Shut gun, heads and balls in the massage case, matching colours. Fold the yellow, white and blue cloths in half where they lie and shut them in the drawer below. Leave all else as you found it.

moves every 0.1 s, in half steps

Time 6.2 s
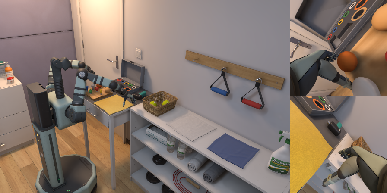C528 R475727651500600500571500570081t513490603i518589604m503590605r489590602e396655619 L393733744499600500428499430080t513510603i518411604m503411605r489410602e309671719

R499498498 L499498498
R499496498 L499496498
R499488498e503490500 L499488498e503490500
R500478497e504478502 L500478497e503478500
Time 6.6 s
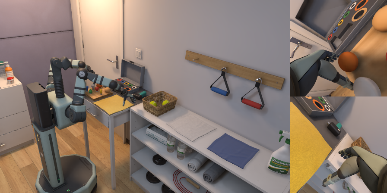C528 R475726651500600500571501570081t513490603i518589604m503590605r489590602e396654619 L393731745499600500428499430080t513510603i518411604m503411605r489410602e309670719

R500468497e504468502 L500466497e504468502
R500460497e504462502 L500460497e503462500
R499452498e500458500 L499450498e502456499
R497446497e499456498 L499446498e500454497
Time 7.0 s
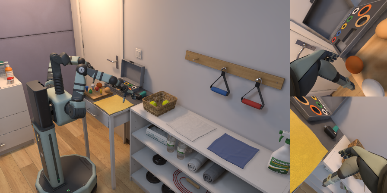C528 R475717651500600500571501570081t513490603i518589604m503590605r489590602e396646619 L393722745499600500428499430080t513510603i518411604m503411605r489410602e309662719

R497450497e500458500 L497450497e503456500
R500454497e503458500 L497454497e503458500
R500460500e504460502 L500458497e504460502
R499460498e504460502 L502458499e504460502
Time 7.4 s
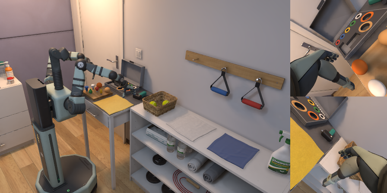C528 R475707651500600500571500570081t513490603i518589604m503590605r489590602e395637619 L393712744499600500428499430080t513510603i518411604m503411605r489410602e309653719

R499458498e503460500 L499458498e503458500
R500458497e503460500 L497458497e503458500
R500460497e504460502 L497460497e503460500
R500458497e503460503 L500458497e504460502
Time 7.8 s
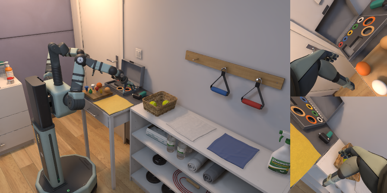C528 R475698651500600500571500570081t513490603i518589604m503590605r489590602e396628619 L393703744499600500428499430080t513510603i518411604m503411605r489410602e309644718

R499460498e503460503 L499458498e504460502
R499458498e501460502 L499458498e503460500
R497460497e503460500 L499460498e503460500
R497458497e503460500 L500458497e504460502
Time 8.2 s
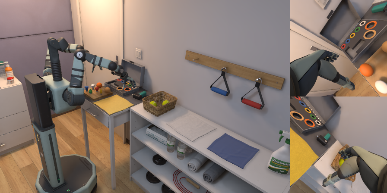C528 R475689651500600500571501570081t513490603i518589604m503590605r489590602e395619619 L393695745499600500428499430080t513510603i518411604m503411605r489410602e309635718

R499458498e504460502 L500458497e504460502
R500456497e503460503 L499456498e503460500
R500460497e504460502 L499458498e503460500
R499460498e504460502 L499458498e503460500
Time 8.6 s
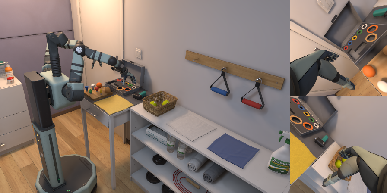C528 R475682651500600500571500570081t513490603i518589604m503590605r489590602e395610619 L393687745499600500428499430080t513510603i518411604m503411605r489410602e309626719

R499460498e504460502 L499458496e503460500
R499458498e503460503 L499458496e503460500
R499462496e505460503 L499462498e503462503
R499470496e507462505 L499472498e502464506
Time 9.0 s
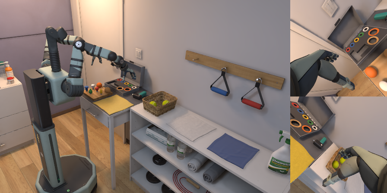C528 R475672651500600500571500570081t513490603i518589604m503590605r489590602e396602619 L393677745499600500428499430080t513510603i518411604m503411605r489410602e309618719

R499482498e507476505 L499482498e504478505
hold
hold
hold
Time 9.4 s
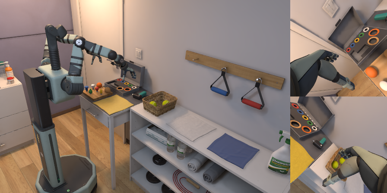C528 R475671651500600500571501570081t513490603i518589604m503590605r489590602e396598619 L393676745499600499428499430080t513510603i518411604m503411605r489410602e309615719

L499496496
hold
R499498496
hold
R500500494 B500500502
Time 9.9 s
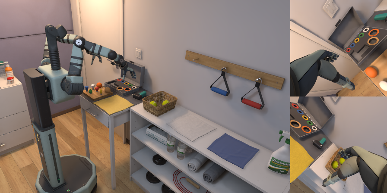C528 R475671651500600500571500570081t513490603i518589604m503590605r489590602e396598619 L393676744499600500428499430080t513510603i518411604m503411605r489410602e309615719

R501498492500502500500 B500500504
R500498487 B500500505
R501498486500502500500 B500500506
R501500483500504500500 B500500507
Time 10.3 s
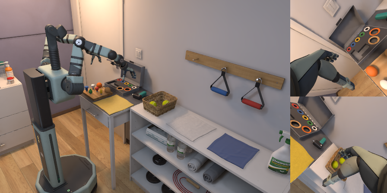C528 R475671651500600499571501570081t513490603i518589604m503590605r489590602e396598619 L392676745499600500429499430080t513510603i518411604m503411605r489410602e308615719

R503500482 B500500509
R503498479500504500500 B500499510
R503498476500504500500 B500499511
R505498475500506500500 B500500512
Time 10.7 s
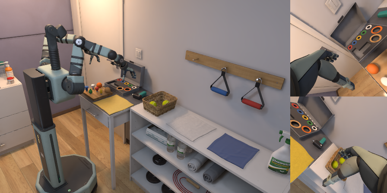C528 R475671650500600499571501570081t513490603i518589604m503590605r489590602e396598620 L388676747499600499431499427080t513510603i518411604m503411605r489410602e305615718

R505500472500506500500 B500500513
R502500472500506500500 B500500514
R504498471502506499500 B500500516
R507498468500506500500 B500500517
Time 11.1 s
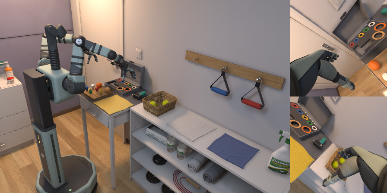C528 R475671651500600500571500570081t513490603i518589604m503590605r489590602e396597620 L382676748499600499434499424080t513510603i518411604m503411605r489410602e301615716

R507498465500506500500 B500499518
R507500462500508500500 B500499518
R506500461500508500500 B500499519
R508500459500508500500 B500500520
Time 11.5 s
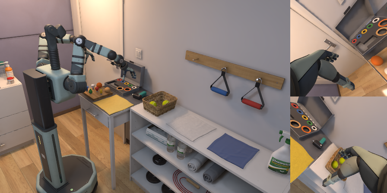C528 R475671650500600500571500570081t513490603i518589604m503590605r489590602e396596621 L375676750499600499439499421080t513510603i518411604m503411605r489410602e295615714

R508498459500508500500 B500500521
R506498458500508500500 B500500522
R506498458500508500500 B500499523
R507500455500510500500 B500499523
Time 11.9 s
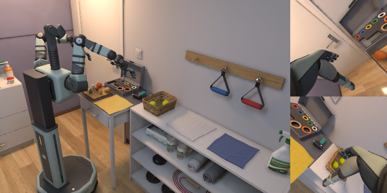C528 R475671651500600500571500570081t513490603i518589604m503590605r489590602e397595621 L366676752499600499444499417080t513510603i518411604m503411605r489410602e289615711

R508500454500510500500 B500499523
R510500453500510500500 B500500524
R510498453500510500500 B500500525
R508498454500510500500 B500499525
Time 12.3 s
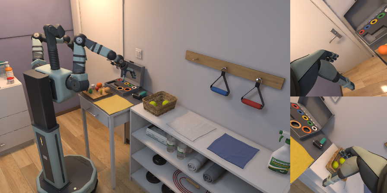C528 R475671651500600500571500570081t513490603i518589604m503590605r489590602e397594622 L357676754499600499450499413080t513510603i518411604m503411605r489410602e283615707

R508500454500510500500 B500499525
R510500450500510500500e505498496 B500499525
R510500450500510500500e504500499 B500500525
R508498451500510500500e504500499 B500500525
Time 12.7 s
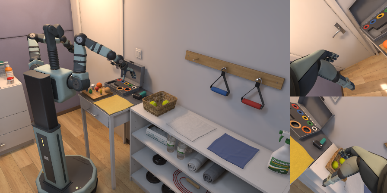C528 R475671651500600500571500570081t513490603i518589604m503590605r489590602e397593624 L347676754499600499457499410080t513510603i518411604m503411605r489410602e276615702

R507498452500510500500e505500496 B500499525
R507498452500510500500e506500498 B500499525
R511500451500510500500e506500498 B500499525
R511500451500510500500e507500496 B500500525
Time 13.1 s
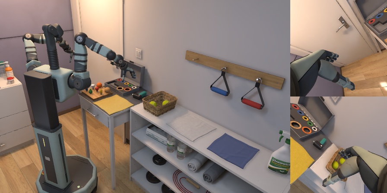C528 R475671651500600500571500570081t513490603i518589604m503590605r489590602e397593627 L338676755499600499463499407080t513510603i518411604m503411605r489410602e270615697

R508500454500510500500e505500496 B500499525
R507500455500510500500e505500496 B500499524
R509498455500508500500e507500496 B500499524
R511500454500508500500e507498496 B500500523
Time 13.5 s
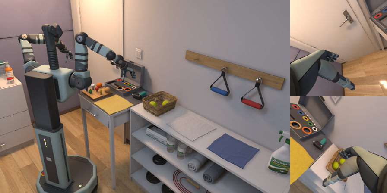C528 R475671651500600500571500570081t513490603i518589604m503590605r489590602e398593630 L326676754499600499470499404080t513510603i518411604m503411605r489410602e265615691

R508500457500510500500e506498498 B500500523
R506500458500510500500e506500498 B500500522
R508498459500508500500e506500498 B500499521
R508498459500508500500e506500498 B500499520
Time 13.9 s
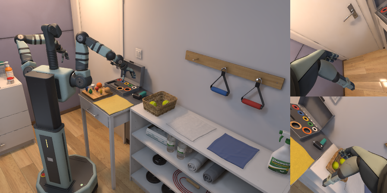C528 R474671651500600500571500570081t513490603i518589604m503590605r489590602e398593632 L317676752500600499477499403080t513510603i518411604m503411605r489410602e260615686

R509500461500508500500e506500498 B500500520
R507500462498508501500e506500498 B500500519
R506498466500506500500e506500498 B500499518
R507498468500506500500 B500499517
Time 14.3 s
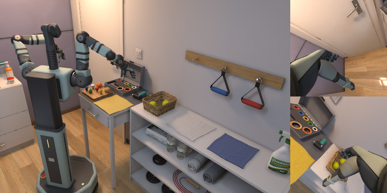C528 R474671651500600500571500571081t513490603i518589604m503590605r489590602e398593635 L310676751500600499482499402080t513510603i518411604m503411605r489410602e256615681

R507502468500506500500 B500500516
R507500471500506500500 B500500515
R504498473500506500500e505500503 B500500514
R505498475500506500500e505500506 B500500513
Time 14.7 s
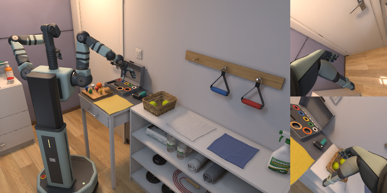C528 R474671652500600500571500571081t513490603i518589604m503590605r489590602e399592636 L304676749500600499487499401080t513510603i518411604m503411605r489410602e253615677

R505500478500504500500e505500503 B500500512
R503500479500504500500 B500499510
R505500481 B500499509
R504500483500504500500 B500500508
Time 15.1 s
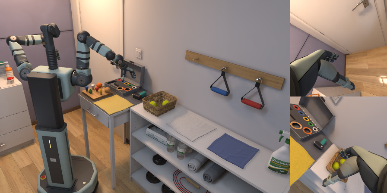C528 R474671652500600500571500571081t513490603i518589604m503590605r489590602e399592637 L300676748500600499490499401080t513510603i518411604m503411605r489410602e251615675

R503500485 B500500507
R501498489 B500500505
R501498492 B500500504
R500498494500502500500
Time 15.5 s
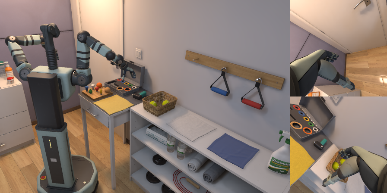C528 R474671652500600500570500571081t513490603i518589604m503590605r489590602e399592637 L297676747500600499492499400080t513510603i518411604m503411605r489410602e250615673

R500500494e501502510
hold
hold
R499498498
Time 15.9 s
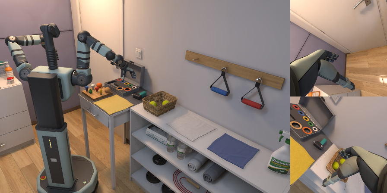C528 R475671652500600500571500571081t513490603i518589604m503590605r489590602e399593639 L297676747500600499492499400080t513510603i518411604m503411605r489410602e250615673

hold
hold
hold
R504506507500492500500t500501500i500499500m500499500r500499500e516504513
R508512519500482500500t500504501i500496501m500496500r500496500e535508523
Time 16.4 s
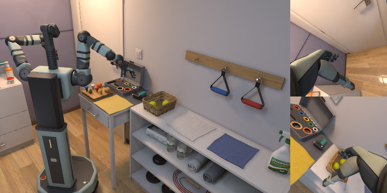C528 R475671652500600500569500572081t513490603i518589604m503589605r489590602e400593639 L297676747500600499492499400080t513510603i518411604m503411605r489410602e250615673

R514520530500474500500t500507501i500493501m500492500r500493500e550510528
R518524537502470499500t500508501i500493501m500490500r500490500e559514526
R518526537502468499500t500507500i500494500m500495500r500495500e562518527
R518524537500466500500t500505500i500496500m500495500r500495500e561522529
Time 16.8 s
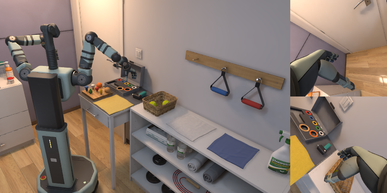C528 R478676660500600500553500585070t513498605i518580606m503580605r490580602e412596645 L297676747500600499492499400080t513510603i518411604m503411605r489410602e250615673

R515524537500466500500t500502500i500498500m500499500r500497500e560526528
R515526537500466500500t500510501i500495501m500495500r500497500e556528526
R517526538502466499500t500502500i500499500m500499500r500499500e554528517
R517524538502466499500t500506500i500498500m500498500r500499500
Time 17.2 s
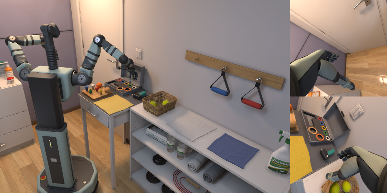C528 R482682669500600499529501596059t513505605i518576606m503577605r490578602e424601650 L297676747500600499492499400080t513510603i518411604m503411605r489410602e250615673

R517524538500466500500t500497499i500500499
R515524537500466500500t500497500
R515526537500468500500
R515524540502468499500i500501500
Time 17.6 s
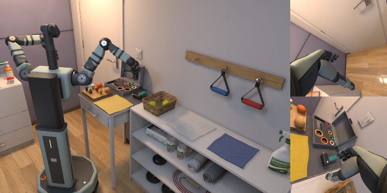C528 R485688677500600499505501600062t513502605i518576605m503577605r490577602e434607651 L297676747500600499492499400080t513510603i518411604m503411605r489410602e250615673

R515524540501466502500e548530491
R515524537500466500500
R515524537502466499500
R515524540502466499500
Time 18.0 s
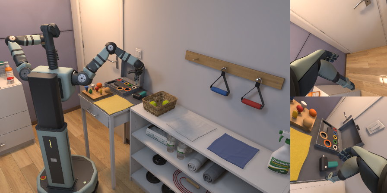C528 R488692685500600499483501598063t513502605i518577605m503577605r490577602e444614650 L297676747500600499492499400080t513510603i518411604m503411605r489410602e250615673

R515526540500466500500
R515526540500466500500
R514526538500466500500
R514526538500466500500e550570484
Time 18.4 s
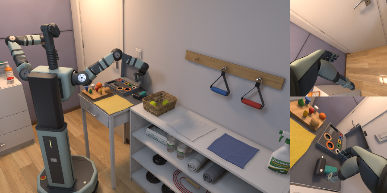C528 R492699695500600499455501589063t513502605i518577605m503577605r490577602e454626649 L297676747500600499492499400080t513510603i518411604m503411605r489410602e250615673

R514530541500466500500e551584486
R515534542503466500500e546596490
R514542535502466499500
R512548527502468499500
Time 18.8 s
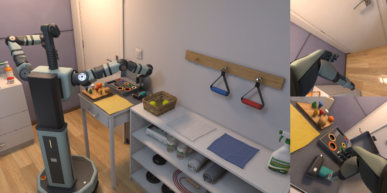C528 R496707704500600499434500575063t513502605i518577605m503577605r490577602e464646647 L297676747500600499492499400080t513510603i518411604m503411605r489410602e250615673

R511560519502470499500
R509566514502470499500
R505556509502476499500
R502538506503484500500
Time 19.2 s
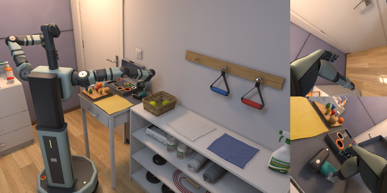C528 R499720706500600499421500561063t513502605i518577605m503577605r490577602e466660651 L297676747499600499492499400080t513510603i518411604m503411605r489410602e250615673

R500518503
R497504500
hold
hold
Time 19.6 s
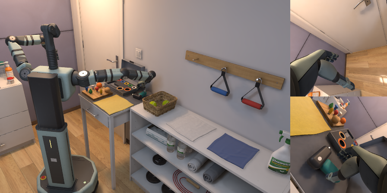C528 R499723707499600500419500558063t513502605i518577605m503577605r490577602e465663652 L297676747500600499492499400080t513510603i518411604m503411605r489410602e250615673

hold
hold
R493496498
R492496496
hold
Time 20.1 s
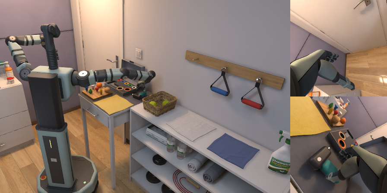C528 R499723707500600500419500558063t513502605i518577605m503577605r490577602e465662652 L297676747499600499492499400080t513510603i518411604m503411605r489410602e250615673

hold
hold
R496508498
R496522498
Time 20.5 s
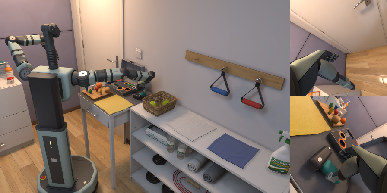C528 R499724707500600500419500558063t513502605i518577605m503577605r490577602e465663652 L297676747500600499492499400080t513510603i518411604m503411605r489410602e250615673

R496534498499500498500
R496540498
R496534498
R496522498
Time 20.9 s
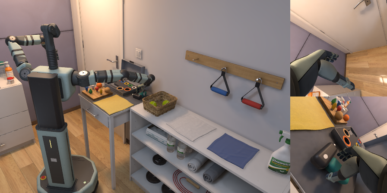C528 R499732707500600499419500558063t513502605i518577605m503577605r490577602e465666653 L297676747499600499492499400080t513510603i518411604m503411605r489410602e250615673

R496508498
R496500498
R496498498500502500500
hold
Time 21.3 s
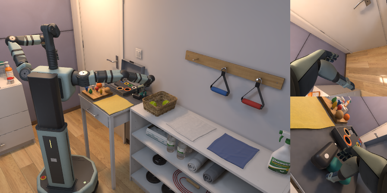C528 R498733707500600499419500559063t513502605i518577605m503577605r490577602e465667653 L297676747500600499492499400080t513510603i518411604m503411605r489410602e250615673

hold
R497496497502500499500i500498500m500498500r500498500
Rt500504500i500494500m500495500r500495500
hold
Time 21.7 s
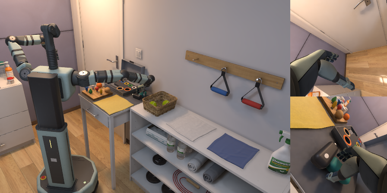C528 R499733707500600500419500559058t513503605i518573605m503574605r490574602e465667653 L297676747500600499492499400080t513510603i518411604m503411605r489410602e250615673

Ri500494500m500495500r500495500
Rt500503500i500494500m500495500r500495500
Rt500504500i500495500m500495500r500495500
Ri500495500m500495500r500495500
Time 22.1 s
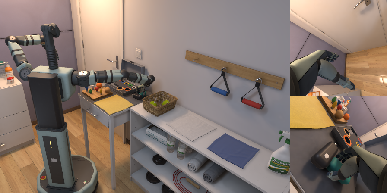C528 R499733707500600500419500559048t513507605i518567605m503568605r490568602e465667653 L297676747500600499492499400080t513510603i518411604m503411605r489410602e250615673

Rt500504500i500495500m500495500r500495500
Rt500504500i500495500m500495500r500495500
Rt500504500i500495500m500495500r500495500
Rt500504500i500495500m500495500r500495500
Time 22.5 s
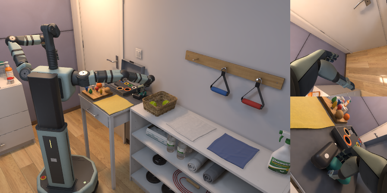C528 R499733707500600500419500559038t513512605i518562605m504562605r490563602e465667653 L297676747499600499492499400080t513510603i518411604m503411605r489410602e250615673

Rt500504500i500501500m500495500r500495500
Rt500505500i500501500m500499500r500495500
Rt500508499i500495499m500498499r500499500
Rt502523495i500486497m500493498r500496499
Rt503536487i499479494m500488496r500494498
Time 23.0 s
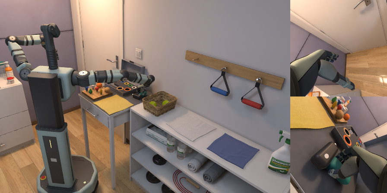C528 R498733707500600500419500559034t513514605i518560605m503561605r490561603e465667653 L297676747500600499492499400080t513510603i518411604m503411605r489410602e250615673

Rt504538485i499478493m500487496r500493498
Rt504539484i499477492m500486495
hold
R497492500
R497476500
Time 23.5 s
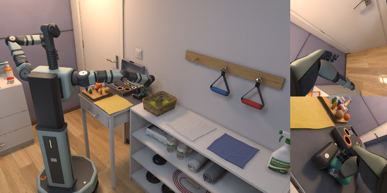C528 R499733707500600500419500559032t513516605i517560605m503560605r489560602e465667653 L297676747499600499492499400080t513510603i518411604m503411605r489410602e250615673

R496456498
R493442498
R488438502500504500500
R478448508500514500500t501538484i500476492
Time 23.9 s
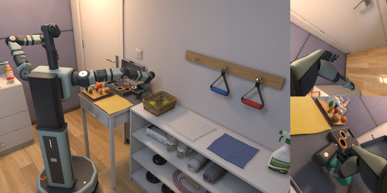C528 R498724708501600500420501560032t515516605i517560605m502559605r489559602e465661652 L298676747499600499492499400080t513510603i518411604m503411605r489410602e250615673

R469460513500524500500
R460470515501530502500
R455476517501532502500
R456480516501534502500t500538484r501495499
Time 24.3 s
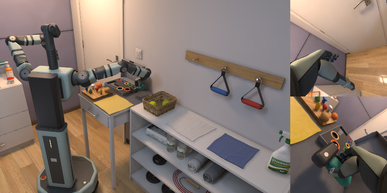C528 R491718712500600500433500574031t515516605i516560605m502559605r489559602e462647653 L298676747499600499492499400080t513510603i518411604m503411605r489410602e250615673

R459482516500532500500
R459484516500532500500
R459486519500532500500t499538484
R458488522500532500500
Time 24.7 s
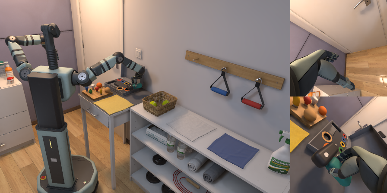C528 R482715716500600501453499588031t514516605i516560605m502559605r489559602e453632659 L297676747499600499492499400080t513510603i518411604m503411605r489410602e250615673

R460490524500532500500
R458492525500532500500
R457492526500530500500
R455494527500530500500
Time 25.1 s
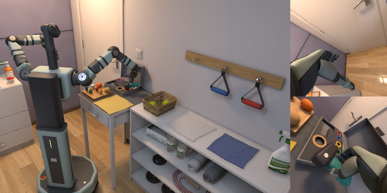C528 R474715722500600500475500597032t513516605i516560605m502559605r489559602e444623664 L298676747499600499492499400080t513510603i518411604m503411605r489410602e250615673

R456494529500532500500
R456494529500532500500
R455494530500530500500t499538485
R455494530500530500500
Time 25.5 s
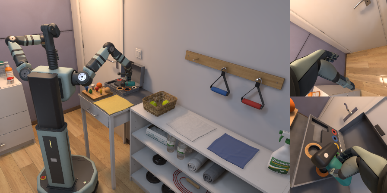C528 R464715729500600500498500600032t513515605i516560605m502559605r489559602e435618668 L297676747499600499492499400080t513510603i518411604m503411605r489410602e250615673

R456494529500530497500
R456494529500530497500
R456494529500532500500
R455494530501532502500
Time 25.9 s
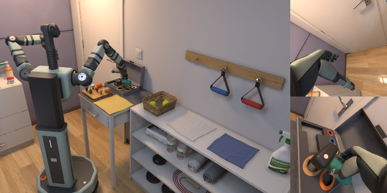C528 R455715736500600500521500598032t511515605i516559605m502560605r489560602e423615673 L297676747499600499492499400080t513510603i518411604m503411605r489410602e250615673

R455494530500532500500
R456496529502530499500
R458496530502530499500
R458494530500532500500
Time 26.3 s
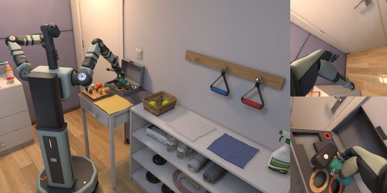C528 R446715743500600500542500591032t511515605i516559605m502560605r489560602e411615678 L297676747500600499492499400080t513510603i518411604m503411605r489410602e250615673

R456494532500532500500
R453500531500532500500
R452508533502530499500
R458516530502528499500t502539484m502487496
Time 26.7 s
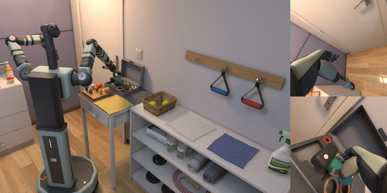C528 R436716750500600500562500578032t511515605i516559605m502560605r489560602e399618683 L297676747500600499492499400080t513510603i518411604m503411605r489410602e250615673

R464524525500524500500
R473526518500516500500
R483520511502510499500
R493508504
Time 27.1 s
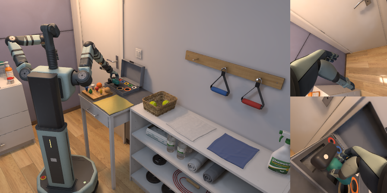C528 R430722755501600500572500569032t511515605i516559605m504560606r489560602e394624688 L297676747500600499492499400080t513510603i518411604m503411605r489410602e250615673

hold
hold
Rt503539484
hold
hold
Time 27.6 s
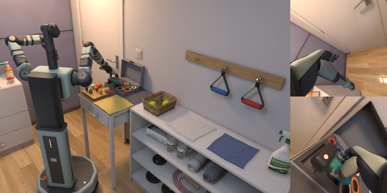C528 R429722755501600500572499569032t511515605i516559605m504560606r489560602e393624688 L297676747500600499492499400080t513510603i518411604m503411605r489410602e250615673

R505496496
hold
hold
R500496497t504539484m500487495
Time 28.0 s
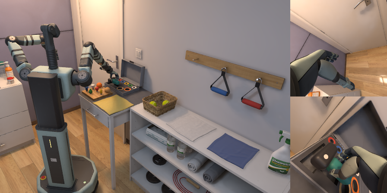C528 R430722755501600500572499569032t511515605i516559605m504560606r489560602e394624688 L297676747500600499492499400080t513510603i518411604m503411605r489410602e250615673

hold
R499498498501500504500
R499498498501500507500
R497500500502500512500
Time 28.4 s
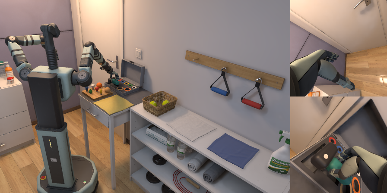C528 R430722755498600500572502569032t511515605i516559605m503560605r489560602e395624688 L297676747500600499492499400080t513510603i518411604m503411605r489410602e250615673

R494502500503498516500
R496502501504498515500
R497500500505500512500
R499498498502500509500
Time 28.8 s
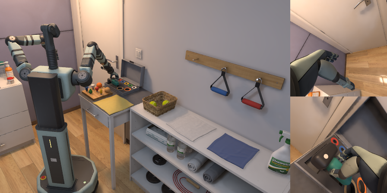C528 R429724755488599502572507569032t511515605i516559605m503560605r489560602e400624688 L297676747500600499492499400080t513510603i518411604m503411605r489410602e250615673

hold
hold
hold
R500500497
R500504497
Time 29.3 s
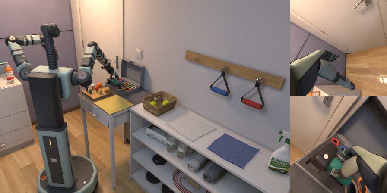C528 R428724755487599502571508570032t511515605i516559605m503560605r489560602e401624688 L297676747500600499492499400080t513510603i518411604m503411605r489410602e250615673

R500508497
R499506498
R499506498t505539484i501477492r500494499
R500506497502500499500
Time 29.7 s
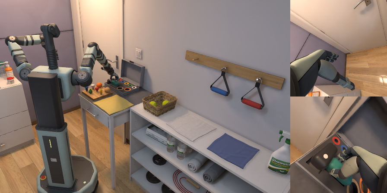C528 R428726756487599502571508570032t511515605i516559605m503560605r489560602e401625689 L297676747500600499492499400080t513510603i518411604m503411605r489410602e250615673

R500510497
R500496497
hold
hold
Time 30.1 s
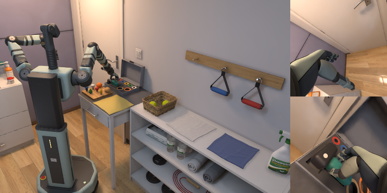C528 R428726756487599502571508570032t513515605i518559606m503559605r489559602e401625689 L297676747500600499492499400080t513510603i518411604m503411605r489410602e250615673

hold
hold
hold
R499494496501500502500
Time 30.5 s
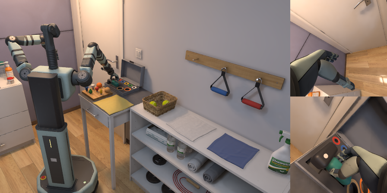C528 R429726756487599503571507570032t513515605i518559606m503560605r489560602e401625689 L297676747500600499492499400080t513510603i518411604m503411605r489410602e250615673

R499496496504498505500
R499500496505498506500
R500500494505498506500
R500502494505498506500
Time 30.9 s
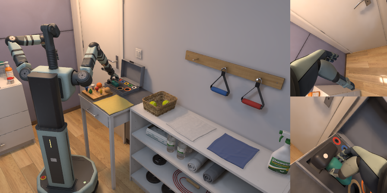C528 R429726755484599505570508571032t513515605i518559606m503560605r489560602e403625688 L297676747500600499492499400080t513510603i518411604m503411605r489410602e250615673

R499504496
R497504497
R497504497
R497504497
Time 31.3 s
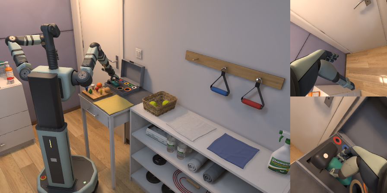C528 R429728755483598506569508572032t513515605i518559606m503560605r489560602e405625689 L297676747500600499492499400080t513510603i518411604m503411605r489410602e250615673

R497504497
R497506497
R499506496
R499508496498500501500
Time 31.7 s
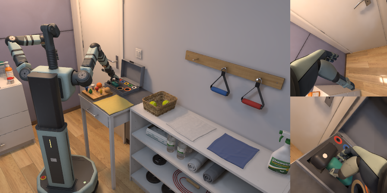C528 R428729756483598507569507572032t513515605i518559606m503559605r489559602e405626689 L297676747500600499492499400080t513510603i518411604m503411605r489410602e250615673

R500496497500500500500
hold
R500496497t502539484
hold
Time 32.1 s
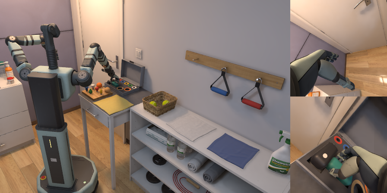C528 R429729756483598506569507572032t513515605i518559606m503559605r489559602e405626689 L297676747500600499492499400080t513510603i518411604m503411605r489410602e250615673

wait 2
R499498496t502535487i500482494m500490497r500497499
Rt500526494i500492499m501493499
Rt499506501i501506502m501506501r501480487
R500498497498500501500t499487502i501521501m501518502r502474473
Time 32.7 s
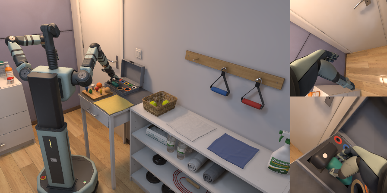C528 R428729755483598507569507572033t513515605i518561606m503560605r489559601e405626689 L297676747500600499492499400080t513510603i518411604m503411605r489410602e250615673

Rt500479499i501525499m501523500r503473459
Rt501480497i501521497m501521500r504479461
Rt501490497i501512497m501516500r502486469
Rm501516498
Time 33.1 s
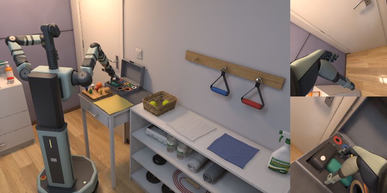C528 R429729755483598506569507572080t513491604i520586605m505581606r492534560e405626689 L297676747500600499492499400080t513510603i518411604m503411605r489410602e250615673

Rt500498499m501514498r500500495
Rm501512498
hold
hold
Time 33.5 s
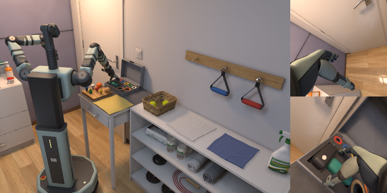C528 R428729756483598506569508572081t513489603i520589604m506596604r492534556e405626689 L297676747500600499492499400080t513510603i518411604m503411605r489410602e250615673

Rm499500500
Rm499498500
Rm499497501
Rm499495501
Rm499494502
Rm499494502
Rm499494502
Rm499494501
Rm499493501
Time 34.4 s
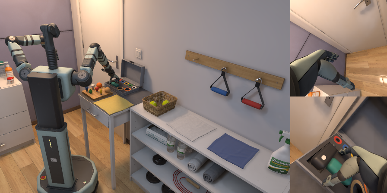C528 R429729755483598506569507572081t513489603i520589604m505592605r492534555e405626689 L297676747500600499492499400080t513510603i518411604m503411605r489410602e250615673

hold
Rm500494501
hold
hold
hold
Rm499494501
hold
hold
Rm499493502
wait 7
Rm500493501
hold
hold
hold
hold
hold
Rm499493500
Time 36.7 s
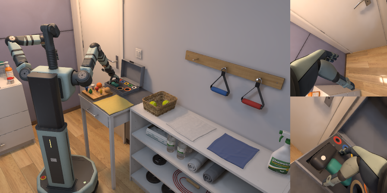C528 R429729756483598507569507572081t513489603i520589604m506590605r492534555e405626689 L297676747500600499492499400080t513510603i518411604m503411605r489410602e250615673

hold
hold
R496480495t500508502i500496501m500496500
R496460495t500511502i500492501m500496500
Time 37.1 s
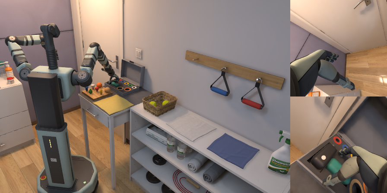C528 R428726755483598506569508572080t513492604i520587605m505583605r492534555e404625688 L297676747500600499492499400080t513510603i518411604m503411605r489410602e250615673

R496450495500494500500i500490501m500494500
R489454491500488497500t500506500i500490500
R479464484499480493500t499504500i500496500m500495500
R468472480498472491500t499504500i500496500m500495500
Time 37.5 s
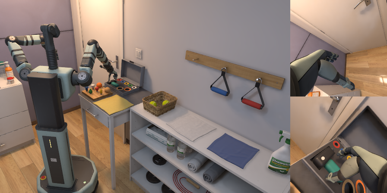C528 R425718753486599504561506579064t513501605i520577605m505578605r492534555e402618684 L297676747500600499492499400080t513510603i518411604m503411605r489410602e250615673

R462480477498468491500t500504500i500499500m500498500
R461484475499468490500t501516500i499492500m500493500r500500498
R462488474499468490500t500502500i500499500m500498500r500500501
R462488474501470492500t500510500i500495500m500494500r500500499
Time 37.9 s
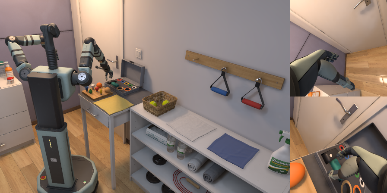C528 R417715748493600501541502591050t513510605i520572606m505572605r492534555e398614680 L297676747500600499492499400080t513510603i518411604m503411605r489410602e250615673

R461490475501468492500t500494500i500502500m500501500r500500501
R460490474499468490500
R461492473499468493500
R461494473499468496500
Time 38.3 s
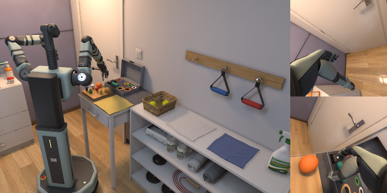C528 R409713742499600500519501598055t513506605i520573606m505573605r492534555e394610676 L297676747500600499492499400080t513510603i518411604m503411605r489410602e250615673

R461496473499468498500
R460496474500468500500
R458498472500468500500
R458500472500466500500
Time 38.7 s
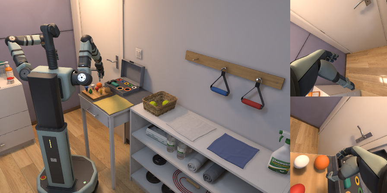C528 R400713737500600499494501600056t513505605i520573606m505573605r492534555e394607673 L297676747500600499492499400080t513510603i518411604m503411605r489410602e250615673

R458500472500466500500
R457500471498468501500
R455500468498468501500
R453504466500466500500
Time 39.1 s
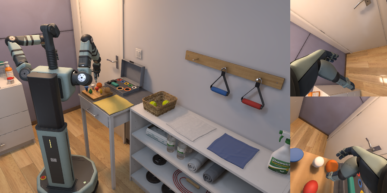C528 R390713731500600499470501595056t513505605i520573606m505573605r492534555e395606671 L297676747500600499492499400080t513510603i518411604m503411605r489410602e250615673

R461510473501468502500
R473518481501472502500
R487528490498480501500
R497530497498488501500
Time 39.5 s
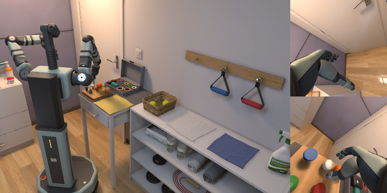C528 R385718728500600499453501588056t513505605i520573606m505573605r492534555e397608673 L297676747500600499492499400080t513510603i518411604m503411605r489410602e250615673

R502518499500494500500
hold
hold
R499506498
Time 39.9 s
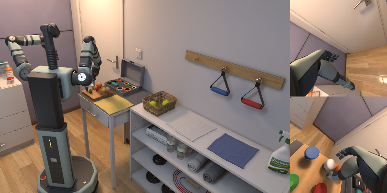C528 R385719728500600499452501588056t513505605i520573606m505573605r492534555e398609675 L297676747500600499492499400080t513510603i518411604m503411605r489410602e250615673

R498514501
R498522504
R498526504503498500500
R498528501
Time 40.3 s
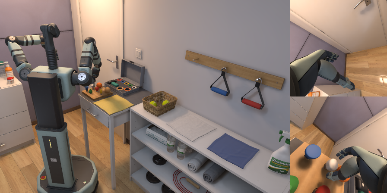C528 R384724729500600500451500587056t513505605i520573606m505573605r492534555e398613679 L297676747500600499492499400080t513510603i518411604m503411605r489410602e250615673

R499528498
R500522497
R500514497
hold
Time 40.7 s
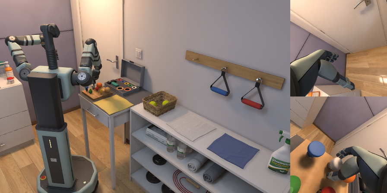C528 R384729729500600500451500587056t513505605i520573606m505573605r492534555e399616682 L297676747500600499492499400080t513510603i518411604m503411605r489410602e250615673

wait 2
Rt500502500i500498500m500497500
Rt500504500i500496500m500495500
R502500499
Ri500496500m500495500
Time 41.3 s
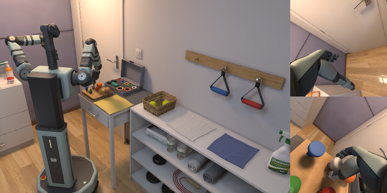C528 R384729729500600500451500587050t513508605i520570606m505569605r492534555e399617682 L297676747500600499492499400080t513510603i518411604m503411605r489410602e250615673

Rt500503500i500496500m500495500
Rt500503500i500496500m500495500
Rt500504500i500495500m501495500
Rt500504500i500495500m501495500
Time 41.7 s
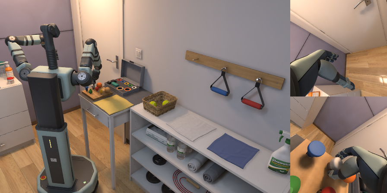C528 R384729729500600500451500587041t513511605i520566606m505564605r492534555e399617682 L297676747500600499492499400080t513510603i518411604m503411605r489410602e250615673

Rt499504500i500495500m500495500
Rt499504500i500494500m500495500
Rt500505500i500494500m500495500
Rt500505500i500494500m500495500
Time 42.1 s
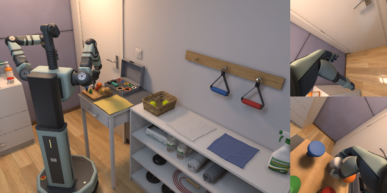C528 R384729729500600500451500587030t512515605i520559606m505558605r492534555e399617682 L297676747500600499492499400080t513510603i518411604m503411605r489410602e250615673

Rt500506500i500494500m500495500
Rt500501500i500499500m500495500
Rt500505499i500497499m500499499
Rt501513497i499493498m500496498r500500498
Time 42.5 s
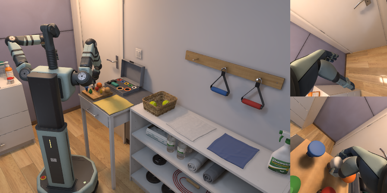C528 R384729729500600500451500587026t512517605i520557606m505553606r492534555e399617682 L297676747500600499492499400080t513510603i518411604m503411605r489410602e250615673

Rt502521495i499490497m499494497
Rt502521494i499489497m499492497r500500497
Rt502520494i499487496m499492497
Rt502515495i498487496m500493497r500500498
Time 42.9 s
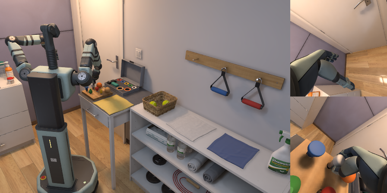C528 R384729729500600500451500587014t512525603i520554605m505550604r492534553e399617682 L297676747500600499492499400080t513510603i518411604m503411605r489410602e250615673

Rr500500498
Rm500495498r500500498
Rr500500498
hold
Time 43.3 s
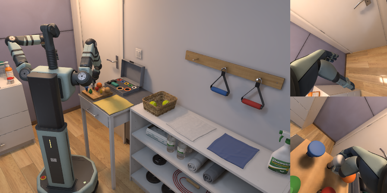C528 R384729729500600500451500587014t512525604i520553605m504549603r492534550e399617682 L297676747500600499492499400080t513510603i518411604m503411605r489410602e250615673

Rr500500498
hold
hold
Rr500501499
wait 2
R500476497
R500450497r500501499e487468469
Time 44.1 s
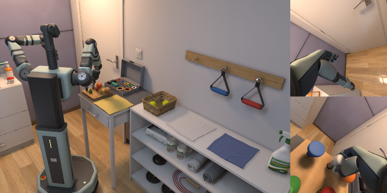C528 R384727729500600500451500587014t512525604i520553605m504549603r492535548e399615681 L297676747500600499492499400080t513510603i518411604m503411605r489410602e250615673

R503428497
R510420499500502500500
R534436506498512501500
R560462512498522501500
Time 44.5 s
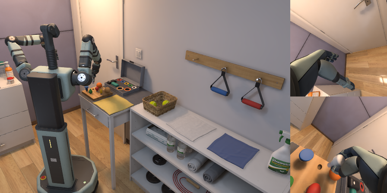C528 R387712729500600500454500589014t512525604i520553605m504549603r492536547e398606671 L297676747500600499492499400080t513510603i518411604m503411605r489410602e250615673

R581484518500528500500
R591494521500532500500
R592498519500532500500
R594496518500532500500
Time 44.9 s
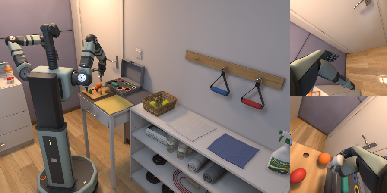C528 R405710734500600500475500597014t512525603i520553605m504549603r492536547e404606670 L297676747500600499492499400080t513510603i518411604m503411605r489410602e250615673

R592496516500532500500
R594496518500532500500
R594498515500532500500
R593500511500530500500
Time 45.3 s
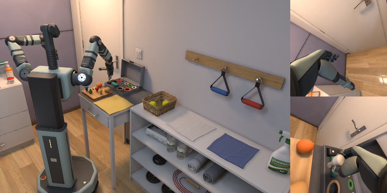C528 R425710738499600499499501600014t512525604i520553605m504549603r492536547e412608671 L297676747500600499492499400080t513510603i518411604m503411605r489410602e250615673

R593500508502528499500
R593502502500528497500
R595502498499526498500
R594502500500526500500
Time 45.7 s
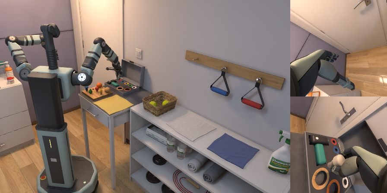C528 R446710740500600499519501598014t512525604i520553605m504549603r492536547e419612672 L297676747500600499492499400080t513510603i518411604m503411605r489410602e250615673

R594504500502526499500
R594502500502526499500
R594502500502526499500
R594506500500526500500
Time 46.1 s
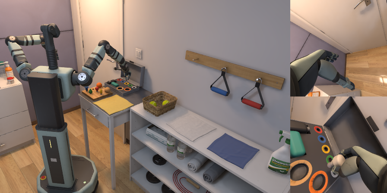C528 R466711740500600500538500593014t512525604i520553605m504549603r492536547e427617673 L297676747500600499492499400080t513510603i518411604m503411605r489410602e250615673

R579520501500524500500
R562534500502520499500
R537540500502512499500
R518534500499506498500
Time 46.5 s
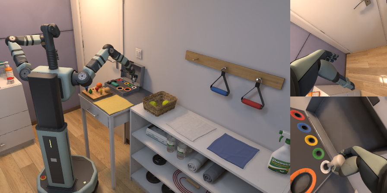C528 R480718741499600500550500586014t512525604i520553605m504549603r492536547e434625676 L297676747500600499492499400080t513510603i518411604m503411605r489410602e250615673

R504518499
Rt502514496i498487496m500494498
R497498497502500499500
hold
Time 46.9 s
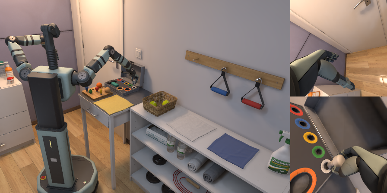C528 R481721741500600500551500586014t512525604i520553605m504548604r492536547e434627677 L297676747500600499492499400080t513510603i518411604m503411605r489410602e250615673

hold
hold
hold
R496498498
R494498500
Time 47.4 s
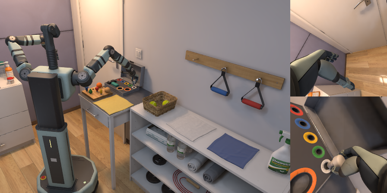C528 R481721741500600500551500586014t512524604i520553605m504548604r492536547e434627677 L297676747500600499492499400080t513510603i518411604m503411605r489410602e250615673

hold
hold
hold
R500500497503500500500
R502504496504500499500
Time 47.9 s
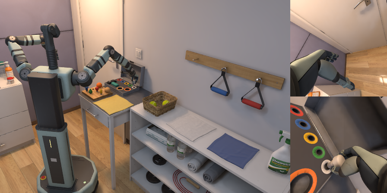C528 R481721741500600501551499586014t512524604i520553605m504548604r492536547e434627677 L297676747500600499492499400080t513510603i518411604m503411605r489410602e250615673

R502508496507500496500
R502510496509500498500
R502510496509500498500
R500508497
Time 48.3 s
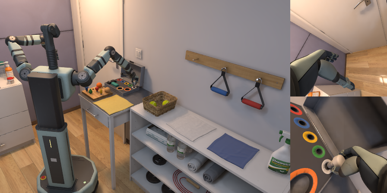C528 R481723741502600506551494586014t512524604i520553605m504548604r492536547e436628677 L297676747500600499492499400080t513510603i518411604m503411605r489410602e250615673

R499508498
R499508498
R499508498
R499508498
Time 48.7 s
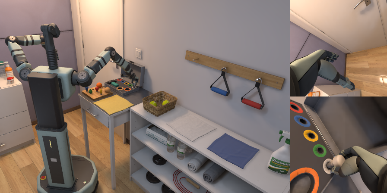C528 R481726741502600507551493586014t512524604i520553605m504548604r492536547e436630677 L297676747500600499492499400080t513510603i518411604m503411605r489410602e250615673

R497508497
R497508497
R499508498
R499508498
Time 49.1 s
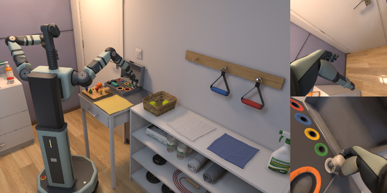C528 R481728741502600507551493586014t512524604i520553605m504548604r492536547e437631678 L297676747500600499492499400080t513510603i518411604m503411605r489410602e250615673

R499508498
R497508497
R497508497
R499510498
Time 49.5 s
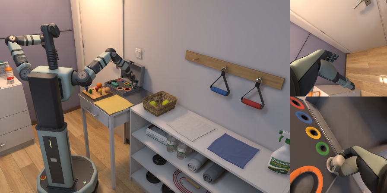C528 R481729741502600507551493586014t512524604i520553605m504548604r492536547e437632678 L297676747500600499492499400080t513510603i518411604m503411605r489410602e250615673

R499498498
hold
Rm500495497
hold
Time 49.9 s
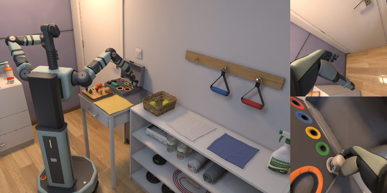C528 R481729741502600506551494586014t512524604i520553605m504547603r492536547e437632678 L297676747500600499492499400080t513510603i518411604m503411605r489410602e250615673

hold
hold
Rt502512497i499490497m500496498
Rt501505499i499496499m500498499
Rt500499500i500501500m500501500
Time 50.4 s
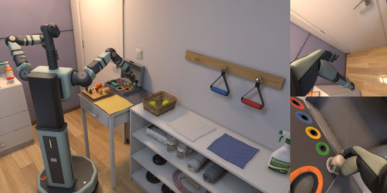C528 R481729741502600506551493586014t512524604i520553605m504548603r492536547e437632679 L297676747500600499492499400080t513510603i518411604m503411605r489410602e250615673

hold
Rt500499500i500501500m500501500
Rt500499500m500501500
Rt500497500i500502500m500503500
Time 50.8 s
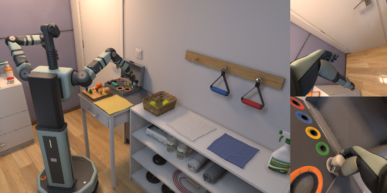C528 R481729741502600507551493586017t512522604i520555605m504549604r492536547e437632678 L297676747500600499492499400080t513510603i518411604m503411605r489410602e250615673

Rt500493500i500507499m500510500r500499502
Rt500488500i500511500m500515501r500499504
Rt501483500i500512500m501516501r500498505
Rt501481499i500511500m501514501r500499505
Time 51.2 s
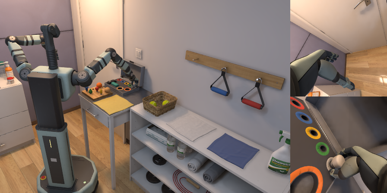C528 R481729741502600507551493586038t512513604i520564605m504563604r492535550e437632678 L297676747500600499492499400080t513510603i518411604m503411605r489410602e250615673

Rt501483499i500507500r500499504
Rt500488499r500500503
Rt501494499r500500502
Rt500498500
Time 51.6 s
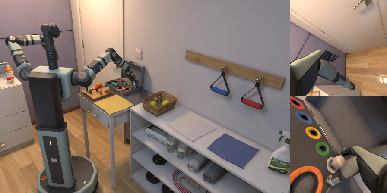C528 R481729741502600506551494586062t513497603i520571605m505571605r492534555e437632678 L297676747500600499492499400080t513510603i518411604m503411605r489410602e250615673

Rt500504501
Rt499509501
Rt499509501
Rt499508501
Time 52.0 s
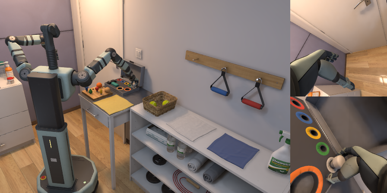C528 R481729741502600506551494586057t513502604i520571605m505571605r492534555e437632678 L297676747500600499492499400080t513510603i518411604m503411605r489410602e250615673

Rt500508501i500497500m500497500
Rt500504500i500501500m500500501
Rt500504500i500501500m500501500
hold
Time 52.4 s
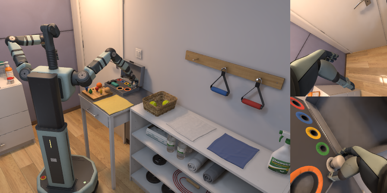C528 R481729741502600506551494586052t513506604i520571605m505571605r492534555e437632678 L297676747500600499492499400080t513510603i518411604m503411605r489410602e250615673

R500498497m500501500
hold
hold
R499498498
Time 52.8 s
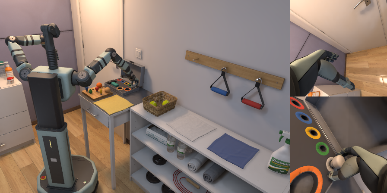C528 R481729741502600507551493586051t513508604i520572605m505572605r492534555e437632678 L297676747500600499492499400080t513510603i518411604m503411605r489410602e250615673

hold
Rt500499500
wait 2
R499472498t500498500i500501500m500501500
R495446497
R479432491497494500500t500499500
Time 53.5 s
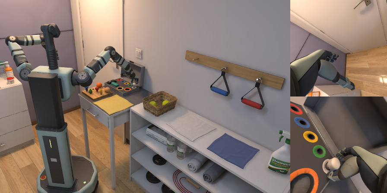C528 R481722741502600506551494586054t513506604i520572605m505572605r492534555e436628677 L297676747499600499492499400080t513510603i518411604m503411605r489410602e250615673

R463430484496488501500
R438440476491480502500
R420454470490474503500
R409470469493470501500
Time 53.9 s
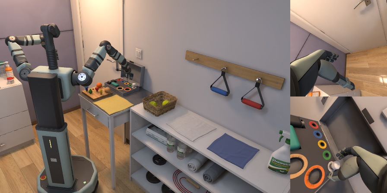C528 R467711736500600501537499593054t513506604i520573605m505572605r492534555e429616671 L297676747500600499492499400080t513510603i518411604m503411605r489410602e250615673

R407484471497468500500
R406494472498466501500
R404500473498466501500
R404502473500466500500
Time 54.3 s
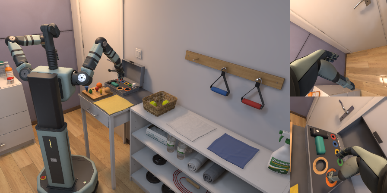C528 R447710730501600500512500599054t513506604i520573605m505572605r492534555e422609667 L297676747500600499492499400080t513510603i518411604m503411605r489410602e250615673

R404502473500466500500
R404500476500466503500
R406500475500466503500
R404502473500466500500
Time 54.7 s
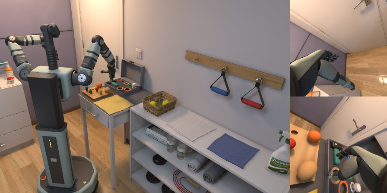C528 R426711725500600500487500599054t513506604i520573605m505572605r492534555e416606665 L297676747500600499492499400080t513510603i518411604m503411605r489410602e250615673

R404502473500466500500
R404502473500466500500
R404504473498466501500
R413514474498468501500
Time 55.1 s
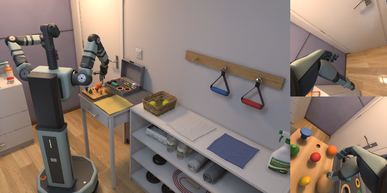C528 R406712719501600500463501593054t513506604i520573605m505572605r492534555e410603664 L297676747500600499492499400080t513510603i518411604m503411605r489410602e250615673

R424524478501472502500
R447532484501482502500
R471532490500490500500
R488520495
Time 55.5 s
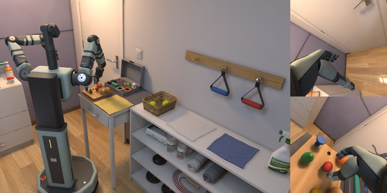C528 R396718716501600500452500588054t513506604i520573605m505572605r492534555e407606669 L297676747500600499492499400080t513510603i518411604m503411605r489410602e250615673

R497506497500498500500
hold
hold
hold
hold
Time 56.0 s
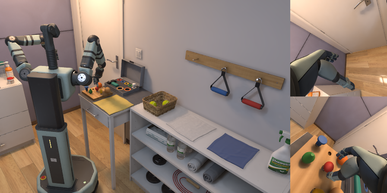C528 R396719716501600500451500587054t513506604i520573605m505572605r492534555e407607670 L297676747500600499492499400080t513510603i518411604m503411605r489410602e250615673

R503498497
hold
hold
R502500499
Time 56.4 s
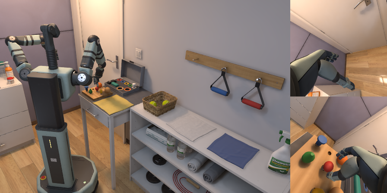C528 R396718716501600500451500587054t513506604i520573605m505572605r492534555e408607670 L297676747500600499492499400080t513510603i518411604m503411605r489410602e250615673

hold
hold
R500508497
R500520497
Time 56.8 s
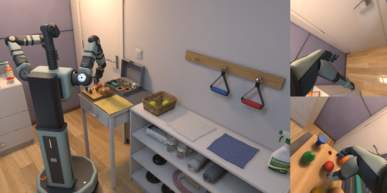C528 R396720716501600500451500587054t513506604i520573605m505572605r492534555e408607671 L297676747500600499492499400080t513510603i518411604m503411605r489410602e250615673

R502530499
R502534499
R502530499500500503500
R500520497
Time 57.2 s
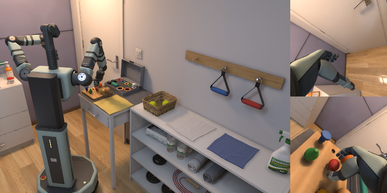C528 R396726717499600500451500587054t513506604i520573605m505572605r492534555e411612676 L297676747500600499492499400080t513510603i518411604m503411605r489410602e250615673

R500508497
hold
hold
hold
R502500499t500502500i500498500m500498500
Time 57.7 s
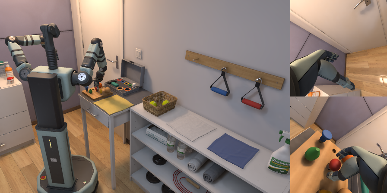C528 R396727716499600500451500587054t513506604i520573605m505572605r492534555e411613677 L297676747500600499492499400080t513510603i518411604m503411605r489410602e250615673

Rt500505500i500495500m500495500
Ri500495500
Rt500505500i500495500m500495500
Rt500504500i500495500m500495500
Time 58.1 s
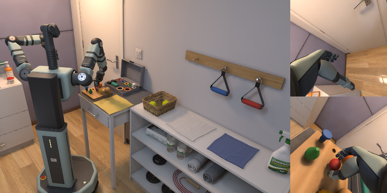C528 R396727717499600500451500587045t513511604i520568605m505568605r492534555e411613677 L297676747500600499492499400080t513510603i518411604m503411605r489410602e250615673

Rt500504500i500495500m500495500
Rt500504500i500495500m500495500
Rt500504500i500495500m500495500
Rt500504500i500495500m500495500
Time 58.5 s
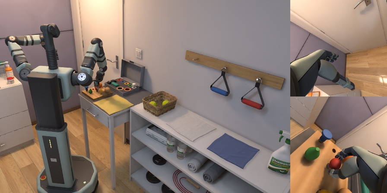C528 R396727716499600500451500587034t513515604i520562605m505562605r492534555e411613677 L297676747500600499492499400080t513510603i518411604m503411605r489410602e250615673

Rt500504500i500495500m500495500
Rt500499500i500495500m500495500
Rt500504499i500498499m500498499
Rt501513498i499496499m500496498r500500498
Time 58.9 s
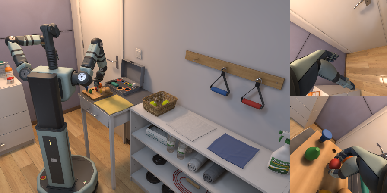C528 R396727716499600500451500587031t513514605i520558605m505558606r492534555e411613677 L297676747500600499492499400080t513510603i518411604m503411605r489410602e250615673

Rt502522495i499494498m500494497
Rt502521495i499492498m500492497r500500497
Rt501520495i499489498m500490497
Ri498488497r500500498
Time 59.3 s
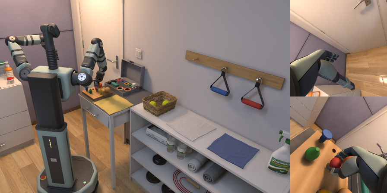C528 R396727716499600500451500587027t513519604i520559605m505558605r492534552e411614677 L297676747500600499492499400080t513510603i518411604m503411605r489410602e250615673

Rr500500498
Ri498489497r500500498
hold
Rr500500498
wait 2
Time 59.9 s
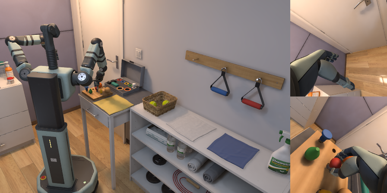C528 R396727716499600500451500587027t513519604i520558605m506558605r492534549e411614677 L297676747500600499492499400080t513510603i518411604m503411605r489410602e250615673

Rr500501498
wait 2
R499474498
R499448498r500501500
R502426499
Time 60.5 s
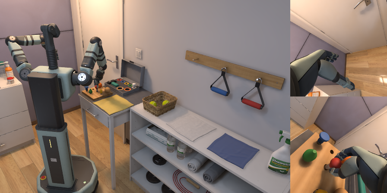C528 R396722717499600500451500587027t513519604i520558605m506558605r492535547e410609673 L297676747500600499492499400080t513510603i518411604m503411605r489410602e250615673

R505420503
R518436524500510500500
R534460547500520500500
R550482565500526500500
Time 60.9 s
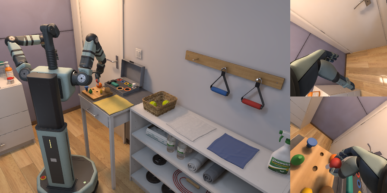C528 R400709722500600500458500591027t513519604i520558605m506558605r492536547e406603664 L297676747500600499492499400080t513510603i518411604m503411605r489410602e250615673

R557494574500530500500
R559498576502532499500
R556496576502530499500
R555496574502530499500
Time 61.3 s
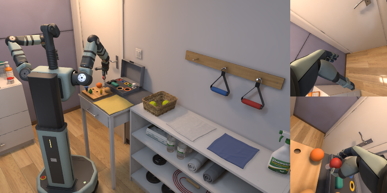C528 R412708739500600500479500598027t513519604i520558605m506558605r492536547e407607670 L297676747500600499492499400080t513510603i518411604m503411605r489410602e250615673

R555498574500530497500
R554502577500530497500
R551504580502528499500
R551504580500526500500
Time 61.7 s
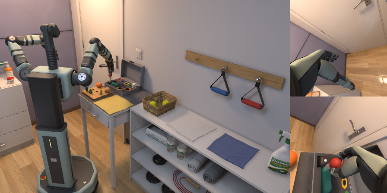C528 R423708756500600499501500600027t513519604i520558605m506558605r492536547e409615679 L297676747500600499492499400080t513510603i518411604m503411605r489410602e250615673

R551504580500526500500
R551504580502526499500
R550506578502526499500
R546514571502524499500
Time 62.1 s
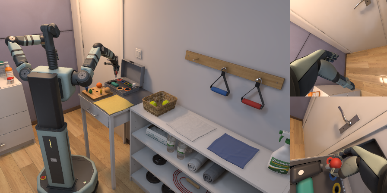C528 R434710773500600499520501598027t513519604i520558605m506558605r492536547e412627688 L297676747500600499492499400080t513510603i518411604m503411605r489410602e250615673

R542524562502520499500
R528532539502512499500
R514532517503506500500
R505518503
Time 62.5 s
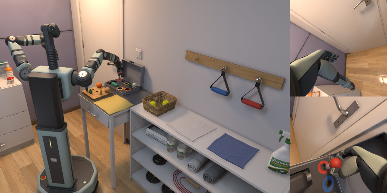C528 R440717783500600499530501595027t513519604i520558605m506558605r492536547e415641694 L297676747500600499492499400080t513510603i518411604m503411605r489410602e250615673

hold
R499496496502500499500
hold
hold
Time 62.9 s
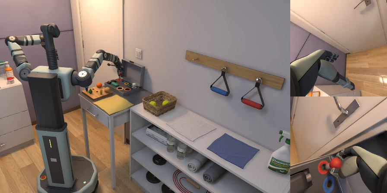C528 R440717783500600500531500595027t513519604i520558605m506558605r492536547e415641694 L297676747500600499492499400080t513510603i518411604m503411605r489410602e250615673

hold
hold
hold
R498498494
hold
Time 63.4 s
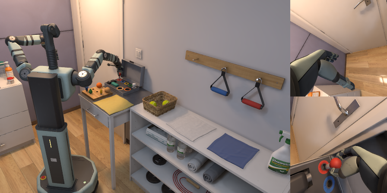C528 R440717782500600500530500595027t513519604i520558605m506558605r492536547e414641694 L297676747500600499492499400080t513510603i518411604m503411605r489410602e250615673

hold
hold
R500500497
R499506496504500499500
R499508496508500501500
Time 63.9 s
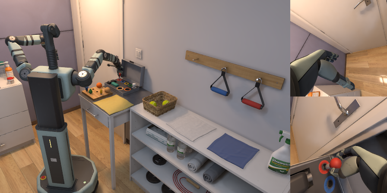C528 R440718782501600502530498595027t513519604i520558605m506558605r492536547e414641694 L297676747500600499492499400080t513510603i518411604m503411605r489410602e250615673

R497508497508500501500
R499508496506500500500
R499510496
R500508497
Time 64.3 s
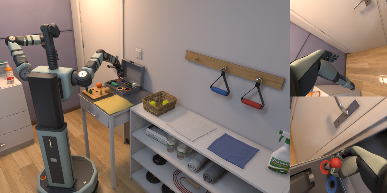C528 R440720782500600505530495595027t513519604i520558605m506558605r492536547e415641694 L297676747500600499492499400080t513510603i518411604m503411605r489410602e250615673

R499508498
R499508498
R500508497
R500508497
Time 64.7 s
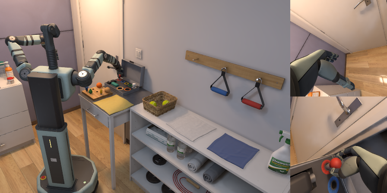C528 R440722782500600505530495595027t513519604i520558605m506558605r492536547e415642695 L297676747500600499492499400080t513510603i518411604m503411605r489410602e250615673

R499508496
R499508496
R499510496
R500510497
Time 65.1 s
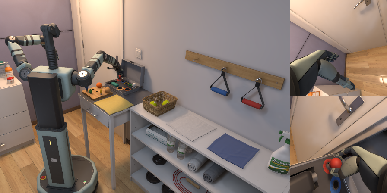C528 R440725782500600505530495595027t513519604i520558605m506558605r492536547e415643695 L297676747500600499492499400080t513510603i518411604m503411605r489410602e250615673

R500508497
R499508498
R499508498
R500506497t502520494i499489497m499490496
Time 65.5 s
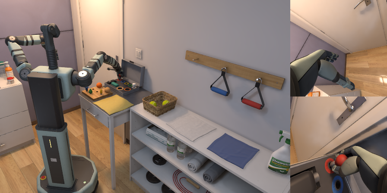C528 R440727782500600505530495595010t513529602i519552604m505551603r492536547e415645695 L297676747500600499492499400080t513510603i518411604m503411605r489410602e250615673

R500502497t501511496i500493498m499494498
hold
hold
Rt501512496i498492498m500494498
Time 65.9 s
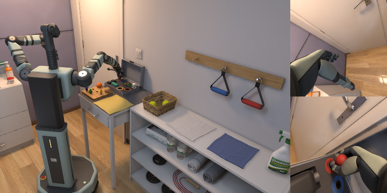C528 R440727782500600505530495595009t513530602i520551604m504550603r492536547e415645696 L297676747500600499492499400080t513510603i518411604m503411605r489410602e250615673

R499498496m500494499
R498498494t501513496i498491498
R498496494m500494498
hold
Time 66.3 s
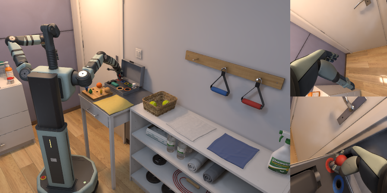C528 R440727782500600505530495595009t513529603i519551605m504549604r492536547e415645695 L297676747500600499492499400080t513510603i518411604m503411605r489410602e250615673

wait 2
R499500498
R497502497
R499504496
R500506497
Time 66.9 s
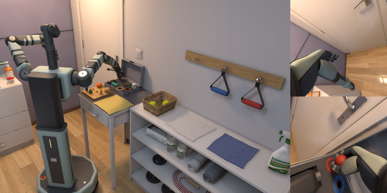C528 R439728782500600505530495595009t513529603i519551605m504549604r492536547e415645695 L297676747500600499492499400080t513510603i518411604m503411605r489410602e250615673

R500506497
R500506497
R500504497
R500504497
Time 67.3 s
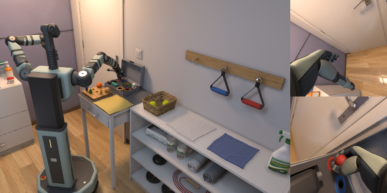C528 R440729782500600505530495595009t513529603i519551605m504549604r492536547e415646696 L297676747500600499492499400080t513510603i518411604m503411605r489410602e250615673

R500502497
hold
hold
Rt501508498i499495499m500497499
Rt499500500i500499500m500499500
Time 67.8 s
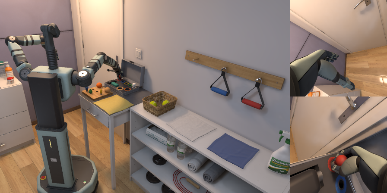C528 R440730782500600505530495595009t513529603i519551605m504549604r492536547e415647696 L297676747500600499492499400080t513510603i518411604m503411605r489410602e250615673

Rt500499500i500501500m500501500
hold
Rt500499500i500501500m500501500
Ri500501500m500502500
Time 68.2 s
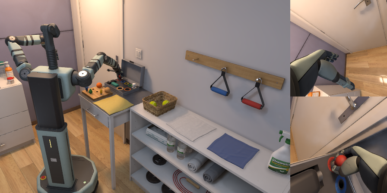C528 R440730782500600505530495595012t513527603i520552605m504551604r492536547e415647696 L297676747500600499492499400080t513510603i518411604m503411605r489410602e250615673

Rt500495500i500505500m500506500
Rt500488501i500511500m500512500r500499504
Rt500482501i500513500m501514501
Rt500478500i500513500m501513501r500499505
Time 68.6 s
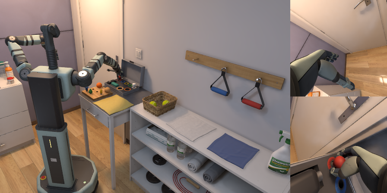C528 R440730782500600505530495595035t513516604i520564605m505563605r492535551e415647696 L297676747500600499492499400080t513510603i518411604m503411605r489410602e250615673

Rt500480499r500499505
Rt500484498m500505500
Rt500491499m500502500
Rt500496500r500500501
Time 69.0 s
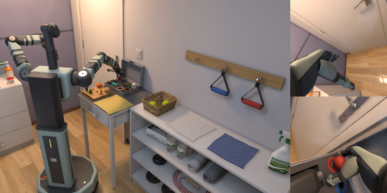C528 R440730782500600505530495595058t513499603i520570605m505569605r492534555e415647696 L297676747500600499492499400080t513510603i518411604m503411605r489410602e250615673

Rt500500501
Rt500503501
Rt499505500
Rt499506500
Rt499507500
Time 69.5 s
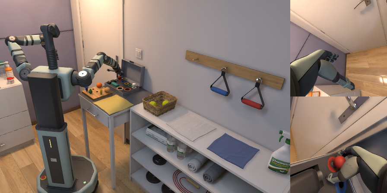C528 R440730782500600505530495595055t513502604i520570605m505569605r492534555e415647696 L297676747500600499492499400080t513510603i518411604m503411605r489410602e250615673

Rt500506500
Rt500506500
R500498497t500506500
Rt500505501
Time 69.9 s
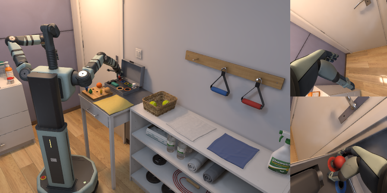C528 R440730782500600505530495595048t512509604i520570605m505569605r492534555e415646696 L297676747500600499492499400080t513510603i518411604m503411605r489410602e250615673

R499496498t500504501
hold
R500496497t500501500
R500496497t500499500
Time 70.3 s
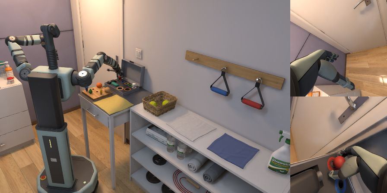C528 R440729782500600505530495595046t513511605i520570605m505569605r492534555e415646696 L297676747500600499492499400080t513510603i518411604m503411605r489410602e250615673

R500496497t500498500
hold
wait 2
R500474497t500501500i500499500m500499500
R499450496t500507499i500497500m500497499
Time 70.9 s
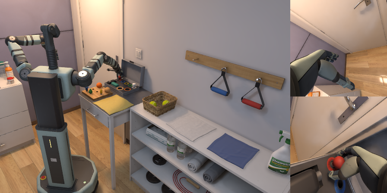C528 R440727782500600505530495595047t512510605i520570605m505569605r492534555e415645695 L297676747500600499492499400080t513510603i518411604m503411605r489410602e250615673

R493432485500496500500t500501500i500499500m500499500
R487430472497494500500t500505500i500497500m500497500
R476438450494488500500t500498500i501500500m500500501
R466454432493482501500
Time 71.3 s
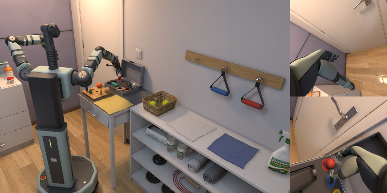C528 R437714776500600503526497597041t513514604i520567605m505567605r492534555e413631690 L297676747500600499492499400080t513510603i518411604m503411605r489410602e250615673

R463472419493476501500i500501500m500501500
R463484413496472501500
R464494410498470501500
R465500409498470501500
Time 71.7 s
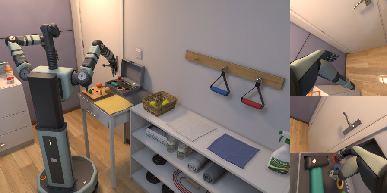C528 R429710759500600501506499600044t512511604i520568605m505568605r492534555e412617681 L297676747500600499492499400080t513510603i518411604m503411605r489410602e250615673

R465502409498470501500e497464466
R464502410500470500500
R464502410500470500500
R465502409498470501500
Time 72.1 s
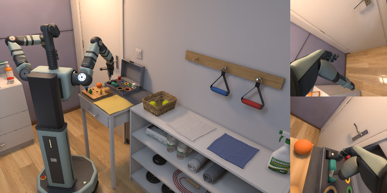C528 R422710740500600501484499599044t512511604i520568605m505568605r492534555e412610672 L297676747500600499492499400080t513510603i518411604m503411605r489410602e250615673

R465502409498470501500
R465502409498470501500
R464502407498470501500
R462504409498470501500
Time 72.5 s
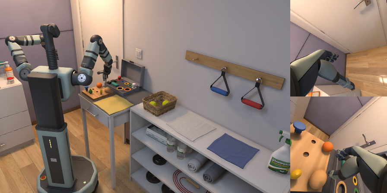C528 R414711720500600500462500593044t512511604i520568605m505568605r492534555e414604664 L297676747500600499492499400080t513510603i518411604m503411605r489410602e250615673

R467516418500470500500
R473530431500474500500
R480536451498480501500
R491532471498488501500
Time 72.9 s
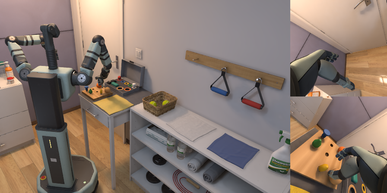C528 R408716706500600500446500584044t512511604i520568605m505568605r492534555e419605663 L297676747500600499492499400080t513510603i518411604m503411605r489410602e250615673

R497518487500494500500
hold
hold
hold
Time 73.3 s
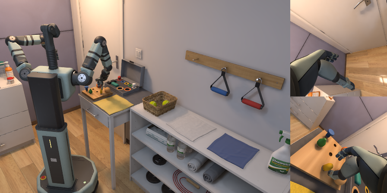C528 R408719704500600500443500582044t512511604i520568605m505568605r492534555e421607664 L297676747500600499492499400080t513510603i518411604m503411605r489410602e250615673

R500506497
R500514497
R500522497
R500524497
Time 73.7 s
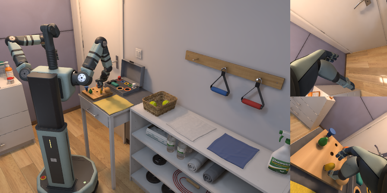C528 R408722704500600500443500582044t512511604i520568605m505568605r492534555e423609666 L297676747500600499492499400080t513510603i518411604m503411605r489410602e250615673

R500526497
R500526497500502500500
R500520497
R500512497
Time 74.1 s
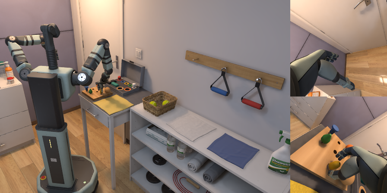C528 R408727704499600500444500583044t512511604i520568605m505568605r492534555e425613670 L297676747500600499492499400080t513510603i518411604m503411605r489410602e250615673

hold
R499502498
hold
hold
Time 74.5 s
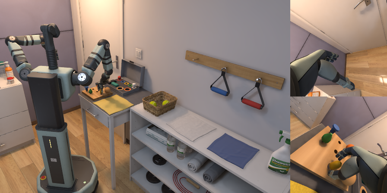C528 R408728704499600500444500583044t512511604i520568605m505568605r492534555e426614671 L297676747500600499492499400080t513510603i518411604m503411605r489410602e250615673

R500498497t500502500i500498500m500498500
Rt500505500i500495500m500495500
Rm500495500
Rt500505500i500495500m500495500
Rt500504500i500495500m500495500
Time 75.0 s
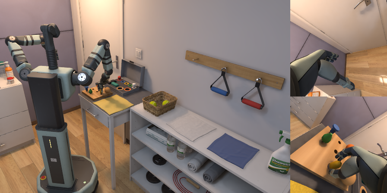C528 R408728704499600500444500583035t513516604i520563605m505563605r492534555e426614671 L297676747500600499492499400080t513510603i518411604m503411605r489410602e250615673

Rt500504500m500495500
Ri500496500m500495500
Rt500504500i500496500m500495500
Ri500496500m500495500
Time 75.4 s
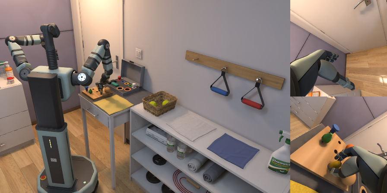C528 R408728704499600500444500583025t513520604i520558605m505557605r492534555e426614671 L297676747500600499492499400080t513510603i518411604m503411605r489410602e250615673

Rt500504500i500496500m500495500
Rt500504500i500496500m500495500
Rt500504500i500495500m500495500
Rt500499500i500495500m500500499
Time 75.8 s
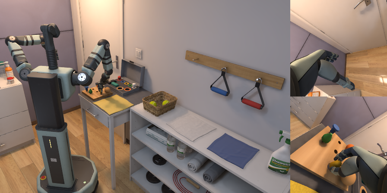C528 R408728704499600500444500583018t513522605i520553605m505553606r492534555e426614670 L297676747500600499492499400080t513510603i518411604m503411605r489410602e250615673

Ri500495500
Ri500495500
Rt500503500i500499500m500499500
Rt501512498i499497499m500495499r500500499
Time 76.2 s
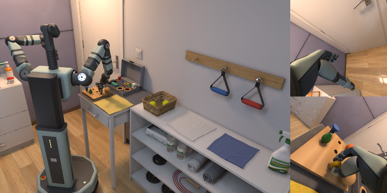C528 R408728704499600500444500583018t513520605i520549606m505553605r492534555e426614670 L297676747500600499492499400080t513510603i518411604m503411605r489410602e250615673

Rt501517496i499496498m500493498r500500497
Ri499494497
Rt501517494i499492496m499492496
Rt502519493i498491496m499490495r500500498
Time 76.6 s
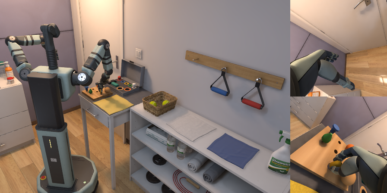C528 R408728704500600500444500583015t513524604i520549605m505552605r492534552e426614671 L297676747500600499492499400080t513510603i518411604m503411605r489410602e250615673

Rr500500498
Rm500490496r500500498
Rt502520493r500500498
hold
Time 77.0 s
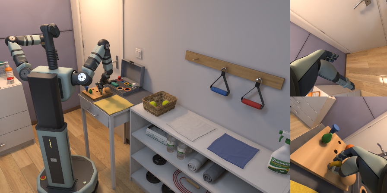C528 R408728704499600500444500583014t513524604i519549605m505552605r492534550e426614671 L297676747500600499492499400080t513510603i518411604m503411605r489410602e250615673

Ri499490497r500500498
Rt502521492m500489495r500501498
hold
Rt502522492i498490496m499488495
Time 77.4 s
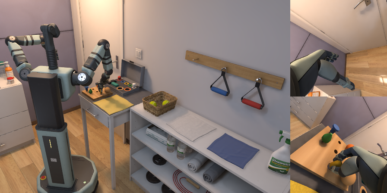C528 R408728704499600500444500583014t513524604i520549605m506552605r492535548e426614671 L297676747500600499492499400080t513510603i518411604m503411605r489410602e250615673

Rr500501499
Rt502523492
Rt502523491m500488494
Ri497490496m500487494
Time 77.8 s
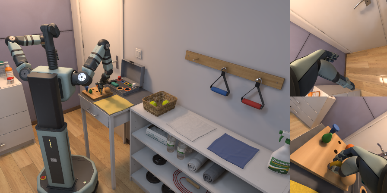C528 R408728704499600500444500583013t513525604i520548605m504552605r492536547e426614671 L297676747500600499492499400080t513510603i518411604m503411605r489410602e250615673

R500496497t502524490
R500476497i498489495m500486493
R500452497t502525490
R500428500i498488495
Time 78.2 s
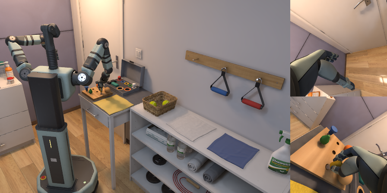C528 R408723704500600500444500583013t513525604i521548605m506552605r492536547e423610667 L297676747500600499492499400080t513510603i518411604m503411605r489410602e250615673

R503418503
R516432516500510500500
R533456533500520500500
R548478548500526500500
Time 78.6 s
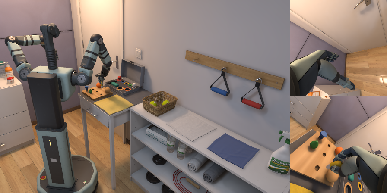C528 R411709707500600500450500587013t513525604i520548605m506552605r492536547e416601657 L297676747500600499492499400080t513510603i518411604m503411605r489410602e250615673

R557494559500530500500
R561500563502534499500
R562500561502534499500
R560498559502534499500
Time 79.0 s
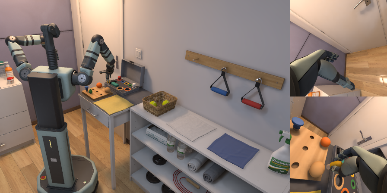C528 R424709721500600500472500596013t513525604i520548605m506552605r492536547e417604662 L297676747500600499492499400080t513510603i518411604m503411605r489410602e250615673

R560498559500534497500
R559498560500534497500
R557500562500534500500
R557502562500534500500
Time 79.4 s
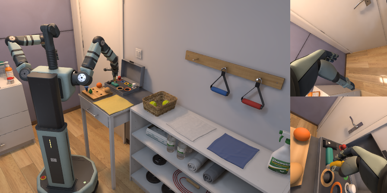C528 R436709734500600499497501600013t513525604i520548605m506552605r492536547e418608669 L297676747500600499492499400080t513510603i518411604m503411605r489410602e250615673

R557504562502534499500
R556502563502534499500
R556502563502534499500
R557502564502532499500
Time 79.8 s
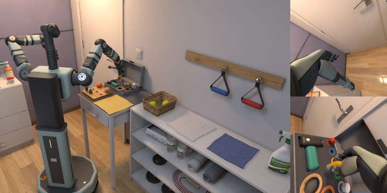C528 R448710749500600499522501597013t513525604i520548605m506552605r492536547e419616676 L297676747500600499492499400080t513510603i518411604m503411605r489410602e250615673

R557506562502532499500i498489496m498485493
R548522551502528499500
R538536539500520497500
R522540523499512498500
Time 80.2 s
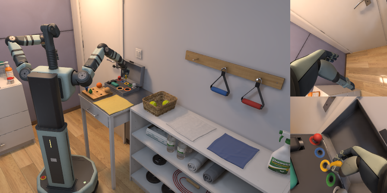C528 R459714760500600499541501591012t513525604i521547605m504552605r492536547e421627684 L297676747500600499492499400080t513510603i518411604m503411605r489410602e250615673

R512534511
R504520502
R499506498503500500500
R497498497
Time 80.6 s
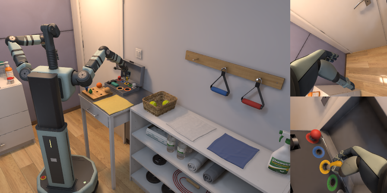C528 R461719762500600499543501590012t513525604i521547605m503552605r492536547e422631687 L297676747500600499492499400080t513510603i518411604m503411605r489410602e250615673

hold
hold
R497502500502500499500
R494506500m501485492
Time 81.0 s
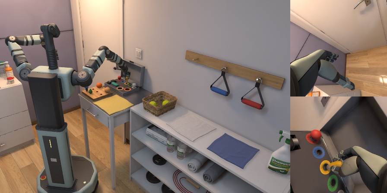C528 R460720762500600500544500590012t513525604i521547605m504552605r492536547e422631687 L297676747500600499492499400080t513510603i518411604m503411605r489410602e250615673

R492508499502500499500
R493506501503500497500
hold
hold
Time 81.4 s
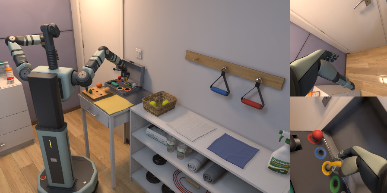C528 R459721763501600502544498590012t513525604i521547605m506552605r492536547e421632688 L297676747500600499492499400080t513510603i518411604m503411605r489410602e250615673

hold
R500500497
R499500498
R499502498
R499504498
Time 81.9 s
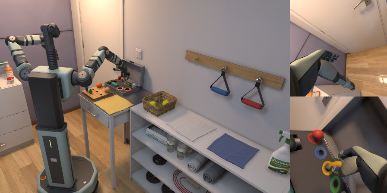C528 R459722763501600502544498590012t513525604i521547605m506552605r492536547e421632688 L297676747500600499492499400080t513510603i518411604m503411605r489410602e250615673

R499508498
R499508498
R500508497
R500508497
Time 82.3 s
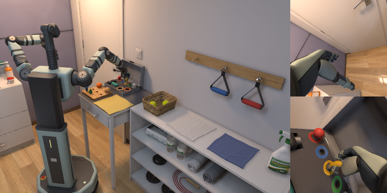C528 R459724763502600502544498590012t513525604i521547605m506552605r492536547e422633688 L297676747500600499492499400080t513510603i518411604m503411605r489410602e250615673

R499508498
R499508498
R499508498
R499508498
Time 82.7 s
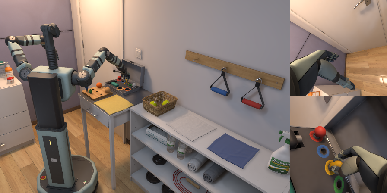C528 R459726763502600501544498590012t513525604i521547605m506552605r492536547e422635689 L297676747500600499492499400080t513510603i518411604m503411605r489410602e250615673

R497506497
R497508497
R499498498
hold
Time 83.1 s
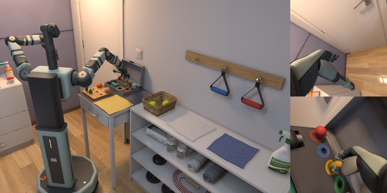C528 R459726763502600502544498590012t513525604i521547605m506552605r492536547e422635689 L297676747500600499492499400080t513510603i518411604m503411605r489410602e250615673

hold
hold
hold
hold
Rt502518494i498493497m499489495
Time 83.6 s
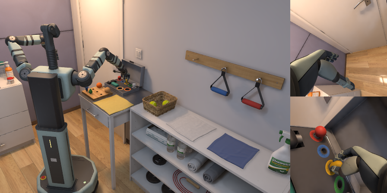C528 R459726763501600502544498590012t513525604i521547605m506552605r492536547e422635689 L297676747500600499492499400080t513510603i518411604m503411605r489410602e250615673

Rt501505499i499498500m500497499
Rt500499500i500501500m500501500
hold
Ri500501500m500501500
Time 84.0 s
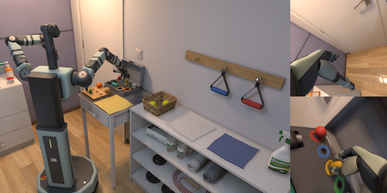C528 R459726763501600502544498590016t513522604i521548605m506554605r492536547e422635689 L297676747500600499492499400080t513510603i518411604m503411605r489410602e250615673

Rt500500499i500501500
R499498496t500497500i500504500m500503500
Rt500493500i501511500m500507500r500499503
Rt500491501i499515500m500511500r500499504
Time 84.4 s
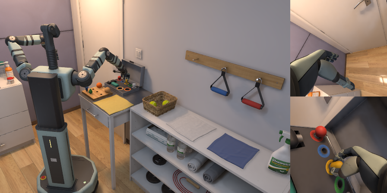C528 R459726763501600502544498590026t513519604i521555605m506558605r492535548e422635689 L297676747500600499492499400080t513510603i518411604m503411605r489410602e250615673

Rt500490500i499514500m500511500r500500505
Rt500495500m500506500r500499505
Rr500499504
Rr500499503
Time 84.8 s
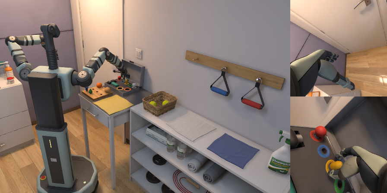C528 R459726763501600502544498590042t512512604i520566605m506566605r492534554e422635689 L297676747500600499492499400080t513510603i518411604m503411605r489410602e250615673

hold
Rr500500501
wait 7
R499474498t500498500i500502500m500502500
R496448495500498500500t500495500i500506500m500506500
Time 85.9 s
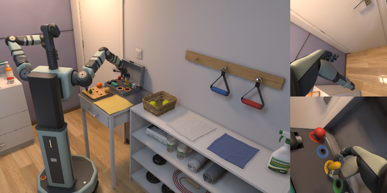C528 R459723763501600502543498590043t512511604i520567605m506567605r492534555e422634689 L297676747500600499492499400080t513510603i518411604m503411605r489410602e250615673

R482432481498492501500t500494500
R465434464498484501500
R446448449498474501500i500502500
R433466439497468503500
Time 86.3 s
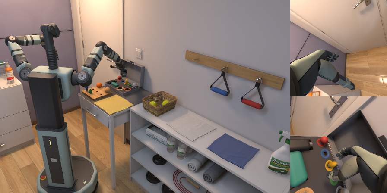C528 R450711755501600501530499595054t512506604i520572605m506572605r492534555e419621681 L297676747500600499492499400080t513510603i518411604m503411605r489410602e250615673

R422484435497466503500
R416494437498466501500
R415500436498466501500
R416500437500464500500
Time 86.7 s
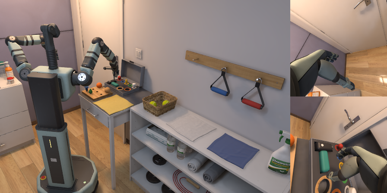C528 R433710741500600500505500600054t512506604i520573605m506572605r492534555e414611674 L297676747500600499492499400080t513510603i518411604m503411605r489410602e250615673

R416502437500464500500
R414502439498466501500
R413502437500466503500
R416502437500464503500
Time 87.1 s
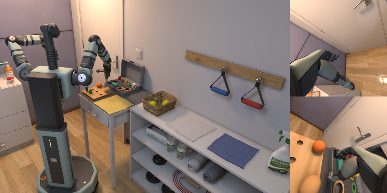C528 R417711730500600500482500598054t512506604i520573605m506572605r492534555e410606668 L297676747500600499492499400080t513510603i518411604m503411605r489410602e250615673

R416502437498464501500
R416502437500466500500
R415502436500466500500
R416504437500466500500
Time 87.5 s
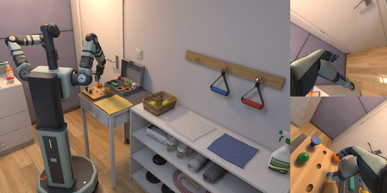C528 R397711715501600500455500589054t512506604i520573605m506572605r492534555e406602664 L297676747500600499492499400080t513510603i518411604m503411605r489410602e250615673

R424518441498466501500
R436532446498470501500
R457536461498478501500
R475532477500486500500
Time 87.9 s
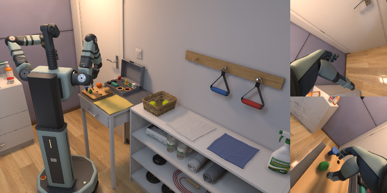C528 R385718705501600500438501579054t512506604i520573605m506572605r492534555e404604667 L297676747500600499492499400080t513510603i518411604m503411605r489410602e250615673

R490520488
hold
hold
hold
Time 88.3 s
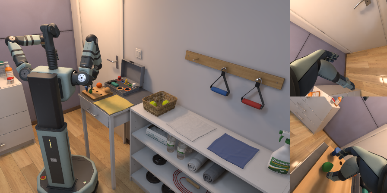C528 R384720704500600500437500578054t512506604i520573605m506572605r492534555e404606669 L297676747500600499492499400080t513510603i518411604m503411605r489410602e250615673

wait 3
R502500499
R502500499
hold
hold
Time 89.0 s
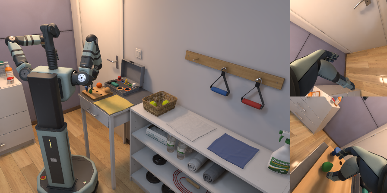C528 R384720705500600500437500578054t512506604i520573605m506572605r492534555e405606669 L297676747500600499492499400080t513510603i518411604m503411605r489410602e250615673

R488498513500502500500
R472498529500504500500
R460498542500508500500
R453496550500510500500
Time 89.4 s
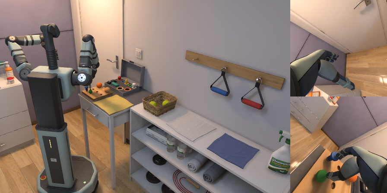C528 R377720712500600499440501580054t512506604i520573605m506572605r492534555e397606671 L297676747500600499492499400080t513510603i518411604m503411605r489410602e250615673

R460496542501510502500
R472498526
R488498510
hold
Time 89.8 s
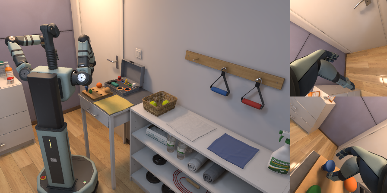C528 R372719717500600500443500582054t512506604i520573605m506572605r492534555e390607672 L297676747500600499492499400080t513510603i518411604m503411605r489410602e250615673

hold
hold
hold
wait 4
R502506496500502500500
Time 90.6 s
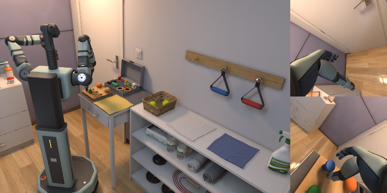C528 R372719717500600500443500582054t512506604i520573605m506572605r492534555e390607672 L297676747500600499492499400080t513510603i518411604m503411605r489410602e250615673

R502514496
R500520497
R500524497
R500526497
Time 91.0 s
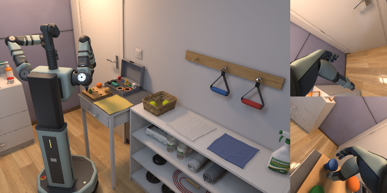C528 R372723717500600500444500583054t512506604i520573605m506572605r492534555e390610675 L297676747500600499492499400080t513510603i518411604m503411605r489410602e250615673

R500526497
R500520497
R502514499502502499500
hold
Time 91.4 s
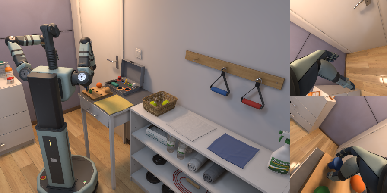C528 R372728717500600500444500583054t512506604i520573605m506572605r492534555e390613679 L297676747500600499492499400080t513510603i518411604m503411605r489410602e250615673

hold
hold
Rt500504500i500496500m500496500
Rt500506500i500494500m500495500
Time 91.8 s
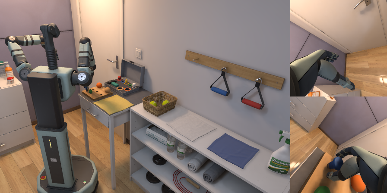C528 R372728717500600500444500583051t512507604i520571605m506571605r492534555e390614679 L297676747500600499492499400080t513510603i518411604m503411605r489410602e250615673

Rm500495500
Rt500505500i500495500m500495500
Rt500504500i500495500m500495500
Rt500504500i500495500m500495500
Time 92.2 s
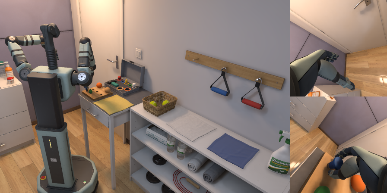C528 R372728717500600500444500583039t513513604i520564605m506564605r492534555e390614679 L297676747500600499492499400080t513510603i518411604m503411605r489410602e250615673

Rt500504500i500495500m500495500
Rt500504500i500495500m500495500
Rt500504500i500495500m500495500
Rt500504500i500495500m500495500
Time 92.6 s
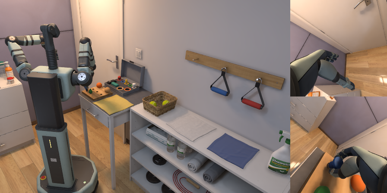C528 R372728717500600500444500583028t513518604i520558605m506559605r492534555e390614679 L297676747500600499492499400080t513510603i518411604m503411605r489410602e250615673

Rt500504500i500495500m500495500
Rt500504500i500495500m500495500
Rt500504500i500495500m500495500
Rt500504500i500495500m500495500
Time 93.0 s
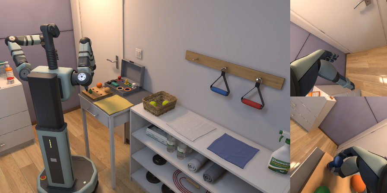C528 R372728717500600500444500583019t513521605i520553605m506553605r492534555e390614679 L297676747500600499492499400080t513510603i518411604m503411605r489410602e250615673

Rt499500500i499500500m500495500
Rt500501500i500499500m500499500
Rt501510498i499495499m499496498r500500499
Rt502519495i499491497m499494496r500500497
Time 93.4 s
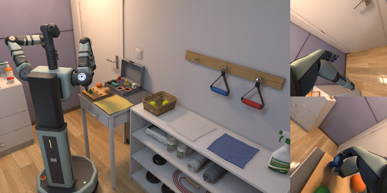C528 R372728717500600500444500583017t513522605i520552606m505551605r492534555e390614679 L297676747500600499492499400080t513510603i518411604m503411605r489410602e250615673

Rt502518495m499493496
Rt502517495i498490497m500492497
Rt502517495r500500498
Ri498490497r500500498
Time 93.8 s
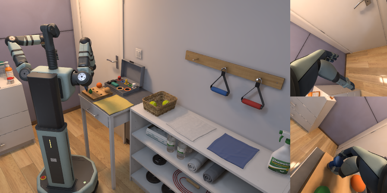C528 R372728717500600500444500583015t513523604i520552606m505550605r492534551e390614679 L297676747500600499492499400080t513510603i518411604m503411605r489410602e250615673

Rt502518494r500500498
Ri499489496m499492496r500500498
Rt502519494r500500498
Rr500500498
Rm500492496r500501498
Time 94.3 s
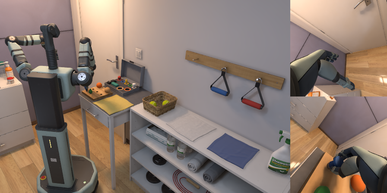C528 R372728717500600500444500583015t512524604i521552605m504550605r492534549e390614679 L297676747500600499492499400080t513510603i518411604m503411605r489410602e250615673

Rt502520493
Ri497489496m500492496
Rt502521493m500491496r500501499
Ri497488496
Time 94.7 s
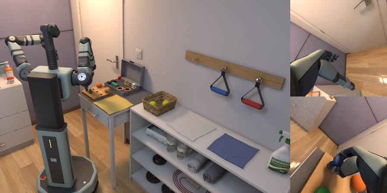C528 R372728717500600500444500583014t512524604i520552605m505550605r492535548e390614679 L297676747500600499492499400080t513510603i518411604m503411605r489410602e250615673

hold
Rt502522493i498487496r499501500
Rt502522492
hold
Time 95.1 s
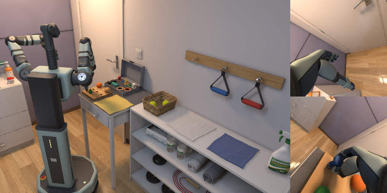C528 R372728717500600500444500583014t512524604i521552605m505550605r491536547e390614679 L297676747500600499492499400080t513510603i518411604m503411605r489410602e250615673

hold
R500476497
R500448497
R500424497e491450440
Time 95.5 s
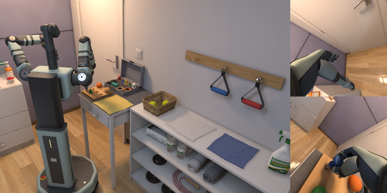C528 R372723717500600500444500583014t512524604i521552605m505550605r491536547e389610675 L297676747500600499492499400080t513510603i518411604m503411605r489410602e250615673

R504414499e493450430
R523428512500506500500e505464446
R543452526500514503500e517482473
R562476542498522501500e527498501
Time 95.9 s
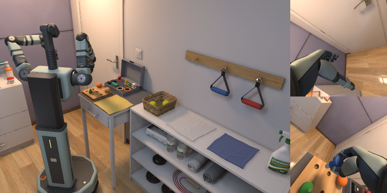C528 R376708719500600500449500586014t512524604i521552605m505550605r491536547e390601664 L297676747500600499492499400080t513510603i518411604m503411605r489410602e250615673

R575492552500526500500t504522493i496486495e531508515
R582498554500526500500e533514524
R582498551500526500500
R579498551500528500500
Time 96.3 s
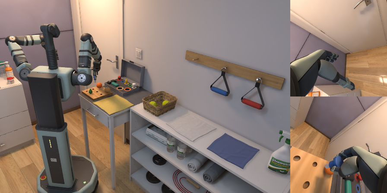C528 R393707731500600500466500594015t513524604i520552606m505550605r491536547e397604667 L297676747500600499492499400080t513510603i518411604m503411605r489410602e250615673

R579500551500528500500
R581498552502528499500
R582498554502528499500
R580498555502528499500
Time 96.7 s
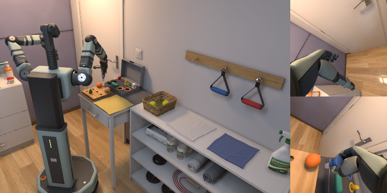C528 R410707743500600500486500599015t513524604i519552606m505550605r491536547e403608673 L297676747500600499492499400080t513510603i518411604m503411605r489410602e250615673

R579500554500528500500t501522492
R578500552500530500500
R579502554502532499500
R579502554502532499500
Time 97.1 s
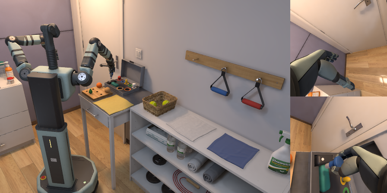C528 R426708755500600500508500600015t513524604i519552606m505550605r491536547e408614679 L297676747500600499492499400080t513510603i518411604m503411605r489410602e250615673

R579502554502532499500
R579504554502532499500
R575508552502532499500
R560526543502526499500
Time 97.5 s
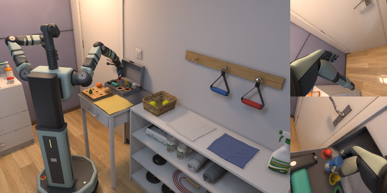C528 R443709767500600500532500595015t513524604i519552606m505550605r491536547e414624686 L297676747500600499492499400080t513510603i518411604m503411605r489410602e250615673

R543544532502518499500
R525548518
R512538508500504500500
R503520500
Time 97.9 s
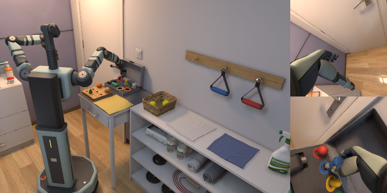C528 R450718773500600500540500592015t513524604i519552606m505550605r491536547e417635691 L297676747500600499492499400080t513510603i518411604m503411605r489410602e250615673

hold
hold
hold
R499498498
hold
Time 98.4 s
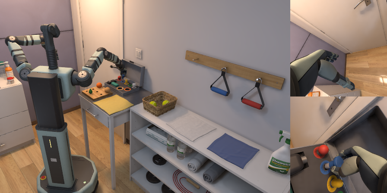C528 R450719773500600500540500592015t513524604i519552606m505550605r491536547e417636691 L297676747500600499492499400080t513510603i518411604m503411605r489410602e250615673

R497498500
hold
hold
hold
R500502497502500496500
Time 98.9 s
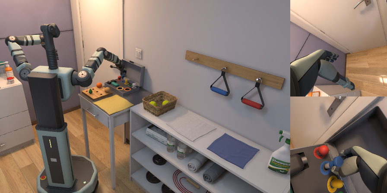C528 R450719773500600500540500592015t513524604i519552606m505550605r491536547e417636691 L297676747500600499492499400080t513510603i518411604m503411605r489410602e250615673

R500504494504500492500
R500508494504500492500
R502506496504500492500
R502504496
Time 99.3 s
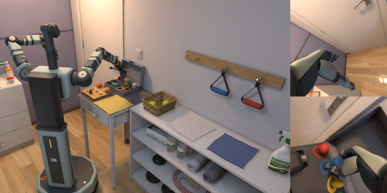C528 R450721773506600502540495592015t513524604i519552606m505550605r491536547e415636692 L297676747500600499492499400080t513510603i518411604m503411605r489410602e250615673

Rt500522492
hold
hold
hold
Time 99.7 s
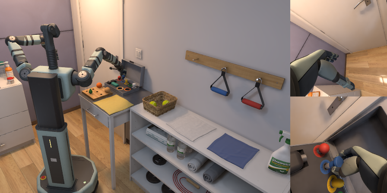C528 R450721772506600502540495591015t512524604i519552605m505550605r491536547e415636692 L297676747500600499492499400080t513510603i518411604m503411605r489410602e250615673

R500500497
R500504497
R500506497
R499506496
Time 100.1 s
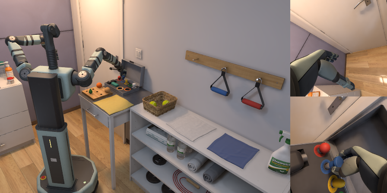C528 R450722772506600502540495592015t511524604i519552605m505550605r491536547e415636692 L297676747500600499492499400080t513510603i518411604m503411605r489410602e250615673

R499508496
R500508497
R500508497
R500508497
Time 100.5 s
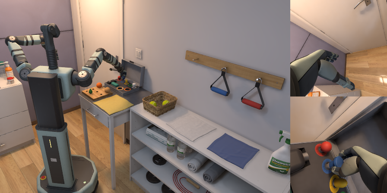C528 R450724772506600502540495592015t511524604i519552605m505550605r491536547e415637693 L297676747500600499492499400080t513510603i518411604m503411605r489410602e250615673

R500508497
R499506498
R499506498
R500506497
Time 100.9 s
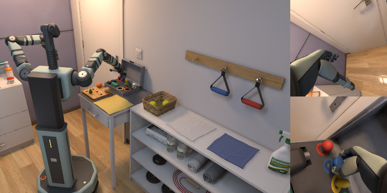C528 R450726772506600502540495591015t511524604i519552605m505550605r491536547e415639693 L297676747500600499492499400080t513510603i518411604m503411605r489410602e250615673

R500508497
hold
R500498497
R500498497t503522492
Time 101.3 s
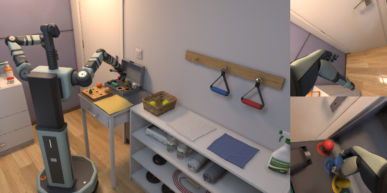C528 R450727772506600502540495591015t511524604i519552605m505550605r491536547e415639693 L297676747500600499492499400080t513510603i518411604m503411605r489410602e250615673

hold
hold
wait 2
Rt502519494i499488496m500493497
Rt501508498i500495499m500497499
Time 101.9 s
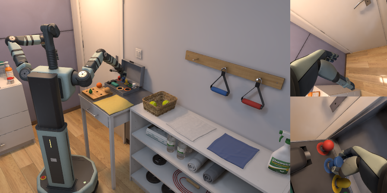C528 R450727772506600502540495591015t512524604i520552605m505550605r491536547e415639693 L297676747500600499492499400080t513510603i518411604m503411605r489410602e250615673

Rt500499500i499500500m500501500
Ri499501500
Ri499501500m500501500
Rt500500499i500501500m500501500
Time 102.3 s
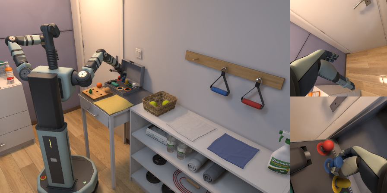C528 R450727772506600502540495591019t512521604i520554606m505551605r491536547e415639693 L297676747500600499492499400080t513510603i518411604m503411605r489410602e250615673

Rt500498500i500502500m500502500
Rt500494500i500507500m500508500r500499502
Rt500491500i500510499m500512499r500499504
Rt501490501i500511500m500514500r500499504
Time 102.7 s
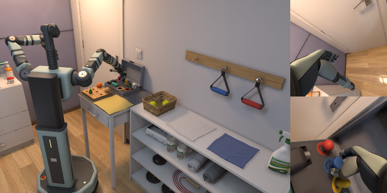C528 R450727772506600502540495591029t512517604i520559606m505558605r491536549e415639693 L297676747500600499492499400080t513510603i518411604m503411605r489410602e250615673

Rt501489500i500511500m500513500r501499505
Ri500509500m500509500r501499504
Rt500496500r501499504
Rr500499502
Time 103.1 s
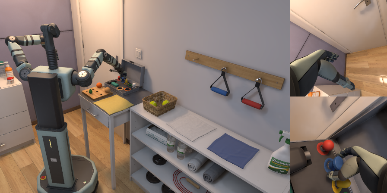C528 R450727772506600502540495591052t513507604i520571605m505571605r492534554e415639693 L297676747500600499492499400080t513510603i518411604m503411605r489410602e250615673

hold
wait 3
R499496498
hold
hold
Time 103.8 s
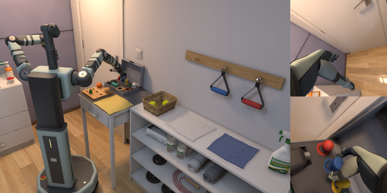C528 R450726772506600502540495591052t512507605i520572605m505571605r492534555e415639693 L297676747500600499492499400080t513510603i518411604m503411605r489410602e250615673

R499498496
hold
R500498497
hold
R500498497
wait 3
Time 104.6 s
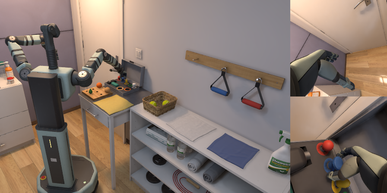C528 R450726772506600502540495591052t512507605i520572605m505571605r492534555e415639693 L297676747500600499492499400080t513510603i518411604m503411605r489410602e250615673

R500474497m500501500
R496450495
R486436486500494503500
R473438471498488504500
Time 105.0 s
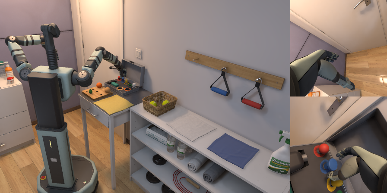C528 R449718771505600502539496592053t512507605i520572605m505572605r492534555e414632690 L297676747500600499492499400080t513510603i518411604m503411605r489410602e250615673

R459448454496484508500
R443464441495478510500
R436480434497472505500
R432490432500470503500
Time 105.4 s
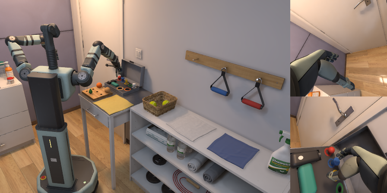C528 R438710760501600501523499597053t512507605i520572605m505572605r492534555e412619682 L297676747500600499492499400080t513510603i518411604m503411605r489410602e250615673

R432496432498468501500
R432500432498468501500
R434502430498468501500
R434502430498468501500
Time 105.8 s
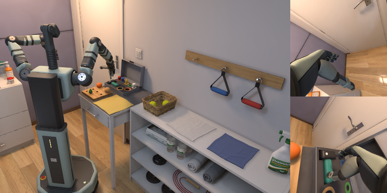C528 R424710745500600500500500600053t512507605i520572605m505572605r492534555e409611675 L297676747500600499492499400080t513510603i518411604m503411605r489410602e250615673

R434500430498468501500
R434500430501468502500
R432500432501468502500
R433500433498468501500
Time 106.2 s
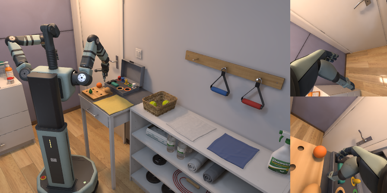C528 R410710731500600501476499597053t512507605i520572605m505572605r492534555e407605669 L297676747500600499492499400080t513510603i518411604m503411605r489410602e250615673

R435502432498468501500
R435502432498468501500
R434502430500468500500
R434506430500468500500
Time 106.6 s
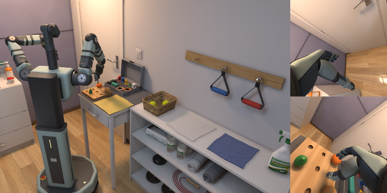C528 R395711717500600501454500589053t512507605i520572605m505572605r492534555e404602664 L297676747500600499492499400080t513510603i518411604m503411605r489410602e250615673

R440522438500472500500
R452536452498476501500
R471536469498484501500
R487526485500492500500
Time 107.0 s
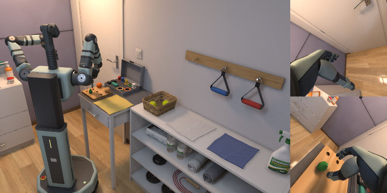C528 R385717706500600500439500579053t512507605i520572605m505572605r492534555e404604667 L297676747500600499492499400080t513510603i518411604m503411605r489410602e250615673

R494524490500494500500
R494528490
R496530493500498500500
R499532496
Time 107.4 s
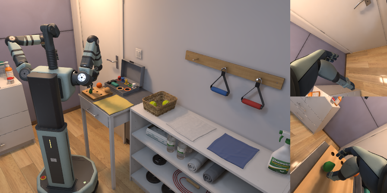C528 R384723705500600500437500578053t512507605i520572605m505572605r492534555e406608673 L297676747500600499492499400080t513510603i518411604m503411605r489410602e250615673

R502532499
R502530499
R502524499
R500516497
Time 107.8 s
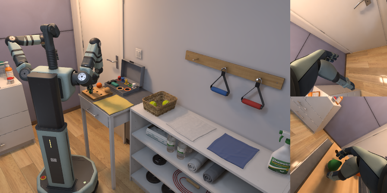C528 R384729705500600500437500578053t512507605i520572605m505572605r492534555e408614679 L297676747500600499492499400080t513510603i518411604m503411605r489410602e250615673

hold
hold
R500500497
hold
Rt500501500i500498500m500498500
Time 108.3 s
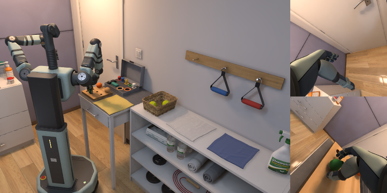C528 R384731705500600500437500578053t512507605i520572605m505572605r492534555e409615680 L297676747500600499492499400080t513510603i518411604m503411605r489410602e250615673

R503500500t500505500i500495500m500495500
R501502502
Ri500495500m500495500
Rt500504500i500495500m500495500
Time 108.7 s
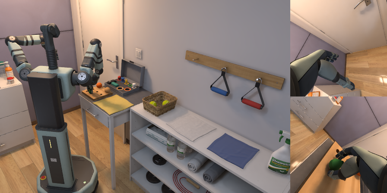C528 R384731705500600500437500578044t513511605i520567605m505567605r492534555e409616680 L297676747500600499492499400080t513510603i518411604m503411605r489410602e250615673

Rt500504500i500495500m500495500
Rt500504500i500495500m500495500
Rt500504500i500495500m500496500
Rt500504500i500495500m500496500
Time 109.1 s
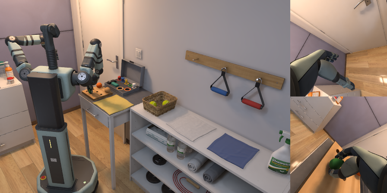C528 R384731705500600500437500578034t513515605i520561605m505562605r492534555e409616680 L297676747500600499492499400080t513510603i518411604m503411605r489410602e250615673

Rt500505500i500495500m500496500
Rt500500499i500495500m500496500
Rt500499500i500495500m500496500
Ri500500499m500496501
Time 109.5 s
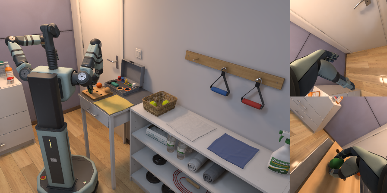C528 R384731705500600500437500578029t512515604i520557606m505557605r492534555e409616680 L297676747500600499492499400080t513510603i518411604m503411605r489410602e250615673

Rm500496500
Ri500502500m500495500
Rt500505499i500499500m500498499
Rt501513498i500495499m500496498r500500499
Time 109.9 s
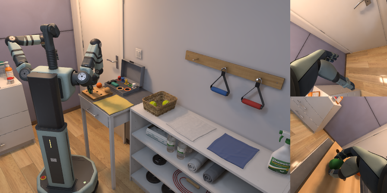C528 R384731705500600500437500578029t512514605i520558605m505554606r492534555e409616680 L297676747500600499492499400080t513510603i518411604m503411605r489410602e250615673

Rt501519496i499492498m500494497r500500497
R502498499t501518496i499492498m500492496
R500478497i499492498m499491496
R500454497t501517496r500500498
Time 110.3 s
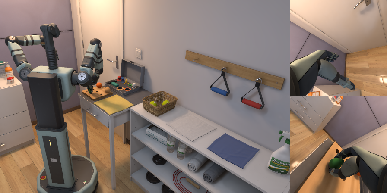C528 R384729705500600500437500578025t513517604i520556605m505554605r492534552e408614679 L297676747500600499492499400080t513510603i518411604m503411605r489410602e250615673

R500430497r500500498e473442439
R502414499t501518496i499491498m500491497r500500498e468436422
R515422506500504500500r500500498e479448426
R533442514498512501500t501519496r500500498e495468444
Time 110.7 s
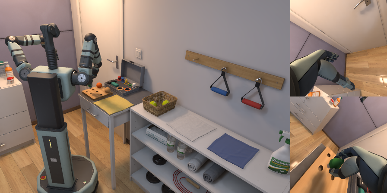C528 R385714706500600500438500578025t513517604i520556605m505554605r492534550e403602664 L297676747500600499492499400080t513510603i518411604m503411605r489410602e250615673

R556466529500520503500t501519495m500490496r500501498e512488474
R575486539501526502500t501520495i498491497e526502497
R586498543500530500500r500501499
R586500543500532500500t501521494i498490497r500501499
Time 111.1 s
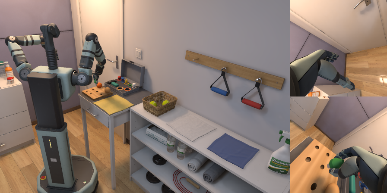C528 R399709714499600500453500588025t512517605i520556605m505554605r492535548e408601661 L297676747500600499492499400080t513510603i518411604m503411605r489410602e250615673

R584498541500532500500
R583496540500530500500m500489496r500501499
R583496540500530497500
R584498541500530497500t502522494i499489497
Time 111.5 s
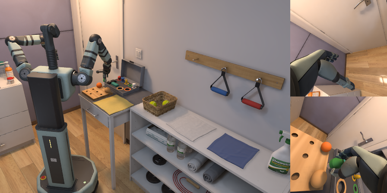C528 R417709723499600500474500597025t512518604i520556605m506554605r492536547e413603663 L297676747500600499492499400080t513510603i518411604m503411605r489410602e250615673

R583498543502530499500m499488495
R582498541500530500500
R583498540500532500500
R580500540502534499500
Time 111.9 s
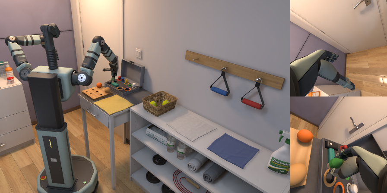C528 R435709732499600500497500600024t512518604i521555605m505553605r492536547e418608667 L297676747500600499492499400080t513510603i518411604m503411605r489410602e250615673

R580502540502534499500
R578502539502534499500
R578502539500534500500
R578500539499532498500
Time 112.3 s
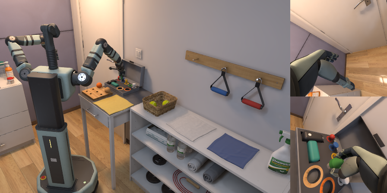C528 R452709742499600500522500598024t512518604i521555605m505553605r492536547e422613672 L297676747500600499492499400080t513510603i518411604m503411605r489410602e250615673

R578504539500532497500
R573510538502532499500
R557530530502526499500
R538550520502516499500
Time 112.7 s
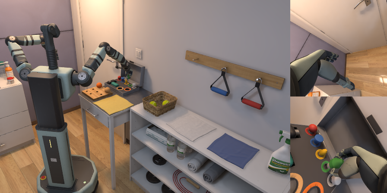C528 R467713750500600500543500590024t512518604i521555605m505553605r492536547e426622679 L297676747500600499492499400080t513510603i518411604m503411605r489410602e250615673

R520552512
R510540505500502500500
R501522502
hold
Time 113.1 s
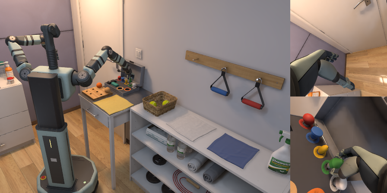C528 R470722752499600500546501589024t512518604i521555605m505553605r492536547e429630682 L297676747500600499492499400080t513510603i518411604m503411605r489410602e250615673

R497498497502500499500
hold
hold
R502502499
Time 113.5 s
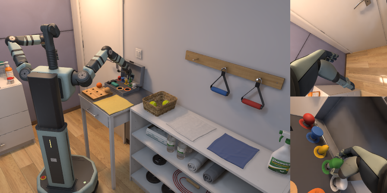C528 R470722752500600500546500589024t512518604i521555605m505553605r492536547e429630682 L297676747500600499492499400080t513510603i518411604m503411605r489410602e250615673

R503506497
R503508497503500500500
R503506497
Rt503523493i497488496m500489495
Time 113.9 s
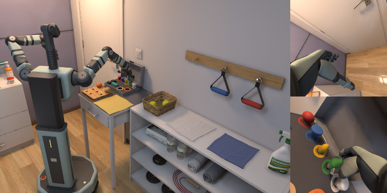C528 R471724752500600501546499589024t512518604i521555605m505553605r492536547e430631683 L297676747500600499492499400080t513510603i518411604m503411605r489410602e250615673

hold
hold
hold
R500500497
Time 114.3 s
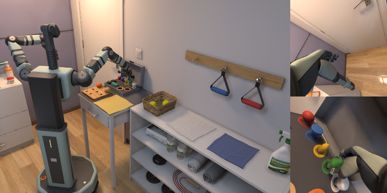C528 R471724752500600501546499589025t514518604i519556605m505553605r492536547e430631683 L297676747500600499492499400080t513510603i518411604m503411605r489410602e250615673

R500504497
R499506496
R499506496t500523493i499488496
R500506497
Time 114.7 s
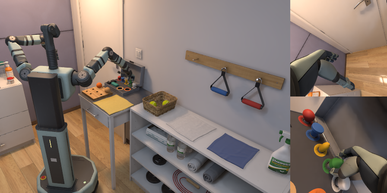C528 R471725752500600501546499589025t514518604i519556605m505553605r492536547e430632683 L297676747500600499492499400080t513510603i518411604m503411605r489410602e250615673

R499506498
R499506498
R499506498
R499506498
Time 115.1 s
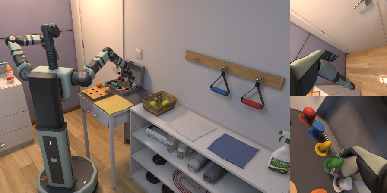C528 R471727752500600501546499589024t512517604i520555605m506553605r492536547e431633684 L297676747500600499492499400080t513510603i518411604m503411605r489410602e250615673

R499506498
R500506497
R500506497
R499506498
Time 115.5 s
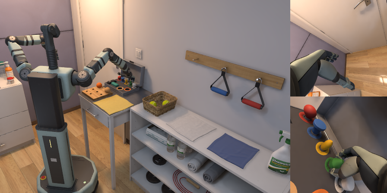C528 R472729752500600501546499589024t512517604i520555605m506553605r492536547e431634684 L297676747500600499492499400080t513510603i518411604m503411605r489410602e250615673

R497504497
R497502497
hold
hold
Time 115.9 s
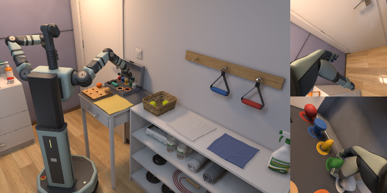C528 R471729752500600502546499589024t512517604i520555605m506553605r492536547e431635684 L297676747500600499492499400080t513510603i518411604m503411605r489410602e250615673

Rt501518496i499492498m499492497
R500498497t500506499i500497499m500497499
Rt500499500i500501500m500501500
R499498498
R499496498i500501500m500501500
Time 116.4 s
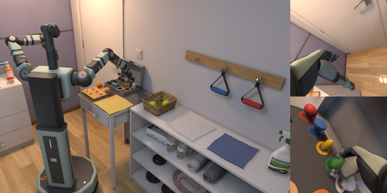C528 R471729752500600501546499589028t512515604i520557605m505555605r492536547e431635684 L297676747500600499492499400080t513510603i518411604m503411605r489410602e250615673

Rt500500499i500501500m500501500
Rt500498500i500503500m500503500
Rt500494500i499508500m500509500r500499502
Rt500492500i500510500m500513499r500499504
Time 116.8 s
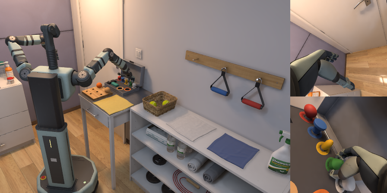C528 R471729752500600501546499589037t512512604i520562605m505560606r492535548e431634684 L297676747500600499492499400080t513510603i518411604m503411605r489410602e250615673

Rt500495500i500509500m500511500r500499504
Rt500499500m500506500r500499505
R499494498r500499505
R499474498
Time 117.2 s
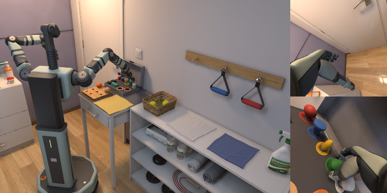C528 R471728752500600501546499589047t512509604i520568605m505569605r492534554e431634684 L297676747500600499492499400080t513510603i518411604m503411605r489410602e250615673

R497450497
R486434493500498500500
R471430490500494500500
R444442487500486500500
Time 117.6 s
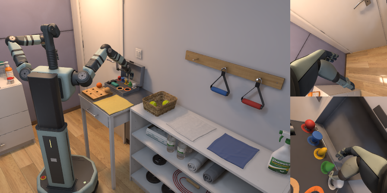C528 R469717751500600502544499590047t512509604i520569605m505569605r492534555e428625680 L297676747500600499492499400080t513510603i518411604m503411605r489410602e250615673

R422460482499478498500
R409476479497476500500
R406484482497478500500
R403492485500480500500
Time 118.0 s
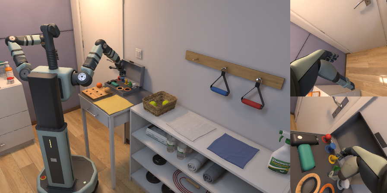C528 R448710747500600500528500596047t512509604i520569605m505569605r492534555e419616676 L297676747500600499492499400080t513510603i518411604m503411605r489410602e250615673

R402498486500480500500
R402502486500480500500
R403502487500482500500
R403502487498482501500
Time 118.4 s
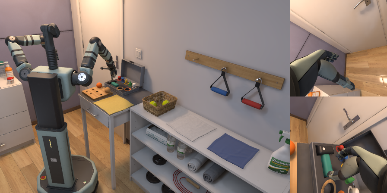C528 R427711744501600500514499599047t512509604i520569605m505569605r492534555e409611675 L297676747500600499492499400080t513510603i518411604m503411605r489410602e250615673

R403500487500482503500
R402500486501482502500
R405504486500482500500
R412514488500482500500
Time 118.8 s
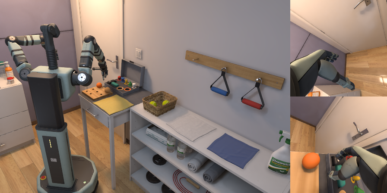C528 R406712742500600500500500600047t512509604i520569605m505569605r492534555e399609674 L297676747500600499492499400080t513510603i518411604m503411605r489410602e250615673

R424526488500484500500
R447532490500488500500
R471530493
R489518496
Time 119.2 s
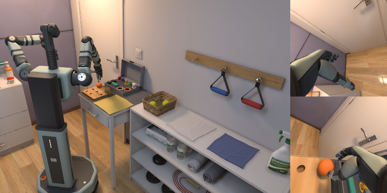C528 R396718740500600500493500600047t512509604i520569605m505569605r492534555e394611677 L297676747500600499492499400080t513510603i518411604m503411605r489410602e250615673

hold
hold
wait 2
R502500499
R502502499500498500500t501497500i500503500m500503500
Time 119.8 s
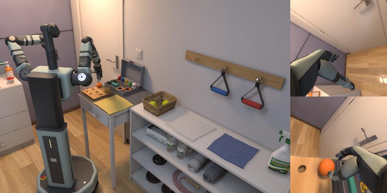C528 R396719740500600500493500600047t512509604i520569605m505569605r492534555e394611677 L297676747500600499492499400080t513510603i518411604m503411605r489410602e250615673

R500508497t501494500i500507500m500507500
R502512496t500491500i500510500m500510500
R500516497t500489500i500511500m500511500
R502520499m500508500
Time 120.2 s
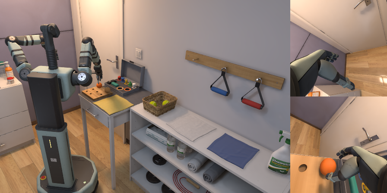C528 R396721740500600500493500600064t512501604i520578605m505578606r492534555e394613679 L297676747500600499492499400080t513510603i518411604m503411605r489410602e250615673

R502520499
R502520496t500498500
R502518496
R500520497
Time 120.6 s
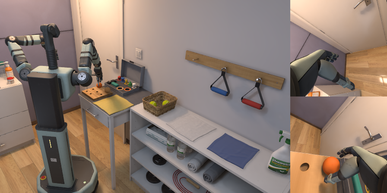C528 R396726740500600500493500600074t512496604i520582605m506582606r492534555e395616682 L297676747500600499492499400080t513510603i518411604m503411605r489410602e250615673

R502520499
R502518499
R502512499
hold
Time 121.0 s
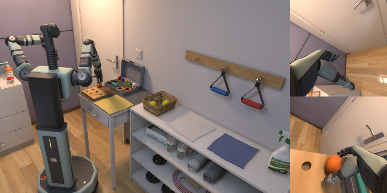C528 R396730740500600500493500600074t512496604i520582605m506582606r492534555e395619684 L297676747500600499492499400080t513510603i518411604m503411605r489410602e250615673

R500502497
hold
R500500497498498501500
hold
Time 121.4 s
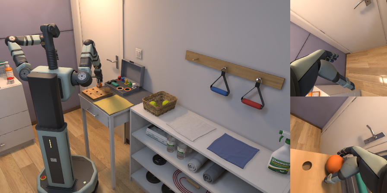C528 R396730740500600500492500600074t512496604i520582605m506582606r492534555e395619684 L297676747500600499492499400080t513510603i518411604m503411605r489410602e250615673

R502498499500500500500
Rt500504500i500496500m500497500
R500498497t500505500i500495500m500496500
Rt500505500i500495500m500496500
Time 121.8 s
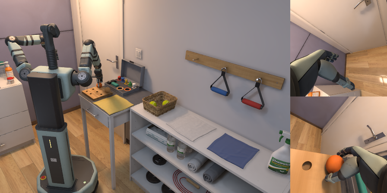C528 R396730740500600500492500600067t513500605i520578605m505580606r492534555e395619684 L297676747500600499492499400080t513510603i518411604m503411605r489410602e250615673

Rt500505500i500495500m500495500
Rt500505500i500495500m500495500
Rt500505500i500495500m500495500
Rt500505500i500495500m500495500
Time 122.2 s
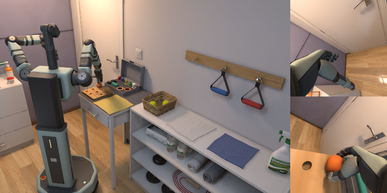C528 R396730740500600500492500600056t513505604i520572605m505574606r492534555e395619684 L297676747500600499492499400080t513510603i518411604m503411605r489410602e250615673

Rt500505500i500495500m500495500
Rt500499500i500495500m500495500
Rt500499500i500499500m500495500
Rt500502500m500499500
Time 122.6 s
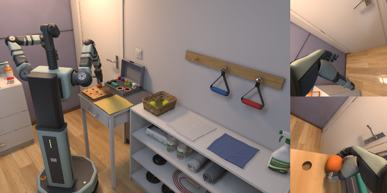C528 R396730740500600500492500600052t513504604i520569605m505569606r492534555e395619684 L297676747500600499492499400080t513510603i518411604m503411605r489410602e250615673

Rt501512500i499496500m500497499r500500499
Rt501521498i499491499m500493498r500500497
Rt501526497i499488499m500490498
Rt501524497m500489498
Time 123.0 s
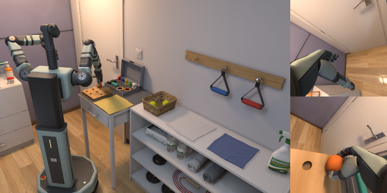C528 R396730740500600500492500600048t512509605i520569605m505569605r492534553e395619684 L297676747500600499492499400080t513510603i518411604m503411605r489410602e250615673

Rt501524496i499486498m500488497r500500498
Rr500500498
Rr500500498
hold
Rt502524496m499488498r500500498
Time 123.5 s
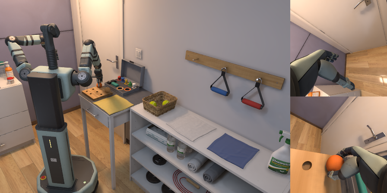C528 R396730740500600500492500600047t512509605i521568605m506569605r492534550e395619684 L297676747500600499492499400080t513510603i518411604m503411605r489410602e250615673

hold
hold
Rr500501498
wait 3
Rr500501500
hold
R503498497
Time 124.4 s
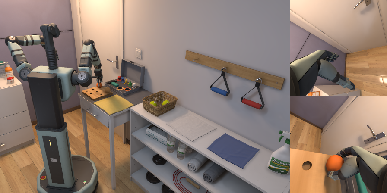C528 R396730740500600500492500600047t512509605i520568605m505569605r492536547e395619684 L297676747500600499492499400080t513510603i518411604m503411605r489410602e250615673

hold
hold
hold
R500474497
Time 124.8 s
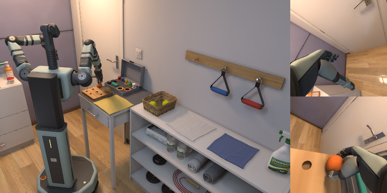C528 R396730740500600500492500600047t512509605i520568605m505569605r492536547e395619684 L297676747500600499492499400080t513510603i518411604m503411605r489410602e250615673

R502450496
R512436495
R528438492
R553456489
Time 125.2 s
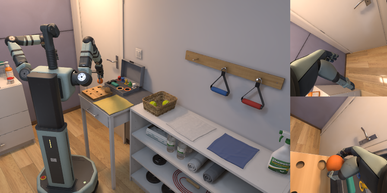C528 R400717739500600500492500600047t512509605i520568605m505569605r492536547e397611677 L297676747500600499492499400080t513510603i518411604m503411605r489410602e250615673

R579480485500502500500
R592494485e557502494
R595496483501502502500e560506494
R594496481e563508491
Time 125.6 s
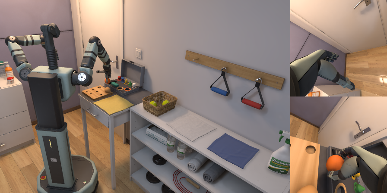C528 R420716736500600500493500600047t512509605i520568605m505569605r492536547e408610674 L297676747500600499492499400080t513510603i518411604m503411605r489410602e250615673

R592496482500502500500e563510488
R594496484e561512488
R594496484500502500500
R592496482
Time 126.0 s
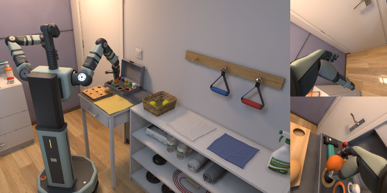C528 R440715734500600500495500600047t512509605i520568605m505569605r492536547e422612671 L297676747500600499492499400080t513510603i518411604m503411605r489410602e250615673

R592496482500502500500
R592498482
R590506482500502500500
R571526485
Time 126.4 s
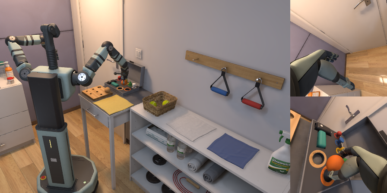C528 R457715731500600500496500600047t512509605i520568605m505569605r492536547e433617668 L297676747500600499492499400080t513510603i518411604m503411605r489410602e250615673

R551546489
R528548492
R512536495
R503518497
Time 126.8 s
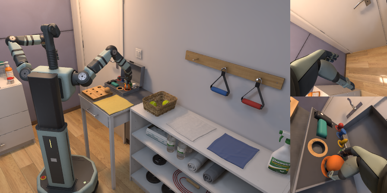C528 R465726729499600500496500600047t512509605i520568605m505569605r492536547e440625669 L298676747499600499492499400080t513510603i518411604m503411605r489410602e250615673

hold
hold
hold
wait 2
R496498498
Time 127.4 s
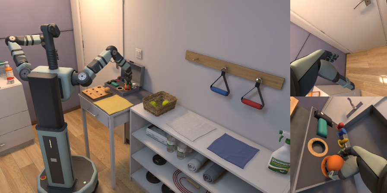C528 R466726729500600500496500600047t512509605i520568605m505569605r492536547e441625670 L297676747500600499492499400080t513510603i518411604m503411605r489410602e250615673

hold
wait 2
R499498498
R500502500
R500504500
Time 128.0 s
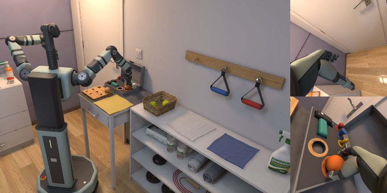C528 R465726729500600500496500600047t512509605i520568605m505569605r492536547e441625670 L297676747500600499492499400080t513510603i518411604m503411605r489410602e250615673

R499506498
R499506498
R499506498
hold
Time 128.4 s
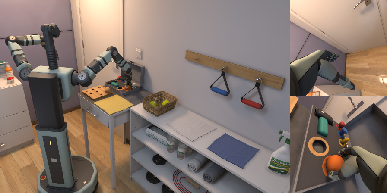C528 R466728730500600500496500600047t512509605i520568605m505568605r492536547e441627671 L297676747500600499492499400080t513510603i518411604m503411605r489410602e250615673

hold
hold
Rt501512499i499494500m500494499
R497500497t501500500i500500501m500499500
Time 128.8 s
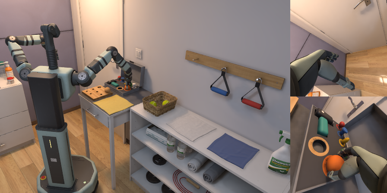C528 R466728730500600500496500600047t512508605i520568605m505568605r492536547e441627671 L297676747500600499492499400080t513510603i518411604m503411605r489410602e250615673

Rt500499500i500501500m500501500
hold
Rt500501500i500501499m500501500
Rt501500500i500501500m500501500
Rt500496500i500505500m500505500
Rt500492500i500509500m500509500r500499504
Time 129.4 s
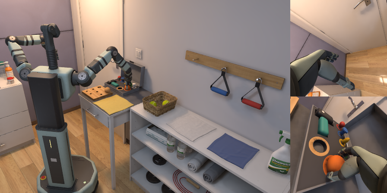C528 R465728729500600500496500600054t512505605i520571605m505572605r492536547e441627671 L297676747500600499492499400080t513510603i518411604m503411605r489410602e250615673

Rt500489500i500511500m500511500
Rt500494500m500507500r500499505
R499498498r500499505
hold
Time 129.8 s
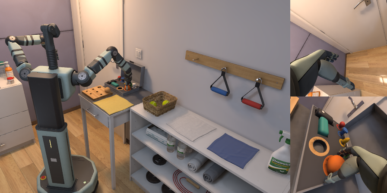C528 R465728730500600500496500600073t512496605i520582605m505581606r492534553e441627671 L297676747500600499492499400080t513510603i518411604m503411605r489410602e250615673

hold
Rr500500501
hold
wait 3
R499478498t500499500m501501500
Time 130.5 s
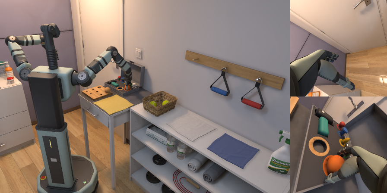C528 R465728730500600500496500600072t512497605i520582605m505581606r492534555e441627671 L297676747500600499492499400080t513510603i518411604m503411605r489410602e250615673

R496456498
R488442495
R475442489m500501500
R452460483
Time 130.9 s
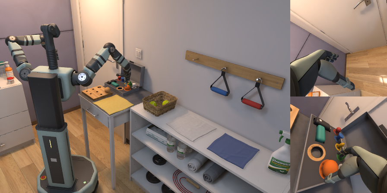C528 R462717728500600500496500600074t512496605i520582605m506582606r492534555e437619667 L297676747500600499492499400080t513510603i518411604m503411605r489410602e250615673

R429480478
R420492476500498500500
R416496474
R417498473500498500500
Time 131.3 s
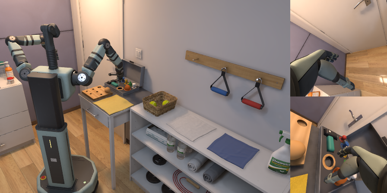C528 R445715723500600500495500600074t512496605i520582605m505583606r492534555e428611666 L297676747500600499492499400080t513510603i518411604m503411605r489410602e250615673

R417498473
R414498473500498500500
R417500473
R427510475500498500500
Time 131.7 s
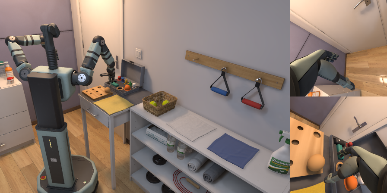C528 R427716718500600500494500600074t512496605i520582605m505583606r492534555e418606665 L297676747500600499492499400080t513510603i518411604m503411605r489410602e250615673

R439522481
R464526488
R485524494
R495526497
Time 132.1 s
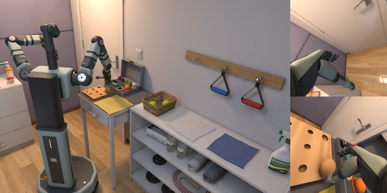C528 R420721716500600500493500600074t512496605i520582605m505583606r492534555e415608669 L297676747500600499492499400080t513510603i518411604m503411605r489410602e250615673

R496530498
R497532497
R499532496
R500526497
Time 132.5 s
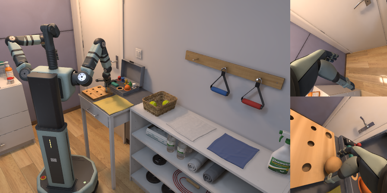C528 R420728716500600500493500600074t512496605i520582605m505583606r492534555e418613674 L297676747500600499492499400080t513510603i518411604m503411605r489410602e250615673

R502516499
R500506500
hold
hold
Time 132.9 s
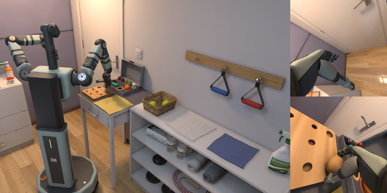C528 R420730716500600500493500600074t512496605i520582605m505583606r492534555e419615676 L297676747500600499492499400080t513510603i518411604m503411605r489410602e250615673

R500498497499500498500
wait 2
R500500497
hold
R502500496
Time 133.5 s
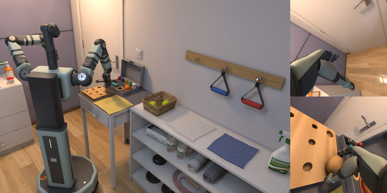C528 R420730716500600500493500600074t512496605i520582605m505583606r492534555e418615676 L297676747500600499492499400080t513510603i518411604m503411605r489410602e250615673

R502500496
hold
hold
R502500499t500502500i499496500m500497500
R503500497t500504500i499495500m500496500
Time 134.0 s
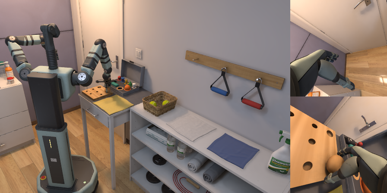C528 R420730716501600500493500600072t512497605i520580605m505582606r492534555e418615676 L297676747500600499492499400080t513510603i518411604m503411605r489410602e250615673

Ri500495500m500496500
Rt500503500i500495500m500495500
Rt500503500i500495500m500495500
Rt500503500i500495500m500495500
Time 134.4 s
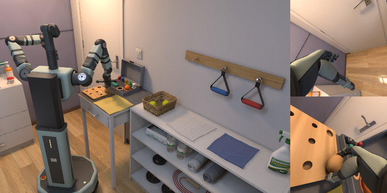C528 R421730716500600500493500600061t512501605i520574605m505576606r492534555e419615676 L297676747500600499492499400080t513510603i518411604m503411605r489410602e250615673

Rt500503500i500495500m500495500
Rt500503500i500495500m500495500
R500498500t500503500i500495500m500495500
Ri500500501m500495500
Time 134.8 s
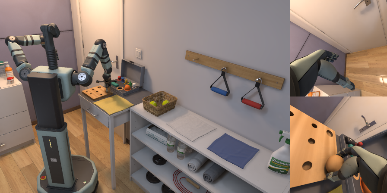C528 R420730716500600500493500600053t512504605i520569605m505570606r492534555e419615676 L297676747500600499492499400080t513510603i518411604m503411605r489410602e250615673

Rt500503500i500502500m500495500
Rt500498500m500495500
R500498497t500506500i500495499m500496499
Rt501516499i499490499m500493498r500500498
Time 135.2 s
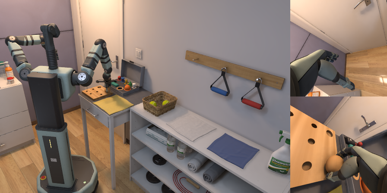C528 R420730716500600500493500600051t513504605i520568605m505567606r492534555e419615676 L297676747500600499492499400080t513510603i518411604m503411605r489410602e250615673

Rt501525497i499487499m500491497
Ri499490499m500490497r500500497
Rt501524496i499488498m500488497
Rt501523497i499487498m500487497r500500498
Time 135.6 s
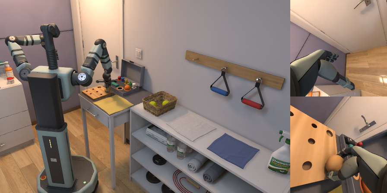C528 R421730716500600500493500600048t513506605i520567605m505567605r492534552e419615676 L297676747500600499492499400080t513510603i518411604m503411605r489410602e250615673

Rr500500498
Rr500500498
hold
Rt501524497r500500498
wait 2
R499482498t502524497r500501498
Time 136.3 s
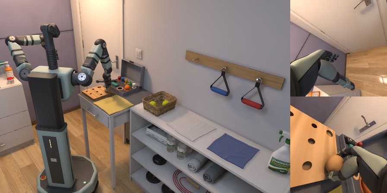C528 R420730716500600500493500600048t512506605i520567605m506567605r492534549e419615676 L297676747500600499492499400080t513510603i518411604m503411605r489410602e250615673

R500466497
R506454500
R512454505500502500500
R526466515501506502500r500501499
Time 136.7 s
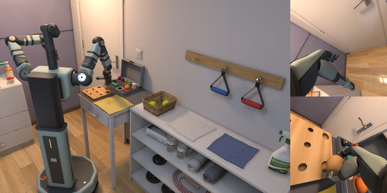C528 R422722716501600500494500600048t513506605i520567605m506567605r492535547e416609670 L297676747500600499492499400080t513510603i518411604m503411605r489410602e250615673

R542480525501512502500
R553492531500514500500
R554496533500514500500
R554498533500514500500
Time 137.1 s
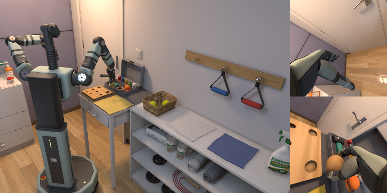C528 R432719723500600500503500600048t513506605i520567605m506567605r492536546e418609670 L297676747500600499492499400080t513510603i518411604m503411605r489410602e250615673

R555498532500514500500
R555500532500514500500
R554502530502514499500
R543516524502512499500
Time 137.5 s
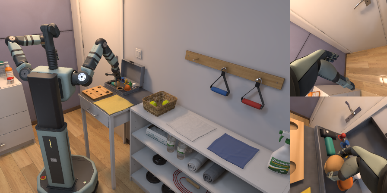C528 R443719730500600500513500599048t513506605i520567605m506567605r492536546e421613673 L297676747500600499492499400080t513510603i518411604m503411605r489410602e250615673

R526528515
R514532507500502500500
R506526500
hold
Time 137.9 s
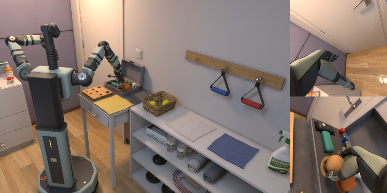C528 R447726733500600500516500599048t513506605i520567605m506567605r492536546e425619676 L297676747500600499492499400080t513510603i518411604m503411605r489410602e250615673

R499502498
hold
hold
hold
R500502500
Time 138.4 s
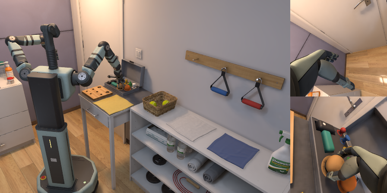C528 R447726733500600500516500599048t513506605i520567605m506567605r492536546e425619677 L297676747500600499492499400080t513510603i518411604m503411605r489410602e250615673

R500504500
R500506500
R499506498
R500504497
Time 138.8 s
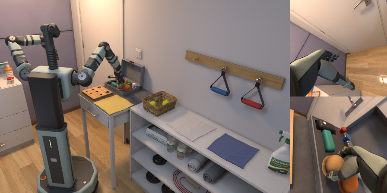C528 R447728733500600500516500599048t513506605i520567605m506567605r492536546e425620678 L297676747500600499492499400080t513510603i518411604m503411605r489410602e250615673

R500504497
hold
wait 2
Rt501512499i499494499m500494499
Rt500499500i500499500m500499500
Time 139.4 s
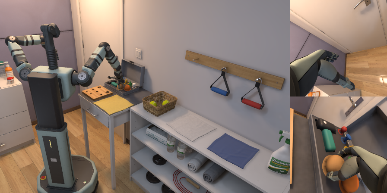C528 R448728733500600500516500599049t513506605i520567605m506567605r492536546e425621678 L297676747500600499492499400080t513510603i518411604m503411605r489410602e250615673

Ri500501500m500501500
hold
Rt501500500i500501500m500501500
Rt500499500i500501500m500501500
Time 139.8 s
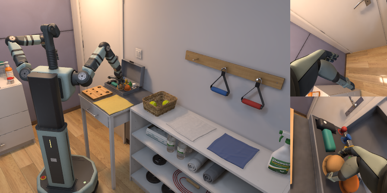C528 R448728733500600500516500599052t512504604i520569605m506569605r492536546e425621678 L297676747500600499492499400080t513510603i518411604m503411605r489410602e250615673

Rt500495500i500505500m500505500
Rt500492500i500511500m500512500r500499504
Rt500494500
Rt500498500i500506500m500506500r500499504
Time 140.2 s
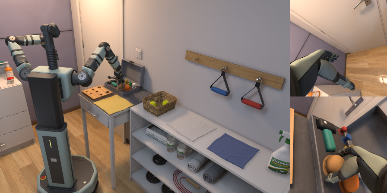C528 R447728733500600500516500599069t513497605i520578605m506579606r492535549e425621678 L297676747500600499492499400080t513510603i518411604m503411605r489410602e250615673

Rt500501500r500499505
Rt500502500r500499505
hold
hold
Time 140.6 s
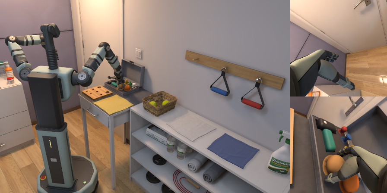C528 R448728733500600500516500599069t513499605i520580605m506580605r492534554e425621678 L297676747500600499492499400080t513510603i518411604m503411605r489410602e250615673

hold
hold
R499484498
R499466498
R499448498
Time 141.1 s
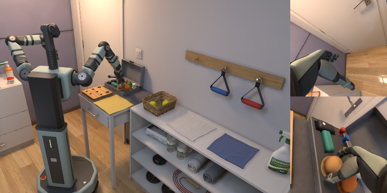C528 R448725733500600500516500599068t513499605i520580605m506580605r492534555e424619676 L297676747500600499492499400080t513510603i518411604m503411605r489410602e250615673

R499442496
R499450496
R500466497
R500484500
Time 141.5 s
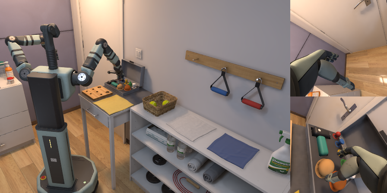C528 R447715733500600500516500599068t513499605i520580605m506580605r492534555e422613672 L297676747500600499492499400080t513510603i518411604m503411605r489410602e250615673

hold
hold
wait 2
Rt500499500i499501500r500500501
Rt500496500i499505500m499503500r500498511
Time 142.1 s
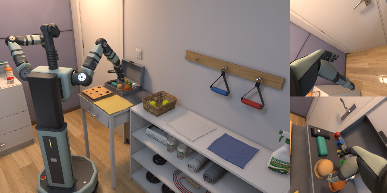C528 R447715733500600500516500599069t513499605i520580605m506580605r492534555e421612671 L297676747500600499492499400080t513510603i518411604m503411605r489410602e250615673

Rt500493499i498508499m498506500r498509533
Rt500492499i498508499m498509500r497539546
Rt500494499r496555536
Rr498543516
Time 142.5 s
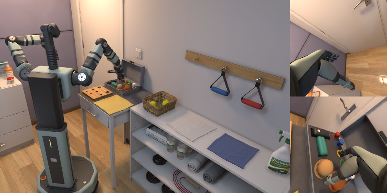C528 R447715733500600500516500599081t512491604i518589604m504588606r489563602e421612671 L297676747500600499492499400080t513510603i518411604m503411605r489410602e250615673

Rr501526500
Rr501511498
Rr501507499
R500496497 L500502497
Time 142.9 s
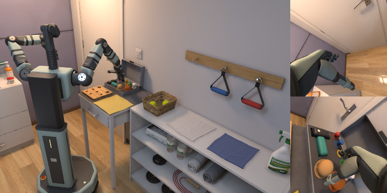C528 R447715733500600500516500599081t512490603i518589604m504589605r489589602e421612671 L297676747500600499492499400080t513510603i518411604m503411605r489410602e250615673

Re493506498 L500510497e503512503
Re490512495 L499518498e503522503
R499498498e491514489 L499524498e503528503
Re491516486 L499528498e501530502
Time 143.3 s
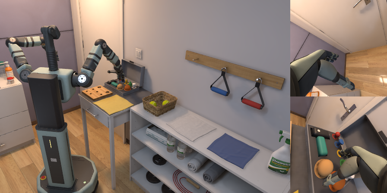C528 R448715733500600500516500599081t512490603i518589604m504589605r489590602e420614670 L297680747500600499492499400080t513510603i518411604m503411605r489410602e250619673

Re489520483 L499534496e501536502
Re487522482 L500536497e501540502
Re487524482 L500538497e503542503
Re489524483 L499538498e503540503
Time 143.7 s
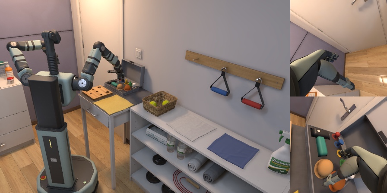C528 R448714733500600500516500599081t512490603i518589604m504589605r489590602e418618666 L297688747500600499492499400080t513510603i518411604m503411605r489410602e250627673

Re489526483 L499538498e503540503
R499500498e490524485 L500534497e503538503
Re493522488 L500530497e501532502
Re495518491 L500524497e501526502
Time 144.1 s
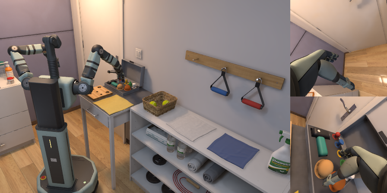C528 R447715733500600500516500599081t512490603i518589604m504589605r489590602e415623662 L297695747500600499492499400080t513510603i518411604m503411605r489410602e250635673

R500500497e495516494 L499518498e503520503
Re499512498 L499512498e503514503
hold
hold
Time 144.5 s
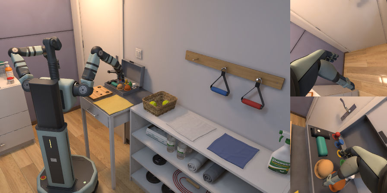C528 R447715733500600500516500599081t512490603i518589604m504589605r489590602e415625660 L297699747500600499492499400080t513510603i518411604m503411605r489410602e250637673

R502498499501502502500
R503490503503506500500t500503501i500496501m500497500r500496500
R505478509503508497500t500507501i500493501m500493500r500493500 L500500497
R507466515505512496500t500510501i500490501m500490500r500490500
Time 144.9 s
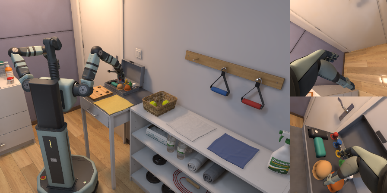C528 R448712735500600501520499598081t513492604i518585605m504587605r489587602e414624660 L297699747500600499492499400080t513510603i518411604m503411605r489410602e250637673

R508458519506516498500t500511500i500490500m500489500r500489500
R510454521506518498500t500511500i500490500m500489500r500489500
R511454519506516498500t500511500i500489500m500489500r500489500
R511456519506516498500t500511500i500489500m500488500r500489500
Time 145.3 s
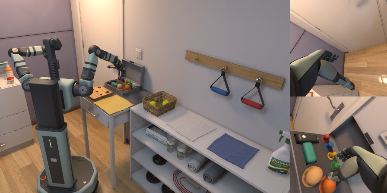C528 R450703739502600505531494595055t513506605i518573605m504573605r489573602e410623659 L297699747500600499492499400080t513510603i518411604m503411605r489410602e250637673

R510456521506518498500t500512500i500489500m500488500r500488500
R510456521507518496500t500511500i500489500m500488500r500488500
R511454519507516496500t500510500i500488500m500489500r500488500
R511456519506516498500t500509500i500495500m500494500r500495500
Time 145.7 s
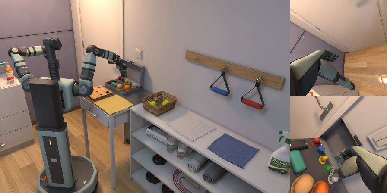C528 R453694744505599510543489590028t512518605i518559606m504559606r489559602e406622659 L297699747500600499492499400080t513510603i518411604m503411605r489410602e250637673

R511456519506518498500t500503500i500495500m500495500r500495500
R510458521507518496500t500504500
R511458522507516496500t500502499i500497499m500498499
R513460525506516498500t501507498i500494499m500497499
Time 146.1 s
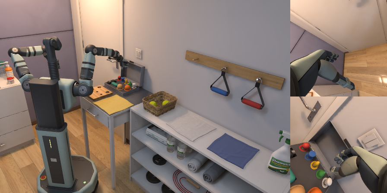C528 R455685749508599513554484583018t513524605i518554605m504554605r489554602e404623661 L297699747500600499492499400080t513510603i518411604m503411605r489410602e250637673

R516462528503514497500t500501500i500499500m500499500
R517468530502512499500t500502500i500499500m500499500
R519470531502512499500t500498501i500502500m500501500
R521474534500512500500
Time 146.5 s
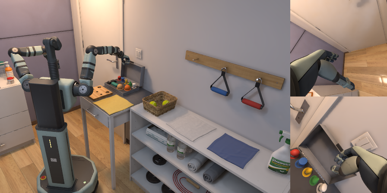C528 R458678756511598514562482577014t513526604i518552605m504553605r489554602e404626666 L297699747500600499492499400080t513510603i518411604m503411605r489410602e250637673

R522474536500510500500
R524474538500510500500
R525474539502510499500
R525478539502510499500
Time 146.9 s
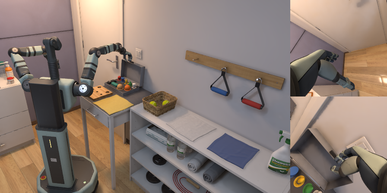C528 R463673765511599513567483572016t513525604i518553605m504554605r489554602e408632674 L297699747500600499492499400080t513510603i518411604m503411605r489410602e250637673

R525482539502510499500
R526494533
R525504526500502500500
R520508517
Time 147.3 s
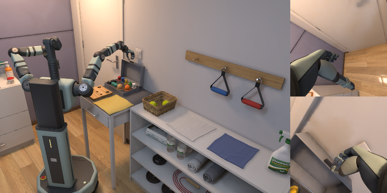C528 R469671772512598512571483568016t513525604i518553605m504554605r489554602e414643682 L297699747500600499492499400080t513510603i518411604m503411605r489410602e250637673

R513508510
R505502503
R500500500
hold
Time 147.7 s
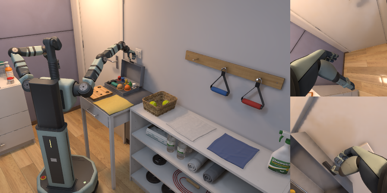C528 R471672774512599512571483568016t513525604i518553605m504554605r489554602e417647685 L297699747500600499492499400080t513510603i518411604m503411605r489410602e250637673

hold
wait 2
R498498494
hold
hold
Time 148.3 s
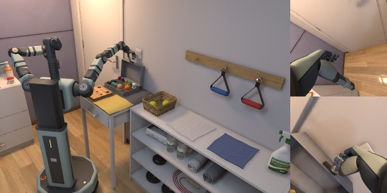C528 R471672774512598513571483568016t513525604i518553605m504554605r489554602e417646684 L297699747500600499492499400080t513510603i518411604m503411605r489410602e250637673

R499500496
hold
hold
R499502496
R499506496
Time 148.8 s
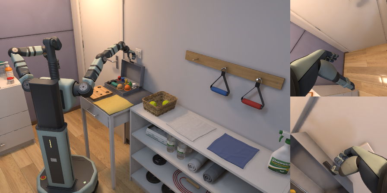C528 R471673774512598513571483568016t513525604i518553605m504554605r489554602e417646684 L297699747500600499492499400080t513510603i518411604m503411605r489410602e250637673

R498508494
R498510494
R499510496
R499510496499500498500
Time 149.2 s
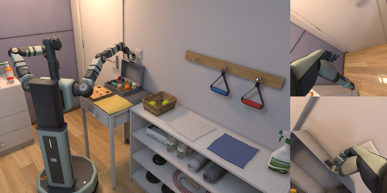C528 R471675774512598513571483568016t513525604i518553605m504554605r489554602e416645684 L297699747500600499492499400080t513510603i518411604m503411605r489410602e250637673

R499512496
R499510496
R497510497
R497510497
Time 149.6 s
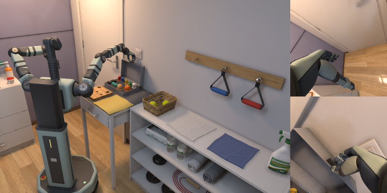C528 R470677774513598512571483569016t513525604i518553605m504554605r489554602e415645684 L297699747500600499492499400080t513510603i518411604m503411605r489410602e250637673

hold
hold
hold
R490496488503500497500
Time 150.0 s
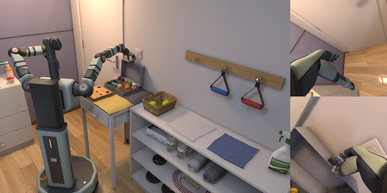C528 R470678774513598512571483569016t513525604i518553605m504554605r489554602e415645684 L297699747500600499492499400080t513510603i518411604m503411605r489410602e250637673

R481496477508500494500
R476494471509500492500
R474496472506500492500
R475498474506500492500
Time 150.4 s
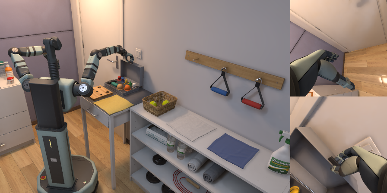C528 R466678770518597517569475568016t513525604i518554605m504554605r489554602e407636678 L297699747500600499492499400080t513510603i518411604m503411605r489410602e250637673

R478500474508500494500
R477502472508500494500i500500501
R475502474506500492500
R475502474506500492500
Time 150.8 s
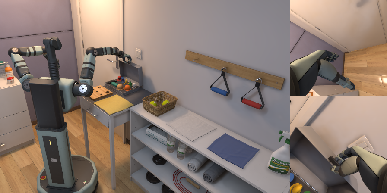C528 R461678765523595522568468566017t513525604i518554606m504554605r489554602e400630673 L297699747500600499492499400080t513510603i518411604m503411605r489410602e250637673

R477504475508500494500
R477506475508500494500i500500499
R477506475506500492500
R477506475506500492500
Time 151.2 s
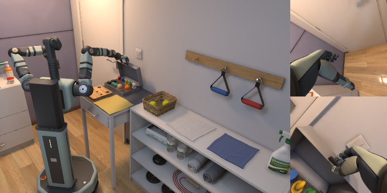C528 R456679760528592527566461564017t513525604i518554605m504554605r489554602e393627669 L297699747500600499492499400080t513510603i518411604m503411605r489410602e250637673

R478508477508502494500
R478510477508500494500e464500494
R478510477506500492500e464502494
R478510477508500491500e471500493
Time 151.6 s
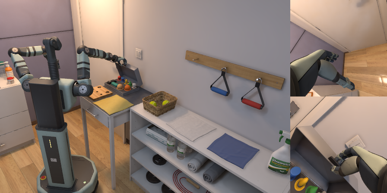C528 R452681756533589532563454562017t513525604i518554605m504554605r489554602e386626666 L297699747500600499492499400080t513510603i518411604m503411605r489410602e250638673

R478512477508500494500e482496491
R481514477508500494500e492494491
R481514477506500492500e499494490
R481516477506500492500e504496492
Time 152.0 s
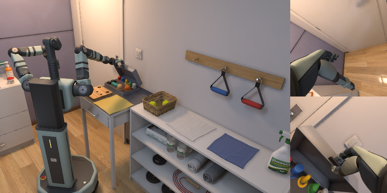C528 R447684751538585537561447559017t513525604i518554605m504554605r489554602e383625664 L297699747500600499492499400080t513510603i518411604m503411605r489410602e250637673

R482516479508500494500e503498495
R480518480508500494500e504500499
R482516481506500492500e504500502
R488510486e504500505
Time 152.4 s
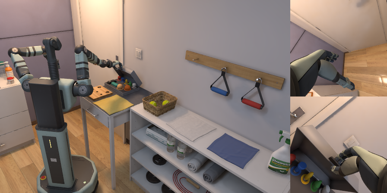C528 R443688748543580542557440556017t513525604i518554605m504554605r489554602e384624662 L297699747500600499492499400080t513510603i518411604m503411605r489410602e250637673

Re501502504
hold
hold
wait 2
R503498497
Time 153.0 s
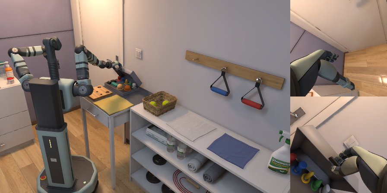C528 R443688747543580542557440556017t513525604i518554605m504554605r489554602e384624662 L297699747500600499492499400080t513510603i518411604m503411605r489410602e250637673

R504498499
hold
hold
hold
R492508491503500497500e504504507
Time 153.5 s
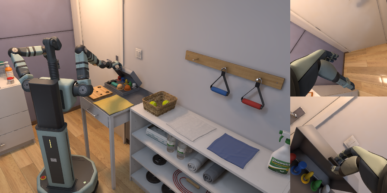C528 R443688747543580542557440556017t513525604i518554605m504554605r489554602e384624662 L297699747500600499492499400080t513510603i518411604m503411605r489410602e250637673

R483518483506500495500e506504510
R480524480508500494500e506506513
R480524480508500494500e506510516
R480524480506500495500e505512519
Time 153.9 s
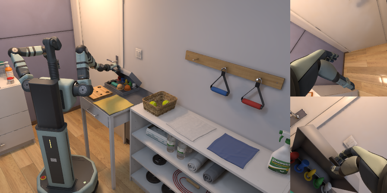C528 R439693744546576546555435553017t513525604i518554605m504554605r489554602e385625664 L297699747500600499492499400080t513510603i518411604m503411605r489410602e250638673

R482522481506500495500e504512523
R483524480505500493500e503516529
R485526482505500493500e501522533
R485526482506500492500e498526535
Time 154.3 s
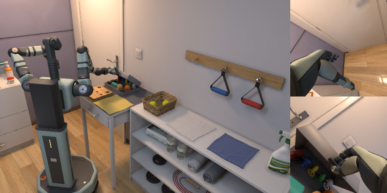C528 R436698740550572548552431550017t513525604i518554605m504554605r489554602e386628669 L297699747500600499492499400080t513510603i518411604m503411605r489410602e250637673

R486526483508500494500e495532538
R486526483506500495500e483536538
R484526484506500495500e468538537
R487526485
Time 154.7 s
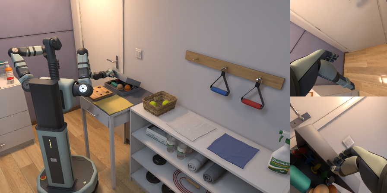C528 R432703737553567552549426547017t513525605i518554605m504554605r489554602e382635676 L297699747500600499492499400080t513510603i518411604m503411605r489410602e250637673

R487528485
R488528486e489530525
R491528486e494530524
R495518491e497522515
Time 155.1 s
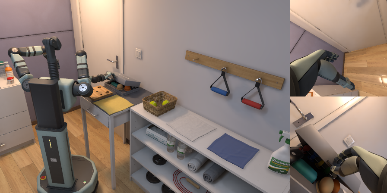C528 R430710735553567552549426546017t513524605i518554605m504554605r489554602e378641681 L297699747500600499492499400080t513510603i518411604m503411605r489410602e250637673

hold
hold
R503498497t499501500
hold
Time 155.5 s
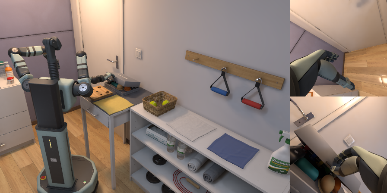C528 R429710734553567552548426546017t513524605i518554605m504554605r489554602e378641682 L297699747500600499492499400080t513510603i518411604m503411605r489410602e250637673

hold
Ri500501501
hold
hold
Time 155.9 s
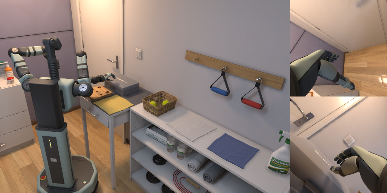C528 R429710734553567552548426546016t512525605i518554606m504554605r489554602e378641682 L297699747500600499492499400080t513510603i518411604m503411605r489410602e250637673

hold
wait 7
Re522502508
R500500497e532502510
R502500499500500500500e525506508
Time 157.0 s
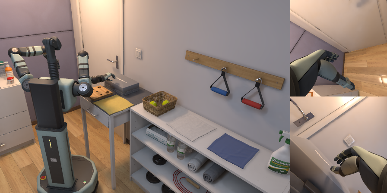C528 R429710734553567552549426546016t512525605i518554606m504554605r489554602e382641683 L297699747500600499492499400080t513510603i518411604m503411605r489410602e250637673

R502500499
hold
hold
B499500498
B495499491
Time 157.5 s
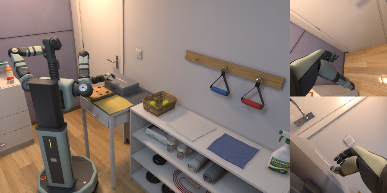C528 R430710734553567552548426546016t512525605i518554606m504554605r489554602e383641683 L297699747500600499492499400080t513510603i518411604m503411605r489410602e250637673

B489497479
B483496466
B477495455
B471494445
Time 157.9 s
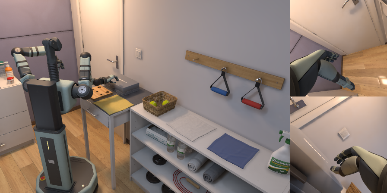C528 R441710719558567547552426542016t512525605i518554606m504554605r489554602e390641672 L310699744500600499482499402080t513510603i518411604m503411605r489410602e257637674

B467493436
B464493429
B461493425
B460493422
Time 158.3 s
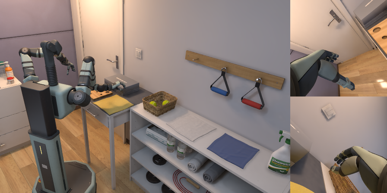C528 R462710681566567534560426530016t512525605i518554606m504554605r489554602e402641645 L339699732499600499463499407080t513510603i518411604m503411605r489410602e272637674

B460492422
B460492423
B462493427
B466494433
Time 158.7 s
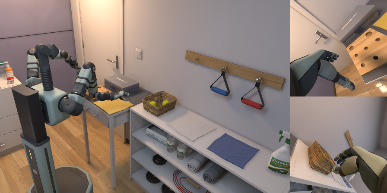C528 R475710634572567518565426515016t512525605i518554606m504554605r489554602e408641614 L367699712499600499443499418080t513510603i518411604m503411605r489410602e289637671

B470494441
B474495450
B480496460
B486497472
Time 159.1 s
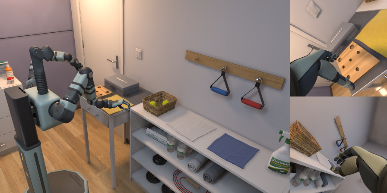C528 R477710602574567507567426505016t512525605i518554606m504554605r489554602e409641592 L382699696499600500431499428080t513510603i518411604m503411605r489410602e299637668

B493498485
hold
hold
hold
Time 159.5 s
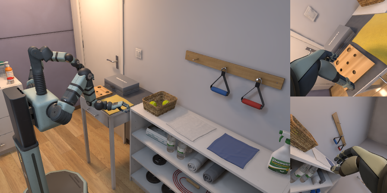C528 R477711597574567505567426504016t512525605i518554606m504554605r489554602e409641588 L385699693499600500429499430080t513510603i518411604m503411605r489410602e301637667

hold
hold
hold
hold
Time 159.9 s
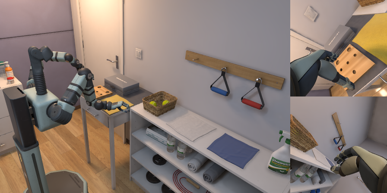C528 R477710597574567505567426504016t512525605i518554606m504554605r489554602e408641588 L385699693499600500429499430080t513510603i518411604m503411605r489410602e301637667

hold
R498500513498496507500t500497500i500503500m500503500r500503500e491486492 L516506497t500497501i500503501m500503500r500504500
R495500531496490514500t500493500i500506500m500507500r500507500e482470479 L534512497t500494501i500507501m500507500r500507500
R493500548494484521500t501490500i500509500m500509500r500510500e492458460 L548516498t500490501i500510501m500510500r500510500
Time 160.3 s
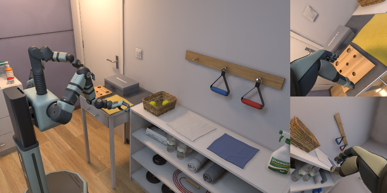C528 R476710601571570506570429507021t512523605i518556606m504556605r489557602e406638586 L388700693499600500429499430080t513508604i518414605m503413605r490414602e305637667

R492502559493480526500m500507500 L557520499t500489500i500511500m500511500r500510500
R490502563493480526500 L564522498t500489500i500510500m500511500r500511500
R492502565493478526500t500498500 L567524499t500489500i500510500m500511500r500511500
R492502565492478528500 L565524500t500489500i500511500m500512500r500511500
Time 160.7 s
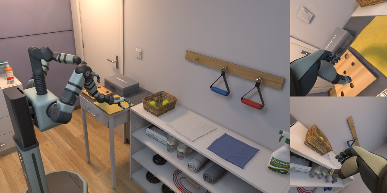C528 R474711614555583511580444522035t513515605i518563606m504563605r489564602e409630575 L401705693499600499429499430055t513495605i518427606m503427605r490427602e318638667

R490500566492478528500 L565524500502502499500t500495500i500502500m500501500r500506500
R489500564492478528500 L565524500t501483498i500508499m500504499r500505500
R490500566492478528500 L564524501t500499500i500502500m500502500r500501500
R493504569493478526500 L562526502t500498500i500504500m500505500r500503500
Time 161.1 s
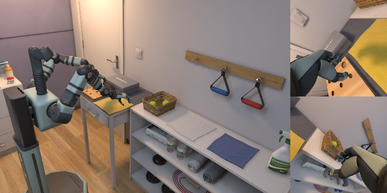C528 R472712629535593513585463538036t513515605i518563606m504563605r489565602e415629567 L416711694499600500428499430035t513482604i518436605m503433605r490434602e332642665

R495510575492478525500 L564528504500500497500t500498500i500503500m500501500
R501516575490480522500 L560530509t501483496i500510498m500504499
R503522576490480519500 L557532518t499500500i500501500m500501500
R507530580489480517500 L552536521i500498500
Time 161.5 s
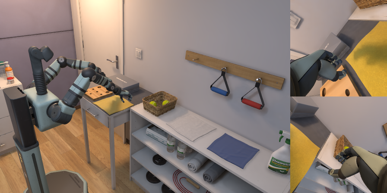C528 R471716645517598510583480553036t513515605i518563606m504563605r489565602e420635572 L429717696500600500428500430023t513475603i518442604m503436605r490436602e346649663

R510534583487480516500 L551540523t499510502m500500501
R511536585489480515500 L548544523
R511536585490482513500 L541544521i500499500
R508544569492484512500 L529544515
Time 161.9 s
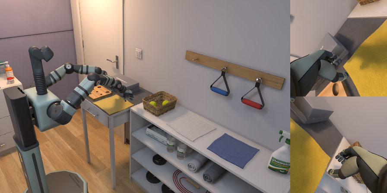C528 R473724663505600503576495565036t513515605i518563606m504563605r489565602e423649585 L440727701500600500428500430035t512484605i518437605m503436605r490436602e358661660

R504550549495488510500 L518544509
R502546524498494504500 L508538504
R500536506 L500528500
R499518496 L496514498
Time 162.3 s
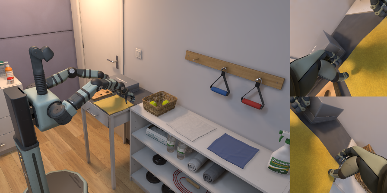C528 R474734670500600500572500570036t513515605i518563606m504563605r489565602e424661592 L443735703500600500428500431035t512485605i518437605m503437605r490436602e361668659

R497506497500500500500
hold
R499498498
hold
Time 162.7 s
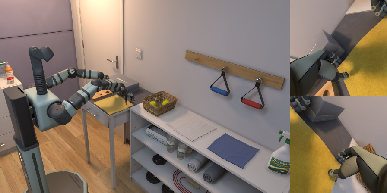C528 R474735670500600500572501570036t513515605i518563606m504563605r489565602e424662592 L443736703500600500428500430035t512485605i518437605m503436605r490436602e361668659

hold
L495496497
L493496495
hold
hold
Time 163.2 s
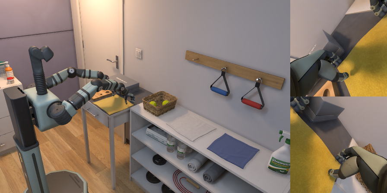C528 R474735670500600500572500570036t513515605i518563606m504563605r489565602e424662592 L442736703500600500428500430035t512485605i518437605m503436605r490436602e361668659

hold
R497500497 L497502497
R497504497 L497508497
R497508497 L496512498
R497510497 L496512498
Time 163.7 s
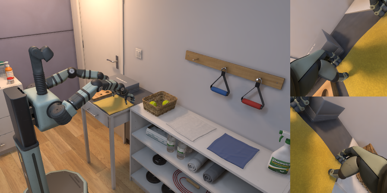C528 R474736670500600500572500570036t513515605i518563606m504563605r489565602e424662592 L442737702500600500428500430035t512485605i518437605m503436605r490436602e361668660

R497508497 L496510498
R497506497 L497506497
R497506497 L497504497
R497506497 L497506497
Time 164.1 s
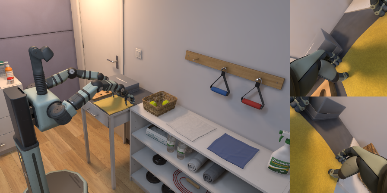C528 R474737670500600500572500570036t513515605i518563606m504563605r489565602e424663593 L442739702500600500428500430035t512485605i518437605m503436605r490436602e361669660

R497506497
hold
R497506497
L497506497t501501500
Li500499501
hold
Rm499500501
Ri500500499 Lt501501500m500500499
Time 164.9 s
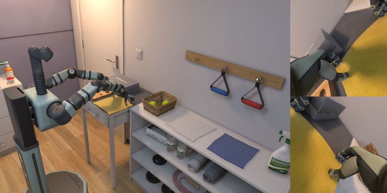C528 R474737670500600500572500570036t513515605i517564605m503564605r489565602e425663593 L442739702501600500428501430035t512485604i518437606m503436605r490436602e361669660

Li500499500
Rt500504500i500496500m500497500r500496500 Lt501497500i500504500m500504500r500503500
Rt500505500m500494500r500494500 Lt500495500i500507499r500505500
R499506496 Lr500505500
Rt500506500i500495500r500494500 Li500507499m500505500r500505500
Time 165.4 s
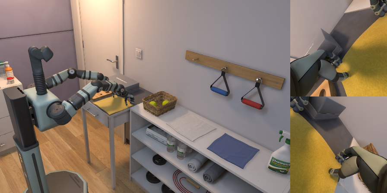C528 R474737670500600500572500570032t513517605i517562606m503561606r489559602e425663593 L442739702501600500428501430031t512484605i518441605m503439605r490440602e361669660

Rt500506500i500494500m500494500r500494500 Lt501494500i500505500m500505500r500505500
Ri500494500m500493500r500494500 Li500504500m500505500r500505500
Rt500507499i500493499m500493499r500494500 Lt501497500i500505500m500506500r500505500
Rt500507499i500492499m500492499r500494500 Lt501499500i500506500m500506500r500505500
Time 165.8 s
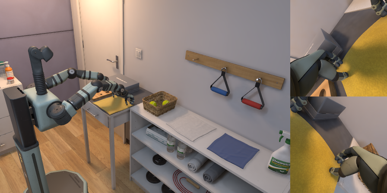C528 R474737670500600500572499570024t513520605i517557606m503557606r489552603e425663593 L442739702501600500428501430027t512484605i518445606m503443606r490446602e361669660

Rt500507500m500498499r500494500 Li500506500m500506500r500505500
Rt500506500i500494500r500494500 Li500506499m500507499r500505500
Rt500504500i500494500r500494499 Li500507499m500507499r500505500
Rt500502499i500493500r500494499 Li500507499m500507499r500505500
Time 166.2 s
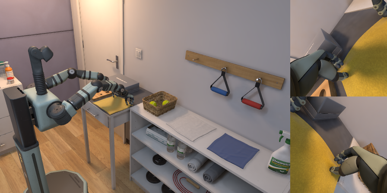C528 R474737670500600500572500570020t513522606i518554606m503555605r489545602e425663593 L442739702501600500428501430021t512484605i518451605m503449606r490452602e361669660

R497506497t500509497i500494498m500498499r500500499 Lm500506500r500505500
Rt502525492i499486495m500494498r500503500 Li500506500m500506500r500505500
Rt504536483i499479490m501490496 Li500505500m500506500r500505500
Rt505535481i499479490m501490496 Li500506499m500505499r500506500
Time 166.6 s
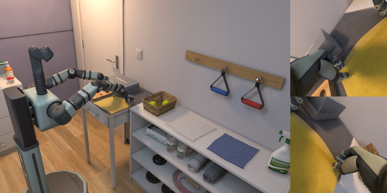C528 R474738670500600500572500570001t513536602i517548605m504549603r489546602e425663593 L442739703501600500428501430018t512485605i518456606m503453607r490458603e361669660

Rt504528483 Li500507498m500501499
Rm500494498 Lt502480496i499508497m500506497
R497504497t504527483i499480490r500499500 Lt503467489i498514493m501510495
R499506498t504528483i499479490m500493498r500498500 L496506498t506456480i497519489m501514493
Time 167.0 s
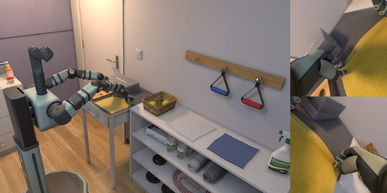C528 R474738670500600500572500569000t514537602i518548605m504548603r489546602e425663593 L442739702500600500428500431002t512475604i517462604m504458604r490462602e361669660

Rm500493497 Li498518489
Ri499478490m500493497
Rr500499500 Lt505464481i497520488m500510495
Rt504529482m500493497
Rm500493497r500499500 L498506501t505464481m500511495
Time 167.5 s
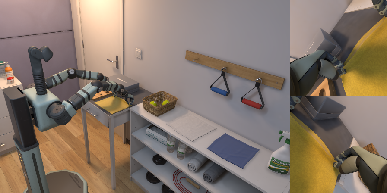C528 R474738670500600500572500570000t514537602i517548605m503548603r489545602e425664593 L442739702501600500428500430000t513474604i518461604m505460604r490462602e361670660

Ri499477489m501492497 Li497521487
Rr500499500 Lt505463480m500511494
Rr500499500 Lm500511494
Rt504530481r500499500
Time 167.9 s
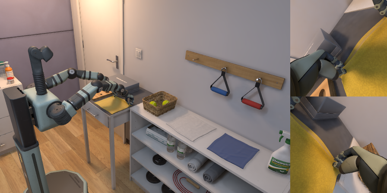C528 R474738670500600500572500570000t514536602i518548605m504547604r489544602e425664593 L442739702501600500428500430000t513474604i518461604m503461604r490462602e361670660

Rm500492496
Rt504531481 Lt505462480
hold
R497506497 L497508500m502511494
Ri498476488r500499500
L497506500m502512494
Rm500491496
Rt504531480 Lt505462479
Lm502512493
hold
R496498498500500500500 L496500498
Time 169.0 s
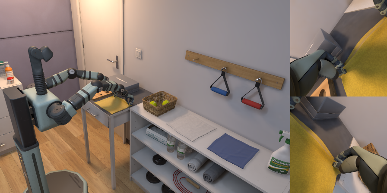C528 R474737670500600500572500570000t514537603i518548606m504547604r489542602e425664593 L442739702501600500428501431000t513474604i518461604m503461605r490462602e361670660

R495482497 L493482498
R491466492502500499500 L489468493503498500500
R487458485505500496500r500499500 L484458487506498495500
R483458480506500492500 L480458480506500492500
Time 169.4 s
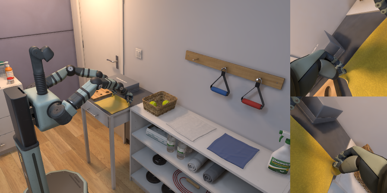C528 R472731668502600502572497570000t514537603i518548606m504547604r489542602e424657590 L440733701502600503429503430000t513474604i518461604m503461605r490462602e358664660

R479462478508500491500 L476462478508500491500
R475468477509500489500 L474468478511500491500
R475474474512500490500 L472472474511500491500
R470476470511500488500 L470476470511500488500
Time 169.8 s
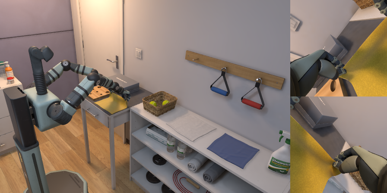C528 R468725664510599510571486569000t514537603i518548606m504547604r489541602e422647584 L435726696509599510429514431000t513474604i518461604m503461605r490462602e350655663

R467478467511500488500 L466480466512500487500
R465484464512500487500 L463484466514500486500
R463488463514500486500 L462488464514500486500
R465494464514500486500 L463492463514500486500t505462479
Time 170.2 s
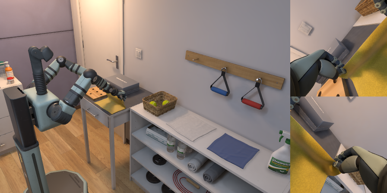C528 R460721657520596519569472567000t514537603i518548606m504547604r489541602e419639578 L428723689520596520432528433000t513473604i518461605m503461606r490462602e342648664

R465498464514500486500 L463500463512500487500
R470500470511500488500 L470502470511500488500e488498505
Rt504531480 L483500483
R495500497502500499500
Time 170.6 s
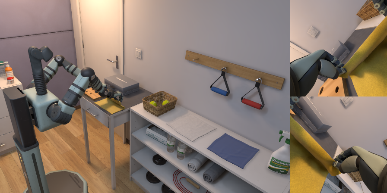C528 R456721652527593525567463565000t514537603i518548606m504547604r489541602e417635576 L423723684526593526434537435000t514472604i518460605m503461606r490462602e339646665

Li496523486
hold
hold
hold
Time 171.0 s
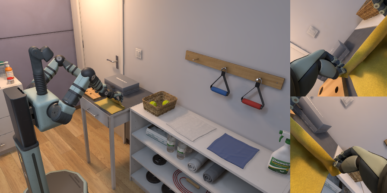C528 R456721653526593526567463565000t514537603i518548606m504547604r489541602e417636576 L423723685526593526434537435000t514472604i518460605m503461606r490462602e339646664

hold
hold
hold
hold
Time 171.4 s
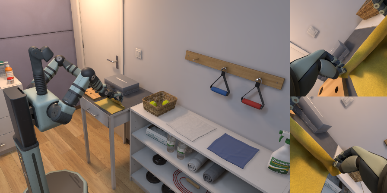C528 R456721653526593525567463565000t514537603i518548606m504547604r489541602e417636576 L423723685526593526434537435000t514472604i518460605m503461606r490462602e339646664

hold
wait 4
R487502485508500494500 L487500485508500494500
R476504471512500487500 L476502471514500488500
R469512466514500486500 L469512466514502486500
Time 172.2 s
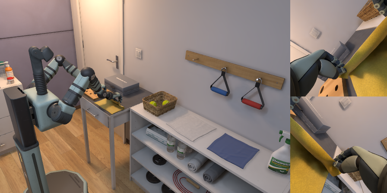C528 R454722650530591530565458563000t514537603i518548606m504547604r489541602e415635576 L421724682530591530435542437000t514472604i518460605m503461606r490462602e340645664

R469520469512500487500 L470522470512500487500
R472528474511500488500 L474530475509500489500
R476530478509500489500 L478532477511500491500
R480526480508500491500 L479530481509500492500
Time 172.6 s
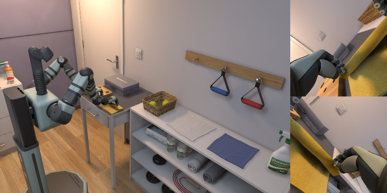C528 R448727645538585537561447559000t514537603i518548606m504547604r489541602e412639583 L416729677538585537439553441000t514472604i518460605m503461606r490462602e346649662

R483522483506500492500 L483522483508500494500
R485516489 L488514486506500495500
R491512492503500497500 L491512489
R495504494
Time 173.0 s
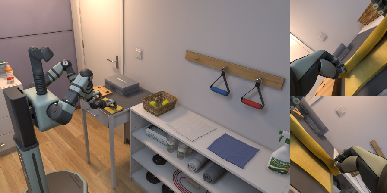C528 R446731642541582540559443557000t514537603i518548606m504547605r489541602e410644589 L413733674541582540441557443000t514472604i518460605m503461606r490462602e352653660

hold
L497498497
R499500498
hold
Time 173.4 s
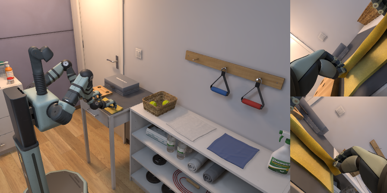C528 R446731642541582540559443557000t514537603i518548606m504547605r489541602e410644590 L413733674541582540441557443000t514472604i518460605m503461606r490462602e352653660

hold
hold
L499500498
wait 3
Rt503526485i498480491m500495497r500504501 Lt503467483i497518490m501508494r499496501
Rt500503499i499500499m500510501r499516503 Lt500489497i500496501m500488501r498483503
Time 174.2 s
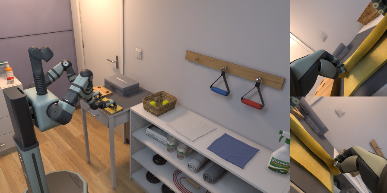C528 R446731642541582540559443557000t514537603i518549606m504547605r489543603e410644590 L413733674541582540441557443000t514472604i518459605m503460606r489460603e352653660

R499496498t498472503i500523501m500524502r498532502 Lt498519502i501469503m500469502r498465502
Rt498461502i499531499m500528501r499532500 Lt498530500i501465501m500462500r498464499
Rt499459500i499531498m500522500r501523498 Lt498535499i499468498m500468497r501477498
R497500497t500478499i500516498m500515499 Lt500520498i498481497m500483497r503490498
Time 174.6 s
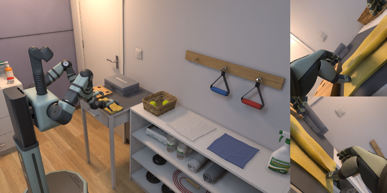C528 R446731642541582540559443557064t513501605i517579606m504575606r488576604e410644590 L413733674541582540441557443062t512499605i518425606m503422606r488424603e352653660

Rt500492499i500505499r501506498 Lt500507499i499491498r502494498
Lm500499500
Rt500501500i500499500m500501500 Lt500503499
L497498497
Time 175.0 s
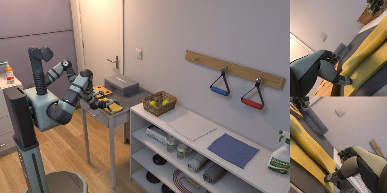C528 R446731642541582540559443557071t513498605i518581605m504581606r489581602e410644590 L413733674541582540441557443068t513500604i518419605m503419605r489419602e352653660

Lt500504499
R497496500
L500498497t500503500
L500496497
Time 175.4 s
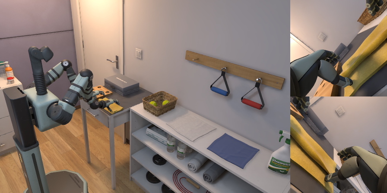C528 R446731642541582540559443557070t513498605i518580605m504581606r489581602e410644589 L413733674541582540441557443070t512502604i518419605m503419605r489419602e352653660

L497496497
R499498496 Lt500502500
R499496496 L497498497
R499496498 Lt500501500
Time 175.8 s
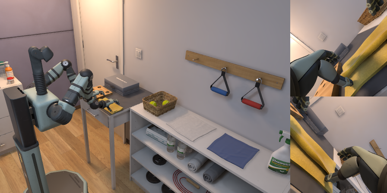C528 R446731642541582540559443557070t513498605i518580605m504581606r489581602e410643589 L413732674541582540441557443071t513504604i518419605m503419605r489419602e352653660

hold
L499496498
R497496497 Lt500499500
hold
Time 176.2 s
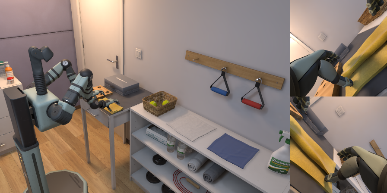C528 R446730642541582540559443557070t513498605i518580605m504581606r489581602e410643589 L413732675541582540441557443071t513503604i518419605m503419605r489419602e352652660

L499498496
R499498498 L499496496t500499500
hold
hold
hold
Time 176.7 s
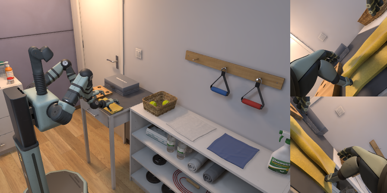C528 R446730642541582540559443557070t513498605i518580605m504581606r489581602e410643589 L413732674541582540441557443070t513502604i518419605m503419605r489419602e352652660

R497500497495502504500 L499500498495498504500
R496502498491502511500 L499502498489498509500
R495502497486500514500 L499502496485500513500
R492504496483500517500 L500502494483500517500
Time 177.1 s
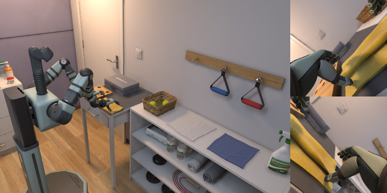C528 R445731642536587535562450560070t513498605i518580605m504581606r489581602e411640585 L413733674535587535438550439070t513502604i518419605m503419605r489419602e348650661

R492504496481500521500 L502502493481500518500
R493504498481500521500 L502504493480502520500
R493504498481500521500 L502506493480502520500
R492506499481500521500 L502506496480500520500
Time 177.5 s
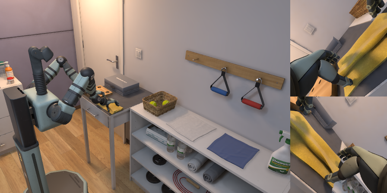C528 R444732641525594523568466565070t513498605i518580605m504581606r489581602e415636578 L413734673524594524433534434070t513502604i518419605m503419605r489419602e342648664

R493506498481500521500 L502504496480500520500e489506512
R495508497481500518500 L502504496481500518500
R496508498481500518500 L500508497481500518500
R496510501483500520500 L500510497481500518500
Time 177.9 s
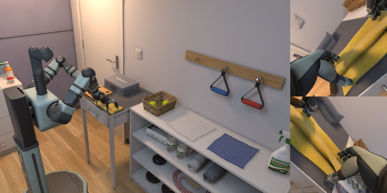C528 R442734641509599508571488569070t513498605i518580605m504581606r489581602e418635575 L414736672509599508429512431070t513502604i518419605m503419605r489419602e340648666

R496508501487500516500 L500508497486500514500
R497504500491500511500 L500504497491500511500
R497502497
hold
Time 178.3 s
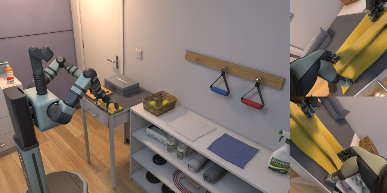C528 R441736641500600500572500570070t513498605i518580605m504581606r489581602e419636574 L414737671501600500429500430070t513502604i518419605m503419605r489419602e341649666

hold
R499498498
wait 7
R496498495 L495500494
R492500491 L492502491
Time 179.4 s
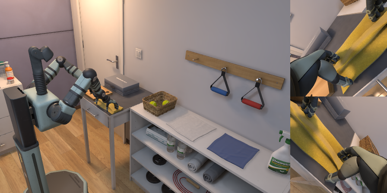C528 R441736640500600501572500570070t513498605i518580605m504581606r489581602e419636574 L413737671501600500429501430070t513502604i518419605m503419605r489419602e341649666

R487500488 L488500486498500501500
R484498484497500500500 L486500486i500501500
R483498483 L484500484
R483498483500500500500 L483500483
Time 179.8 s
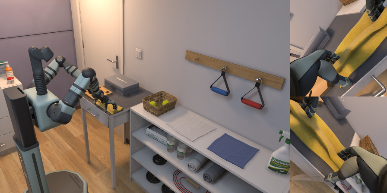C528 R438736638500600499572500570070t513498605i518580605m504581606r489581602e418635574 L411738668500600500429500430070t513502604i518419605m503419605r489419602e340648666

R484500484 L483498483
R484498484 L484498484
R484498484 L484500484
R484500484 L484500484m500501501
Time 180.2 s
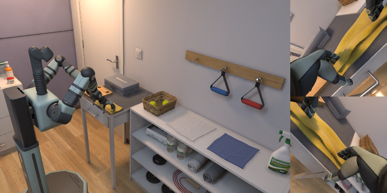C528 R435736635500600500572500570070t513498605i518580605m504581606r489581602e417633572 L408738665500600500429500430070t513502604i518420605m503419605r489419602e339647665

R487500488 L487500488
R491498492 L491500492
R496498495 L493498495m500502500
Lm500503500
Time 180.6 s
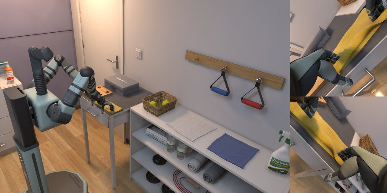C528 R433736633500600500572500570070t513498605i518581605m504581606r489581602e416633572 L406738664500600500429500430070t513502604i518420605m503418606r489419602e339646665

hold
L499500498m500503500
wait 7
R493498495 L496496495501502502500
R491498492 L495494494
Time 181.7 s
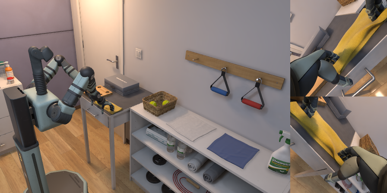C528 R433736633500600500572500570070t513498605i518581605m504581606r489581602e416632572 L406737663500600500428500430069t513502604i518420605m503420605r489419602e339646665

R489496491 L494490492
R491496489 L492488491
R492496491 L491488492m500499499
R492496491 L489490491m500498500
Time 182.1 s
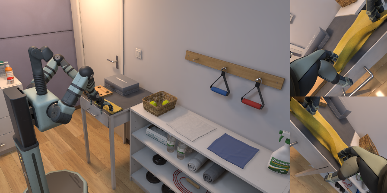C528 R431735631500600500572500570070t513498605i518581605m504581606r489581602e415631571 L404736662499600500428500431069t513502604i518420605m503421605r489419602e338644664

R489494491e505498493 L491490489
R488494489 L490490488
R488496489 L490490488
R488496489 L488492489e497500503
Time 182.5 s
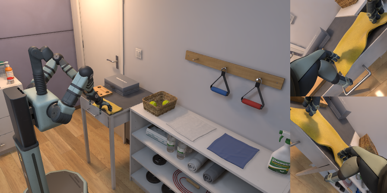C528 R429734629500600500572500570070t513498605i518581605m504581606r489581602e415631570 L402734660499600500428500431070t513502604i518420605m503419605r489419602e337642663

R489496491 L488494489
R492498491 L489496491
R495500494 L494498492
hold
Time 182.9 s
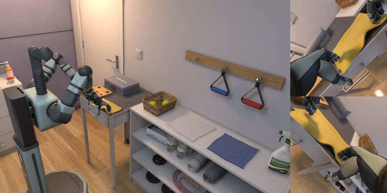C528 R428734628500600500572500570070t513498605i518581605m504581606r489581602e414630569 L400733658499600500428500431070t513502604i518420605m503419605r489419602e336642663

hold
L499498498
hold
L499498498502500499500
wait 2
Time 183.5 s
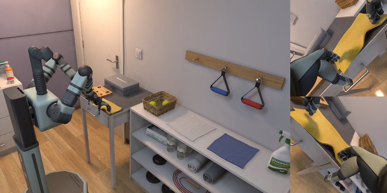C528 R428734628500600500572500570070t513498605i518581605m504581606r489581602e414630569 L400733658500600501428500431070t513502604i518420605m503419605r489419602e336642663

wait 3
R505498503 L504500502
R511496509 L510502505
R517496514 L515506508
R521496519 L515510508
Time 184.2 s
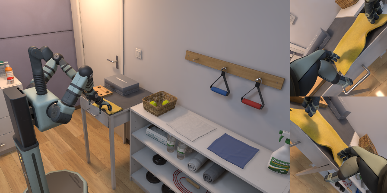C528 R430733630500600500572500570070t513498605i518581605m504581606r489581602e415630570 L402734659500600501428500431070t513502604i518420605m503419605r489419602e337643663

R520500520 L513510510
R518506519 L512510508
R513508512 L510508505500498497500
R508506506 L504508502
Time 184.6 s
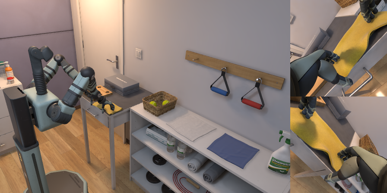C528 R434735634500600500572500570070t513498605i518581605m504581606r489581602e417633571 L405736661500600501428501430070t513502604i518420605m503419605r489419602e339645664

R503502503 L502504499500500500500
R500500500
R499500498
hold
hold
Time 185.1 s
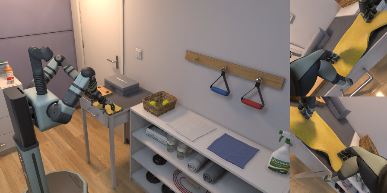C528 R435735634500600500572500570070t513498605i518581605m504581606r489581602e418633572 L406737662500600500428500430070t513502604i518420605m503419605r489419602e340645664

hold
hold
R497498500
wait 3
L499500498
R499500498
hold
R499502498 L499500498
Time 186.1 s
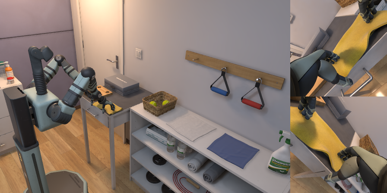C528 R435735634500600500572500570070t513498605i518581605m504581606r489581602e418633572 L406737662500600500428500430070t513502604i518420605m503419605r489419602e340645664

L499502498
hold
R500500500 L500500500
L500500503
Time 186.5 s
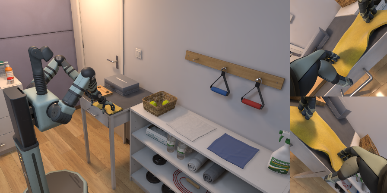C528 R435736634500600500572500570070t513498605i518581605m504581606r489581602e418634573 L406737662500600501428501430070t513502604i518420605m503419605r489419602e340646664

R501500502 L500500506
R504500505 L501500510
R507502505 L502502512
R507502505 L503502513
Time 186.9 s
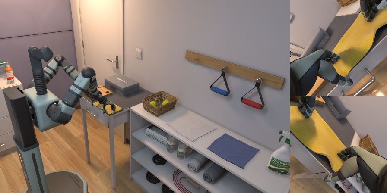C528 R436736635500600500572500570070t513498605i518580605m504580606r489581602e418634573 L406737663500600501428501430070t513502604i518420605m503419605r489419602e339646665

R508500506 L504500515
R506500508 L503500516
R505500506m500501499 L502502514
R505500506500498500500 L502500512
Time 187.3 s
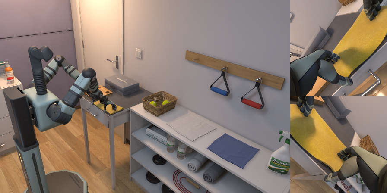C528 R437736637500600500572500570069t513498605i518580605m504580605r489581602e419635574 L407738667500600501428501430069t513502604i518420605m504420605r489419602e339647666

R505500503 L502500509i500499500m500499499
L501500504
hold
Rm499502500 Lm499498500
hold
Rm499502501 Lm499498501
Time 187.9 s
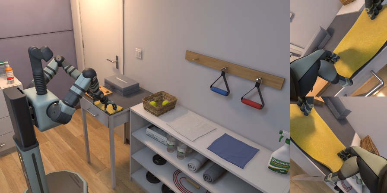C528 R438736638500600500571500570070t513498605i518580605m503581605r489581602e419635574 L408738668500600501428501430070t513502604i518419605m503419605r489419602e338648666

Ri500501500m500501501
Li500500501
hold
Lm500499500
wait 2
R500502500 L499502498i499499499
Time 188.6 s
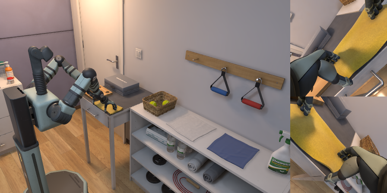C528 R438736638500600500571500570070t513498605i518581605m503581606r489581602e419635574 L408738668500600501428501430070t513502604i518420606m503419605r489419602e338647666

Rm501500500
L500502500
R500502500
R501502502 L503502503
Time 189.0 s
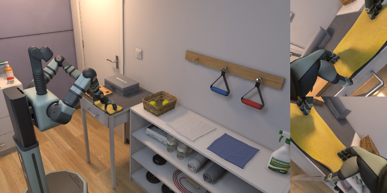C528 R438737638500600500571500570070t513498605i518581605m504580605r489581602e419636574 L408738668500600501428501430070t513502604i517419605m503419605r489419602e339648666

R504502505 L504502505
R505502506m500501500 L507502505i501500500
R505502506 L507502505
R508502506 L507502505
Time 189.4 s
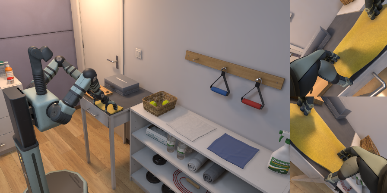C528 R439737639500600500571500570069t513498605i518580605m504579605r489581602e420636575 L409738669500600501428501430069t513502604i517420605m503420605r489419602e339648667

R508502506m500503500 L508502506i501499500
R507502505m500504500 Lm500497500
L503502503
Rm500504500
Rm500504500
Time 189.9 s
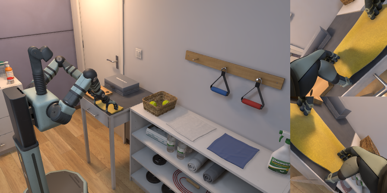C528 R440737640500600500571500570069t513498605i518580605m504580605r489581602e420637575 L410738670500600501428501430069t513502604i518420605m504420605r489419602e339649667

Rm500504500 Li500498500m500496500
Ri500502500
Rm499504500
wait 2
Li500499499
R502498499 L500498500m500496500
R502490499e503492500 L500490500e501492502
R500474500m500502500e503476500 L500474500e501476502
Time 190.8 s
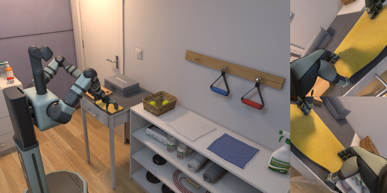C528 R441735640500600500571500570072t513498605i518582605m503583605r489581602e420636575 L410737671500600501428501430071t513502604i518419605m504417605r489419602e339648667

R499458498e502462499 L500456497e500462500
R497444497i500499500m500498500e499454496 L499444496i500501500m500502500e497454500
R496446495m500497500e499454498 L497446497i500501501m500503500e497454500
R497454497e501460502 L497454497e501458502
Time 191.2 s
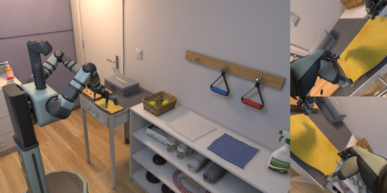C528 R440725640500600500571500570070t513498605i518581605m503582605r489581602e420627574 L410726670500600501428501430070t513502604i518419605m504418605r489419602e339638666

R500460500e503462503 L499460498e503462500
R500460500e503464503 L500460500e503462500
R499460498e503462503 L500460500e501462502
R499460498e503462503 L497460497e501462502
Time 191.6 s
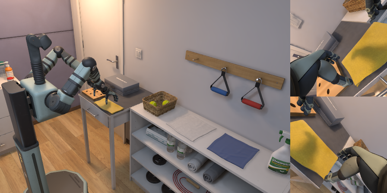C528 R441716640500600500571500570070t513498605i518581605m503581605r489581602e420618574 L410718671500600500428500430070t513502604i518419606m504419605r489419602e339629666

R499466498e504466507 L497466497e505466503
R499482498e505480509 L499480498e505480503
hold
R499500498
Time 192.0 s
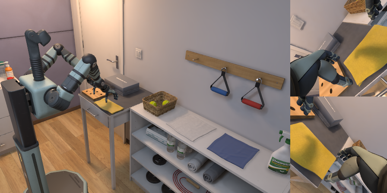C528 R441713640500600500571500570070t513498605i518581605m503581605r489581602e420613575 L410714670500600500428500430070t513502604i518419606m504419605r489419602e339625667

hold
hold
L497498497
B495498500
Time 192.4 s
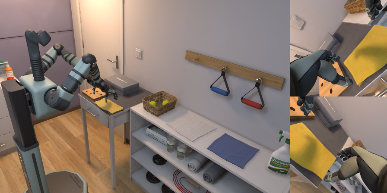C528 R441713640500600500571500570070t513498605i518581605m503581605r489581602e420613575 L410714670500600501428501430070t513502604i518419606m504419605r489419602e339625667

B484494499
B469490499
B457485498
B448482497
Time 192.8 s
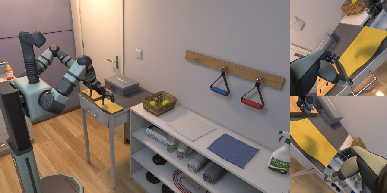C528 R434713626500600500572500570070t513498605i518581605m503581605r489581602e415612563 L404715657500600500428500431070t513502604i518419606m504419605r489419602e334624656

B445481497
B446482498
B452483498
B462486498
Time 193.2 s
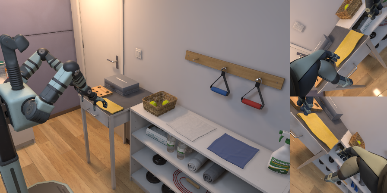C528 R424713604500600500572500569070t513498605i518581605m503581605r489581602e404613541 L394714635500600501428501431070t513502604i518419606m504419605r489419602e325625634

B475491499
hold
hold
hold
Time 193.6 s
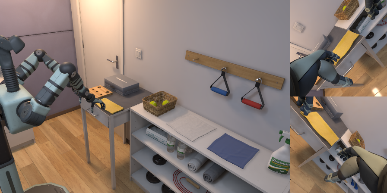C528 R423713600500600500572500569070t513498605i518581605m503581605r489581602e402613535 L393715631500600501427500431070t513502604i518419606m504419605r489419602e322625628

hold
hold
hold
hold
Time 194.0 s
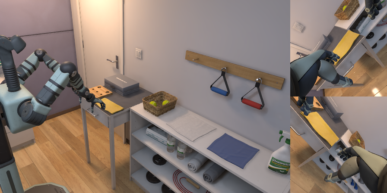C528 R422713600500600500572500569070t513498605i518581605m503581605r489581602e401613535 L392714631500600501427501431070t513502604i518419606m504419605r489419602e322624628

hold
hold
hold
hold
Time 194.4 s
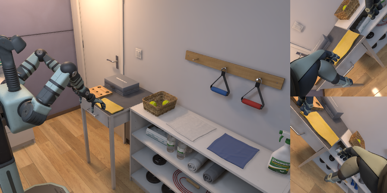C528 R423713600500600500572500569070t513498605i518581605m503581605r489581602e402613535 L393715631500600500427500431070t513502604i518419606m504419605r489419602e322625628

hold
hold
hold
hold
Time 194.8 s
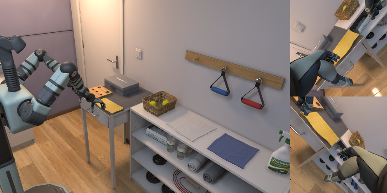C528 R423713600500600500572500569070t513498605i517581605m503581605r489581602e401613535 L393714631500600501427501431070t513502604i518419606m504419605r489419602e322625628

L495512507506500495500t500498500m500502500r500502500
L490528513512500487500t500495500i500504500m500505500r500506500
L488542520517500480500t500491500i500507500m500508500r500509500
L486550527520500478500t500489500i500510500m500510500r500511500
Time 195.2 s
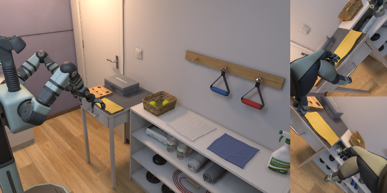C528 R423713600500600500572500569070t513498605i518581605m503581605r489581602e401613535 L392720634508599508428512432062t513498604i518423606m504423605r489424602e322628630

L486556530522500476500t500488500i500510500m500511500r500511500
L486556527522498476500t500495500i500510500m500510500r500505500
L486556527523498475500t500496500i500504500m500505500r500505500
L486556527523500475500t500497500i500504500m500503500
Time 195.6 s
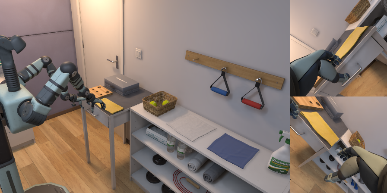C528 R423713600500600500572500569070t513498605i518581605m503581605r489581602e401613535 L389733642527593526433538436041t513488604i518434606m504435605r489434602e325639634

L485556529525500477500
L485556529525498477500t501486498i500510498m500505499
L486558530523498475500t500499500i500501500m500501500
L490560532522500476500
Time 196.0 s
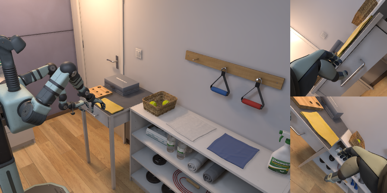C528 R423713600500600500572500569070t513498605i518581605m503581605r489581602e401613535 L386746649542581542442559444029t513481604i518439605m504438605r489436602e334651632

L497560531520500478500
L504558533517500480500
L516556534511500488500
L526552533
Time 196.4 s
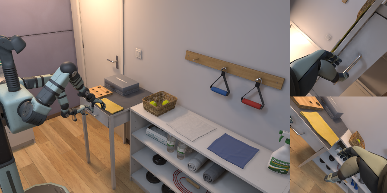C528 R423713600500600500572500569070t513498605i518581605m503581605r489581602e401613535 L389758657551571549449571451035t513485604i518436606m504437605r489436602e342668626

L526540528
L518526519
L508512509
L501504502
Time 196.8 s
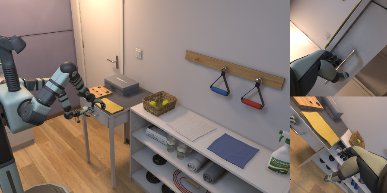C528 R423713600500600500572500569070t513498605i518581605m503581605r489581602e401613535 L393763661551571549449571451035t513485604i518436606m504437605r489436602e342676625

hold
hold
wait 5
L500496500t500499500i500503500m500501500r500501500
Lt500495500i500506500m500505500r500505500
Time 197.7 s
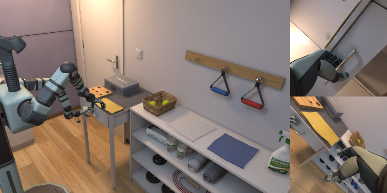C528 R423713600500600500572500569070t513498605i518581605m503581605r489581602e401613535 L393763661551571549449571451034t513485604i518438606m504437605r489436602e342676625

L500496500i500506500
Li500506500m500505500r500505500
Lt500496500i500507500m500505500r500504500
Lt500496500i500507500m500505500r500504500
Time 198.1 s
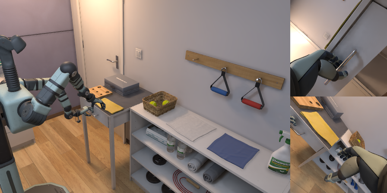C528 R423713600500600500572500569070t513498605i518581605m503581605r489581602e401613535 L393763661551571549449571450022t513479605i518446606m504443605r489442602e342676625

Lt500496500i500507500m500505500r500504500
Lt500495500i500507499m500505500r500504500
Lt500496500i500507499m500505500r500504500
Lt500495500i500506500m500505500r500504500
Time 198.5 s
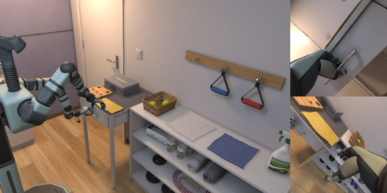C528 R423713600500600500572500569070t513498605i518581605m503581605r489581602e401613535 L393763661551571549449571450010t513474605i518454605m504449605r489447602e342676625

Lt500495500i500505500m500505500r500504500
Lt499495500i500504500m500505500r500504500
Lt499495500m500505500r500505500
Lt500495500i500501500m500505500r500505500
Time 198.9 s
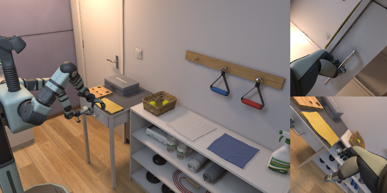C528 R423713600500600500572500569070t513498605i518581605m503581605r489581602e401613535 L393763661551571549449571450001t512470605i518457606m504455605r489452602e342676625

L496498495t501492497i499506498m500502499r500506500
L495498494t503478490i498514494m500504497r500508500
L491498492t505467480i498522488m500507494
L487496488t505466479i496523487m500507495r501507497
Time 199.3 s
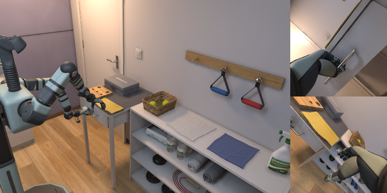C528 R423713600500600500572500569070t513498605i518581605m503581605r489581602e401613535 L392763660550571549449570450000t514466603i520459605m503460602r489459603e342676625

L485496482t504466479m501507496r502507497
L479494478i496522488
L475492474500500503500r502505498
L473492471498500504500m498505498r501505497
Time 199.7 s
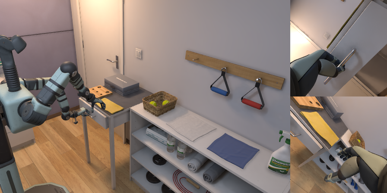C528 R423713600500600500572500569070t513498605i518581605m503581605r489581602e401613535 L388763656550572548448569450000t513466603i518458605m506461602r490460602e342675625

L470492468495500504500
L466492466494500505500
L463492463494500508500
L462492461494500508500
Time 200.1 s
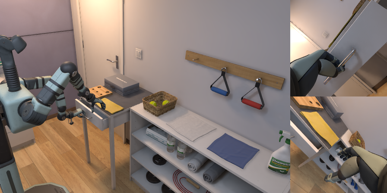C528 R423713600500600500572500569070t513498605i518581605m503581605r489581602e401613535 L381763649546577545445564447000t513466603i518458605m503461603r489460602e341672627

L461492460494500508500
L461492460494500508500
L462494461494500508500
L462494461494500508500
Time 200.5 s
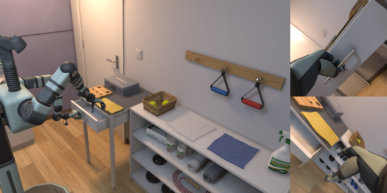C528 R423713600500600500572500569070t513498605i518581605m503581605r489581602e401613535 L373763642542581541442559444000t513466603i518458605m503461603r489460602e339670629

L462492461494500508500
L463492463494500508500
L469494466495500507500
L471494469495500504500
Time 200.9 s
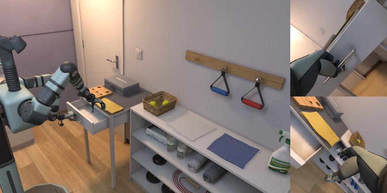C528 R423713600500600500572500569070t513498605i518581605m503581605r489581602e401613535 L366763635538585537439553441000t513466603i518458605m503461603r489460602e338669630

L474494472495500504500
L478494477497500505500
L487494485
hold
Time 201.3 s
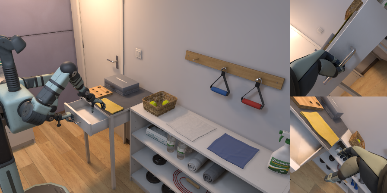C528 R423713600500600500572500569070t513498605i518581605m503581605r489581602e401613535 L363764631536586535438551440000t513466603i518458605m503462603r489460602e337669631

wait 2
L495492491498498501500
L493492488
L491490486498500501500
L491490486500500503500
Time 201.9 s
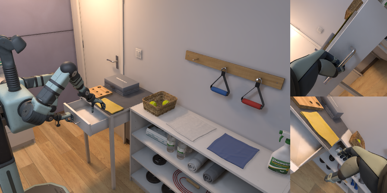C528 R423713601500600500572500569070t513498605i518581605m503581605r489581602e401613535 L361763630536587534438550439000t512466603i518459605m503462603r489460602e336670632

L491490486500500503500
L491490486497500503500
L491488486
L491488486498498501500
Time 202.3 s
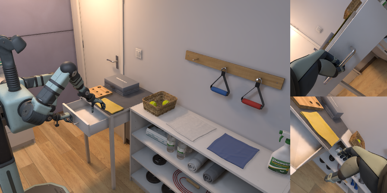C528 R423713601500600500572500569070t513498605i518581605m503581605r489581602e401613535 L360763629534588533437548439000t512466603i518459605m503462603r489460602e335669632

L491488486
L491488486500500503500
L491488486500500503500
L491488486
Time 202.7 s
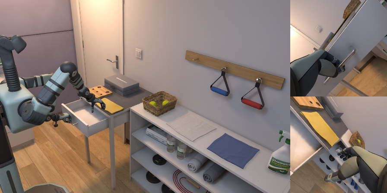C528 R423713601500600500572500569070t513498605i518581605m503581605r489581602e401613535 L358763627533589532436546438000t512466603i518459605m503462603r489460602e334670633

L490488485498500501500
L490488485
L491488486
L491488486498498501500
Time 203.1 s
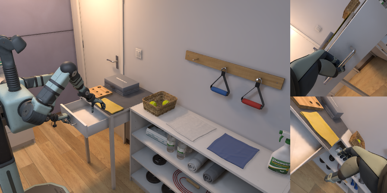C528 R423713601500600500572500569070t513498605i518581605m503581605r489581602e401613535 L356763625533589531436545438000t512466604i518459605m503462603r489460602e334671633

L490488485
L490488485500500503500
L491488486500500503500
L491488486
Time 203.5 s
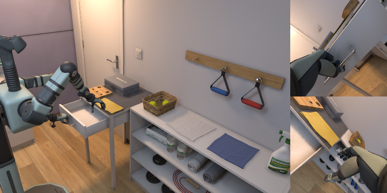C528 R423713601500600500572500569070t513498605i518581605m503581605r489581602e401613535 L354763623531590531436544437000t512466604i518459605m503462603r489460602e333671634

L491488486498500501500
L491488486
L491488486498500501500
L490488485
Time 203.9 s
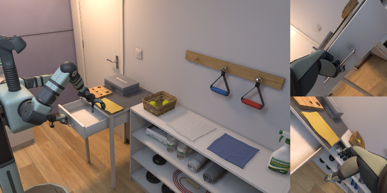C528 R423713601500600500572500569070t513498605i518581605m503581605r489581602e401613535 L353763622531590529435543437000t512466604i518459605m503462603r489460602e333672634

L490488485500500503500
L491488486
L491488486498498501500
L491488486498498501500
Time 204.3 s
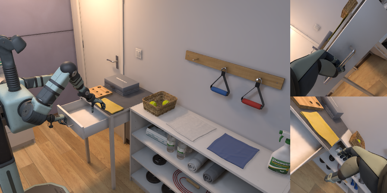C528 R423713601500600500572500569070t513498605i518581605m503581605r489581602e401613535 L351763620530591529435541436000t512466604i518459605m503462603r489460602e333673634

L490490485
L490490485500500503500
L490488485
L491488486497500503500
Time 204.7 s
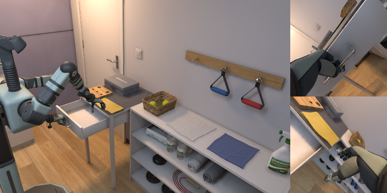C528 R423713600500600500572500569070t513498605i518581605m503581605r489581602e401613535 L349763618528592528435540436000t512466604i518459605m503462603r489460602e332674634

L491490486
L491490486
L490488485500500503500
L490488485
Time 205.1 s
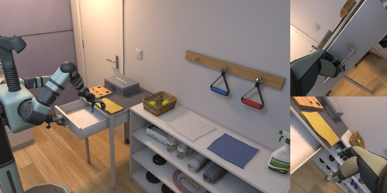C528 R423713601500600500572500569070t513498605i518581605m503581605r489581602e401613535 L347763617528592527434539436000t512466604i518459605m503462603r489460602e332674634

L490490485498500501500
L490490485498500501500
hold
L497488490
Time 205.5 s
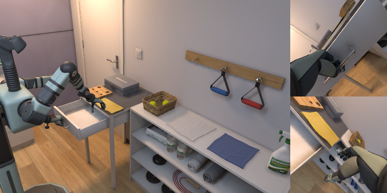C528 R423713600500600500572500569070t513498605i518581605m503581605r489581602e401613535 L345763615527593526434538435000t512466604i518459605m503462603r489460602e332675634

hold
hold
hold
L499492493t502481492i498512495m500502499r501502499
L499494493t501500500i500501500m500501500r500501500
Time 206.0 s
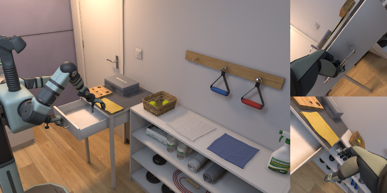C528 R423713601500600500572500569070t513498605i518581605m503581605r489581602e401613535 L345763615527593526434538435000t512466604i519459605m503462603r489460602e332675634

Lt500501500i499500500m500499500r500499500
Li497499500
Lt500499499i499499500m500498500r500498500
hold
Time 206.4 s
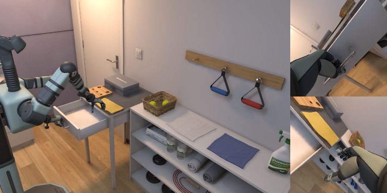C528 R423713600500600500572500569070t513498605i518581605m503581605r489581602e401613535 L345763614527593526434538435000t512470604i518457606m503460603r489458602e332675634

L499498498t500503499i500494499m500495499r500495500
Lt501508500i500486500m500487501r500486501
Lt501513500i500485499m500485500r500485500
Lt501510500i500489500m500486502r500490499
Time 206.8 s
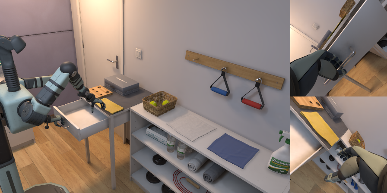C528 R423713600500600500572500569070t513498605i518581605m503581605r489581602e402613535 L345763614527593526434538435016t513477604i518446605m503449604r489447603e331675634

Lt500504500i500496500m500493501r500495499
Lt500499501m500495502
L499496498
L496478493m500496501
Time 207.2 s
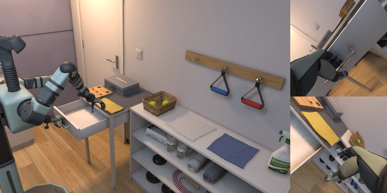C528 R423713600500600500572500569070t513498605i518581605m503581605r489581602e402613535 L345763614527593526434538435025t513480605i518442605m503443605r489442602e331675634

L495460481
L511450467497500503500m501500500
L534446453495500504500m500501500
L549448446495500504500m500502500
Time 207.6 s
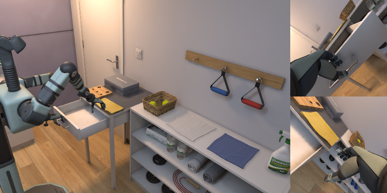C528 R423713600500600500572500569070t513498605i518581605m503581605r489581602e402613535 L348753608525594525433535434025t513480605i518442605m504441605r489442602e326672638

L554450446495502504500
L559452458494502505500
L560456478494500508500
L559460511492500509500
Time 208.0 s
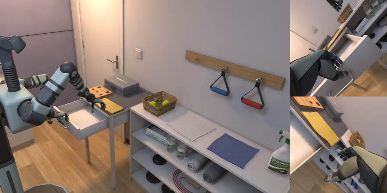C528 R423713600500600500572500569070t513498605i518581605m503581605r489581602e402613535 L360743599520596520432529433024t513480605i518442605m503442605r489442602e318678642

L558464540489502509500
L556466555491502508500
L553466557494502508500
L550460557494502508500
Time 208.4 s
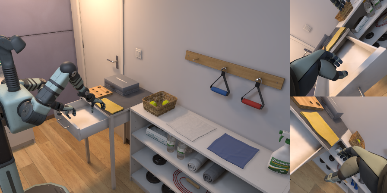C528 R422713600500600500572500569070t513498605i518581605m503581605r489581602e402613535 L372736609513598513430519431024t513480605i518442605m503442605r489442602e304691643

L549452558492500509500
L546448558492500509500e521564459
L545446556492500509500e532554457
L543446550492500509500e535560445
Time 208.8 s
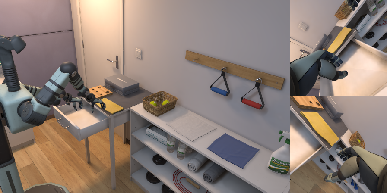C528 R423713600500600500572500569070t513498605i518581605m503581605r489581602e402613535 L382725621507600506429509430024t513480605i518442605m503442605r489442602e306705635

L537450544494500508500e534572429
L530458542495500507500e539564425
L525466536497500505500e542540438
L519470529498500504500e540516458
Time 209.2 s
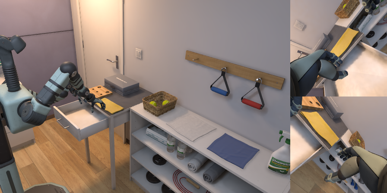C528 R423713600500600500572500569070t513498605i518581605m503581605r489581602e401613535 L390716630501600501428501430024t513480605i518442605m503442605r489442602e314717621

L513480518498500501500e528504477
Le514500491
hold
hold
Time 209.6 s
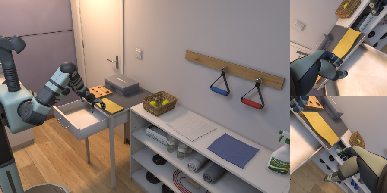C528 R423713600500600500572500569070t513498605i518581605m503581605r489581602e401613535 L391714633500600500428500430024t513480605i518442605m503442605r489442602e318717618

hold
B501498500
B503493500
B505487500
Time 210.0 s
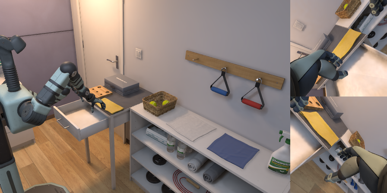C528 R423713600500600500572500569070t513498605i518581605m503581605r489581602e403613535 L392714633500600500428500430024t513480605i518442605m503442605r489442602e319717617

B508480500
B511473500
B513466500
B515461500
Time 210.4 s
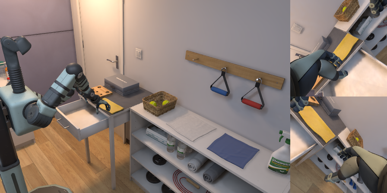C528 R434713595500600500572500569070t513498605i518581605m503581605r489581602e413613530 L403714628500600500428500430024t513480605i518442605m503442605r489442602e329717612

B518455501
B520450501
B522446500
B523442500
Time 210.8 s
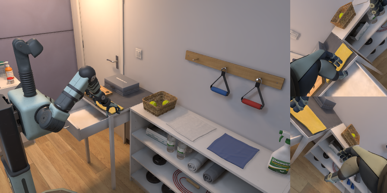C528 R454713586500600500572500569070t513498605i517581605m503581605r489581602e434613521 L423714619500600500428500430024t513480605i518442605m503442605r489442602e350717603

B525439501
B526436501
B526434500
B527432500
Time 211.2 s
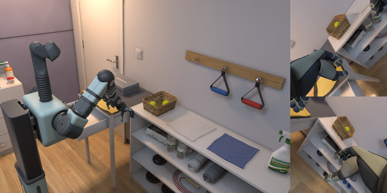C528 R481713574500600500572500569070t513498605i518581605m503581605r489581602e460613509 L450714607500600500428500430024t513480605i518442605m503442605r489442602e376717591

B527432500
B527432501
B527433501
B527434501
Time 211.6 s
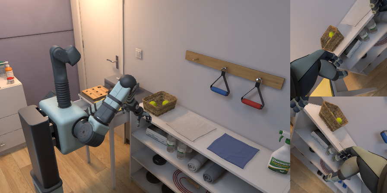C528 R506713563500600500572500570070t513498605i518581605m503581605r489581602e489613497 L475714596500600500429500430024t513480605i518442605m503442605r489442602e404717579

B526436500
B524439500
B523443500
L496498498500500500500 B521447501
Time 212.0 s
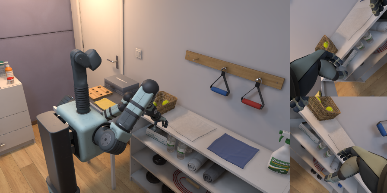C528 R536713550500600500572500570070t513498605i518581605m503581605r489581602e515613485 L505714583500600500429500430024t513480605i518442605m503442605r489442602e430717567

B519451501
B517456500
B516462500
B513468500
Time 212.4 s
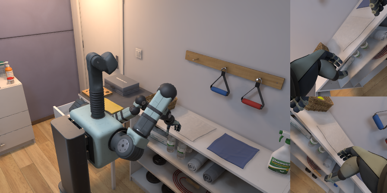C528 R553713543500600500572500570070t513498605i518581605m503581605r489581602e534613477 L521714575500600500429500430024t513480605i518442605m503442605r489442602e449717559

B510474500
B508480500
B505487500
hold
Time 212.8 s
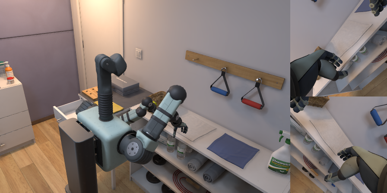C528 R564713538500600500572500570070t513498605i517581605m503581605r489581602e542613473 L532714570500600500429500430024t513480605i518442605m503442605r489442602e458717555

hold
hold
hold
hold
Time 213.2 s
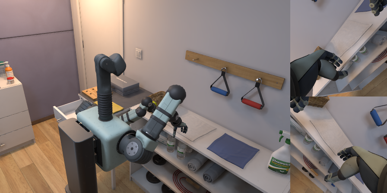C528 R563713538500600500572500570070t513498605i518581605m503581605r489581602e542613473 L531714571500600500429500430024t513480605i518442605m503442605r489442602e458717555

hold
hold
hold
hold
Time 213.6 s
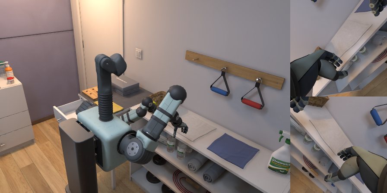C528 R563713538500600500572500570070t513498605i518581605m503581605r489581602e543613473 L532714570500600500429500430024t513480605i518442605m503442605r489442602e458717555

hold
hold
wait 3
B501500500
B506500500
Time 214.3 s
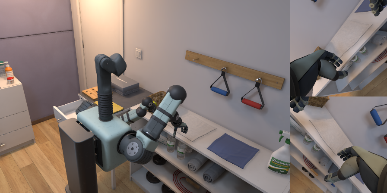C528 R563713538500600500572500570070t513498605i518581605m503581605r489581602e543613473 L532714570500600500429500430024t513480605i518442605m503442605r489442602e458717555

B515499500
B525499500
B534499499
B541499499
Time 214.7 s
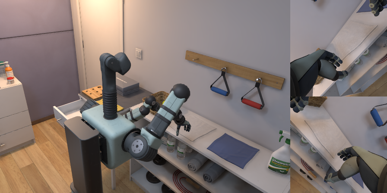C528 R570713544500600500572500570070t513498605i518581605m503581605r489581602e550613480 L539714577500600500429500430024t513480605i518442605m503442605r489442602e466717561

B547498499
B550498500
B551498499
B551498499
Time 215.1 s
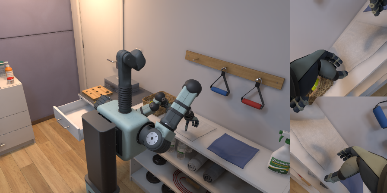C528 R586713558500600500572500570070t513498605i518581605m503581605r489581602e565613493 L555714591500600500429500430024t513480605i518442605m503442605r489442602e481717575

B549498499
B545498500
B539498500
B532498500
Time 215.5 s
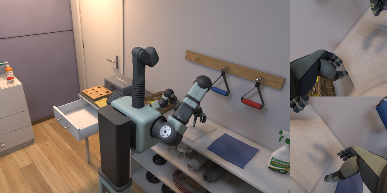C528 R601713571500600500572500569070t513498605i518581605m503581605r489581602e580613506 L570714604500600500428500430024t513480605i518442605m503442605r489442602e495717588

B523499499
B513500499
hold
hold
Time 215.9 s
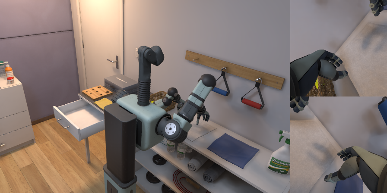C528 R606713575500600500572500569070t513498605i518581605m503581605r489581602e584613510 L575714608500600500428500430024t513480605i518442605m503442605r489442602e500717593

hold
hold
hold
hold
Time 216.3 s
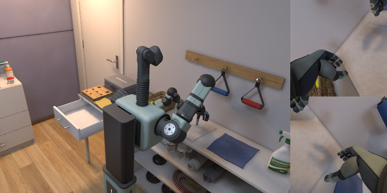C528 R606713575500600500572500569070t513498605i518581605m503581605r489581602e585613510 L574714608500600500428500430024t513480605i518442605m503442605r489442602e501717593

hold
hold
hold
hold
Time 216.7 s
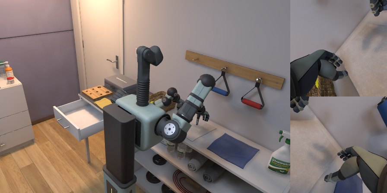C528 R606713575500600500572500569070t513498605i518581605m503581605r489581602e585613510 L574714608500600500428500430024t513480605i518442605m503442605r489442602e501717593

hold
hold
hold
hold
hold
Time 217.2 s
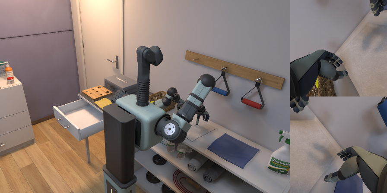C528 R606713575500600500572500569070t513498605i517581605m503581605r489581602e585613510 L574714608500600500428500430024t513480605i518442605m503442605r489442602e501717593

R508504506t500501500i500498500m500497500r500497500 L508504506t500501500i500498500m500498500r500498500
R519512513500502500500t500505500i500495500m500494500r500493500 L522512513500502500500
R528518521500504500500t500508500i500492500m500491500r500490500 L527514514501502502500
R532520523500504500500t500511500i500490500m500489500r500489500 L516508507
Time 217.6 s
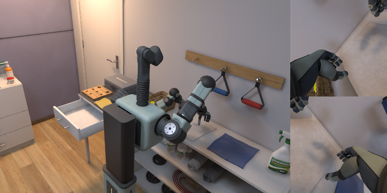C528 R610716579500600500573500568058t513504605i517574605m503574605r489573602e586616513 L579716610499600500428500431027t513480605i518440605m503441605r489440602e503718590

R520512514t500510500i500489500m500489500r500489500
Rt500510500i500489500m500488500r500489500
Rt500510500i500490500m500495500r500495500
Rt500504500i500495500m500495500r500495500
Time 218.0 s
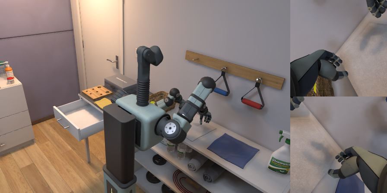C528 R612717580500600500574500568034t513515605i517562606m503563605r489562602e587618514 L579716610499600501428500431027t513481605i518440605m503440605r489440602e503718590

Rt500503500i500497500m500497500 L499500498
Ri500498500m500499500
Rt500509498i500493499m500498499
Rt500503500i500499500m500499500
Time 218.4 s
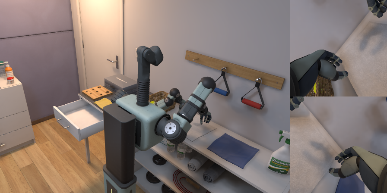C528 R612717580500600500574500568026t513520604i517557605m503560605r489560602e587618514 L579717610499600501428500431027t513481605i518440605m503440605r489440602e503718590

Rt500501500
hold
hold
L503500503505500493500
L508502506511500488500
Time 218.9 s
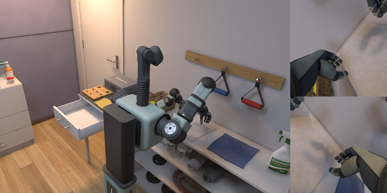C528 R612717580500600500574500568027t513519605i517559605m503559605r489560602e587618514 L579717611501600502428502431027t513481605i518440605m503440605r489440602e503718590

L512504511516500484500
L516504513517500480500
L516504513519500479500
L516506513519500479500
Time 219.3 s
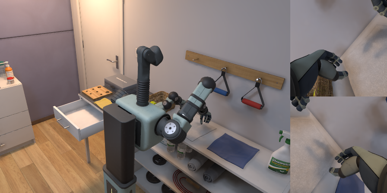C528 R612717580500600500574500568028t513519605i517559605m503559605r489560602e587618514 L583718614514598514429520432027t513481605i518440605m503440605r489440602e498720590

L517504514519500479500
L517504514520498478500e465494527
L517506514520498478500e461480543
L516506516519500479500e468472545
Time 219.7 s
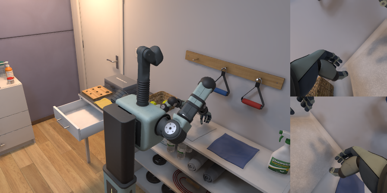C528 R612717580500600500574500568028t513519605i517559605m503559605r489560602e587618514 L587719618529592528435540436027t513481605i518440605m503440605r489440602e491719596

L513504510514502486500e481476534
L507502505509500489500e491482523
R500498497 L503500500e498492510
L502498499502500499500
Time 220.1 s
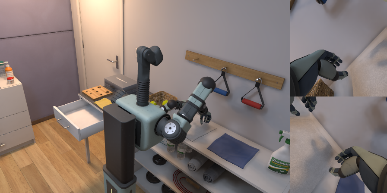C528 R612717580500600500574500568028t513519605i517559605m503559605r489560602e587618514 L590720620536586535438550439027t513481605i518440605m503440605r489440602e488714602

L500498497
hold
hold
Le495480519
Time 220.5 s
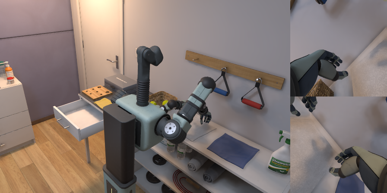C528 R612717580500600500574500568028t513519605i517559605m503559605r489560602e587618514 L590720620536587535438550439027t513481605i518440605m503440605r489440602e488714602

Le490458537
Le489450543
L497498497e494452536
Le497452531
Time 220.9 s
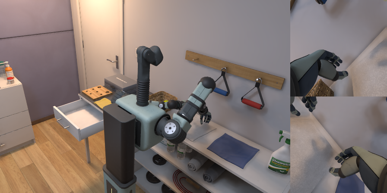C528 R612717580500600500574500568028t513519605i517559605m503559605r489560602e587618514 L590720620536586535438550440027t513481605i518440605m503440605r489440602e486704611

Le500452528
Le505452525
Le508452522
Le513448518
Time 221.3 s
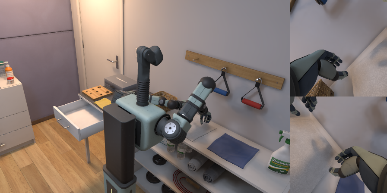C528 R612717580500600500574500568028t513519605i517559605m503559605r489560602e587618514 L589720620536586535438551440027t513481605i518440605m503440605r489440602e486692617

Le516448516
L500498497e520444514
Le525442508
Le528438505
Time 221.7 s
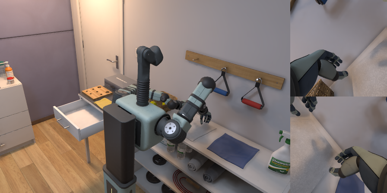C528 R612717580500600500574500568028t513519605i517559605m503559605r489560602e587618514 L590720620536586535438551440027t513481605i518440605m503440605r489440602e490680620

L499498496e530438501
Le533434499
L500498497499500498500e535428492
L500498497e540422485
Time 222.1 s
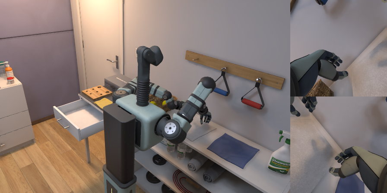C528 R612717580500600500574500568028t513519605i517559605m503559605r489560602e587618514 L590720620537586535438551440027t513481605i518440605m503440605r489440602e496666620

Le546424480
Le543430474
hold
L499498498
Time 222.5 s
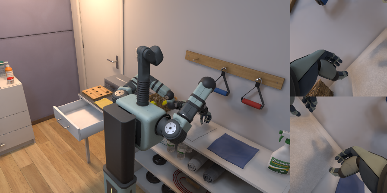C528 R612717580500600500574500568028t513519605i517559605m503559605r489560602e587618514 L590720620537586535438551440027t513481605i518440605m503440605r489440602e504652616

hold
hold
hold
R510506505500502500500 L507504502495500507500
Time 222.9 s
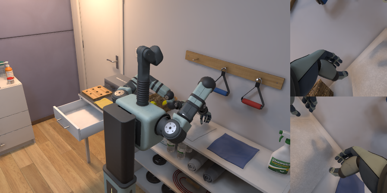C528 R612717580500600500574500567028t513519605i517559605m503559605r489560602e587618514 L590720620536587535438550440027t513481605i518440605m503440605r489440602e504652616

R520512514502504499500 L515510508489502512500
R532518523502506499500 L520516514486504517500
R539524527500506500500 L524520519483506520500
R540526532500504500500 L528522521481506521500
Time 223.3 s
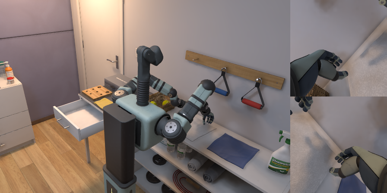C528 R619722586500600500576500564028t513519605i517559605m503559605r489560602e589624518 L594725624525594523431534437027t513481605i518440605m503440605r489440602e506652615

R539526530502504499500 L531524521480506522500
R537528529502504499500 L531526521480506522500
R536530527 L528526521481504521500
R535530526 L525526521483504520500
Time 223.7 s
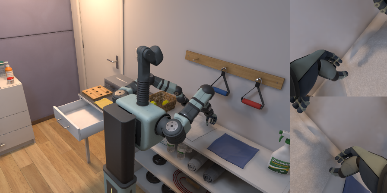C528 R628728592500600500578500563028t513519605i517559605m503559605r489560602e590633524 L600731628510599509424513436027t513481605i518440605m503440605r489440602e512654611

R533530524 L525522521483504520500
R524524519 L521520516487502516500
R516516513 L513514510492502509500
R507506505 L504506502
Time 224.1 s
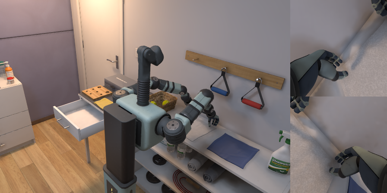C528 R633733596500600500578500563028t513519605i517559605m503559605r489560602e591642527 L604735632500600500422500437027t513481605i518440605m503440605r489440602e521659605

L500498500498500501500
hold
hold
hold
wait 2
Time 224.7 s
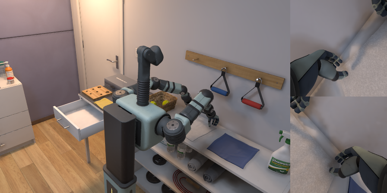C528 R633733597500600500578500563028t513519605i517559605m503559605r489560602e591642527 L605735632499600500422499437027t513481605i518440605m503440605r489440602e522659604

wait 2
L496498498
R499502498 L496504498
R499508498 L496508495
R499510498 L496510495
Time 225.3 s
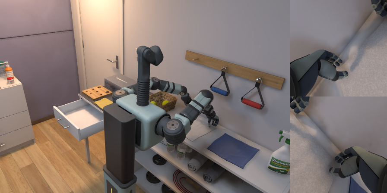C528 R633734597500600500578500563028t513519605i517559605m503559605r489560602e592643528 L604736631499600500422499437027t513481605i518440605m503440605r489440602e522660604

R499510498 L497510497
R499508498 L497508500
R499506498 L497506497
R499504498 L497504497
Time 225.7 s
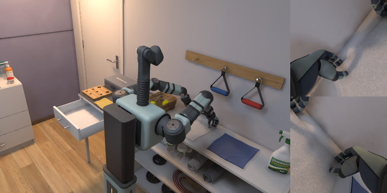C528 R633736597500600500578500563028t513519605i517559605m503559605r489560602e592644528 L604738631499600499422499437027t513481605i518440605m503440605r489440602e522661604

R497504497 L497504497
R497504497 L497504500
R497504497 L499504498
R499504498 L497504497
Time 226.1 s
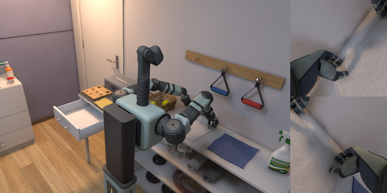C528 R633737597500600500578500563028t513519605i517559605m503559605r489560602e592645528 L604739631499600500422499437027t513481605i518440605m503441605r489440602e522662604

R499504498 L497504497t500500499
R499504498
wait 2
Rt500501500
Rt500502500i500498500m500499500r500499500 L497504497i500501500m500501500r500501500
R496504495t500505500i500495500m500495500r500495500 L495504497t500496500i500504500m500505500r500505500
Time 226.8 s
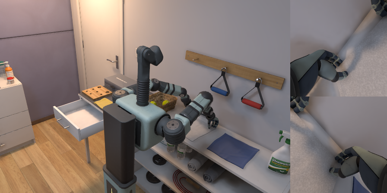C528 R633738597500600500578499563027t513519605i517559605m503559605r489560602e592646528 L604739631500600500422500437027t513481604i518441605m503441605r489440602e522662604

R495504494t500505500i500495500 L493504495i500505500
R494504492t500505500i500494500m500495500r500495500 L492506494m500505500r500505500
R494504492t500505500i500494500m500495500r500495500 L492506494t500497500i500505500m500505500r500505500
R495504494t500505500i500494500m500495500r500495500 L492504494t500497500i500505500r500505500
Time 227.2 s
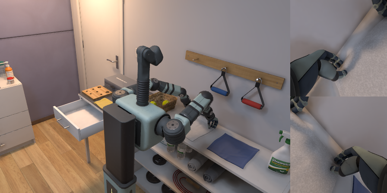C528 R632738596501600501578499563016t513525605i517552606m503553605r489554602e592645528 L603739631500600500422500437017t513477604i518446605m503447605r489446602e521661605

R493504495t500505500i500494500m500495500r500495500 L492504494m500504500r500505500
R492504494t500505500i500494500m500495500r500495500 L492504494t500498501i500505500m500504501r500505500
R494506492t500506500i500494500m500495500r500495500 L492506494t500498501i500505500m500504501r500505500
R494506492t500505500i500493499m500495500r500495500 L492506494t500498501i500505500m500504501r500505500
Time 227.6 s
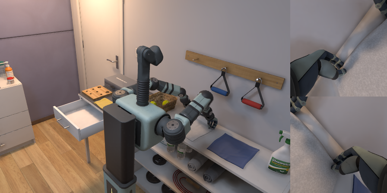C528 R631738595501600501578499563006t513529605i517547606m503548605r489548602e592644528 L602739630500600500422500437008t513472604i518451605m503452605r489452602e520661606

R494504492t500506499i500492498m500495500r500495500 L492506494t500497500i500506500m500505500r500505500
R495506494t500507500i500492498m500494500r500495500 Lt500496500i500506500m500505500r500505500
Rt500505499i500497499m500494499r500495500 Lt500496500i499507499m500506500r500505500
Rt500503499m500494499r501495500 L496506498t500495500i499507498m500506500r501506500
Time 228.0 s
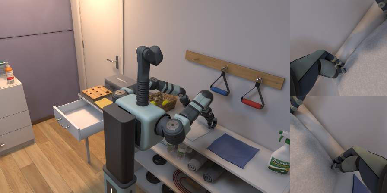C528 R631737595501600501578499563001t512530606i518543606m503544606r489542602e592644528 L602739629500600500422500437002t513471605i518455606m503456606r489458602e520660606

Rt501513496i499493497m501496498 Lt500497499i499504499m500503499
Rt503528489i498485494m501493496 Lt501483494i499511496m501506497
Rt505540479i497478489m502490494 Lt503469485i498519491m501510494
Rt506543474i497476487m501488493 Lt505460476i497525486m501513492
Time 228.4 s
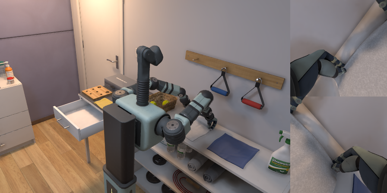C528 R630737595501600501578499563000t513531606i519542605m502541605r490539602e592644528 L602739629500600500422500437000t513470605i518458606m503458606r490462602e520660606

Rt505542474 L496506498t505461477
Rt506542474i496476486
hold
hold
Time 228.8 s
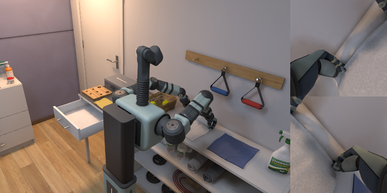C528 R630738595501600501578499563000t513533605i518542606m504541605r490538602e592644528 L602739629500600500422500437000t513469605i518457606m504459605r490462602e520660606

R496490495 L495490497502500499500
R494474492t505541475 L491474492
R487462488502498499500 L485462489503500497500
R480460483502498496500 L480458486505500496500
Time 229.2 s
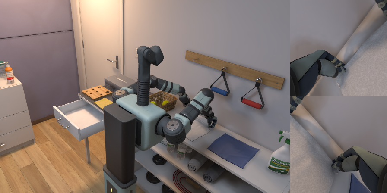C528 R630735594500600500578500563000t513533605i519543606m504541605r490538602e591639526 L601736629500600500422500437000t514469605i518457606m504459605r490462602e517657608

R475462479503500495500 L475462479505500496500
R472466476505500496500 L469468476503500495500
R467470473506500495500 L467472473503500495500
R466476472505500493500 L467474473505500493500
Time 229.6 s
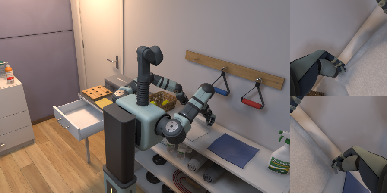C528 R623726589504600504577494563000t513534605i519543606m504541605r490538602e590630522 L595728624504600504422506437000t514469605i518457606m504459606r490462602e511650611

R478484480 L476484481
hold
hold
hold
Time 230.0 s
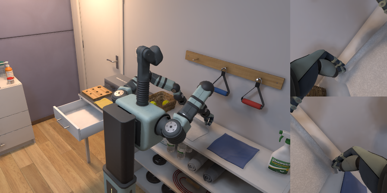C528 R621724587506600505577492563000t513534605i519543606m504541605r490538602e589627521 L592726622506600505423508437000t514469605i518457606m504459606r490462602e508649613

hold
hold
R479488484505502496500 L480488483503500497500
R463480471508502494500 L463480468505498493500e473492512
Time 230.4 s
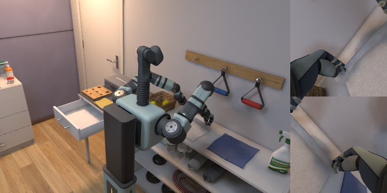C528 R620724586507600506577491563000t513534605i519543606m504541605r490538602e588626521 L591726621507600506423509437000t514469605i518457606m504459606r490462602e507648613

R453482463508500491500 L454480461506498492500e472494513
R451488460506500492500 L451488460506500492500
R452496462506500492500 L452496462506500492500
R455502462506500492500 L453504463506500492500
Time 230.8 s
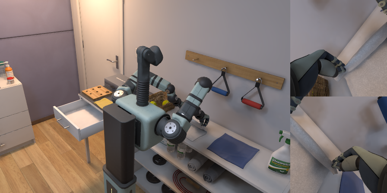C528 R610721578513599511577483562000t513534605i519543606m504542606r490538602e584620519 L581723613513599511424517437000t514468604i518457606m504458606r490462602e501646616

R456506464506500492500 L456508464506500492500
R455510465506500492500 L455512465506500492500
R458514465506500492500 L458516465508500494500
R460520468505500493500 L460520468506500495500
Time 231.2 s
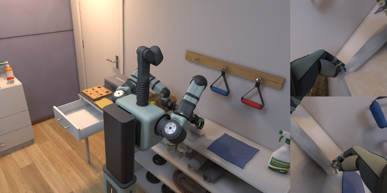C528 R602723572518597515575476561000t513534605i519543606m504542606r490538602e578620524 L573725607518597515425523438000t514468604i518457606m504458606r490462602e499646616

R466524472503500495500e487534534 L466522472505500496500e511522501
R471528475503500495500e501544533 L471526475503500495500e513526500
R475528479503500495500e507552530 L476530478503500495500e517526499
R480530483503500495500e506554529 L480530483505500496500e519526497
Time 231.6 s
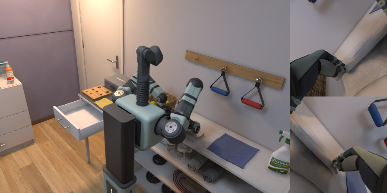C528 R595729566522596518574471560000t513534605i519543606m504542606r490538602e576628531 L566731601523596518426529439000t514468604i518457606m504458606r490462602e502651616

R485532489e501550526 L486532486
R491532492502500499500 L491530489
R495520494502500499500 L495518494
L497506497502500499500
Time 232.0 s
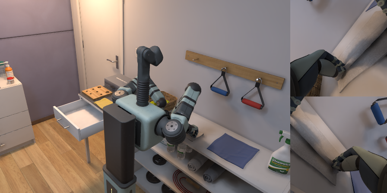C528 R593735565524595520574469560000t513534605i519543606m504542606r490538602e575637536 L564736600523595519426530440000t514468604i518457606m504458606r490462602e504655616

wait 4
R500500497
hold
R500500497
hold
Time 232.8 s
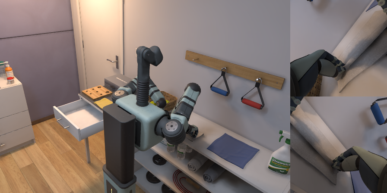C528 R593735565524595520574469560000t513534605i519543606m504542606r490538602e575637536 L564737600524595520426531440000t514468604i518457606m504458606r490462602e504655616

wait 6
R500498497t505537478i496477488m500490494r499502500 L499498496t504466481i497522488m500510494r499498500
R500496497t502518491i499494497m499502498r499507501 L499496496t501484492i499505497m499498498r498488502
R499494496t499490500i499514501m499517501r499522501 L498494494t499509500i500487500m499484500r498476501
R496494495t499478500i500521500m498520501r500522501 L498492494t499520500i499481500m500480500r500478500
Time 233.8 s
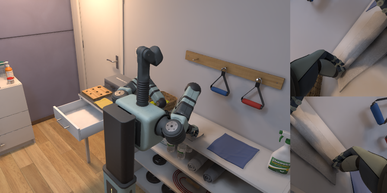C528 R593735564524595520574469560000t513534605i519547606m504546605r489546603e575636535 L564736600524595520426531440001t513467604i518453606m503454605r488452604e505655616

R493494495498500501500t499475499i499521498m499518499r500517500 L496492493498500501500t499523501i499481499m500482500r500482499
R492492494497500503500t500482499i499514498m500512499r501508499 L494492492497500503500t500516501i499485499m500487500r502491499
R494492492497500503500t500494499i499505499m500506499r500506499 L492490491498500504500t500506500i500494499m500494500r501495499
R492492491498500504500 L492490491498500504500t500500499
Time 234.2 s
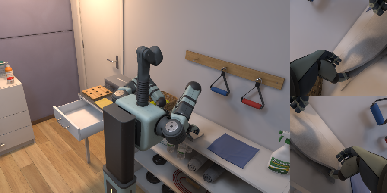C528 R592733564523596518574471560042t513512604i518567605m503565605r489563603e575634534 L562735599522596518426529439041t513488605i517434605m503435605r489435602e505654615

R492490491497500505500 L492490491497500505500t500499500
R492490491495500507500t500501500i500499500r500501500 L491490489495500507500e497478497
R489488491492500509500 L490486488492500509500e498466494
R488486489491500511500 L490484488491500511500e493466495
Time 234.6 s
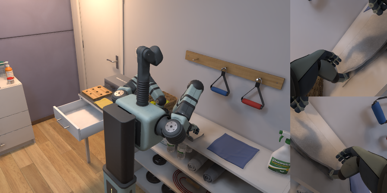C528 R590731562518597514576477561041t513513604i518566605m503566605r489566602e578630531 L561733597517597514424522438040t513487605i518434605m503434605r490434602e505649614

R487482488489500512500 L490480488490500513500
R487476488489500515500 L487476488489500515500
R489472491489500515500 L489470491489500515500
R492468494489500515500 L494466492488500513500
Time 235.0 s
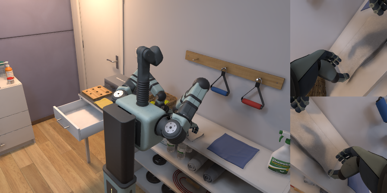C528 R587727560508599506577490563041t513513604i518566605m503566605r489566602e583622522 L558728595507600507423510437040t513487605i518434605m503434605r490434602e501642614

R493466495490500513500 L496466495489500512500
R496468498492500512500 L497468497492500512500
R499474498 L499472496495500507500
R500478497 L500478497
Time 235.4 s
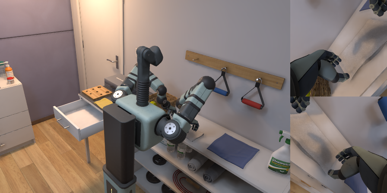C528 R586720560500600501577499563041t513513604i518566605m503566605r489566602e586616513 L558722594500600500423500437040t513487605i518434605m503434605r490434602e497637614

R500488497 L499488498
hold
hold
hold
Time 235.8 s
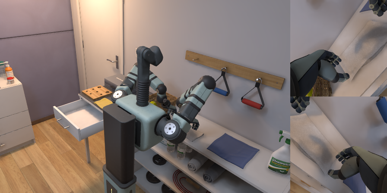C528 R587719559500600500577499563041t513513604i518566605m503566605r489566602e586615512 L557720594500600500422500437040t513487605i518434605m503434605r490434602e497636614

hold
hold
R497498497
hold
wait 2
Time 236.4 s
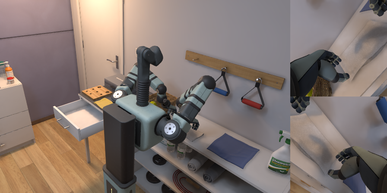C528 R586719559500600500577499563041t513513604i518566605m503566605r489566602e586615512 L557720594500600500422500437040t513487605i518434605m503434605r490434602e497636614

B500498500
B500492500
B500482500
B500471500
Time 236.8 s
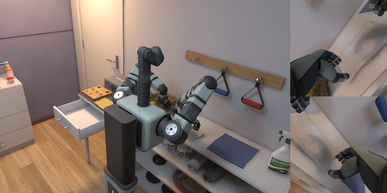C528 R589719557501600500577499563041t513513604i518566605m503566605r489566602e588615509 L560720592500600500423500437040t513487605i518434605m503434605r490434602e499636611

B500460500
B500452499
B500445499
B500440499
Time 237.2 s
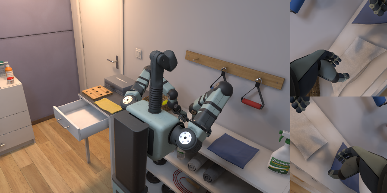C528 R605719540500600500578499563041t513513604i518566605m503566605r489566602e602615495 L576720575500600500422500437040t513487605i518434605m503434605r490434602e513636597

B500436500
B500434500
B500433499
B500434499
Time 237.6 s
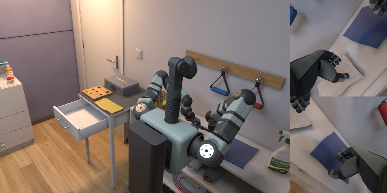C528 R625719520501600500578499563041t513513604i518566605m503566605r489566602e621615475 L596720555500600500422500437040t513487605i518434605m503434605r490434602e532636577

B500437499
B500441500
B500447500
L496498501 B499455500
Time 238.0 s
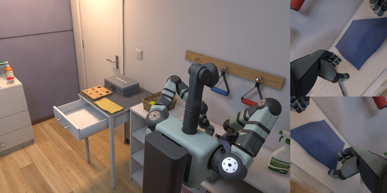C528 R642719502500600501578499563041t513513604i518566605m503566605r489566602e639615456 L613720537500600500422500437040t513487605i518434605m503434605r490434602e550636559

B499464499
B500473499
B500483500
hold
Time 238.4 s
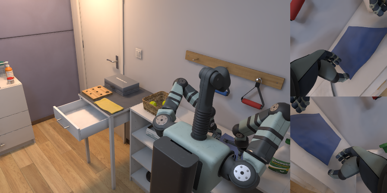C528 R649719494500600501578499563041t513513604i518566605m503566605r489566602e647615447 L620720529500600500422500437040t513487605i518434605m503434605r490434602e558636550

hold
B500500500
hold
hold
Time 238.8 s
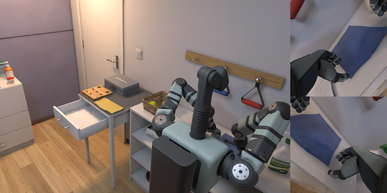C528 R648719495501600500578499563041t513513604i518566605m503566605r489566602e648615447 L619720530500600500422500437040t513487605i518434605m503434605r490434602e559636549

hold
hold
hold
R509500514t500504500i500497500m500497500r500496500 L510500512t500496500i500503501m500504500r500503500
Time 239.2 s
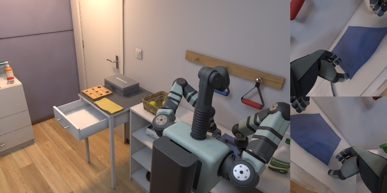C528 R649719495501600500578499563040t513513604i518566605m503566605r489566602e648615447 L620720530500600500422500437040t513487605i518434605m503434605r490434602e559636549

R523502528500498500500t500505500i500495500m500495500r500495500 L523504525500498500500t500495500i500505501m500505500r500505500
R538506542500496500500r500495500 L537506534500496500500t500495500i500505500m500505500
R545508551500494500500t500504500i500496500m500495500r500496500 L545506541500496500500t500499500i500502500m500501500r500504500
R548508554t500508499i500496500m500498500 L547506547500496500500t500490498i500506499m500503499
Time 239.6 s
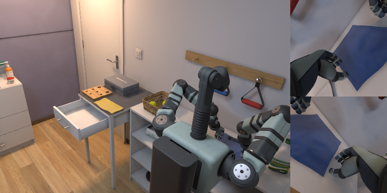C528 R656720503500600500576500565031t513517604i518561605m503561605r489561602e651619447 L627721537500600500424500436031t513483605i518439605m503439605r490439602e559639550

R546506555500496500500t500499500i500499500 L546506548500494500500t500499500i500502500m500502500r500501500
R545504554500494500500t500501500i500499500m500499500 L546506548t500496499i500503499r500501500
R545506554t501512497i500492498m500495499 L547508547500496497500t500502500i500499500e521528500
R546506555502496499500t500500501i500500501m500499500 L550508547500494497500t500501500
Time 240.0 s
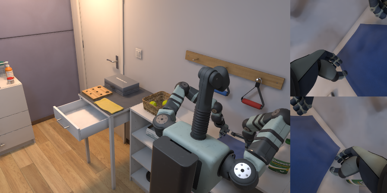C528 R667722517500600500574500567019t513525603i518555604m503557605r489559602e654624450 L639724549500600500426500432025t513479604i518442605m503441605r490440602e563642550

R546506555500496500500i500501500 L548508548
R546508555500494500500 L547510547500496500500
R547510552i500502500 L546514545500496500500
R547516549502496499500 L545520544
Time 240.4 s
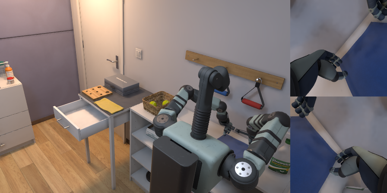C528 R678724529500600499572500570026t513520605i518559605m503559605r489559602e655632455 L649727559500600499428499430026t513480604i518441605m503441605r490440602e569646548

R543524548 L542524540502498499500
R540534542 L538532536
R537538537 L534534531
R529532528 L525528526
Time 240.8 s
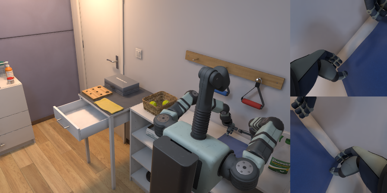C528 R686732538500600499571500570027t513520605i518559605m503559605r489559602e654643462 L657734567500600500429500430026t513480604i518441605m503441605r490440602e577653545

R518520519 L517516517
R508508506 L507506505
L500500500
hold
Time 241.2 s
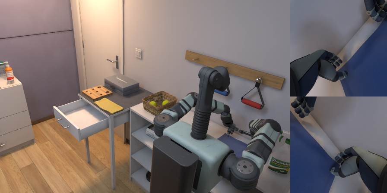C528 R688734540500600500571500570027t513520605i518559605m503559605r489559602e654647464 L659735569500600500429500430026t513480604i518441605m503441605r490440602e579656544

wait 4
L497498497
hold
hold
R499502498 L497502497
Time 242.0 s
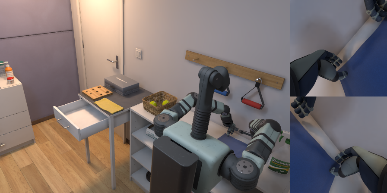C528 R688734540500600500571500570027t513520605i518559605m503559605r489559602e654647464 L659736569500600500429500430026t513480604i518441605m503441605r490440602e579656544

R500508500 L495508494
R500510500 L495510494
R499508498 L497508497
R497506497 L499506498
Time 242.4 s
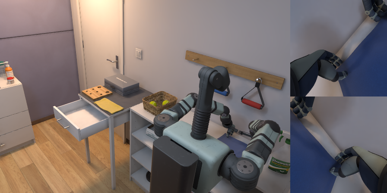C528 R688736540500600500571500570027t513520605i518559605m503559605r489559602e654649465 L659738569500600500429500430026t513480604i518441605m503441605r490440602e579657544

R499504496 L499504498
R500504497 L497502497
R499504498 L497504497
R497504497 L499504498
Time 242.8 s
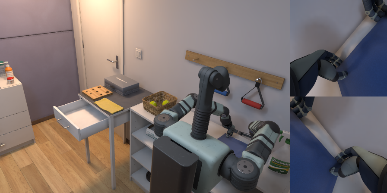C528 R688737540500600500571500570027t513520605i518559605m503559605r489559602e654650465 L659739569500600500429500430026t513480604i518441605m503441605r490440602e579657544

R497502497 L499504498
R499504498 L497504497
R499504498t500500499 Lm500499500
L499504498
Rm500501500 L499504498t500501501
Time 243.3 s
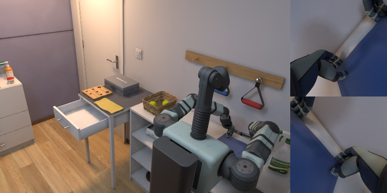C528 R688738540501600500571500570027t513520604i518559605m503559605r489559602e654651465 L659739569500600500429500430026t513480604i518441605m503441605r490440602e579658544

hold
hold
Rt500502500i500497500m500498500r500496500 L497504497t500498500i500503500m500502500r500503500
R496504495t500504500i500495500m500496500r500494500 L496504495t500494500i500505500m500504500r500504500
R495504494 L493504495r500504500
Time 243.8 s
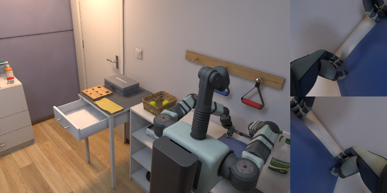C528 R688738540501600500571499570023t512521604i518556605m503556605r489555603e654651465 L659739568500600500429500430021t512478605i518444605m503444605r490443602e579658544

R494504492i500495500m500496501r500494500 L492504494t501495500i500505500m500504500r500504500
R494504492t500503501i500495500m500496501r500494500 L492504494t500494499i500505500m500504500r500504500
R494504492t500503500i500495500m500496500r500494500 L493504495t500495500i500505500m500504501r500504500
R494506492t500503501i500494500m500495500r500494500 L493504495t500496500i500505500m500504501r500505500
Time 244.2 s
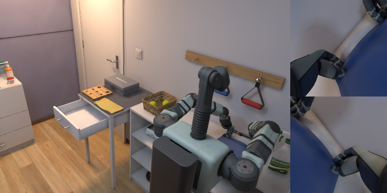C528 R687738539501600500571499570013t512526604i518551606m503552605r489549603e654650464 L658739567500600500429500430011t512472605i518449605m503448605r490448602e578657544

R492506491t500504500i500494500m500495500r500494500 L492504494t500496500i500505500m500504500r500504500
R492504491i500494500m500495500r500494500 L492504494t500495500i500506500m500505500r500505500
R494506492t500504500i500494500m500495500r500494499 L493504495t500496500i500506500m500505500r500505500
R495506494t500504500i500494499m500495500r500494499 Lt500496500i500507499m500505500r500505500
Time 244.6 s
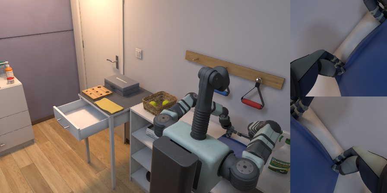C528 R686738538501600500571499570003t512530604i518545606m503546605r489542602e654649464 L657739567501600500429501430003t513469605i518453606m503453606r490454602e578657545

Rt500504500i500493498m500495500 L496506495t500494500i500508498m500506500r500505500
Rt500505500i500493498m500495500 Li500508498m500506500r500505500
R498506494t500503500i500498499m500495500 Lt500498499i499503499m500507499r500505500
Rt501507498i499495498m500498499 Lt501482494i498512496m501506497r500505500
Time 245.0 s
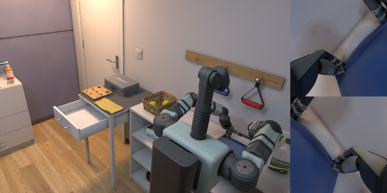C528 R686737538501600501571499570000t512530606i518543606m503542606r489538602e654649464 L657739567501600500429501430001t512470606i518455606m503456607r489459602e578656545

Rt502523491i498486494m501493496 L495508497t504468485i497520491m501510494
Rt505536481i497479489m501489493 Lt506457474i497526486m501513492
Rt506540476i497476487m501487493 Li497526486
hold
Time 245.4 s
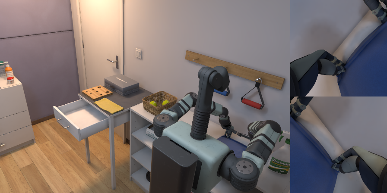C528 R686737538501600500571499570000t513532605i518542606m504542606r489538602e654649464 L656739566501600500429501430000t513468606i518456606m505457606r490462602e577656545

R497506497t506539476
hold
R496498495 L497500497
R495484494 L495486494
R492472491 L491472492500498500500
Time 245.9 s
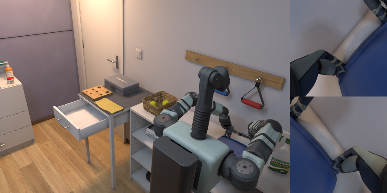C528 R686736537500600500571500570000t513532605i518542606m504541606r489538602e654647463 L656737566500600500429500430000t513468606i519456606m505457606r490462602e577656545

R488462486502500499500 L487462488502498499500
R482462479503500497500 L482462481503500497500
R478466474505500496500 L478464477505500496500
R475470474506500495500 L474470472506500495500
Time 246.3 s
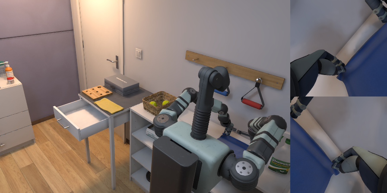C528 R682728533503600502571496570000t513532605i518542606m504541606r489538602e655639460 L652730562503600502429504429000t513468606i519456606m505457606r490462602e573650546

R471474472506498495500 L471474472506500495500
R475480474505500496500 L474480475505500496500
R486490483 L487488485
hold
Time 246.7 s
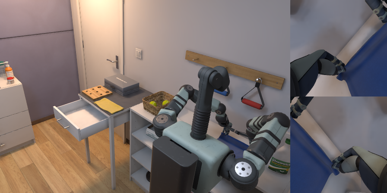C528 R678725530505600505571493570000t513532605i518542606m504541606r489538602e655633456 L649726558505600505429507430000t513468606i519456606m505457606r490462602e569646548

L499500498500500500500
hold
hold
hold
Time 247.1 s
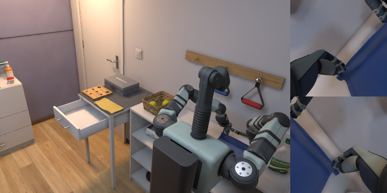C528 R678725530505600505571493570000t513532605i518542606m504541606r489538602e655633456 L649727559505600505429507430000t513468606i519456606m505457606r490462602e569646548

R497496497 L499498498
hold
hold
R499498498
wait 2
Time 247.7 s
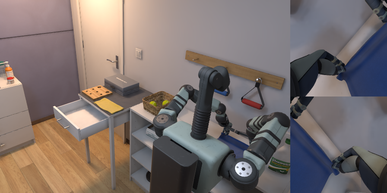C528 R678725530505600505571493570000t513532605i518542606m504541606r489538602e655633456 L649727559505600505429507430000t513468606i519456606m505457606r490462602e569646548

R484490484503500495500 L485488482505500496500
R470482470508500491500 L472480466506500492500
R461480460508500491500 L462480458508502491500e479494510
R460488458508500494500 L460488458509502492500
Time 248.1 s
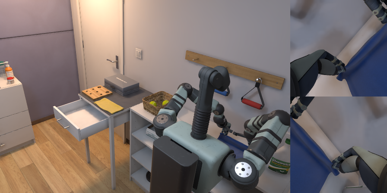C528 R673722525510599509570487570000t513532605i518542606m504541606r489538602e654628454 L644724553510599509429513430000t513468606i519456606m505457606r490462602e566643549

R461496460508500494500 L459498461508500494500
R462502461506498492500 L462502461506500492500
R464506460506498492500 L465506462506500492500
R462510461508500494500 L465510462508498494500
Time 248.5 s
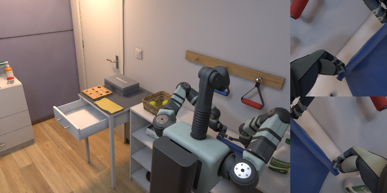C528 R666722517515598514569479569000t513532605i518543606m504541606r489538602e652625453 L636724546516598514430521431000t513467606i519456606m505457606r490462602e565642549

R465514464508500494500e491510518 L466514463506498495500
R467518467505500493500e489518525 L468518465506500495500
R473522471505500493500 L471522469506500495500e533508483
R475524474506500495500 L475526474506500495500e545504473
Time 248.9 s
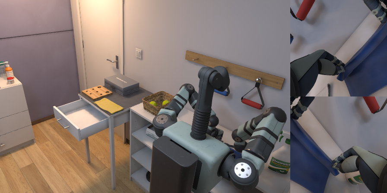C528 R659726510520596519568473568000t513533605i518543606m504541606r489538602e649628458 L629728539520596519432527432000t513467606i519456606m505457606r490462602e571644546

R478526477505500496500 L481526477505500496500e548496464
R482528481502500496500 L483528480503500497500e549498462
R488530486502500496500 L488530486e541506468
R494528492 L492528491502500499500e533510474
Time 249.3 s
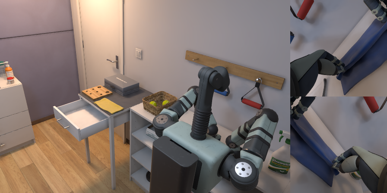C528 R656732507522595521567469567000t513533605i518543606m504541606r489538602e645634464 L626734535522595521432530433000t513467606i519456606m505457606r490462602e580643539

R496518495 L496520495e521506482
R497506497 L497506497e509502489
hold
hold
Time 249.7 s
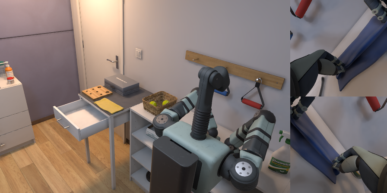C528 R655735506522595522567469567000t513533605i518543606m504541606r489538602e645636466 L626736535522595522432531433000t513468606i519456606m505457606r490462602e584644536

hold
hold
R499500498
hold
hold
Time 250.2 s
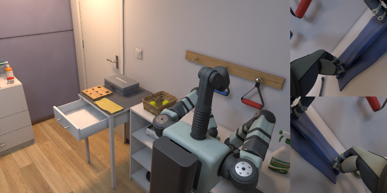C528 R655735506522595521567469567000t513533605i518543606m504541606r489538602e645636466 L626736535522595521432531433000t513468606i519456606m505457606r490462602e583644536

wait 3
R499498498501502502500t505537477i496476487m500488493 Lt505460476i496525487m499512493r500499500
Rt503525487i498487493m500497496r500507501 L497498497t503473486i498513494m499504496r499492501e508494488
R497496497t501500497i499508500m499512500r499519502 L496496495t500499497i499495499m498489499r499479502e511488483
R496494495t500484500i499519500m499520500r500521501 L496494495t500516499i499483500m499482499r498475501e510486481
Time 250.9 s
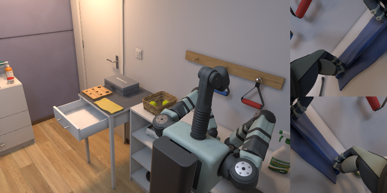C528 R655735506522595522568469567000t512534604i517545606m504544605r489545603e645636466 L626736535522595521432531433000t513467605i519454606m504454605r489455603e585642534

R495492494498500501500t500479500i500518500m499519500r501518500 L495492494t500520499i499481498m499482499r500483499e502488493
R492492494t500480501i500517499m500515500r501510499 L494492492498500504500t500520500i499482499m500486500r501491498e493490504
R492490494498500504500t500491500i500507499m500506499r501506499 L494492492t500509500i500493499m500494500
R491492492497500505500t500498500i500502499m500502500 L494492492497500503500t500502500
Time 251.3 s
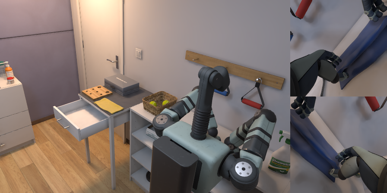C528 R654733505520596521568471567038t513514604i517564605m503564605r489563603e645634465 L625735534521596521432529433038t513486604i518435605m503436605r489437602e585640533

R492492491495500504500i500499500 L492490491495500504500m500501500
R492490491494500505500 L491488489492500506500
R489486491492500509500t500501500 L488486489492500509500t500499500
R488484489491500511500 L488486489491500511500
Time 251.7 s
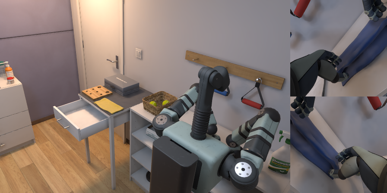C528 R653731504516597516570477568037t513514604i517564605m503564605r490564602e647630461 L623733532516597516431523432036t513486604i518436605m503436605r489436602e581636535

R488484489489500512500 L490482488489500512500
R489482491488500513500 L491480489488500513500
R494478492486500512500 L494478492488500513500
R497476497488500513500 L497476497488500513500
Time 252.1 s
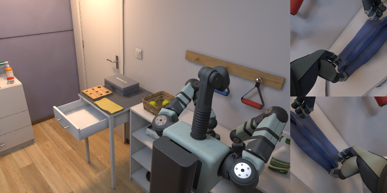C528 R651727502507599507571490570036t513515604i517563605m503564605r490564602e650625455 L621729530507599508429510430036t513485604i518436605m503437605r489436602e574631538

R501478502489500512500 L501476502488500510500
R504480505491500511500 L505480503489500509500
R503488503 L504488502
hold
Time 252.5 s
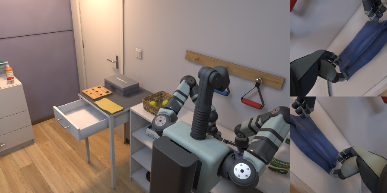C528 R651724502500600501571499570036t513515604i517563605m503564605r490564602e652621449 L622725531500600500429501430036t513485604i518436605m503437605r489436602e568628540

L499498498500500500500
hold
hold
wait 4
R498504504498496501500 L504504499500506500500
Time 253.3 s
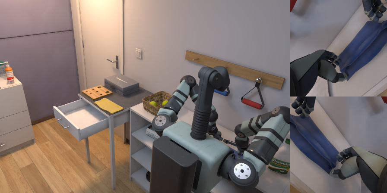C528 R651724502500600501571500570036t513515604i517563605m503564605r490564602e652621449 L622725531500600500429500430036t513485604i518436605m503437605r489436602e568628540

R499508511498490501500 L511508501500512500500
R501514517500484500500 L517514504500516500500
R502518521500480500500 L521518506500520500500
R501518523500480500500 L522518505500522500500
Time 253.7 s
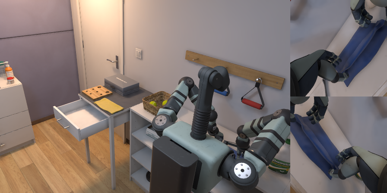C528 R651727507500600500562500578036t513515604i517563605m503564605r490564602e655625449 L626729532500600500420500440036t513485604i518436605m503437605r489436602e566631543

R501518523500480500500 L524518503500522500500
R501520520500482500500 L520520502500520500500
R500522516500484500500 L517522501500516500500
R499524511 L513524500
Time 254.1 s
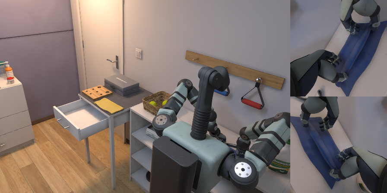C528 R652732511500600499552501586036t513515604i517563605m503564605r490564602e658629450 L630733533500600500413500451036t513485604i518436605m503437605r489436602e565636546

R498526507 L507526499
R500520503 L504522499
R498514501 L502514499
hold
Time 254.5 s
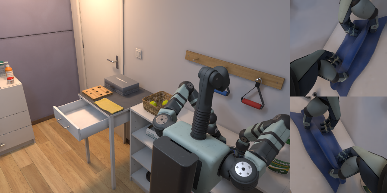C528 R652736512500600499552501586036t513515604i517563605m503564605r490564602e658633452 L631738533500600500413500451036t513485604i518436605m503437605r489436602e567639547

L500500497
hold
R499500498
hold
hold
hold
R499500498
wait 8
R497498497500498500500i501501500 L496498495500502500500
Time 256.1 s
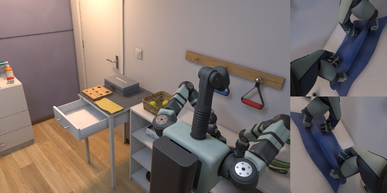C528 R652736512500600499552501586036t513515604i517563605m503564605r490564602e658633452 L631738533500600500413500451036t513485604i518436605m503437605r489436602e568639547

R495496494m501500500 L494496492
R494496492 L492496491
R491496492502500499500 L492496491
R489494491i500499500 L491496489
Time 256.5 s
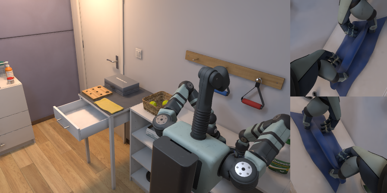C528 R651736511500600500551500586037t513515604i518564605m504564605r490564602e658632452 L630737532500600500413500452036t513485604i518436605m503437605r489436602e567639547

R488494489m499500500 L488494489
R488494489i499499500 L487494488e495502504
R487492488 L487492488
R487490488 L487492488
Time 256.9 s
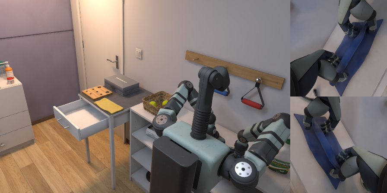C528 R648735509500600500551500586036t513515604i518563605m503564605r490564602e657631452 L628736529500600500413500452036t513485604i518436605m503437605r489436602e567638547

R488492486 L487492488
R487492485 L488492486
R488492486 L488492486
hold
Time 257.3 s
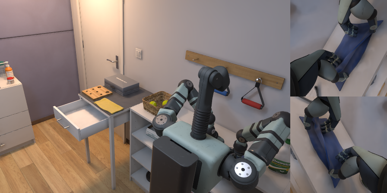C528 R646733506500600500551500586036t513515604i517563605m503564605r490564602e656629451 L625735527500600500413500452036t513485604i518436605m503437605r489436602e566637546

L496498495
hold
hold
hold
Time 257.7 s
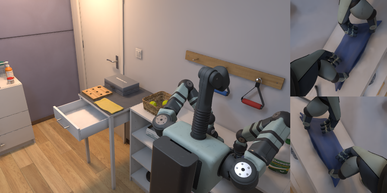C528 R646733506500600500551500586036t513515604i517563605m503564605r490564602e656629451 L625734527500600500413500452036t513485604i518436605m503437605r489436602e566636546

R497498497
hold
hold
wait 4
R507494505498504501500t500501500i500499500m500498500r500498500 L505494509498496501500t500499500i500501500m500501500r500502500
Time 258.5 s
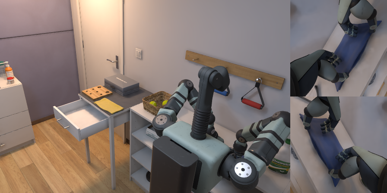C528 R646733506500600500551500586036t513515604i517563605m503564605r490564602e656629451 L625734527500600500413500452036t513485604i518436605m503437605r489436602e567636546

R517490511497508503500t500505500i500495500m500495500r500495500 L511488519497492503500t500495500i500504500m500504500r500505500
R528484518495512504500 L517482530497488505500
R536482522494514505500i500496500m500495500r500495500e508502491 L521482534497486505500i500504500m500504500r500504500
R538484523494516505500t500501500i500499500m500499500 L524484538497484505500t500497500i500504500m500503500
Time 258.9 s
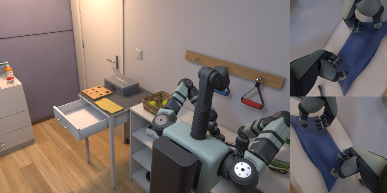C528 R651730510497600496558504582027t513519604i517559605m503559605r490559602e657628450 L628732533497600497417496445028t513481604i518440605m503440605r489441602e566635545

R539490522494516505500t500508498i500495499m500497499 L524490538495484507500t500497499i500501500m500501500
R539498525492514506500t499500500i500499500m500499500 L525498536494486508500t501485496i499508498m500504499
R539506525491512508500t500501500 L524506538492488509500t499499500i500501500m500501500
R539512525491512508500t501510498i500494499m500496499 L525510539492488509500t500492499i500504500m500502500
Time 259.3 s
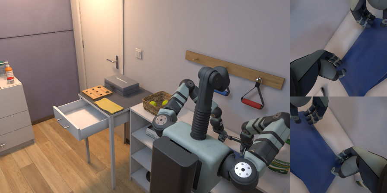C528 R659729514492599492565511575022t513522604i517556605m503557605r490558602e657630451 L633731540492599493423489438017t514473603i517444604m503443604r489442602e568636544

R536512524492512506500t500499500i500501500m501500500 L525512536492488509500t499507502i500497501m500499501
R528510518494510505500t500503500i500498500m500499500 L520510527495490507500
R519506510495506504500t499495502i500504501m500502501 L513506518497492505500
R508502504 L504502507
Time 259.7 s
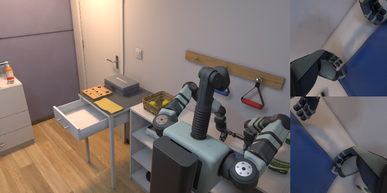C528 R666732519487598487570519569019t513525604i517555605m503556605r490558602e657635455 L638734547487598487429481432021t513477604i517443605m503443605r489442602e572639543

Lt500501500
L499498498
hold
hold
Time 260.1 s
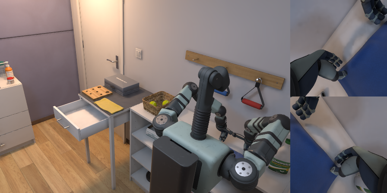C528 R666732519486598487570519569023t512522605i517557605m503557605r490558602e657635455 L639734548486598486430481432023t512478604i517442605m503443605r489442602e573639543

hold
hold
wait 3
R500504500 L500504500
R500512500 L503512503
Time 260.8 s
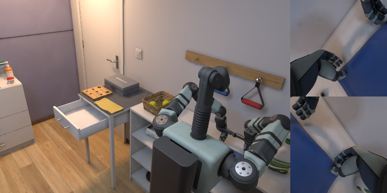C528 R666733520486598487570519569023t512522605i517557605m503557605r490558602e657635455 L639734548486598486430481432023t512478604i517442605m503443605r489442602e573639543

R500516500 L501516502
R499514498 L500514500
R497510497 L499510498
R497506497 L497508497
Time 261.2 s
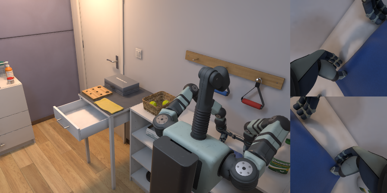C528 R667736520486598487570519569023t512522605i517557605m503557605r490558602e657637456 L639737548486598486430481432023t512478604i517442605m503443605r489442602e574641543

R497504497 L497506497
R499504498 L497504497
R497504497 L497504497
R497504497 L497504497
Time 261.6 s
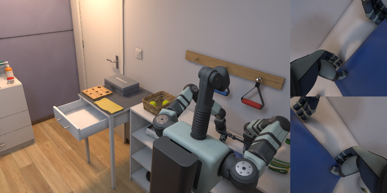C528 R666737519486598487570519569023t512522605i517557605m503557605r490558602e657638456 L639739548486598487430481432023t512478604i517443605m503443605r489442602e574642543

R497504497 L497504497
R497504497
Rt500499499 L497504497i501500501
Ri501500500
hold
R497504497t501500500 Lt500500501
Ri500499500m500498500r500499500 Li500501500m500501500r500501500
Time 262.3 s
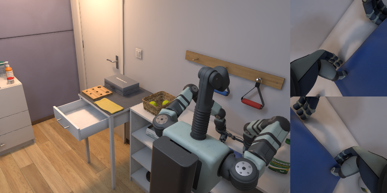C528 R666737520487598487570519569023t512521604i518556605m503557605r490557602e657638457 L639739548487598487430481431023t512479605i518444605m503443605r489442602e574642544

R496504495t500504500i500496500m500495500r500495500 L496506495t500496500i500505500m500505500r500505500
R495504494m500495500 L494504492t500494500
R494504492t500504500i500496500m500495500r500495500 L492504491t500493500i500505500m500505500r500505500
R492502491t500504501i500496501m500495500r500495500 L492502494i500505500m500505500r500505500
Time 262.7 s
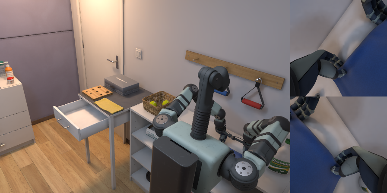C528 R666738519486598487570519569015t513525604i518552605m503551605r490552602e657638456 L638739547487598487430481432013t512474605i518449605m503448605r489447602e574642544

R492502491m500495500r500495500 L492502494t500494500i500505500m500505500r500505500
R494502492t500504500i500496500m500494500r500495500 L492502494t501493499i500505500m500505500r500505500
R494504492t500506500i500493500m500494500r500495500 L493502495t500493500i500506500m500506500r500505500
R494504492t500507499i500493499m500494499r500495500 L493502495t500493500i500506500m500506500r500505500
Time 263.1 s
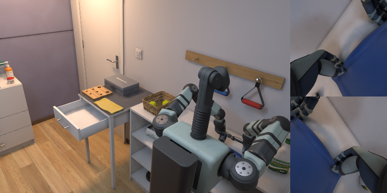C528 R665737518486598487570519569009t513527605i518549606m503547607r490546602e657638456 L637739546486598487429481432004t512470606i518453606m503452606r489453602e574642544

R494502492t500506499i500493499m500493499r500495500 L493504495t500496499i500507499m500506499r500505500
Rt500503499i500491498m500492499r500495500 Lt501498499i500508498m500507499r500505500
Ri499496499m501492499r500495500 Lm500508499r500505500
R497504497t501517495i499491497m501495497r500495500 Lm501507499r500505500
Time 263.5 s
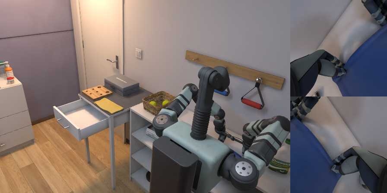C528 R664737518486598487570519569004t513526606i518543606m503541607r490541603e657637456 L637739546486598487430481432003t512473606i519458606m503457607r489459602e573642544

Rt503533486i498483492m501492494 Lt502479493i498509496m501505496
Rt506544476i498478488m501489492 Lt504465485i497517492m501508494
Lt506455474i496523487m501512492
Ri498476487m502487492
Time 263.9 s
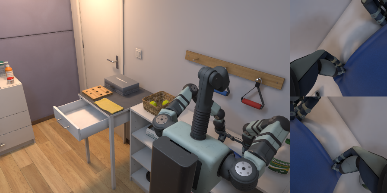C528 R664737518486598487570519569001t512530605i517544606m503543606r490538603e657637456 L637739546486598487430481432000t512470606i518458606m503457606r489462602e573642544

L499504498m502512493
Rm501486492
hold
Lt506458475
R500502497 L499502498
R499498496 L497498497
R498490494 L493492495
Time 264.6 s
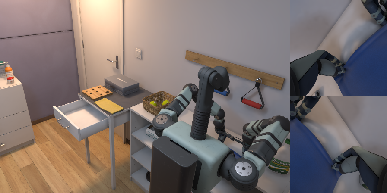C528 R664737517486598487570519569001t513530605i518544606m504543607r490538603e657637456 L637739546486598487430481432000t512469605i518458606m504457606r489462602e573641544

R492482491 L491482492
R490474488 L488474489
R483468483 L483466483
R480462480500502500500 L479462478
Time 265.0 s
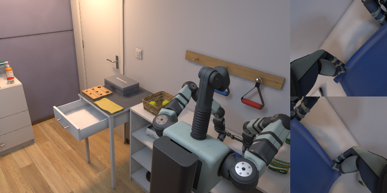C528 R662733515486598487570519569001t513530605i518544606m504543607r490538603e657633453 L635734544486598487430481432000t513469605i518458606m504457606r489462602e571637544

R477458475 L477458475
R475458477 L475460477
R483474483 L484474484
L492490494
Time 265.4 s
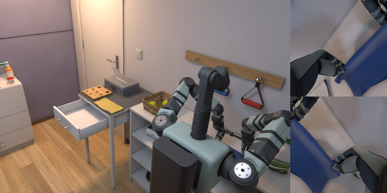C528 R658725511486598487570519568001t513530605i518544606m504543607r490538603e656626450 L630726540486598487430481432000t512469605i518458606m504457606r489462602e567631543

L499498498
hold
hold
hold
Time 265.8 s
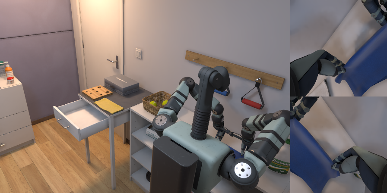C528 R658725511486598487570519568001t513530605i518544606m504543607r490538603e656626450 L630726540486598486430481432000t513469605i518458606m504457606r489462602e567631543

R497496497
hold
hold
hold
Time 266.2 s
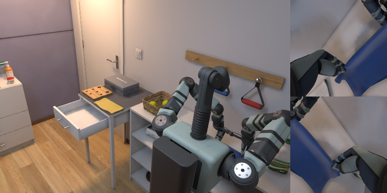C528 R658725511486598487570519568001t513530605i518544606m504543607r490538603e656626450 L630726540486598486430481432000t512469605i518458606m504457606r489462602e567631543

R487478488 L488478486
R475458477502498499500 L478456477
R470446473 L473446471
R472448474500500500500 L472448474
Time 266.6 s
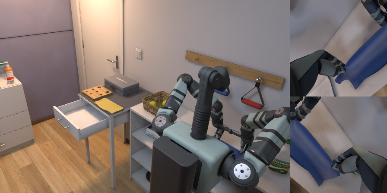C528 R653716507487598487570518569001t513530605i518544606m504543607r490538603e654620445 L626718535486598487430481432000t512469605i518458606m504457606r489462602e563626541

R476450478 L478450477
R482452481 L482452481
R484452484 L484452484e475478495
R488454486 L486452486
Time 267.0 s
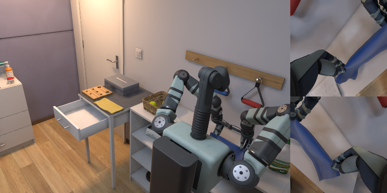C528 R650706503486598487570519569001t513530605i518544606m504543607r490538603e651613439 L622708532486598486430481432000t512469605i518458606m504457606r489462602e558619539

R489456491 L490456488
R494460492e497488481 L494460492500502500500
R497468497 L497468497
R499478498 L499478498
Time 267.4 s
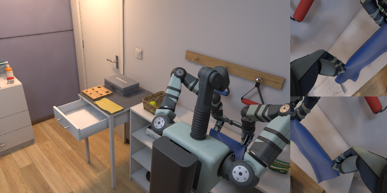C528 R649699502486598487570519569001t513530605i518544606m504543607r490538603e650610435 L621700531486598486429481432000t512469605i518458606m504457606r489462602e553615538

L499488498
R499496498
hold
hold
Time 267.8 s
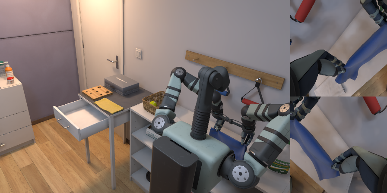C528 R649698502486598487570519569001t513530605i518544606m504543607r490538603e649609434 L621699531486598487429481432000t512469605i518458606m504457606r489462602e553615537

hold
hold
R499500498
hold
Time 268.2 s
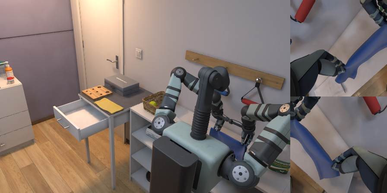C528 R649698503486598487570519569001t513530605i518544606m504543607r490538603e649609434 L621699531486598487429481432000t512469605i518458606m504457606r489462602e553615537

hold
hold
hold
hold
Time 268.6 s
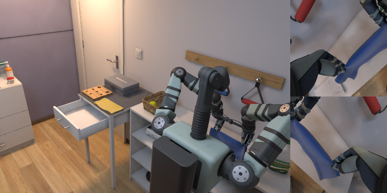C528 R649698503486598487570519569001t513530605i518544606m504543607r490538603e649609434 L621699531486598487429481432000t512469605i518458606m504457606r489462602e553615537

hold
hold
hold
hold
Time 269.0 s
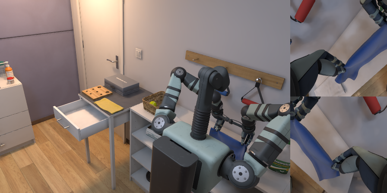C528 R649698503486598487570519569001t513530605i518544606m504543607r490538603e649609434 L621699531486598487429481432000t512469605i518458606m504457606r489462602e553615537

hold
hold
hold
hold
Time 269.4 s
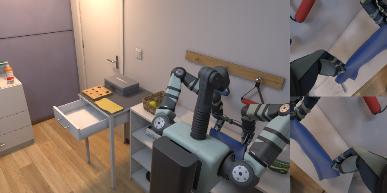C528 R649698503486598487570519569001t513530605i518544606m504543607r490538603e649609434 L621699531486598487429481432000t512469605i518458606m504457606r489462602e553615537

hold
hold
hold
hold
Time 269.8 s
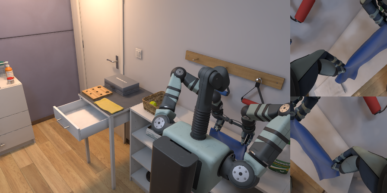C528 R649698503486598487570519569001t513530605i518544606m504543607r490538603e649609434 L621699531486598487429481432000t512469605i518458606m504457606r489462602e553615537

hold
hold
hold
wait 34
B499501500
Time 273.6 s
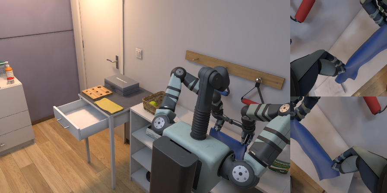C528 R649698503486598487570519569001t513530605i518544606m504543607r490538603e649609434 L621699531486598487429481432000t512469605i518458606m504457606r489462602e553615537

B498505500
B497509500
B495513500
B493518500
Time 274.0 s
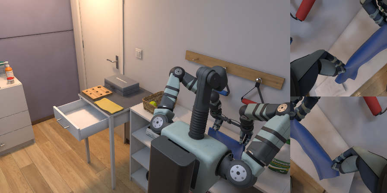C528 R646698504486598487570519569001t513530605i518544606m504543607r490538603e646609436 L619699532486598487429481432000t512469605i518458606m504457606r489462602e550615539

B491522500
B490526500
L497500500 B489530501
B487534501
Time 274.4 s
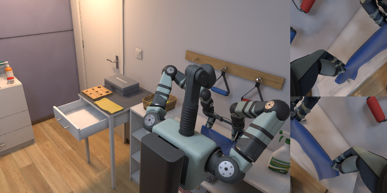C528 R635698509486598487570519569001t513530605i518544606m504543607r490538603e635609441 L608699537486598487429481432000t512469605i518458606m504457606r489462602e539615544

B485538500
B484542500
B483545500
B481548500
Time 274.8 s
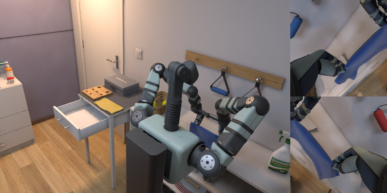C528 R618698517486598487570519569001t513530605i518544606m504543607r490538603e619609449 L591699545486598487429481432000t512469605i518458606m504457606r489462602e522615552

B480551500
B479554501
B478557501
B477560500
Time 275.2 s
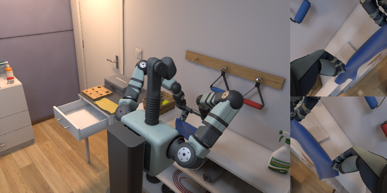C528 R596698527486598487570519569001t513530605i518544606m504543607r490538603e596609459 L568699556486598487429481432000t512469605i518458606m504457606r489462602e500615562

B476562500
B475564501
B474566501
B474568500
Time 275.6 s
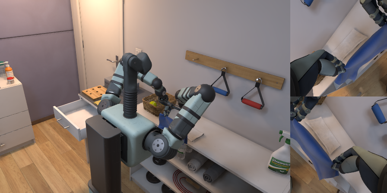C528 R569698540486598487569519569001t513530605i518544606m504543607r490538603e570609472 L542699568486598487429481432000t512469605i518458606m504457606r489462602e473615574

B474569500
B473570501
B473571501
B472571500
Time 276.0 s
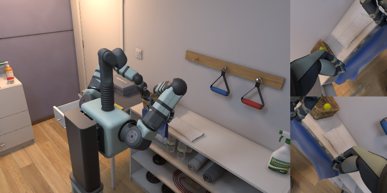C528 R540698554486598487569519569001t513530605i518544606m504543607r490538603e541609486 L512699582486598486430481432000t512469605i518458606m504457606r489462602e444615588

B472572500
B472572501
B473571501
B473570500
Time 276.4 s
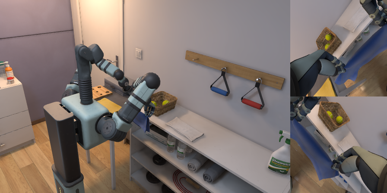C528 R509698568486598487569519570001t513530605i518544606m504543607r490538603e511609499 L482699596486598486430481432000t512469605i518458606m504457606r489462602e414615602

R502500499 B473570500
B473570501
B473568501
B474566500
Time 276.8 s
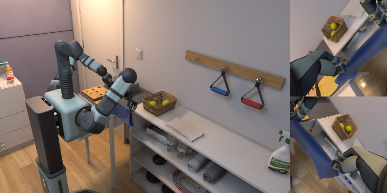C528 R484698580486598487569519570001t513530605i518544606m504543607r490538603e482609513 L457699608486598486430481432000t512469605i518458606m504457606r489462602e385615615

B475564500
B476563501
B477560501
B478558500
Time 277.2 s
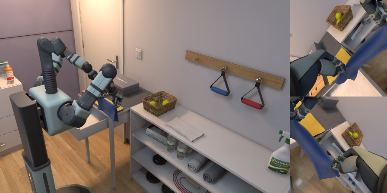C528 R454698593486598487569519570001t513530605i518544606m504543607r490538603e455609525 L427699621486598486430481431000t512469605i518458606m504457606r489462602e358615627

B479555500
B480552500
B481549501
B482546501
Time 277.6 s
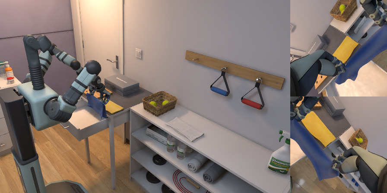C528 R432698604486598487569519570001t513530605i518544606m504543607r490538603e433609535 L404699631486598486430481431000t512469605i518458606m504457606r489462602e336615637

L500498497 B484542500
B485539500
B486535500
B488531500
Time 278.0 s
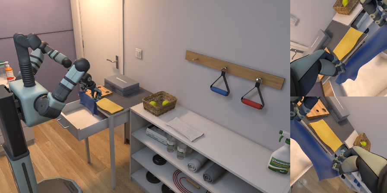C528 R415698611486598487569519570001t513530605i518544606m504543607r490538603e417609543 L388699639486598486430481431000t512469605i518458606m504457606r489462602e319615644

B490527500
B491523500
B493519500
B495514500
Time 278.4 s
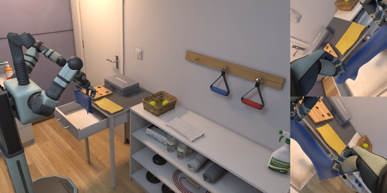C528 R405698616487598487569519570001t513530605i518544606m504543607r490538603e407609547 L378699644487598486430481431000t512469605i518458606m504457606r489462602e310615649

B496510500
B497506500
hold
hold
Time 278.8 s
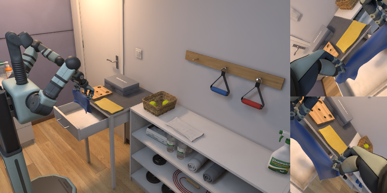C528 R402698617486598487569519570001t513530605i518544606m504543607r490538603e404609549 L375699645486598486430481431000t512469605i518458606m504457606r489462602e307615650

hold
hold
hold
hold
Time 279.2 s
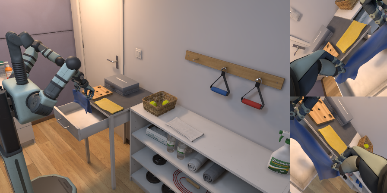C528 R403698617486598487569519570001t513530605i518544606m504543607r490538603e404609549 L375699645486598486430481431000t512469605i518458606m504457606r489462602e307615650

hold
hold
hold
hold
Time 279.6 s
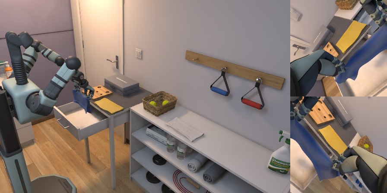C528 R403698617486598487569519570001t513530605i518544606m504543607r490538603e404609549 L375699645486598486430481431000t512469605i518458606m504457606r489462602e307615650

hold
hold
hold
hold
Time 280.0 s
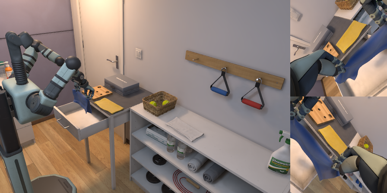C528 R403698617486598487569519570001t513530605i518544606m504543607r490538603e404609549 L375699645486598486430481431000t512469605i518458606m504457606r489462602e307615650

hold
hold
hold
hold
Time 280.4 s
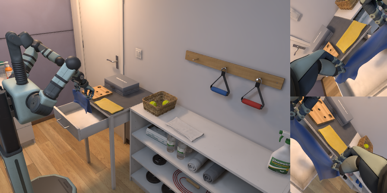C528 R403698617486598487569519570001t513530605i518544606m504543607r490538603e404609549 L375699645486598486430481431000t512469605i518458606m504457606r489462602e307615650

hold
hold
hold
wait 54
R497502500 L497502500
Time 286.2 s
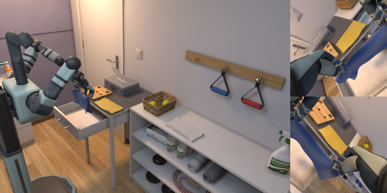C528 R403698617486598487569519570001t513530605i518544606m504543607r490538603e404609549 L375699645486598486430481431000t512469605i519458606m504457606r489462602e307615650

R491512502500502500500 L491514502
R481526505 L482528507
R472542513499502498500 L473542512
R467552517 L467552517
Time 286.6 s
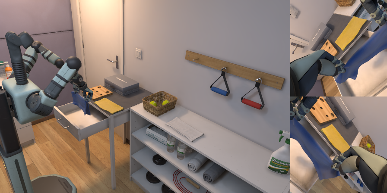C528 R399705619486598486570519569001t513530605i518544606m504543607r490538603e403611554 L371707647486598486430481431000t512469605i519458606m504457606r489462602e305617653

R466554518 L467554517
R468556514 L466556516
R468556506 L468556506
R470556499502502499500 L470556499
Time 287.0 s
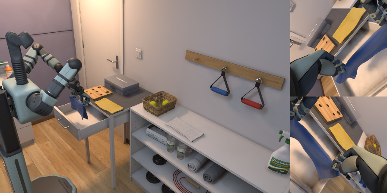C528 R392717622486598486570519569001t513530605i518544606m504543607r490538603e401617565 L364719650487598486430481432000t512469605i519458606m504457606r489462602e303624658

R473558489 L473558489
R475560482 L475560482501500502500e520538517
R475560477 L476560478
R475560474 L477562475
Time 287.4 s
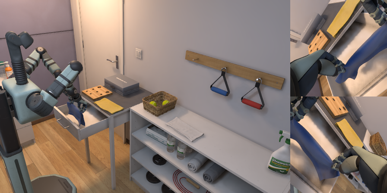C528 R386731618486598487571519568001t513530605i518544606m504543607r490538603e399624572 L359732646486598486430481432000t512469605i519458606m504457606r489462602e306631662

R475558474 L477558475
R479552476 L477552475
R483540480 L483540480
R487528485 L488528486
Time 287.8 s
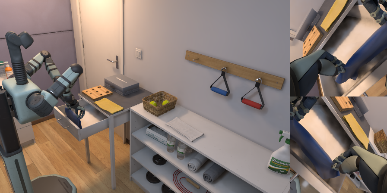C528 R382741614486598487570519568001t513530605i518544606m504543607r490538603e397631579 L355742642486598486430481432000t513469605i519458606m504457606r489462602e312638663

R494520492e505522509 L494520492
R502518499 L500518497
R507512505 L507514505
R511508509 L512508508503500500500
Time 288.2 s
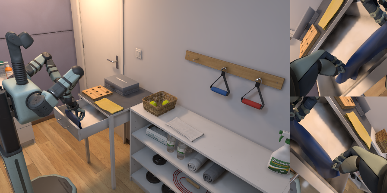C528 R382744615486598487570519568001t513530605i518544606m504543607r490538603e398635580 L355746643486598486430481432000t513469605i519458606m504457606r489462602e313642664

R516508513 L514508514
R519510516 L519510516502500499500
R521516519499500498500 L522514520
R526520522500500497500 L525518523503500497500e501522507
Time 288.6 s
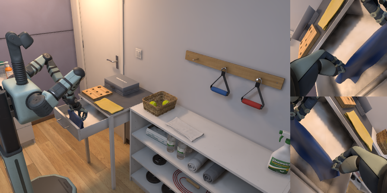C528 R387747619487598487570518569001t513530605i518544606m504543607r490538603e399638581 L359749647487598487429482432000t513469605i519458606m504457606r489462602e314644665

R529524525502500496500 L528524524e504528507
R528526524 L528526524503500497500
R517518514502502499500 L519516516
hold
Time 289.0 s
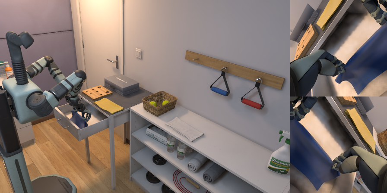C528 R392752623488599488571517569001t513530605i518544606m504543607r490538603e401643582 L364753652488599488429484432000t513469605i519457606m504457606r489462602e315649666

R500498497502500499500
hold
hold
hold
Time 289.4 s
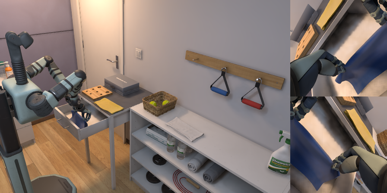C528 R392752623489599489571516569001t513530605i518544606m504544607r490538603e401643582 L364753651488599489429484431000t513469605i519457606m504457606r489462602e315649666

hold
hold
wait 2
R513514510 L513514510502500499500
R526530522502500499500 L528528521504498499500
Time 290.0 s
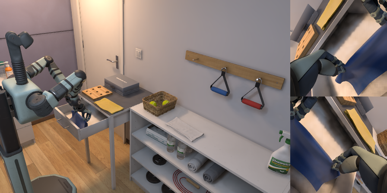C528 R393753624489599489571516569001t513530605i518544606m504544607r490538603e401644582 L365754652489599489429484431000t513469605i519457606m504457606r489462602e315650666

R532536528503500497500 L533536527
R529534528503500497500 L532534525503500497500
R525532523503500497500 L528534524503500497500
R521530522503500497500 L524532522503500497500
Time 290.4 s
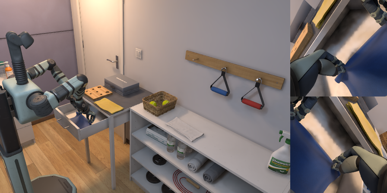C528 R399761630490599491571514569001t513530605i518544606m504544607r490538603e402651584 L372762658490599491429486431000t513469605i519457606m504457606r489462602e319656665

R521530519502500496500 L521528519503500497500
R519526516503500497500 L519524516503500497500
R516522513503500497500 L515520511503500497500
R512516508 L511516509
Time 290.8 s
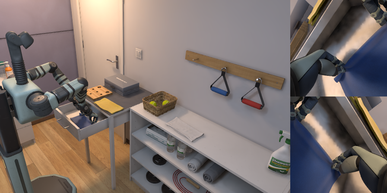C528 R403766634491599492571511570001t513530605i518544606m504544607r490538603e402657585 L376767662492599492429488431000t513469605i519457606m504457606r489462602e322661664

R505510503 L505510503
hold
hold
hold
L499498498
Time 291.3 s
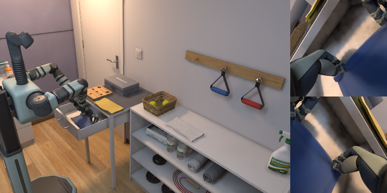C528 R404768635492599493571511570001t513530605i518544606m504544607r490538603e401659585 L377769663492599493429489431000t513469605i519457606m504457606r489462602e322662664

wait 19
R500498500t505537478i497478488m500487492r500501500 L502498499t505462478i497522488m501511493r500499500
R501496502t502522490i499491496m500497496r499507500 L503496500t503478489i498509495m500502496r500493501
R503496500t500501498i499506499m499510500r499515500 L504496502t501501498i499493500m500490500r499483501
R504496499t499490499i499514500m499512499r500516500 L503496503t500511499i500486499m502487500r500485500
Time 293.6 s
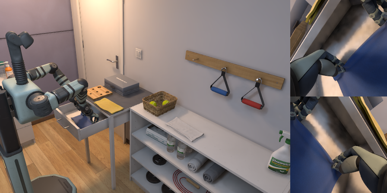C528 R404768636492599493571511570003t513531604i518546606m504547606r489544602e401659585 L377769664492599492429489431000t512468605i518455606m502455604r489456603e322662664

R506494500t499488500i499516500m499513499 L501494502t501513500i500485499m501485501
R504492502t500488500i500511499m500508499r501508500 L501492502t500513500i500488499m501491500r501493499
R503488497t500495500i500503499m500503499 L498488501t500505500i500496500m500496500
R503484495t500499500i500498499 L497482503t500501500
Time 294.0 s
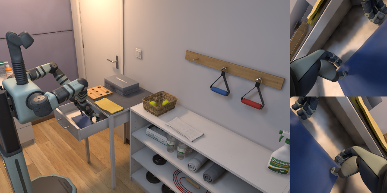C528 R405767636492599493571511570027t513520604i517560605m503559605r490557603e402658585 L377768664492599493429489431027t513481604i518440605m503442605r489443602e322661664

R501472492i500498500m500499500 L494472500t500498500m500501500
R497462490t500501500 L492462496i500501500
R494450490 L491450492e480472507
R491442489 L490442488e480462504
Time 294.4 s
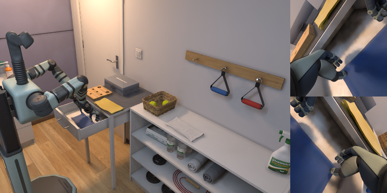C528 R405759635492599493571511570025t512520604i517558605m504558605r490558603e402651583 L376760664492599493429489431024t513479604i518442605m503442605r490442602e319655665

R490438488 L490438488e484458500
R491440489 L491440489e482460500
R494450492 L492450491e486468499
R495462494 L495462494
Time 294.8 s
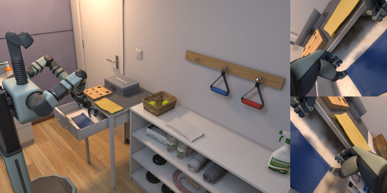C528 R403747633492599493571510570025t512520604i517558605m504558605r490558603e402640580 L374748663492599493429489431024t513479604i518442605m503442605r490442602e315647665

R498478494 L497478497
hold
hold
hold
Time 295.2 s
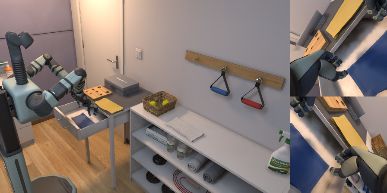C528 R403744632492599493571511570025t512520604i517558605m504558605r490558603e402638579 L374746662492599493429489431024t513479604i518442605m503442605r490442602e314645665

hold
R499498498
R499490498e504498499 L499488496e502492499
R500474497e504482499 L500472497e502476499
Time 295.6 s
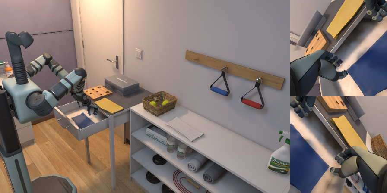C528 R403743633492599493571511570025t512520604i517558605m504558605r490558603e402638579 L374744662492599493429489431024t513479604i518442605m503442605r490442602e314644665

R500456497e502464499 L500456497e502462499
R500446497e500454497 L500446497e499454498
R499454496e500460500 L497452497e500460500
R500458497e501464502 L499458498e503462500
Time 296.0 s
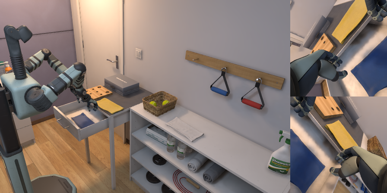C528 R403733632492599493571511570025t512520604i517558605m504558605r490558603e402629578 L374734662492599493429489431024t513479604i518442605m503442605r490442602e314635665

R499458498e501462502 L499460498e503462500
R499462498e501466504 L500464497e506464500
R500478497e501480507 L500478497e507478502
R500494497
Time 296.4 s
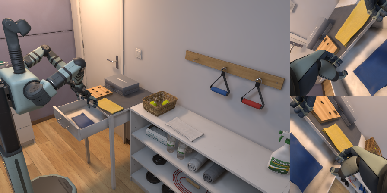C528 R403727632492599493571511570025t512520604i517558605m504558605r490558603e403621579 L374728662492599493429489431024t513479604i518442605m503442605r490442602e314627665

hold
hold
hold
hold
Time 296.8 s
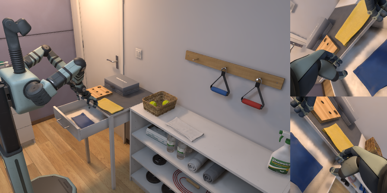C528 R403727633492599493571511570025t512520604i517558605m504558605r490558603e403621579 L374728662492599493429489431024t513479604i518442605m503442605r490442602e314627665

B504500500
B514499499
B525499498
B532498498
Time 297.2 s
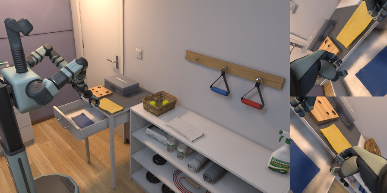C528 R408727636493599493571510569025t512520604i517558605m504558605r490558603e407621582 L379728666492599493428490431024t513479604i518442605m503442605r490442602e319628668

L505504503 B531498498
B522499499
B509500499
hold
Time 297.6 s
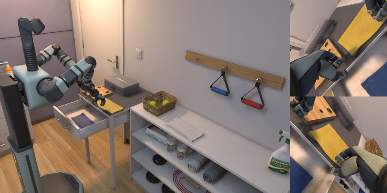C528 R416728643492599493571511569025t512520604i517558605m504558605r490558603e414621588 L387729673492599492428489431024t513479604i518442605m503442605r490442602e326627675

hold
hold
hold
hold
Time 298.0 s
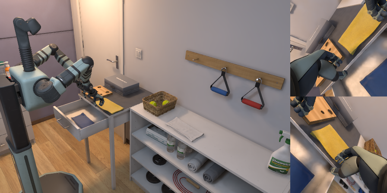C528 R414727641492599493571511569025t512520604i517558605m504558605r490558603e414621588 L386728672492599493428489431024t513479604i518442605m503442605r490442602e326627674

R503500500
hold
hold
hold
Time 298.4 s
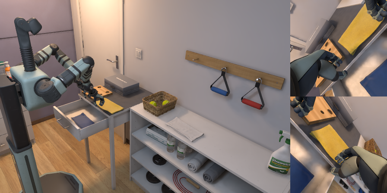C528 R414727641492599493571510569025t512520604i517558605m504558605r490558603e414621588 L385728671492599493428489431024t513479604i518442605m503442605r490442602e326627675

R517500501498500501500r500501500 L517500501498500501500t500501500m500499500r500499500
R536500509 L536500506
R553500513498500504500 L550500510497500503500
R561500514497500505500 L559498511495500504500
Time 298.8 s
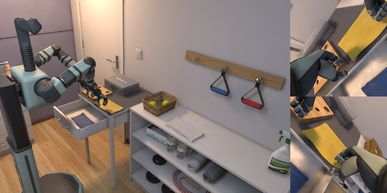C528 R423727644490599491571513569025t513521604i517558605m504558605r490559603e416622587 L393728674490599491428487431025t513480604i518442605m503442605r489441602e330628673

R564498514495500504500 L563498510495500504500
R564498514497500503500 L564498511498500504500
R565498516497500503500 L563500515498500504500
R565500518495500504500 L564502517497498503500
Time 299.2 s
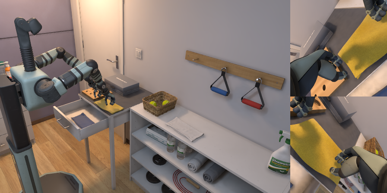C528 R437727648488599488571517568025t513521604i517558605m504558605r490559603e420625585 L407729677487598488429483432025t513480604i518442605m503442605r489441602e340631668

R564504520 L563506515
R561508519498500501500 L561508517498500501500
R558512519 L555512519
R555516519 L550514518
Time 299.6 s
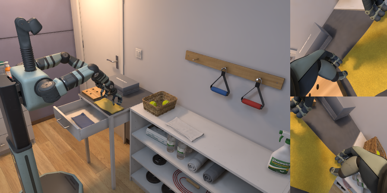C528 R449729652486598486571519568025t513521604i517558605m504558605r490559603e421633587 L419731680486598487429481432025t513480604i518442605m503442605r489441602e350638661

R543514516 L537512516
R527508511 L525508511
R511502504 L510502502
hold
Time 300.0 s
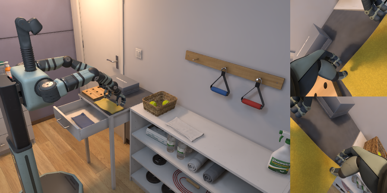C528 R456732654486598486571519568025t513521604i517558605m504558605r490559603e420640588 L426733683486598487429481432025t513480604i518442605m503441605r489441602e356644656

L496498498
hold
hold
hold
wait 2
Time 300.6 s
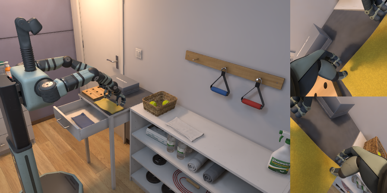C528 R456732654487598487571519568025t513521604i517558605m504558605r490559603e420640588 L425733683486598487429481432025t513480604i518442605m503441605r489441602e356644656

hold
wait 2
R501506502 L500506500
R505514506 L503514503
R503518503 L501518502
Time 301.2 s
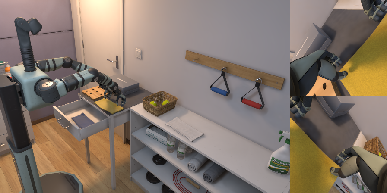C528 R456733655486598487571519568025t513521604i517558605m504558605r490559603e419643589 L426735683486598487429481432025t513480604i518442605m503441605r489441602e356646655

R500514500 L497514500
R497512497 L496512495
R496508495 L496508495
R498506494 L496506495
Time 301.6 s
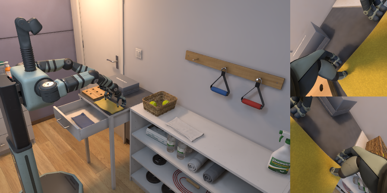C528 R456736656486598487571519568025t513521604i517558605m504558605r490559603e419646590 L426738683486598487429481432025t513480604i518442605m503442605r489441602e357649654

R498506494 L496506498
R497504497 L496504498
R497504497 L496504498
R497504497 L495504497
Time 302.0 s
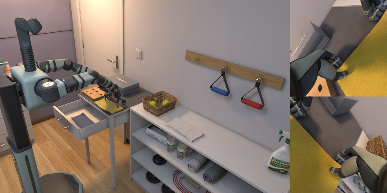C528 R456737655487598487571519568025t512521604i517558605m504558605r490559603e419647590 L426739683486598487429481432025t513480604i518442605m503442605r489441602e357650654

R496504495 L495504497
hold
L495504497498500501500t500499501i500500501
Rt500500501
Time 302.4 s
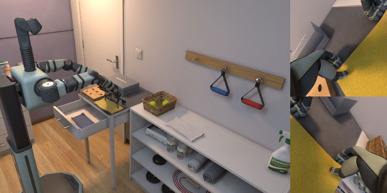C528 R456737655487598487571518568025t512521604i517558605m504558605r490559603e419647590 L426739683487598487429482432025t513480605i518442605m503442605r489441602e357650654

Ri500501501
Ri500500501m500499500r500498500 Lt500498500i500501500m500501500r500501500
R495504494t500504500i500497500m500496500r500494500 Lt500494499i500504500m500504500r500505500
R494504492t500506500i500495500m500495500 L492504494t500493499i500506500m500505500
R492504491t500506500i500494500r500494500 L491504492m500505500r500505500
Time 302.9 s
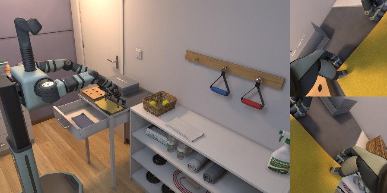C528 R456737655487598487571518568021t512523605i518557606m504555605r490554603e419646590 L426739683487598487429482432020t513477605i518444606m503445605r489445602e357650654

R491504489t500506500i500494500m500495500r500494499 L489504491t500495500i500507499m500505500r500505500
R491504489t500507499i500494499m500495500r500494500 L489504491t500496500i500507499m500505500r500505500
R492504491t500507499i500493499r500494500 L491502492t500496500i500506500m500505500r500505500
R492502491i500494500m500495500r500495500 L491502492t500496500i500505500m500505500r500505500
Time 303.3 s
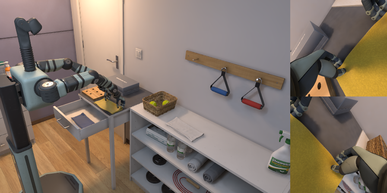C528 R455738654487598487571519568009t513529605i518550605m503550605r490548603e420645589 L425739682486598487429481432007t513471604i518451605m503450605r489450602e356649655

R492502491t500505500i500495500m500494500r500494500 Li500505500m500505500r500505500
R494502492t500505500i500494500m500495500r500494500 L492502494t500496500i500506500m500505500r500505500
R494504492t500506499m500493499r500494500 L491504492t500495500i500507499m500506500r500505500
Rt500507500i500497499m500492499r500495499 Li500508498m500506499r500505500
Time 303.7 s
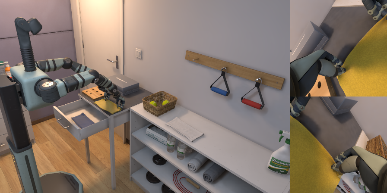C528 R455737654487598487571518568005t513530606i518548607m503547607r490541603e420644589 L424739682487598487429481432003t513469605i518454607m503454606r489456602e355648656

Rt500503499 Lt500496500i499505499m500502499r500506500
Rt500506498i500495498m500496498 Lt501483494i498513496m501507497
Rt501520492i499485495m501491495 Lt503470485i497521491m501512494
Rt504534484i498477491m501488493 Lt506460475i497528485m501516492
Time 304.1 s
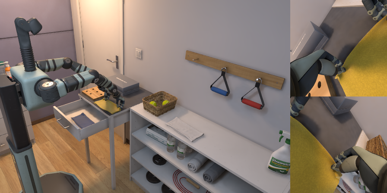C528 R455737654487598487571518568004t513530606i518547606m503546607r490539602e420644589 L424739682487598487429481432001t513468605i518455606m503454607r489461603e355647656

Rt506543474i497472486m501484491
hold
Rt506541475
R492504494 L493504495
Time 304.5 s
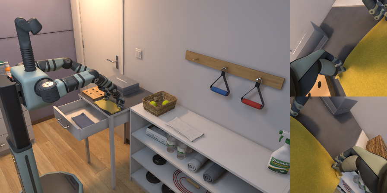C528 R455737654487598487571518568000t513532605i518546606m504545607r490539602e420644589 L424739682487598487429481432000t513468605i518455606m505454607r489461603e355647656

R491500492 L492500494
R489494491 L491494492
R488484489 L488484489
R487474488 L487476488
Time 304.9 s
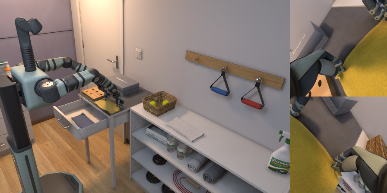C528 R454737653487598487571519568000t513533605i518546606m505545607r490539602e421641588 L423738681486598487429481432000t513468605i518455606m505455607r489462603e354645657

R485466482 L483466483
R482462479 L478462480
R475458477 L475458477
R474458475 L474458475
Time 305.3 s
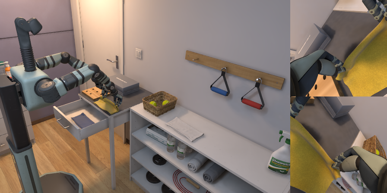C528 R450728649487598487571519568000t513533605i518546606m505545607r490538602e422631585 L419730677486598487429481432000t513468605i518455606m505455607r489462602e351637660

R482472481 L480470483
hold
hold
R500500500
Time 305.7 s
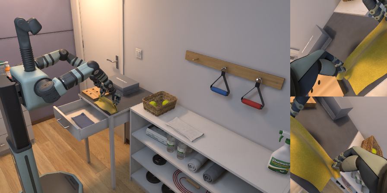C528 R448725647487598487571519568000t513533605i518546606m505545607r490538602e422627583 L417726675486598487429481432000t513468605i518455606m505455607r489462602e349633661

hold
hold
hold
R497496497
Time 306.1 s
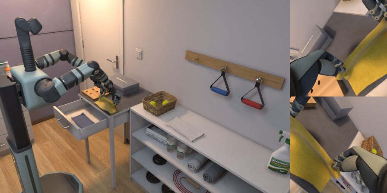C528 R448725647487598487571519568000t513533605i518546606m505545607r490538602e422627583 L417726675486598487429481432000t513468605i518455606m505455607r489462602e349633661

hold
hold
hold
R492486491 L494486492
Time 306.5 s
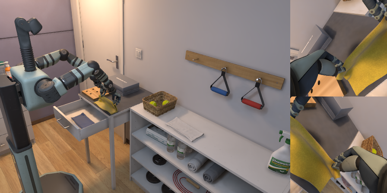C528 R448725647487598487571519568000t513533605i518546606m505545607r490538602e422627583 L417726675486598487429481432000t513468605i518455606m505455607r489462602e349633661

R486472486501500502500 L487472488
R480458480 L480458480
R478452477 L478452477
R478448477 L476448478
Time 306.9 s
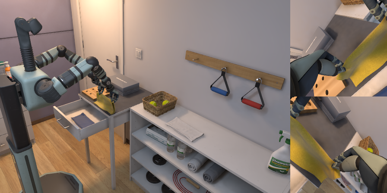C528 R444716643486598487571519568000t513533605i518546606m505545607r490538602e422619579 L413718671486598487429481432000t513468605i518455606m505455607r489462602e346626662

R476448481 L478446480
R476446481 L477446482
R476446481 L476446484
R471452485 L471452485500500500500e474474506
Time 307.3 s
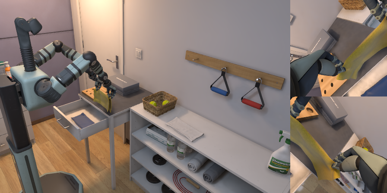C528 R439705639486598487570519568000t513533605i518546606m505545607r490538602e421609574 L409706668486598487429481432000t513468605i518455606m505455607r489462602e340617662

R464462486 L467462486
R457476489 L460476489
R450486493 L451486492
R444494492 L444496495
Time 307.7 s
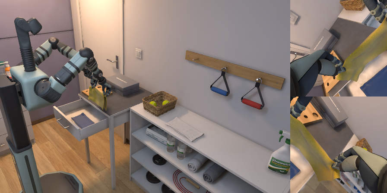C528 R429700637486598487570519568000t513533605i518546606m505545607r490538602e417603572 L400702666487598487429481432000t513468605i518455606m505455607r489462602e333613665

R440500493 L441502495
R440504493 L440504493
R440506493e486500514 L440504493
R443508488 L443506491
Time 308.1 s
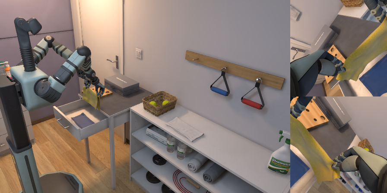C528 R417701636486598487570519568000t513533605i518546606m505545607r490538602e413601574 L387703665487598487430481432000t513468605i518455606m505455607r489462602e323611668

R445512484 L446512485
R449516480 L449518480
R452522475 L454522476
R454526471 L457526474
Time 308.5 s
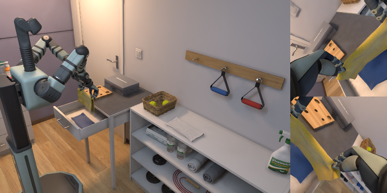C528 R407705632486598487570519568000t513533605i518546606m505545607r490538602e409601577 L378706662487598487429481432000t513468605i518455606m505455607r489462602e318611671

R456528469 L457530471
R456530469 L459530469e499520511
R459528469 L460528471
R467522476 L467522476
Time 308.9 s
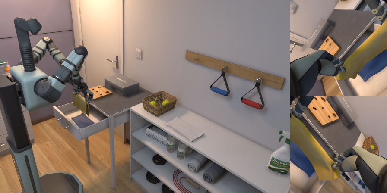C528 R397712626486598487570519568000t513533605i518546606m505545607r490538602e406603582 L368713655486598487430481432000t513468605i518455606m505455607r489462602e317614672

R477514482 L477514482
R488506489 L491506489
L498502494
hold
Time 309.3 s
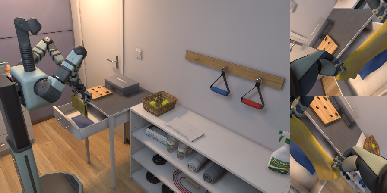C528 R395713624486598487570519568000t513533605i518546606m505545607r490538602e405604583 L366715654486598487430481432000t513468605i518455606m505455607r489462602e318615673

hold
hold
hold
R500500497
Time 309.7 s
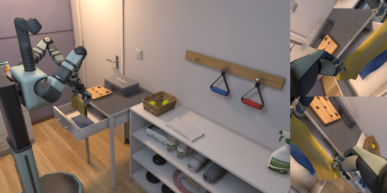C528 R395713624486598487570519568000t513533605i518546606m505545607r490538602e405604583 L366715654486598487430481432000t513468605i518455606m505455607r489462602e317615673

R502500496
hold
L500498497
hold
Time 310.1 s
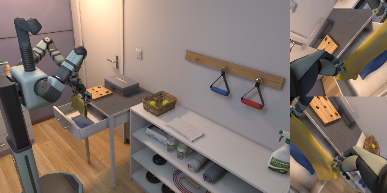C528 R395713624486598487570519568000t513533605i518546606m505545607r490538602e405604583 L366715654486598487430481432000t513468605i518455606m505455607r489462602e317615673

hold
hold
hold
hold
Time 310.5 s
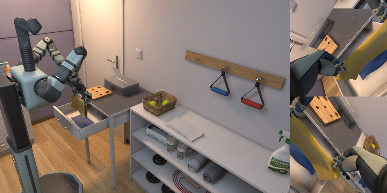C528 R395713624486598487570519568000t513533605i518546606m505545607r490538602e405604583 L366715654486598487430481432000t513468605i518455606m505455607r489462602e317615673

hold
hold
hold
hold
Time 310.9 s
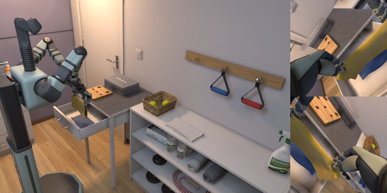C528 R395713624486598487570519568000t513533605i518546606m505545607r490538602e405604583 L366715654486598487430481432000t513468605i518455606m505455607r489462602e317615673

hold
hold
hold
hold
hold
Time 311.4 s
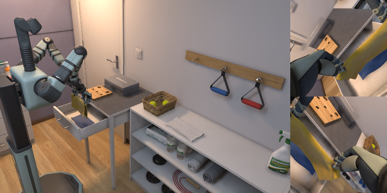C528 R395713624486598487570519568000t513533605i518546606m505545607r490538602e405604583 L366715654486598487430481432000t513468605i518455606m505455607r489462602e317615673

hold
hold
R500502497 L499500496
R494514492 L495514491
R488530486499500498500 L488530486
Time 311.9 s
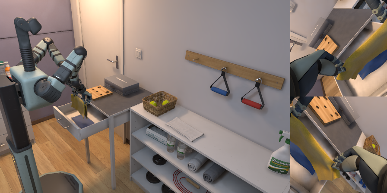C528 R394715624486598487570519568000t513533605i518546606m505545607r490538602e405605584 L365716653486598487430481432000t513468605i518455606m505455607r489462602e318616673

R483546480 L482546481
R479556478e497550534 L479558478502500499500
R477562475e511566532 L478564477
R477566475e516574531 L478566477
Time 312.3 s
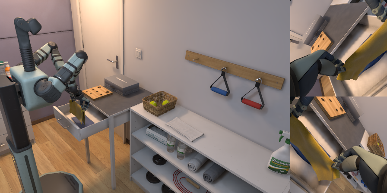C528 R391724620487598486571519568000t513533605i518546606m505545607r490538602e404615591 L362726650487598487429481432000t513468605i518455606m505455607r489462602e325625674

R479564478503498500500e519580526 L481564477
R483558483e524580516 L482558481
R488544486500500500500e522566508 L487544485
R491532489e512546505 L492532491
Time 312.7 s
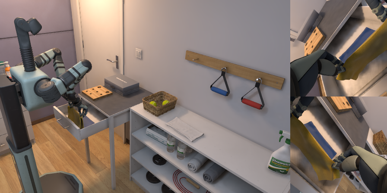C528 R387739617486598487570519569000t513533605i518546606m505545607r490538602e408631595 L358740646487598487429481432000t513468605i518455606m505455607r489462602e329637675

R496522493e510532502 L498522494
R502518499e504520502 L502518499
R508514506e504510499 L508512506
R512510511e507504496 L512508511
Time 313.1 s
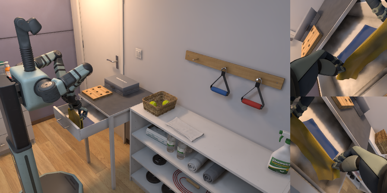C528 R387743617487598486570519568000t513533605i518546606m505545607r490538602e409635596 L358745646487598487429482432000t513468605i518455606m505455607r489462602e329640676

R517508514502500499500e515506493 L517506514
R520510514 L520510514502500499500
R523514518502500499500 L524514519
R525518521 L524518522502500499500
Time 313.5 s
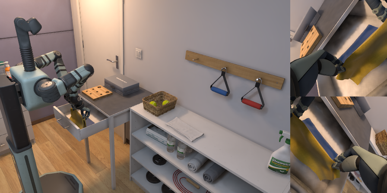C528 R391746621487598487571518569000t513533605i518546606m505545607r490538602e411637595 L362747650487598488429482432000t513468605i518455606m505455607r489462602e328642676

R524522522503500497500 L525522523503500497500
R522524520 L524524522
R515516511 L513514512
R505504503
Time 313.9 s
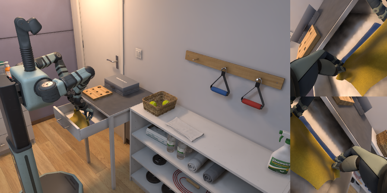C528 R396750625488599488571517569000t513533605i518546606m505545607r490538602e412641594 L367752655488599489429484431000t513468605i518455606m505455607r489462602e328644676

L500498497
hold
hold
hold
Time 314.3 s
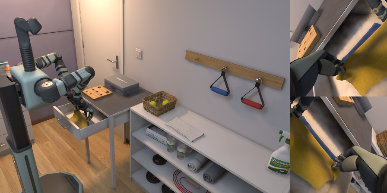C528 R396750625489599488571516569000t513533605i518546606m505545607r490538602e412641594 L367752655489599489429484431000t513467605i518455606m505455607r489462602e328644676

R504510502502500499500 L505508503502500499500
R509520508503500497500 L512518508503500497500
R512528511505500496500 L515528511503500497500
R513532512 L515534511503498497500e503534497
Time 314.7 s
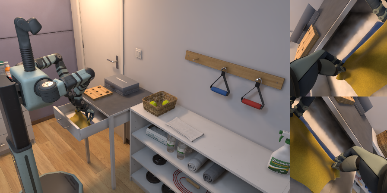C528 R398754627490599490571514569000t513533605i518546606m505545607r490538602e412644595 L369755657490599490429486431000t513467605i518455606m505455607r489462602e329647676

R513534510503500497500 L512534511503500497500
R512534511 L512532511503500497500
R511530509503500497500 L512530511503500497500
R511526509 L511528509
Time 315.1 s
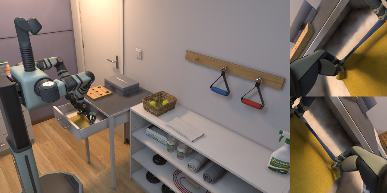C528 R401761630492599492571512569000t513533605i518546606m505545607r490538602e411650595 L372763660491599492429488431000t513467605i518455606m505455607r489462602e330653675

R511522507503498497500 L509522508502500496500
R510518505 L508518506
R504510502
L502502499
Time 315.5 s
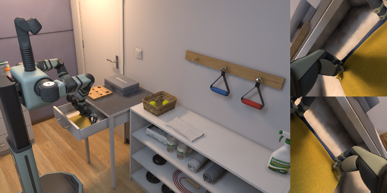C528 R402765632493599493571510570000t513533605i518546606m505545607r490538602e410654595 L374767661493599493429490431000t513467605i518455606m505455607r489462602e331656674

hold
hold
R502498499501502502500t505539475 L502496499t505462477i497526486
R504498502t503529484i498482491m499491494r499505501 L504496502t503472485i498518491m499508494r500495500
R505496503502502499500t501506496i499499498m498504498r500509500 L505496503t501494496i499501498m499496498r499489501
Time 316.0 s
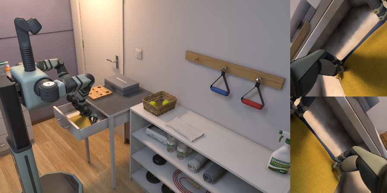C528 R403765632492599493571511569000t513533605i518546606m505546607r489539602e411654595 L374767662493599493429490431000t513467605i518455606m505455607r489461602e331656674

R505496503t500490499i500512500m499512499r499516500 L505498503t500510499i500488500m499488499r500482500
R505496503t500487500i499515500m500512499r500513500 L505496503t500513500i500487499m500488499r500487500
R507496505t500485500i500513499m500511499r501508500 L507494505t500515500i500487498m500489499r501493499
R507494505502500499500t500492500i500505499m500504499r501507500 L507492505503500500500t500508501i500494499m500496500r500494500
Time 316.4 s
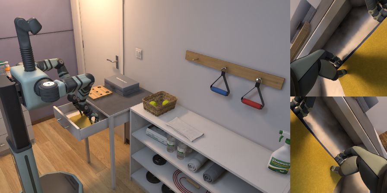C528 R404765633493600493572510569024t513522605i518559606m503558605r489554602e411654595 L375766663493600493429490431022t513478604i518443605m504442605r489445602e332656674

R507492505t500498500i500500499 L507492505t500502500i500499500r500496500
R507488505503500497500i500498500m500499500 L507488505503500497500
R507482505503500497500 L507482505503500495500
R504476502505500496500 L504474502505500493500i500501500
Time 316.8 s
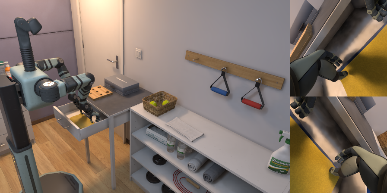C528 R406763635494600495572507569026t513520604i518558605m503559605r490559602e411652595 L377764664495600495429493430026t513480604i518441605m504441605r489442602e332654674

R502468499506500495500 L500468500506500495500
R498456494 L496456495
R492444491 L495444491
R491436489498500501500 L493436488498500501500
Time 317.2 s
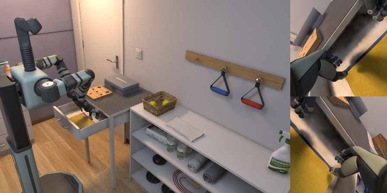C528 R405754634497600498572504569026t513520605i518558605m503559605r490559602e411645595 L377755664497600497428496430025t513480604i518442605m504441605r489442602e330648676

R491432489495500504500 L491430489494500505500
R492426491492500506500 L492426491494500508500e480444504
R496424495491500508500 L495424494494500508500
R500422497491500508500e518440472 L500422497494500508500
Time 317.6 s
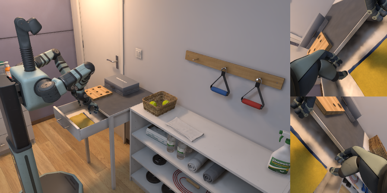C528 R404738633493600493572510569026t513520605i518558605m503559605r490559602e413631592 L375740663493600493429490431025t513480604i518442605m504441605r489442602e326636676

R503424500494500508500e515440469 L503422500492500509500
R507432502495500507500e510446471 L504430502494500508500
R505442503494500505500e508460475 L507440502495500507500
R504454505494500505500 L505454503495500504500
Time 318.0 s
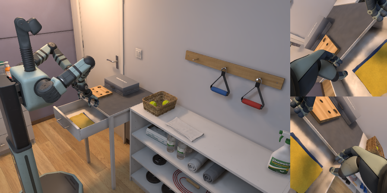C528 R405724634488599489571516569026t513520605i518558605m503559605r490559602e416619586 L376725664488599489429483431025t513480604i518442605m504441605r489442602e322624675

R503468503 L504466502497500503500
R503482500 L501482502
hold
R500498497
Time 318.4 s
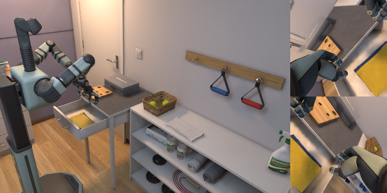C528 R405719634487598487571519568026t513520605i518558605m503559605r490559602e416616584 L376721664486598487430481431025t513480604i518442605m504441605r489442602e320621674

hold
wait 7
B501499500
B502495500
B504489500
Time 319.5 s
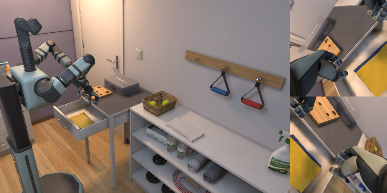C528 R406719634487598487571518568026t513520605i518558605m503559605r490559602e417616584 L377721664487598487430481431025t513480604i518442605m504441605r489442602e321621674

L503498495 B507483500
B509477500
B512471500
B514465500
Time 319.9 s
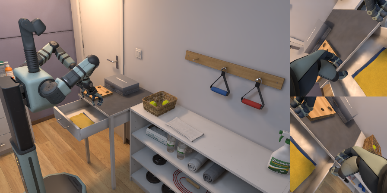C528 R415719630487598487571518568026t513520605i518558605m503559605r490559602e426616579 L386721660487598487430481431025t513480604i518442605m504441605r489442602e331621670

B516459500
B518455500
B520451500
B521446500
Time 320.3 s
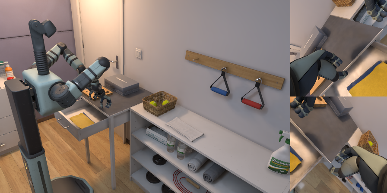C528 R434719622487598487571518568026t513520605i518558605m503559605r490559602e445616571 L405721651487598487430481431025t513480604i518442605m504441605r489442602e349621662

B522442500
B524439500
B525437499
B526434499
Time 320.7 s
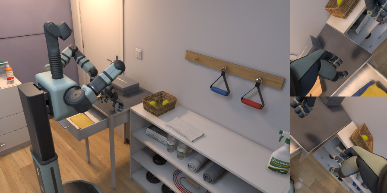C528 R459719610487598487571518568026t513520605i518558605m503559605r490559602e470616559 L430721640487598487430481431025t513480604i518442605m504441605r489442602e374621650

B527433500
B528431500
B527431500
B527431500
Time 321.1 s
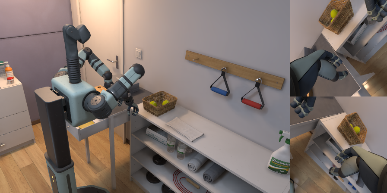C528 R488719597487598487571519568026t513520605i518558605m503559605r490559602e498616546 L459721627486598487430481431025t513480604i518442605m504441605r489442602e403621637

B527432500
B527432500
B526434500
B525436500
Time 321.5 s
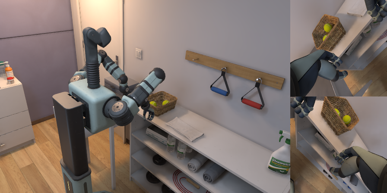C528 R516719584486598487571519568026t513520605i518558605m503559605r490559602e527616534 L487721614486598487430481431025t513480604i518442605m504441605r489442602e431621624

B524439500
B523442500
B522446500
B520451500
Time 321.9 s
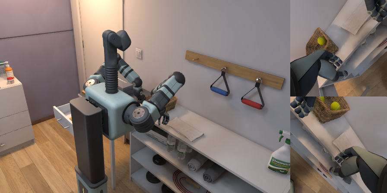C528 R541719573486598487571519568026t513520605i518558605m503559605r490559602e551616522 L512721603486598487430481431025t513480604i518442605m504441605r489442602e456621613

B518455500
B516460500
B514465500
B511471500
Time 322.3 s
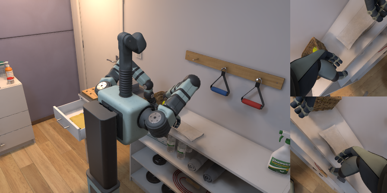C528 R557719566486598487571519568026t513520605i518558605m503559605r490559602e568616515 L528721596486598487430481431025t513480604i518442605m504441605r489442602e473621605

B509476500
B507482500
B505489500
B502495500
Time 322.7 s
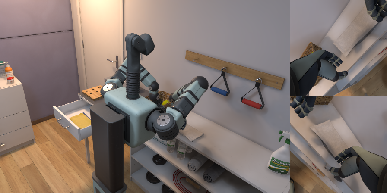C528 R566719561486598487571519568026t513520605i518558605m503559605r490559602e576616511 L537721591486598487430481431025t513480604i518442605m504441605r489442602e481621602

hold
hold
hold
hold
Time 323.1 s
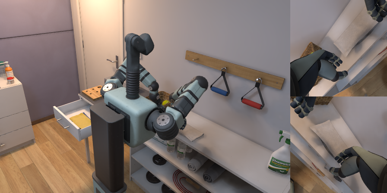C528 R566719562487598487571518568026t513520605i518558605m503559605r490559602e577616511 L537721591487598487430481431025t513480604i518442605m504441605r489442602e481621602

hold
hold
hold
hold
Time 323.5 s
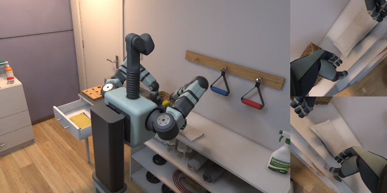C528 R566719561486598487571519568026t513520605i518558605m503559605r490559602e577616511 L537721591486598487430481431025t513480604i518442605m504441605r489442602e481621602

hold
hold
R516502494500502500500 L517500496500502500500
R533504493500504500500 L536504496500504500500
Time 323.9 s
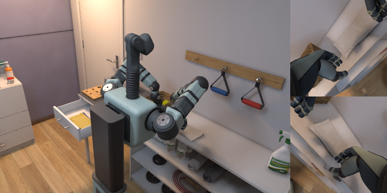C528 R568720561487598487571518568026t513520605i518558605m503559605r490559602e577617511 L539721591487598487429481432025t513480604i518442605m504441605r489442602e482621601

R550508492500506500500 L554508496500506500500
R559510492500506500500 L564508496500506500500
R563512494500506500500 L568510500500508500500
R559512502 L563510507500506500500
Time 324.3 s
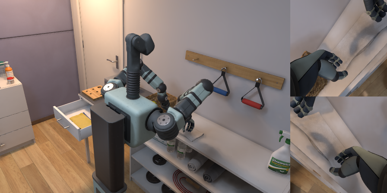C528 R581722561486598488574519564026t513520605i518558605m503559605r490559602e582618507 L553724592485598488426481436025t513480604i518442605m504441605r489442602e492624598

R558512514500504500500 L557512518500504500500
R555514522 L553512529
R551516533 L551514538
R551516538500500500500 L549516543
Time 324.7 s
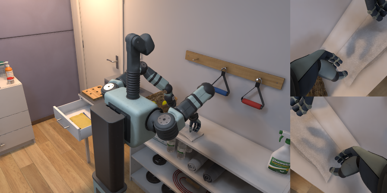C528 R593726567485598488575519563026t513520605i518558605m503559605r490559602e585623507 L565727598485598488425480437025t513480604i518442605m504441605r489442602e499628595

R549516543 L549516545
R549518543 L550516547
R543518539 L546518545
R538516533 L541520539
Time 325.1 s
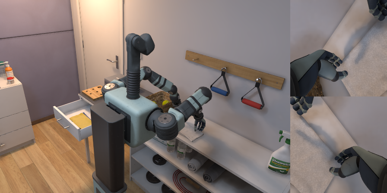C528 R603730575485598487575520563026t513520605i518558605m503559605r490559602e583631511 L575731609485598487425480437025t513480604i518442605m504441605r489442602e506636592

R529512528 L530516530
R520508520 L518510519
R508504509 L508504509
hold
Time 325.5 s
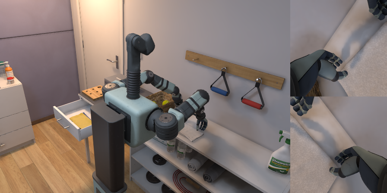C528 R607732579485598487575519563026t513520605i518558605m503559605r490559602e582637514 L579734612485598488425481437025t513480604i518442605m504441605r489442602e510641589

hold
hold
hold
L499498498
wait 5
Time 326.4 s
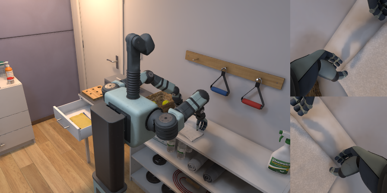C528 R607732579485598488575519563026t513520605i518558605m503559605r490559602e582637514 L579733612485598488425481437025t513480604i518442605m504441605r489442602e510641589

R500502497 L499502498
R502510499 L499510498
R500516500 L499516498
R499516498 L499516498
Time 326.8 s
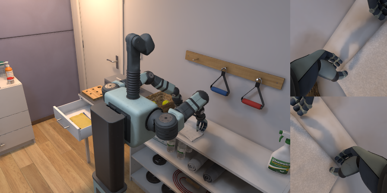C528 R607734580485598488575519563026t513520605i518558605m503559605r490559602e581639515 L580735613485598488425481437025t513480604i518442605m504441605r489442602e511643589

R497514497 L497514497
R497510497 L496510495
R497506497 L495506497
R497504497 L496504498
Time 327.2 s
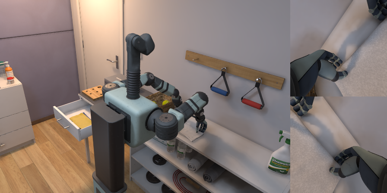C528 R607736580485598488575519563026t513520605i518558605m503559605r490559602e581641515 L579738612485598488425481437025t513480604i518442605m504441605r489442602e511645589

R497504497 L497504497
R499504496 L497504497
R499504496 L497504497
R499504496
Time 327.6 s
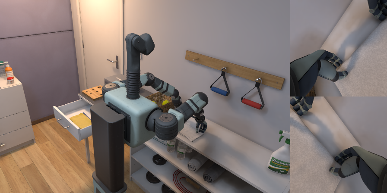C528 R607737579485598488575519563025t513520605i518558605m503559605r490559602e581641515 L579739612486598488425481437025t513480604i518442605m504442605r489442602e511645589

R497504497 L496504495
hold
Ri500501500
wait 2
R496504495t500503500i500498501m500498501r500497500 Lt500498500i500502500m500503500r500504500
R495504494t500505500i500497501m500496501r500495500 L495504494t500496500i500504500m500505500r500506500
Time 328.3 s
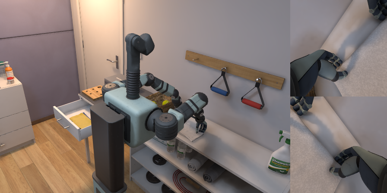C528 R607737580486598488575519563025t513520605i518557605m503558605r490558602e581641515 L579739612486598488425482437024t513480604i518442605m504442605r489442602e511645589

R492504491i500496500m500495500 L492504494t500496500m500505500
R491504489t500505500i500494500m500494500r500495500 L491504492t500496500i500504500m500505500r500506500
R492504491t500505500i500494500m500494500r500495500 L491504492t500496500i500504500m500505500r500506500
R491502492t499504500i500495500m500494500r500495500 L491502492m500505500r500506500
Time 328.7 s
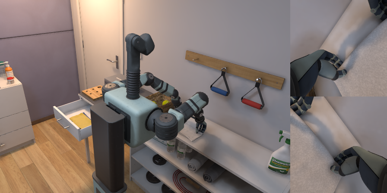C528 R606737579486598488575519563014t513526605i518552606m503552606r490552602e582641515 L578739612486598488425482437014t513475604i517447605m504448605r489450603e511645589

R491502492t499505500i500494500m500494500r500495500 L491502492t500496500i500504500m500505500r500506500
R494502492t500505500i500493500m500494500r500495500 L492502494t500496500i500504500m500505500r500506500
R494504492t500505500m500494500r500495500 L492504494t500496500i500504500m500506499r500506500
R494504492t500507499i500491498m500493499r500495500 Lt500496500i500504500m500506499r500506499
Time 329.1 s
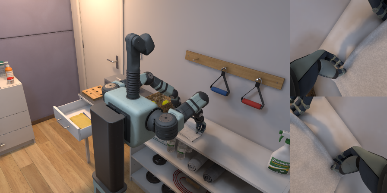C528 R605737578486598488575519563007t513528605i518548607m503547607r490546602e582640515 L578739611486598488425481437007t513472604i518451605m504454606r489457603e510644590

Rt500502499i500493498m500492499r500495500 L493504495t500495500i500505500m500506500r500505499
R496504495t500505498i500495498m500496498r500494500 Lt500494500i500506500m500505500
Rt501519493i499489496m501494496r500494500 Lt500498499i500506499m500506499
Rt503534485i498483492m501491494 Li500508499m500506499
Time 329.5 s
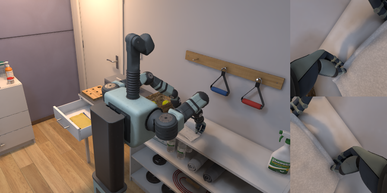C528 R605737578485598488575519563004t513527605i518543605m503543606r490540603e582640514 L577739610486598488425481437003t513472606i518454606m503457607r489461602e510644590

Rt505542476i497477488m501488492 Li500508498
Rm501488493r500499499
Lt500491498i499504499m500503498
Lt502476491i498511495m501507495
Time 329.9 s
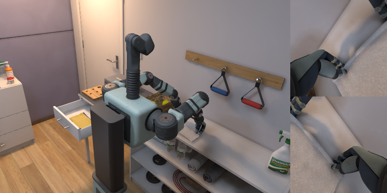C528 R605737578485598488575519563001t513530605i518542605m504543606r489539602e582640514 L577739610486598488425481437002t513475605i518458605m503461606r489461602e510644590

Lt504463482i498518490m501511493
R496500495 L494500500t505459477i498521488m501513492
R495496494 L494494500
R494488492 L492488496
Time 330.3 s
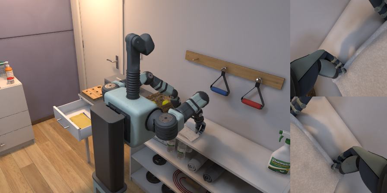C528 R604737577485598488575519563000t513530605i518543606m504543606r489539602e582639514 L577739610485598488425481437000t513471605i517458605m504461606r489461602e510643590

R489480491 L489478493
R486470486 L484470487
R482464481m500487493 L480464483i497522488
R476460478 L475460479t505461477
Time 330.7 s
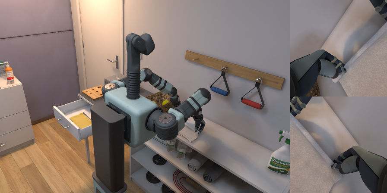C528 R602732575485598488575519563000t513530605i518543606m504543606r489539602e583633512 L574733608485598488425481437000t513471605i518458605m504461606r489461602e507637592

R474458475 L472458476
R478464480t505540476 L476464481
R487480488 L487480488
hold
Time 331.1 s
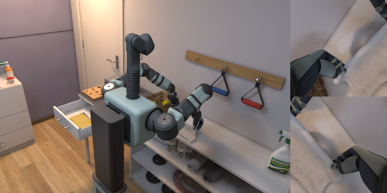C528 R597725571486598488575519563000t513530605i518543606m505543606r489539602e583626509 L570726604486598488425481437000t513471605i518458605m504461606r489462602e503630593

Rm500487492
L500500500
Ri497477487
hold
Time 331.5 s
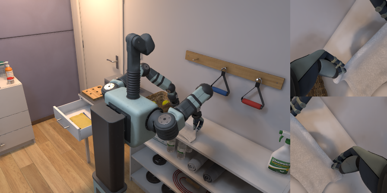C528 R598725572485598488575519563000t513531605i518543606m503543606r489539602e583626509 L570727605485598488425481437000t513471605i518458605m504461606r489462602e503631593

R497498497
hold
hold
hold
R494488492 L494488492
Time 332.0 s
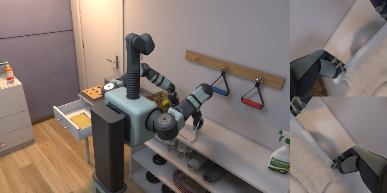C528 R597725572485598488575519563000t513531605i518543606m503542606r489539602e583626509 L570727605485598488425481437000t513471605i518458605m504461606r489462602e503631593

R487476488 L487476488
R482464481 L481464484
R478460480 L479460481
R478458480 L478456480
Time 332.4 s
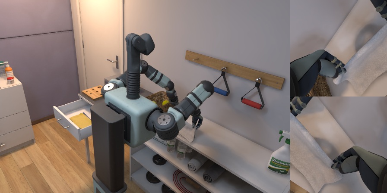C528 R594719569485598488575519564000t513531605i518543606m503542606r489538602e583619506 L567720602486598488425481437000t513471605i518458605m504461606r489462602e500625594

R480458480 L478456480
R480456483 L480456483500498500500
R481454484 L480454483
R483454483500498500500 L480454483e480476501
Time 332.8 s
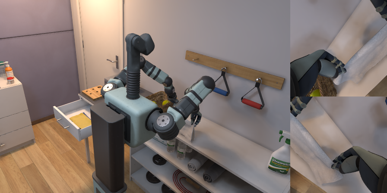C528 R590709565486598488575519564000t513531605i518543606m503542606r489538602e582612502 L563711598486598488425481436000t513471605i518458605m504461606r489462602e495617594

R481454484 L480456483500498500500
R481460484500498500500 L478460480
R482466481e500482482 L475464477500498500500
R478474477498496501500 L473472471500496500500
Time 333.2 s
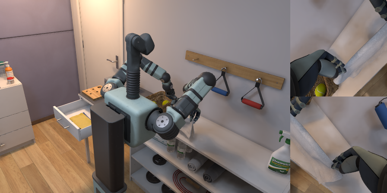C528 R586701562486598488574519565000t513531605i518543606m503542605r489538602e581605498 L558703594486598488426482435000t513471605i518458605m504461606r489462602e490612593

R474480472498494501500 L469480469
R470484470500494500500 L466484466498496501500
R470488470500496500500 L466488466498494501500
R478490477500496500500 L472490474
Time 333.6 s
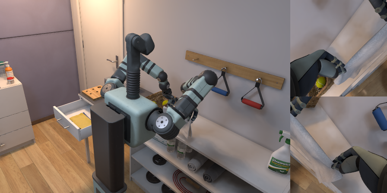C528 R581698556486598487571519567000t513531605i518543606m503542605r489538602e581601494 L552699588486598487429481432000t513471605i518458605m504461606r489462602e487607592

R486494486 L482494481501498502500
L491496489
hold
L499500498
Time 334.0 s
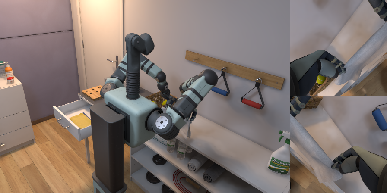C528 R579697555486598487571519568000t513531605i518543606m503542605r489538602e580600493 L549698585486598487430481432000t513471605i518458605m504461606r489462602e486606592

hold
R497498497
hold
hold
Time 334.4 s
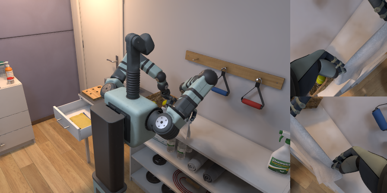C528 R579697555486598487571519568000t513531605i518543606m503542605r489538602e580600493 L549698585486598487429481432000t513471605i518458605m504461606r489462602e486606592

hold
B498503500
B496508500
B493514500
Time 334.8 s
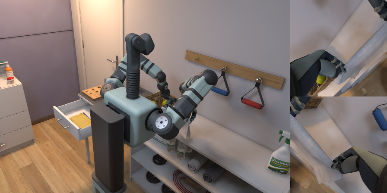C528 R578697555486598487571519568000t513531605i518543606m503542605r489538602e579600493 L549699586486598487430481432000t513471605i518458605m504461606r489462602e484606592

B491519500
B488524500
Lt505461477 B485529500
B482533500
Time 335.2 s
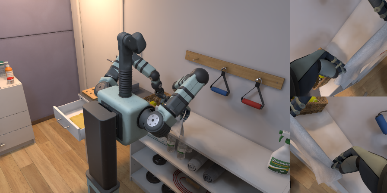C528 R567697559486598487571519568000t513531605i518543606m503542605r489538602e568600497 L538699589486598487430481432000t513471605i518458605m504461606r489462602e474606596

B480538500
B478542500
B476546500
B474550500
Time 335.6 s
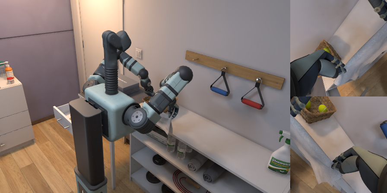C528 R549697565486598487571519568000t513531605i518543606m503542605r489538602e550600503 L519698595486598487430481432000t513471605i518458605m504461606r489462602e455606602

B472554500
B471557500
B469559501
B468562501
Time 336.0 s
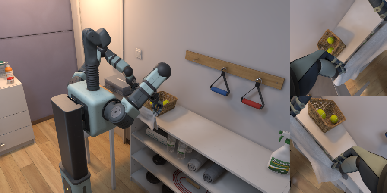C528 R523697574486598487571519568000t513531605i518543606m503542605r489538602e524600512 L493698604486598487430481432000t513471605i518458605m504461606r489462602e430606611

B467564500
B467565500
B466566500
B465567500
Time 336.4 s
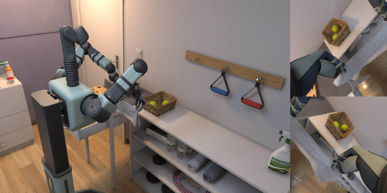C528 R493697584486598487571519568000t513531605i518543606m503542605r489538602e494600522 L463698614486598487430481432000t513471605i518458605m504461606r489462602e400606621

B465567500
B466566500
B466566500
B466565500
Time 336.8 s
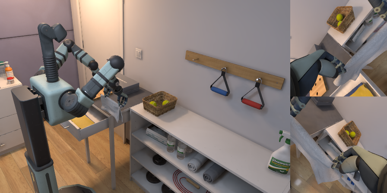C528 R462697594486598487571519568000t513531605i518543606m503542605r489538602e464600532 L433698625486598487430481432000t513471605i518458605m504461606r489462602e369606631

B467563500
B468561500
B470559500
B471556500
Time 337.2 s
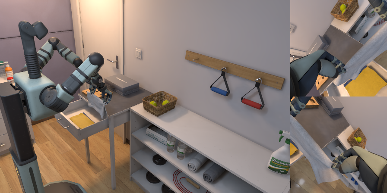C528 R437697602486598487571519568000t513531605i518543606m503542605r489538602e436600541 L408699633486598487430481432000t513471605i518458605m504461606r489462602e341606640

B473553500
B474550500
B476546500
B478541500
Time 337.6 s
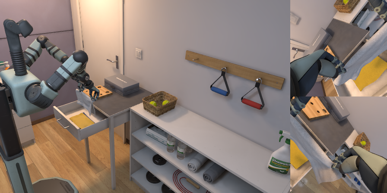C528 R411697611486598487571519568000t513531605i518543606m503542605r489538602e413600549 L381699642486598487430481432000t513471605i518458605m504461606r489462602e318606648

B481537500
B483533500
B485528500
B488523500
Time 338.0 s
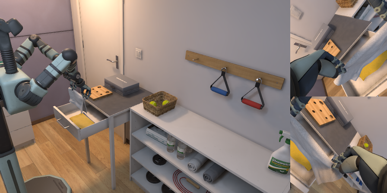C528 R396697616486598487571519568000t513531605i518543606m503542605r489538602e397600554 L366699647486598487430481432000t513471605i518458605m504461606r489462602e303606653

B491518500
B494512500
B496507500
hold
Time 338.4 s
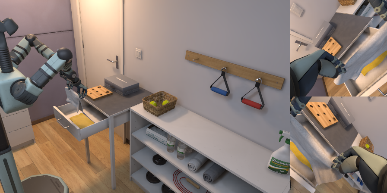C528 R389697619486598487571519568000t513531605i518543606m503542605r489538602e391600556 L360699649486598487430481432000t513471605i518458605m504461606r489462602e297606655

hold
hold
hold
hold
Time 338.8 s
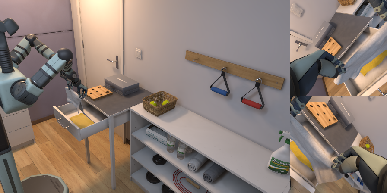C528 R390697618486598487571519568000t513531605i518543606m503542605r489538602e391600556 L360699649486598487430481432000t513471605i518458605m504461606r489462602e297606655

hold
hold
hold
hold
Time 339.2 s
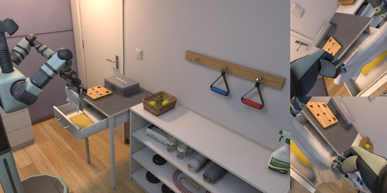C528 R390697618486598487571519568000t513531605i518543606m503542605r489538602e391600556 L360698649486598487430481432000t513471605i518458605m504461606r489462602e296606655

hold
hold
hold
hold
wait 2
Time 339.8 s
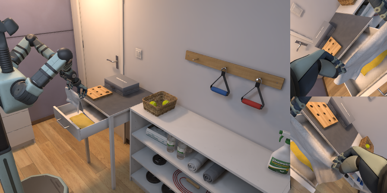C528 R390697618486598487571519568000t513531605i518543606m503542605r489538602e391600556 L360698649486598487430481432000t513471605i518458605m504461606r489462602e297606655

R499514498 L499514498
R497532497 L497532497
R497548497 L499548498
R500556497 L499556498
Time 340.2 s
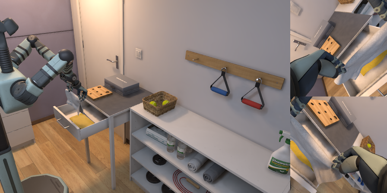C528 R389703618486598487570519568000t513531605i518543606m503542605r489538602e392604559 L360705649486598487430481432000t513471605i518458605m504461606r489462602e299609656

R500560497 L499560498
R497560497 L497560497
R496562495 L497562497
R496562495 L496564495
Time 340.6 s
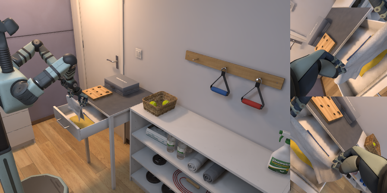C528 R389716618486598487571519568000t513531605i518543606m503542605r489538602e394612565 L360718649486598487430481432000t513471605i518458605m504461606r489462602e304617658

R495562494 L496562495e519550510
R494560492 L495560494
R491558489 L489556491
R487552488 L487552488
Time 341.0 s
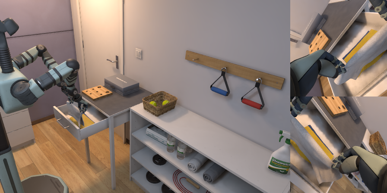C528 R388730617486598487571519568000t513531605i518543606m503542605r489538602e395621570 L358731648486598487430481432000t513471605i518458605m504461606r489462602e308627659

R490540488 L488540489
R492528491 L492528491
R496520495 L497520497
R500516500 L500518500
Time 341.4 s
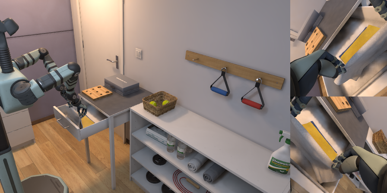C528 R387737615486598487571519568000t513531605i518543606m503542605r489538602e395627573 L357738646486598487429481432000t513471605i518458605m504461606r489462602e310632660

R507512505 L507512505
R511508509502498499500 L511508509
R516508513 L514508514500500497500
R519510516 L516510516
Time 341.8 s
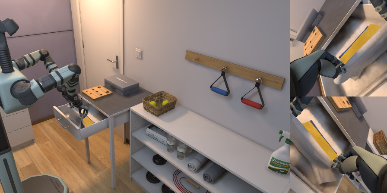C528 R389739618487598487570518569000t513531605i518543606m503542605r489538602e395629573 L359741648487598487429481432000t513471605i518458605m504461606r489462602e311635660

R518514519502500499500 L518512519502500499500
R521518519 L520516520502500499500i497523487
R521522519502500496500 L522522520503500497500
R521524519 L521524519503500497500
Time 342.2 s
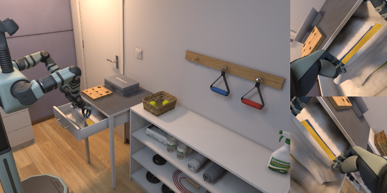C528 R394744622488599488571517569000t513531605i518543606m503542605r489538602e395634575 L364745653488599488429483432000t513471605i518458605m504461606r489462602e313638659

R513514512502500499500 L512516511
L504504505
hold
hold
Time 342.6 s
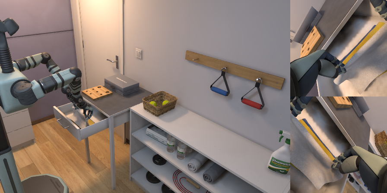C528 R395746624488599489571516569000t513531605i518543606m503542605r489538602e395636575 L366747655488599489429484431000t513471605i518458605m504461606r489462602e313640659

hold
R499500498
R502502499 L500500500
R510514505502500499500 L508512506502500499500
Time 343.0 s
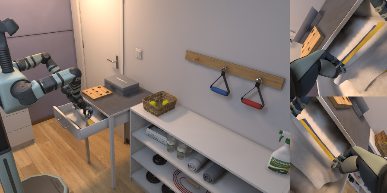C528 R396746624488599489571516569000t513531605i518543606m503542605r489538602e395636575 L366747655488599489429484431000t513471605i518458605m504461606r489462602e313640659

R516526513503500497500 L516524513503498497500
R520532517503500497500 L520532517503500497500
R520532517503500497500 L518532519503500497500
R517530514502500496500 L517530517503500497500
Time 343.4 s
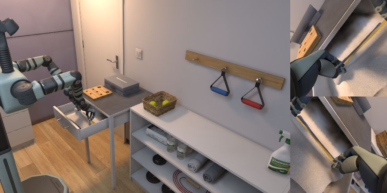C528 R400752628490599490571514569000t513531605i518543606m503542605r489538602e395642577 L370754658490599490429486431000t513471605i518458605m504461606r489462602e316646657

R514528514502500496500 L514528514503500497500
R513526512503500497500 L512526511503500497500
R512524511503500497500 L509524511503500497500
R509520508503500497500 L508520509
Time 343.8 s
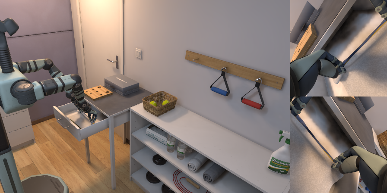C528 R403758631492599492571512569000t513531605i518543606m503542605r489538602e393649578 L373760661492599492429489431000t513471605i518458605m504461606r489462602e318652655

R507516505 L508516506502500499500
R503508503502500499500
hold
hold
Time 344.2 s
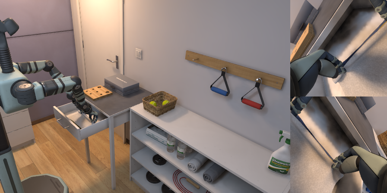C528 R404761632493599493571510569000t513531605i518543606m503542605r489538602e392652579 L374762662492599493429489431000t513471605i518458605m504461606r489462602e319654655

hold
R503498500503500497500 L501498502503500495500e491508505
R505498503506500495500e503512497 L503498503506500492500
R505500503509500492500 L503500503508500491500
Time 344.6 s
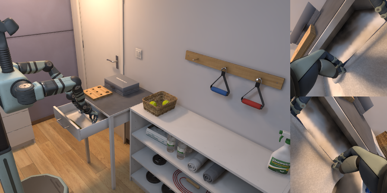C528 R405761633494600495572508569000t513531605i518543606m503542605r489538602e393652578 L375762663495600495429493430000t513471605i518458605m504461606r489462602e317655656

R505500503508500491500 L503500503509500489500
R507498505508500491500 L504498505508500491500
R504502505506500492500 L503502503508500494500
R503502503505500496500 L503500503505500496500
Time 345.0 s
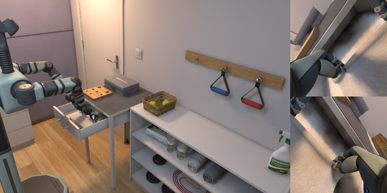C528 R406761634501600501572499569000t513531605i518543606m503542606r489538602e392654578 L376762664502600501428502430000t513471605i518458605m504461606r489462602e317656656

Lm501513492
R500498497
hold
Rt505538478i497477488m502488493 Lt505462478i497523487m501512492
R502496499t503528486i498485493m501494496r499505501 L500498500t503471486i498514492m501505495r500495501
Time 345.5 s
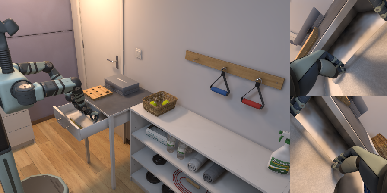C528 R406761634501600501572499569000t513532605i518543606m503542606r489538602e392654578 L376762664502600501428502430000t513471605i518458605m503461606r489462602e317657656

R502496499500498497500t500506497i499502499m501507499r499515502 L501498502t501492497i500496500m500490501r500490501
R503498500t499490500i500514500m501512500r500516500 L503498500t500508500i499485500m499480501r500481502
R501498502t499487500i499516500m501515500r500515499 L503496500t499511500i499485499m499484499r500487500
R501496502t500486500i499514499m501514500r501509499 L501496502t499513500i498485498m499487498r501493499
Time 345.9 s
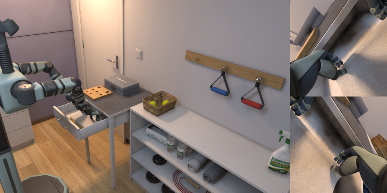C528 R407761635502600501571498570020t512523605i518556606m503555605r489555602e392654578 L377762665502600501428502430019t513476604i518445605m503443606r489445603e317657655

R500494500t500493500i500506499m500507500 L501494502t499507501i500493500m500496499r501495499
R500492500t500498500i500501500m500502500 L501492502t500502500i500498500
R500490497t500501500i500499500m500499500r500501500 L502488499i500502501r500496500
R500486497i500499500 L502484499
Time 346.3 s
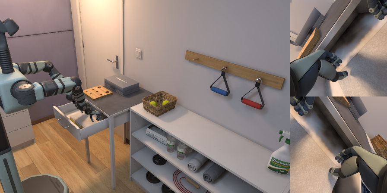C528 R408759635502600501571498570028t512519604i517560605m504560605r489559602e393653578 L377761665502600501428502430027t513480604i517441605m503441605r490441602e317656656

R500480497i500499500m500499500 L499480498
R499472496 L496474495
R495466491 L494466492
R494454487 L489454491
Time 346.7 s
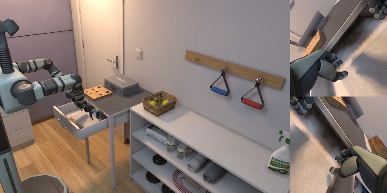C528 R407753634502600501571498570026t513520604i517559605m504559605r489559602e394648578 L377755665502600501428502430026t513480604i517442605m503441605r490441602e317651657

R490444482 L487444488
R486438478 L483438483
R484438474 L479436478
R481438471 L477438475
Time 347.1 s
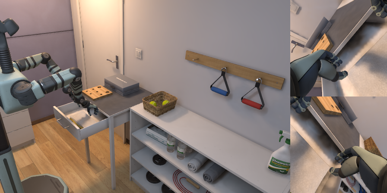C528 R405740629502600502571497570026t513520604i517559605m504559605r489559602e395636575 L373742661502600501428503430026t513480604i517442605m503441605r490441602e313640659

R477442470 L472442474
R476448468e507460481 L471450472
R476456471e507466481 L472456474
R479468476e501472489 L478468477
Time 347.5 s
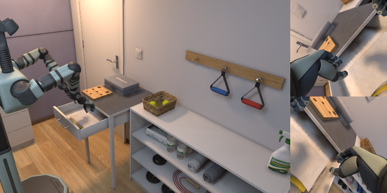C528 R400730623502600502571497570026t513520604i517559605m504559605r489559602e397626570 L368731656502600502428503430026t513480604i517442605m503441605r490441602e310631659

R483478480 L482478481
R490488488 L490488488
hold
hold
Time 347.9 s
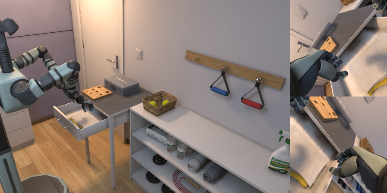C528 R398728621502600501571497570026t513520604i517559605m504559605r489559602e396623570 L366730654502600501429502430026t513480604i517442605m503441605r490441602e310629659

hold
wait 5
L499498498
L497498497t500499500i500502500m500502500r500502500
L487500485498502501500t500496500i500505500m500505500r500505500
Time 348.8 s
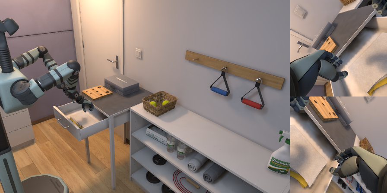C528 R398728621502600501571498570026t513520604i517559605m504559605r489559602e396623570 L366730654502600501428502430025t513480604i517442605m503442605r490442602e310628659

L477504470i500505500m500505500r500505500
L469508453498500504500t500496500i500506500m500505500r500505500
L461510441497500505500t500496500i500506500m500505500r500505500e519512489
L457510437495500504500i500506500m500505500r500505500e521514488
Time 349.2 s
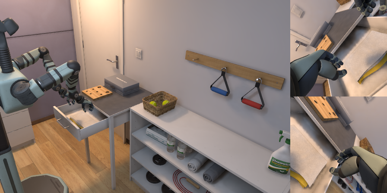C528 R398728621502600501571498570026t513520604i517559605m504559605r489559602e396623570 L360731646499600499428499431015t513476604i517448606m503447605r490447602e312629658

L457510437495500504500t500497500i500505500m500505500r500505500e527512482
L456510438498500504500t500496500m500504500r500504500e536512475
L454512436497500505500t500496500m500503500
L457512437495500504500t500496500
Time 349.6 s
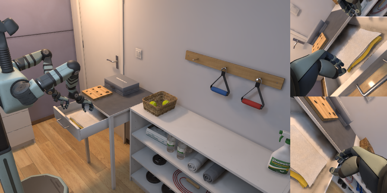C528 R398728621502600501571498570026t513520604i517559605m504559605r489559602e396623570 L350734632496600496428495431006t513471604i517453606m503452605r490452602e319632653

L457512437495500504500t500499499i500502499
L458518438498500504500t501492498i500505498m500503499
L461526444498500504500t500498500i501500500m500500499e557522431
L465538449t500496499i500502499m500502499e554538428
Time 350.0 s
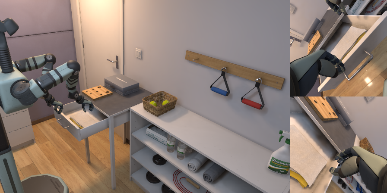C528 R398728621502600501571498570026t513520604i517559605m504559605r489559602e396623570 L341739618493600494428491431000t513467604i518455605m503454605r490453602e331636640

L467550455t501491497i500505498m500503499e545560436
L472558464t499501501i500498501m500499501
L477562472i500497501
L486568483e498576491
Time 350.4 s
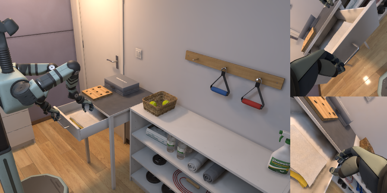C528 R398728621502600501571498570026t513520604i517559605m504559605r489559602e396623570 L336751611493600494428491431000t513467604i518454605m503454605r490453602e338650628

L492570491e488570507
L496556498e488548510
L497538500
L497518500
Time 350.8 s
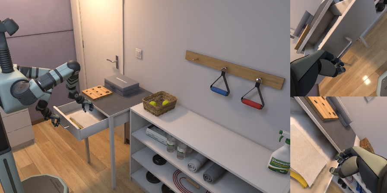C528 R398728621502600501571498570026t513520604i517559605m504559605r489559602e396623570 L335762611493600494428491431001t512468605i518453605m503454605r490453602e336662629

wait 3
Lm500499500
Lm500498500
hold
L498500501
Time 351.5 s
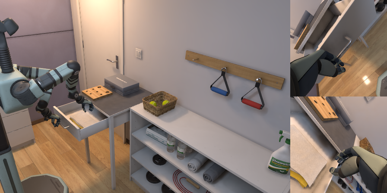C528 R398728621502600501571498570026t513520604i517559605m504559605r489559602e396623570 L335762611493600494428491431001t512468605i518453605m504454604r490453602e336662629

hold
Lm500497501
hold
Lm500496502
hold
Lm499496502
Lm499496502
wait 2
L500500503500498500500e493502511
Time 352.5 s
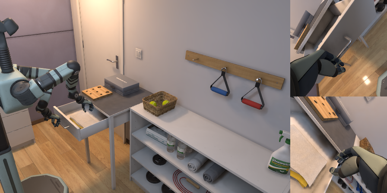C528 R398728621502600501571498570026t513520604i517559605m504559605r489559602e396623570 L335762611493600494428491431001t512468605i518453605m503454606r490453602e336662629

L504500507502498499500m500496501e491504521
L509500514e485502523
L514500517502498496500e488498526
L520500520502498496500e488494520
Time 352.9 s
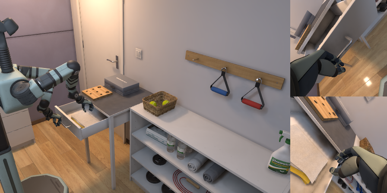C528 R398728621502600501571498570026t513520604i517559605m504559605r489559602e396623570 L338762613495600495429493430001t512468605i518453605m503454605r490453602e334663633

L523500525505500496500e494488518
L530500530505500496500
L535500536505500493500
L538500539505500493500m499495501
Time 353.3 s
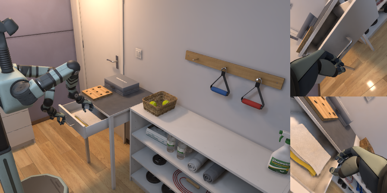C528 R398728621502600501571498570026t513520604i517559605m504559605r489559602e396623570 L345763620499600499429498430001t512468605i518453605m503454605r490453602e333660636

L539500540505500493500
L539500540505500493500
L539500540508500494500
L539500540508500494500m500495502
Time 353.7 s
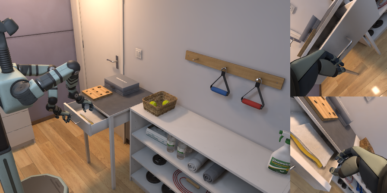C528 R398728621502600501571498570026t513520604i517559605m504559605r489559602e396623570 L353763628503600503429505430001t512468605i518453605m503454605r490453602e332657638

L539498540505500493500
L542498540505500493500
L542498540506500492500m500495502
L541498539506500492500
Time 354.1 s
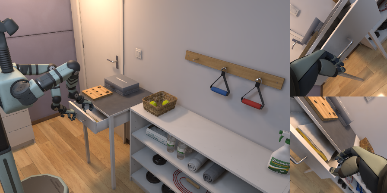C528 R398728621502600501571498570026t513520604i517559605m504559605r489559602e396623570 L362763637508599507429511430002t512468605i518453605m503453605r490453602e332655638

L539498537505500493500
L538498536506500495500
L534496534506500495500
L530498530503500495500
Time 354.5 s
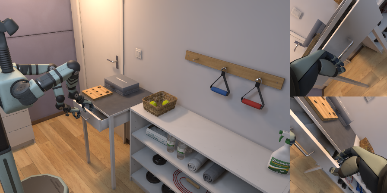C528 R398728621502600501571498570026t513520604i517559605m504559605r489559602e396623570 L369763644511599511429516431002t512468605i518453605m503453606r490453602e333654638

L528498526503500495500
L525498523503500495500m500496502
L521498522505500496500
L517498517m500497501
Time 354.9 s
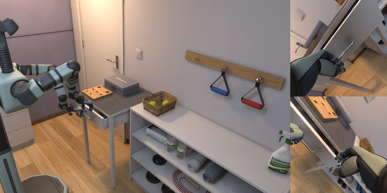C528 R398728621502600501571498570026t513520604i517559605m504559605r489559602e396623570 L374763649514598514430520431002t512468605i518453605m504452606r490453602e333655638

L513498512502500499500
L508498506
hold
hold
L500500500
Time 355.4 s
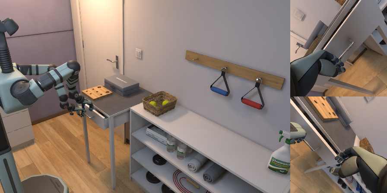C528 R398728621502600501571498570026t513520604i517559605m504559605r489559602e396623570 L376763650514598514430520431002t512468605i518453605m503453606r490453602e333655637

L503500503
L505498506
L508498509
L508500509m499497501
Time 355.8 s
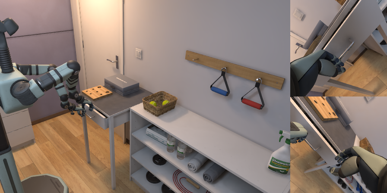C528 R398728621502600501571498570026t513520604i517559605m504559605r489559602e396623570 L377763652514598514430520431002t512468605i518453605m504453605r490453602e333655637

L508500509
L506498508
L508498509
L508500509
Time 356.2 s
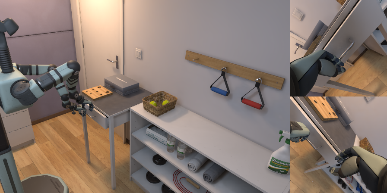C528 R398728621502600501571498570026t513520604i517559605m504559605r489559602e396623570 L379763653514598514430520431001t512468605i518453605m503454605r490453602e333655637

L508500509m500496501
L508500509
L508500509
L506500508
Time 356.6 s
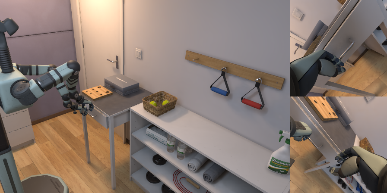C528 R398728621502600501571498570026t513520604i517559605m504559605r489559602e396623570 L381763655514598514430520431001t512468605i518453605m503454605r490453602e333655637

L506498508m500495502
L506498508
L508500509
L508500509
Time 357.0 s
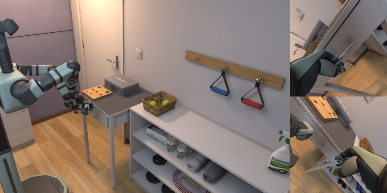C528 R398728621502600501571498570026t513520604i517559605m504559605r489559602e396623570 L383763657514598514430520431002t512468605i518453605m503453605r490453602e333656637

L508498509
L508498509
L508498509
L508500509
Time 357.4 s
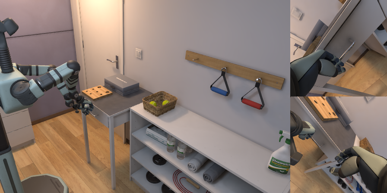C528 R398728621502600501571497570026t513520604i517559605m504559605r489559602e396623570 L384763658514598514430520431000t512468605i518453605m504457604r490453602e333656637

L509500511m500493503
L500500500m500490504
Lm500488504
L500500500m500488504
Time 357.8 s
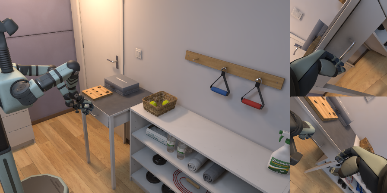C528 R398728621502600501571498570026t513520604i517559605m504559605r489559602e396623570 L384763658514598514430520431000t512468605i518453605m504457604r490453602e333656637

hold
Lm500488504
Lm499488504
Rt500499500r500501500
R497498497t500496500i500504500m500504500r500504500 L493496495t500504500i500497500m499484504r500496500
R494498490t500492500i500507500m500507500r500508500 L480494483498502501500t500507500i500493500m500479503r500493500
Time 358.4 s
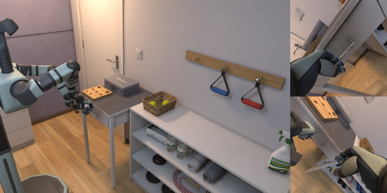C528 R398728621502600501571498570028t513519604i517559605m504559605r489560602e396623570 L383763658514598514430520431003t512468605i518453605m503452606r490452602e333656637

R493498485t500490500i500510500m500510500r500510500 L465484474495502504500t500510500i500490500m500477501r500490500
R491498484t500489500i500511500m500511500r500511500 L455472468492502506500t500512500i500488500m501479498r500489500
R489496481498500501500t500488500i500512500m500512500r500511500 L447458469491500508500t500512500i500488500m500494498r500488500
R488496479t500488500i500512500m500512500r500511500 L445450475491500511500t500512500i500488500r500489500
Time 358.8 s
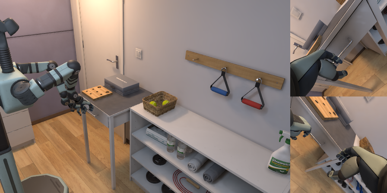C528 R397728619502600501571498570049t512509604i517570606m503570605r489571602e396622569 L376759653511599511429515432031t512479605i518442605m504428606r490442602e332647639

R486496478t500491500r500509500 L446446480489500512500t500512500i500489500m500501499r500488500
R487496475 L448444481489500512500t500512500i500489500m500496500r500489500
R488496476498502501500 L450442484489500509500t500512500i500489500m500492500r500488500
R488498479m500501500 L456440488492500506500t501511500i500489500m500491500r500490500
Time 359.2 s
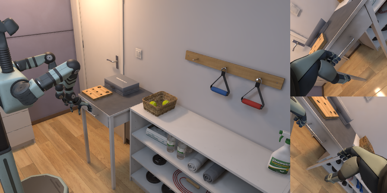C528 R394727613501600500571499570069t512498604i518580606m503580605r489581603e396620568 L364746648503600502428504431055t512494605i518427605m503426605r490426602e328632643

R487498482 L461436494494500505500i500493500
R490498485 L463434500
R493498488501500502500 L472442500
R494498490 L480458501
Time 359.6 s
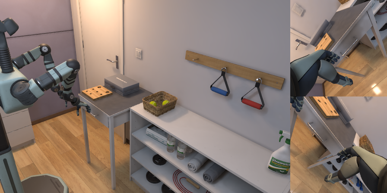C528 R392727610500600500572500570070t512498604i518580606m503581605r489581603e396620568 L356733648501600500428500430069t513502605i518420605m503420605r490420602e322618644

R496498493 L489476499
L494490500
R497500497
hold
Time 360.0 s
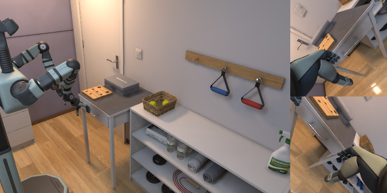C528 R392727609500600500572500570070t512498604i518580606m503581605r489581603e397620567 L355730648501600499428500430069t513502605i518420605m503420605r490420602e320615644

hold
R499498498
hold
hold
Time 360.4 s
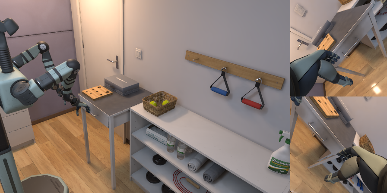C528 R392727609500600500572500570070t512498604i518580606m503581605r489581603e397620567 L355730648501600500428500430069t513502605i518420605m503420605r490420602e320615644

hold
hold
hold
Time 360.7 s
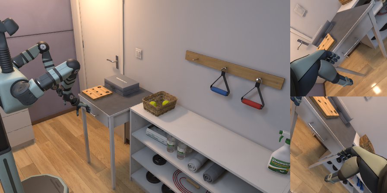C528 R392727609500600500572500570070t512498604i518580606m503581605r489581603e397620567 L355730648501600500428500430069t513502605i518420605m503420605r490420602e320615644

hold
hold
hold
hold
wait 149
done
